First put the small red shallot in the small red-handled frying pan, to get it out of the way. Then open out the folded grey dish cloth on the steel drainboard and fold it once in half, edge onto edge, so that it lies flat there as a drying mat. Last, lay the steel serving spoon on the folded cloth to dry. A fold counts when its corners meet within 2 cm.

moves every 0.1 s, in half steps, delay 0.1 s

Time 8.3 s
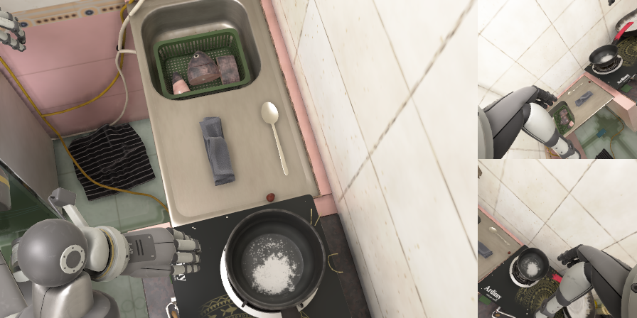C569 R474693292500600500597500524081t513490603i518589604m503590605r489590602l476588586e453700225 L403690373500600500403500476081t513510603i518411604m503410605r489410602l476412586e326701386

hold
R505510502 L505508502e511508508
R512530503499500503500e516524501 L512524503499500503500e528528522
R525556506499500507500e530542501 L516542506e541548529
R545582511497500512500e543562506 L511548504499500503500e538560528
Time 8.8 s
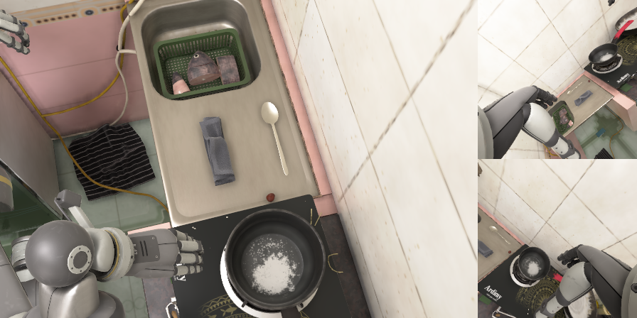C569 R476698293498600500597502524081t513490603i518589604m503590605r489590602l476588586e454702225 L404694374499600500403499476081t513510603i518411604m503410605r489410602l476412586e329703389

R553588512497500512500e550570511 L497538499e530560521
R540570509498500510500e542560513 L485524496501500497500e521550512
R518534505498500505500 L480508494500500496500e507532505
L485498496501500497500e498510501
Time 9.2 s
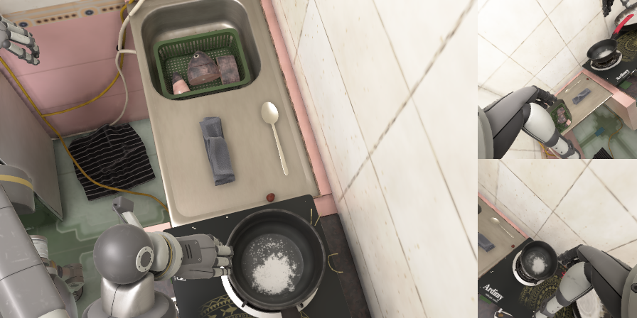C569 R486715295489599498597511524081t513490603i518589604m503590605r489590602l476588586e464717227 L404702374499600500403499476081t513510603i518411604m503410605r489410602l476412586e336716394

hold
hold
hold
hold
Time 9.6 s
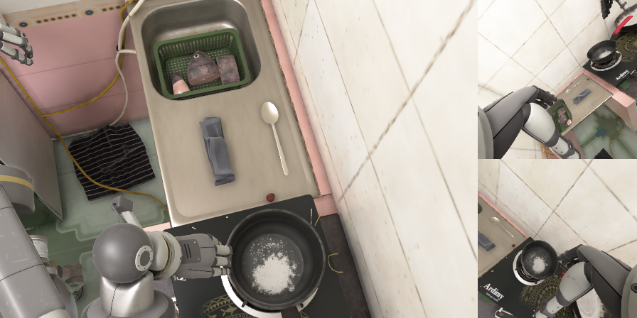C569 R486715295490599497597511524081t513490603i518589604m503590605r489590602l476588586e465717228 L403701373500600500403500476081t513510603i518411604m503410605r489410602l476412586e336717394

L499500503
L500502509496498497500
L507506523491494495500
L510512539488492494500
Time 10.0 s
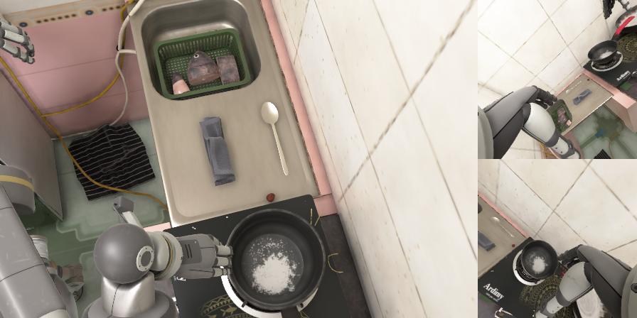C569 R486715295490599497597511524081t513490603i518589604m503590605r489590602l476588586e465717228 L403702375501600498403501475081t513510603i518411604m503410605r489410602l476412586e336718394

L513516549483490493500e501532524
L516520561479486493500e501538529
L521528572476484492500e506548535
L532540580473484491500e513558540
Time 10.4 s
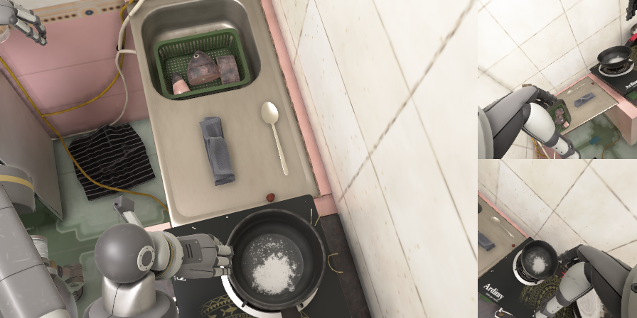C569 R486715295490599497597511524081t513490603i518589604m503590605r489590602l476588586e465717228 L406705386507599484406502466081t513510603i518411604m503410605r489410602l476412586e336725400

L542550586471484492500e520564541
L551560587468482493500e527568542
L560570582466482494500e537572544
L574582575467484496500e548576544
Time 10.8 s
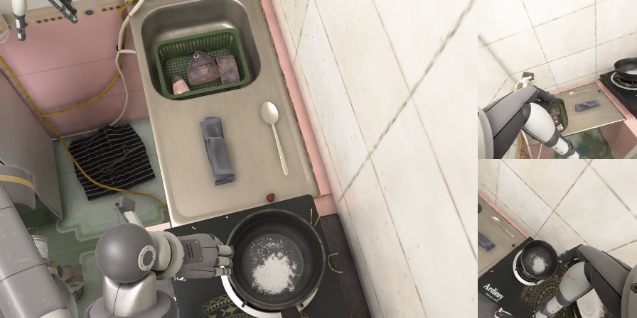C569 R486715295489599497597511524081t513490603i518589604m503590605r489590602l476588586e465717228 L416717404517591463411498454081t513510603i518411604m503410605r489410602l476412586e341739409

L591592565469486500500
L606598549470488503500e573574536
L618602528474492506500
L626602508479494508500e589560524
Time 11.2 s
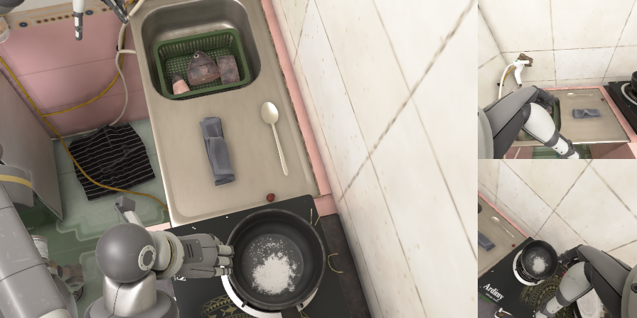C569 R486715295489599497597511524081t513490603i518589604m503590605r489590602l476588586e465717228 L438737416521580444416485447081t513510603i518411604m503410605r489410602l476412586e354756418

L633602487485498510500e598556515
L636594465494502510500e603544506
L634588446504506509500e606532498
L628578429512510506500e602522491
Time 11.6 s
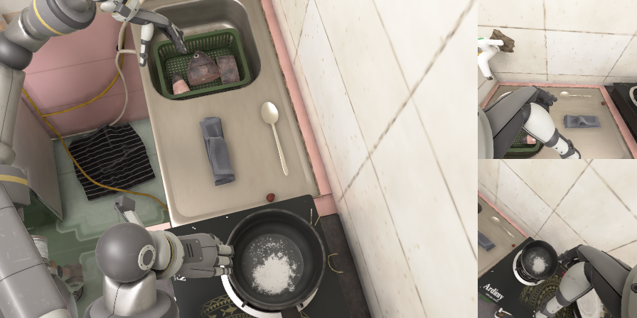C569 R486715295489599497597511524081t513490603i518589604m503590605r489590602l476588586e465717228 L467759412515576437418474449081t513510603i518411604m503410605r489410602l476412586e375768421

L621570419518512505500e597512484
L612562410521514503500e598504477
L601550405523516502500e593496473
L590542405526516499500e587490469
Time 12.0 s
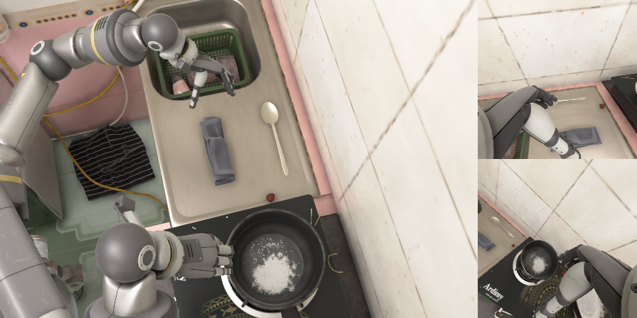C569 R486715295490599497597511524081t513490603i518589604m503590605r489590602l476588586e465717228 L493774393506585447414478455081t513510603i518411604m503410605r489410602l476412586e398771418

L578536409528514498500e577486467
L566528412527514496500e570480466
L555522420526514494500e561478466
L546518429524514495500e552480466
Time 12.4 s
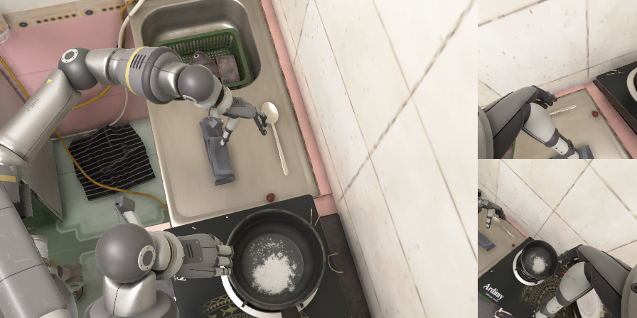C569 R486715295489599497597511524081t513490603i518589604m503590605r489590602l476588586e465717228 L509781374502594465408488462081t513510603i518411604m503410605r489410602l476412586e416767410

L537514440522512494500e543480470
L529510450520510495500e534482475
L521508461516508497500e527486478
L515504471512506497500e517488485
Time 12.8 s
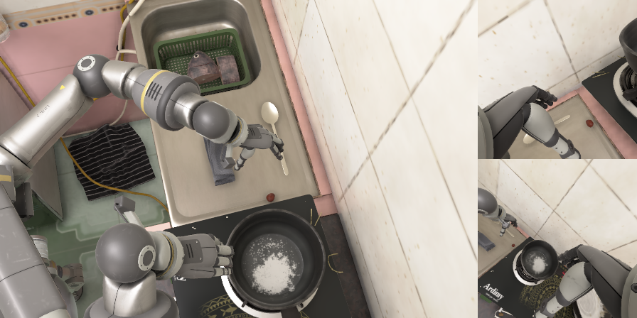C569 R486715295489599497597511524081t513490603i518589604m503590605r489590602l476588586e465717228 L517784362504598481405497469081t513510603i518411604m503410605r489410602l476412586e426763403

L507502483505504497500e511492490
L504502494502502499500
hold
hold
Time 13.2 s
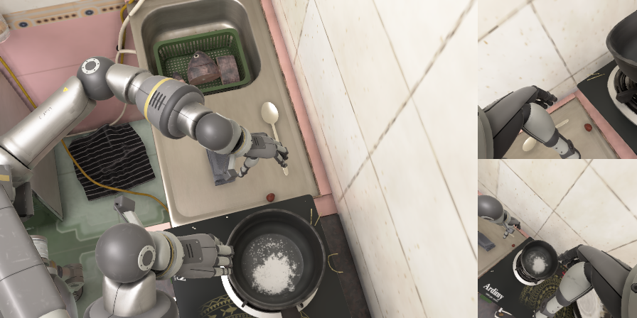C569 R486715295489599497597511524081t513490603i518589604m503590605r489590602l476588586e465717228 L519785359504599485404500471081t513510603i518411604m503410605r489410602l476412586e429761401

L500500500
Lt500499500i500501500m500501500r500501500
L504516498t500496501i500504501m500504500r500504500l500503502
L508540494t500493501i500507501m500508500r500508500l500505503
L512554492t500491501i500509501m500510500r500510500l500508504
L514556491t500489500i500510500m500511500r500511500l500509504
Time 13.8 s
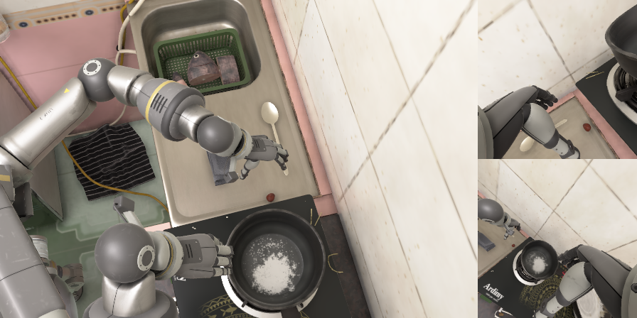C569 R486715295490599497597511524081t513490603i518589604m503590605r489590602l476588586e465717228 L519789359504599485404500471080t513507604i518415605m503414605r490414602l476414587e429763401

L514552491t500489500i500511500m500511500r500511500l500510503
L512554492t500489500i500511500m500511500r500511500l500509502
L512554492t500494500i500511500m500511500r500511500l500508501e508518494
L514554491t500492500i500503500m500501500r500505500
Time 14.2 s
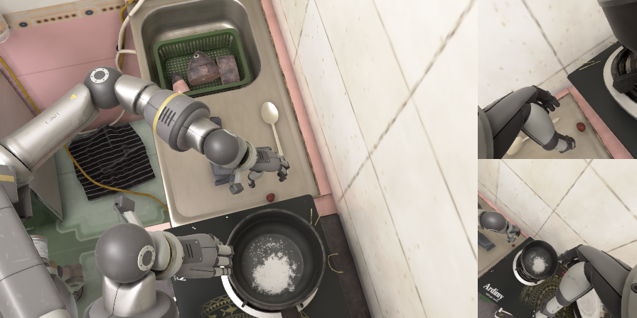C569 R486715295490599497597511524081t513490603i518589604m503590605r489590602l476588586e465717228 L522801357504599485404500471054t513494604i518428605m503428605r490427602l477426591e431769399

L512550492t499500500m500501500r500501500
L508544494t500498500i500502500m500502500r500501500l500503500
L505536496t500498500i500502500m500501500r500502500
L503532496t501485498i500509499m500504499
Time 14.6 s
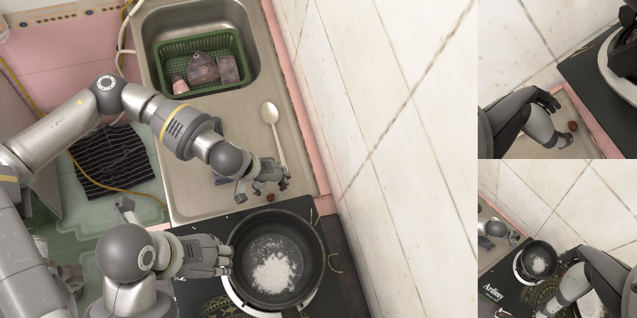C569 R486715295489599497597511524081t513490603i518589604m503590605r489590602l476588586e465717228 L525812355504599485404500471045t512490605i518432605m503432605r490433602l477431592e433774397

L501530497t500499500i500501500m500502500
L501530497t500497500i500503500m500502500
L501530497t500505500i500497500
L501530497t500502500e501508497
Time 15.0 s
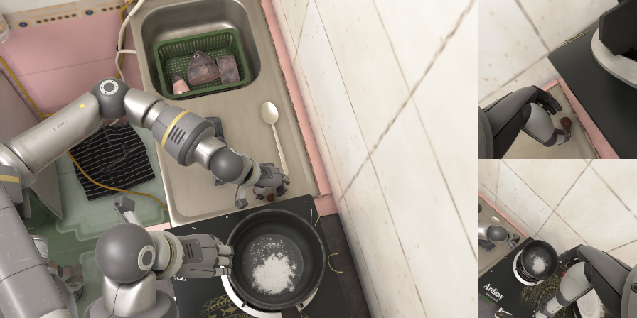C569 R486715295489599497597511524081t513490603i518589604m503590605r489590602l476588586e465717228 L525819354504599485404500471035t513484604i518437605m503435605r490435602l477433592e433777397

L500520496
L501506497
hold
hold
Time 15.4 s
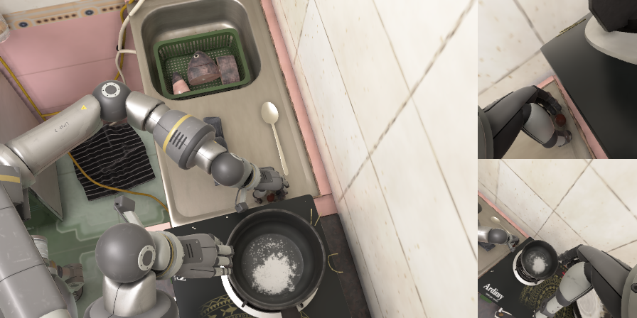C569 R486715295489599497597511524081t513490603i518589604m503590605r489590602l476588586e465717228 L525823354504599485404500471038t513486604i518435605m503435605r490435602l477433592e433778396

L501504502r500501500l500501500
L504506503t500496500i500504500m500504500r500504500l500504500
Lt500495500m500505500r500505500l500505500
L501504502i500504500m500505500r500505500l500505500
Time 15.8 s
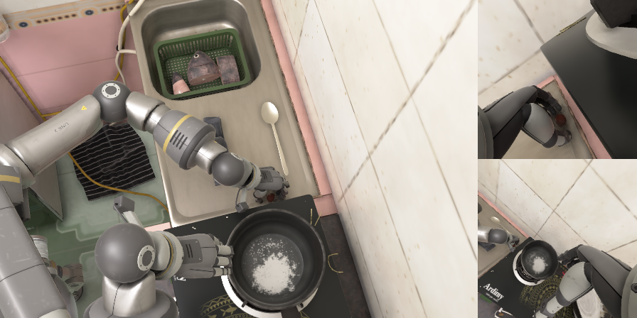C569 R486715295490599497597511524081t513490603i518589604m503590605r489590602l476588586e465717228 L526824354505599485404500471035t513484604i518437605m504437605r490437602l477435592e433779396

Lt500496500i500504500m500505500r500505500l500505500
Lt500497500i500504500m500505500r500505500l500505500
Lt500497500i500504500m500505500r500505500l500505500
Lt500497500i500504500m500505500r500505500l500505500
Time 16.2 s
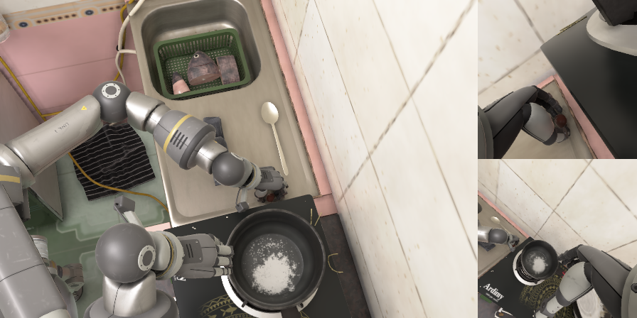C569 R486715295489599497597511524081t513490603i518589604m503590605r489590602l476588586e465718228 L526824354505599485404500471026t513480604i518440605m504443605r490443602l477441592e433779396

Lt500496500i500504500m500504500r500505500l500505500
L500500500i500504500m500504500r500505500l500505500
L499484503t500501500i500504500m500499500r500505500l500505500
L498464505i500504500r500505500l500505500
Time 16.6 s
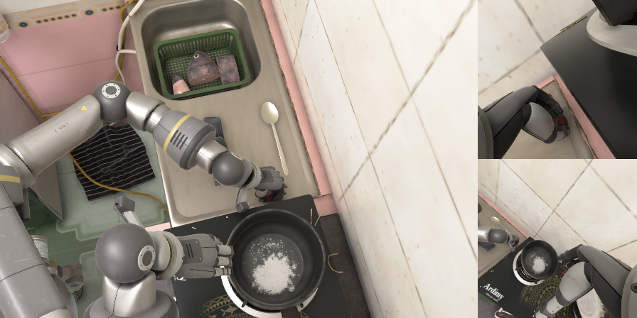C569 R486715295489599497597511524081t513490603i518589604m503590605r489590602l476588586e465717228 L526824354504599485404500471020t513478605i518445605m504446605r490449602l477447592e433779396

L498448505502502499500i500504500r500505500l500505500
L496442502502508499500i500505500r500505500l500505500
L496426502503516501500i500505500r500505500l500505500e497460508
L495410503504522503500i500505500e498452505
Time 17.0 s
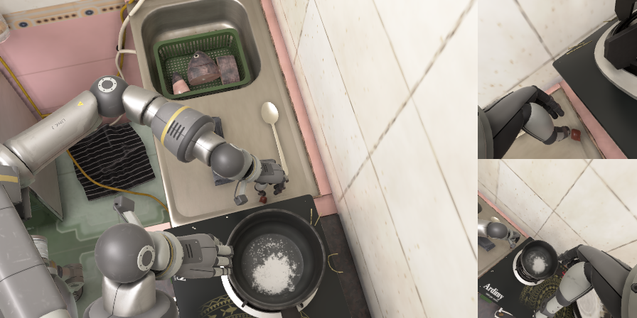C569 R486715295489599497597511524081t513490603i518589604m503590605r489590602l476588586e465717228 L525812355504599486403500475019t513479604i518450605m504445605r490455602l477453592e433775397

L494398501505526502500i500505500e499450503
L493396499505528502500i500505500
L494396501505526502500t500497500r500497500l500498500
L495396498505526502500t500490498i500503498m500502499r500498500
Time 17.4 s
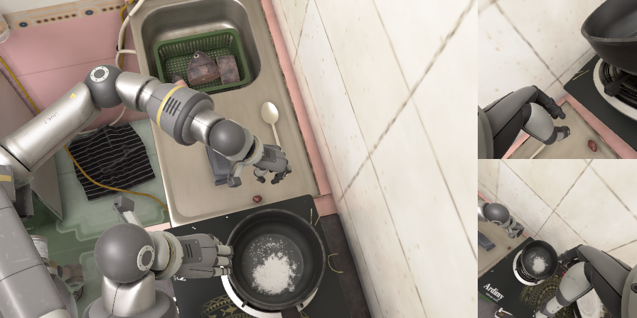C569 R486715295489599497597511524081t513490603i518589604m503590605r489590602l476588586e465717228 L524789355500599489400500495016t513479604i518456606m504445605r490457602l477456592e433764398

L492396488505530502500t500497500i500502500m500501500r500501500l500501500
L492402475506532504500t500496500m500504500e516446474
L494416456506534504500t500497501l500502500
L495432436508534503500m500504501
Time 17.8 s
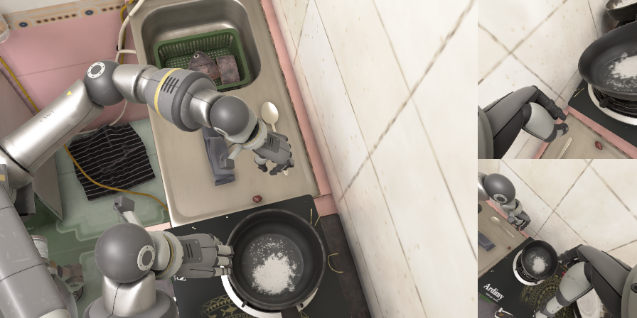C569 R486715295489599497597511524081t513490603i518589604m503590605r489590602l476588586e465717228 L522767352496600494402498518009t513474604i518457606m504447605r490457602l477456592e435754394

L497454415507532501500t500495500m500504500
L499472401505532502500t500495500m500505500
L499490396505530502500t500495500m500506500e534484441
L499500396505528502500t500495500m500505500e531486440
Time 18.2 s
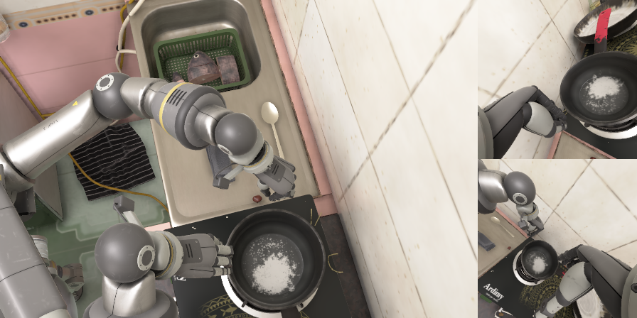C569 R486715295489599497597511524081t513490603i518589604m503590605r489590602l476588586e465717228 L521758333494600500409494542001t513468605i518458605m504452605r490458602l477456592e443747383

L499512405505526502500t500495500m500505500e530496443
L500528418505524502500t500494498i499504499m500501499e526508452
L502542444503516501500t501487495i499507497m500503498e518518473
L500546467t500496499i500503499m500500499e510524493
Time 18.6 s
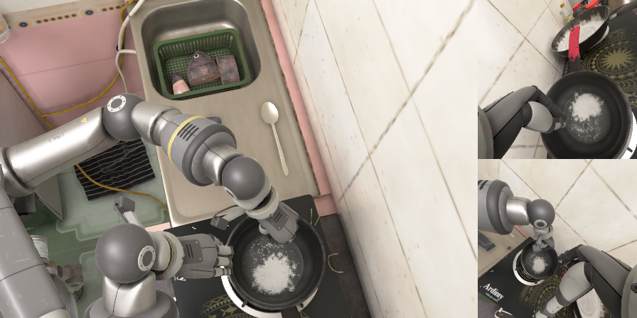C569 R486715295489599497597511524081t513490603i518589604m503590605r489590602l476588586e465717228 L521762313493600506419491558000t512465605i518457606m504457605r490458602l477456592e449746371

L499552485t501495499i500504499e504528505
L501554493t501496499e501528511
L501558497
L500558500t501497499i499503499
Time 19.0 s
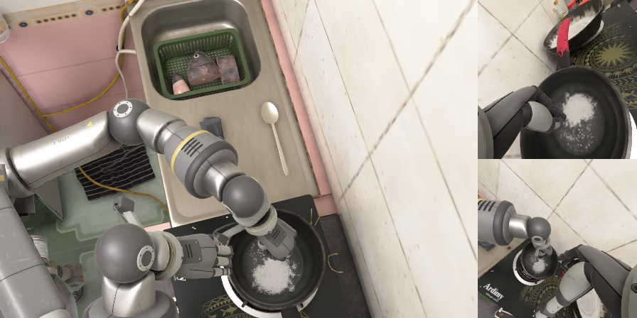C569 R486715295490599497597511524081t513490603i518589604m503590605r489590602l476588586e465717228 L521774310493600506419491559000t512464605i518458606m504456605r490458602l477456592e450752371

L500552500t501496499
L500542500
L498526501t501496498i500503499
hold
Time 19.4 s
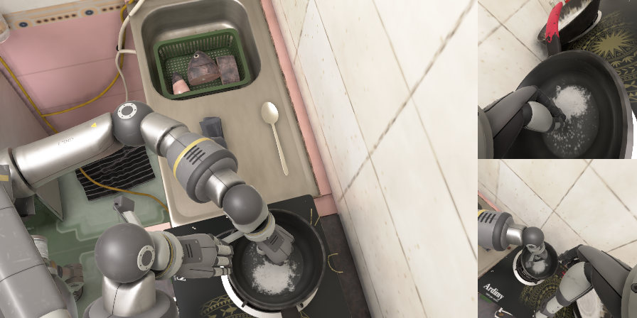C569 R486715295490599497597511524081t513490603i518589604m503590605r489590602l476588586e465717228 L521784310493600505419491559000t512465605i517457606m504456605r490458602l477456592e450758373

Li500503499
Lm500501500
L502496499i500502499
L502474499t501502500i500496501m500495501r499494501l499495501
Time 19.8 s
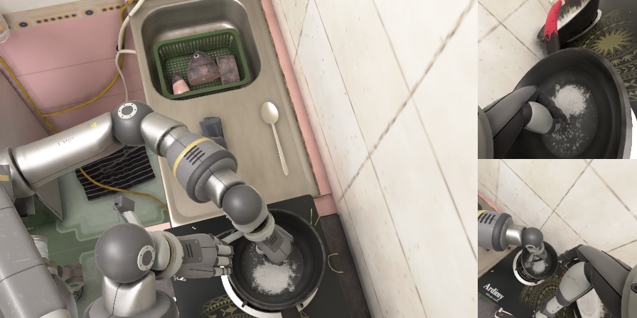C569 R486715295489599497597511524081t513490603i518589604m503590605r489590602l476588586e465717228 L521785310493600505419491558000t512465604i518458605m504457605r490458602l477456592e450759373

L500448500t500513501i501486502m500490501r499485501l498487501
L498426501t501520500i502478501m500482501r500481501l500480500e498456487
L498414505t500519500i500480500m500486500r501482500l501483499e498448486
L496416524498496501500i499487499m500488500r501489499l501489499e492454497
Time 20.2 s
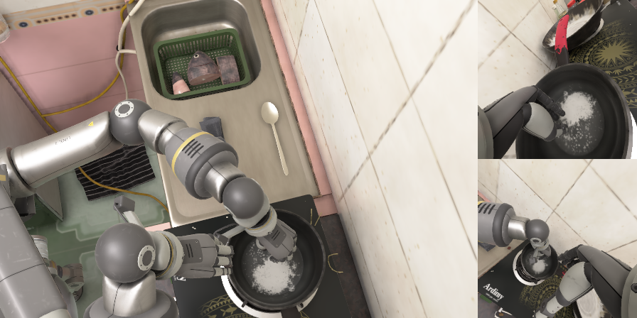C569 R486715295490599497597511524081t513490603i518589604m503590605r489590602l476588586e465717228 L521772310493600505419492558021t512478605i519445608m503444606r489443603l476441593e450753371

L493430546498490501500t500505500i499494498l501495499
L490454576497480499500m500496500
L484476596495472498500i500499499
L483494608494470496500l500499500
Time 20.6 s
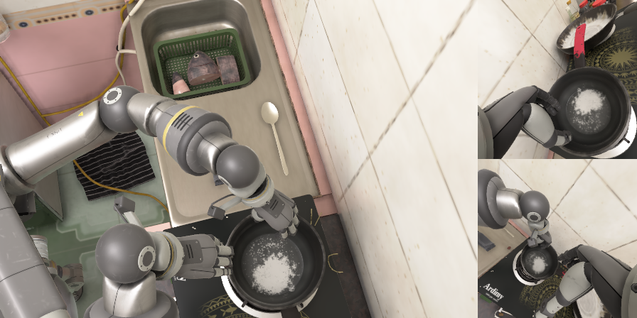C569 R486715295489599497597511524081t513490603i518589604m503590605r489590602l476588586e465717228 L519759322493600503413493549038t512486605i518436605m503436605r490435602l477434592e447746375

L485506607495470498500e453510572
L487520602495468498500e451514568
L487538593493466499500e453526563
L494564574493464499500e457538554
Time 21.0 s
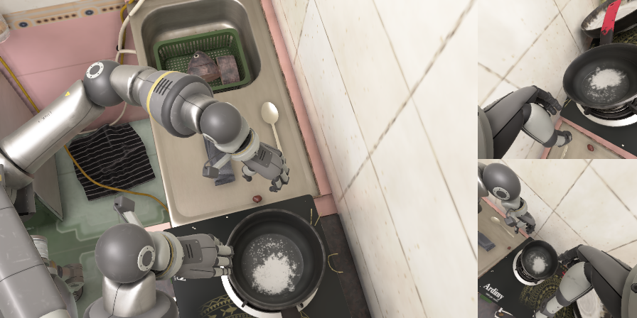C569 R486715295489599497597511524081t513490603i518589604m503590605r489590602l476588586e465717228 L516761345496600496404497527038t512486605i518435605m503435605r490435602l477433592e437748391

L498582552494464496500e465542542
L501594529495468498500e475546530
L502600513495470498500e485546519
L506606504495472498500e492546511
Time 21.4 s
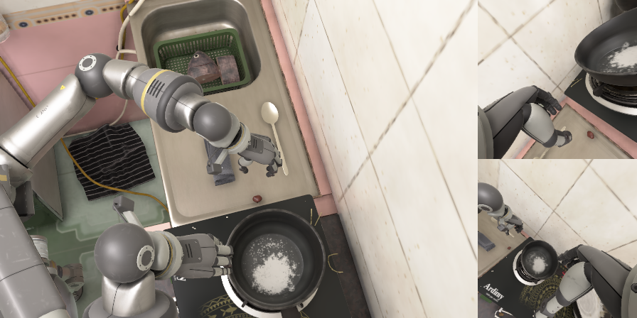C569 R485715295490599497597511524081t513490603i518589604m503590605r489590602l476588586e465717228 L515780355499600491400499502038t512486605i518435605m503435605r490435602l477433592e429757401

L507604501495474498500e495544507
L504602500495474498500e498546501
L505598497495474498500e499546498
L504582498495478498500e503538496
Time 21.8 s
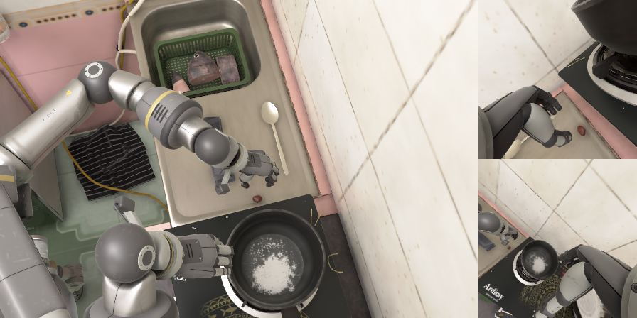C569 R486715295489599497597511524081t513490603i518589604m503590605r489590602l476588586e465717228 L517803355502599487402500481038t512486605i518435605m503435605r490435602l477433592e428768402

L504564498497484499500e503528496
L503534501500490500500
hold
hold
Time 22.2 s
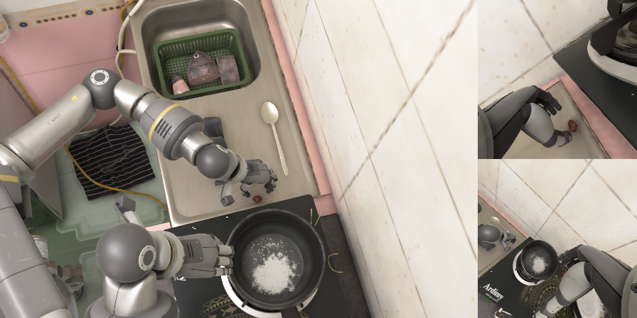C569 R486715295489599497597511524081t513490603i518589604m503590605r489590602l476588586e465718228 L517814355505599485404500471038t512486605i518435605m503435605r490435602l477433592e428774402

L500502500
hold
hold
L501508497
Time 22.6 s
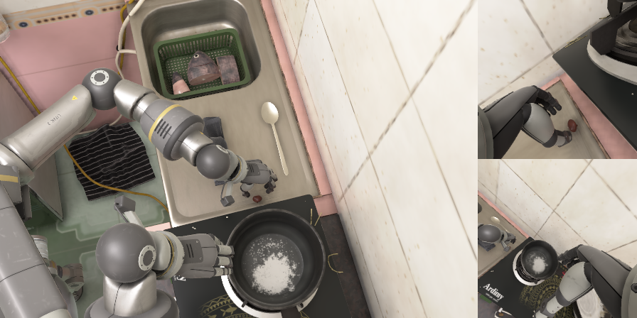C569 R486715295489599497597511524081t513490603i518589604m503590605r489590602l476588586e465718228 L517814355504599485404500471038t512486605i518435605m503435605r490435602l477433592e428774402

L501518497
L501526497
L503526496
L502524495
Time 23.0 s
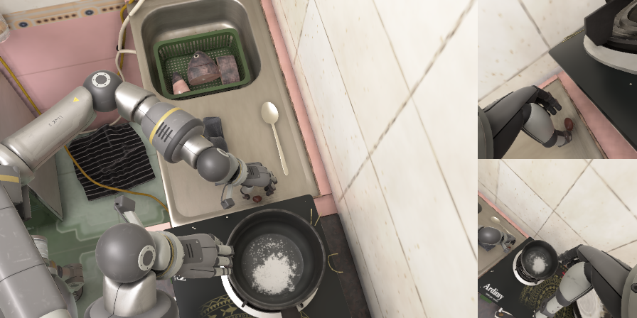C569 R486715295489599497597511524081t513490603i518589604m503590605r489590602l476588586e465717228 L518818354504599485404500471038t512486605i518435605m503435605r490435602l477433592e428776401

L500522496
L501524497
L501522497
L501512497
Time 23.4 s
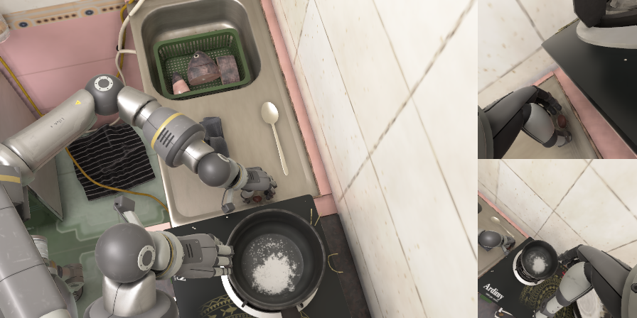C569 R486715295489599497597511524081t513490603i518589604m503590605r489590602l476588586e465717228 L518824354504599485404500471038t512486605i518435605m503435605r490435602l477433592e429778400

hold
hold
L499500498t500498500i500502500m500501501r500502500l500502500
L496496497498500501500t500494500i500505500m500504501r500505500l500505500
Lr500505500l500505500
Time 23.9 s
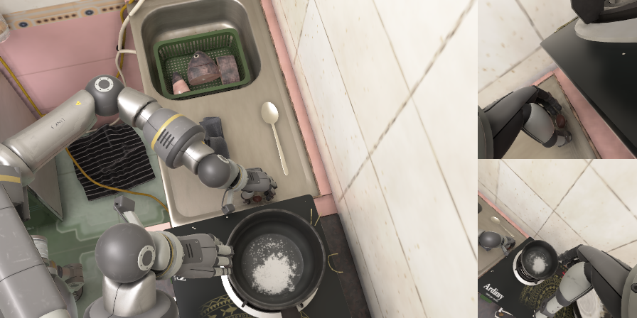C569 R486715295489599497597511524081t513490603i518589604m503590605r489590602l476588586e465718228 L518824353505599486404500471038t512486605i518436605m503436605r490435602l477433592e429779400

L500498500t500495500i500505500m500506500r500506500l500505500
Lt500495500i500505500m500506500r500506500l500505500
Lt500495500i500505500m500506500r500506500l500505500
Lt500495500i500505500m500506500r500506500l500505500
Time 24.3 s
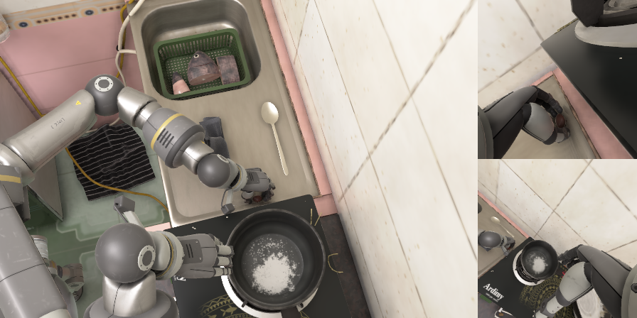C569 R486715295489599497597511524081t513490603i518589604m503590605r489590602l476588586e465717228 L518823353505599485404500471026t512480605i518442605m503442606r490442602l477440592e429779400

Lt500495500i500505500m500506500r500506500l500505500
Lt500500499i500506500m500501500r500506500l500505500
Lt500498499i500501500m500502499r500505500l500505500
Lt501491498i499503499m500503498l500505500
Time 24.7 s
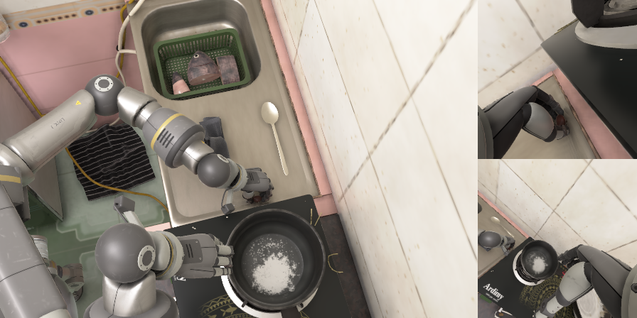C569 R486715295489599497597511524081t513490603i518589604m503590605r489590602l476588586e465717228 L518823353505599485404500471019t512477605i518447606m503446606r490449603l477446592e429779400

L500498500t502485496i499504498m500504498
L499484503t501487497
L499468503i500506498m500505498l500501500
L497458504r500501500e500476504
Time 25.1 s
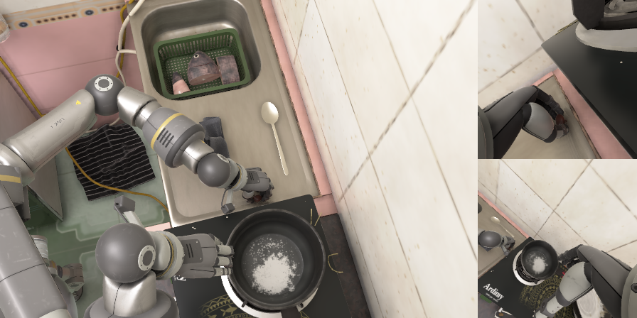C569 R486715295489599497597511524081t513490603i518589604m503590605r489590602l476588586e465718228 L518822353505599485404500471016t513475604i517446606m503446606r490452603l477450592e429778400

L498460505e500474504
L500476504m501506498
hold
L500500500
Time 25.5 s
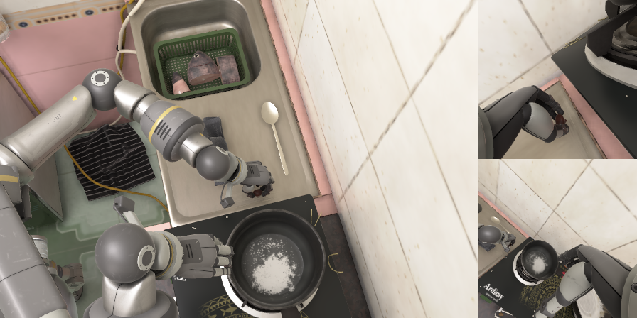C569 R486715295490599497597511524081t513490603i518589604m503590605r489590602l476588586e465717228 L517814354505599485404500471016t513475604i518447605m503446606r490453603l477451592e429774401

hold
L500494500
L500474500502506499500
L498450501503514501500
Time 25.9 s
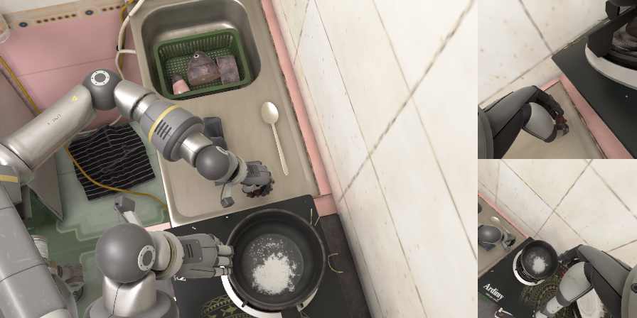C569 R486715295489599497597511524081t513490603i518589604m503590605r489590602l476588586e465717228 L517814354505599485404500471016t513475604i518447605m503446606r490453603l477451592e429774401

L495426503504520503500
L494408501505524502500t499490497
L494400501505526502500e500450500
L496400500505528502500e503448496
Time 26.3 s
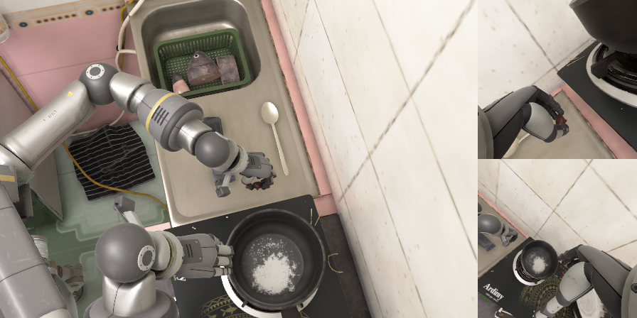C569 R486715295489599497597511524081t513490603i518589604m503590605r489590602l476588586e465717228 L516799355502599487401500484016t513475604i518447605m503446606r490453603l477451592e428768402

L496400500505528502500e505454493
L496402495505528502500e509456487
L498404481505530502500
L499410465505532502500
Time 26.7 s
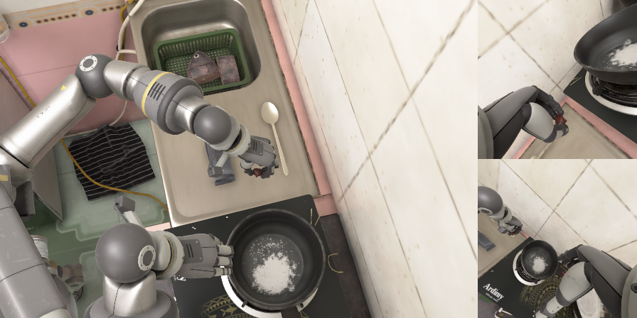C569 R486715295489599497597511524081t513490603i518589604m503590605r489590602l476588586e465717228 L515777354498600491400499506016t512475604i518447605m503446606r490453603l477451592e429757400

L504428445506532504500
L510448429506532504500
L513468412507532501500
L513484403507530501500e543476437
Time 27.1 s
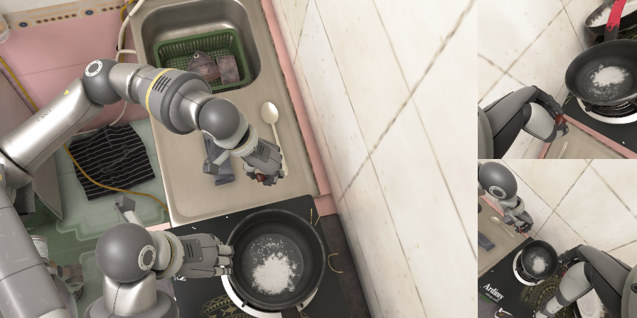C569 R486715295489599497597511524081t513490603i518589604m503590605r489590602l476588586e465717228 L516760343495600497405496530016t512475604i518447605m503446606r490453603l477451592e437749391

L516496399505528502500e541480433
L517502401505526502500
L514516413505524502500
L509530431503522501500
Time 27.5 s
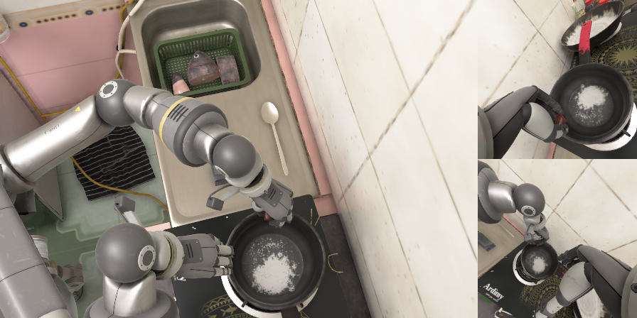C569 R486715295489599497597511524081t513490603i518589604m503590605r489590602l476588586e465717228 L519759321493600503414493550016t512475604i518447605m503446606r490453603l477451592e446745376

L508542456500514500500
L506548475
L503552488
L499554494e499522512
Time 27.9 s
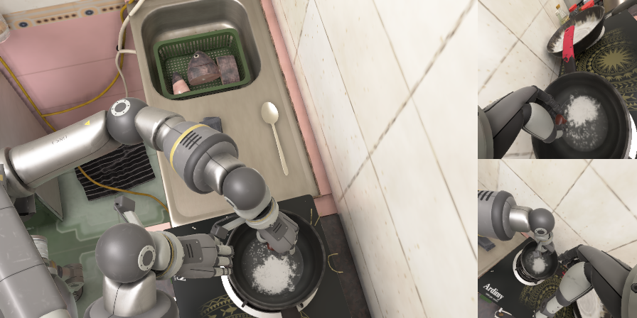C569 R486715295489599497597511524081t513490603i518589604m503590605r489590602l476588586e465717228 L521767310493600505420491559016t512475604i518447605m503446606r490453603l477451592e450749370

L500556500
L500554500
L500550500
L501542502
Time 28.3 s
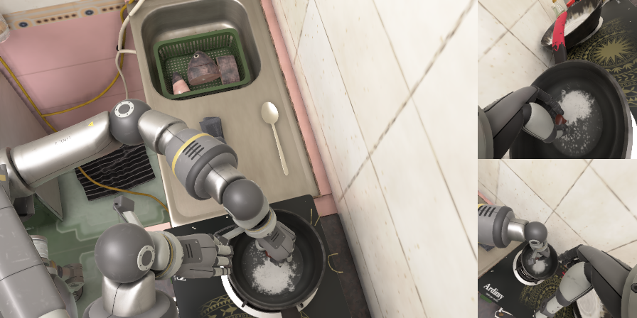C569 R486715295490599497597511524081t513490603i518589604m503590605r489590602l476588586e465717228 L521779310493600505420492559016t512475604i518447605m503446606r490453603l477451592e450755372

L500524500
hold
hold
hold
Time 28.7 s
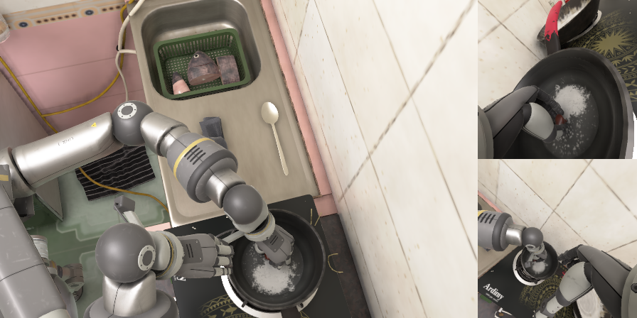C569 R486715295489599497597511524081t513490603i518589604m503590605r489590602l476588586e465717228 L521785310493600505419492559016t512475604i518447605m503446606r490453603l477451592e450759373

Lt500493498i499504499m500505498
Lt500498500i500501500m500502500
Lt500501500i500499500m500499500
Lr500499500l500499500
Li500499500m500499500r500498500l500498500
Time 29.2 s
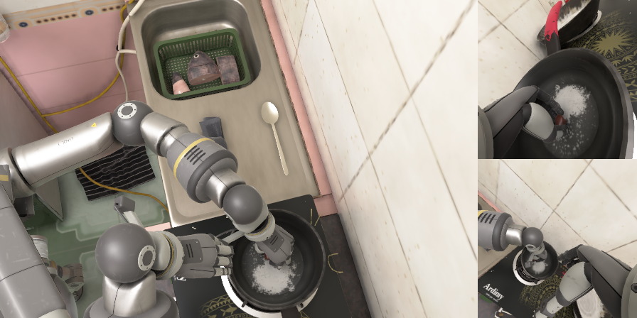C569 R486715295489599497597511524081t513490603i518589604m503590605r489590602l476588586e465717228 L521785310493600505419492559018t512476605i518447605m503445606r490453603l477451592e450759373

Lt500501500i500499500m500499500
Lt500503500i500496500m500497500r500496500l500496500
Lt500507500i500493500m500493499r500493500l500493500
Lt500508500i500491500m500492499r500491500l499487500
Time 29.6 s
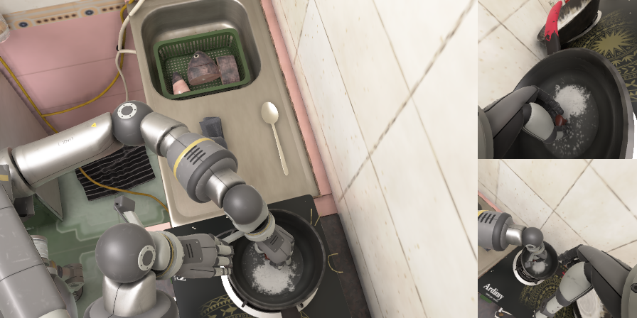C569 R486715295489599497597511524081t513490603i518589604m503590605r489590602l476588586e465717228 L521785310493600505419492559021t512478605i518445605m503443606r490451602l477449592e450758373

Lr500488500l500488500
Lt501503500m500498500r500492500
Lr500493500
L500496500l500499500
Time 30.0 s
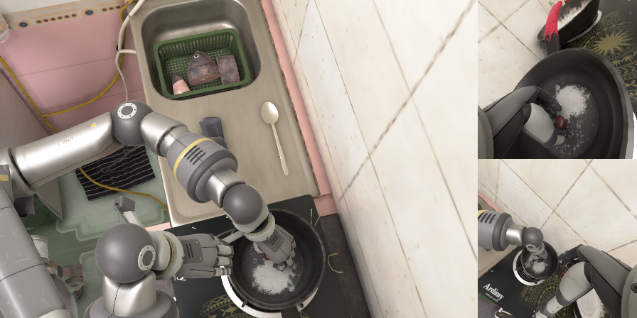C569 R486715295489599497597511524081t513490603i518589604m503590605r489590602l476588586e465717228 L521785310493600505419492559036t512485604i518437605m503436605r490439603l477435592e450758373

L499476503
L499450503
L499430503
L497418504e499450485
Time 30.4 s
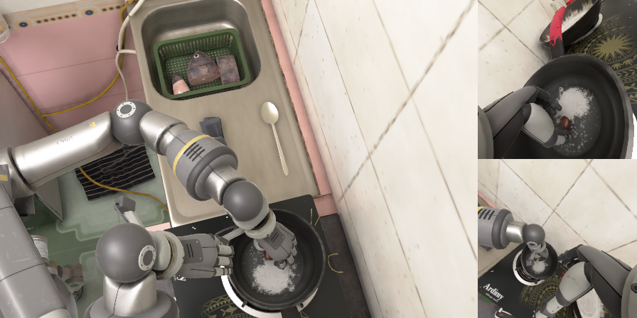C569 R486715295489599497597511524081t513490603i518589604m503590605r489590602l476588586e465717228 L521779310493600505419492559037t513485605i518436605m503436605r490436603l477434592e450756373

L495416513
L490422525502498499500
L478442551500490496500
L468464576498480492500
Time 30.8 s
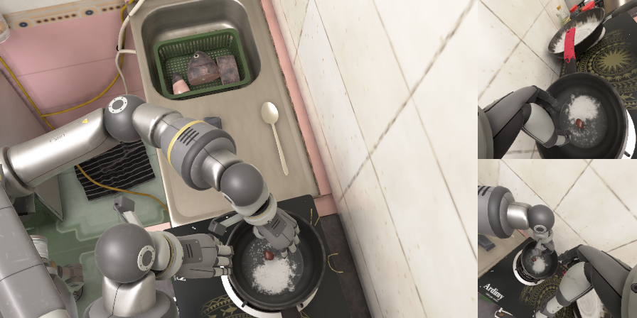C569 R486715295489599497597511524081t513490603i518589604m503590605r489590602l476588586e465717228 L520761313493600505419492558037t513485605i518436605m503436605r490436603l477434592e449746371

L461484594498478492500e447500588
L459496595498478492500
L459504595498478492500
L458504596498478492500
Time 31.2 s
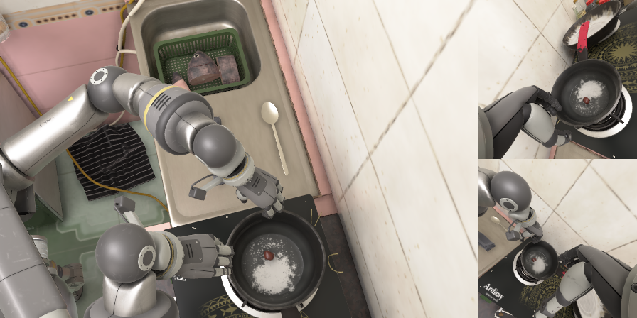C569 R486715295489599497597511524081t513490603i518589604m503590605r489590602l476588586e465718228 L512757332499600503411498545037t513485605i518436605m503436605r490436603l477434592e439746388

L458504596498478492500e429514570
L458504596498480492500e427514564
L459510595498478492500e426520558
L461520594498476492500e423524553
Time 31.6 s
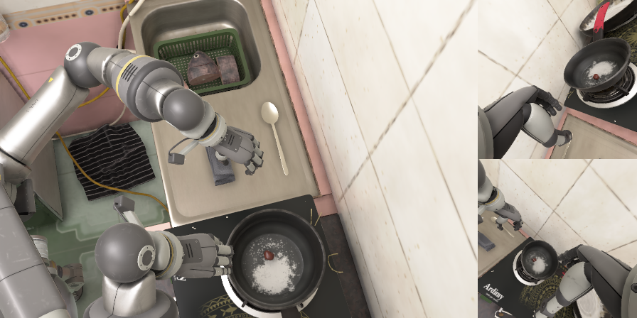C569 R486715295490599497597511524081t513490603i518589604m503590605r489590602l476588586e465717228 L503757353506600502405505530037t513485605i518436605m503436605r490436603l477434592e423749404

L462532587497476490500
L465548579497476490500
L472566567497474490500
L479578552497476490500
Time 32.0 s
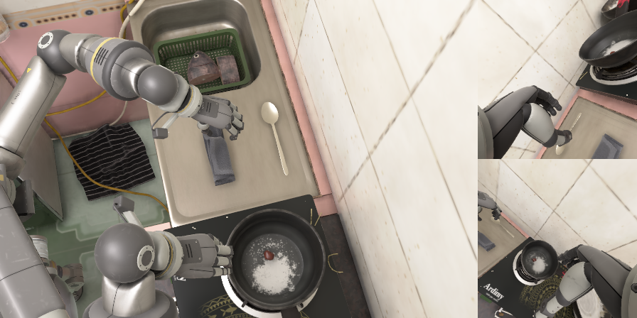C569 R486715295490599497597511524081t513490603i518589604m503590605r489590602l476588586e465717228 L494764372513599502401513511037t513485605i518436605m503436605r490436603l477434592e406756414

L483584539500478491500
L489588528498478492500
L493592521498480492500e464522508
L493594519498480492500
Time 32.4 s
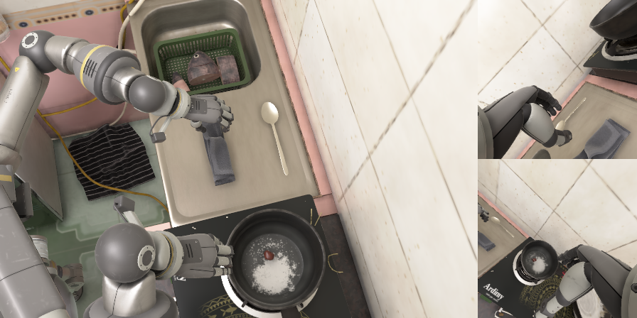C569 R486715295489599497597511524081t513490603i518589604m503590605r489590602l476588586e465717228 L491783382519598504402520493037t513485605i518436605m503436605r490436603l477434592e394764419

L493590517498480492500
L494584514499484494500
L496566511500490496500
L498550505499494498500
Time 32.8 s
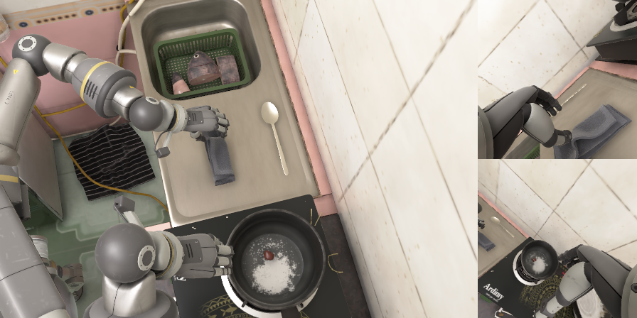C569 R486715295489599497597511524081t513490603i518589604m503590605r489590602l476588586e465717228 L489802386524597506405525479037t513485605i518436605m503436605r490436603l477434592e389770420

L502542504
L504540503
L504538500
L503534501
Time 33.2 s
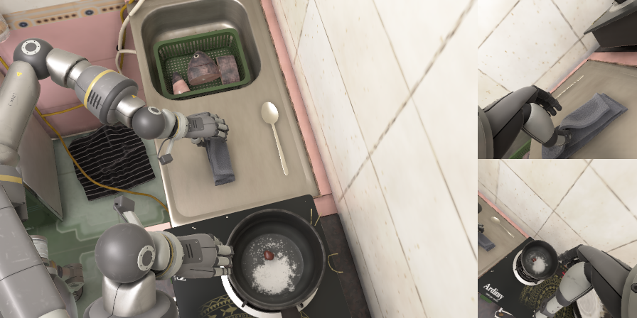C569 R486715295489599497597511524081t513490603i518589604m503590605r489590602l476588586e465717228 L490813387525597506406526477037t513485605i518436605m503436605r490436603l477434592e388773420

L503520501
hold
hold
hold
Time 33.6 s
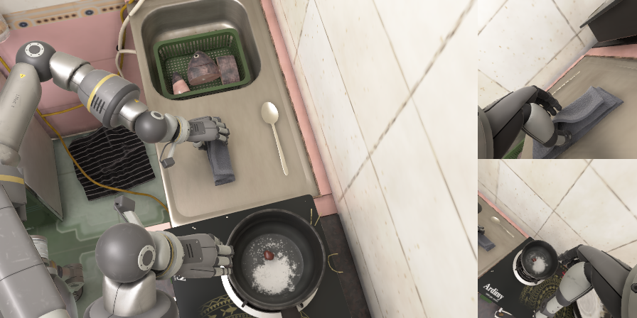C569 R486715295489599497597511524081t513490603i518589604m503590605r489590602l476588586e465717228 L490817387525597506406526477037t513485605i518436605m503436605r490436603l477434592e389775419

Lt500496500i500504500m501504500r500504500l500503500
Lt500495500i500505500m501505500r500506500l500504500
Lt500495500i500505500m500505500l500504500
Lt500495500i500505500m500505500r500506500l499504500
Lt500496500i500505500m500505500r500506500l499505500
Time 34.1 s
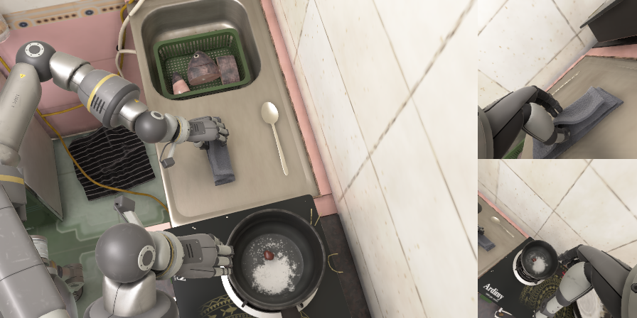C569 R486715295489599497597511524081t513490603i518589604m503590605r489590602l476588586e465717228 L490817387525597506406526477027t513481605i518441605m503441605r490441603l477438592e389775419

Lt500496500i500505500m500505500r500506500l500505500
Lt500496500i500505500m500505500r500506500l500505500
Lt500496500i500505500m500505500r500506500l500505500
Lt500496500i500506500m500505500r500506500l500505500
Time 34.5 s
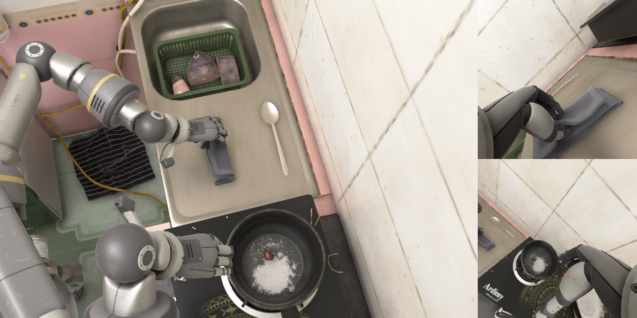C569 R486715295489599497597511524081t513490603i518589604m503590605r489590602l476588586e465717228 L490817387525597506406526477017t513476605i518447605m503447605r490448603l477444592e389775419

Lt500495500i500506500m500506500r500506499l500505500
Lt500495500i500506500m500506500r500506499l500505500
Lt499495500i500506500m500506500r500506500l500505500
Lt499495500i500506500m500506500r500505500l500505500
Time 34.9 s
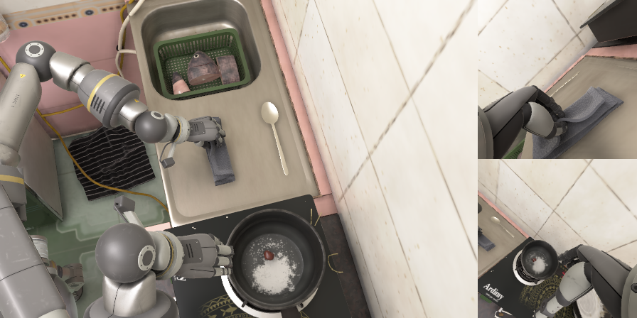C569 R486715295489599497597511524081t513490603i518589604m503590605r489590602l476588586e465717228 L490817387525597506406526477005t513471605i518454606m503454606r490455602l477450592e389775419

Lt500495500i500507499m500506500r500505500l500505500
Lt500493499i499507498m500506499r500504500l500506500
Lt500493499i499504499m500504499l500506500
Lt501490497i499507498m500504498
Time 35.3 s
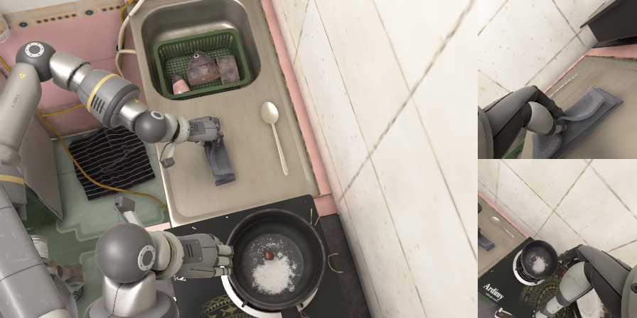C569 R486715295489599497597511524081t513490603i518589604m503590605r489590602l476588586e465717228 L490817387525597506406526477000t513470606i518456606m503458607r489461602l477456592e389775419

Lt501484495i499510496m501506497
Lt502480492i498513495m501507496
hold
L497504499498500505500
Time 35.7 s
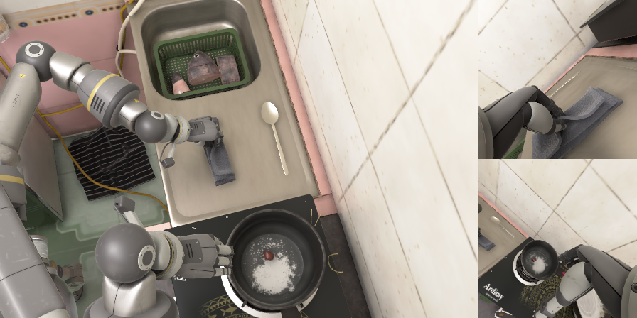C569 R486715295489599497597511524081t513490603i518589604m503590605r489590602l476588586e465717228 L490817387525597506406526477000t512469605i517457606m503458607r490462602l477460592e389775419

L497512499495500518500
L492516497494500525500
L482514495494500520500e509490500
L470510492497500512500
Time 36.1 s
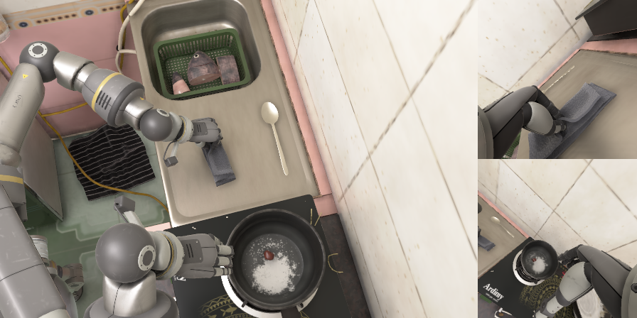C569 R486715295489599497597511524081t513490603i518589604m503590605r489590602l476588586e465717228 L488820386512599503404513476000t511469605i515457605m503459606r490462602l477460592e391775419

L455504490
L445502487
L442502486
L447502486
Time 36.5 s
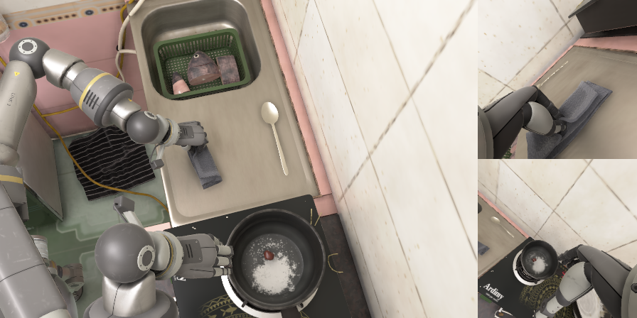C569 R486715295490599497597511524081t513490603i518589604m503590605r489590602l476588586e465717228 L478820384509600502403509476000t511469605i515457605m503459606r490462602l477460592e386773420

L450502489
L464502491
L485502496
L497502499
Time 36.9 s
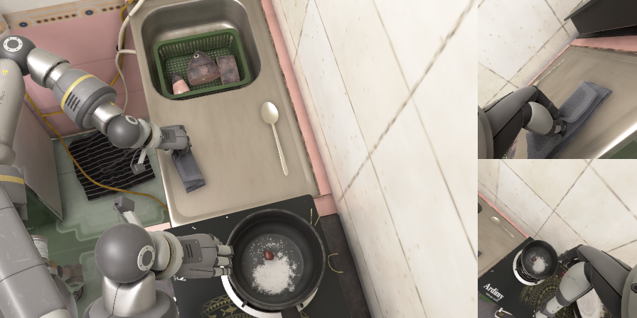C569 R486715295489599497597511524081t513490603i518589604m503590605r489590602l476588586e465718228 L469820381509600502403509476000t511469605i515457605m503459606r490462602l477460592e378772421

hold
hold
L505480502500498500500
L510460502500496500500
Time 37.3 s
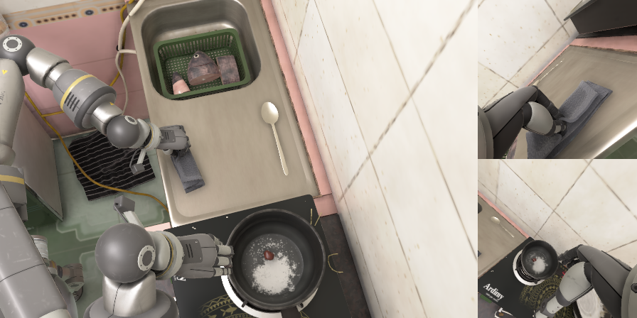C569 R486715295489599497597511524081t513490603i518589604m503590605r489590602l476588586e465718228 L469820381509600502403509476000t511469605i515457605m503459606r490462602l477460592e378772421

L514448502500494500500
L516444501500494500500
L519442502500494500500e523482498
L520446504499492503500
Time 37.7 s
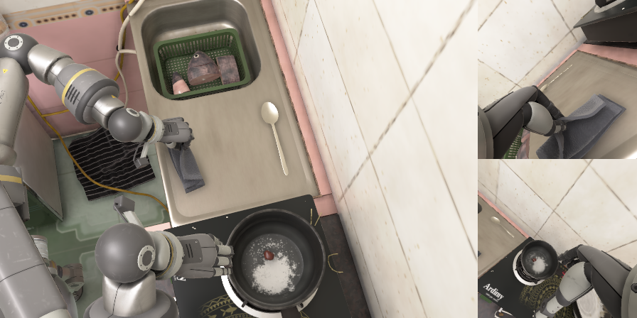C569 R486715295489599497597511524081t513490603i518589604m503590605r489590602l476588586e465717228 L472809382509600503404509472000t511469605i515457605m503459606r490462602l477460592e380770421

L521458507495492513500
L521472507492494524500
L523478507488492530500
L523480507488492530500
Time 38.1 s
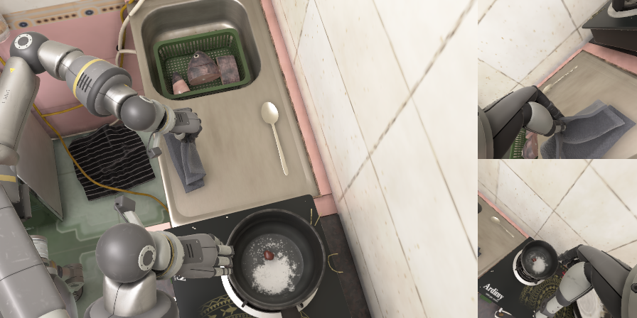C569 R486715295489599497597511524081t513490603i518589604m503590605r489590602l476588586e465717228 L476800383496600498406496466000t511470605i515457605m503459606r490462602l477460592e388767420

L524482508488492530500
L525484510487492533500
L526486508487492533500
L526490508488492530500
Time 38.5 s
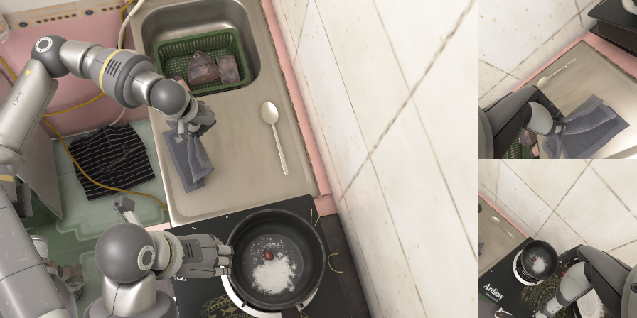C569 R486715295489599497597511524081t513490603i518589604m503590605r489590602l476588586e465717228 L481796385472595487413469462000t511470605i515458605m503459606r490462602l477460592e401765417

L527496509488492530500e558486477
L528502513486492531500
L536512514486492531500
L538522515485492529500
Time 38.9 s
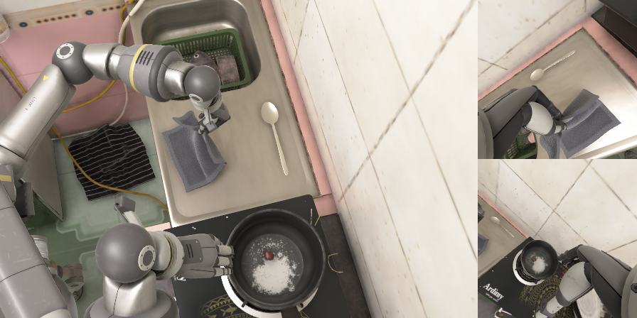C569 R486715295489599497597511524081t513490603i518589604m503590605r489590602l476588586e465718228 L487795386452584475425446462000t511470605i515458605m503459606r490462602l477460592e414763412

L538532515484492528500
L538540515487494524500
L537546513494496514500
L536548514
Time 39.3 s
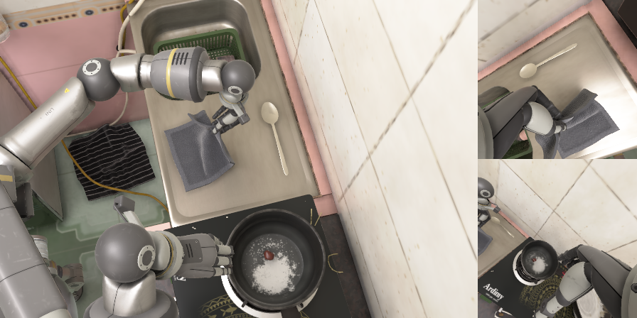C569 R486715295489599497597511524081t513490603i518589604m503590605r489590602l476588586e465718228 L495802389438570464439429465000t511470605i515458605m503459606r490462602l477460592e428765402

L532550516
L530550512
L527546509501500497500
L522540509503500496500
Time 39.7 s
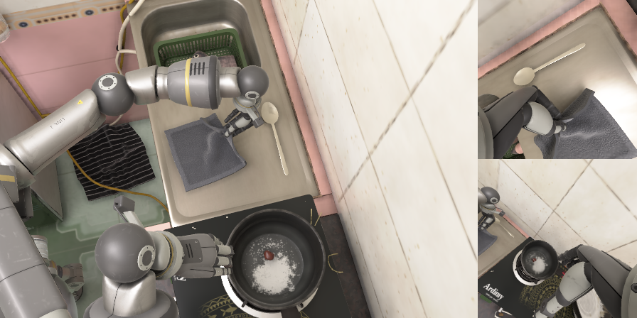C569 R486715295489599497597511524081t513490603i518589604m503590605r489590602l476588586e465718228 L502813392438570464440428465000t511470605i515458605m503459606r490462602l477460592e435769395

L520534508503500496500
L517530507503500496500
L511520504503500496500
hold
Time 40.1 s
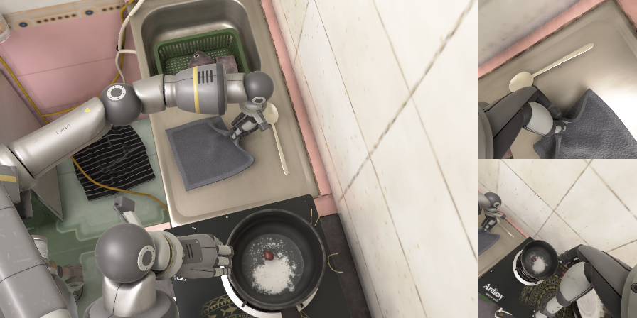C569 R486715295489599497597511524081t513490603i518589604m503590605r489590602l476588586e465718228 L506821394440572465438430464000t511470605i515458605m503459606r490462602l477460592e439772391

hold
hold
hold
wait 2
L508502503495500507500
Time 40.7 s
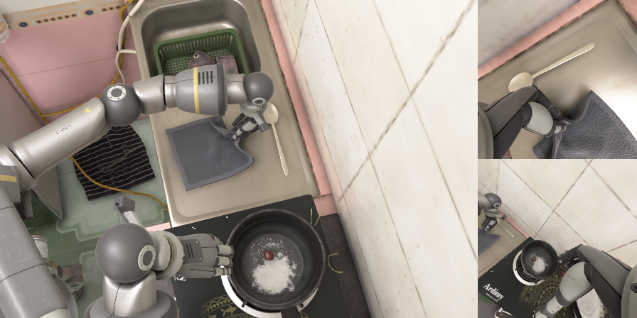C569 R486715295489599497597511524081t513490603i518589604m503590605r489590602l476588586e465718228 L506821394440572466438431464000t511470605i515458605m503459606r490462602l477460592e439772391

L514502506493500512500
L510502502494500510500e560486404
Le535490439
hold
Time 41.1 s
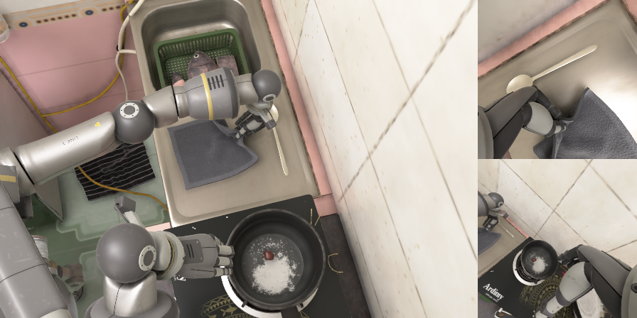C569 R486715295489599497597511524081t513490603i518589604m503590605r489590602l476588586e465717228 L508821394436567463442426467000t511470605i515458605m503459606r490462602l477460592e448770377

L499502503501500502500
Le502500499
hold
hold
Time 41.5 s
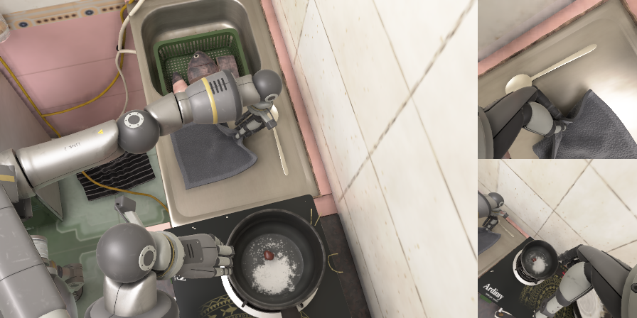C569 R486715295489599497597511524081t513490603i518589604m503590605r489590602l476588586e465718228 L508821394435566463443425467000t511470605i515458605m503459606r490462602l477460592e450770374

hold
hold
L500502500t503484494i502507497m500502498r499496500l499497500
Lt502497498i502497500m500491500r499486502l498490501
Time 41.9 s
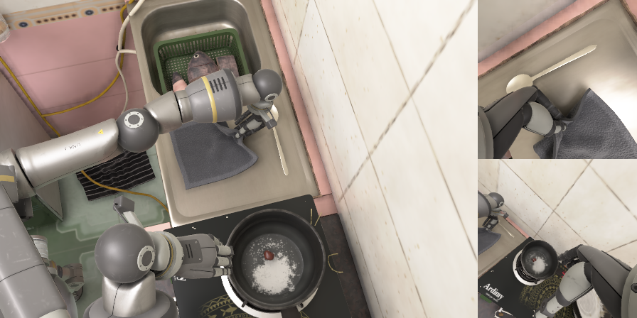C569 R486715295489599497597511524081t513490603i518589604m503590605r489590602l476588586e465717228 L507821394435566463443425467000t511470605i515458605m503459606r490462602l477460592e450770374

Lt502507499i502485500m500486500r499482500l499480501
Lt502509499i501483500m500484499r500487500l500484500
Lt501511500i501483499r501493499
Lt500506500i501492499m500494500r501495499l501496499
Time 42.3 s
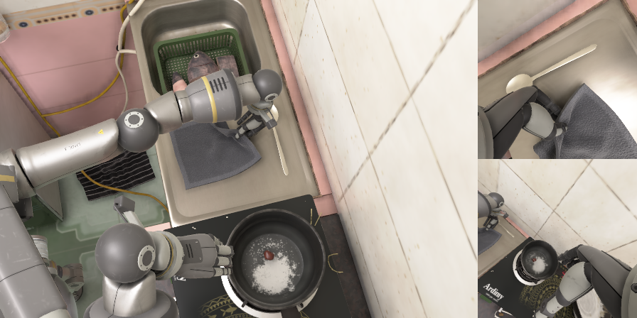C569 R486715295489599497597511524081t513490603i518589604m503590605r489590602l476588586e465717228 L507821394435566463443425467014t512475604i517449606m503447606r489446603l475444593e450770374

Lt500502500
Lm500496501r500497500
L503494501503500496500
L503482501505500491500m500496501
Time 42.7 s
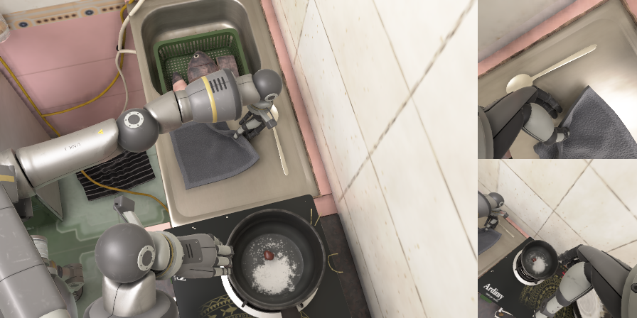C569 R486715295489599497597511524081t513490603i518589604m503590605r489590602l476588586e465717228 L507821394435566463443425467026t513480604i518441605m503444605r489442602l476440592e450770374

L498474501506500488500
L499464498508500485500m500501500
L501460497511500481500
L496462497512496479500
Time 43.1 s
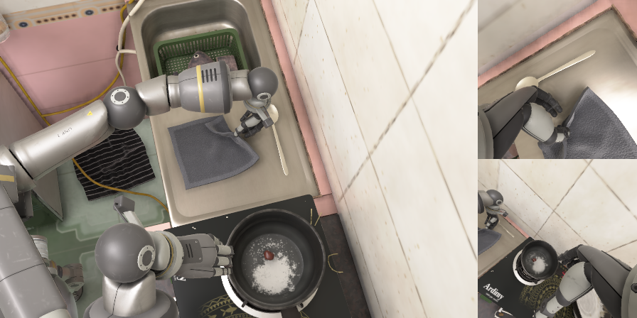C569 R486715295489599497597511524081t513490603i518589604m503590605r489590602l476588586e465717228 L508815394441574466436432463027t513480604i518441605m503440606r489441602l476440592e441768389

L492466493515492480500
L489474492516486483500
L489484492517478485500
L488492493518474487500
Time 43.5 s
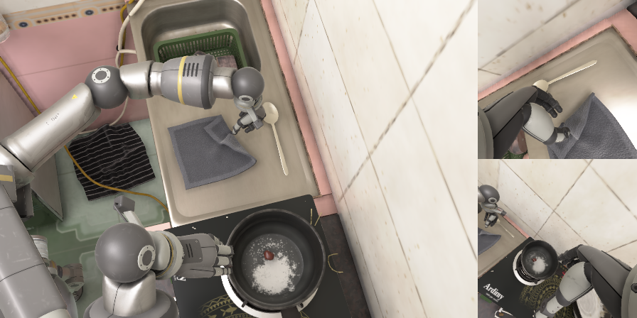C569 R486715295489599497597511524081t513490603i518589604m503590605r489590602l476588586e465717228 L507808393455585472430447452027t513480604i518441605m503441605r489441602l476440592e431766399

L488492493517474489500
L487492491517474489500
L485494492519474489500
L484494490519474489500
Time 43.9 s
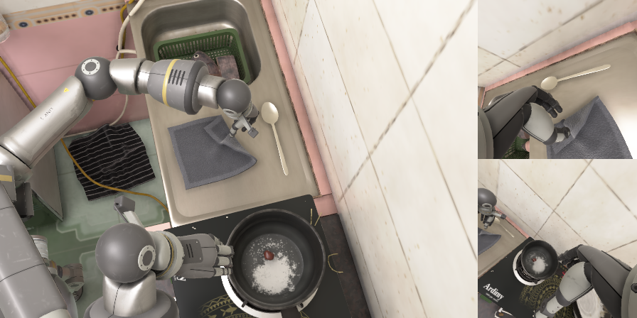C569 R486715295489599497597511524081t513490603i518589604m503590605r489590602l476588586e465717228 L505807392468592477437462432027t513480604i518441605m503441605r489441602l476440592e426765404

L484494490518472487500e488490508
L484494490518472487500
L484494490517474489500
L484496490517474489500
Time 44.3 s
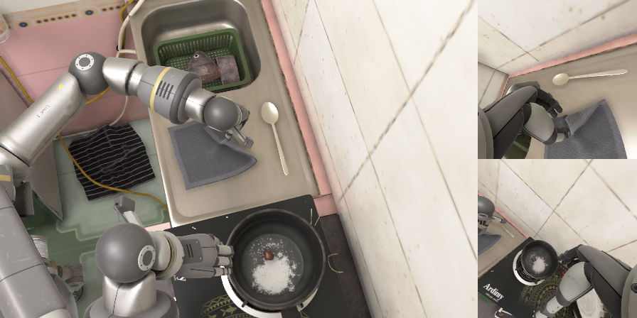C569 R486715295489599497597511524081t513490603i518589604m503590605r489590602l476588586e465717228 L501806390482597485450478416027t513480604i518441605m503441605r489441602l476440592e423763406

L486496489519474489500
L484494490519474489500
L484494490517474489500
L486496489517472489500e512488492
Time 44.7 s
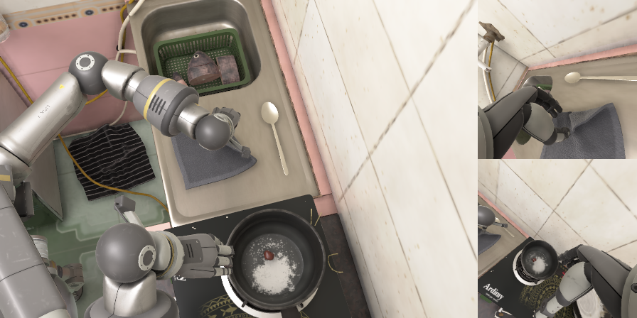C569 R486715295489599497597511524081t513490603i518589604m503590605r489590602l476588586e465717228 L498805388492600497467494406027t513480604i518441605m503441605r489441602l476440592e424763405

L485498487519472489500e513478489
L485494487519474489500e514476487
L486494489519474489500e515476486
L490498494512482492500e513484489
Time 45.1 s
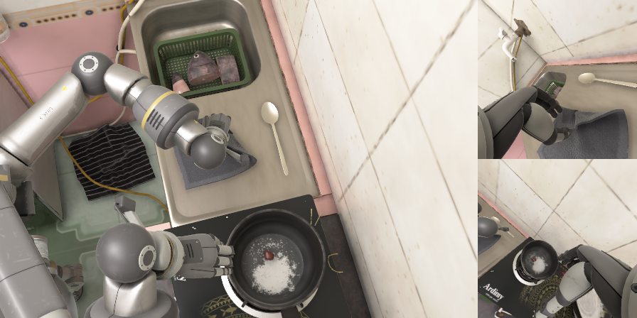C569 R486715295489599497597511524081t513490603i518589604m503590605r489590602l476588586e465717228 L495803386501600510487510401027t513480604i518441605m503441605r489441602l476440592e426760403

hold
hold
hold
L495504504504516498500t500501500i500499500m500498500r500498500l500498500e485484510
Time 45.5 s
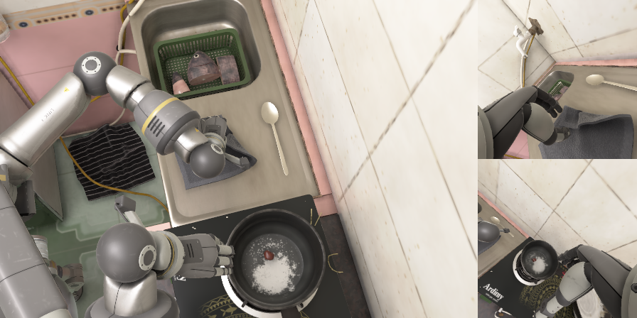C569 R486715295489599497597511524081t513490603i518589604m503590605r489590602l476588586e465717228 L494803385503599515496515401027t513480604i518441605m503441605r489441602l476440592e428758402

L491510513509530496500t500505500i500495500m500495500r500495500l500495500
L486508518510534493500e458492529
L487510515510534493500e459494526
L489510514510534493500
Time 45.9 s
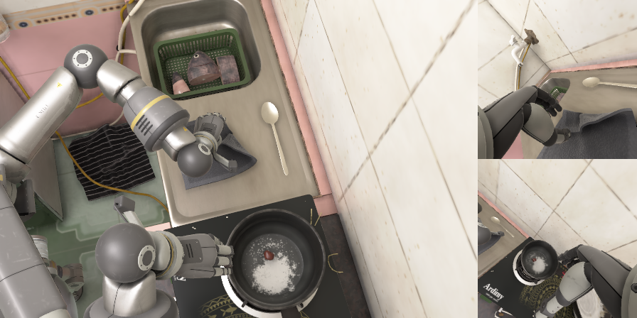C569 R486715295489599497597511524081t513490603i518589604m503590605r489590602l476588586e465717228 L492805388509598519479521405034t513484604i518437605m503438605r489437602l477436592e422756406

L487512515511534495500
L487510515511536495500
L488510517510536493500
L488510517510534493500
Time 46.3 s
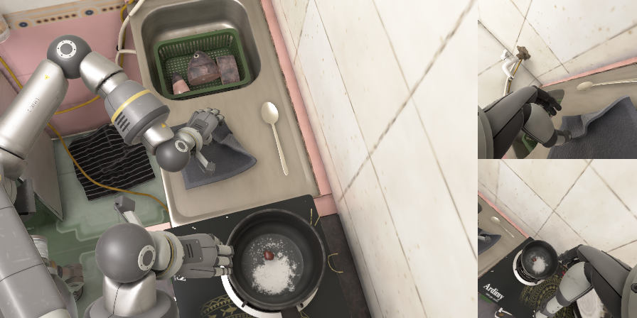C569 R486715295489599497597511524081t513490603i518589604m503590605r489590602l476588586e465717228 L490807391519595523455530416036t513485604i518436605m503436605r489436602l477435592e412757412

L488510517508534494500
L488510517508534494500
L486512518511534495500
L487512515511534495500
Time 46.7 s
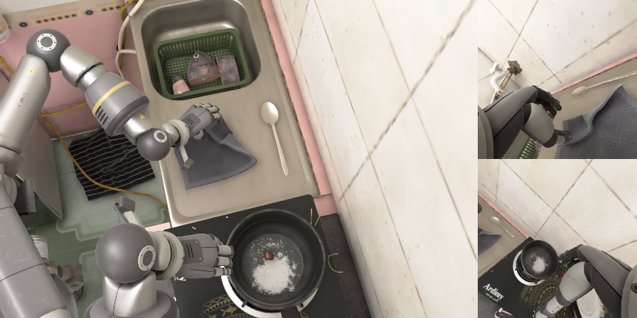C569 R486715295489599497597511524081t513490603i518589604m503590605r489590602l476588586e465717228 L488809395530592523437538432036t513485604i518436605m503436605r489436602l477435592e399760417

L487510515510534493500
L488510517510534493500
L490512516508534494500
L493518512506526495500
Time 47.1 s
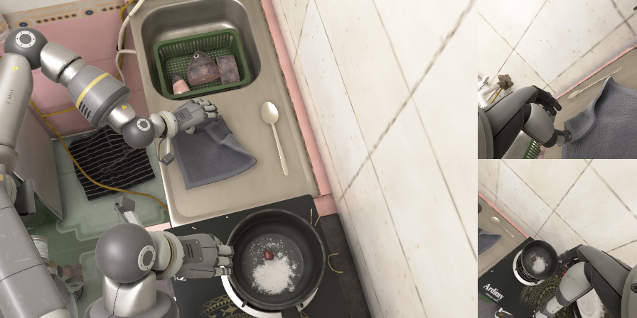C569 R486715295489599497597511524081t513490603i518589604m503590605r489590602l476588586e465717228 L486811398540589522424546454036t513485604i518436605m503436605r489436602l477435592e385764421

L494522512505516496500
L499526507502508499500
L501530502
L504528500
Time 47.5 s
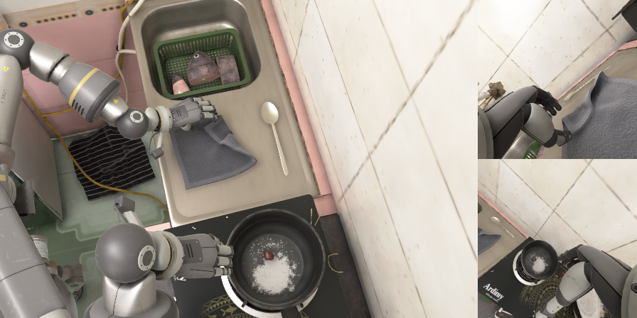C569 R486715295489599497597511524081t513490603i518589604m503590605r489590602l476588586e465717228 L485816400545587519419549467036t513485604i518436605m503436605r489436602l477435592e379766421

L508524503
L513514505
L514504506
L509500505
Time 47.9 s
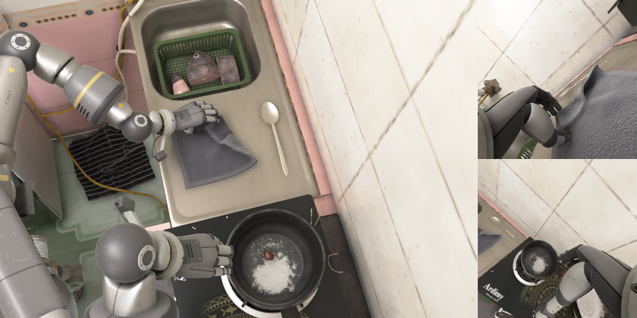C569 R486715295489599497597511524081t513490603i518589604m503590605r489590602l476588586e465717228 L486821401545587519419549467036t513485604i518436605m503436605r489436602l477435592e381767421

hold
hold
L506500499t500498500i500501500m500502500r500502500l500501500
L511502499t500495500i500504500m500505500r500506500l500504500
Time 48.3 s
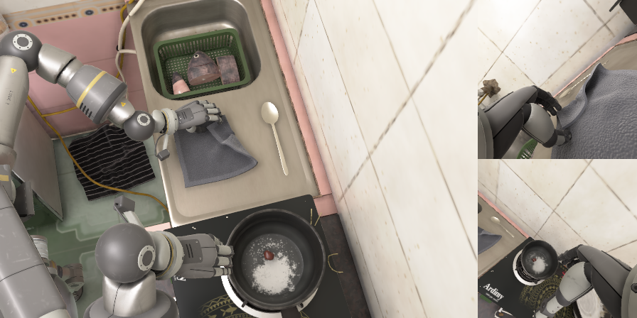C569 R486715295489599497597511524081t513490603i518589604m503590605r489590602l476588586e465717228 L487821401545587519419549467036t513485604i518436605m503436605r489436602l477435592e382767421

L508502498t500495500m500505500e511494499
Lt500495500i500504500m500505500r500506500l500504500
Lt500496500i500504500m500505500r500506500l500505500
Lt500496500m500505500r500506500l500505500
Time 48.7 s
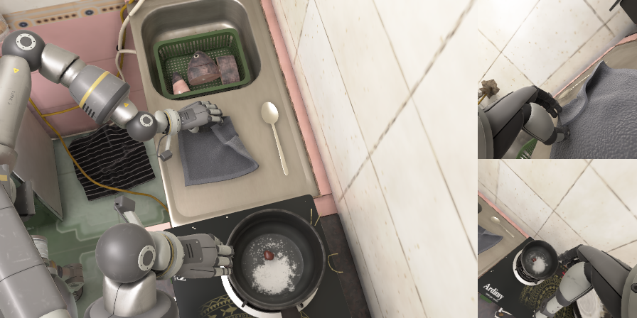C569 R486715295489599497597511524081t513490603i518589604m503590605r489590602l476588586e465717228 L489821401545587519419549467026t513479604i518440605m503442605r489443602l477439592e384766421

Lt500496500i500504500m500505500r500506500l500505500
Lt500496500i500504500m500506500r500506500l500506500
Lt500496500m500506500r500506500l500506500
Lt500496500i500504500m500506500r500506500l500506500
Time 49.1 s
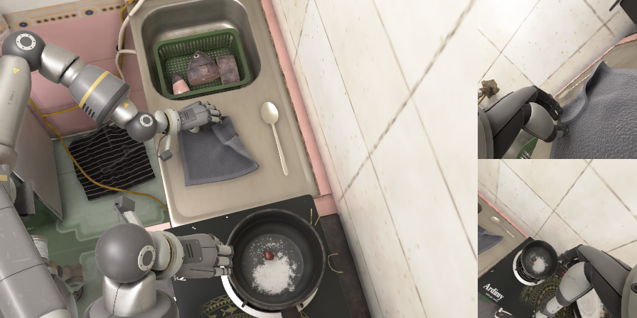C569 R486715295489599497597511524081t513490603i518589604m503590605r489590602l476588586e465717228 L489821401545587519419549467016t513475604i518445605m503449606r489450603l477446592e384766421

Lt500496500i500504500m500506499r500506500l500506500
Lt500496500m500506499r500506500l500506500
Lt500496500i500504500m500505500r500506499l500506500
Lt500496500i500504500m500505500r500506499l500506500
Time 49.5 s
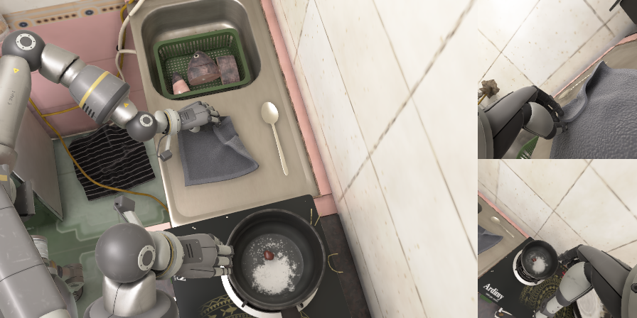C569 R486715295489599497597511524081t513490603i518589604m503590605r489590602l476588586e465717228 L489821401545587519419549467006t513470604i518449605m503456605r489457603l476453592e384766421

Lt500495500i500504500m500505500l500506500
L500498500t500495500i500504500m500505500
L503490501t500495500i500504500
L503480501t500495500i500505500
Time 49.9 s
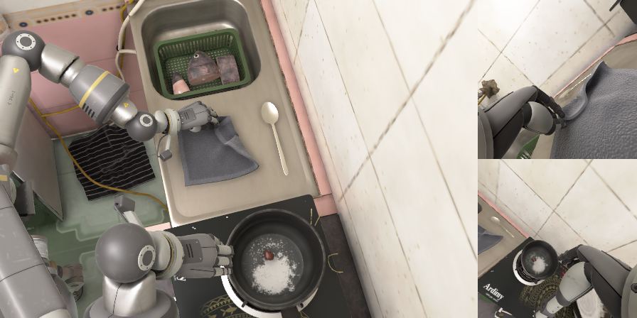C569 R486715295489599497597511524081t513490603i518589604m503590605r489590602l476588586e465717228 L489820401545587519419549467000t513466605i518453605m503461606r489462602l476459592e384766421

L503474501t499494500i500505500
L503476501t500493499i500506499
L503486501i500507498
L500496500t500491497i499506498m501502498
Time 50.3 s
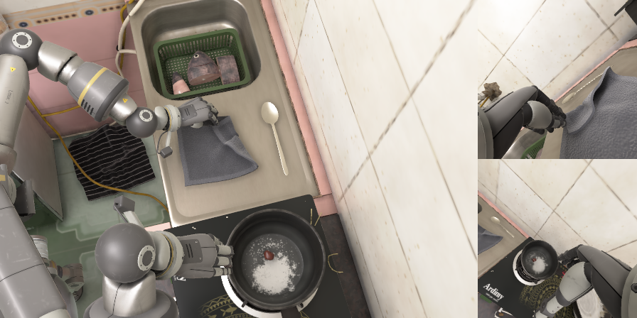C569 R486715295489599497597511524081t513490603i518589604m503590605r489590602l476588586e465717228 L490815401545587519419549467000t513464606i518456606m503461606r489462602l476460592e383765421

Lt501484495i498509497m501504498
Lt502478491i498512495m501506496
Lt500500499i500502499m500497499r500496500l500496500
hold
hold
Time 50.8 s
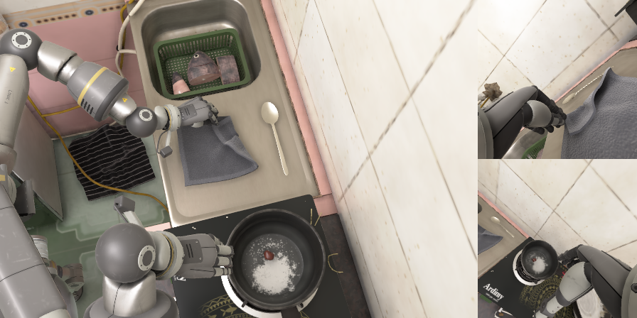C569 R486715295489599497597511524081t513490603i518589604m503590605r489590602l476588586e465717228 L489815401545587519419549467000t512461605i519457606m503461605r489462602l477459592e383765421

Lt500496499i499504499m501500500
Lt501495498i499504499m500501500
hold
Lt501497499i499503499
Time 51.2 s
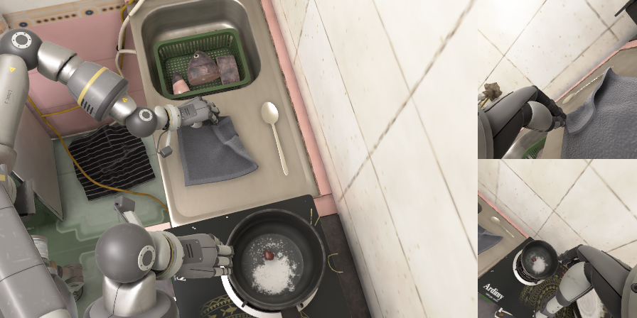C569 R486715295489599497597511524081t513490603i518589604m503590605r489590602l476588586e465717228 L489815401545587519419549467000t512464605i518457606m504458605r489458602l477456592e383765421

hold
hold
Lt501497499
hold
Lt500498499i500502499
Lt500497499
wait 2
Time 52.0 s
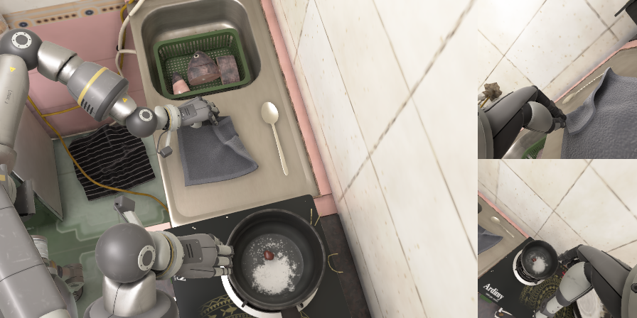C569 R486715295489599497597511524081t513490603i518589604m503590605r489590602l476588586e465717228 L489815401545587519419549467000t512466605i518459605m503459605r489458602l477456592e383765421

hold
Lt501497499
hold
Li500499500
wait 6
Lt500496498
hold
hold
Lt501495498i501500500
L500500500503502501500
L502500499508512507500t500500499i501495501m500496500r500495501l500496500
L502500499511522514500t500510501i501488502m500488501r500488501l499490500
L502498499515524517500t500516500i501482501m500485501r500485501l500487500
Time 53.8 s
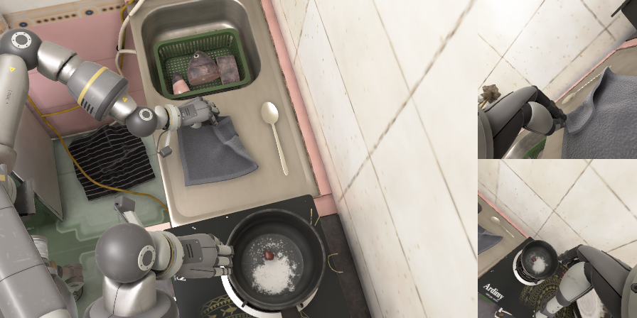C569 R486715295489599497597511524081t513490603i518589604m503590605r489590602l476588586e465717228 L490815401544588519417548472000t512465604i519459605m503459605r489457602l477455592e383765421

L501500497516524519500m500490500r501490500
L503500496516526519500i499488499m500492500r500492499l500494500
L504500498516526519500i499495499l500495499
L502500499516526519500i499499499e506494499
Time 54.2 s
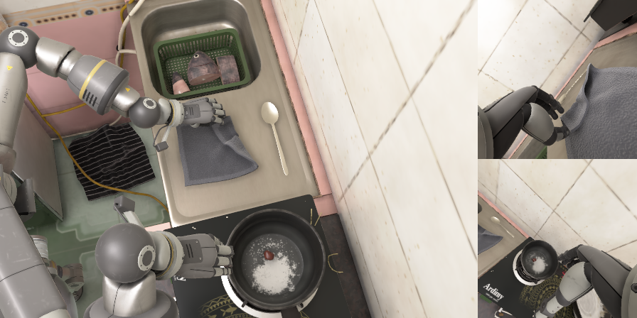C569 R486715295489599497597511524081t513490603i518589604m503590605r489590602l476588586e465717228 L490815401536591522408538493024t512480604i519442606m503445605r490444602l477443592e383763421

L501500497516526519500r500499500
L501502497516526519500t501500501
L502500499515524517500t501499501i499500500e508496498
L502506499511518514500
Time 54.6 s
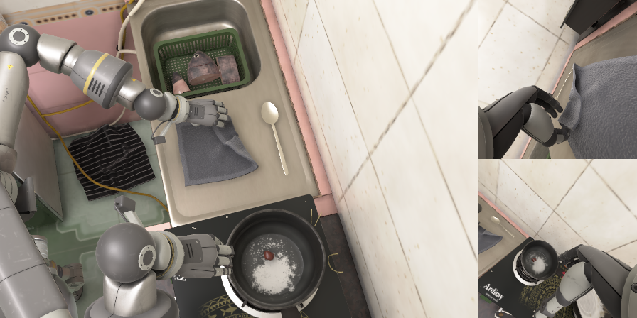C569 R486715295489599497597511524081t513490603i518589604m503590605r489590602l476588586e465718228 L490816401527592527404523516027t512481604i518441605m503442606r489441602l476439591e385760421

L499516498507512510500
L502522499
L502526499
L502522499
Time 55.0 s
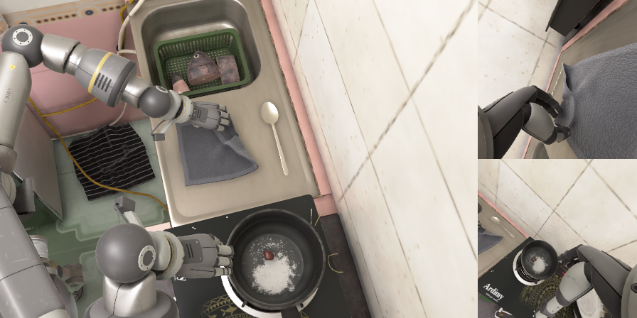C569 R486715295489599497597511524081t513490603i518589604m503590605r489590602l476588586e465717228 L490818401523593530405515526026t513480605i517441606m503442606r489441602l476439591e387761420

L506516499
L506508499
L502504499
hold
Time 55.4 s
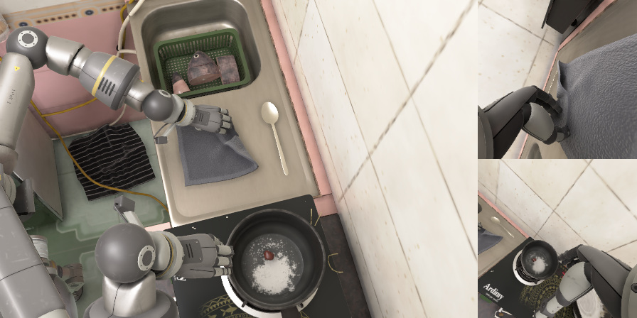C569 R486715295489599497597511524081t513490603i518589604m503590605r489590602l476588586e465717228 L491822400523593530405515526026t513480605i517441606m503442606r489441602l476439591e388762420

hold
Lt500497500i500503500m500503500r500501500l500502500
Lt500494500i500506500m500506500r500504500l500506500
hold
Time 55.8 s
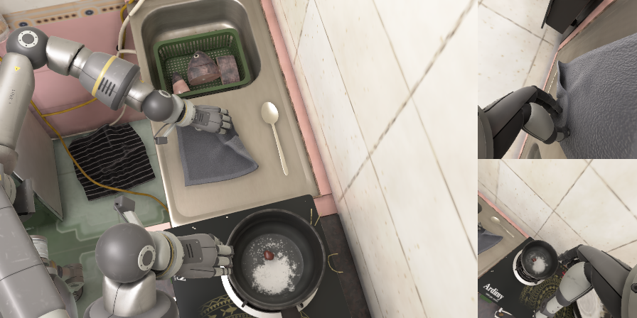C569 R486715295489599497597511524081t513490603i518589604m503590605r489590602l476588586e465717228 L491822400523593530405515526024t513479605i517442606m503443606r489441602l476440591e388762420

Lt500495500i500506500m500506500r500504500l500505500
Lt500495500i500506500m500506500r500504500l500505500
Lt500495500i500506500m500506500r500504500l500505500
Lt500494500i500507500m500506500r500504500l500505500
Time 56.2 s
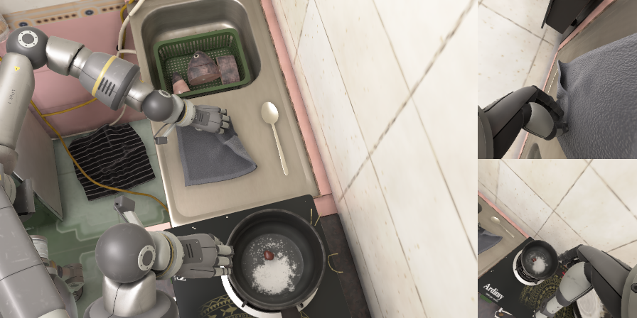C569 R486715295489599497597511524081t513490603i518589604m503590605r489590602l476588586e465717228 L491822400523593530405515526010t513473605i517449606m503450606r489446602l476447591e388762420

Lt500494499i500507499m500506499r500505500l500505500
Lt500494499i500507499m500506499r500505500l500505500
Lt500494500i500507499m500506500r500505500l500505500
Li500506499m500505500r500505500l500505500
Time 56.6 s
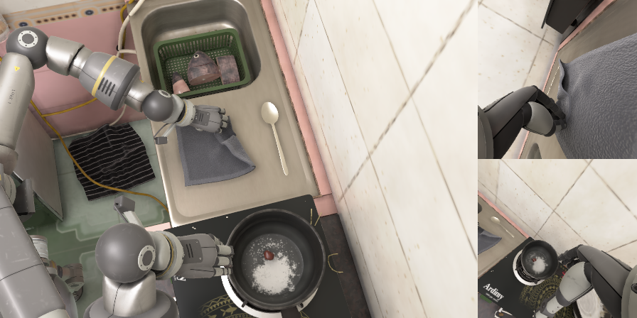C569 R486715295489599497597511524081t513490603i518589604m503590605r489590602l476588586e465717228 L491822400523593530405515526000t512467605i518455606m503458605r489452602l476453591e388762420

Lt500495500i500506498m500504500r500505500l500505500
Lt500493499i500503499m500502499r500505500l501505500
Lt501489496i499505498m501503498r500506500
Lt502483493i499509496m501505497
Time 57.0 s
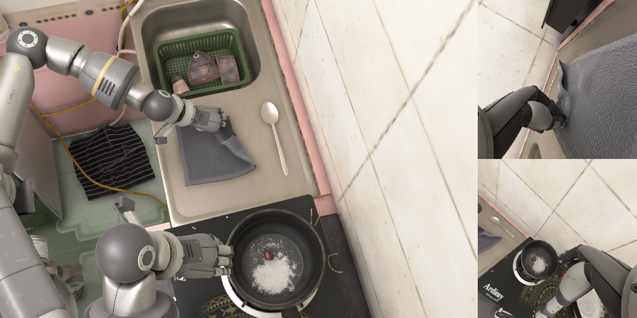C569 R486715295489599497597511524081t513490603i518589604m503590605r489590602l476588586e465717228 L491822400523593530405515526000t512465606i518458605m503460606r489458602l477459592e388762420

Lt503478491i498513495m501507497l500501500
L500498500
L497490499
L497480499
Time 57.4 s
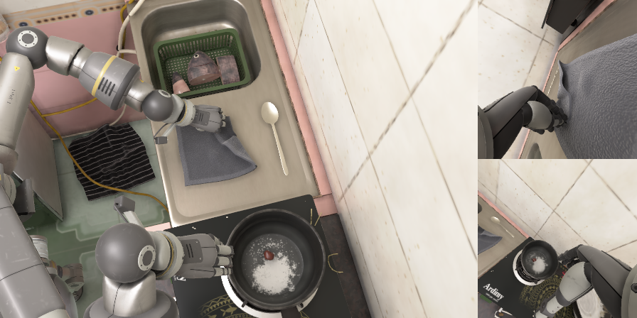C569 R486715295489599497597511524081t513490603i518589604m503590605r489590602l476588586e465717228 L491822400523593530405515526000t512460604i520460605m503461606r489461602l477460592e388762420

L497476499
L497476499
L497484499
hold
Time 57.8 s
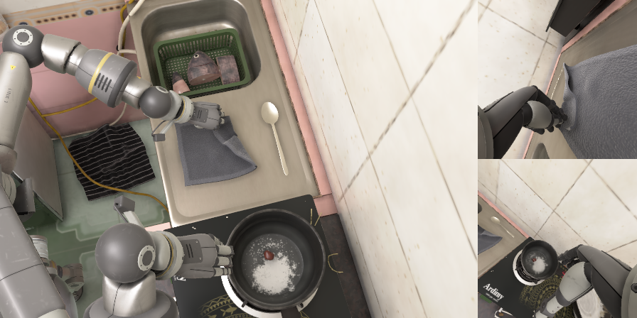C569 R486715295489599497597511524081t513490603i518589604m503590605r489590602l476588586e465717228 L490817400523593530405515526000t512459604i520460605m503461606r489461602l477460592e387761420

hold
Lt501503500i498498500m501498499r500497500l500498500
Lt501504500m501497499l500496500
Li498499500r500497500
Lt501500500i498503500m500499500
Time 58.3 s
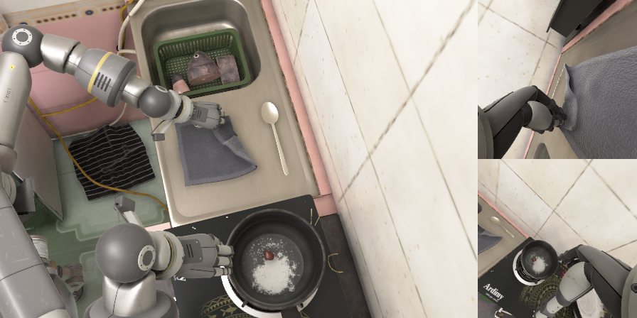C569 R486715295489599497597511524081t513490603i518589604m503590605r489590602l476588586e465717228 L490817400523593530405515526000t512461604i519457606m503459605r489460602l477459592e386761420

Lt501497499i499504499m500501500
Lt500501500i500501500m499497501r500496501l499497501
Lt500512501i501491502m499490501r500490501l498490501
Lt500521501i501481501m499481501r500481501l499484501
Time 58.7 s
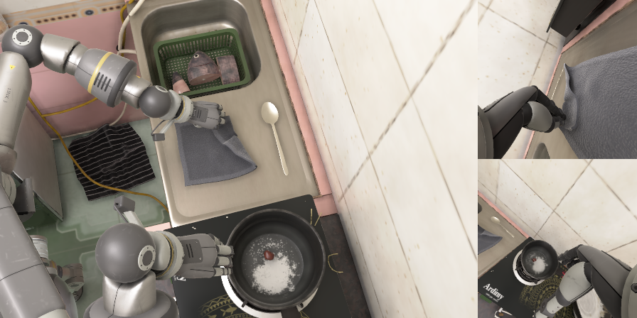C569 R486715295489599497597511524081t513490603i518589604m503590605r489590602l476588586e465717228 L490817400523593530405515526000t512462604i518457606m503459605r489458602l477456592e386761420

Lt501521500i501481500m500481500r500486500l500485500
Li499486498r501492499
Lr500494499l501493499
Li499498499m501498499l501495499
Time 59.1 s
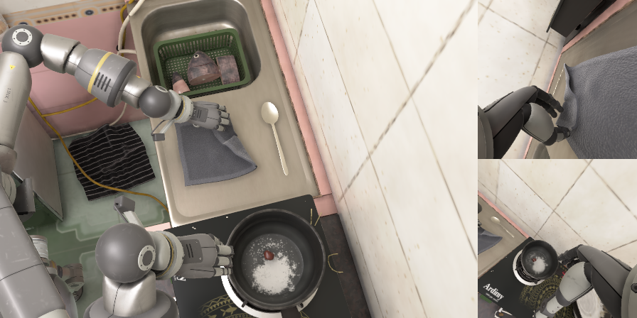C569 R486715295489599497597511524081t513490603i518589604m503590605r489590602l476588586e465717228 L490817400523593530405515526031t512482604i519439606m503439606r489441603l476440593e386761420

hold
Lt500500501r500498500
hold
L503502501495496507500
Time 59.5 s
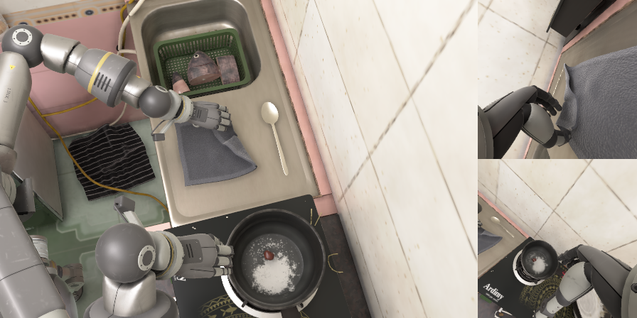C569 R486715295489599497597511524081t513490603i518589604m503590605r489590602l476588586e465717228 L490817400523593530405515526035t512485604i518437605m504437605r489437602l477435592e386761420

L504504503486490513500
L504506505485488514500
L504508503486488513500
L503514501491492509500
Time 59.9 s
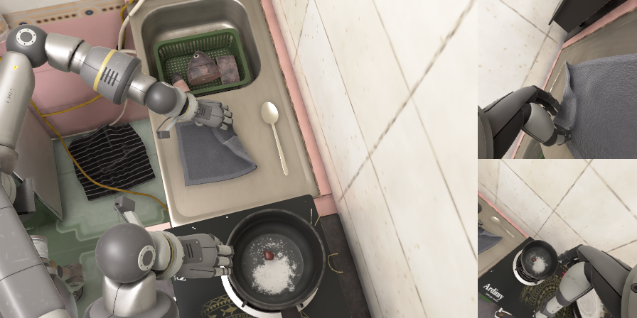C569 R486715295489599497597511524081t513490603i518589604m503590605r489590602l476588586e465717228 L490818400513597522402509518035t512484605i518437605m504437605r489436602l477435592e389760420

L502520499
L503520501
L504518500
L504510500
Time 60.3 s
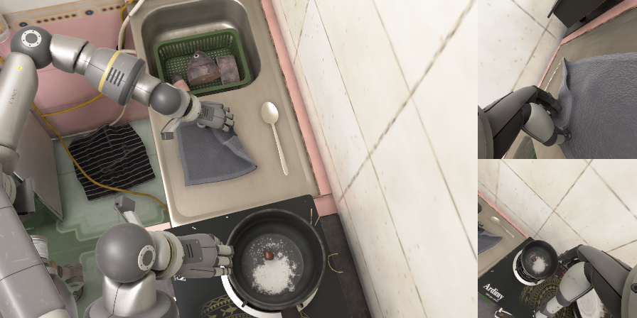C569 R486715295489599497597511524081t513490603i518589604m503590605r489590602l476588586e465717228 L491822400510598520401507516035t512484605i518437605m504437605r489436602l477435592e391760419

hold
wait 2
L500502500
Lt500496499i500503500m500502500r500503500l500503500
Lt500494499i500505500m500504500r500505500l500505500
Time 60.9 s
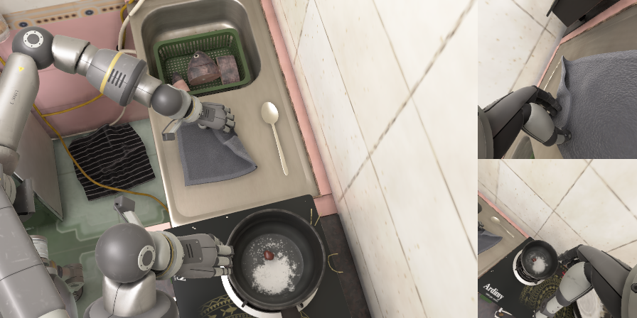C569 R486715295489599497597511524081t513490603i518589604m503590605r489590602l476588586e465717228 L491823400510597520401507516035t512484605i518437605m504437605r489436602l477435592e392761419

Lt500494500r500505500l500505500
Li500505500m500504500r500505500l500505500
Lt500497500i500505500m500504500r500505500l500505500
Lt500496500i500505500m500504500r500505500l500505500
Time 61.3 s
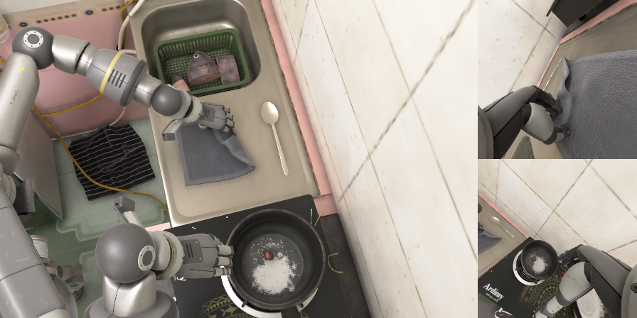C569 R486715295489599497597511524081t513490603i518589604m503590605r489590602l476588586e465717228 L491823400510597520401507516025t512479605i518442605m504441605r489442602l477440592e392761419

Lt500495500i500505500m500504500r500505500l500505500
Li500506500m500504500r500505500l500505500
Lt500496500i500506500m500504500r500505500l500505500
Lt500495500i500506500m500504501r500505500l500505500
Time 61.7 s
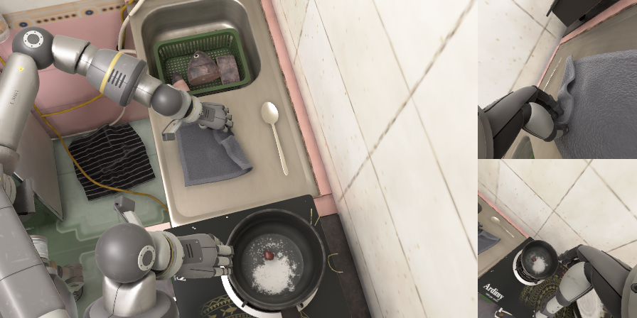C569 R486715295489599497597511524081t513490603i518589604m503590605r489590602l476588586e465717228 L491823400510597520401507516015t513474605i518447606m504446605r489448602l477446592e392761419

Lt500495500i500507500m500504501r500505500l500505500
Lt500495500i500507500m500505500r500505500l500505500
Lt500494500i500508499m500506500r500506500l500505500
Lt500494500i500509498m500506500r500506500l500505500
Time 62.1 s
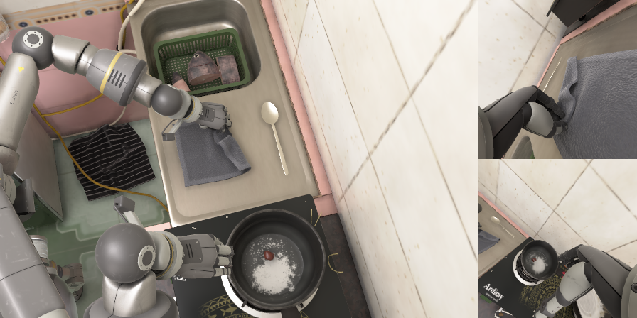C569 R486715295489599497597511524081t513490603i518589604m503590605r489590602l476588586e465717228 L491822400510597520401507516006t512470605i518453607m504451606r489454602l477452592e392761419

Lt500493500m500506500r500506500l500505500
Lt500491499m500506499r500505500l500505500
Li499503499m500507499
Lt501488496i498505498m500503498
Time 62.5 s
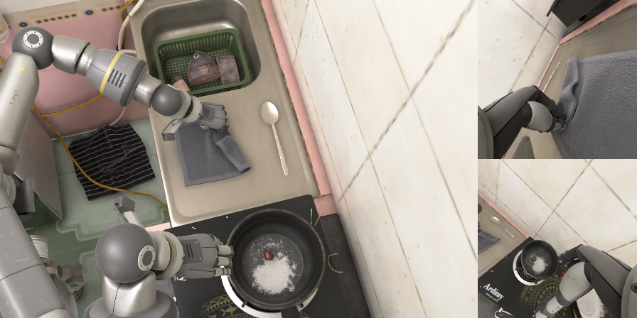C569 R486715295489599497597511524081t513490603i518589604m503590605r489590602l476588586e465717228 L491822400510597520401507516000t512468606i519458606m504457606r489460603l477458592e392761419

Lt502480493i498509496m500506497
Lt503474490i498513494m501507496
L500498500
L499488498
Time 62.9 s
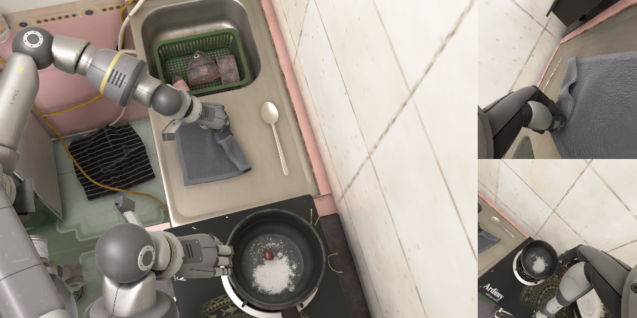C569 R486715295489599497597511524081t513490603i518589604m503590605r489590602l476588586e465717228 L491823400510597520401507516000t511463605i518461604m503458606r489462603l477460592e392761419

L497480499
L496476500
L496480500
L497490499
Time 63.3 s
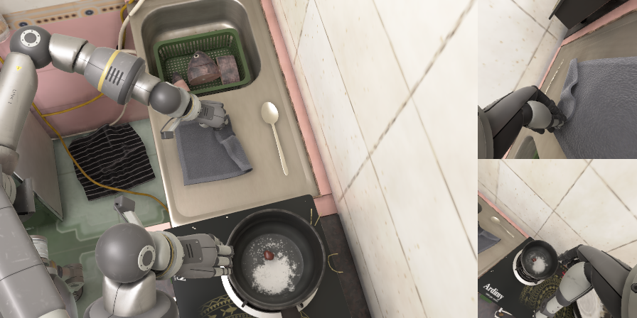C569 R486715295489599497597511524081t513490603i518589604m503590605r489590602l476588586e465717228 L491819400510597520401507516000t511462605i518461604m504457606r489462603l477460592e391760419

hold
hold
L499492498496486500500t504481492i499509496m500506496r500499500l499499500
L499486498491470500500t503493497i500500499m499499498r499492501l498493501
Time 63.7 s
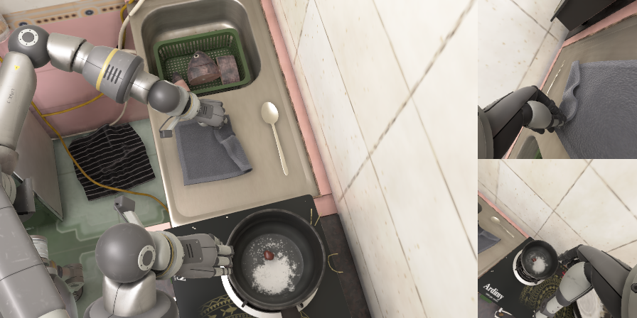C569 R486715295489599497597511524081t513490603i518589604m503590605r489590602l476588586e465717228 L490818400510597520401507516000t511462605i518461604m504457606r489462603l477460592e390760419

L498486496488466499500t502509499i501488501m499489499r499484500l498486501
L496488497488466499500t501519501i498482501m500489500r500481500l500482500e506494499
L497490495488464499500t502519500m500486500r501489499e508492498
L499490494490464498500t500514500i499490500r501493499l501493499e510494497
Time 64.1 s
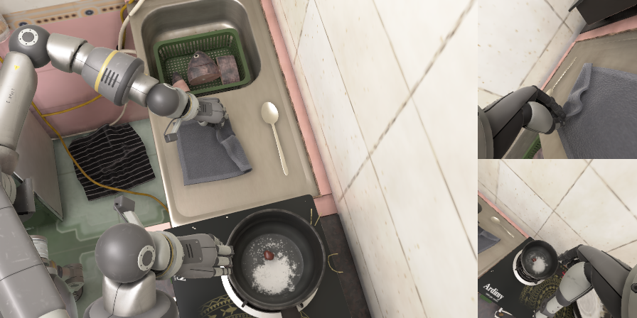C569 R486715295490599497597511524081t513490603i518589604m503590605r489590602l476588586e465717228 L490815399506599514401507491005t512467604i519452605m503449605r488449603l475448593e391759419

L497492490489466496500t500505500m500496500r501496500l501496499e512494497
L498494487488466499500r500497500
L501496488488466499500
L498496487490468498500
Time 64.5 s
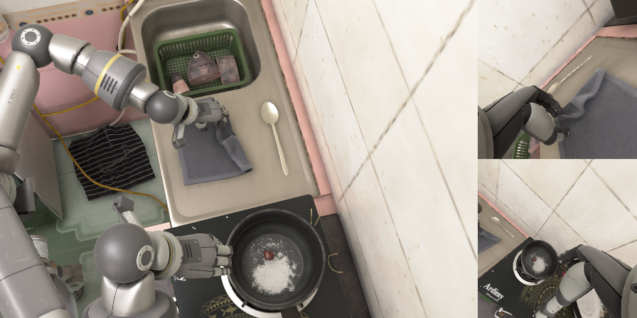C569 R486715295490599497597511524081t513490603i518589604m503590605r489590602l476588586e465717228 L489813397505600507407507465026t513480605i518442605m503441606r490441602l477440591e394758419

L497496493495480498500
hold
hold
hold
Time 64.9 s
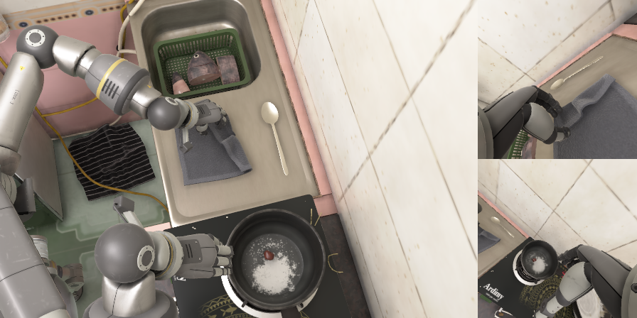C569 R486715295490599497597511524081t513490603i518589604m503590605r489590602l476588586e465717228 L489812395505600503414506450026t513480605i518442605m503441606r489441602l477439591e396758418

hold
L506510504502502499500t500501499i500498500m500499499r500498500l500499500
L512522507504502500500
L514528506504502500500m500499500
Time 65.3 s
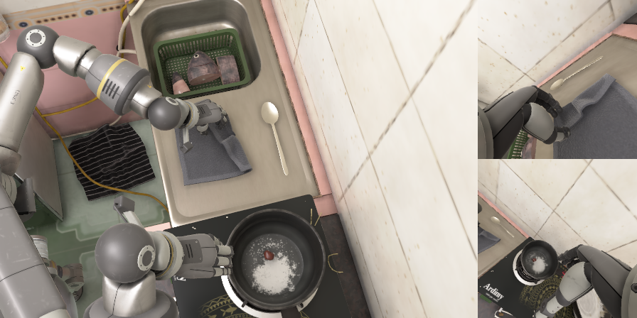C569 R486715295490599497597511524081t513490603i518589604m503590605r489590602l476588586e465717228 L489813396505600504413507451026t513480605i518441605m503441605r489441602l477439591e396758418

L514526506505502497500t500501500
L509524505504502498500
L505522502
L503520501
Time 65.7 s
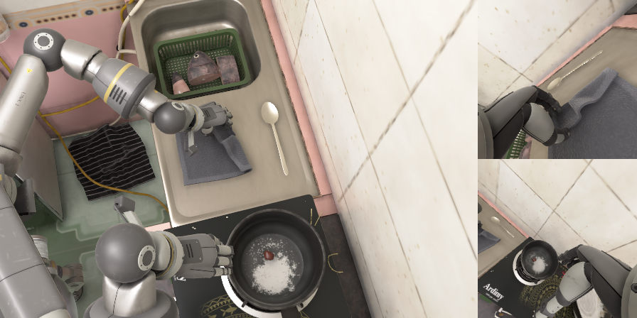C569 R486715295489599497597511524081t513490603i518589604m503590605r489590602l476588586e465717228 L492819397506600507413509452029t513481604i518440605m503440605r489439602l477438591e399760417

L503518501
hold
L500504500
hold
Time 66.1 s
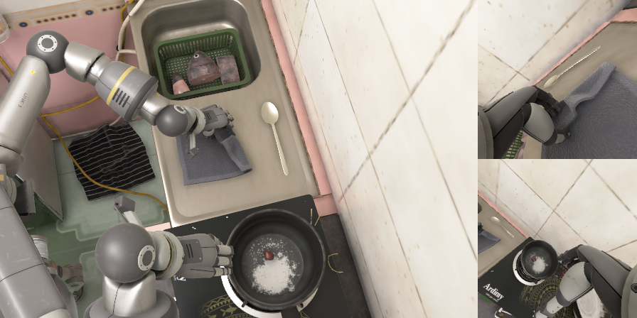C569 R486715295489599497597511524081t513490603i518589604m503590605r489590602l476588586e465717228 L493823397506600507412509452029t513482604i518440605m503440605r489439602l477438591e400761417

hold
Lt500497500i500503500m500504500r500504500l500504500
Lt500495500i500505500m500505500r500505500l500505500
Lm500505500r500505500l500505500
Lt500496500i500505500m500505500r500505500l500505500
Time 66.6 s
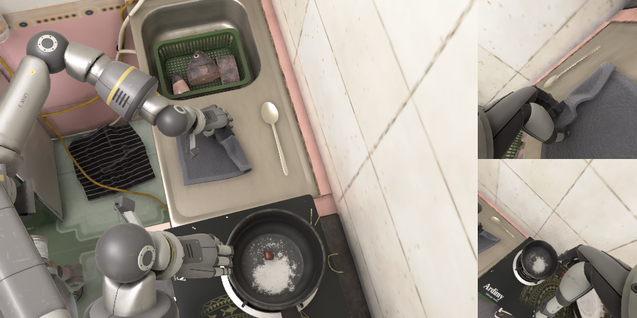C569 R486715295489599497597511524081t513490603i518589604m503590605r489590602l476588586e465717228 L493823397506600507412509452023t513479604i518443605m503444605r489443602l477442591e400761417

Lt500496500i500505500m500505500r500505500l500505500
Lt500496500i500505500m500506500r500505500
Lt500496500i500505500m500506500r500505500l500504500
Lt500496500i500505500m500506500r500505500l500504500
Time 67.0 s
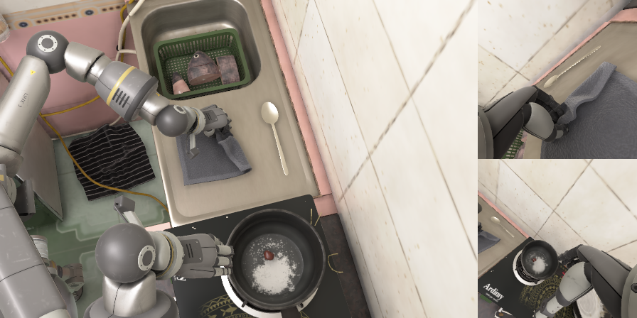C569 R486715295489599497597511524081t513490603i518589604m503590605r489590602l476588586e465717228 L493823397506600507412509452013t513474604i518448605m503450606r489449602l477447591e400761417

Lt500496500i500505500m500506500r500505500l500504500
Lt500495500i500506500m500506500r500505500l500504500
Lt500495500i500506500m500506499r500505500l500504500
Lt500494500i500507499m500507499r500506500l500504500
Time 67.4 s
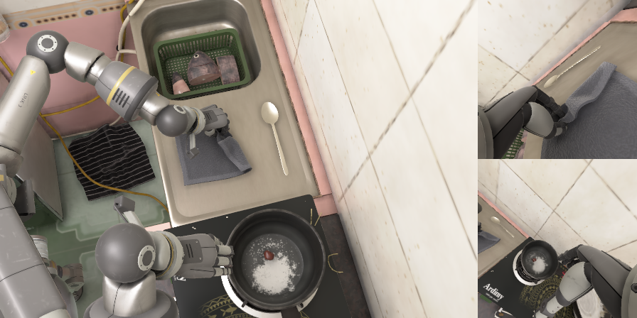C569 R486715295489599497597511524081t513490603i518589604m503590605r489590602l476588586e465717228 L493822397506600507412509452005t513471605i518453606m503455606r489454602l477452591e400761417

Lt500493500i499508498m500507499r500506500l500504500
Lt500494499i499506498m500504499r500505500l500504500
Lt501484495i498510497m501506497l500505500
Lt503471488i498516493m501510494
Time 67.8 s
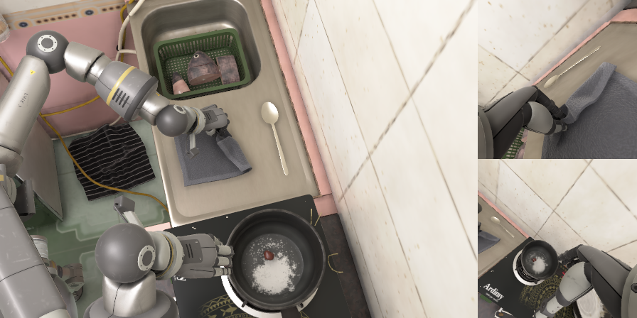C569 R486715295489599497597511524081t513490603i518589604m503590605r489590602l476588586e465717228 L493822397506600507412509452002t512471606i518457606m503458607r489461603l477457592e400761417

Lt504464482i498520490m502513493
hold
Lm503511494
hold
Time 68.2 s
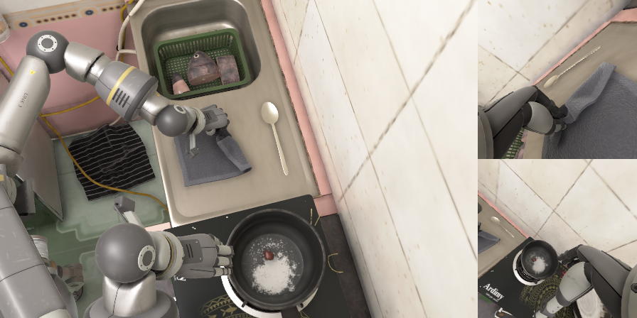C569 R486715295489599497597511524081t513490603i518589604m503590605r489590602l476588586e465717228 L493822397506600507412509452000t512469606i518457606m501459607r489462602l477460591e400761417

hold
hold
L498492501t504467484i498519491
L496484500t504469485i498518491
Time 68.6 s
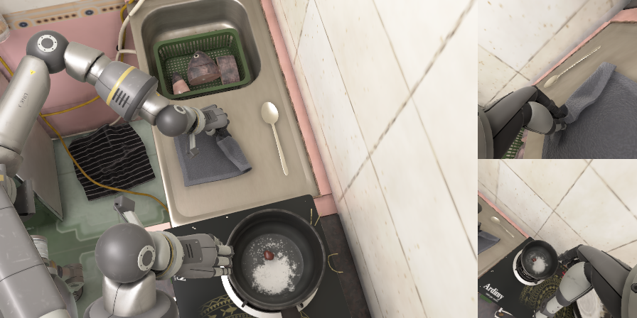C569 R486715295489599497597511524081t513490603i518589604m503590605r489590602l476588586e465717228 L493822397506600507412509452000t512469606i518457606m504459607r489462602l477460591e400761417

L492480497t503471486i498518492m501510494e492486502
L487480495t503472487i498517492
L482478495m501510495
L483482497t503473488i498516493m503509495
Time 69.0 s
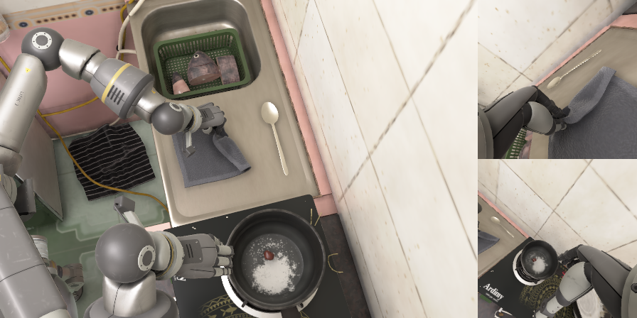C569 R486715295489599497597511524081t513490603i518589604m503590605r489590602l476588586e465717228 L490818397506600507412509452000t512469606i518457606m501459606r489462602l477460591e398759418

L489490496
hold
hold
Lt502474489
L500496500499500503500
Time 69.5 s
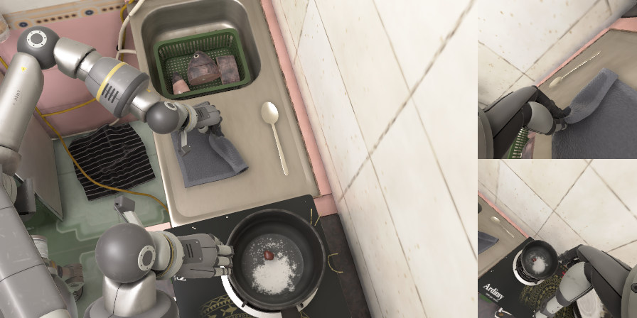C569 R486715295489599497597511524081t513490603i518589604m503590605r489590602l476588586e465717228 L488816396506600507412509452000t513469606i518457606m505459607r489462602l477460591e395759418

L498478501494502510500i498515493
L497460504487504520500
L498450505484506526500
L502450504480508527500e517488494
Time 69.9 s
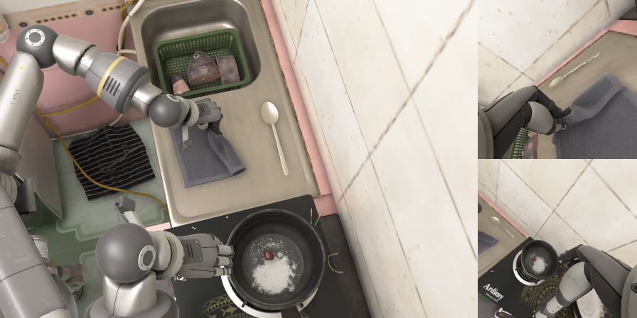C569 R486715295489599497597511524081t513490603i518589604m503590605r489590602l476588586e465717228 L488812397498600502412500453000t513469606i518456606m505459607r489462602l477460591e396757418

L506458504482506531500
L510470506484504532500
L512476507484502532500
L515480508485502534500
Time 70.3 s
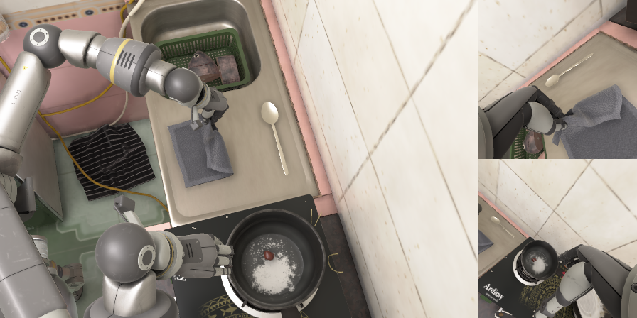C569 R486715295489599497597511524081t513490603i518589604m503590605r489590602l476588586e465718228 L488802397476596489413474459000t513469606i517457606m505459607r489462602l477460591e402754416

L518486509485504534500
L523496511486504531500
L532518516489504528500
L541538520491504522500
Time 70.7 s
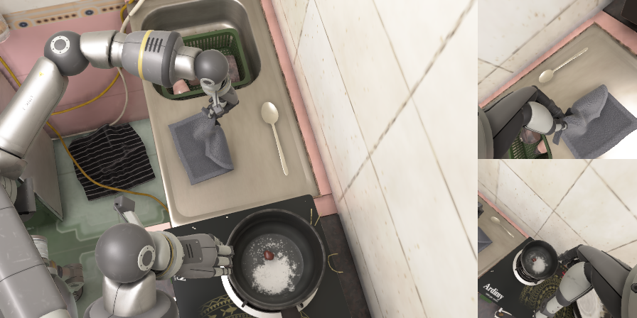C569 R486715295490599497597511524081t513490603i518589604m503590605r489590602l476588586e465717228 L491799399453586479422448466000t513469606i517457606m504459607r489462602l477460591e415752410

L544548521492504520500
L541548520494504516500
L532544516
L524540513500502500500
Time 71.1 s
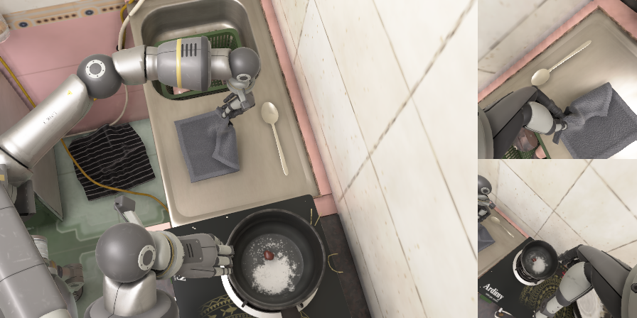C569 R486715295489599497597511524081t513490603i518589604m503590605r489590602l476588586e465717228 L500808403439576476430434472000t513469606i517457606m504459607r489462602l477460591e432758398

L520538510501502497500
L520538508501502497500
L520538508503504496500
L517534507
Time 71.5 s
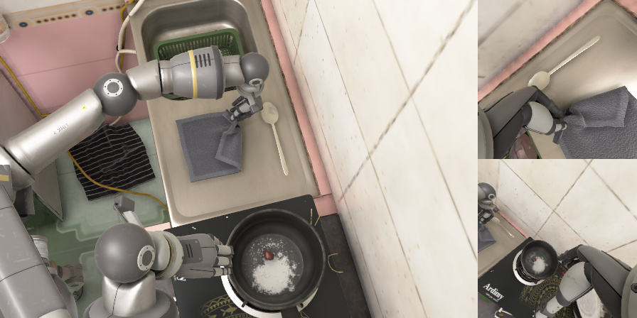C569 R486715295490599497597511524081t513490603i518589604m503590605r489590602l476588586e465717228 L505817405439576477429435473000t513469606i517457606m504459607r489462602l477460591e439763391

L509520505
hold
hold
hold
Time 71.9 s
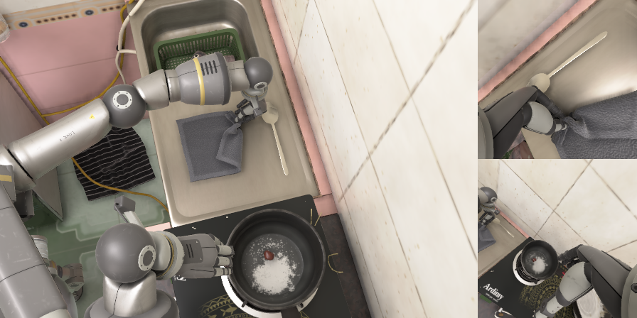C569 R486715295489599497597511524081t513490603i518589604m503590605r489590602l476588586e465717228 L507821406440577479428436474000t513469606i517457606m504459607r489462602l477460591e442767387

hold
Rt515507502i501506498m500503500
Rt540533497i502517491m500513497r499506498l499501499
Rt550559483i503524485m500523493r498518492l497505497
Rt534576466i504526479m500529487r497522488l493510492
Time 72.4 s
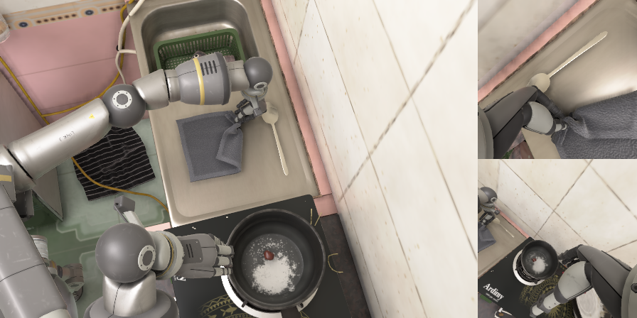C569 R486715295489599497597511524081t528497605i518594602m503593605r489591602l476588586e465717228 L507821406440577479428436474000t513469606i517457606m504459607r489462602l477460591e442767387

Rt502570461m500523487r497523484l492514488
Rt485545473r498515488l493513487
Rt482522488i501503497m501507494r499505496l496505495
Rt491505499i501501499m501496503r500498502l498502498
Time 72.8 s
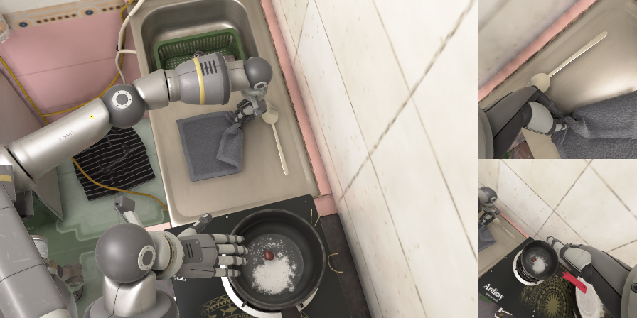C569 R486715295489599497597511524029t559579567i522617585m503623591r486617586l469600576e465717228 L507821406440577479428436474000t513469606i517457606m504459607r489462602l477460591e442767387

Rt493496507i502492507m500457517r501478514l500492507
Rt490489513i502486511m500417499r504434509l505462514
Rt483484513i502481514m501418465r505417476l512434496
Rt483486509i501486509m502449451r505436454l513438467
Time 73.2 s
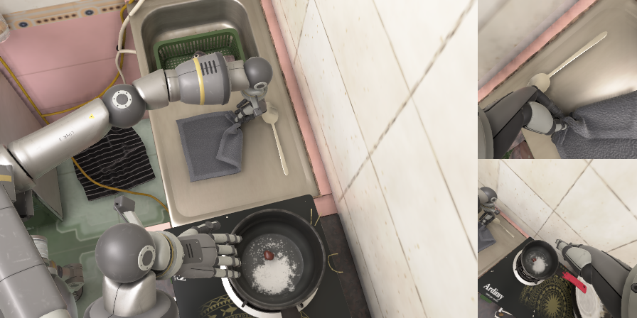C569 R486715295489599497597511524005t546580571i524611591m503584606r487594600l468592583e465717228 L507821406440577479428436474000t513469606i517457606m504459607r489462602l477460591e442767387

Rt487492503i500491505r502474456l513467459
Rt494498499i499492503l506494473
Rt498498501m500500494r500500494l501501490
Rt500497501i500496502m500501496r500501495l500500496
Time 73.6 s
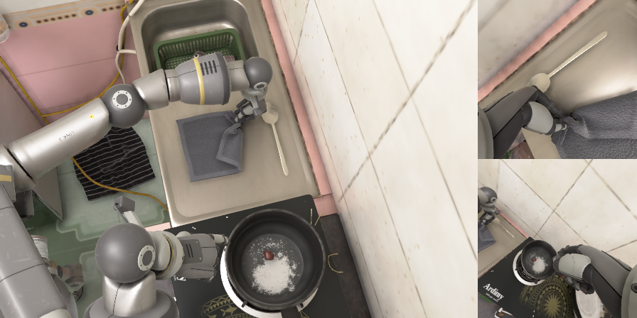C569 R486715295489599497597511524000t528568579i524596600m505533558r492530554l482531550e465717228 L507821406440577479428436474000t513469606i517457606m504459607r489462602l477460591e442767387

R507508510500498500500t501497501l500501497
R520530532499496498500t500498500l500500499
R536562565497492499500
R547596597496486497500t499500500
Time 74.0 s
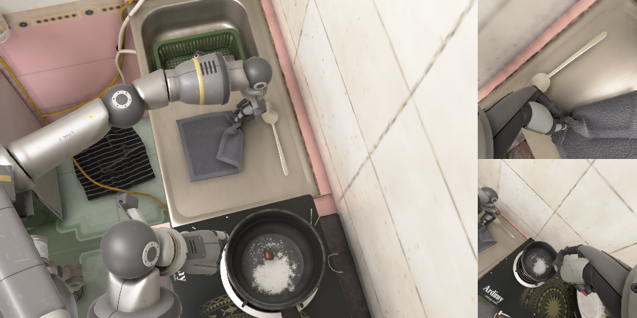C569 R488718298490599497596510525000t528566579i524592602m505534554r492531550l482531546e466719230 L507821406440577479428436474000t513469606i517457606m504459607r489462602l477460591e442767387

R550630622496480495500
R541658640497472495500
R522682651499466494500
R497698655500460496500
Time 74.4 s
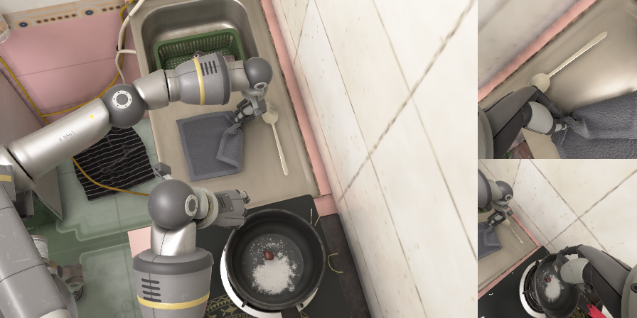C569 R498745324493599492592509539000t528566579i524592602m505534554r492531549l482531546e474731245 L507821406440577479428436474000t513469606i517457606m504459607r489462602l477460591e442767387

R466702650502456495500
R438692639506454495500
R417670622510452497500
R408642600511456499500e488594562
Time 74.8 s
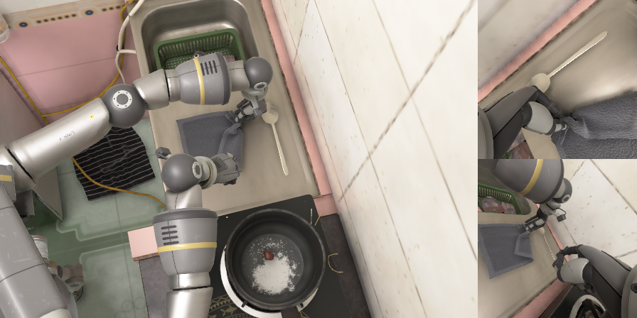C569 R492788356499600492575506566000t528566579i524592602m505534554r492531549l482531546e478753265 L507821406440577479428436474000t513469606i517457606m504459607r489462602l477460591e442767387

R412610576512464501500e483578548
R430574552510474502500e485556534
R456538528504486500500
R483516511503494501500
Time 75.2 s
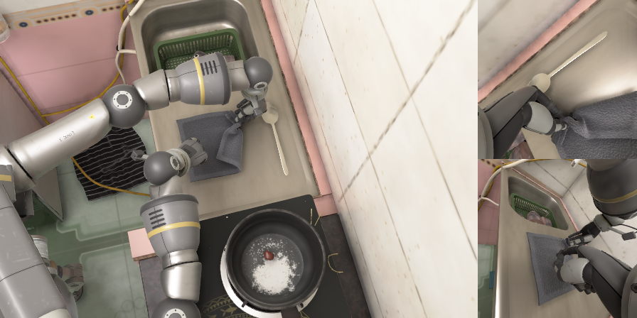C569 R474813374500600499554501584000t528566579i524592602m505534554r492531549l482531546e475770276 L507821406440577479428436474000t513469606i517457606m504459607r489462602l477460591e442766387

hold
hold
R500500500
hold
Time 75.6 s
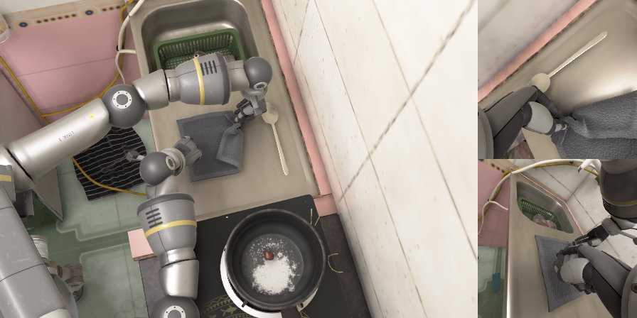C569 R471815375500600500551500586000t528566579i524592602m505534554r492531549l482531546e475772277 L507821406440577479428436474000t513469606i517457606m504459607r489462602l477460591e442767387

R500500500e501472502
Re500442504
Re498432505
Re493434508
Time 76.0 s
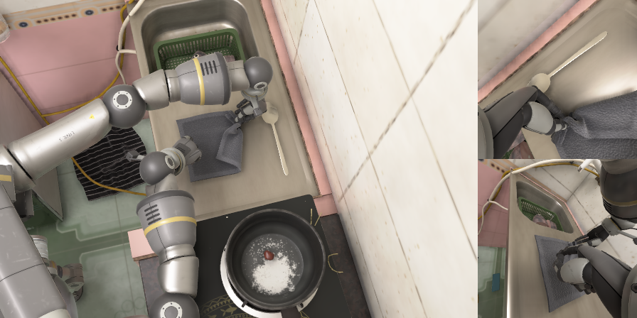C569 R471815375500600500551500586000t528566579i524592602m505534554r492531549l482531546e475765277 L507821406440577479428436474000t513469606i517457606m504459607r489462602l477460591e442767387

Re489436510
Re489450510
hold
hold
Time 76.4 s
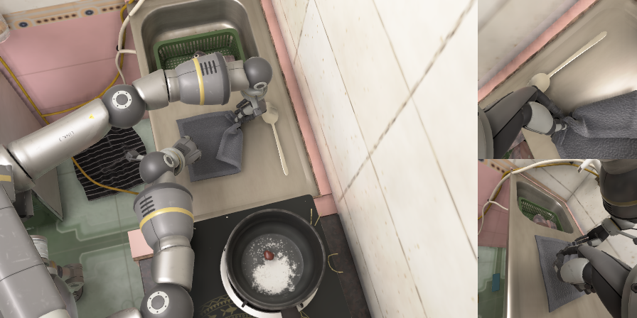C569 R471815375500600500552500586000t528566579i524592602m505534554r492531549l482531546e473752279 L507821406440577479428436474000t513469606i517457606m504459607r489462602l477460591e442767387

hold
hold
hold
R500518500e503520501
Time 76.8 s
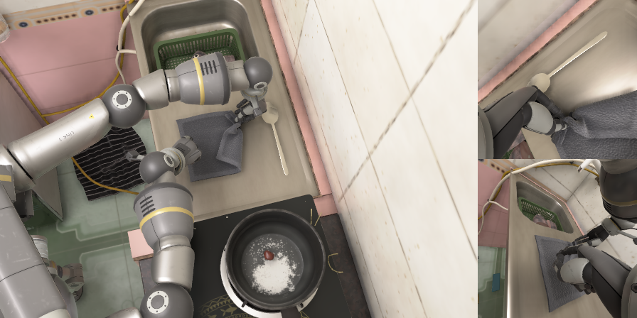C569 R471815375500600500552500586000t528566579i524592602m505534554r492531549l482531546e473752279 L507821406440577479428436474000t513469606i517457606m504459607r489462602l477460591e442767387

R500536500e506544499
R502540499499502498500e508554498
R502532499e505552497
R500524500e503540496
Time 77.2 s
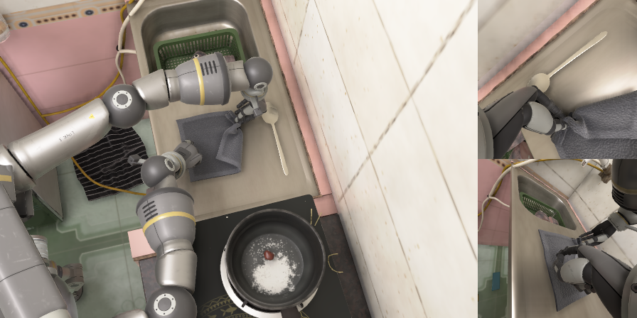C569 R472822375500600500552500585000t528566579i524592602m505534554r492531549l482531546e474760279 L507821406440577479428436474000t513469606i517457606m504459607r489462602l477460591e442767387

R500518500e501528497
R500512500
hold
hold
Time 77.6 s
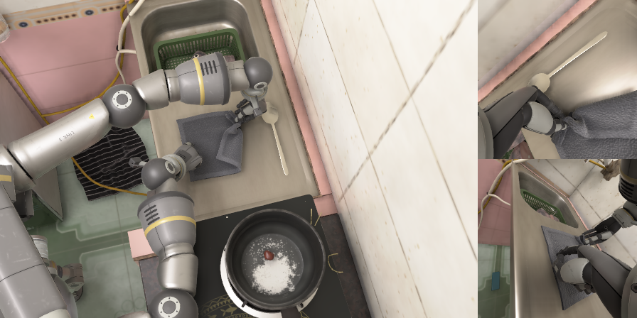C569 R472825375501600500552500585000t528566579i524593602m505534554r492531549l482531546e474766278 L507821406440577479428436474000t513469606i517457606m504459607r489462602l477460591e442767387

R494502496498500501500e500508500
R488502494496500502500e501514497
R486500494495500504500e500514500
R483500493494498505500e499512503
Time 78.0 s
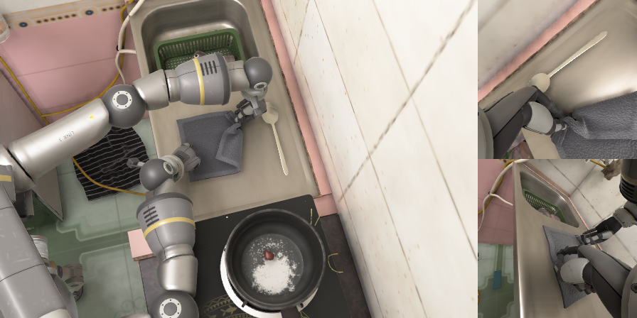C569 R470825374500600499552501585000t528566579i524594601m505534554r492531549l482531546e474768278 L507821406440577479428436474000t513469606i517457606m504459607r489462602l477460591e442767387

R481498493491498504500i500497501e497512504
R481498493491500504500e497512504
R481498493491500504500i500496501e497512504
R483498493493500503500e497510504
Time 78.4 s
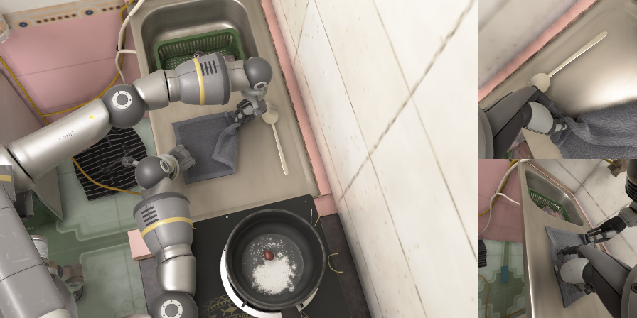C569 R466824373497600494552507585000t528566579i524594601m505534554r492531549l482531546e474770278 L507821406440577479428436474000t513469606i517457606m504459607r489462602l477460591e442767387

Ri500496501e498506501
R496502497
hold
R500502500i500497501
L502500499499502498500
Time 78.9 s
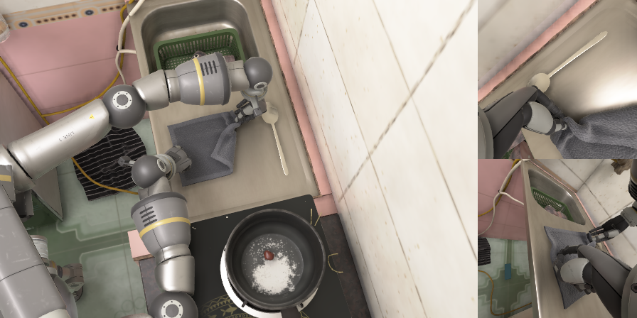C569 R464824372496600492552510585000t528566579i524593601m505534554r492531549l482531546e474772278 L507821406440577479428436474000t513469606i517457606m504459607r489462602l477460591e442767387

L506500504502504495500
R500502500498500501500 L511498508504508489500
Ri500496502 L513498509505510487500
L512498507503508488500
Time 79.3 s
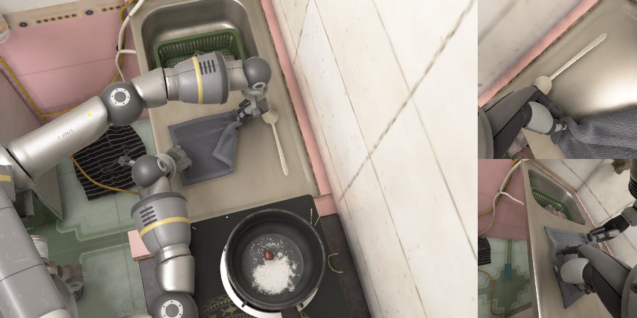C569 R464823372495600491552510585000t528566579i524593601m505534554r492531549l482531546e474772278 L509821407443580483423440476000t513469606i517457606m504459607r489462602l477460591e441766388

L509498505501504493500
L504500503
hold
hold
Lt502474489
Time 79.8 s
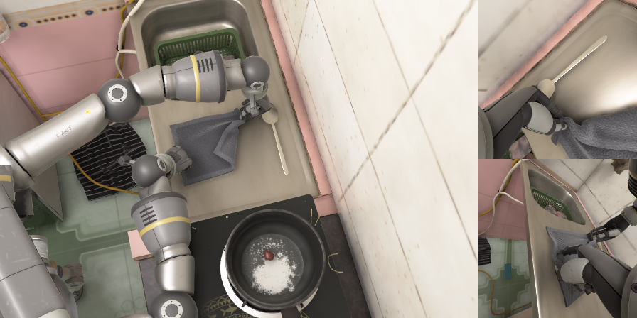C569 R465823372495600491552510585000t528566579i524593602m505534554r492531549l482531546e474772278 L510821408446583485420444478000t513469606i517457606m504459607r489462602l477460591e440766390

Ri501495502 Lt501482493i500508497m499502497r500495500l498496501
Lt500498497i501495499m499490500r499487501l498487501
Lt500509499i500487501m499482501r499479501l499482501
Ri501495501 Lt500512499i499485499m500487499r500486500
Lt500512500i499486499m500490498r501494499l501492499
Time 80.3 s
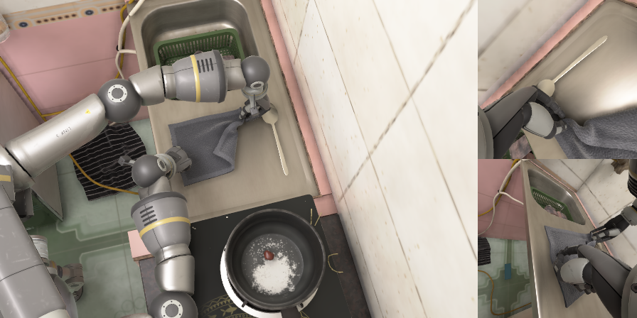C569 R465823372495600491552510585000t528566579i524592602m505534554r492531549l482531546e474772278 L510821408446583485420444477011t513472604i518449606m503447607r488447603l476446593e440766390

Lt500506500i500494499m500496498r501497499l501495499
Li500499500m500498500
Ri500498501 L500498500r500497500
L503486501503502496500t500499500e493482508
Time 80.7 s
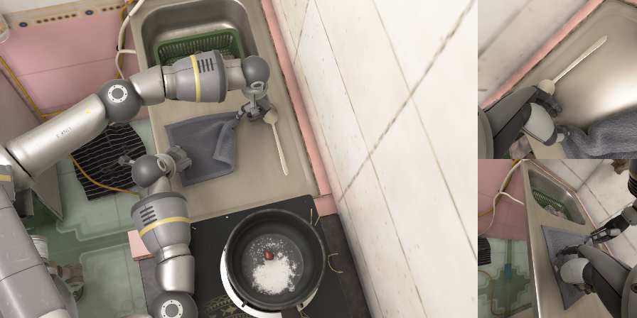C569 R464823372495600491552510585000t528566579i525590602m505534554r492531549l482531546e474772278 L510821408446583485420444477027t513481604i517441605m503441605r489442602l477439592e440766390

R500500500i500499501 L504472500503504492500
R499490498 L502464499502504490500
R502480495 L501466497502506490500
R507480479498504501500i499501500 L496468491500512487500
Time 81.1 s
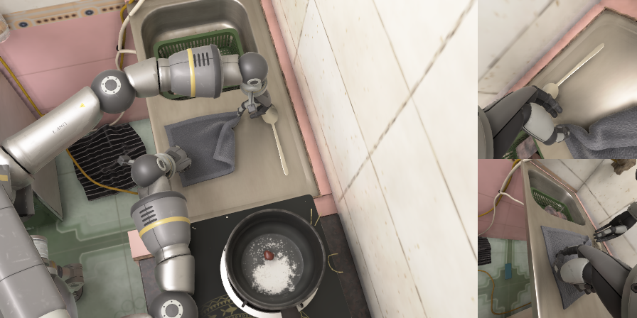C569 R464822371495599491552510585000t528566579i525590603m505534554r492531549l482531546e474771278 L511815408451586488417449479026t513480604i517441605m503441605r489441602l477439592e437762393

R514488460497508504500i499502499 L487472482499518480500
R519494448497508504500 L478478477498522479500
R520498446496510502500 L475480476498524479500
R515504457496508502500 L476482474499524476500
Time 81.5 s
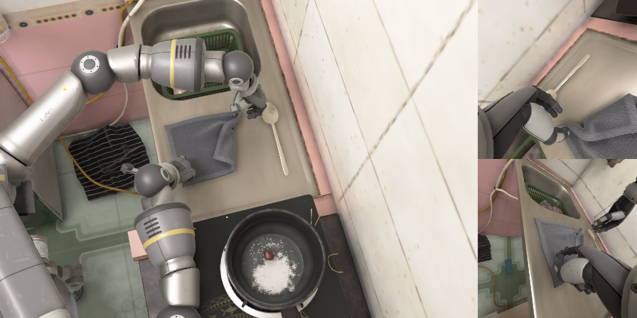C569 R468820362493599490556512582000t528566579i524591602m505534554r492531549l482531546e477769272 L508810404462592494408462492026t513480604i517441605m503441605r489441602l477439592e427758403

R508512476498504501500 L474484475499524476500
R504518489 L474488473498526477500
R503518496 L475494472498526477500e449502527
R500512500 L475502472498524479500
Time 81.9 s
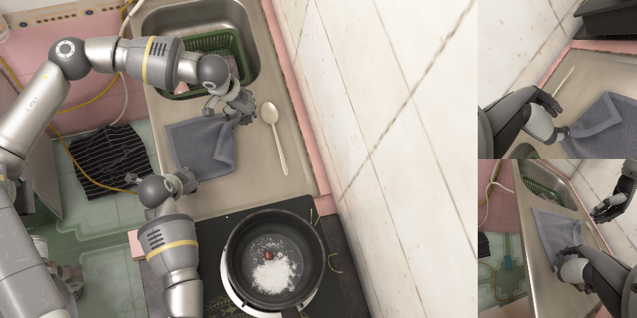C569 R469822357492599489559514580000t528566579i524592602m505534554r492531549l482531546e478770266 L503807399479598499403480510026t513480604i517441605m503441605r489441602l477439592e413758411

L475504472498524479500
Ri501501500 L475510472498524477500
L478508473498520479500
R500502500 L485504483498512487500
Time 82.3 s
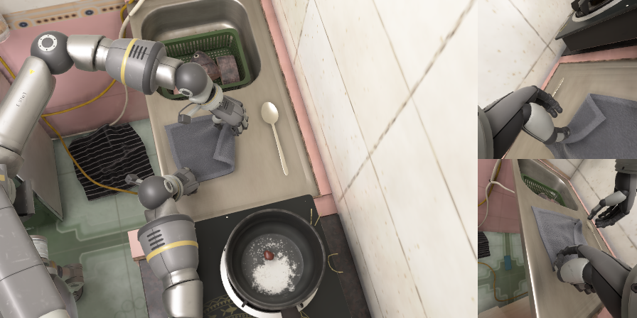C569 R469823357492599489559513580000t528566579i524593602m505534554r492531549l482531546e478770266 L498808392497600501404497528026t513480604i517442605m503441605r489441602l477439592e403760416

hold
Ri500499500
hold
Ri500499500
hold
L501502502
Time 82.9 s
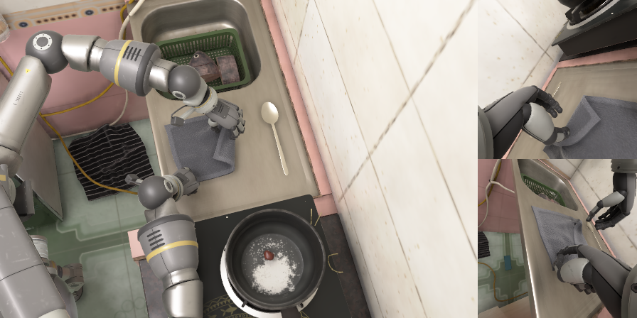C569 R469823357492599489559513580000t528566579i524593602m505534554r492531549l482531546e478770266 L497808391500600500405500531026t513480604i517442605m503441605r489441602l477439592e399762417

Ri500498500
hold
Ri500498501 L502502499
hold
hold
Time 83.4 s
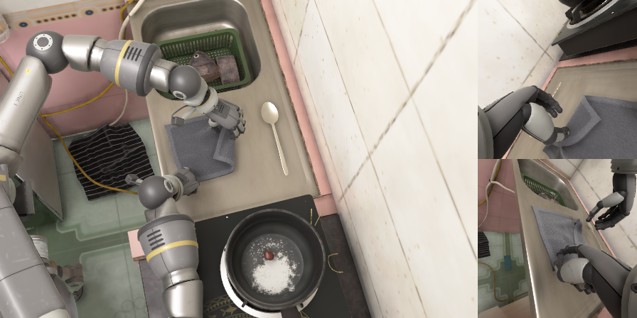C569 R469823357492599489559513580000t528566579i524593601m505534554r492531549l482531546e478770266 L497808391500600500405500531026t513480604i517442605m503441605r489441602l477439592e400762417

L493516495501494497500t500502500i500498500m500498500r500498500l500499500
L487534486503488492500
L482542482502484490500m500499500
L484540481501484488500
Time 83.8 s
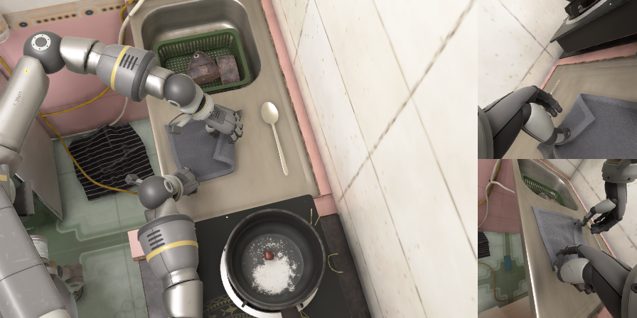C569 R469823357492599489559513580000t528566579i524592602m505534554r492531549l482531546e478770266 L495813389504600502403504525029t513481604i517440605m503440606r489439602l477438592e398763418

L489536487500488491500
Ri499498501 L497528493500494496500
L498526496
L501522497e504500500
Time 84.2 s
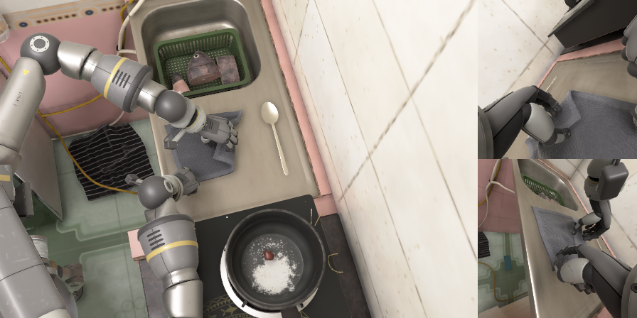C569 R469823357492599489559513580000t528566579i524592602m505534554r492531549l482531546e478770266 L494820386509600502402509518029t513482604i517440605m503440605r489439602l477438592e395766419

L502514499
hold
hold
Ri500499500
hold
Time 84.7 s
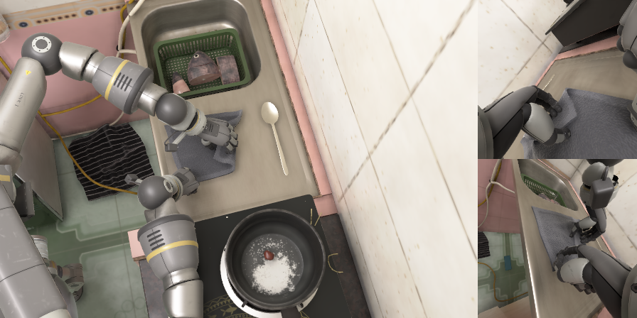C569 R469823357493599489559513580000t528566579i524592602m505534554r492531549l482531546e479771266 L494823386509600502402509518029t513482604i517440605m503440605r489439602l477438592e396766419

Lt500496500i500503500m500504500r500504500l500504500
Lt500495500i500505500m500506500r500506500l500505500
Ll500505500
Lt500496500i500505500m500506500r500506500l500505500
Lt500496500i500505500m500506500r500506500l500505500
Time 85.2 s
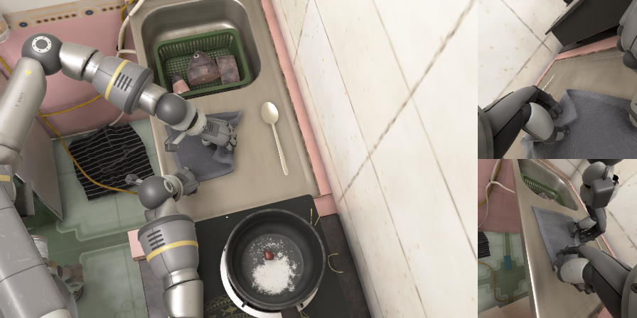C569 R469823357492599489559513580000t528566579i524592602m505534554r492531549l482531546e479771266 L494823386509600502402509518020t513477604i517444605m503445606r489445602l477443592e396766419

Ri500498501 Li500505500m500506500r500506500l500505500
Lt500496500i500505500m500506500r500506500l500505500
Lt500496500i500505500m500506500r500506500l500505500
Lt500495500i500505500m500506499r500506500l500505500
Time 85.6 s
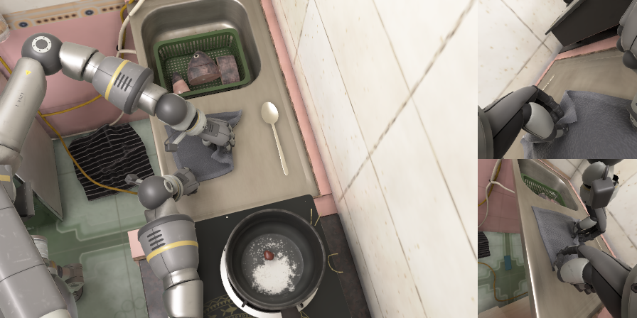C569 R469823357492599489559513580000t528566579i524592602m505534554r492531549l482531546e479771266 L494823386509600502402509518010t513474604i517450605m503452606r489452603l477449592e396766419

Lt500495500i500506500m500506499r500506500l500505500
Lt500495500i500506500m500506499r500506500l500505500
Lt500494500i500507500m500506500r500506499l500505500
Lt500493499i500507498m500506499l500505500
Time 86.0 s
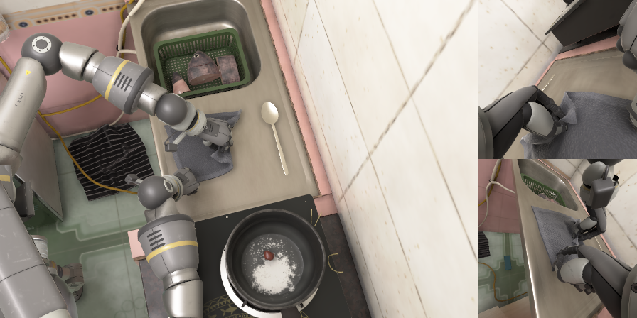C569 R469823357493599489559513580000t528566579i524592602m505534554r492531549l482531546e479771266 L494823386509600502402509518003t513471605i517454606m503457606r489459603l477455592e396766419

Lt500494499i500504499m500502499l500504500
Lt501483495i499509497m501506497l500503500
Lt503472488i498515494m501508495
Lt504466483i498519491m501511494
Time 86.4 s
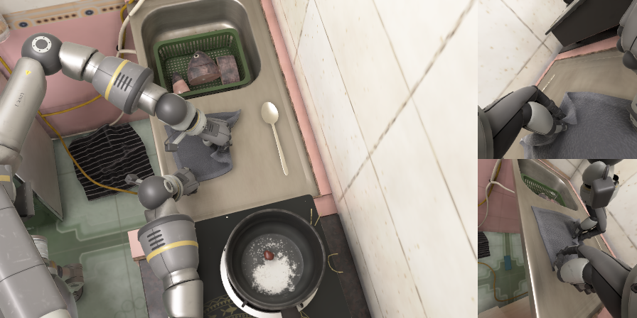C569 R469823357493599489559513580000t528566579i524592602m505534554r492531549l482531546e479771266 L494823386509600502402509518001t513471606i518457606m503458607r489462602l477460592e396766419

Lt504466483
Lm501511494
Lt503466483i496519491
L500498500
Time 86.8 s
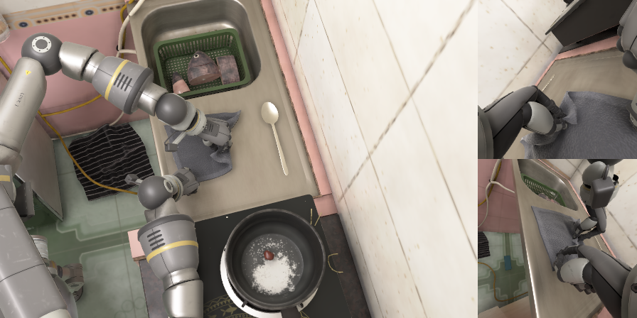C569 R469823357493599489559513580000t528566579i524592602m505534554r492531549l482531546e479771266 L494823386509600502402509518000t514469606i519457606m506459606r489462602l477460592e396766419

L500490500
L503482501
L503478501
L502484499
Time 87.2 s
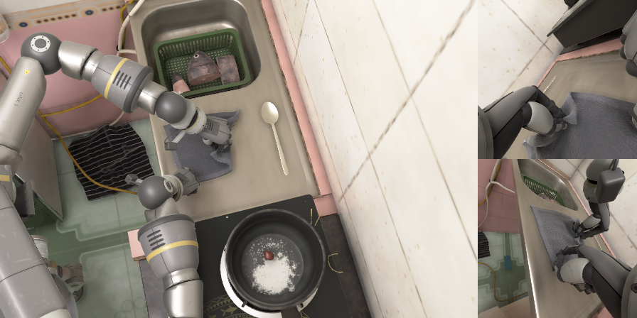C569 R469823357493599489559513580000t528566579i524592602m505534554r492531549l482531546e479771266 L494820386509600502402508518000t514469606i519457606m504459606r489462602l477460592e395765419

hold
Ri499498500
L500500500
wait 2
Ri500499501 L508484498499494512500
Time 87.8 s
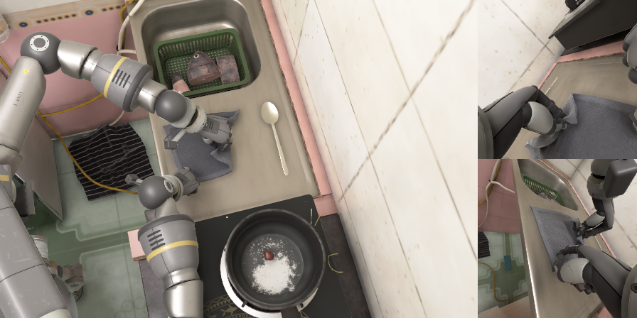C569 R469823357492599489559513580000t528566579i524592602m505534554r492531549l482531546e479771266 L494818386509600502402509518000t514469606i519457606m504459606r489462602l477460592e395765419

L516468497499488525500t503469485i497518492m500510495
L522462494501486529500t502470486i497517492
L522466494499486530500t502471487
L524474495500486531500t502472487i497516493m500509495
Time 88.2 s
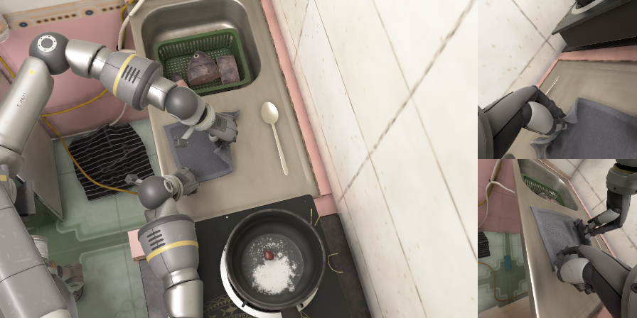C569 R469823357493599489559513580000t528566579i524592602m505534554r492531549l482531546e479771266 L496813385495600502401494511000t514469606i518457606m504459606r489462602l477460592e403761416

L526482494501486530500t502472488e566472466
L530488494501486530500t502473488i497515493
L530492494501486530500
Ri501500500 L535506494500486531500m500509496
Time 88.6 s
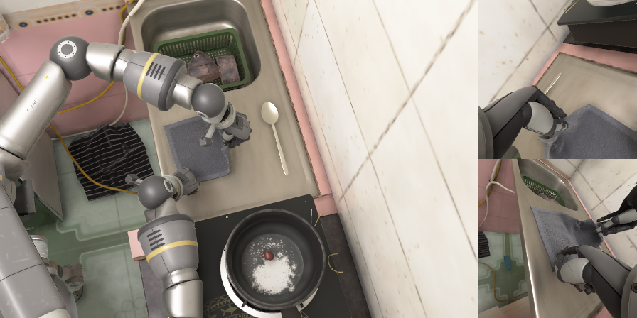C569 R469823357493599489559513580000t528566579i524592602m505534554r492531549l482531546e478770266 L501808384472596500404472500000t514470606i520458606m504459606r489462602l477460592e417756409

L539514494500486531500
L541522493497488530500
L539530494498488528500
L533532495499490521500t501473489i497514494
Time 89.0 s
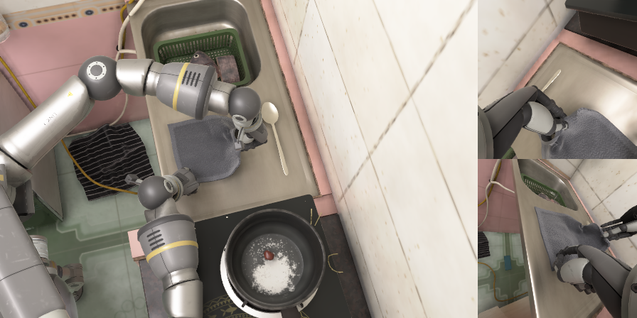C569 R469823357493599489559513580000t528566579i524592602m505534554r492531549l482531546e478770266 L509810382450586495414449492000t514470606i519458606m507459607r489462602l477460592e433757396

Ri500501500 L527530496500492513500
L521528498499494507500
L517528498
L515528499501498502500i499514494
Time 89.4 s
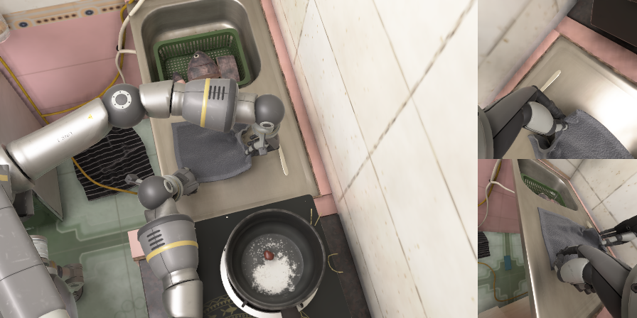C569 R469823357493599489559513580000t528566579i525593602m505534554r492531549l482531546e478770266 L514816381440579490422439487000t514471606i517458605m506460606r489462602l477460592e444762384

L514526498m498507496
L510516497
Ri499499500
hold
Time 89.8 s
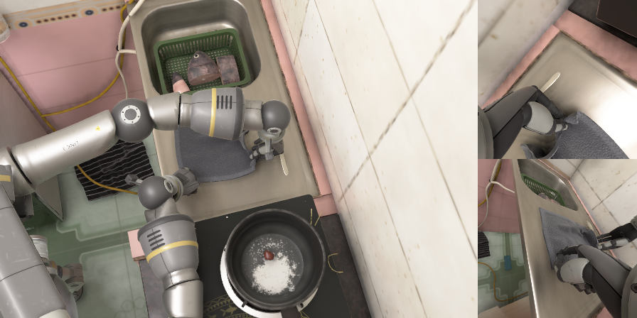C569 R469823357492599489559513580000t528566579i525593602m505534554r492531549l482531546e478770266 L517821381439579490422439487000t514471606i518458605m506460606r489462602l477460592e448766378

hold
Ri500498501 Lt502473489
Lt501481492i499507497m498502497r500495501l499496500
Lt499497497i500494500m498491500r499490501l497487501
Lt499508499i500486501m499486499r500482501l499479501
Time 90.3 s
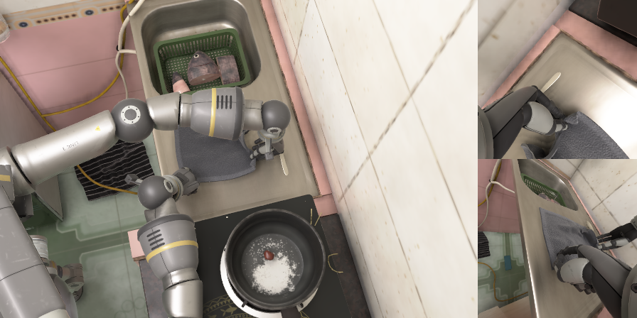C569 R469823358493599489559513580000t528566579i524593602m505534554r492531549l482531546e478770266 L517821381440579490422439486000t514471606i517458605m504459606r489460602l476459592e448766378

Ri500497501 Lt499510499i500484500m500483500r500482501l500484500
Lt499512499i500484499m500487499r501489500l502492499
Lt500506500i500494499m500493500r501495499l502497499
Lt500502500m500498500
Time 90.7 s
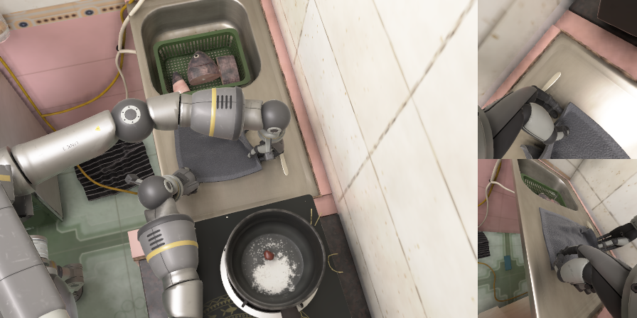C569 R469823358493599489559513580000t528566579i524593602m505534554r492531549l482531546e478770266 L517821381440579490422439486026t512480604i517440606m503442605r489442603l476441592e448766378

L500498500
L503488501501500497500t500499500i500501500
R500500500 L508476503500498496500
R500490500 L508468503501498493500
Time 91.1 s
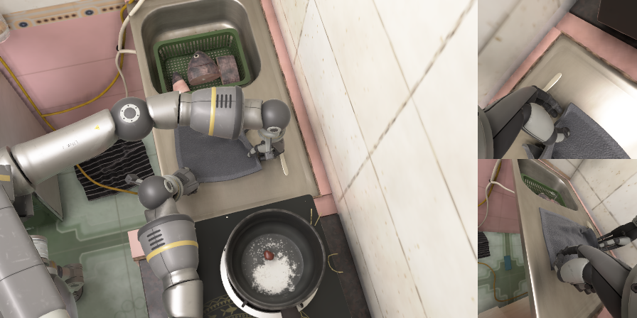C569 R469823358493599489559513580000t528566579i524592602m505534554r492531549l482531546e478770266 L518820381441580490421440486027t513480604i518441605m504441605r490441602l477440592e448765379

R499480503i500498500 L506466504501498493500
R497480517500498500500 L500464509502498490500e484472526
R499488534500496500500i500501499 L495462513503498488500e474468539
R498494550500494500500i500502500 L487462524502496486500e463470551
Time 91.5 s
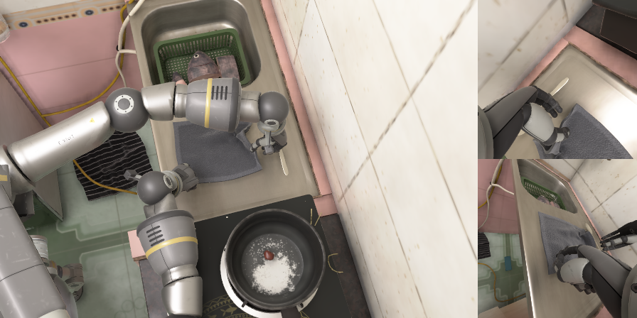C569 R469820360492599489558514580000t528566579i524590602m505534554r492531549l482531546e478769268 L519812382446584491418446484027t513480604i518441605m504441605r490441602l477440592e445760382

R497500557500492500500i500502500 L479462530501496484500
R496502555500492500500 L474468535503496483500
R495504549500492500500 L474480537504496485500
R498510532 L474492535503496488500
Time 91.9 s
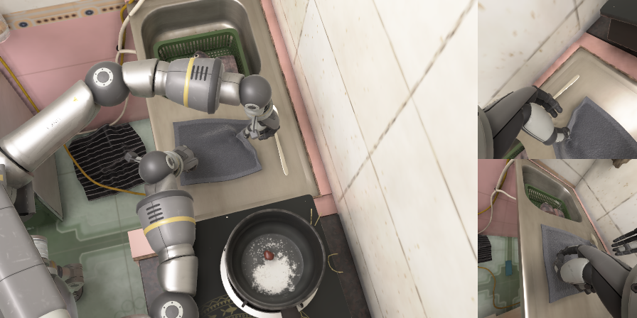C569 R468819372493599488553514584000t528566579i524592602m505534554r492531549l482531546e474769278 L514805389457590491412456480026t513480604i518441605m504441605r490441602l477440592e436754394

R501514515500498500500 L477498531503496488500
R502516504 L486498518
R500516500 L495500504
R500512500
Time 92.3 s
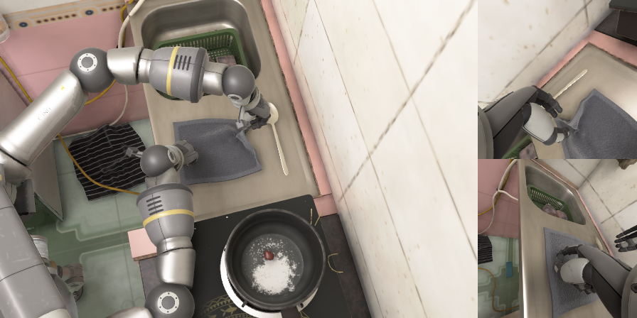C569 R468822375493599488551514585000t528566579i524592602m505534554r492531549l482531546e472771282 L511804394464593491410463478026t513480604i518441605m504441605r490441602l477440592e427754402

hold
hold
L500502500
L502504499
L505518502497504508500
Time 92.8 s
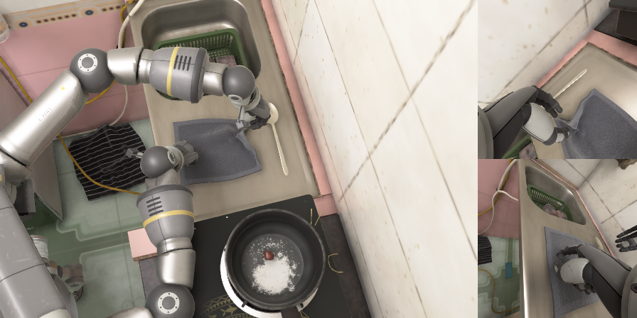C569 R468823375493599488552513585000t528566579i524592602m505534554r492531549l482531546e472771282 L511804394464593491410463478026t513480604i518441605m504441605r490441602l477440592e427754402

L510534502496506515500
L513544500496508520500
Ri501499500 L511544499496508520500
L505538497498506514500
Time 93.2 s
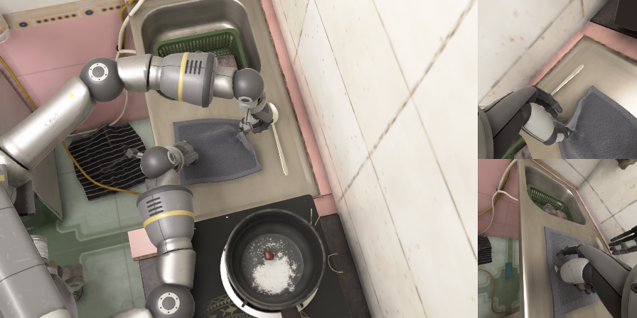C569 R468823375493599489552513585000t528566579i524592602m505534554r492531549l482531546e472771282 L512810394454589491413454482026t513480604i518441605m504441605r490441602l477440592e433758397

L497530499499504507500
L490524498e497502504
L488520499
L488520497
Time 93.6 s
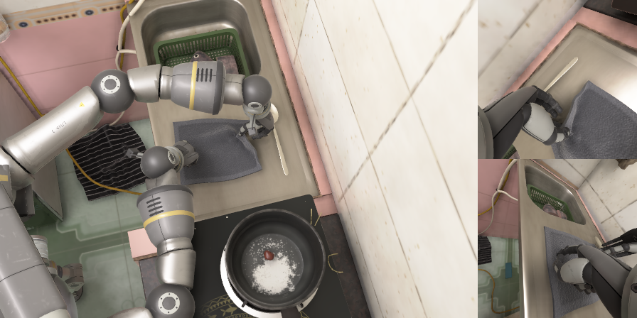C569 R468823375493599488552513585000t528566579i524592602m505534554r492531549l482531546e472771282 L511817394448585491416447486026t513480604i518441605m504441605r490441602l477440592e437761394

L488522499
L493512499
Ri500499501
hold
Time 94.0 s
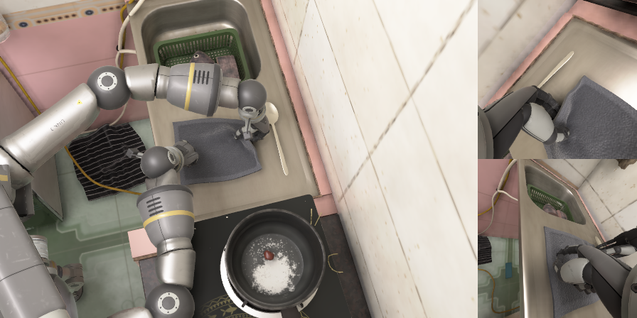C569 R468823375493599488552513585000t528566579i525592602m505534554r492531549l482531546e472771282 L509821393448585491416447486026t513480604i518441605m504441605r490441602l477440592e435762396

L501502502
Lt500498500i500501500m500502500r500501500l500501500
Ri500499500 Lt500495500i500505500m500505500r500505500l500505500
Lm500505500
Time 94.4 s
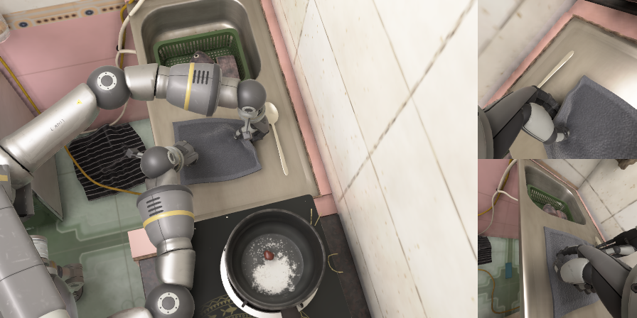C569 R468823375493599489552513585000t528566579i524592602m505534554r492531549l482531546e472771282 L509821393448585491416448486025t513479604i518442605m504442605r490442602l477440592e435762396

Lt500496500i500505500m500505500r500505500l500505500
Lt500496500i500505500m500505500r500505500l500505500
Lt500496500i500505500m500505500r500505500l500506500
Lt500496500i500505500m500505500r500505500l500506500
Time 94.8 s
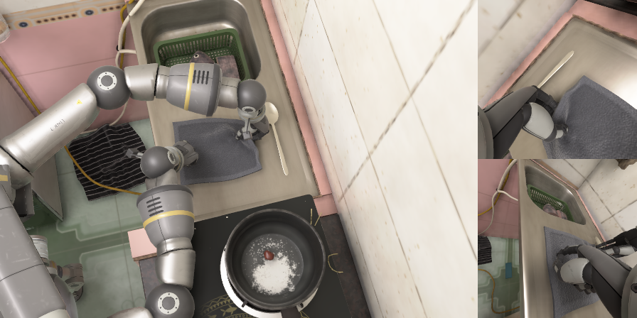C569 R468823375493599489552513585000t528566579i524592602m505534554r492531549l482531546e472771282 L509821393448585491416448486014t513474604i518448605m504449606r490448602l477447592e435762396

Lt500496500i500505500m500506500r500505500l500506500
Lt500496500i500505500m500506500r500505500l500506500
Lt500495500i500505500m500506500r500505500l500506500
Lt500495500i500506500m500506500r500505500l500506500
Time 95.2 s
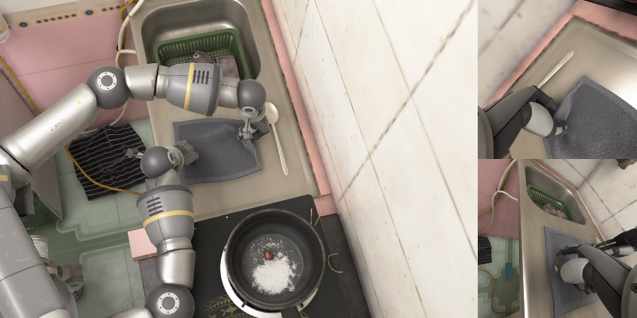C569 R468823375493599489552513585000t528566579i524592602m505534554r492531549l482531546e472771282 L509821393448585491416448486003t513470605i518454606m504455606r490454602l477454592e435762396

Lt500495500i500506499m500506500r500505500l500505499
Lt500493499i500507498m500505499r500505500
Lt500494499i500503499m500503499r500504500
Lt501484495i499508497m500506497
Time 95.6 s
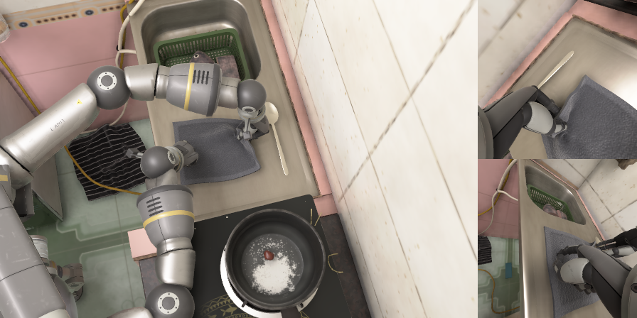C569 R468823375493599489552513585000t528566579i524592602m505534554r492531549l482531546e472771282 L509821393448585491416448486000t512470606i518457606m503459607r490460602l477460591e435762396

Lt503474489i498513494m501508495
Ri500499501 Lt504468484i498517492m501510494
R497504499 L505500502t504469485
R495504498 L511500504500498500500
R494504496i500498501 L513502505
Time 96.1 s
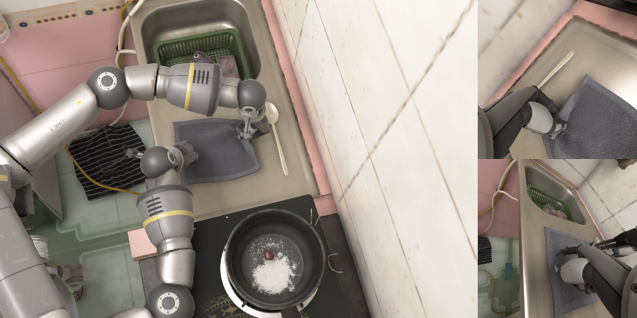C569 R468823375493599489552513585000t528566579i524593602m505534554r492531549l482531546e472771282 L510821394448585491416448486000t513468605i517457606m507458607r490462602l477460591e435762396

R494504496 L514502506500498500500
R493504499 L512502507500498500500
R493504499 L512500506500496500500
Ri501496501 L513500505
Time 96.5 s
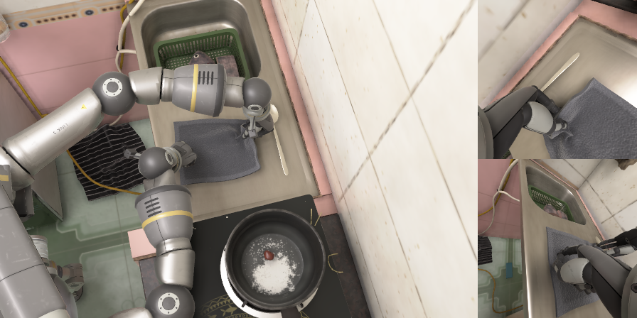C569 R467823375493599489552513584000t528566579i523594602m505534554r492531549l482531546e472771282 L512821395448585490416447484000t513468605i518457606m507458607r490462602l477460591e438763393

Ri501495501 L512502506500498500500
L508502503
Ri502494502
hold
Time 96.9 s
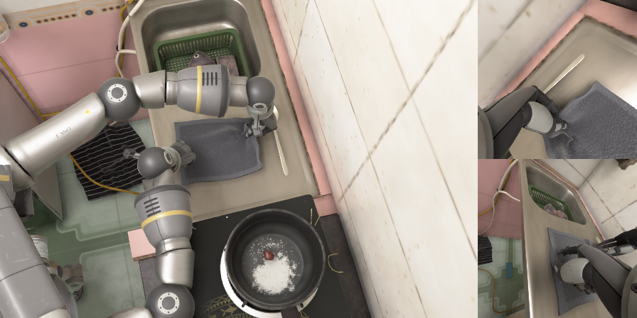C569 R467823375493599488552513584000t528566579i523595601m505534554r492531549l482531546e472771282 L514822396448585489417447483000t513468605i518457606m507458607r490462602l477460591e440764390

Ri502494502
Ri502494502
R496506497
R495508498
R492508497
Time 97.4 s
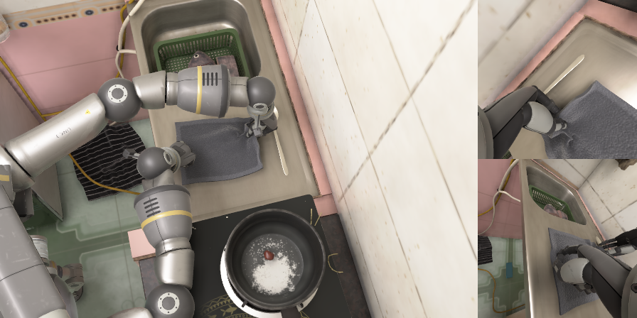C569 R466823375493599489552513584000t528566579i524593602m505534554r492531549l482531546e472771282 L514821396448585489417447483000t513468605i518457606m507458607r490462602l477460591e440764390

R488508497i501494502
R488508497
R486506498
R485506496i502492503
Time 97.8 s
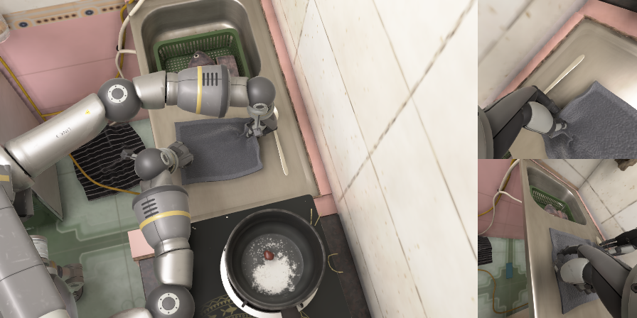C569 R465823374494599489552513584000t528566579i523594601m505534554r492531549l482531546e472771282 L514821396448585489417447483000t513468605i518457606m507458607r490462602l477460591e440764390

R485506496
Ri503491503
Ri504489504
hold
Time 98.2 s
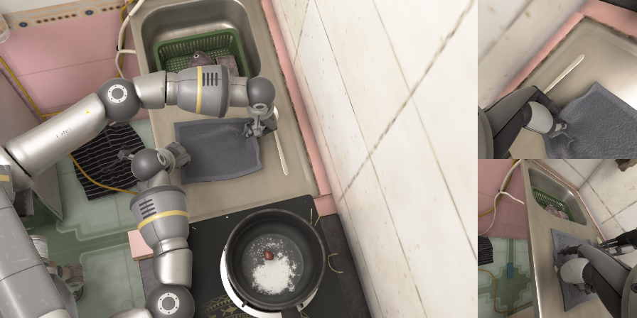C569 R464823374494599489553513584000t528566579i523595601m505534554r492531549l482531546e472771282 L514822396448585489417447483000t513468605i518457606m507458607r490462602l477460591e440764390

Ri503489504
Ri502489503 Lt503470485
R495508498 Lt502479490i499509496m497505496r499495500l498496501
Ri501489503 Lt500496497i500496500m497494499r499489501l498488501
Lt500509499i500488500m497486499r499483500l499483501
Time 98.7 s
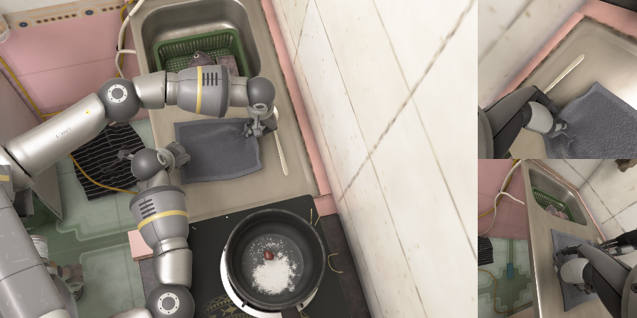C569 R463823374494599489552512584000t528566579i525592602m505534554r492531549l482531546e472771282 L514822396448585489417447483000t513469605i518457606m506458607r489461602l477459591e440764390

Lt500511499i500486500r500488500
Lt500512500i500487499m499488499r501494499
Ri500494501 Lt500506500i500494499r501495500l501495499
Ri499495501 Li500498500m500497500
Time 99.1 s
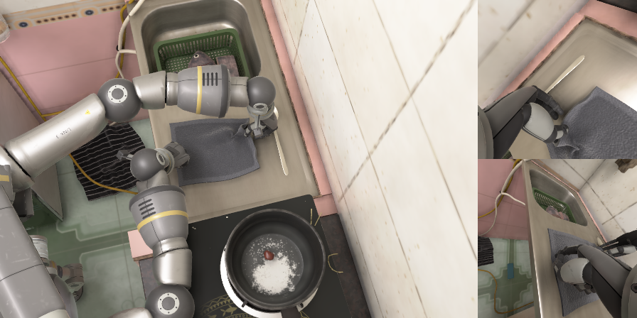C569 R463823374494599489552512585000t528566579i526588603m505534554r492531549l482531546e472771282 L515821396449585489417447483021t512478604i517444605m503445605r489446602l476443592e440764389

R498506496i499497501 L501498502t500499500r500496500
R497492488i498498501 L508488503
R496474478496502502500i498498501 L517474503
R496458460498508501500i498500500 L518464500
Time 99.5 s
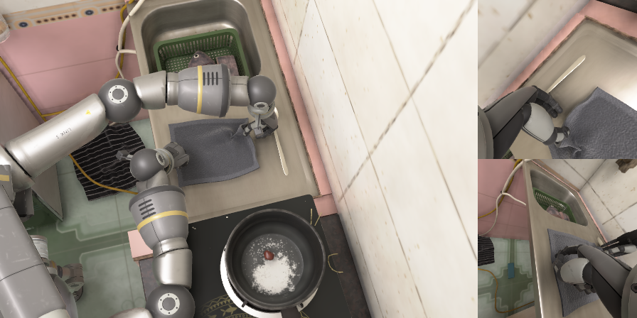C569 R462822373493599489552513585000t528566579i526587603m505534554r492531549l482531546e472771281 L515820396448585489417447483025t513479604i517442605m503442605r489442602l477440592e441764389

R491450444500514500500i499504499 L512460501503496496500
R488446435500518500500i500505498 L502450499506486488500
R490440434498518501500i500505498 L490444494507476481500
R495428438498516501500 L482448486506472480500e440454560
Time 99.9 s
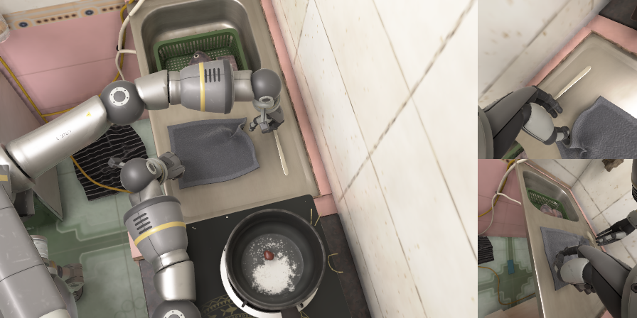C569 R461812362492599489559513579000t528566579i524589603m505534554r492531549l482531546e476764272 L518811396452587489416451478025t513479604i517442605m503442605r489442602l477440592e441760388

R498420445499514498500 L480462481507470481500
R503414452501514497500 L480478481507468488500
R505408460502514499500 L481492485507466492500
R506406462500512500500 L484498481508464494500
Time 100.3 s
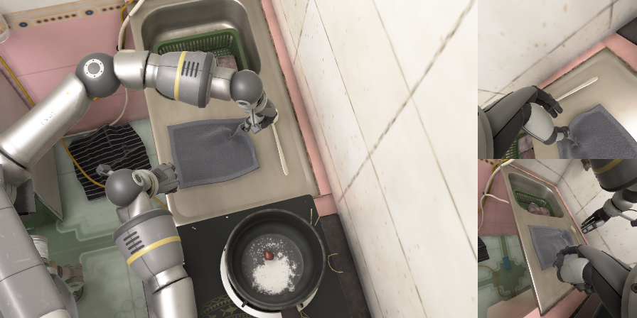C569 R460795350492599491568512572000t528566579i524592602m505534554r492531549l482531546e479754263 L514802392468593485417464456025t513479604i517442605m503442605r489442602l477440592e430751398

R507408459499512498500 L483502479509464496500
R508408456501514497500 L481504480509464496500
R510410455502514499500 L481506478508464494500e496484500
R510412453502512499500 L481506478508464494500
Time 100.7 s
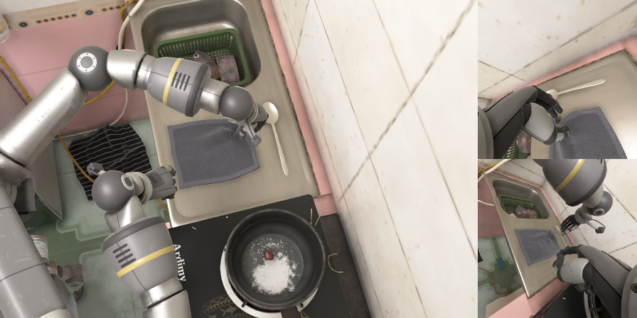C569 R462774341492599493576511565000t528566579i524592602m505534554r492531549l482531546e478742256 L511803388476596484431471433025t513479604i517442605m503442605r489442602l477440592e428749400

R511412448501512497500 L482506477507466497500
R512414447501512497500 L482506477507466497500
R514416447502512499500 L480506476508464494500
R513416445500512500500 L480506476508464494500
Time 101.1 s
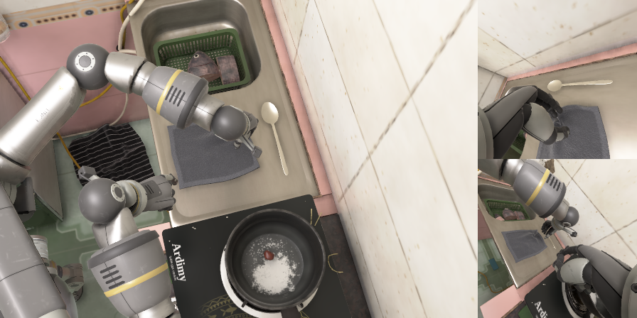C569 R464754330493600495582508557000t528566579i524592602m505534554r492531549l482531546e475733247 L507804383484597484451478416025t513479604i517442605m503442605r489442602l477440592e428747399

R511418446499512498500 L482508477509464496500
R511430455501512497500 L482508477509464496500e515490484
R509446464502508499500 L481508478509464496500
R507470481500504500500 L481506478509464496500
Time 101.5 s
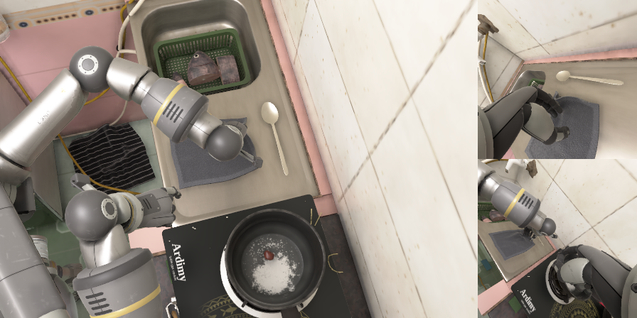C569 R467737318494600496587507550000t528566579i524592602m505534554r492531549l482531546e471725239 L503805378493599488475486404025t513479604i517442605m503442605r489442602l477440592e430745397

L482506476506466495500
L482506476506466495500
R500502500 L483506479509468496500
L489504487505480497500
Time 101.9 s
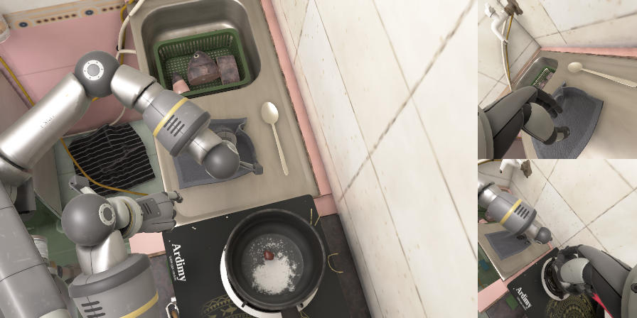C569 R467733316494600496587507548000t528566579i524592602m505534554r492531549l482531546e470724238 L499807373499600493501493400025t513479604i517442605m503442605r489442602l477440592e433745394

hold
hold
R500500500
L501502497501500502500t500502500i500499500m500499500r500498500l500498500
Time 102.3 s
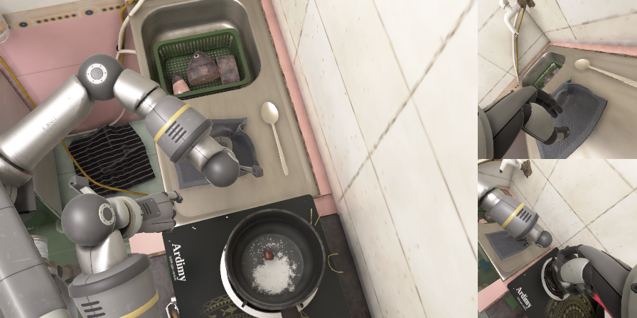C569 R467733316494600496587507548000t528566579i524592602m505534554r492531549l482531546e470724238 L497807372501600495510495401025t513479604i517442605m503442605r489442602l477440592e434746393

L497516493505498502500t500503500i500498500m500498500
L494530487510496502500r500498500e516506483
L492540484511494504500e521510479
L490540485511494504500
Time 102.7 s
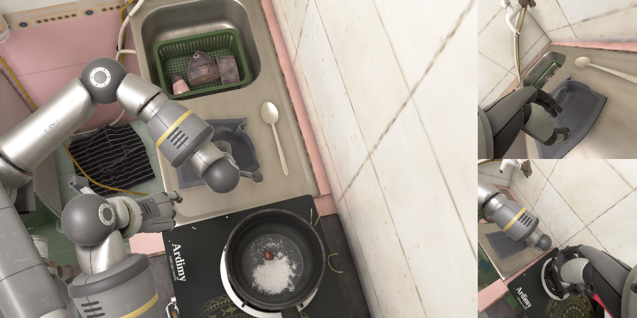C569 R467733316494600496587507548000t528566579i524592602m505534554r492531549l482531546e470724238 L497811371500600499511499401028t512481604i518440605m503440605r489440602l477438592e436746391

L492538488510496502500
L497530493507498501500
L498524496503498501500
L499522498
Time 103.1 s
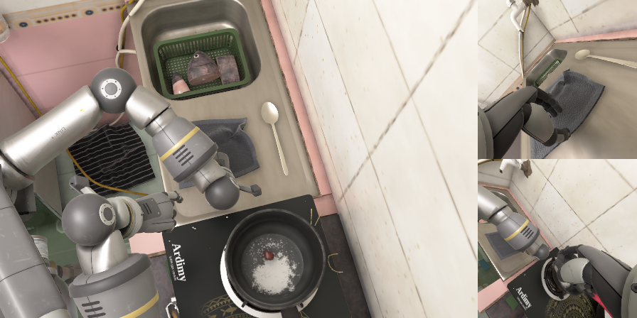C569 R467733316494600496587507548000t528566579i524592602m505534554r492531549l482531546e470724238 L495819368498600506515506401029t512482604i518440605m503440605r489440602l477438592e440750387

L500522500
L500520500
L500512500
hold
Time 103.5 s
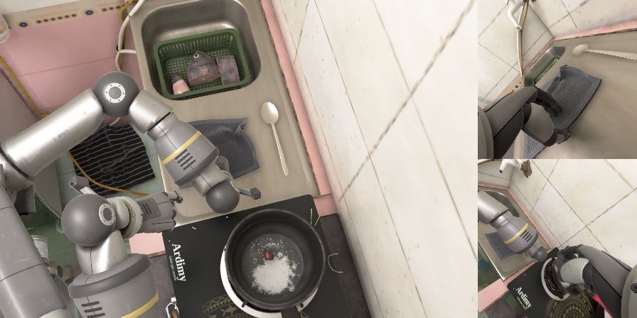C569 R467733316494600496587507548000t528566579i524592602m505534554r492531549l482531546e470724238 L495823368498600506515506401029t512482604i518440605m503440605r489440602l477438592e441753387

hold
Lt500497500i500504500m500504500r500504500l500504500
Lt500495500i500505500m500505500r500505500l500505500
Li500505500m500505500r500505500l500505500
Lt500496500i500506500m500505500r500505500l500505500
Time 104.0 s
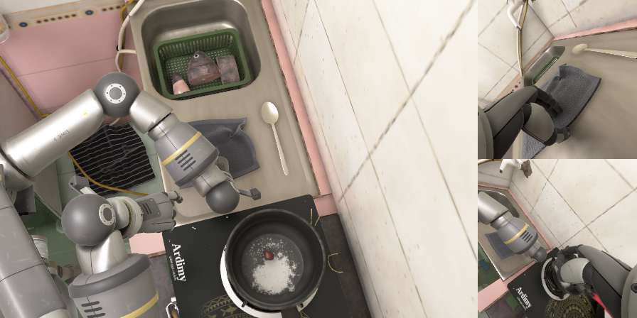C569 R467733316494600496587507548000t528566579i524592602m505534554r492531549l482531546e470724238 L495824368498600506515506401025t512480604i517443605m503442605r489442602l477441592e441753387

Lt500496500i500506500m500505500r500505500l500505500
Li500506500m500505500r500505500l500505500
Lt500496500i500506500m500505500r500505500l500505500
Lt500496500i500506500m500505500r500505500l500505500
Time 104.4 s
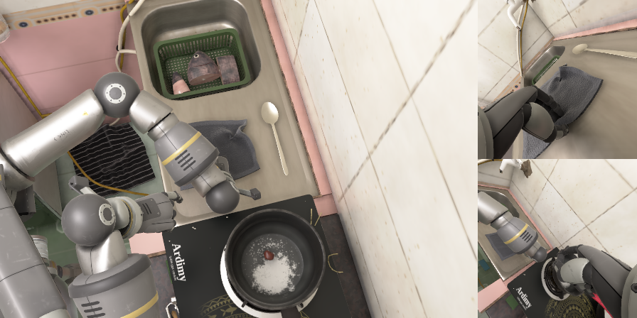C569 R467733316494600496587507548000t528566579i524592602m505534554r492531549l482531546e470724238 L495824368498600506515506401014t513475604i517449606m503448605r489448602l477447592e441753387

Lt500496500i500506500m500505500r500505500l500505500
Lt500496500i500507499m500505500r500505500l500505500
Lt500495500i500507499m500506500r500505500l500505500
Lt500495500i500507498m500506500r500506500l500505500
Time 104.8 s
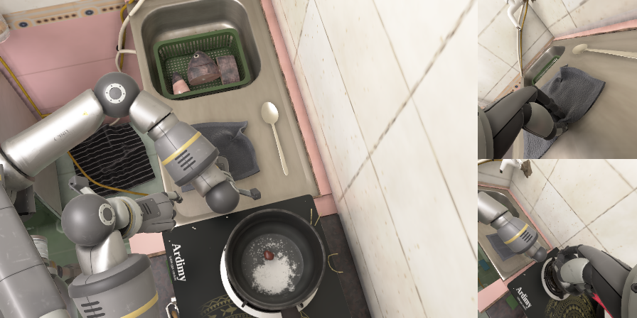C569 R467733316494600496587507548000t528566579i524592602m505534554r492531549l482531546e470724238 L495823368498600506515506401005t513472605i518455606m503454606r489454602l477453592e441753387

Lt500494499m500506499r500506500l500505500
Lt500496499i500503499m500502499l500505500
Lt501484495i499509497m501505497
Lt502474489i498514494m501507496
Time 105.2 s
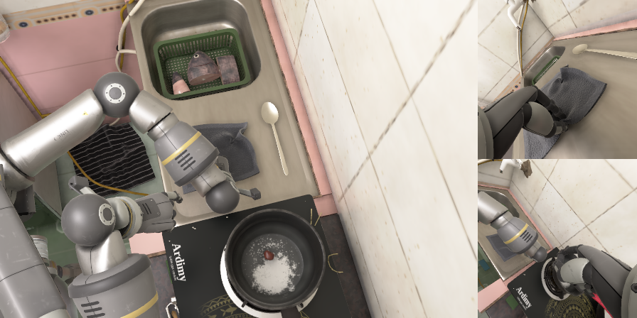C569 R467733316494600496587507548000t528566579i524592602m505534554r492531549l482531546e470724238 L495823368498600506515506401002t513472605i518457606m503457606r489460603l477458592e441753387

Lt504468484i497518491m501509495
Lt503468484
Lm500509495
hold
L500498500
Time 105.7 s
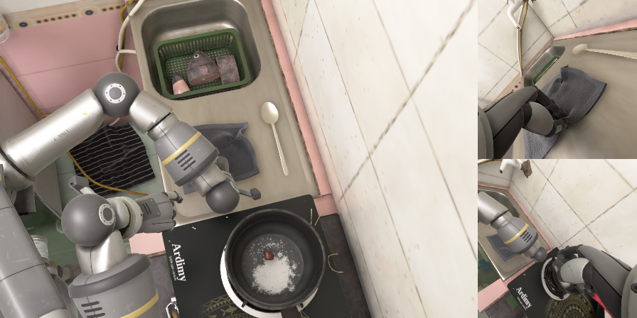C569 R467733316494600496587507548000t528566579i524592602m505534554r492531549l482531546e470724238 L495823368498600506515506401000t514469605i519457606m503458606r489461602l477460592e441753387

L499488503
L499480503
L499476503i496519491
L499482503e497484499
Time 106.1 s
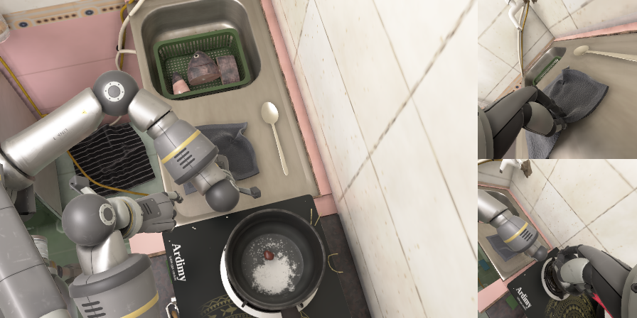C569 R467733316494600496587507548000t528566579i524592602m505534554r492531549l482531546e470724238 L495821368498600506515506401000t514469605i519456606m502459605r489461602l477460592e441752387

hold
Lm503508496
hold
hold
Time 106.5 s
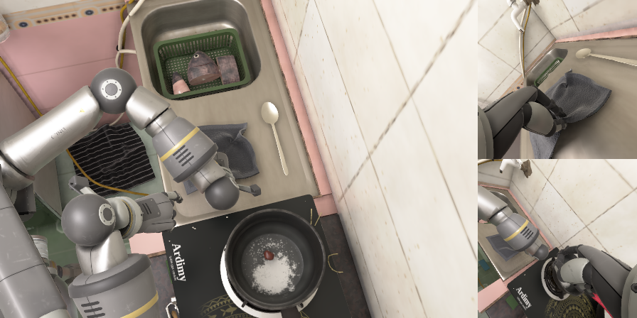C569 R467733316494600496587507548000t528566579i524592602m505534554r492531549l482531546e470724238 L495819369498600506515506401000t513468605i519456606m502459605r489461602l477460592e440750387

Lm499509495
hold
L499492507490500498500t502472487i496518492m497508496
L496478515475498494500t501474488i496517492
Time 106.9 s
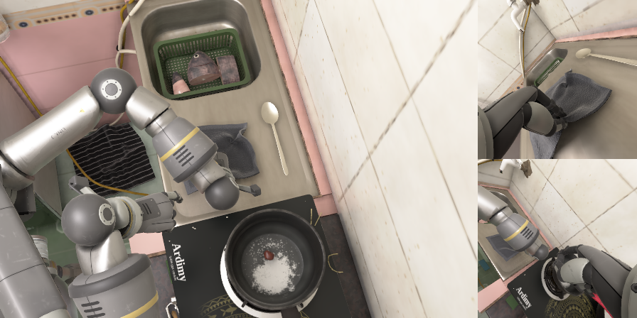C569 R467733316494600496587507548000t528566579i524592602m505534554r492531549l482531546e470724238 L495819369498600506515506401000t515468605i520456606m507459606r489461602l477460592e440750387

L493470523465496492500
L493472523463496493500t502475489
L493476523465498492500i497516493
L492476526465498492500
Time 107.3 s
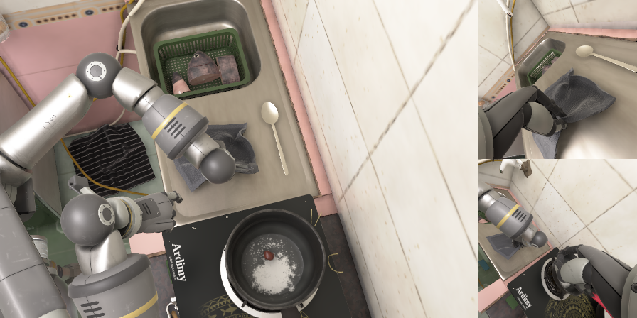C569 R467733316494600496587507548000t528566579i524592602m505534554r492531549l482531546e470724238 L494813372503599483517483403000t513469605i519456606m502459605r489461602l477460592e431749397

L492478530463498493500t502475489
L493480532463498493500t502476489m502506497e449508538
L492484533465496492500e449506533
L492482533465496492500
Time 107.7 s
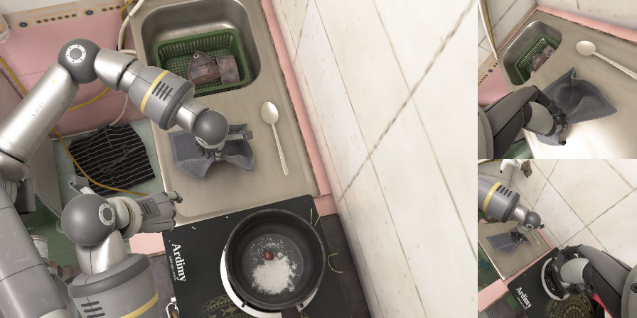C569 R467733316494600496587507548000t528566579i524592602m505534554r492531549l482531546e470724238 L492808377508590457517457411000t513469605i518457606m502460605r489461602l477460592e420751406

L491484531463498493500t502476490
L491492531463498493500
L492500533463496493500
L491502536465496492500
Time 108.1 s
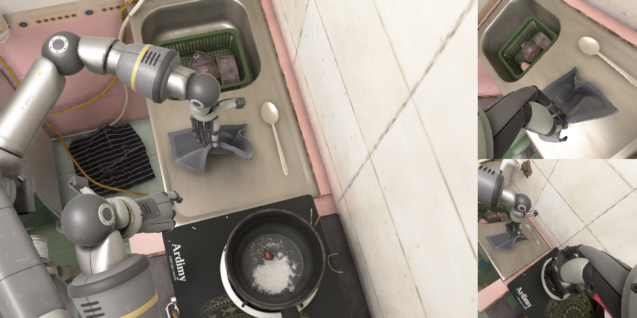C569 R467733316494600496587507548000t528566579i524592602m505534554r492531549l482531546e470724238 L491805384514575435516433427000t513469605i518457606m504459605r489461602l477460592e410754412

L489510537464496491500
L490520538464496491500
L490530538465498492500
L490534534467498492500
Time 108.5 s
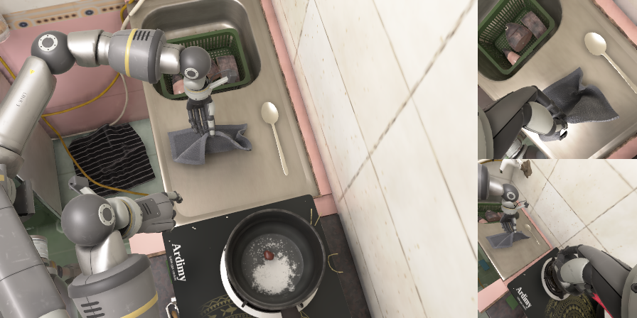C569 R467733316494600496587507548000t528566579i524592602m505534554r492531549l482531546e470724238 L489806391521553418513415448000t513469605i518457606m504459605r489461602l477460592e402761416

L491538531475496494500
L492540526487496495500
L494542520495498498500e498510501
L496540515497500499500
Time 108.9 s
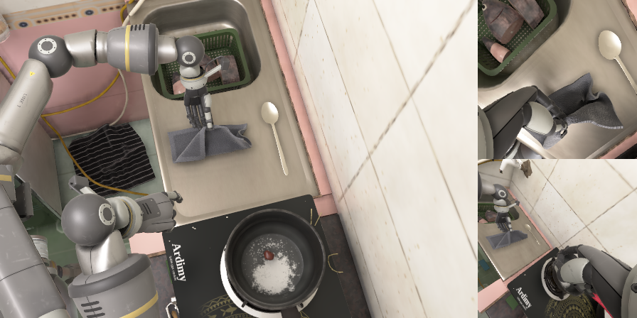C569 R467733316494600496587507548000t528566579i524592602m505534554r492531549l482531546e470724238 L487814398525536410509407465000t513469605i518457606m504459605r489461602l477460592e399767418

L498528510497500499500
hold
hold
L500500500
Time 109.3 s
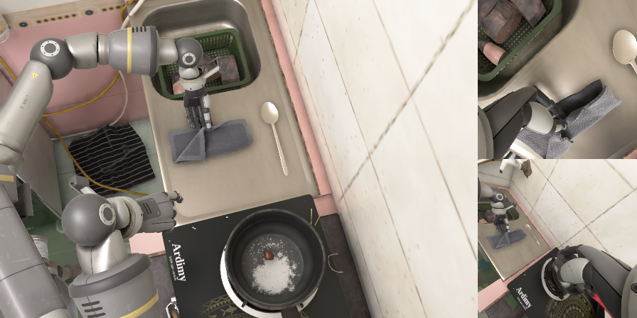C569 R467733316494600496587507548000t528566579i524592602m505534554r492531549l482531546e470724238 L486820400525534409509406467000t513469605i518457606m504459605r489461602l477460592e399768417

hold
hold
hold
hold
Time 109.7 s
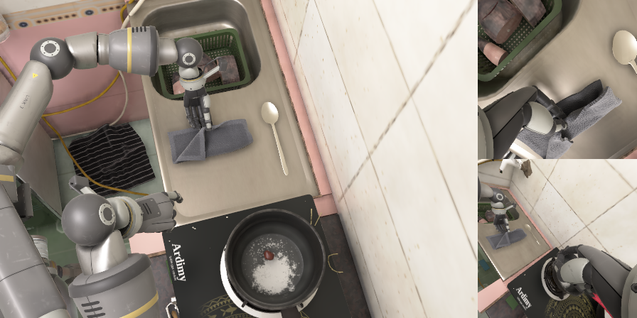C569 R467733316494600496587507548000t528566579i524592602m505534554r492531549l482531546e470724238 L486820400525534410509406467000t513469605i518457606m504459605r489461602l477460592e399768417

hold
Lt501481492i498510496m500503498r500497500l499497500
Lt500494497i499497500m499494500r500491501l498491501
Lt500506499i500490500m499488500r500485500l500484500
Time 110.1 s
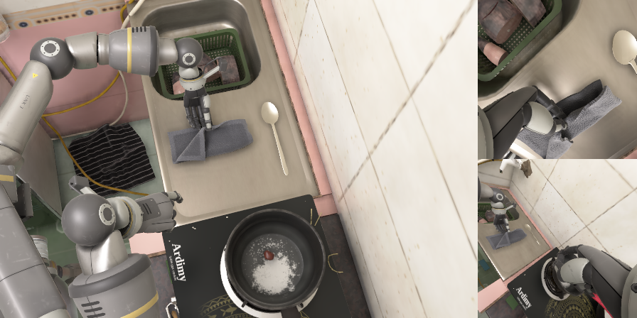C569 R467733316494600496587507548000t528566579i524592602m505534554r492531549l482531546e470724238 L486820400525534410509406467000t513469605i518457606m504459605r489461602l477460592e399768417

Lt500509500i500489499m500489500r500489500l501488500
Lt499511500i500489498m500488499l501491500
Lt499506500i500494499m500488500r500495500l501495500
Lt500502500i500498500m500488500
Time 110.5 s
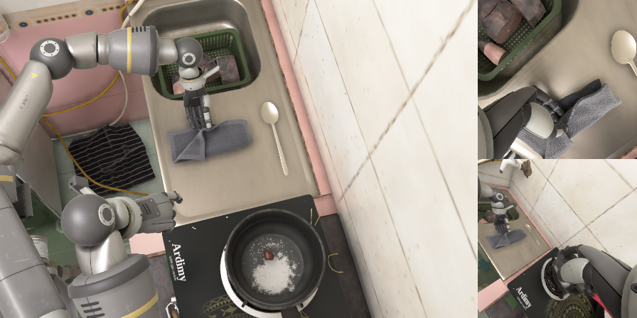C569 R467733316494600496587507548000t528566579i524592602m505534554r492531549l482531546e470724238 L486819400526534410509406467015t513476605i518446605m503451604r489448602l477446592e399768417

Lm500488501
L494506516m500489502
L491504531t500499500i500501500m500488502
L489500541m500489502
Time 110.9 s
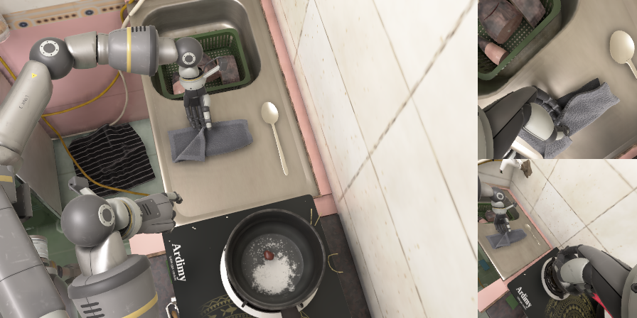C569 R467733315494600496587507548000t528566579i524592602m505534554r492531549l482531546e470724238 L486818401525535410509406467020t513478604i518444605m503446603r489444603l477443592e399768417

L488496539
L491486531507508501500m500493502
L496476520518520500500
L501466511524526499500m500500501
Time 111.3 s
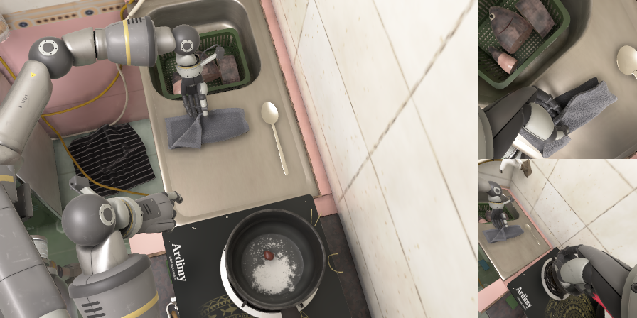C569 R467733316494600496587507548000t528566579i524592602m505534554r492531549l482531546e470724238 L484817408523537410509407464023t513477604i518444605m503438605r489444603l477443592e399768418

L501464506525526501500m500506499
L500464504525526501500m500508499
L502464504525528501500
L501466502525528501500e516470492
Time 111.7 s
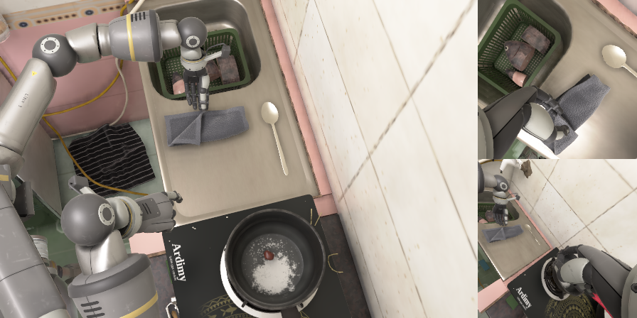C569 R467733316494600496587507548000t528566579i524592602m505534554r492531549l482531546e470724238 L483810410506553416500415447022t513477604i518444605m503441606r489444603l477443592e403763416

L500470496527526500500
L498476492524526499500
L499484489521528497500
L500490487518530491500
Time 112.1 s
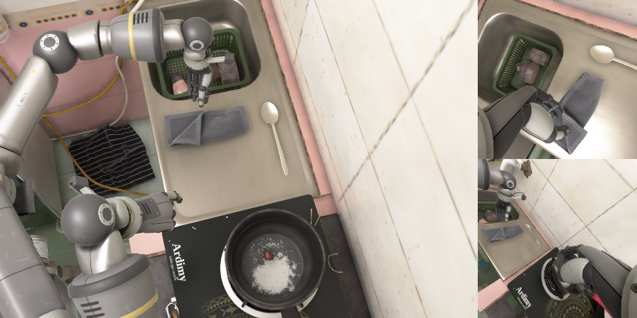C569 R467733316494600496587507548000t528566579i524592602m505534554r492531549l482531546e470723238 L483803410489569428488427433020t513477604i518444605m503444605r489444603l477443592e405758415

L499492485515530486500
L498494483513530485500
L498498483513530485500
L497502479513530485500
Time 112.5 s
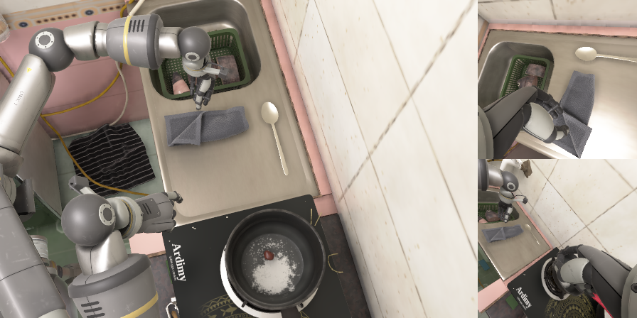C569 R467733316494600496587507548000t528566579i524592602m505534554r492531549l482531546e470723238 L482802407481578441465438430020t513477604i518444605m503444605r489444603l477443592e403757416

L498502477513532485500
L498502477513532485500
L497504475513530485500e485496505
L495504476513530485500
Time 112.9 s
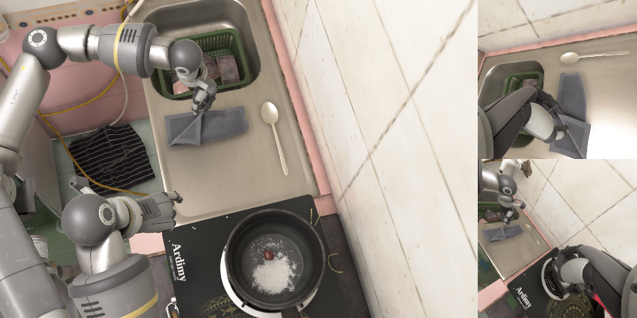C569 R467733316494600496587507548000t528566579i524592602m505534554r492531549l482531546e470723238 L482802403477586454442450435020t513477604i518444605m503444605r489444603l477443592e399757417

L496504478513530485500
L495504476513530485500
L495504476513530485500
L497504475513530485500
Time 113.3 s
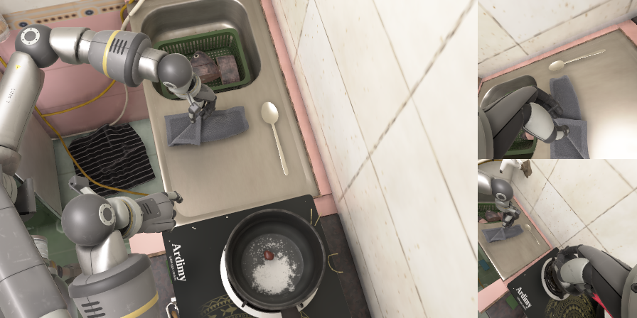C569 R467733316494600496587507548000t528566579i524592602m505534554r492531549l482531546e470724238 L481804398479593469423464446020t513477604i518444605m503444605r489444603l477443592e394758418

L497504475513530485500
L495504476513532485500
L496504478514532487500
L496506478514530487500
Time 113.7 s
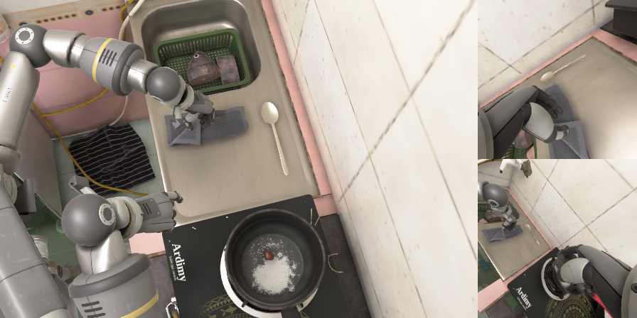C569 R467733316494600496587507548000t528566579i524592602m505534554r492531549l482531546e470724238 L480804393484597483409479464020t513477604i518444605m503444605r489444603l477443592e391759419

L495506476513530485500
L493504477513530485500
L494504478513530485500e481498502
L497504484508520489500e489496501
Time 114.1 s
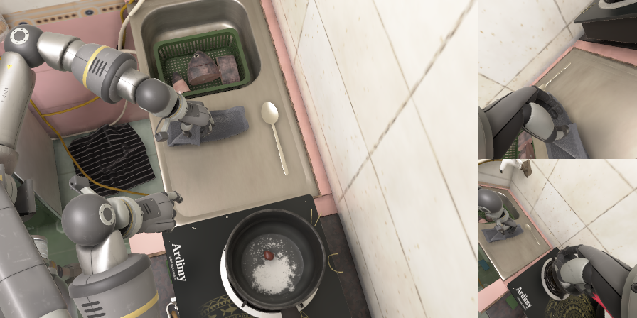C569 R467733316494600496587507548000t528566579i524592602m505534554r492531549l482531546e470724238 L479806388493600496402492485020t513477604i518444605m503444605r489444603l477443592e387761420

L499500494503508496500e494498501
hold
hold
hold
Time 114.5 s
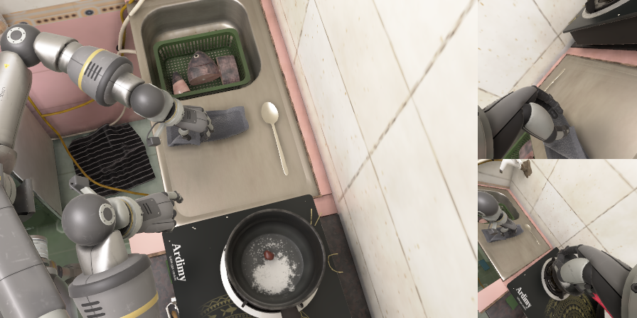C569 R467733316494600496587507548000t528566579i524592602m505534554r492531549l482531546e470723238 L479806387497600500400497494020t513477604i518444605m503444605r489444603l477443592e386760420

hold
L499516516502498495500t500503500i500497500m500497500r500496500l500496500
L499528530505496487500t500505500i500496500m500496500r500495500l500495500
L499536534506496484500i500496500
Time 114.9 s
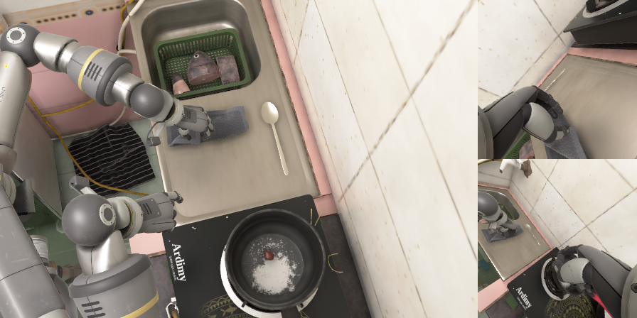C569 R467733316494600496587507548000t528566579i524592602m505534554r492531549l482531546e470723238 L479807388499600501400499493021t513477604i518444605m503444605r489444603l477442592e385761420

L500536531505496487500
L502532521503498492500t500501500
L501528511
L500524504
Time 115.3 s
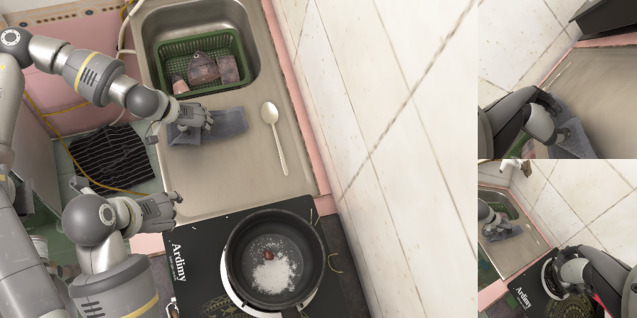C569 R467733316494600496587507548000t528566579i524592602m505534554r492531549l482531546e470723238 L479815394508600504401508491029t513482604i518440605m503440605r489439603l477438592e380764421

L501524502
L500524500
L499522498
L500514500
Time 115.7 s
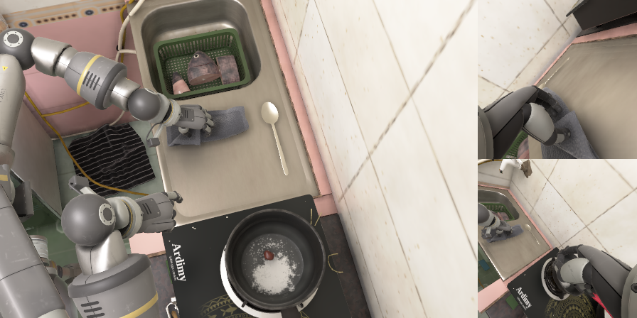C569 R467733316494600496587507548000t528566579i524592602m505534554r492531549l482531546e470723238 L479820395508600505401508491029t513482604i518440605m503440605r489439603l477438592e380765421

L500506500
hold
hold
Lt500497500i500503500m500504500r500505500l500502500
Lt500495500i500504500m500505500r500506500l500504500
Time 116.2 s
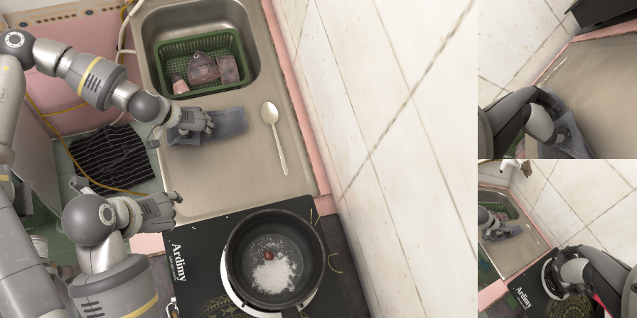C569 R467733316494600496587507548000t528566579i524592602m505534554r492531549l482531546e470723238 L479822395508600504401508491029t512481604i518440605m503440605r489439603l477438592e381766421

Li500504500m500505500r500506500
Lt500496500i500504500m500505500r500506500l500504500
Lt500496500i500504500m500505500r500506500l500505500
Li500504500m500505500r500506499l500505500
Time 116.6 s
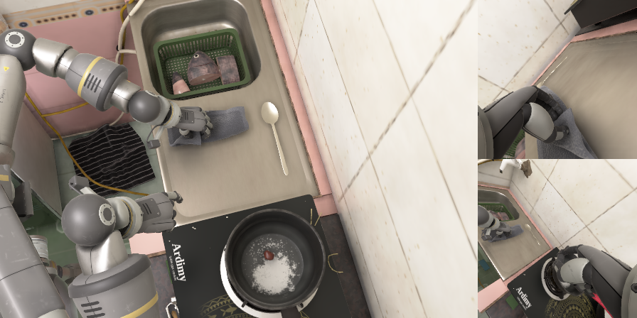C569 R467733316494600496587507548000t528566579i524592602m505534554r492531549l482531546e470723238 L479822395508600504401508491019t512477604i518445605m503446605r489447603l477442592e381766421

Lt501496500i500505500m500505500r500506499l500505500
Lt501496500i500505500m500505500r500506500l500506500
Lt500495500i500505500m500506500l499506500
Lt500495500i500505500m500506500r500505500l500506500
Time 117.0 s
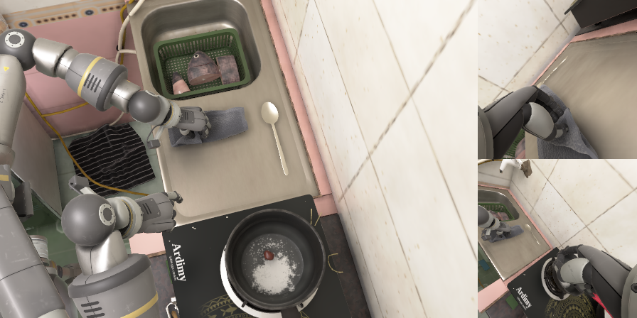C569 R467733316494600496587507548000t528566579i524592602m505534554r492531549l482531546e470723238 L479822395508600504401508491010t512474605i518450605m503452606r489454602l477449592e381766421

Lt500494500i500505500m500506500r500506500l500506500
Lt500493500i500506500m500507499r500506500l500506500
Lt500492499i500507499m500507499l500506499
Lt501496499i500508498l500505499
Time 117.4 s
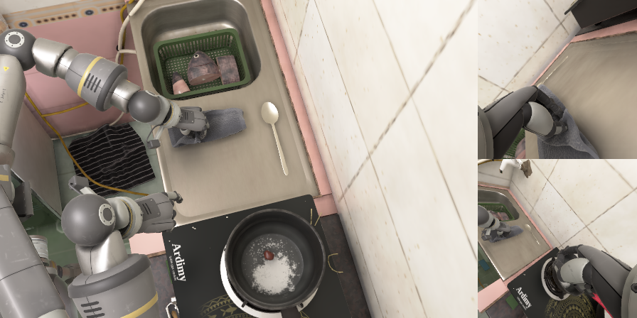C569 R467733316494600496587507548000t528566579i524592602m505534554r492531549l482531546e470723238 L479822395508600504401508491004t512471606i518454606m503456607r489460603l477456592e381766421

Lt501490497i499506498m501505497
Lt503478492i499511496m501507496
Lt504468486i498515493m501510494
Lt505465483i498518492m501511494
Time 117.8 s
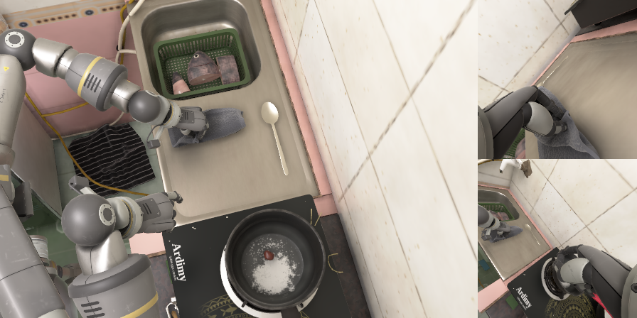C569 R467733316494600496587507548000t528566579i524592602m505534554r492531549l482531546e470723238 L479822395508600504401508491001t512470605i518457606m503457607r489462603l477460591e381766421

hold
Lm503511494
L500496500t505466483i498519491
L498488501m503512494
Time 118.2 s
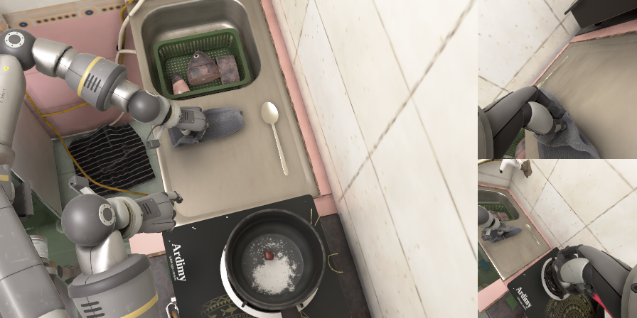C569 R467733316494600496587507548000t528566579i524592602m505534554r492531549l482531546e470723238 L479822395508600504401508491000t512469605i518457606m503458607r489462603l477460591e381766421

L498480501
L500476500i498519491
L500482500
hold
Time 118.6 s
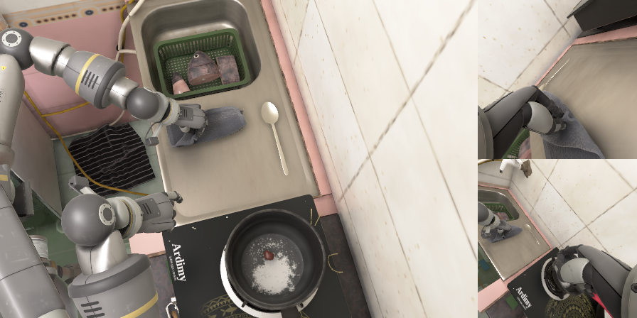C569 R467733316494600496587507548000t528566579i524592602m505534554r492531549l482531546e470723238 L479817395508600504401508491000t512468605i518456606m502458607r489462603l477460591e380765421

L500498500
hold
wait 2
L495492504498514496500t505468484i498519491
L490484507497528495500t504470485i498518492m503511494
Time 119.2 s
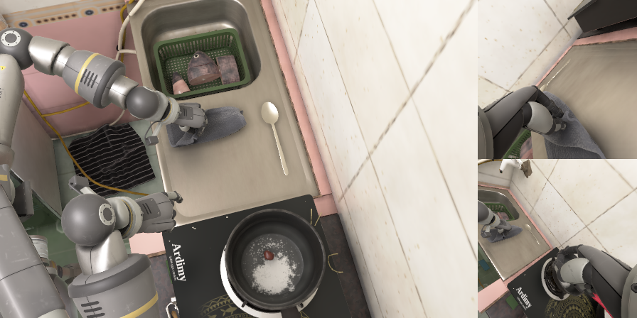C569 R467733316494600496587507548000t528566579i524592602m505534554r492531549l482531546e470723238 L479817395508600504401509492000t512468605i518456606m502458607r489462603l477460591e379765421

L488482508495534494500t504471486i498517492m503510494
L487484506495536494500t503472488i498516493
L486486509497536493500t503473488m503509495
L486488511496536491500
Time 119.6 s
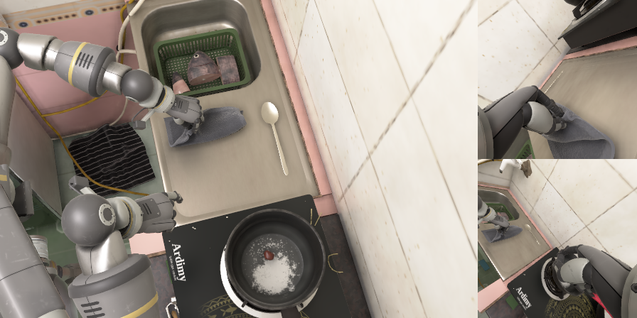C569 R467733316494600496587507548000t528566579i524592602m505534554r492531549l482531546e470723238 L476813396514599498403514518000t513468605i518455606m501459607r489462603l477460591e373765421

L486490511496534491500
L483494511496534491500t502475489
L483496511496534491500
L484498512495534489500i498516493
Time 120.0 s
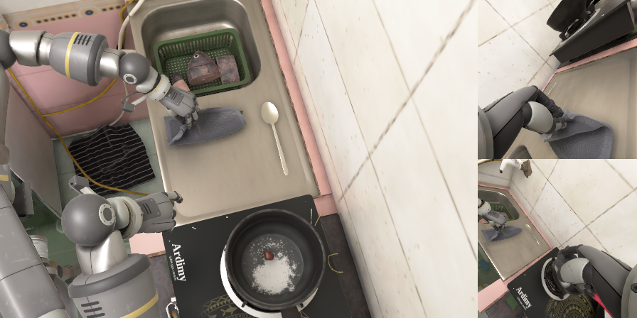C569 R467733316494600496587507548000t528566579i524592602m505534554r492531549l482531546e470723238 L473811399519598490411521541000t514467605i518455606m504459607r489462603l477460591e368765421

L484500512495536489500
L484502512493536490500
L486504511491534491500i494515494
L487508511491534491500
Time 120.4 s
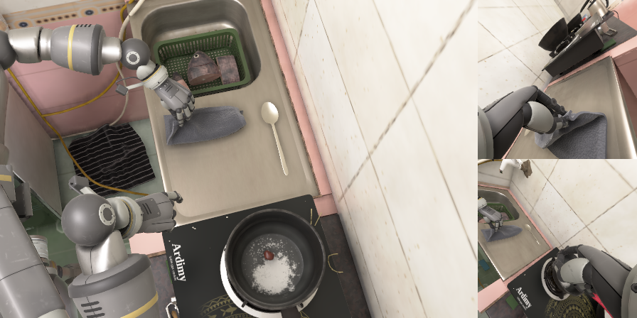C569 R467733316494600496587507548000t528566579i524592602m505534554r492531549l482531546e470723238 L469811401523595480427530561000t517468605i524456606m505460606r489462603l477460591e367766421

L488510512489534490500
L486512513489534490500i498517493
L488514512489532492500e532502502
L490514511489532492500
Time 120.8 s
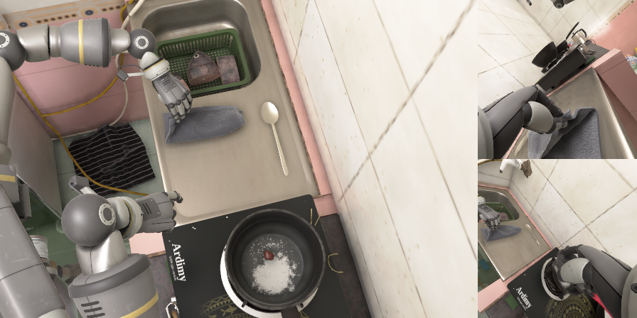C569 R467733316494600496587507548000t528566579i524592602m505534554r492531549l482531546e470723238 L466813404523591466447540575000t516467605i518454606m504460606r489462603l477460591e372767421

L491518513489532492500
L489526514490532494500i495516493
L489530514488530494500
L492530511489526496500
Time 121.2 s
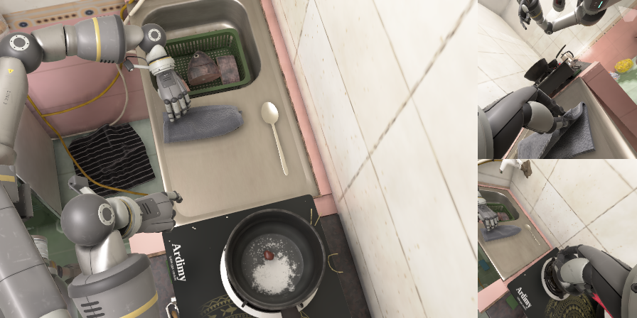C569 R467733316494600496587507548000t528566579i524592602m505534554r492531549l482531546e470724238 L464817406518587454469549581000t518467605i522455606m505461606r489462603l477460591e381769421

L495520504495516498500
hold
hold
hold
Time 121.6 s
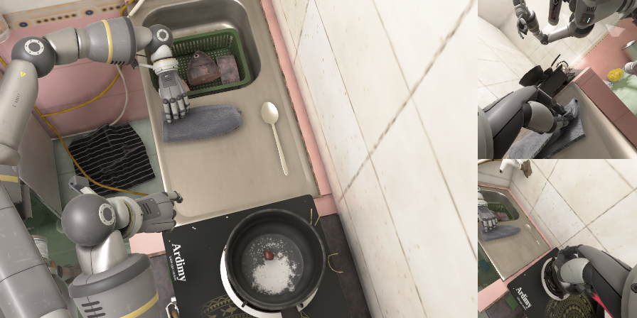C569 R467733316494600496587507548000t528566579i524592602m505534554r492531549l482531546e470724238 L463821407515585449478553582000t518467605i523455606m505462605r489462603l477460591e388772420

Li493515494
Lt496483493i494511496m499501498r500496500l499496501
Lt495497497i495501498m499490500r500492500l499493501
Lt495508499i496495498m499483502r500486500l499486501
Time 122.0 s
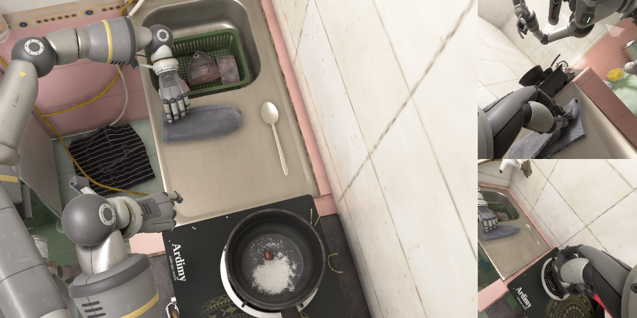C569 R467733316494600496587507548000t528566579i524592602m505534554r492531549l482531546e471724238 L463821407515585449477553582000t517467605i521454607m504462605r489460602l477458592e388772420

Lt496509499i498491499m500486500r500490500l500487500
Lt497510500i498491499m500490500r501494499
Lt499505500i499494500m500497499r500495500
Lt500501500i500499500m500499500
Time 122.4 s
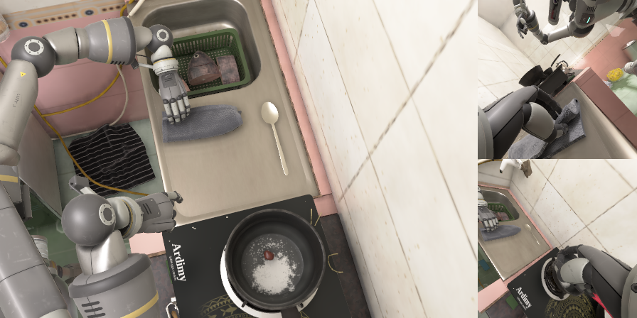C569 R467733316494600496587507548000t528566579i524592602m505534554r492531549l482531546e471724238 L463821407515585449477553582018t512476604i517445605m503446605r490449602l476445592e388772420

L501498502
L499488507503496501500r500499500e489502501
L497478512505492502500e479502502
L495472518506490504500
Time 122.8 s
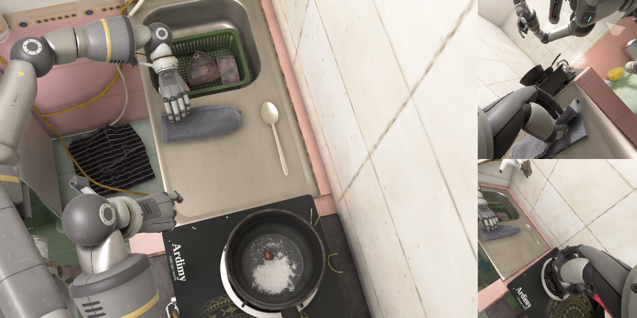C569 R468733316494600496587507548000t528566579i524592602m505534554r492531549l482531546e470724238 L463819408515586451475552582018t513476604i518445605m503445605r489445602l476444592e387772420

L500472518508490503500
L509472518513484505500
L517472521518478509500
L521470521520476513500
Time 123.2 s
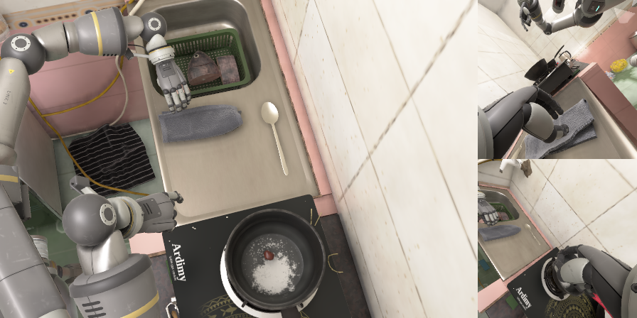C569 R468733316494600496587507548000t528566579i524592602m505534554r492531549l482531546e470724238 L464813412517590460465544583018t513476604i518446605m503445605r489446602l476444592e382770421

L523472520521474512500
L526476521521474512500
L527478520521476512500
L531482518521476512500
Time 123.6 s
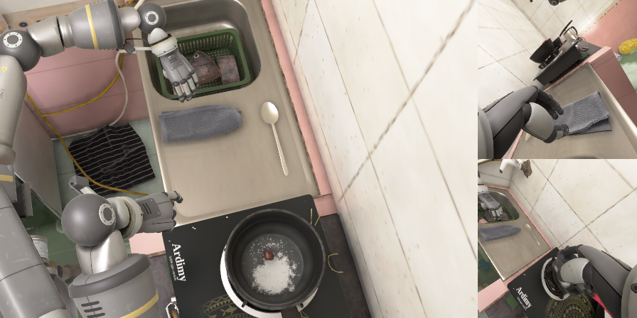C569 R467733316494600496587507548000t528566579i524592602m505534554r492531549l482531546e470724238 L469807418514596478446526580018t513476604i518446605m503445605r489446602l476444592e381767421

L534484519520476515500
L543488524519478517500
L552494526520480519500
L559502525521480521500e571480486
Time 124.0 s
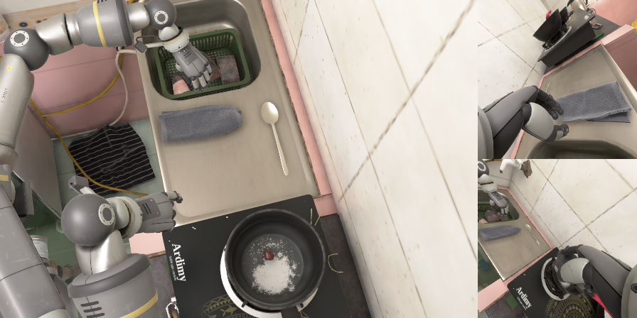C569 R467733316494600496587507548000t528566579i524592602m505534554r492531549l482531546e470724238 L478804423504600495430507571018t513476604i518446605m503445605r489446602l476444592e386764420

L561506524519480522500e579478480
L557506521518482518500e577482476
L546506518516486515500
L526502512511492508500
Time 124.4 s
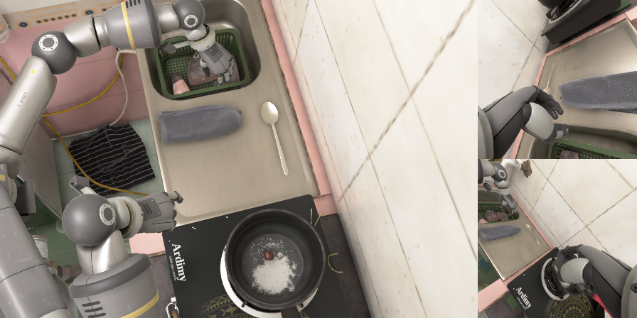C569 R468733316494600496587507548000t528566579i524592602m505534554r492531549l482531546e470724238 L490806428489599508422487560018t513476604i518446605m503445605r489445602l476444592e403760416

hold
L500500500500500500500
hold
L500500496500498500500t500502500i500498500m500498500r500497500l500497500
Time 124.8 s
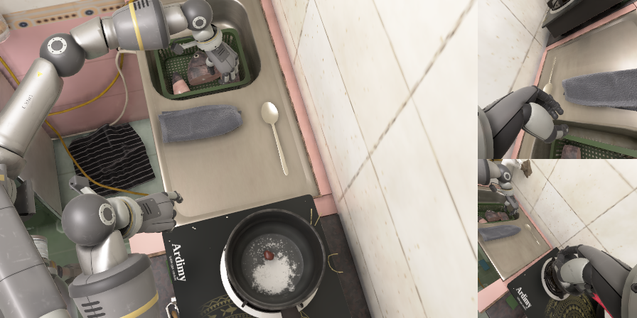C569 R467733316494600496587507548000t528566579i524592602m505534554r492531549l482531546e470724238 L492806430486598511421483558018t513476604i518446605m503445605r489445602l476444592e408759414

L495502485503488496500t500506500i500494500m500494500r500494500l500494500
L488504470505476491500t500509500i500491500m500491500r500491500l500491500
L481504460506468488500t500511500i500489500m500489500r500490500l501490500
L481506456506466488500t500512500i500489500m500489500r500489500l501490500
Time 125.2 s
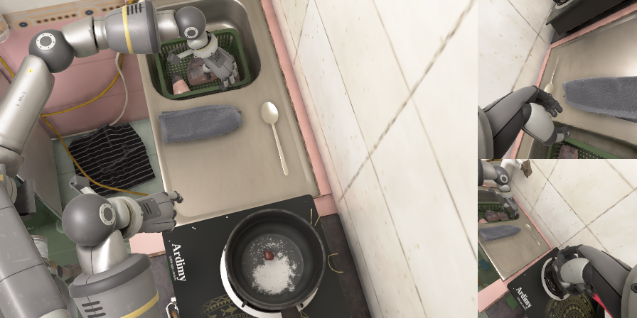C569 R467733316494600496587507548000t528566579i524592602m505534554r492531549l482531546e470724238 L490806425489599512413485547030t512482604i518439605m503439605r489439602l476437592e402759416

L483506455506466488500t500512500i500489500m500489500r500488500l500489499
L484506457506466488500t500512500i500489500m500489500r500488500l500491499
L484504457506466488500t500512500i500489500m500489500r500488500l500492498
L483506455506466488500t500512500i500489500m500488500r500490500l500492497
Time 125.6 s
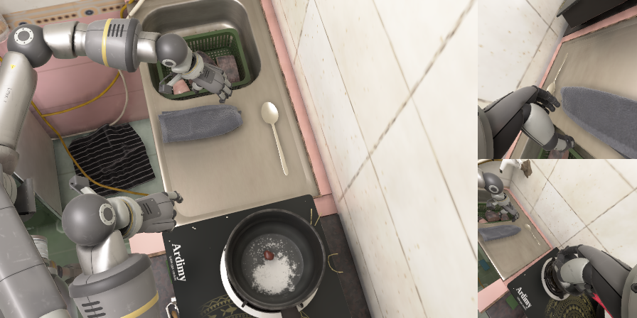C569 R467733316494600496587507548000t528566579i524592602m505534554r492531549l482531546e470724238 L486807416495599515403491523058t512496604i518425606m503425605r489424602l477424591e390759420

L484508457506466488500t500509500i500491500m500491500r500492500l500492496
L484510459506468488500r500495500e489496501
L486516458506466488500
L487520460506466488500
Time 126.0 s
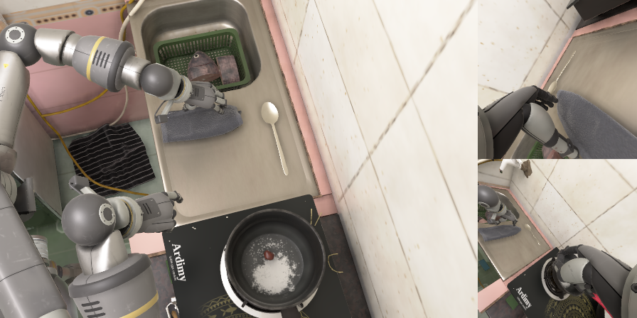C569 R467733316494600496587507548000t528566579i524592602m505534554r492531549l482531546e470724238 L483809406499598519400500498079t512507604i518414605m503415606r489415602l478418589e385760420

L489524463505466491500
L493524468505470491500
L497522479503482492500
L497520490500492496500
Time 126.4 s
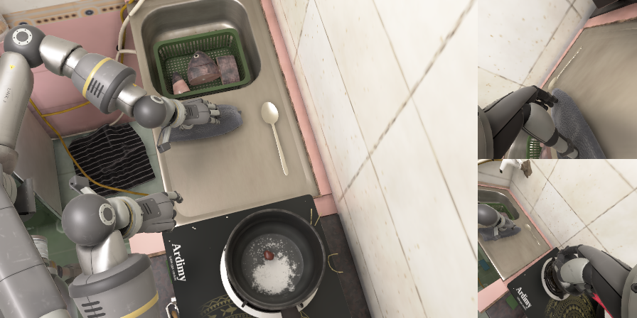C569 R467733316494600496587507548000t528566579i524592602m505534554r492531549l482531546e470724238 L481814398502597523403508475079t512507604i518414605m503415605r489414603l478418589e387761420

L498520496
L499520498
L500520500
L501518502
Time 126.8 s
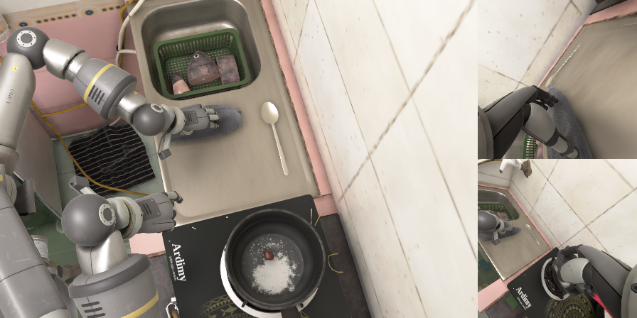C569 R467733316494600496587507548000t528566579i524592602m505534554r492531549l482531546e470724238 L481819398503597522404509473079t512507604i518414605m503415605r489414603l478418589e389762420

hold
L500504500
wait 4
L500498500
hold
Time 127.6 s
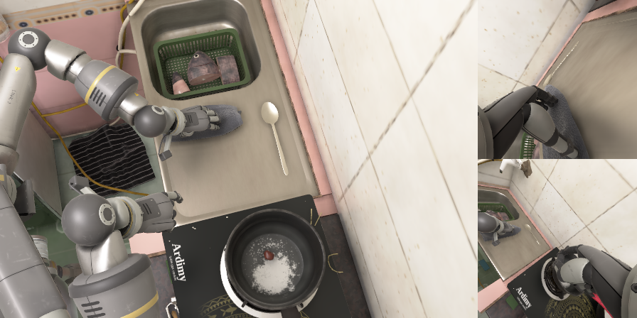C569 R467733316494600496587507548000t528566579i524592602m505534554r492531549l482531546e470724238 L481821398503597522404509473079t512507604i518414605m503415605r489414603l478418589e389763420

hold
hold
L500500500500506500500
L498500501500512500500
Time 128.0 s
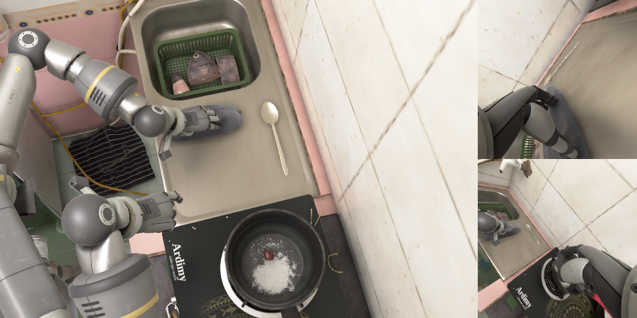C569 R467733316494600496587507548000t528566579i524592602m505534554r492531549l482531546e470724238 L481820398503597522404509474079t512507604i518414605m503415605r489414603l478418589e389763420

L499498503500514500500
L500498500500514500500
L501500502500514500500
L499502503500512500500
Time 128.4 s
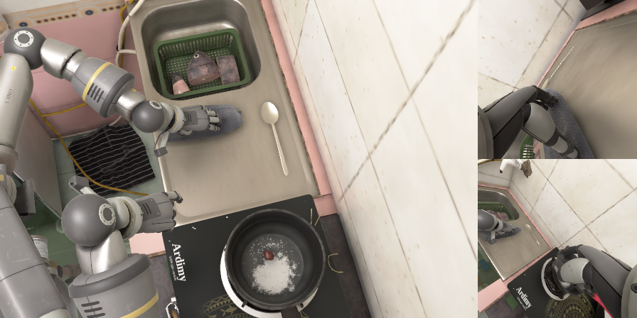C569 R467733316494600496587507548000t528566579i524592602m505534554r492531549l482531546e470724238 L481820398505597522402509484079t512507604i518414605m503415605r489414603l478418589e386763420

L499500503500512500500
L500500500500512500500
L501500502500508500500
hold
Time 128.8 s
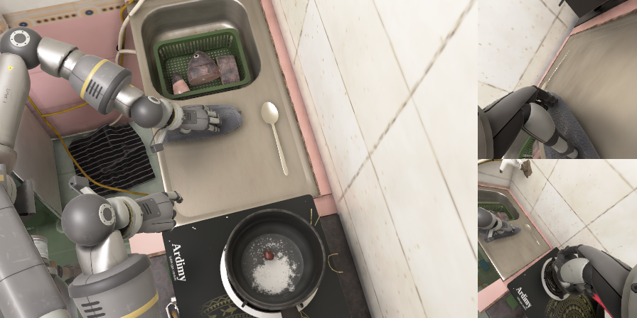C569 R467733316494600496587507548000t528566579i524592602m505534554r492531549l482531546e470724238 L481820398507597521401509493079t512507604i518414605m503415605r489414603l478418589e384763421

hold
hold
L498504501491500500500
L499508503482500500500
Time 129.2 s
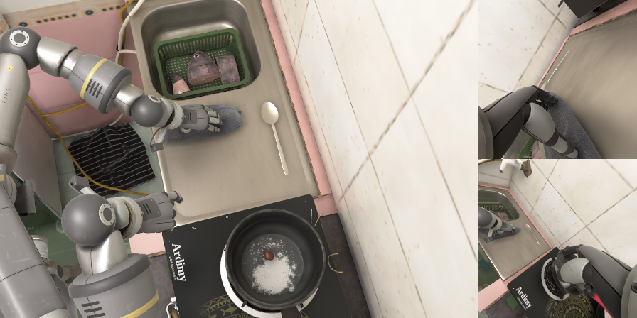C569 R467733316494600496587507548000t528566579i524592602m505534554r492531549l482531546e470724238 L481820398507598521401509493079t512507604i518414605m503415605r489414603l478418589e384764421

L500506504487504500500
L501502502496508500500
L502500499500510500500
L503500501500510500500
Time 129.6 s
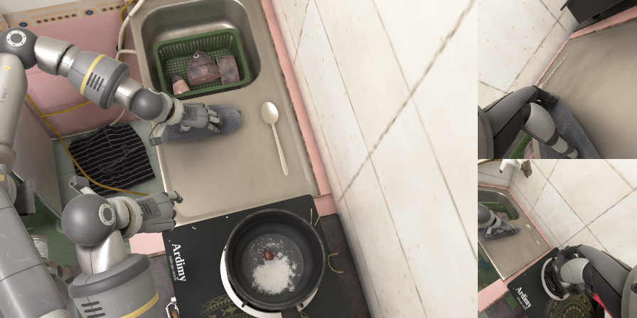C569 R467733316494600496587507548000t528566579i524592602m505534554r492531549l482531546e470724238 L481821399508599513400508497080t512507604i518414605m503415605r489414602l478418589e382764421

L502500504500512500500
L502500504500512500500e500492500
L501500502500510500500
L502500499500508500500
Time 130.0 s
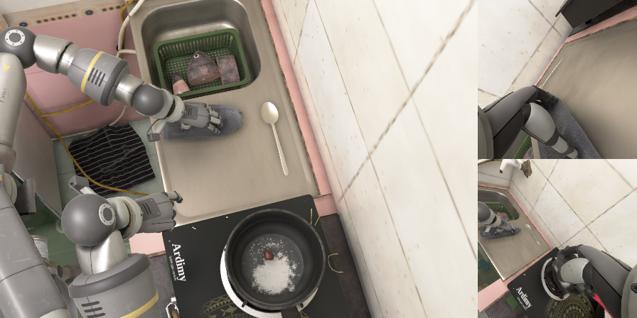C569 R467733316494600496587507548000t528566579i524592602m505534554r492531549l482531546e471724238 L481821399509599512400508505080t512507604i518414605m503415605r489414603l478418589e382763421

L500500500500506500500
hold
hold
hold
L500490500t500496500i500501500m500503500r500502500l499504502
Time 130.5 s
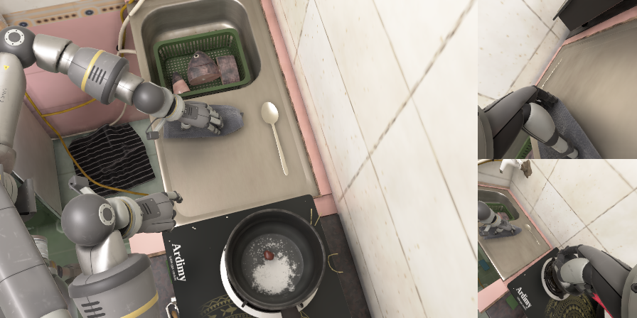C569 R467733316494600496587507548000t528566579i524592602m505534554r492531549l482531546e471724238 L481821399509599512401508509080t512507604i518414605m503415605r489414602l478418589e381763421

L498478501t500493500i500505500m500506500r500506500l499507503
L496472502500498500500t500490500i500508500m500509500r500509500l499510503
L496472500496494502500t500489500i500510500m500511500r500511500l500508502
L491474500492486502500t500489500i500510500m500511500r500511500l500504500
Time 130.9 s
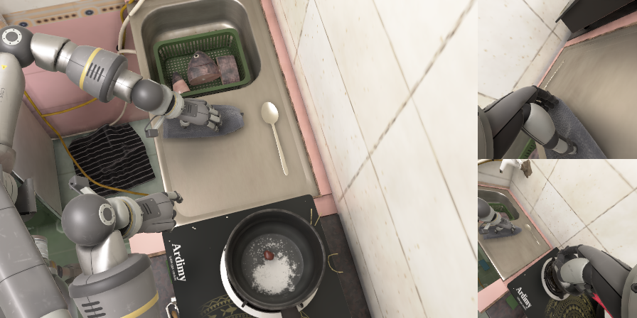C569 R467733316494600496587507548000t528566579i524592602m505534554r492531549l482531546e471724238 L481818399509599512401508508068t513500605i518420606m503420605r489420602l477424591e380762421

L488476503487478500500t500496500i500510500m500505500r500505500l500503500
L485476505487476500500t500496500i500503500m500505500r500504500
L484478503487478502500i500503500r500503500
L491486500491486500500t500496500i500500499m500502500
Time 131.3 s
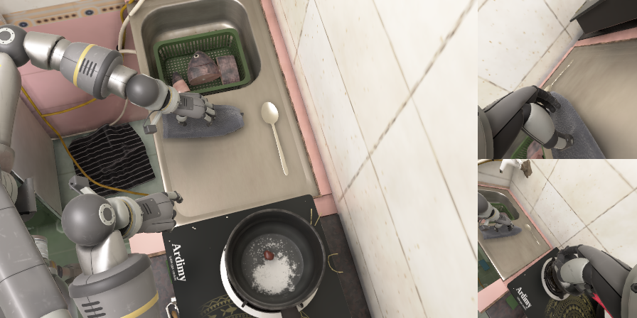C569 R467733316494600496587507548000t528566579i524592602m505534554r492531549l482531546e471724238 L478812400508600505401508493049t513492605i518431606m503429606r489429603l477430592e377762421

Lt501487498i500506499m500504499
Lt500499500i500501500m500501500
hold
L497502504
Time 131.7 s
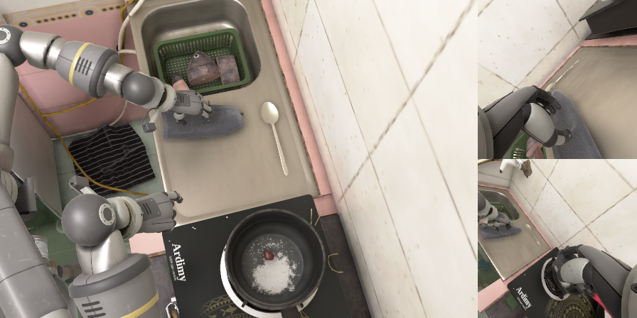C569 R467733316494600496587507548000t528566579i524592602m505534554r492531549l482531546e471724238 L477810400507600501401508487037t513483604i518434605m503433605r489432603l477430592e376762421

L490504516504506500500t500507500i500496500m500496500r500497500l500497500
L482508531511510499500t500508500i500493500m500493500r500493500l500495500
L479508539513512500500t500511500i500490500m500490500r500490500l500493499
L478508542513514500500t500512500i500489500m500489500r500489500l500493498
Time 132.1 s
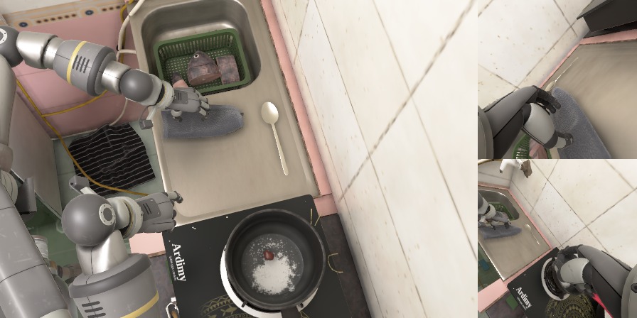C569 R467733316494600496587507548000t528566579i524592602m505534554r492531549l482531546e471724238 L475811403508600505401508491049t513491605i518429606m503430605r489429603l477427592e373763421

L478508542513514500500m500491500r500492499l500492497
L477510540513514500500
L480512532511510499500
L486516522506508499500i500499500r500499500
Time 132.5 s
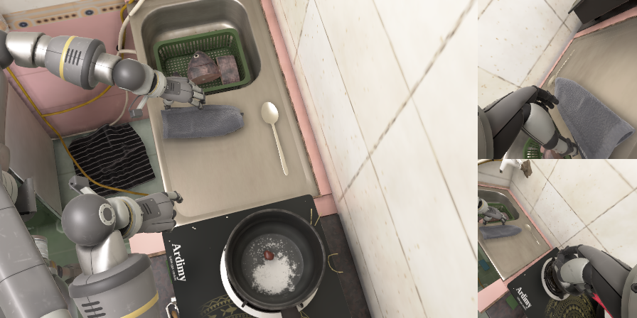C569 R467733316494600496587507548000t528566579i524592602m505534554r492531549l482531546e471724238 L470813413509599514400508502072t512503605i518419606m503418606r489418602l477418589e366765421

L493520512504504500500
L498522505
L500524500
L499524498
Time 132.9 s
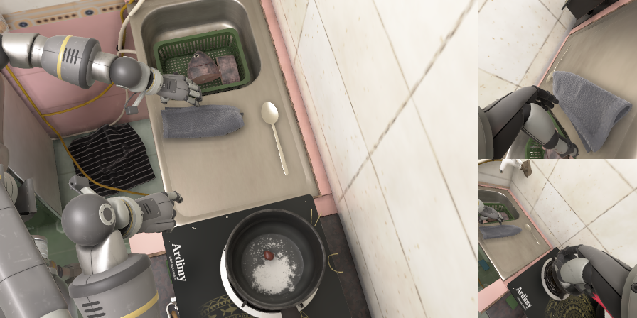C569 R467733316494600496587507548000t528566579i524592602m505534554r492531549l482531546e471724238 L468817416509598517401508506073t512504605i518418606m503418606r489417602l477417589e364766420

L499522498
L502520499
L502512499
hold
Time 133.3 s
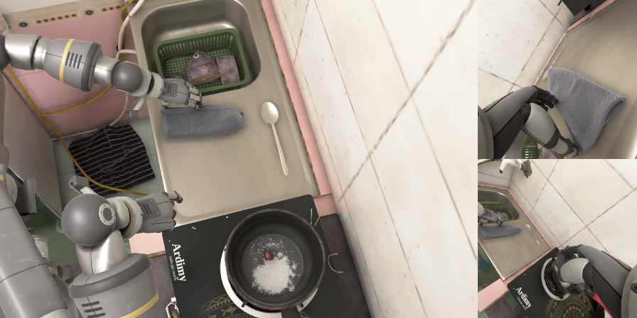C569 R467733316494600496587507548000t528566579i524592602m505534554r492531549l482531546e471724238 L468822416509598518401508506073t512504605i518418606m503418606r489417602l477417589e365767421

hold
hold
L502502499
L502504499499500503500
hold
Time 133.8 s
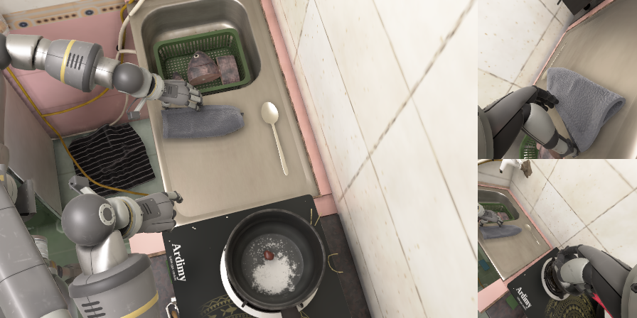C569 R467733316494600496587507548000t528566579i524592602m505534554r492531549l482531546e471724238 L468823416509598517401508506073t512504605i518418606m503418606r489417602l477417589e365767421

hold
L505502502500498500500t501502500i500498500m500498500r500498500l500498499
L507502501t501506499i500495499m500495500r500495500l500496498
L507502501500496500500t501506499i500494499
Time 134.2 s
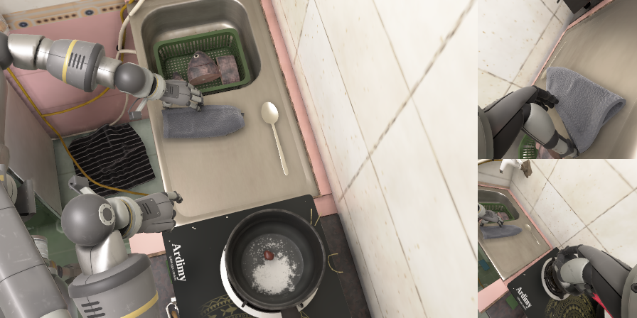C569 R467733316494600496587507548000t528566579i524592602m505534554r492531549l482531546e471724238 L469823416508598517400507505076t512505604i518417606m503417606r489416602l477416588e366767421

L505502502t501505499i500495499
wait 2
Lt500499500r500501500l500501501
Lt500491502i500505501m500502500r500505500l500504502
L500500500t500480504i499511503m500507500
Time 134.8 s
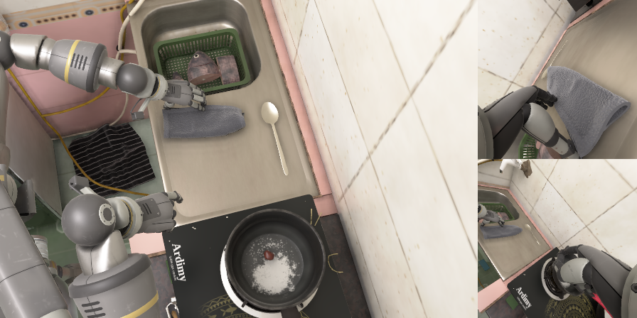C569 R467733316494600496587507548000t528566579i524592602m505534554r492531549l482531546e471724238 L470823416508598517400507504081t513510604i518411604m503413606r489412602l477414587e367766421

L499490503t500482503r500506500l500504502
L499480503500498500500t501491502i500504501m500504500r500504500l500503502
L496474502498496501500t500501500i500499500r500504500
L493474499496492502500t500507499i500497499m500499500l500502501
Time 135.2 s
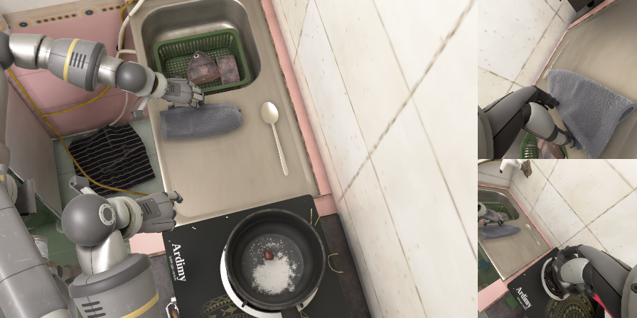C569 R467733316494600496587507548000t528566579i524592602m505534554r492531549l482531546e471724238 L470821416507598517400507503060t513493607i517422607m503419606r489419602l477418589e367766421

L489476496492486502500t500514497i500492498m500494500r500494500l500494497
L486480494490480503500r500494500l500494497
L491488495494486501500r500494500l500494497
Lr500496500
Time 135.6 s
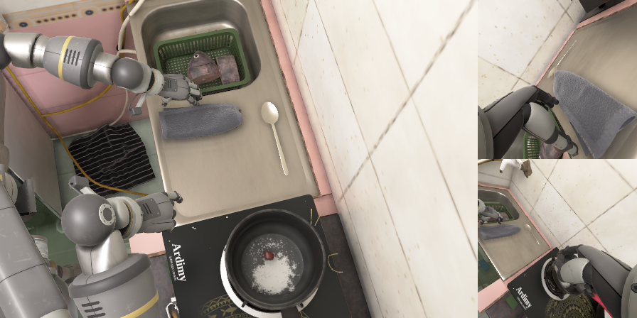C569 R467733316494600496587507548000t528566579i524592602m505534554r492531549l482531546e471724238 L467816415504599513400505493077t513505605i517416606m503415606r489416602l477416588e365766421

hold
L500500500t500498501r500501500
L498496501496510497500t500494500i500503500m500503499r500506500l500503502
L496490502493526495500t500491500i500506500m500507499r500509500l500506503
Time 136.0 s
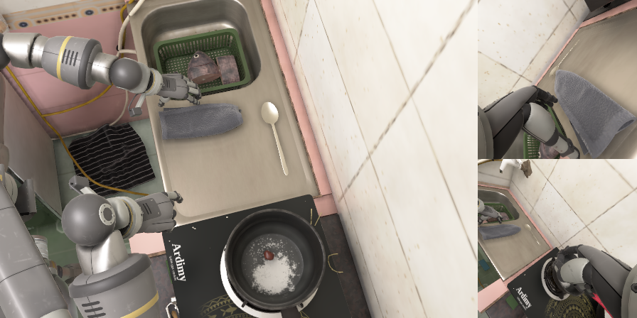C569 R467733316494600496587507548000t528566579i524592602m505534554r492531549l482531546e471724238 L467815415505599512401506492081t513507604i517414605m503414606r489414602l477414587e365766421

L495488504492534493500t500490500i500509500m500510500r500511500l500508504
L495488504492534493500i500510499m500511500r500511500l500509504
L497488504492534493500i500511500m500511500r500511500l500509503
L497490504492536493500t500497498i500511500m500511500r500511500l500510501
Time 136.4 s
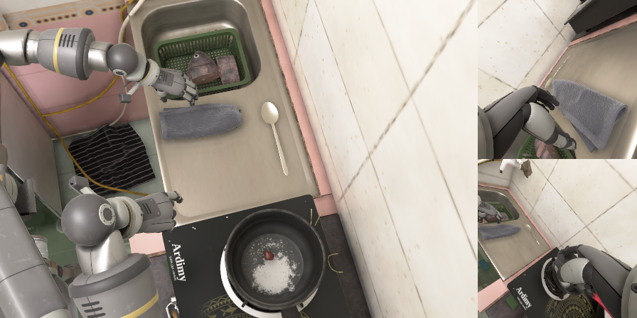C569 R467733316494600496587507548000t528566579i524592602m505534554r492531549l482531546e471724238 L466813415512599504402511515059t513496606i517425605m503425605r489427602l477423591e361767420

L495492504492536493500t500494499i500511500m500511500r500510500l500510500
L497496504492536493500t500491500i500505500m500505500r500505500l500509500
L496500502492536493500t500489500i500505500m500505500r500504500l500503500
L496504502490536494500t500497500i500502500m500501500l500503500
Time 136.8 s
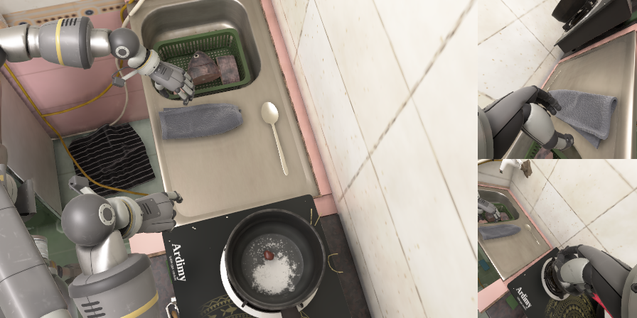C569 R467733316494600496587507548000t528566579i524592602m505534554r492531549l482531546e471724238 L466811416517598494410518540042t513490604i517436605m503436605r489437602l477435592e362767420

L498506501490536494500t500501500i501500500m500500501r500501500l500499500
L498510501492534493500t500499500i500502500m500502500l500501500
L498512501491534491500t500498500i501500500m500501500
L499514503491536491500t500490499i500505499m500502499
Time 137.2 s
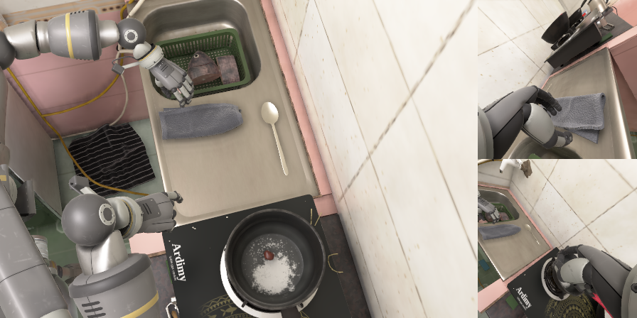C569 R467733316494600496587507548000t528566579i524592602m505534554r492531549l482531546e471724238 L465813416519597482425526561037t513487604i518438605m503437605r489438602l477435592e366766421

L499514503492536493500t500498500i500501500m500501500
L498514501492536493500t500498500
L498514501492536493500e548498499
L498514501492534493500
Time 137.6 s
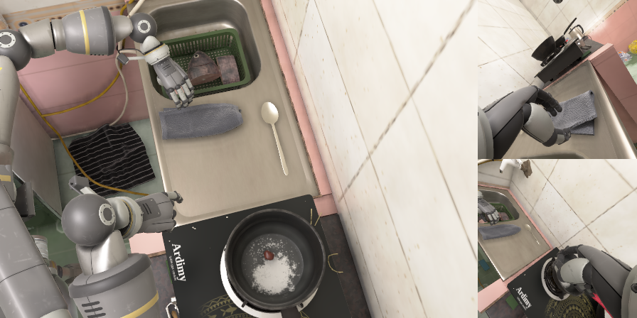C569 R467733316494600496587507548000t528566579i524592602m505534554r492531549l482531546e471724238 L465816416518594470446535577031t513483604i518439605m503439605r489438602l477436592e375767421

L499512503492534493500
L499516503493534495500
L500512500496524495500e536522496
L499504498497510499500e513516498
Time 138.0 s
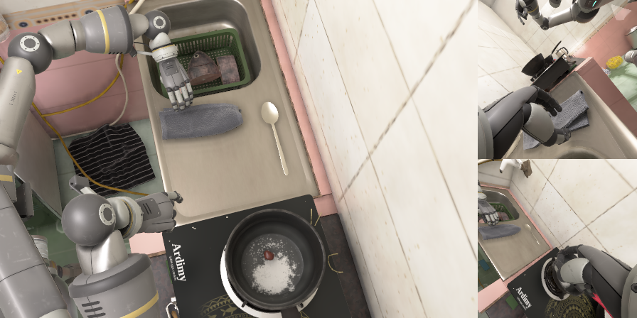C569 R468733316494600496587507548000t528566579i524592602m505534554r492531549l482531546e470724238 L465819416514591461469542585031t513483604i518439605m503439605r489438602l477436592e387768420

hold
L500498500500500500500
hold
hold
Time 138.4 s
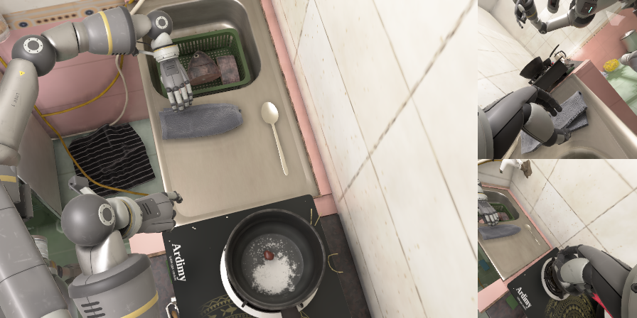C569 R467733316494600496587507548000t528566579i524592602m505534554r492531549l482531546e471724238 L464819416514590460471543586031t513483604i518439605m503439605r489438602l477436592e388770420

hold
L496504495497500499500
L492508493492500497500
L492510488489500496500
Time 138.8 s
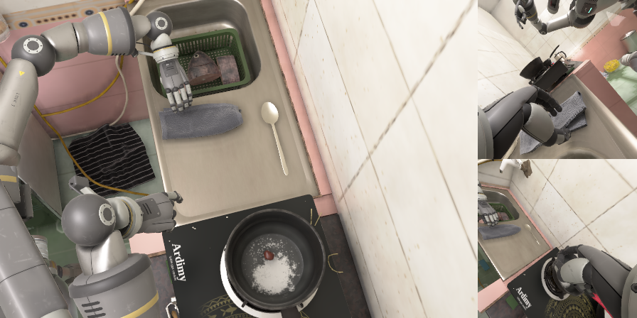C569 R467733316494600496587507548000t528566579i524592602m505534554r492531549l482531546e471724238 L464819415514590458471544585031t513483604i518439605m503439605r489438602l477436592e388770420

L496508487492500497500
L499504485
L501500484e491510500
L502500486
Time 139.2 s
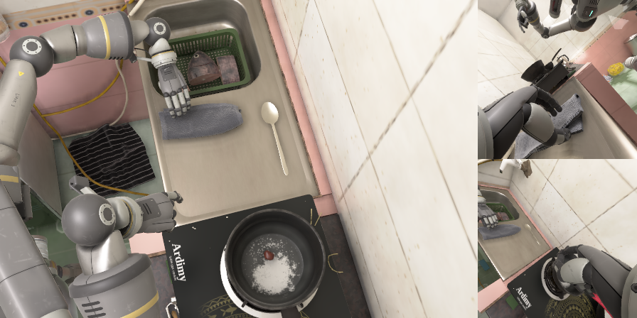C569 R467733316494600496587507548000t528566579i524592602m505534554r492531549l482531546e471724238 L463821412515587454472548583031t513483604i518439605m503439605r489438602l477436592e387772420

L502500486
hold
L501500497
hold
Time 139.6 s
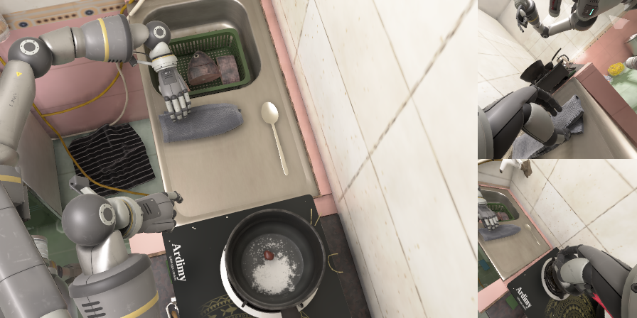C569 R467733316494600496587507548000t528566579i524592602m505534554r492531549l482531546e471724238 L464820410515588454472548583031t513483604i518439605m503439605r489438602l477436592e385773420

hold
L500500500512502501500t500497500i500503500m500504500r500504500l500503500
L497502499522502505500t500496500i500505500m500505500r500505500l500504500
L496500497528502507500t500496500m500505500r500505500l500504500
L496502497528502507500t500499500i500501500m500501500r500504500l500505500
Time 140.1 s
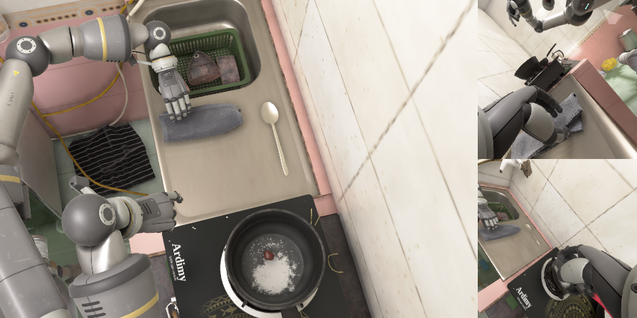C569 R467733316494600496587507548000t528566579i524592602m505534554r492531549l482531546e471724238 L463821410513592464472538588025t513480604i518442605m503442605r489442602l477439592e384772420

L497504499528502507500t500494499i500503499m500502499r500506500l500507500
L496504497528504507500t500499500i500501500m500501500r500501500l500501500
L498504496527504505500t500498500r500501500l500501500
L498504496525502506500t501492498i500504499m500503499r500502500l500503500
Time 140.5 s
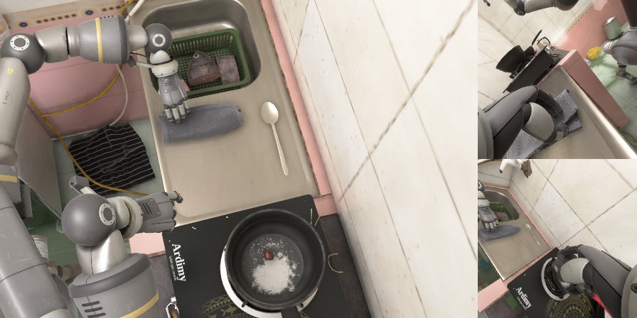C569 R467733316494600496587507548000t528566579i524592602m505534554r492531549l482531546e471724238 L462822410508598484473517595020t513477604i518445605m503444605r489446602l477444592e382769421

L497502499515502504500t500499500i500501500m500501500r500499500l499500500
Lt500501500i500499500m500499500r500498500l500498500
Ll500497500
hold
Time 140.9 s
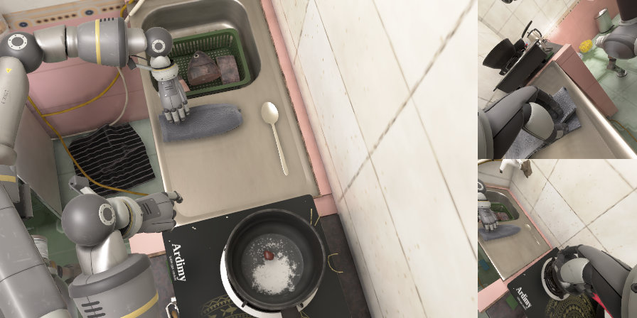C569 R467733316494600496587507548000t528566579i524592602m505534554r492531549l482531546e471724238 L462822410506600493473508596017t513475604i518445605m503445605r489445602l477443592e382768421

hold
hold
L500502500496500500500t500498500i500502500m500503500r500504500l500504500
L500504500492500497500t500496500i500504500m500505500r500505500l500505500
Lr500505500l500505500
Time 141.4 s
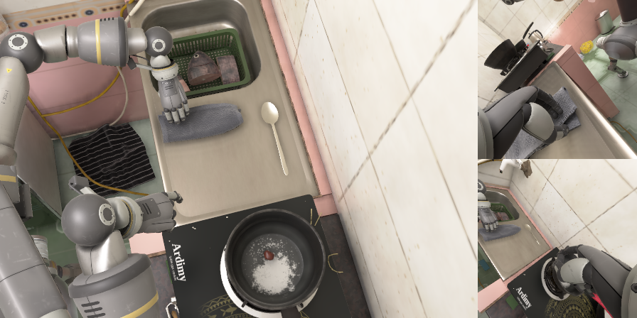C569 R467733316494600496587507548000t528566579i524592602m505534554r492531549l482531546e471724238 L462822410506599491473510596018t513476604i518445605m503445605r489446602l477444592e382769421

Li500504500m500505500r500506500l500505500
Lt500497500i500504500m500505500r500506500l500505500
Li500504500m500505500r500506500l500506500
Lt500497500i500504500m500505500r500506500l500506500
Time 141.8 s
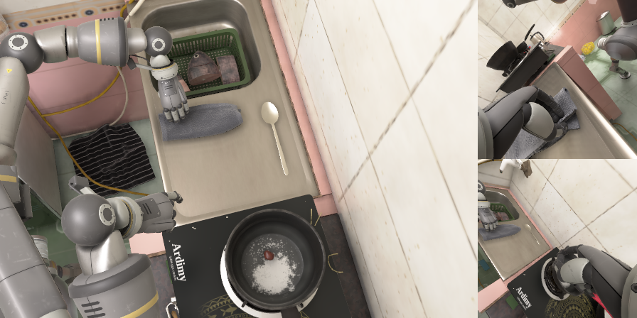C569 R467733316494600496587507548000t528566579i524592602m505534554r492531549l482531546e471724238 L462823410507599490474512596009t513472604i518450605m503451605r489453602l477451592e382769421

L500498500498500501500t500497500i500504500m500505500r500506500l500506500
L500490500493500499500t500497500i500504500m500505499r500506500l500506500
L500482500487500495500t500497500i500505500m500506499r500505500l500505500
L498478501484500494500t500496500i500505500m500505500
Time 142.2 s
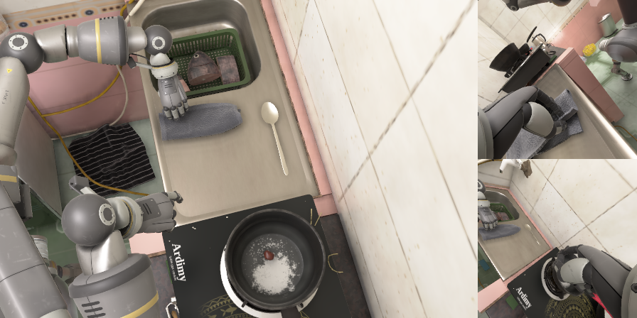C569 R467733316494600496587507548000t528566579i524592602m505534554r492531549l482531546e471724238 L462821410507599486474516595001t513469604i518454605m503456605r489460603l477458592e382769421

L500478500485500496500i500505499m500505500
Lt500494500i500506499
L500498500i500506498
L500500500t501486495i499507497m501505497
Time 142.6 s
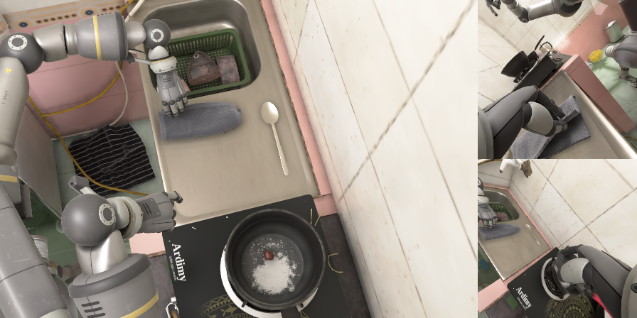C569 R467733316494600496587507548000t528566579i524592602m505534554r492531549l482531546e470724238 L462818409510597478474524594000t512470606i518457606m503459606r489462603l477460592e381769421

Lt503475489i498514494m501509495
L500498500497502499500t504467483i497518492m501512494
L504488500487504495500
L508480498477506493500i498518491
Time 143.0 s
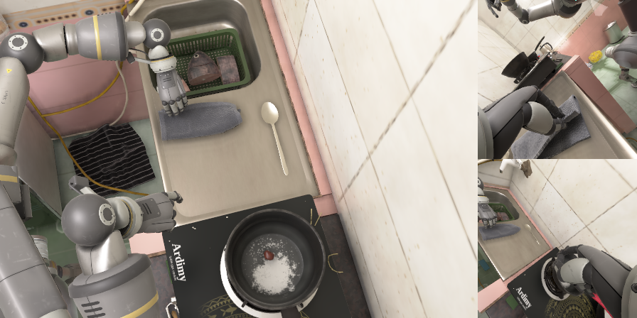C569 R467733316494600496587507548000t528566579i524592602m505534554r492531549l482531546e471724238 L462817409510596476475526593000t512467605i518458605m503460606r489462603l477460592e382769421

L510476497472508493500
L511476495472508493500
L513476494475508494500
L513478494478508495500
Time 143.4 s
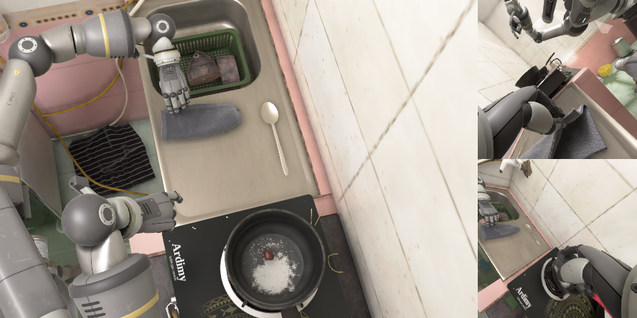C569 R467733316494600496587507548000t528566579i524592602m505534554r492531549l482531546e471724238 L464812408513589456482546587000t513466605i518458605m504460607r489462603l477460592e386771420

L507488497486506498500
hold
hold
hold
hold
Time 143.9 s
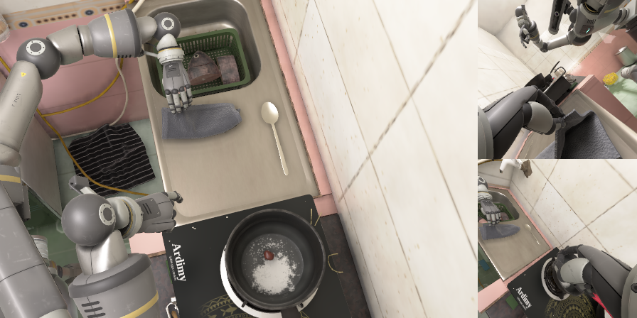C569 R467733316494600496587507548000t528566579i524592602m505534554r492531549l482531546e470724238 L466809407513585448486553584000t513466605i518458606m504460607r489462603l477460592e390772419

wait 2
L502508508499506498500
L503516516497510499500
L504522518498508501500
L502522517498508501500
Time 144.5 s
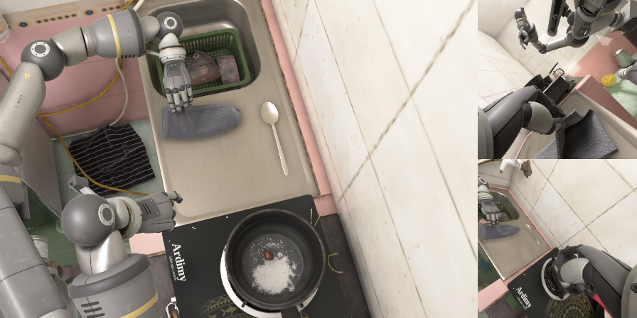C569 R467733316494600496587507548000t528566579i524592602m505534554r492531549l482531546e471724238 L466811409511584447489554584000t513466605i518458606m504460607r489462603l477460592e394773419

L499520516500506500500
L498520514500504500500
L500514509500504500500
hold
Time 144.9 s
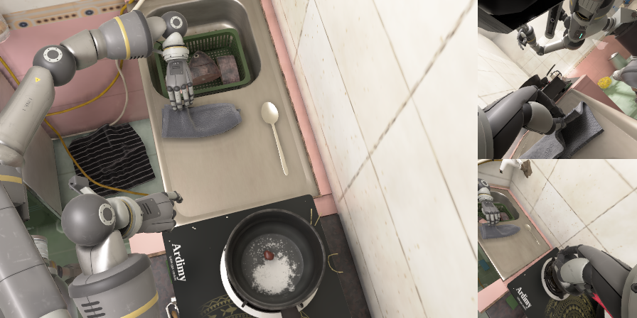C569 R467733316494600496587507548000t528566579i524592602m505534554r492531549l482531546e470724238 L466815412509584446493555584000t513466605i518458606m504460607r489462603l477460592e399776417

hold
hold
hold
hold
hold
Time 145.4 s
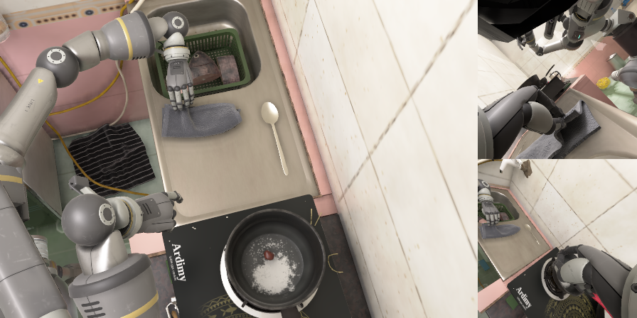C569 R467733316494600496587507548000t528566579i524592602m505534554r492531549l482531546e471724238 L466816413508584446493554584000t513466605i518458606m504460607r489462603l477460592e400776417

hold
L498500501497498499500
L495508503490494498500e491518500
L490516507480492496500e492532497
L488520508476490496500e494536496
L490518507476490496500e496534495
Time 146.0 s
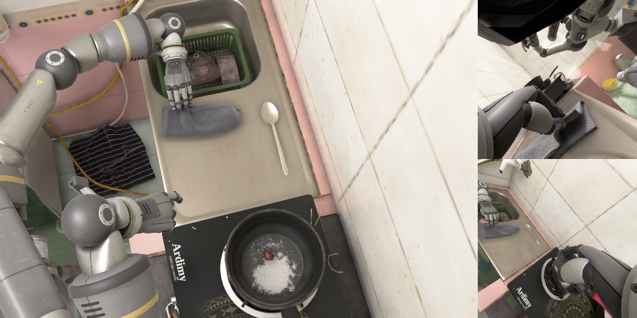C569 R467733316494600496587507548000t528566579i524592602m505534554r492531549l482531546e471724238 L465818413512579440491561579000t513466605i518458606m504460607r489462603l477460592e399780416

L493510503486494498500e498522496
hold
hold
hold
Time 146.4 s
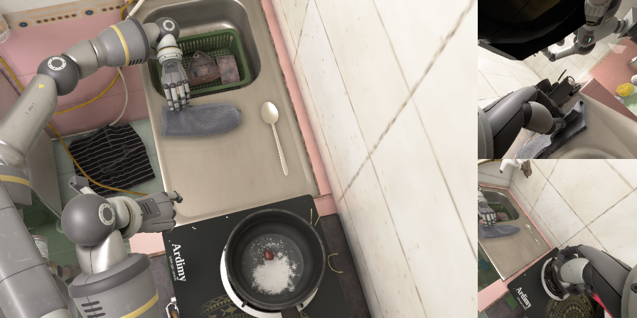C569 R467733316494600496587507548000t528566579i524592602m505534554r492531549l482531546e471724238 L464820414516572432489569571000t513466605i518458606m504460607r489462603l477460592e398785416

L500500500
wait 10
Lt503476488i498514494m500507495r500497500l499497500
Lt501492496i499502498m499495499r500491501l499492500
Lt500506499i500491500m499489499r499487500l499488501
Lt500509500i500493499m498491498r500488500l500488500
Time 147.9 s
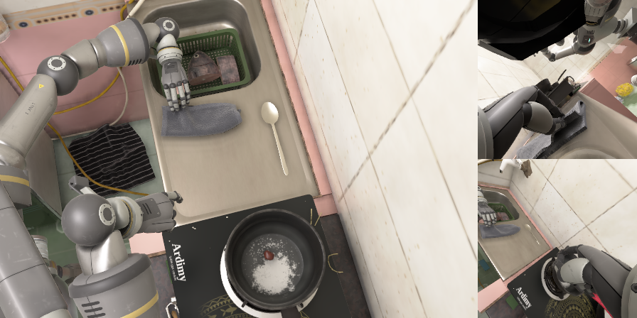C569 R467733316494600496587507548000t528566579i524592602m505534554r492531549l482531546e471724238 L464820414516572433489569571000t513465604i517456606m505458606r489457603l476456592e398785416

Lt500511501i500490499m499489499r501492499
Lt500507501i500494500m499494500l501496499
Lt500502500i500497500m500497500l500498499
Lr500499500
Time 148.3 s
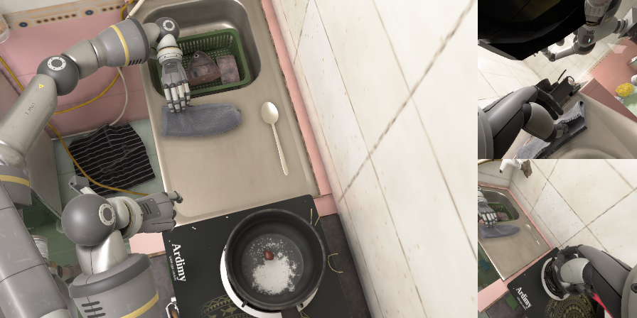C569 R467733316494600496587507548000t528566579i524592602m505534554r492531549l482531546e471724238 L464820414516572433489569571017t513475605i518446605m503446605r490447602l477446592e398785416

Li500501500m500501500l500499500
hold
L499500507
L499498516
L500498522
L498498523
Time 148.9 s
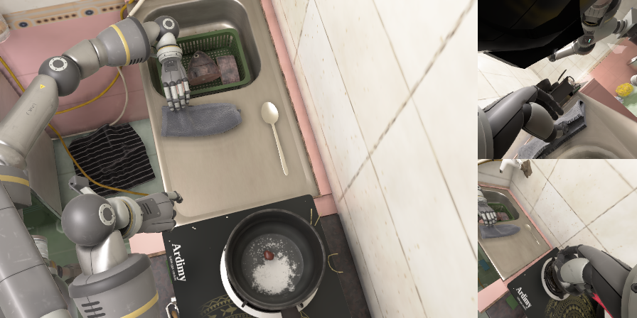C569 R467733316494600496587507548000t528566579i524592602m505534554r492531549l482531546e471724238 L463819416516572433489569571015t513475604i518447605m503447605r490446602l477445592e400785415

L497494521503498501500
L499488516508496503500e495498503
L500480513516490506500e467490514
L500472509523486507500
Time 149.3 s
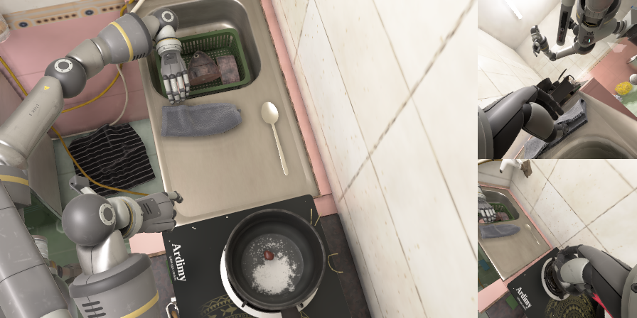C569 R467733316494600496587507548000t528566579i524592602m505534554r492531549l482531546e471724238 L463818420516574435487567573015t513475604i518447605m503447605r490446602l477445592e402785414

L500466504525484506500
L500468504523484507500
L502480504515490504500
hold
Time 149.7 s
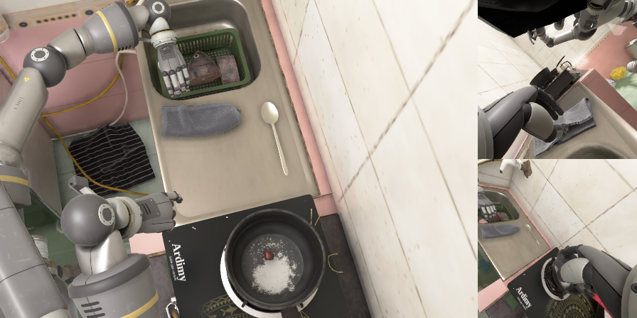C569 R467733316494600496587507548000t528566579i524592602m505534554r492531549l482531546e471724238 L463812422519585451475552581015t513475604i518447605m503447605r490446602l477445592e391779419

L500500500
hold
L500498500500498500500t500502500i500498500m500498500r500498500l500498500
L508498498504490505500t500505500i500495500m500495500r500495500l500495500
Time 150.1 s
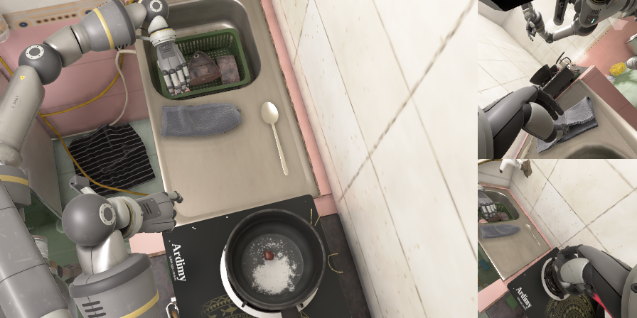C569 R467733316494600496587507548000t528566579i524592602m505534554r492531549l482531546e471724238 L463811422519586453474550582015t513475604i518447605m503447605r490446602l477445592e389778419

L519498498511478510500t500509500i500492500m500491500r500491500l500491500
L522496496512472512500t500511500i500490500m500489500r500491500l500490500
L522494496512470512500t500512500i500489500m500488500r500490500l500489500
L524496495512470512500t500512500i500488500m500489500r500489500l500489500
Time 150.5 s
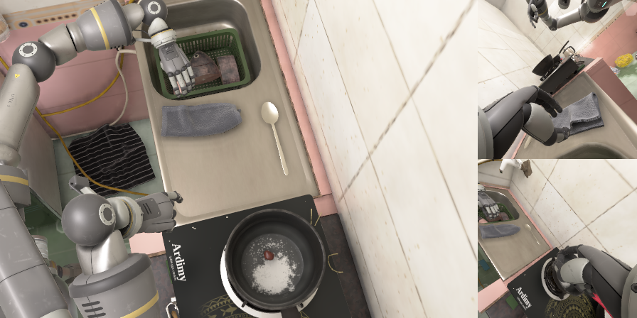C569 R467733316494600496587507548000t528566579i524592602m505534554r492531549l482531546e471724238 L467811422519590462460543581031t513482604i518439605m503439605r490439602l477437592e386776420

L524496495513470514500t500511500i500488500m500489500r500488500l500492500
L524496495513470514500t500508500i500492500
L525496497513470514500l500497499
L525496497512470512500
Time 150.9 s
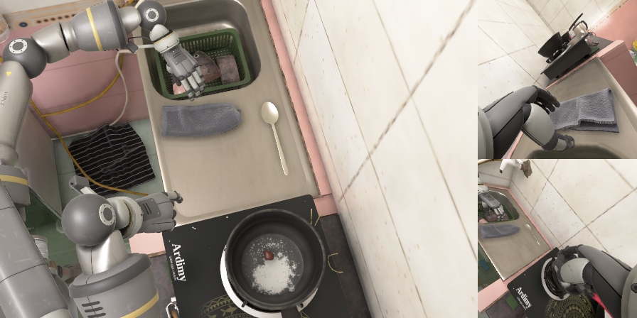C569 R467733316494600496587507548000t528566579i524592602m505534554r492531549l482531546e471724238 L472810422517595475438530573057t512495604i518425605m503426605r489426602l477425592e381774421

L524496495512470512500
L524498495514470511500
L524498495515470513500
L524500495513470514500
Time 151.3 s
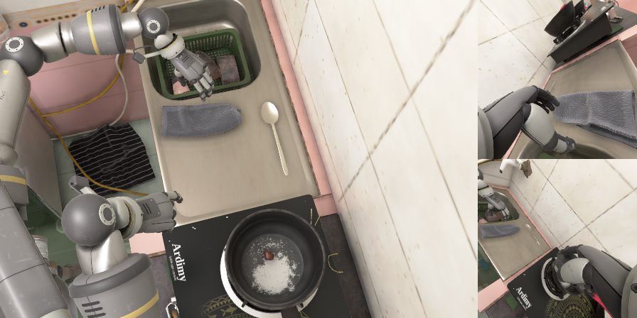C569 R467733316494600496587507548000t528566579i524592602m505534554r492531549l482531546e471724238 L477809421512599489421517559060t512497604i518425605m503424605r489424602l477425592e381772421

L524500495512470512500
L524504495512470512500e517490498
L524506495512470512500
L524506495513470514500
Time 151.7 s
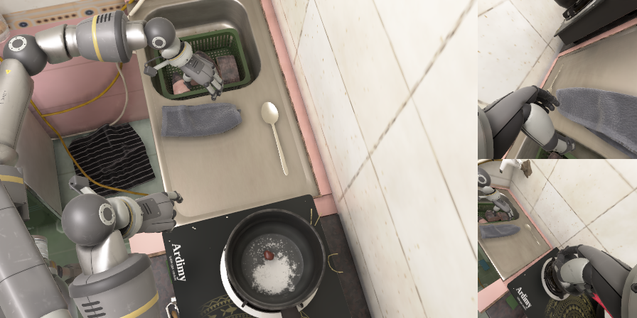C569 R467733316494600496587507548000t528566579i524592602m505534554r492531549l482531546e471724238 L482810421504600500408503540060t512497604i518425605m503424605r489424602l477425592e384770421

L523510493513470514500
L524510495512470512500
L522510496512470512500
L522510494513470514500
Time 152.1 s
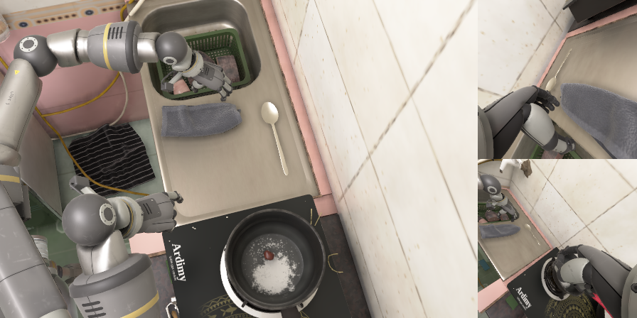C569 R468733316494600496587507548000t528566579i524592602m505534554r492531549l482531546e471724238 L487812420493599510402491518060t512497604i518425605m503424605r489424602l477425592e390770420

L520514495513470514500
L516516497509478509500
L511518499504488505500
L504522500
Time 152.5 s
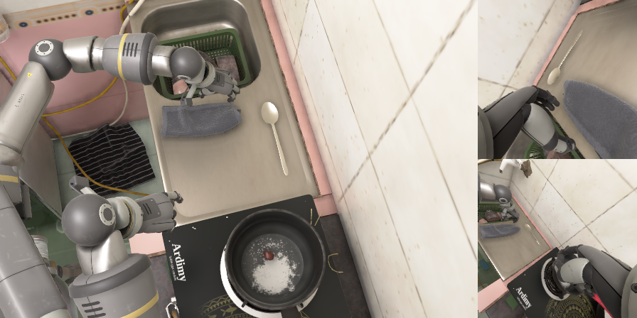C569 R468733316494600496587507548000t528566579i524592602m505534554r492531549l482531546e471724238 L491814419481597516402482496060t512497604i518425605m503424605r489424602l477425592e399770418

L502524499
L500524500e498500501
L500522500
L500514500
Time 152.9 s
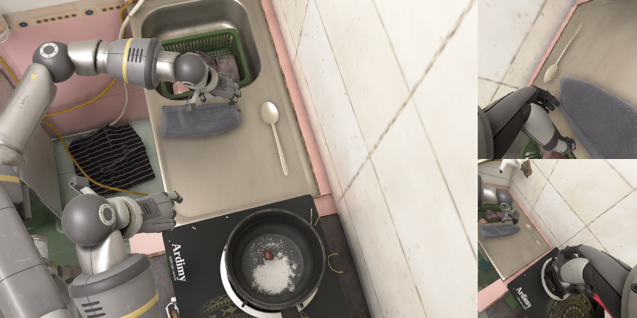C569 R467733316494600496587507548000t528566579i524592602m505534554r492531549l482531546e471724238 L492819419480597516402481494060t512497604i518425605m503424605r489424602l477425592e400771417

hold
hold
L498504501501500493500
L498506501501502488500
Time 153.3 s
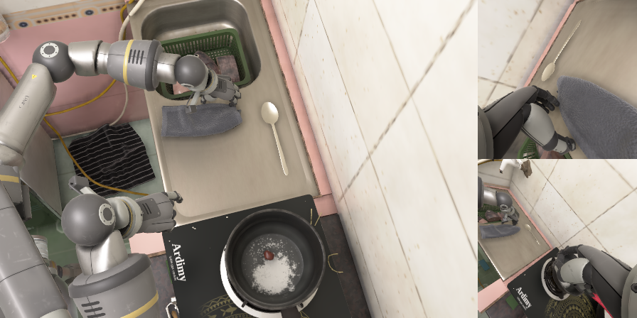C569 R467733316494600496587507548000t528566579i524592602m505534554r492531549l482531546e471724238 L492821419480597516402481494060t512497604i518425605m503424605r489424602l477425592e400772417

L502504499500502491500
L507502497
L511500495
L512500497
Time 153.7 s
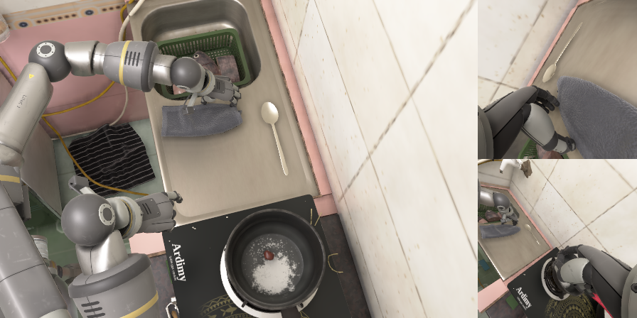C569 R467733316494600496587507548000t528566579i524592602m505534554r492531549l482531546e471724238 L493822419486598517401487495060t512497604i518424605m503424605r489424602l477425592e398772418

L512500497
L510500497
hold
hold
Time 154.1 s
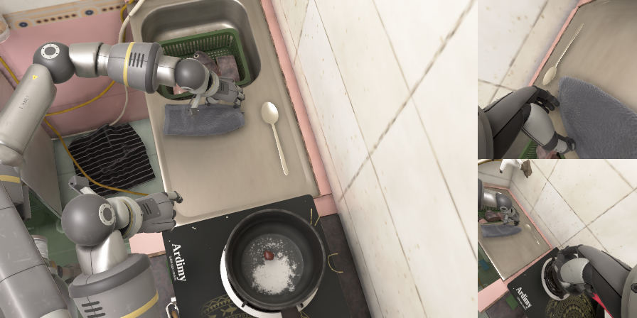C569 R467733316494600496587507548000t528566579i524592602m505534554r492531549l482531546e471724238 L495822418486598517401487495060t512497604i518425605m503424605r489424602l477425592e400773417

hold
L500486500t500495500i500504500m500504500r500503500l499503500
L500474500t500492500i500507500m500507500r500507500l499507500
L503470501500496500500t500489500i500510500m500510500r500510500l500509500
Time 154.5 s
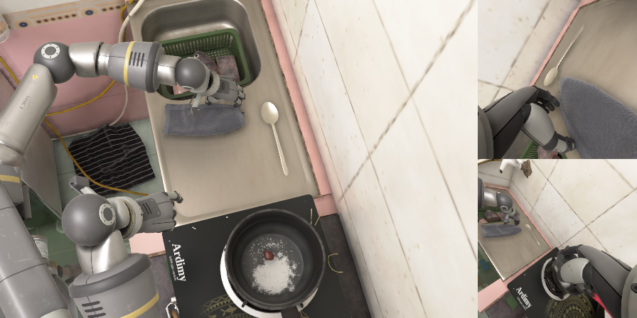C569 R467733316494600496587507548000t528566579i524592602m505534554r492531549l482531546e471724238 L495820418486598517401487495057t512495604i518426605m503426605r490426602l477427592e400772417

L505476502499490498500t500488500i500511500m500511500r500511500l500508499
L505486502497480499500t500489500i500511500m500511500r500511500l500507499
L503494501497470499500t500496500i500505500m500505500r500506500l500503500
L503496501496466497500t501494499i500504499r500506500l500505500
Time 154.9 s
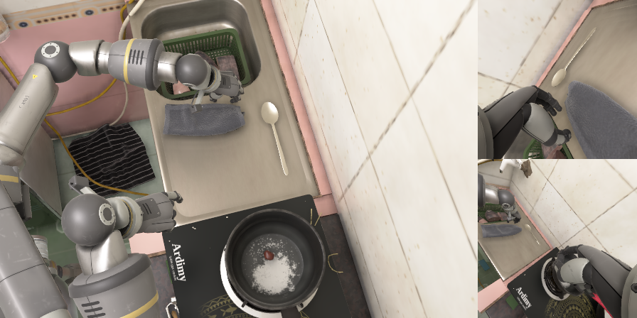C569 R467733316494600496587507548000t528566579i524592602m505534554r492531549l482531546e471724238 L496816418485598514402488484031t512482604i518439605m503439605r490439602l477437592e401771417

L504496503495466498500t500501500i500501500m500501500r500501500l500501500
L504498503495466498500t500498500i500504500m500504500r500503500l500504500
L503498501496464497500t500498501e512494497
L503498501496466497500t501490498i500505499m500503499
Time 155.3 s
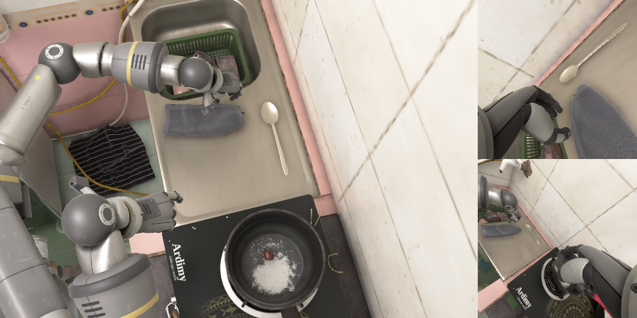C569 R467733316494600496587507548000t528566579i524592602m505534554r492531549l482531546e471724238 L497815418484599506410488459026t513481604i518442605m503442605r490442602l477440592e403771416

L504496503496466497500t500499500i500501500m500501500
L504498503495466498500t500498500i500501500m500501500
L504498503495466498500t500491498i500505499m500503500
L504498503496466497500t499501500i500499500m500501500
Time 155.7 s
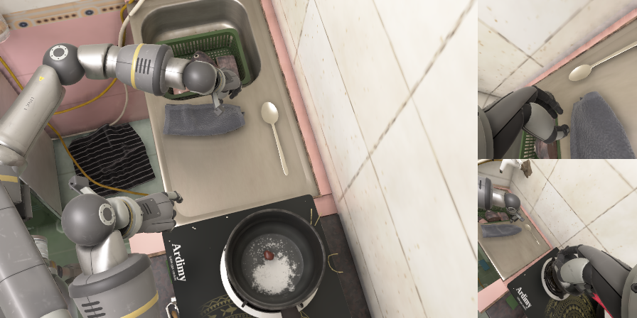C569 R467733316494600496587507548000t528566579i524592602m505534554r492531549l482531546e471724238 L497814419486599499423488437020t513476604i518445605m503444605r490443602l477442592e406771415

L504498503497466499500
L504498503496466500500
L504498500495466498500t500503501
L503498501496466497500m500499500e516494492
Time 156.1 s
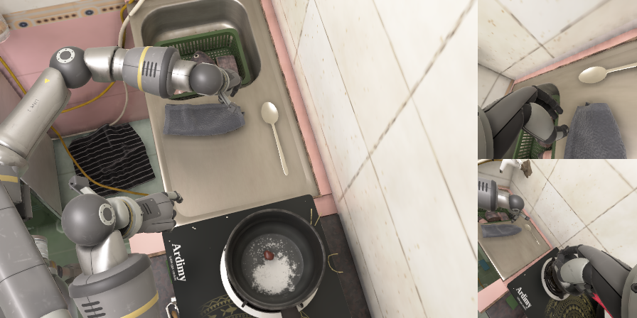C569 R467733316494600496587507548000t528566579i524592602m505534554r492531549l482531546e471724238 L498814419488599492442486419020t512477604i518444605m503445605r490443602l477442592e410771413

L504498503496466497500
L504498503495466498500
L503500501495466498500
L503498501496466497500
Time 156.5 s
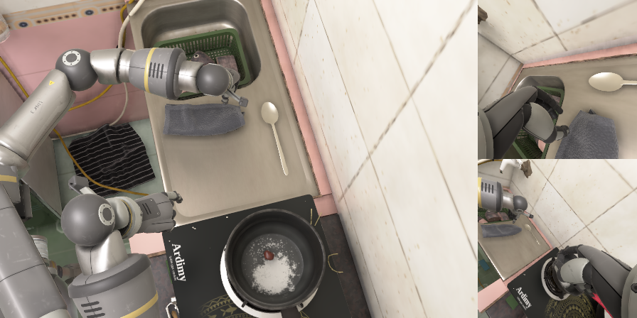C569 R467733316494600496587507548000t528566579i524592602m505534554r492531549l482531546e471724238 L499814419493599486465484408021t512477605i518444605m503444605r490443602l477442592e414771412

L503496501496468497500
L503498501497480499500
hold
hold
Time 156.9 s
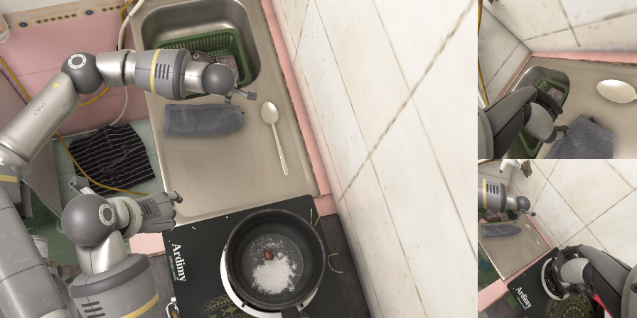C569 R467733316494600496587507548000t528566579i524592602m505534554r492531549l482531546e471724238 L500813419497598483483482403021t512477605i518444605m503444605r490443602l477442592e417771410

hold
L501512497
L502526495
L502532495
L502528495
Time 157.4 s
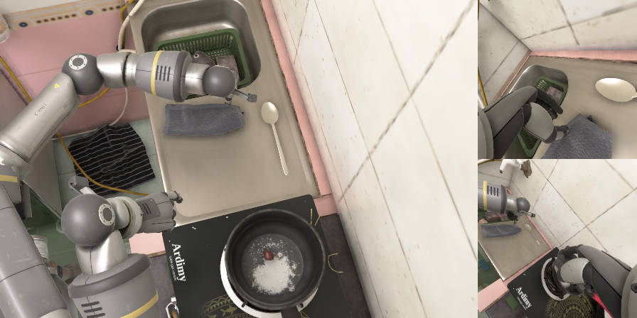C569 R467733316494600496587507548000t528566579i524592602m505534554r492531549l482531546e471724238 L500816419497598483483482403021t512477605i518444605m503444605r490443602l477442592e417772410

L501520497
L499516498e500500500
L500516500e500498500
L500514500
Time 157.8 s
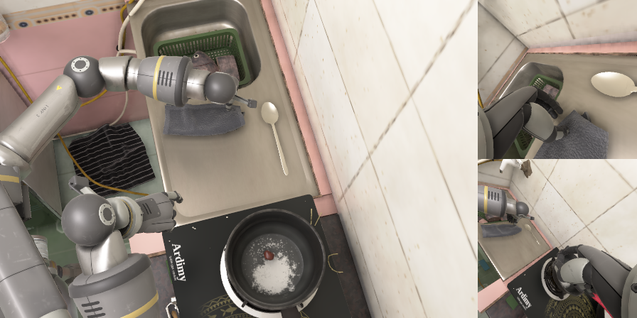C569 R467733316494600496587507548000t528566579i524592602m505534554r492531549l482531546e470724238 L500821418497598483483482403021t512477605i518444605m503444605r490443602l477442592e417774409

L500510500
hold
hold
L500500500504500500500t500498500m500501500r500502500l500502500
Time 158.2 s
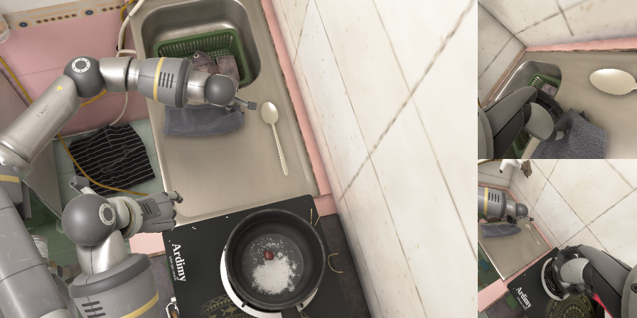C569 R467733316494600496587507548000t528566579i524592602m505534554r492531549l482531546e471724238 L500823418497598483483482403021t512477605i518444605m503444605r490443602l477442592e417774409

L500502500508500498500t500495500i500504500m500504500r500505500l500505500
Lr500505500
L500500500t500495500m500505500r500505500l500505500
Lt500495500i500504500m500505500r500505500l500505500
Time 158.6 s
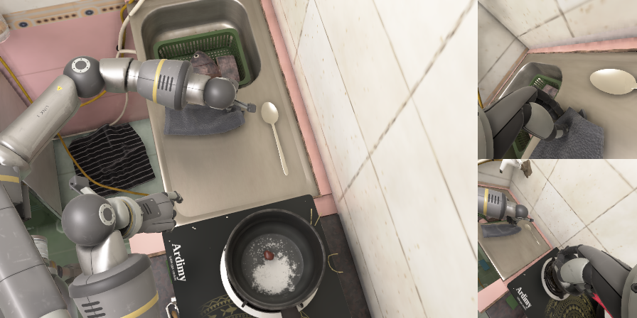C569 R467733316494600496587507548000t528566579i524592602m505534554r492531549l482531546e471724238 L500823418498599486483486403015t512474605i518446605m503447605r490447602l477446592e417774409

Lt500495500i500504500m500505500r500505500l500505500
Lt500494500i500504500m500505500r500505500l500505500
Lt500494499i500505500m500505500r500506500l500505500
L502494499494500501500t500493499i500505500m500506500r500506500l500505500
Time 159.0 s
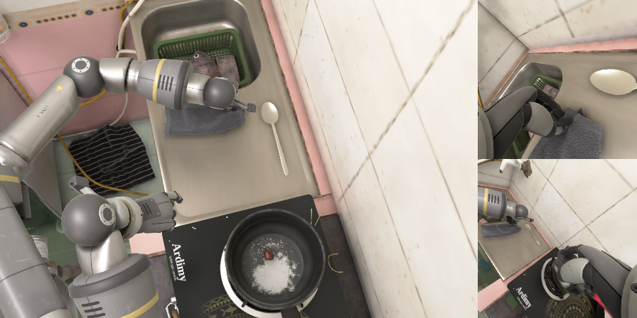C569 R467733316494600496587507548000t528566579i524592602m505534554r492531549l482531546e471724238 L500823418498599486483486403008t513471605i518450605m503451606r490453602l477451592e417774409

L501486497488500503500t500493499i500505500m500506499r500506500l500505500
L501482497487500502500t500494500i500506500m500506500r500506500l500505500
L502482499487500502500t500493499i500506499m501507499l500504500
L500490500t500496499i500507498
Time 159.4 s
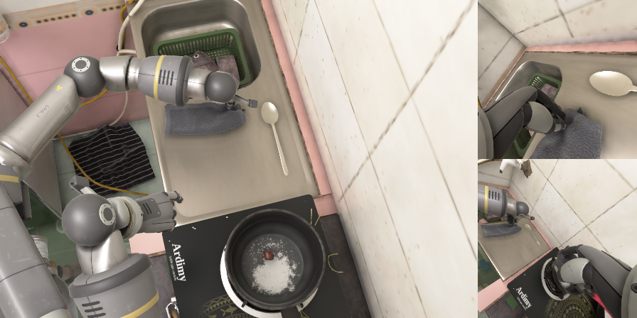C569 R467733316494600496587507548000t528566579i524592602m505534554r492531549l482531546e471724238 L500821417497598480483479404001t512468606i518454606m503456606r489459603l477457592e418773409

Lt501489497m501505498
Lt502477492i499510496m501507496
Lt504466485i498514494m501509494
Lt504466482i498514493m501512493
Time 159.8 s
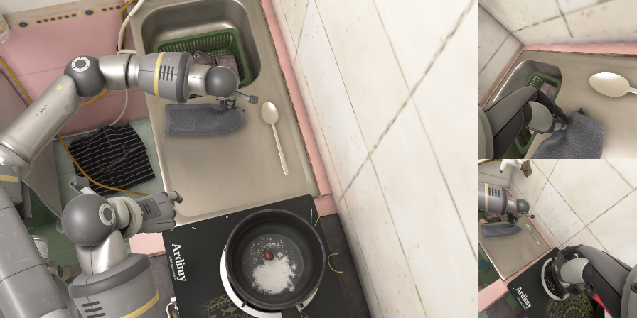C569 R467733316494600496587507548000t528566579i524592602m505534554r492531549l482531546e471724238 L500819417496597476483476404000t513467606i518459605m503457607r489462603l477460592e418773409

hold
Li498516492
Lt505474485
L500498500498500501500m502509495
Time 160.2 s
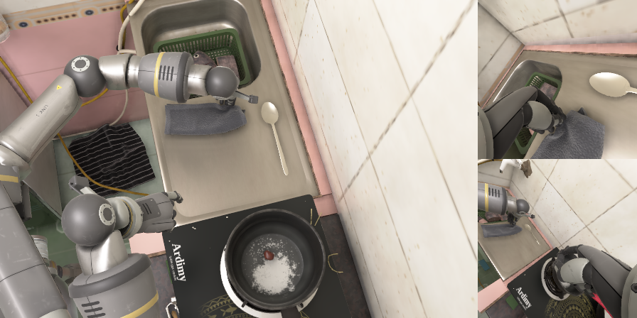C569 R467733316494600496587507548000t528566579i524592602m505534554r492531549l482531546e470724238 L500819417496597476483476404000t511458603i518458605m502459606r489462603l477460592e418773409

L502494499494500501500
L508486498487500502500t506475486
L510484497482500504500t506475486
L510482497482500504500
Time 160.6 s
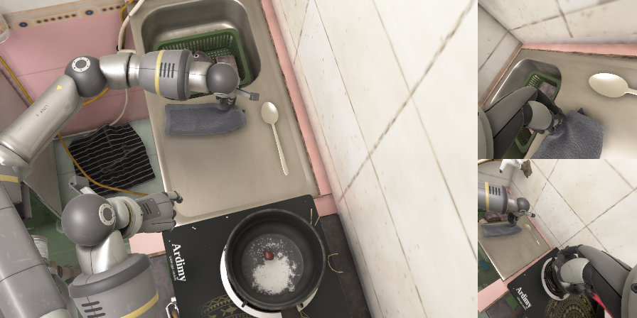C569 R467733316494600496587507548000t528566579i524592602m505534554r492531549l482531546e471724238 L501818417495596472483471406000t510458603i517458605m502459606r489462603l477460592e419773408

L505488497487500502500
L502494499496500500500
L500500500
Lt502505501i500501500m502499499r500496500l500496500
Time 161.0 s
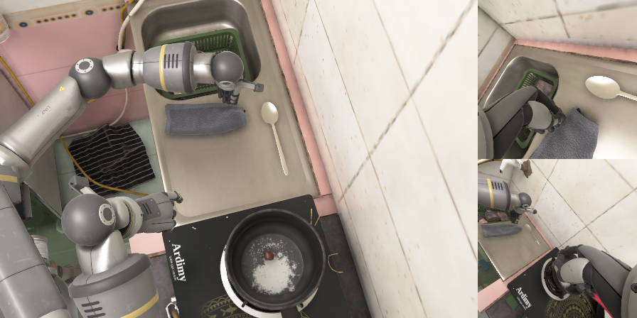C569 R467733316494600496587507548000t528566579i524592602m505534554r492531549l482531546e470724238 L502815416493593463484462409000t510458603i517458605m502459606r489462603l477460592e421772407

Li501500500
Lt501505501m501499500
Lt500501499
Lt500499499m500501500
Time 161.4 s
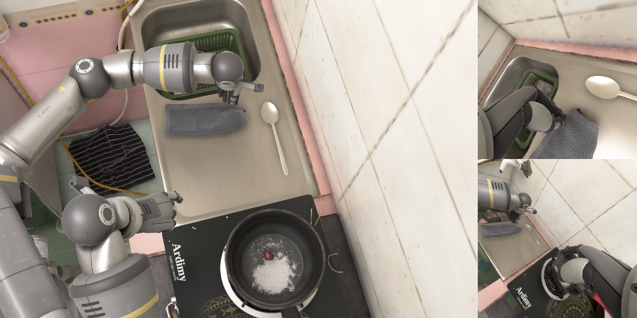C569 R467733316494600496587507548000t528566579i524592602m505534554r492531549l482531546e471724238 L502815416493593463484462409000t511464604i518458605m503458606r489458603l477456592e421772407

hold
Lt501496499
hold
hold
Lt501497499
Lt501498499
hold
Lt501497499
hold
hold
hold
hold
hold
Li501499500
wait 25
L508488494503514496500t500498499
L516476488508528494500t500503500i501495502m500496500r500495500l499496500
L520472486509532491500t500512500i501486502m500491500r500489501l498490500
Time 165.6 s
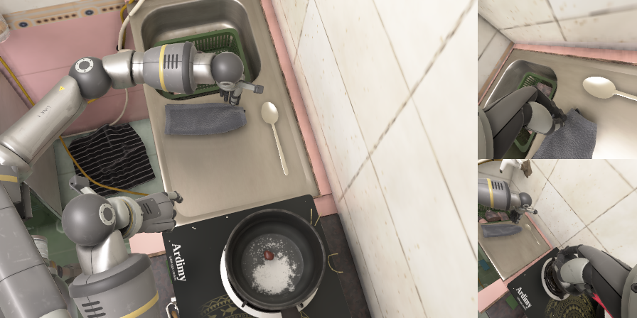C569 R467733316494600496587507548000t528566579i524592602m505534554r492531549l482531546e471724238 L503813416492593465476464410000t511464604i519459605m503458606r489458603l477456592e421771407

L522478485509532491500t500517500i501482502m500484500r500484501l499487500
L525486483509534491500t500515500i500485501m500488500r500489500l500489500
L528494480507534492500t501509500i500488499m500490500r500494499l500493500e505494497
L529500477507532492500i499494498r500496499l501494500
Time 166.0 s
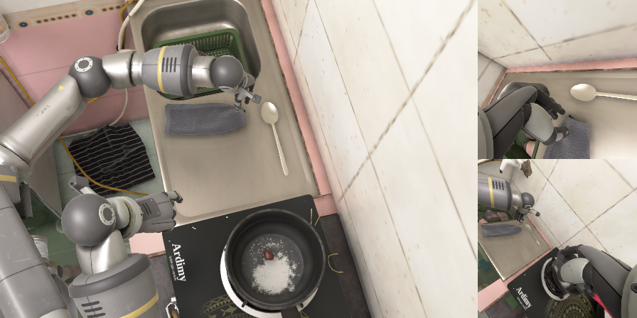C569 R467733316494600496587507548000t528566579i524592602m505534554r492531549l482531546e470724238 L508810412491596474452473417023t511480604i520444608m503444606r489444603l476443592e421770407

L531502476509532491500i499495498
L531506476509534491500i499499499
L529506477509534491500
L529506477509532491500t501499501i499501500
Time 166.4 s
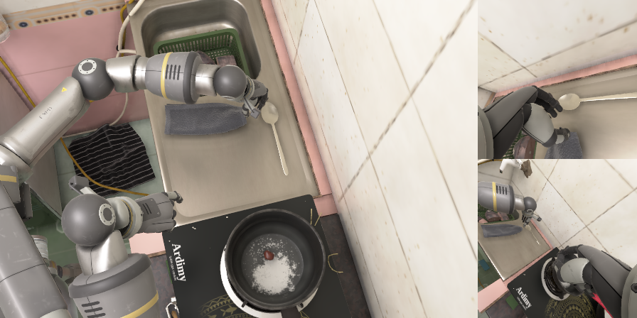C569 R467733316494600496587507548000t528566579i524592602m505534554r492531549l482531546e471724238 L515810407491598483431481430030t512482604i519439606m503440606r489440602l477438592e423770406

L529504477507532492500
L531504476507532492500
L530506479509532491500
L530506479509534491500
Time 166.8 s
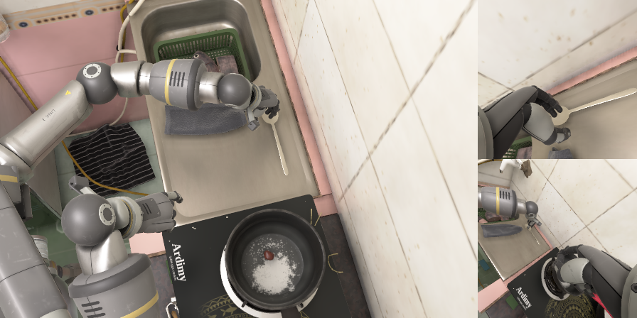C569 R467733316494600496587507548000t528566579i524592602m505534554r492531549l482531546e471724238 L522811402494599491415490449028t513481605i518440606m503440606r489440602l477438592e425772404

L529504477509534491500e512500492
L529504477509532491500
L526504481507528492500
L516504488505518496500
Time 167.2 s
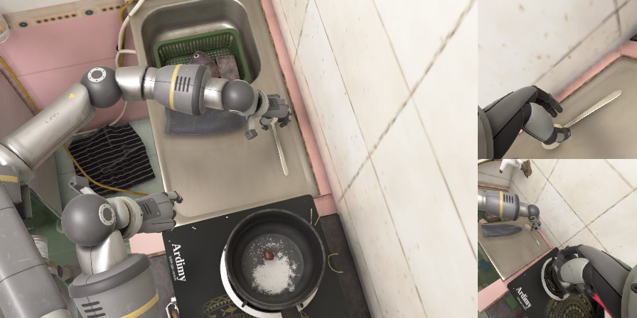C569 R467733316494600496587507548000t528566579i524592602m505534554r492531549l482531546e471724238 L528812398499600499404499471028t513481605i518440606m503440606r489440602l477438592e428773402

hold
hold
L498500501
hold
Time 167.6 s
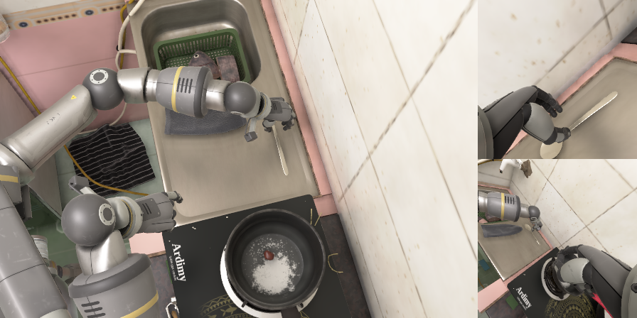C569 R467733316494600496587507548000t528566579i524592602m505534554r492531549l482531546e471724238 L530812397500600500403501476028t513481605i518440606m503440606r489440602l477438592e429773401

hold
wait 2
L500502500
hold
hold
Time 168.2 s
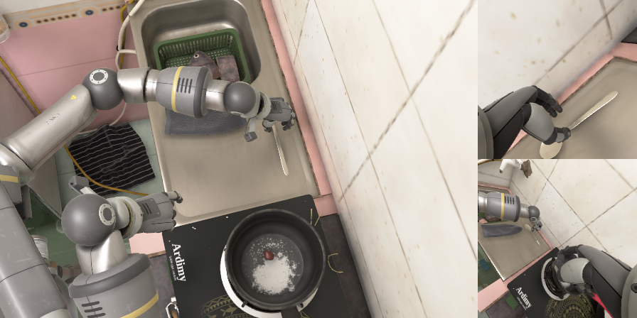C569 R467733316494600496587507548000t528566579i524592602m505534554r492531549l482531546e471724238 L530813397500600500403500476028t513481605i518440606m503440606r489440602l477438592e429774401

hold
L500512500
L500526500501500497500
L501532502500500496500
L501530502500500496500
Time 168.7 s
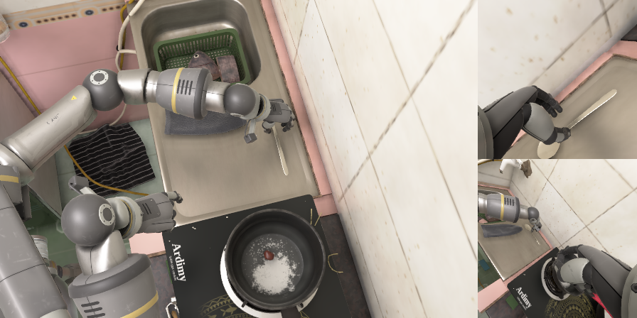C569 R467733316494600496587507548000t528566579i524592602m505534554r492531549l482531546e471724238 L530816397501600500403501476028t513481605i518440606m503440606r489440602l477438592e428775401

L500524500501500497500
L499522498
L500520500
L500518500
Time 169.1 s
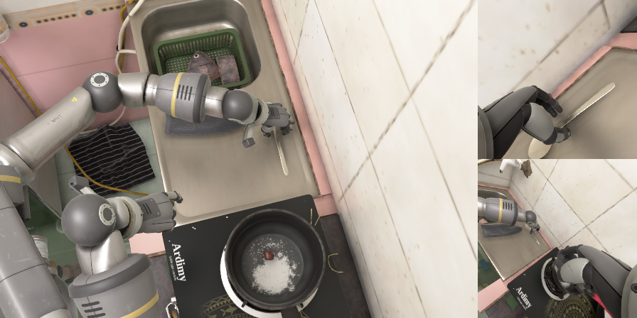C569 R467733316494600496587507548000t528566579i524592602m505534554r492531549l482531546e471724238 L530821397503600501403503476028t513481605i518440606m503440606r489440602l477438592e427778402

L500512500
hold
hold
hold
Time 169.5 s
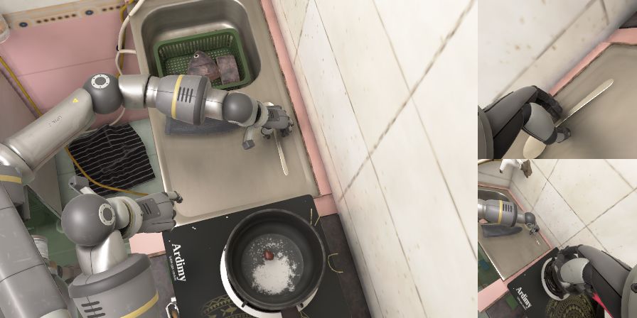C569 R467733316494600496587507548000t528566579i524592602m505534554r492531549l482531546e471724238 L530824397503600501403503476028t513481605i518440606m503440606r489440602l477438592e427779401

Lt500495500i500505500m500504500r500504500l500502500
Lt500494500i500507500m500506500r500506500l500504500
Lt500494500i500507500
Lt500494500i500507500m500506500r500506500l500504500
Lt500494500i500507500m500506500r500506500l500505500
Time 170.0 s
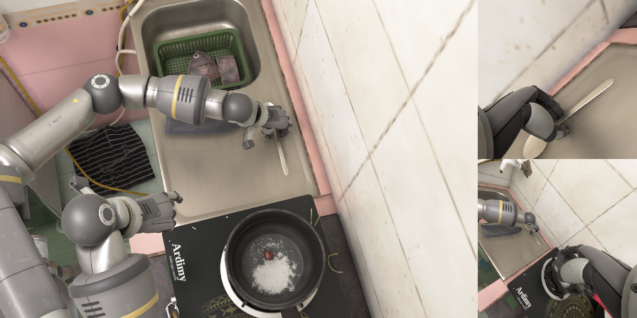C569 R467733316494600496587507548000t528566579i524592602m505534554r492531549l482531546e471724238 L530824397503600501403503476018t513476605i518447606m503446606r489446602l477441592e428779401

Lt500494499i500507499m500506499r500506500l500505500
Lt500493499i500508499m500506499r500506500l500506500
Lt500494500m500506500r500506500l500506500
Lt500499500i500501500r500506500l500506500
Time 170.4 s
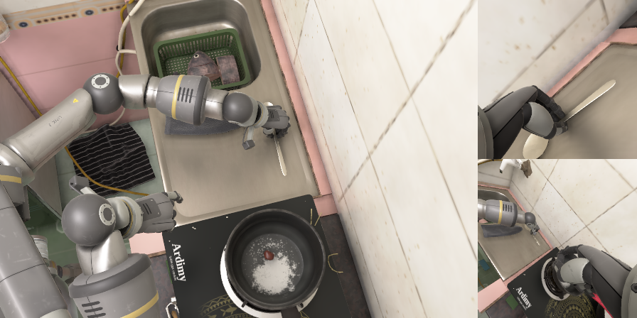C569 R467733316494600496587507548000t528566579i524592602m505534554r492531549l482531546e471724238 L530824397503600501403503476006t513471605i518454606m503453605r489453603l477448592e428779401

L500502500t500495498i500504498m501500499r500506499l500507500
Lt501486495i499508497m501502498r500503499l500508499
Lt503477490i499511495m501503497r501503499
Li499511496m500504498r501503499
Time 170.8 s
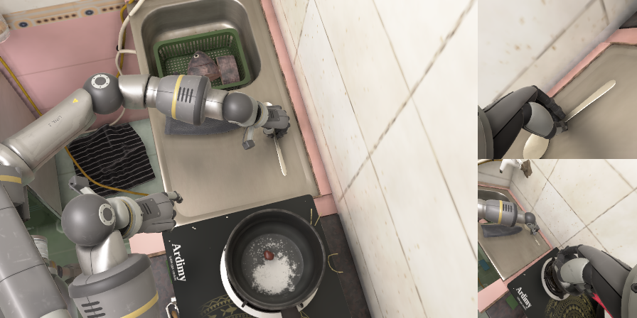C569 R467733316494600496587507548000t528566579i524592602m505534554r492531549l482531546e471724238 L530824397503600501403503476003t512470605i518455605m504454605r489456603l477456592e428779401

Lt502486495i499507497m500502499l500501500
Li499506498
Lt501490496m500502500
Lt502488495i499507497m500502499r501504498
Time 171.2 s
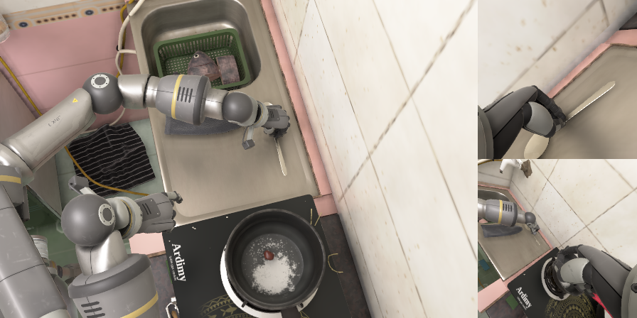C569 R467733316494600496587507548000t528566579i524592602m505534554r492531549l482531546e471724238 L530823397504600501403504476000t513465603i517458605m504456604r489457603l477458592e427779401

Lt502487494i500508496
L500504500t502486494m500502499
L500498500t502485493i500509496m500503499
L500490500t502484493
L501482502t502483492
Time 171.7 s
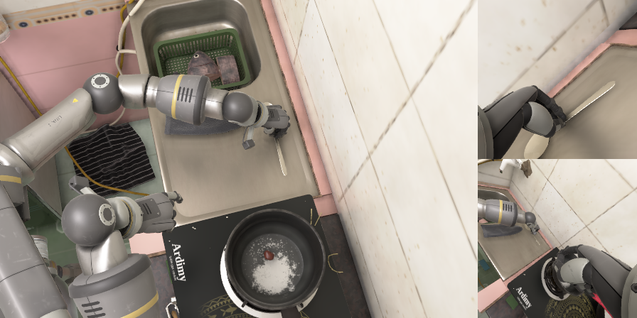C569 R467733316494600496587507548000t528566579i524592602m505534554r492531549l482531546e471724238 L530823397503600501403503476000t513465603i519458604m503456604r490457603l477458592e428779401

L500480500
L500482500
L500486500i497510496m500504498l500499500
Ll500498500
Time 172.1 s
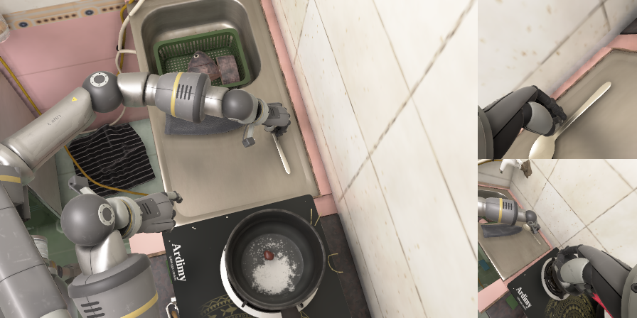C569 R467733316494600496587507548000t528566579i524592602m505534554r492531549l482531546e471724238 L530819397503600501403503476000t512460601i519458604m503456604r490460601l477458592e428777402

hold
Li499511495m501504498
hold
hold
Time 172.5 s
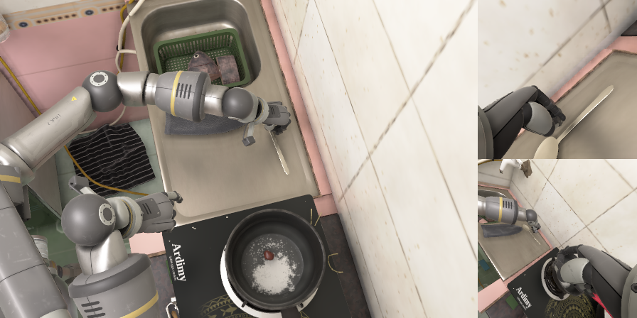C569 R467733316494600496587507548000t528566579i524592602m505534554r492531549l482531546e471724238 L530818397503600501403503476000t510460601i516458605m503456604r490461601l477456592e428777402

Lt505487494
Lt504491496i501509497m500503499r500499500l500499500e499492503
L498500501500496500500t503501499i502500499m500497500r499493501l499494501
L495500503500494500500t502515502i502488502m500489501r499488501l499488501
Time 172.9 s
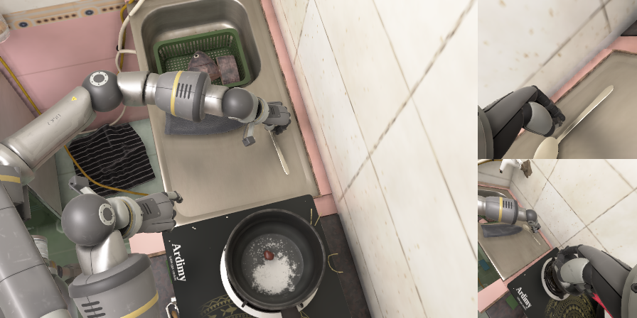C569 R467733316494600496587507548000t528566579i524592602m505534554r492531549l482531546e471724238 L530818397503600501403503476000t510460601i516458605m503456604r490460601l477456592e428776402

L494500501501492502500t501521502i502482501m499485502r500485501l500488500
L494502501499492503500i501482501m500488501
L496500500498494501500r500492500l501494499
L495500503500494500500t501504501r500495500l500495500
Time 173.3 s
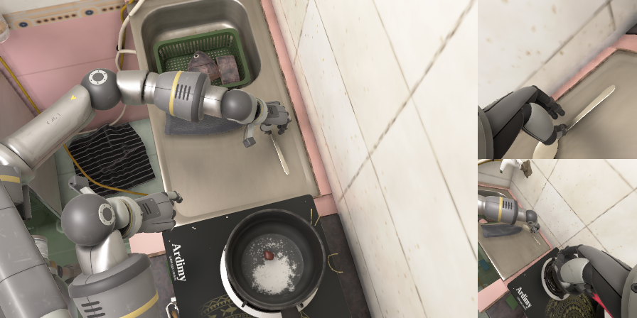C569 R467733316494600496587507548000t528566579i524592602m505534554r492531549l482531546e471724238 L529818397502600501404502471021t511477603i519445607m503443606r490446602l477444592e427776402

L495500503501492502500t501501501
L495504503
L497510499500498500500t500499500i499501499
L498518501t501499501
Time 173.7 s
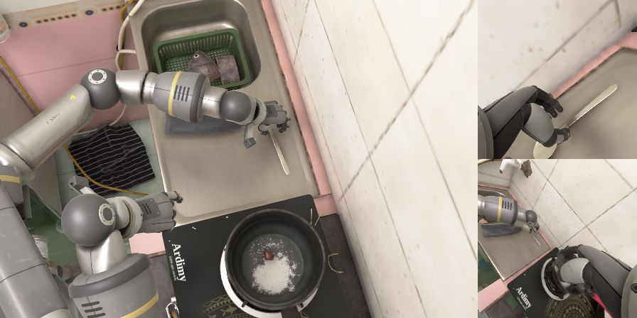C569 R467733316494600496587507548000t528566579i524592602m505534554r492531549l482531546e471724238 L528819398502600501406502467028t512481604i519440606m503441606r490441602l477439592e427776403

L500520500
L500520500
L500518500t500499500
L500514500
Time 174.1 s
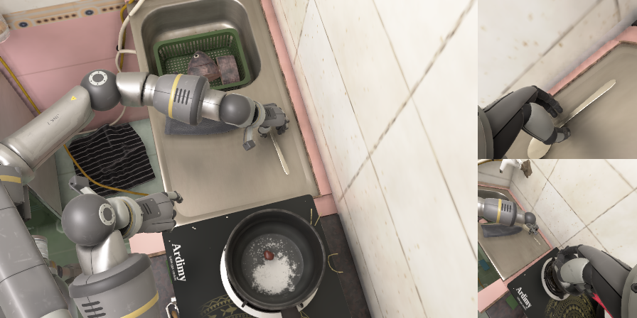C569 R467733316494600496587507548000t528566579i524592602m505534554r492531549l482531546e471724238 L527823398502600501406502466027t513481605i518441605m503441606r490441602l477439592e426778403

L500508500
hold
hold
Lt500496500i500503500m500504500r500503500l500503500
Lt500494500i500505500m500506500r500505500l500505500
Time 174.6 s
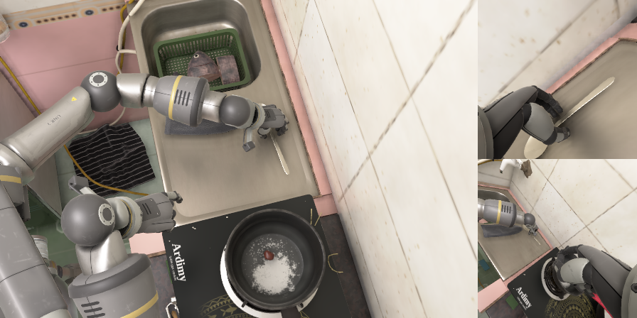C569 R467733316494600496587507548000t528566579i524592602m505534554r492531549l482531546e471724238 L527824398502600501406502466027t512480605i518441605m503441606r490441602l477439592e426778402

Li500505500
Lt500494500i500505500m500506500r500505500l500505500
Lt500494500i500505500m500506500r500505500l500506500
Lt500494500i500505500m500506500r500505500l500506500
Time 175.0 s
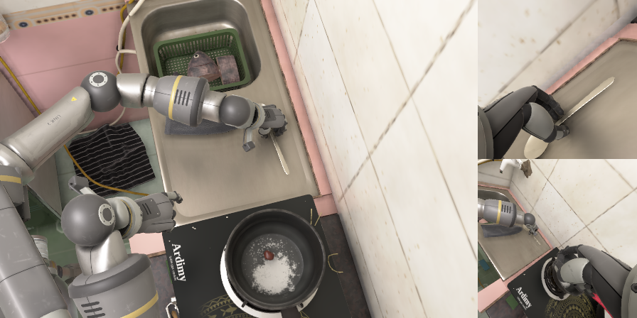C569 R467733316494600496587507548000t528566579i524592602m505534554r492531549l482531546e471724238 L527824398502600501406502466017t512477605i518447605m503447606r490446602l477444592e426778402

Lt500493500i500506500m500506500r500505500l500506500
Lt500492499i500506500m500506499r500505500l500506500
Lt500491499i500506500m500506499r500505500l500506500
Lt501494498m500502499r500506500l500506500
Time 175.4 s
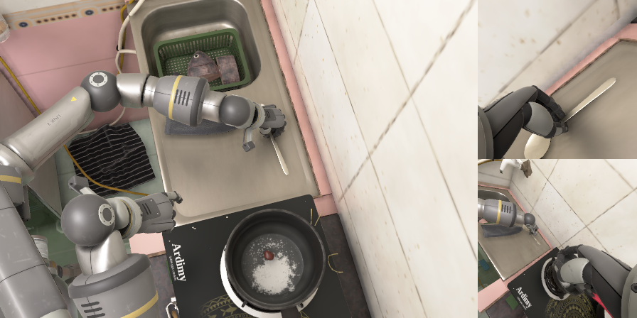C569 R467733316494600496587507548000t528566579i524592602m505534554r492531549l482531546e471724238 L527824398502600501406502466006t512472606i518453606m503454606r490452602l477452592e426778402

Lt501489497i499504498m501503499r500506500l500505500
Lt502484494i499506496m501504497
Lt502481493i499507496r500502499
Lr500504498
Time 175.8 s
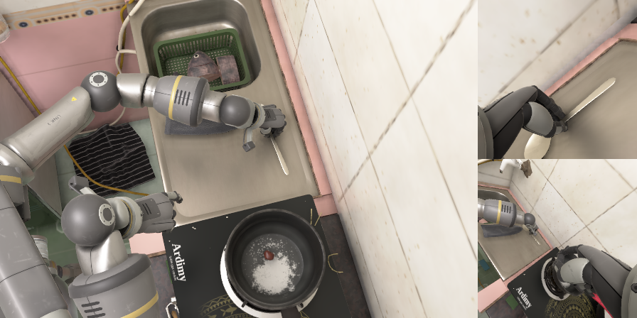C569 R467733316494600496587507548000t528566579i524592602m505534554r492531549l482531546e471724238 L527824398502600501406502466004t512471605i517455605m504455606r489457603l477458592e426778402

Lt501486495i500504498
Lt501494498i500501500m500503499
Lt501495499i500502500m500501500r501503499
L499506503t501493498m500501500
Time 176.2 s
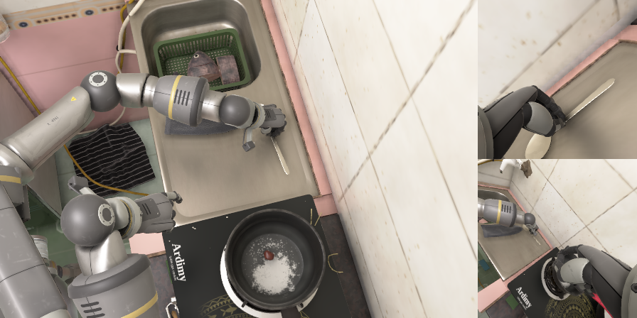C569 R467733316494600496587507548000t528566579i524592602m505534554r492531549l482531546e471724238 L528823398502600501406503466000t512465603i517457604m504456604r489457603l477458592e426778402

L499496503t501495499i500501500
L498486505t501495498i500502499
L498474505t501494497
L498468505t501493497i500504498m500502499
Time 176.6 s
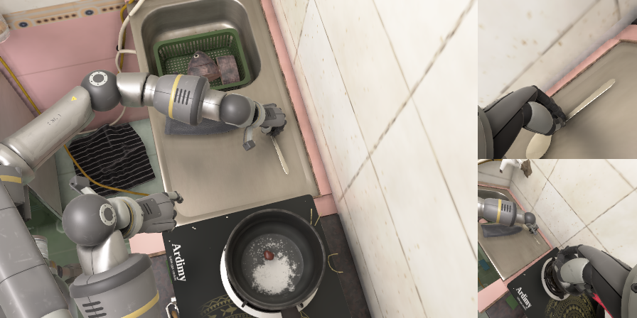C569 R468733316494600496587507548000t528566579i524592602m505534554r492531549l482531546e471724238 L527822398502600501406502466000t513464604i518456605m504456605r490460602l477458592e426778403

L500470504t501492497
L500478504t501491497i499504498m500503499r500501500
Lt502490496i499505498
Lt502490496m500504498
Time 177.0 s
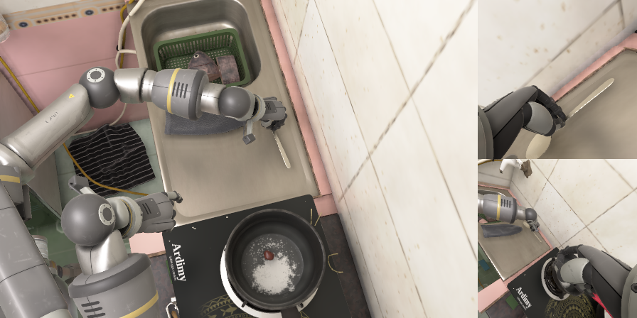C569 R467733316494600496587507548000t528566579i524592602m505534554r492531549l482531546e471724238 L527816399502600501406502466000t512464603i518456604m504455605r490460602l477458592e426775403

Lt502490496r500501499
hold
L497496499500506500500
L494486501499518498500
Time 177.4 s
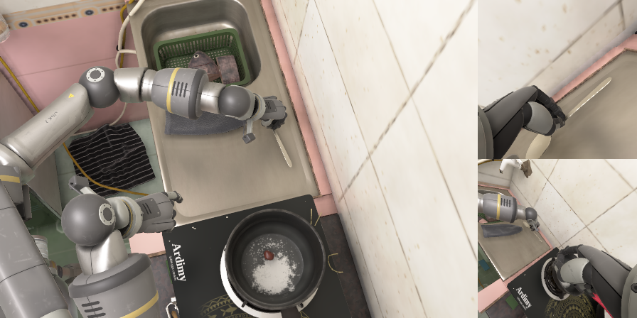C569 R467733316494600496587507548000t528566579i524592602m505534554r492531549l482531546e471724238 L527815399502600501406502466000t512463603i517456605m503455606r490461601l477458592e426775403

L490478503498530496500e481490516
L488476503498536496500e478492515
L487478504498536496500e480494514
L483484506498536496500
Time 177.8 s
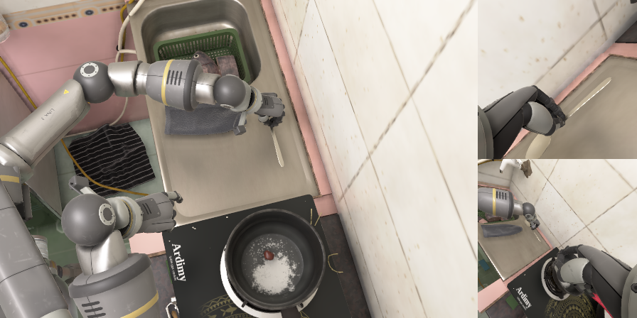C569 R467733316494600496587507548000t528566579i524592602m505534554r492531549l482531546e471724238 L525811399504600499401504486000t512463603i517456605m503455606r490462601l477458592e423774406

L479490508498536496500
L477494507498536496500
L475496508498536496500
L473498509498536496500
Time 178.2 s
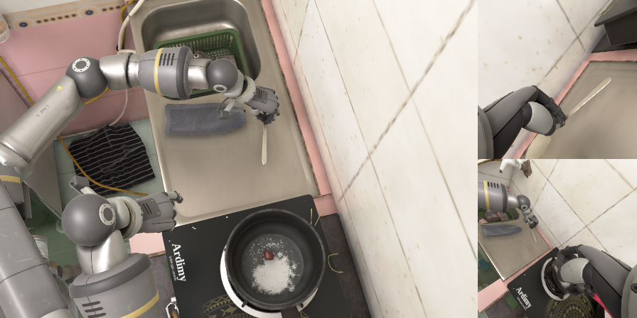C569 R467733316494600496587507548000t528566579i524592602m505534554r492531549l482531546e471724238 L521809401506600497401507513000t512463603i517456605m503455606r490462601l477458592e418774409

L470500508498536496500
L470500508498538496500
L471500509498538496500
L473500509497536495500
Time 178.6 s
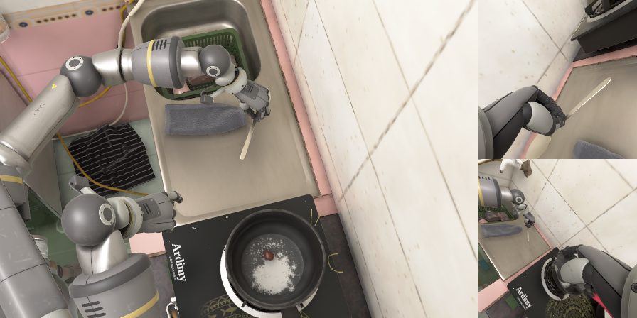C569 R467733316494600496587507548000t528566579i524592602m505534554r492531549l482531546e471724238 L515808402508599493409510540000t512463603i517456605m503455606r490462601l477458592e414777411

L473502509498536496500
L473500509498536496500
L473500509498536496500
L473500509500536496500e505496497
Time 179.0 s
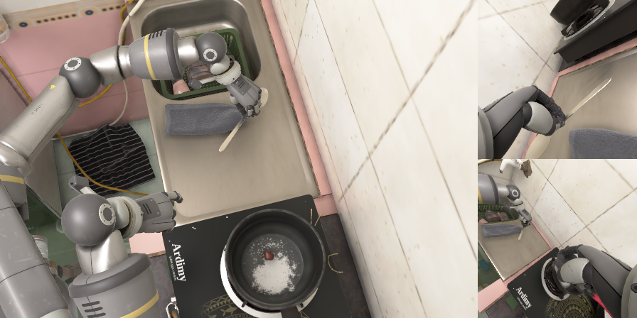C569 R467733316494600496587507548000t528566579i524592602m505534554r492531549l482531546e471724238 L509808404509599489423514563000t512463603i517456605m503455606r490462601l477458592e413778411

L472500507500536496500e507494497
L473498509498536496500e511496495
L473502509498536496500
L473502509498536496500
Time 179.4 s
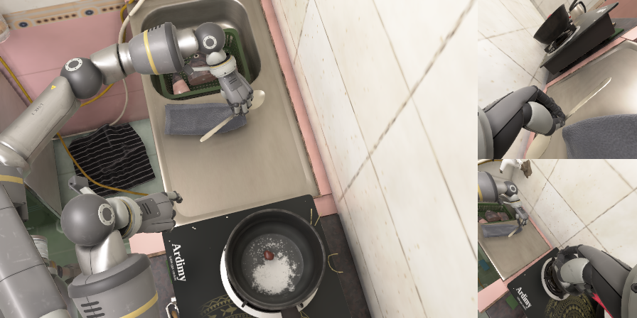C569 R467733316494600496587507548000t528566579i524592602m505534554r492531549l482531546e471724238 L502808406509599486444517581000t512463603i517456605m503455606r490462601l477458592e415778410

L473498509498536496500
L472496507498536496500
L473500509498536496500
L475502508498538496500
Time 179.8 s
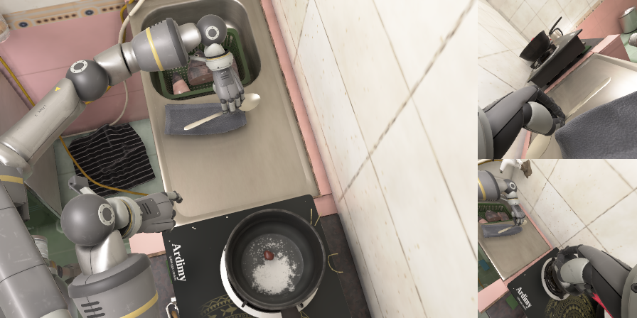C569 R467733316494600496587507548000t528566579i524592602m505534554r492531549l482531546e471724238 L496808408508598482469519593000t512463603i517456605m503455606r490462601l477458592e418777408

L477504507498534496500
L478508506501528497500
L480514505501520497500
L487520502500510500500
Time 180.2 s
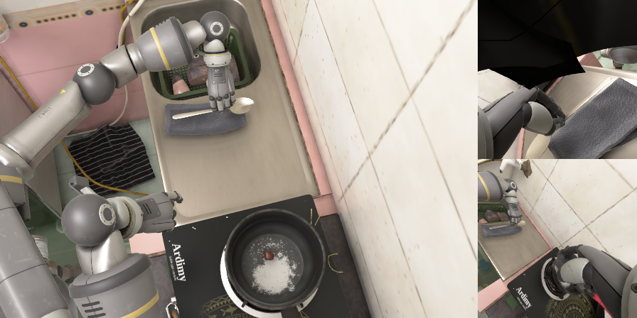C569 R467733316494600496587507548000t528566579i524592602m505534554r492531549l482531546e471724238 L491809409505598480494521598000t512463603i517456605m503455606r490462601l477458592e422776406

L492524502
L494526501
L496524500
L499520498
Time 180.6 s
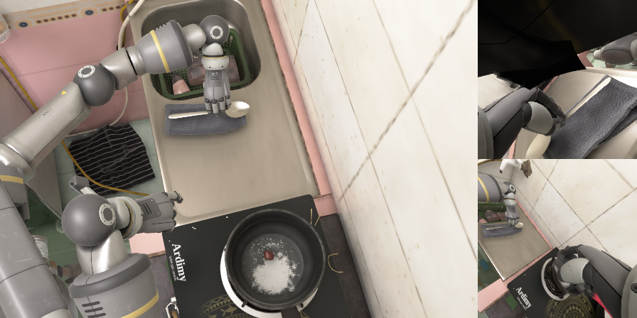C569 R467733316494600496587507548000t528566579i524592602m505534554r492531549l482531546e471724238 L489814409505598479499521598000t512463603i517456605m503455606r490462601l477458592e421779406

L501518497
L500518496
L500514496
hold
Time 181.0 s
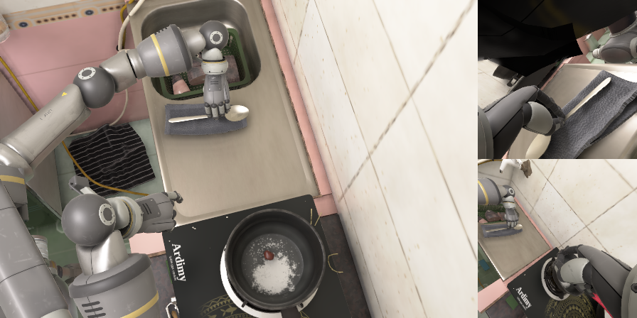C569 R467733316494600496587507548000t528566579i524592602m505534554r492531549l482531546e471724238 L489818409504598479498521598000t512463603i517456605m503455606r490462601l477458592e421781406

hold
hold
hold
L500500500500502500500
L499500498500506500500
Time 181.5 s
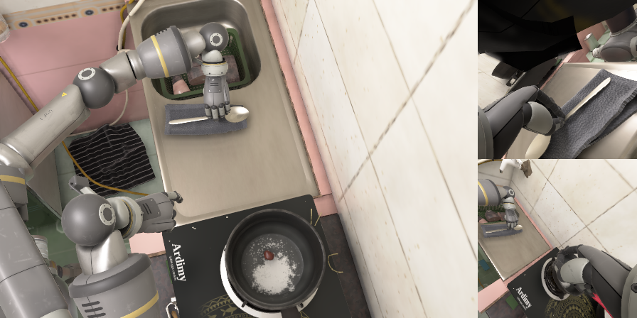C569 R467733316494600496587507548000t528566579i524592602m505534554r492531549l482531546e471724238 L489819408505598479499521598000t512463603i517456605m503455605r490462601l477458592e421781406

L500500496500506500500
L500500496500506500500
L498500496500506500500
L499500498500504500500
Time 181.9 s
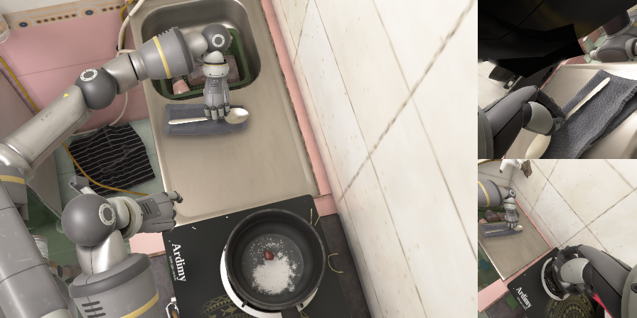C569 R467733316494600496587507548000t528566579i524592602m505534554r492531549l482531546e471724238 L488819408504598479503521598000t512463603i517456605m503455605r490462601l477458592e422781405

hold
hold
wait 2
L501498497
hold
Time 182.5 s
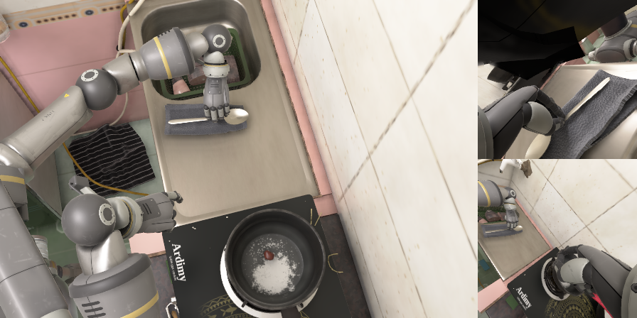C569 R467733316494600496587507548000t528566579i524592602m505534554r492531549l482531546e471724238 L488819408503598479504521598000t512463603i517456605m503455605r490462601l477458592e423781405

L500500500
hold
hold
L499502503496500502500
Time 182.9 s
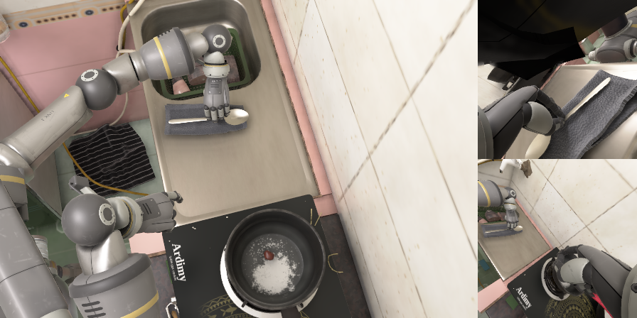C569 R467733316494600496587507548000t528566579i524592602m505534554r492531549l482531546e471724238 L488819407503598479504521598000t512463603i517456605m503455605r490462601l477458592e423781405

L499506503494500505500
L498504501495500504500
hold
hold
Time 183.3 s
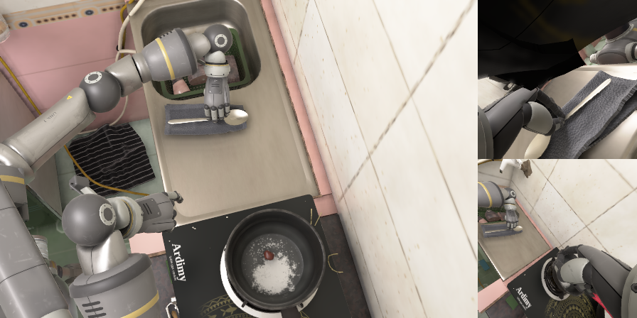C569 R468733316494600496587507548000t528566579i524592602m505534554r492531549l482531546e471724238 L488820408501597476504524597000t512463603i517456605m503455605r490462601l477458592e425781403

hold
hold
L500498500t501496498i500501499m500500499r500495501l499496500
Lt501507500i500493500m500493500r500491501l499491500
Lt500515501i500487501m500491500r499483501l499484500
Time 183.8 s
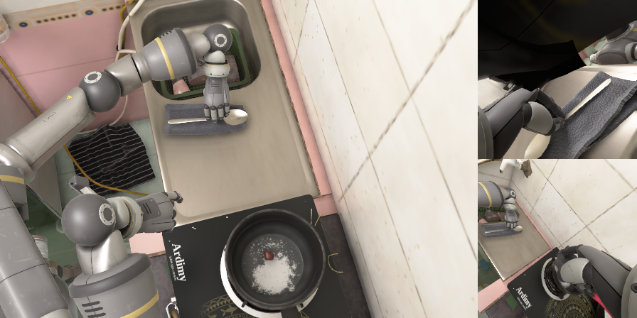C569 R467733316494600496587507548000t528566579i524592602m505534554r492531549l482531546e471724238 L488819408501597476504524597000t512463603i517455605m503455605r490459601l477457592e425781403

Lt500516502m500489500r500485501l500486500
Lm500492500r500491500
Lt500505501r500495500l501495499
L500498500
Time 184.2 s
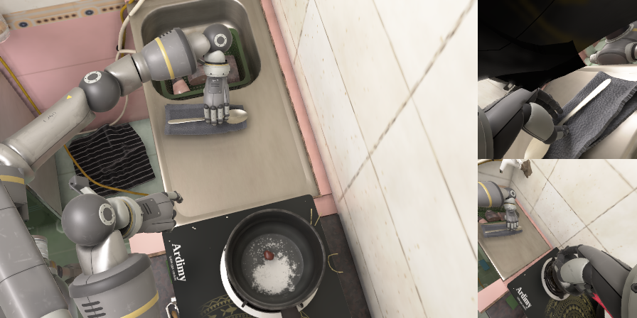C569 R467733316494600496587507548000t528566579i524592602m505534554r492531549l482531546e471724238 L488819408501597476504524597023t512478604i517443606m503443605r490444602l476442592e425781403

L501486502r500498500
L501470502
L500462500e500476504
L498460501e498476505
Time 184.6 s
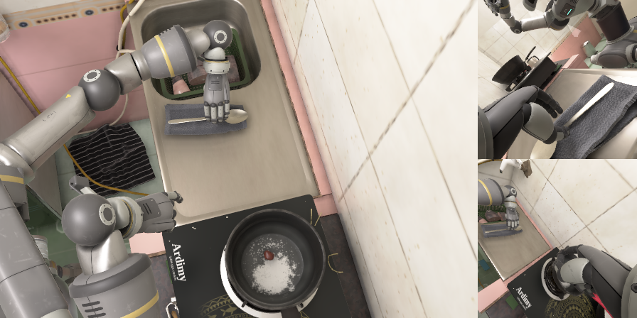C569 R467733316494600496587507548000t528566579i524592602m505534554r492531549l482531546e471724238 L488815408501597476504524597024t513479605i517443606m503442605r489442602l477440591e425780404

L493460503e492482511
L488462508501496502500
L480464514501484502500
L471464514504472503500
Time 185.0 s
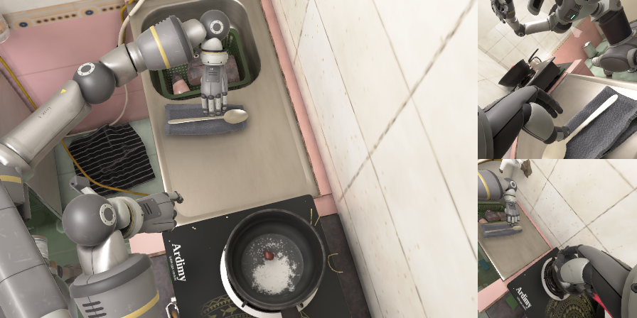C569 R468733316494600496587507548000t528566579i524592602m505534554r492531549l482531546e471724238 L486806409501597477501523597024t513479605i517443606m503442605r489442602l477440591e422775406

L462468518506468504500
R500500500 L460470519506466504500
L459472520506466504500
L459470520505466502500
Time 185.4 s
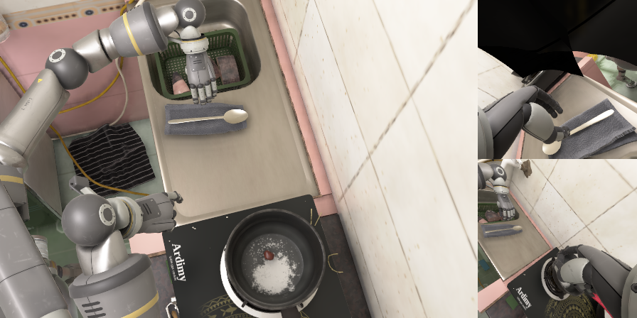C569 R468733316494600496587507548000t528566579i524592602m505534554r492531549l482531546e471724238 L478799413504598482476518595024t513479605i517443606m503442605r489442602l477440591e406775415

L459470520505468502500
L459470520505468502500
L460472519506466504500
L459472520506468504500
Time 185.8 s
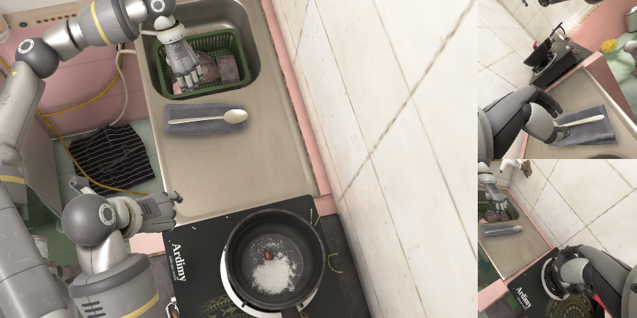C569 R467733316494600496587507548000t528566579i524592602m505534554r492531549l482531546e471724238 L469793418506599488453513587024t513479605i517443606m503442605r489442602l477440591e390772420

L460472519505470502500
L466474517505472502500
L480486510504482503500
L493496503
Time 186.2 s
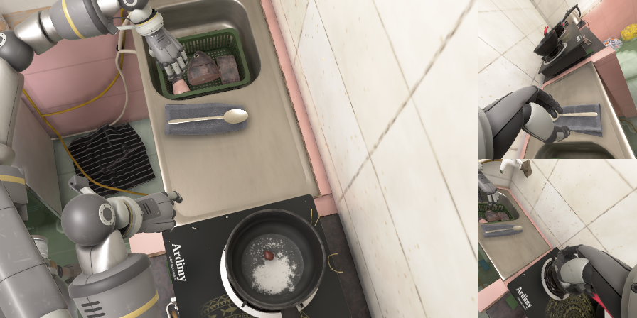C569 R467733316494600496587507548000t528566579i524592602m505534554r492531549l482531546e471724238 L461787422506600494434509575024t513479605i517443606m503442605r489442602l477440591e376768421

hold
hold
Lt500501500i500499500m500499500r500499500
Lt500504500i500495500m500496500r500496500l500496500
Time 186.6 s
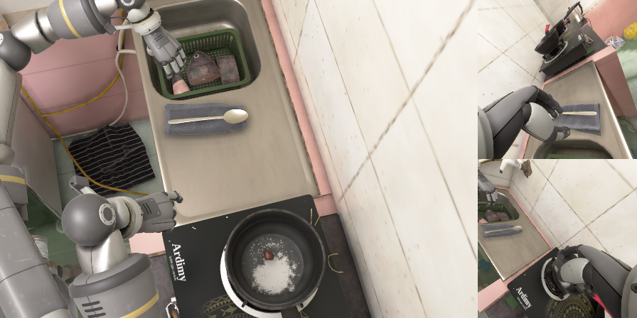C569 R467733316494600496587507548000t528566579i524592602m505534554r492531549l482531546e471724238 L461787422506600494433508574024t513479605i517443606m503442605r489442602l477440591e375768421

Lt500508500i500492500m500492500r500492500l500493500
Lt500510500i500490500m500490500r500490500l500490500
Lt500512500i500489500m500489500r500489500l500489500
Lt500512500i500488500m500489500r500489500
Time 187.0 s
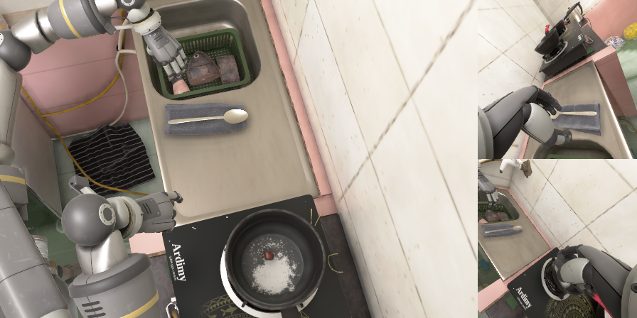C569 R467733316494600496587507548000t528566579i524592602m505534554r492531549l482531546e471724238 L461787422506600494434508574041t512487605i517434606m503434605r489433602l477432592e375768421

Lt500512500i500488500m500489500r500488500l500493499
Lt500512500i500489500m500488500r500489500l500493498
Lt500511499m500489500r500491500l500492497
Li500493500r500493500l500493497
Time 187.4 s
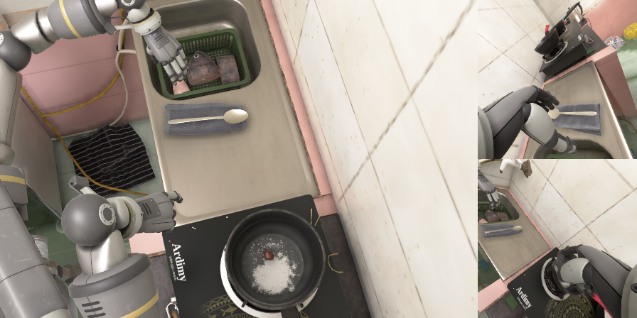C569 R467733316494600496587507548000t528566579i524592602m505534554r492531549l482531546e471724238 L461787422506600494434508574070t512502605i517419606m503420605r489419602l477421590e375768421

Ll500495498
hold
hold
hold
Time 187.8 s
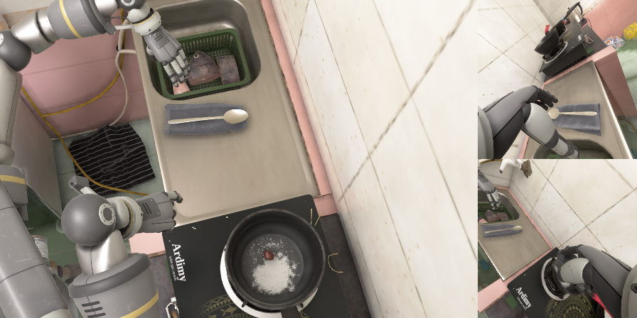C569 R467733316494600496587507548000t528566579i524592602m505534554r492531549l482531546e471724238 L461787422506600494434508574080t512507604i518414605m503414605r489414602l477415588e375768421

hold
hold
hold
hold
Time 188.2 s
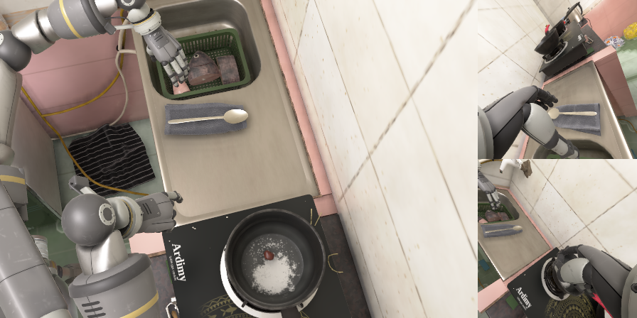C569 R467733316494600496587507548000t528566579i524592602m505534554r492531549l482531546e471724238 L461787422506600494434508574080t512507604i518414605m503414605r489414602l477416588e375768421

done
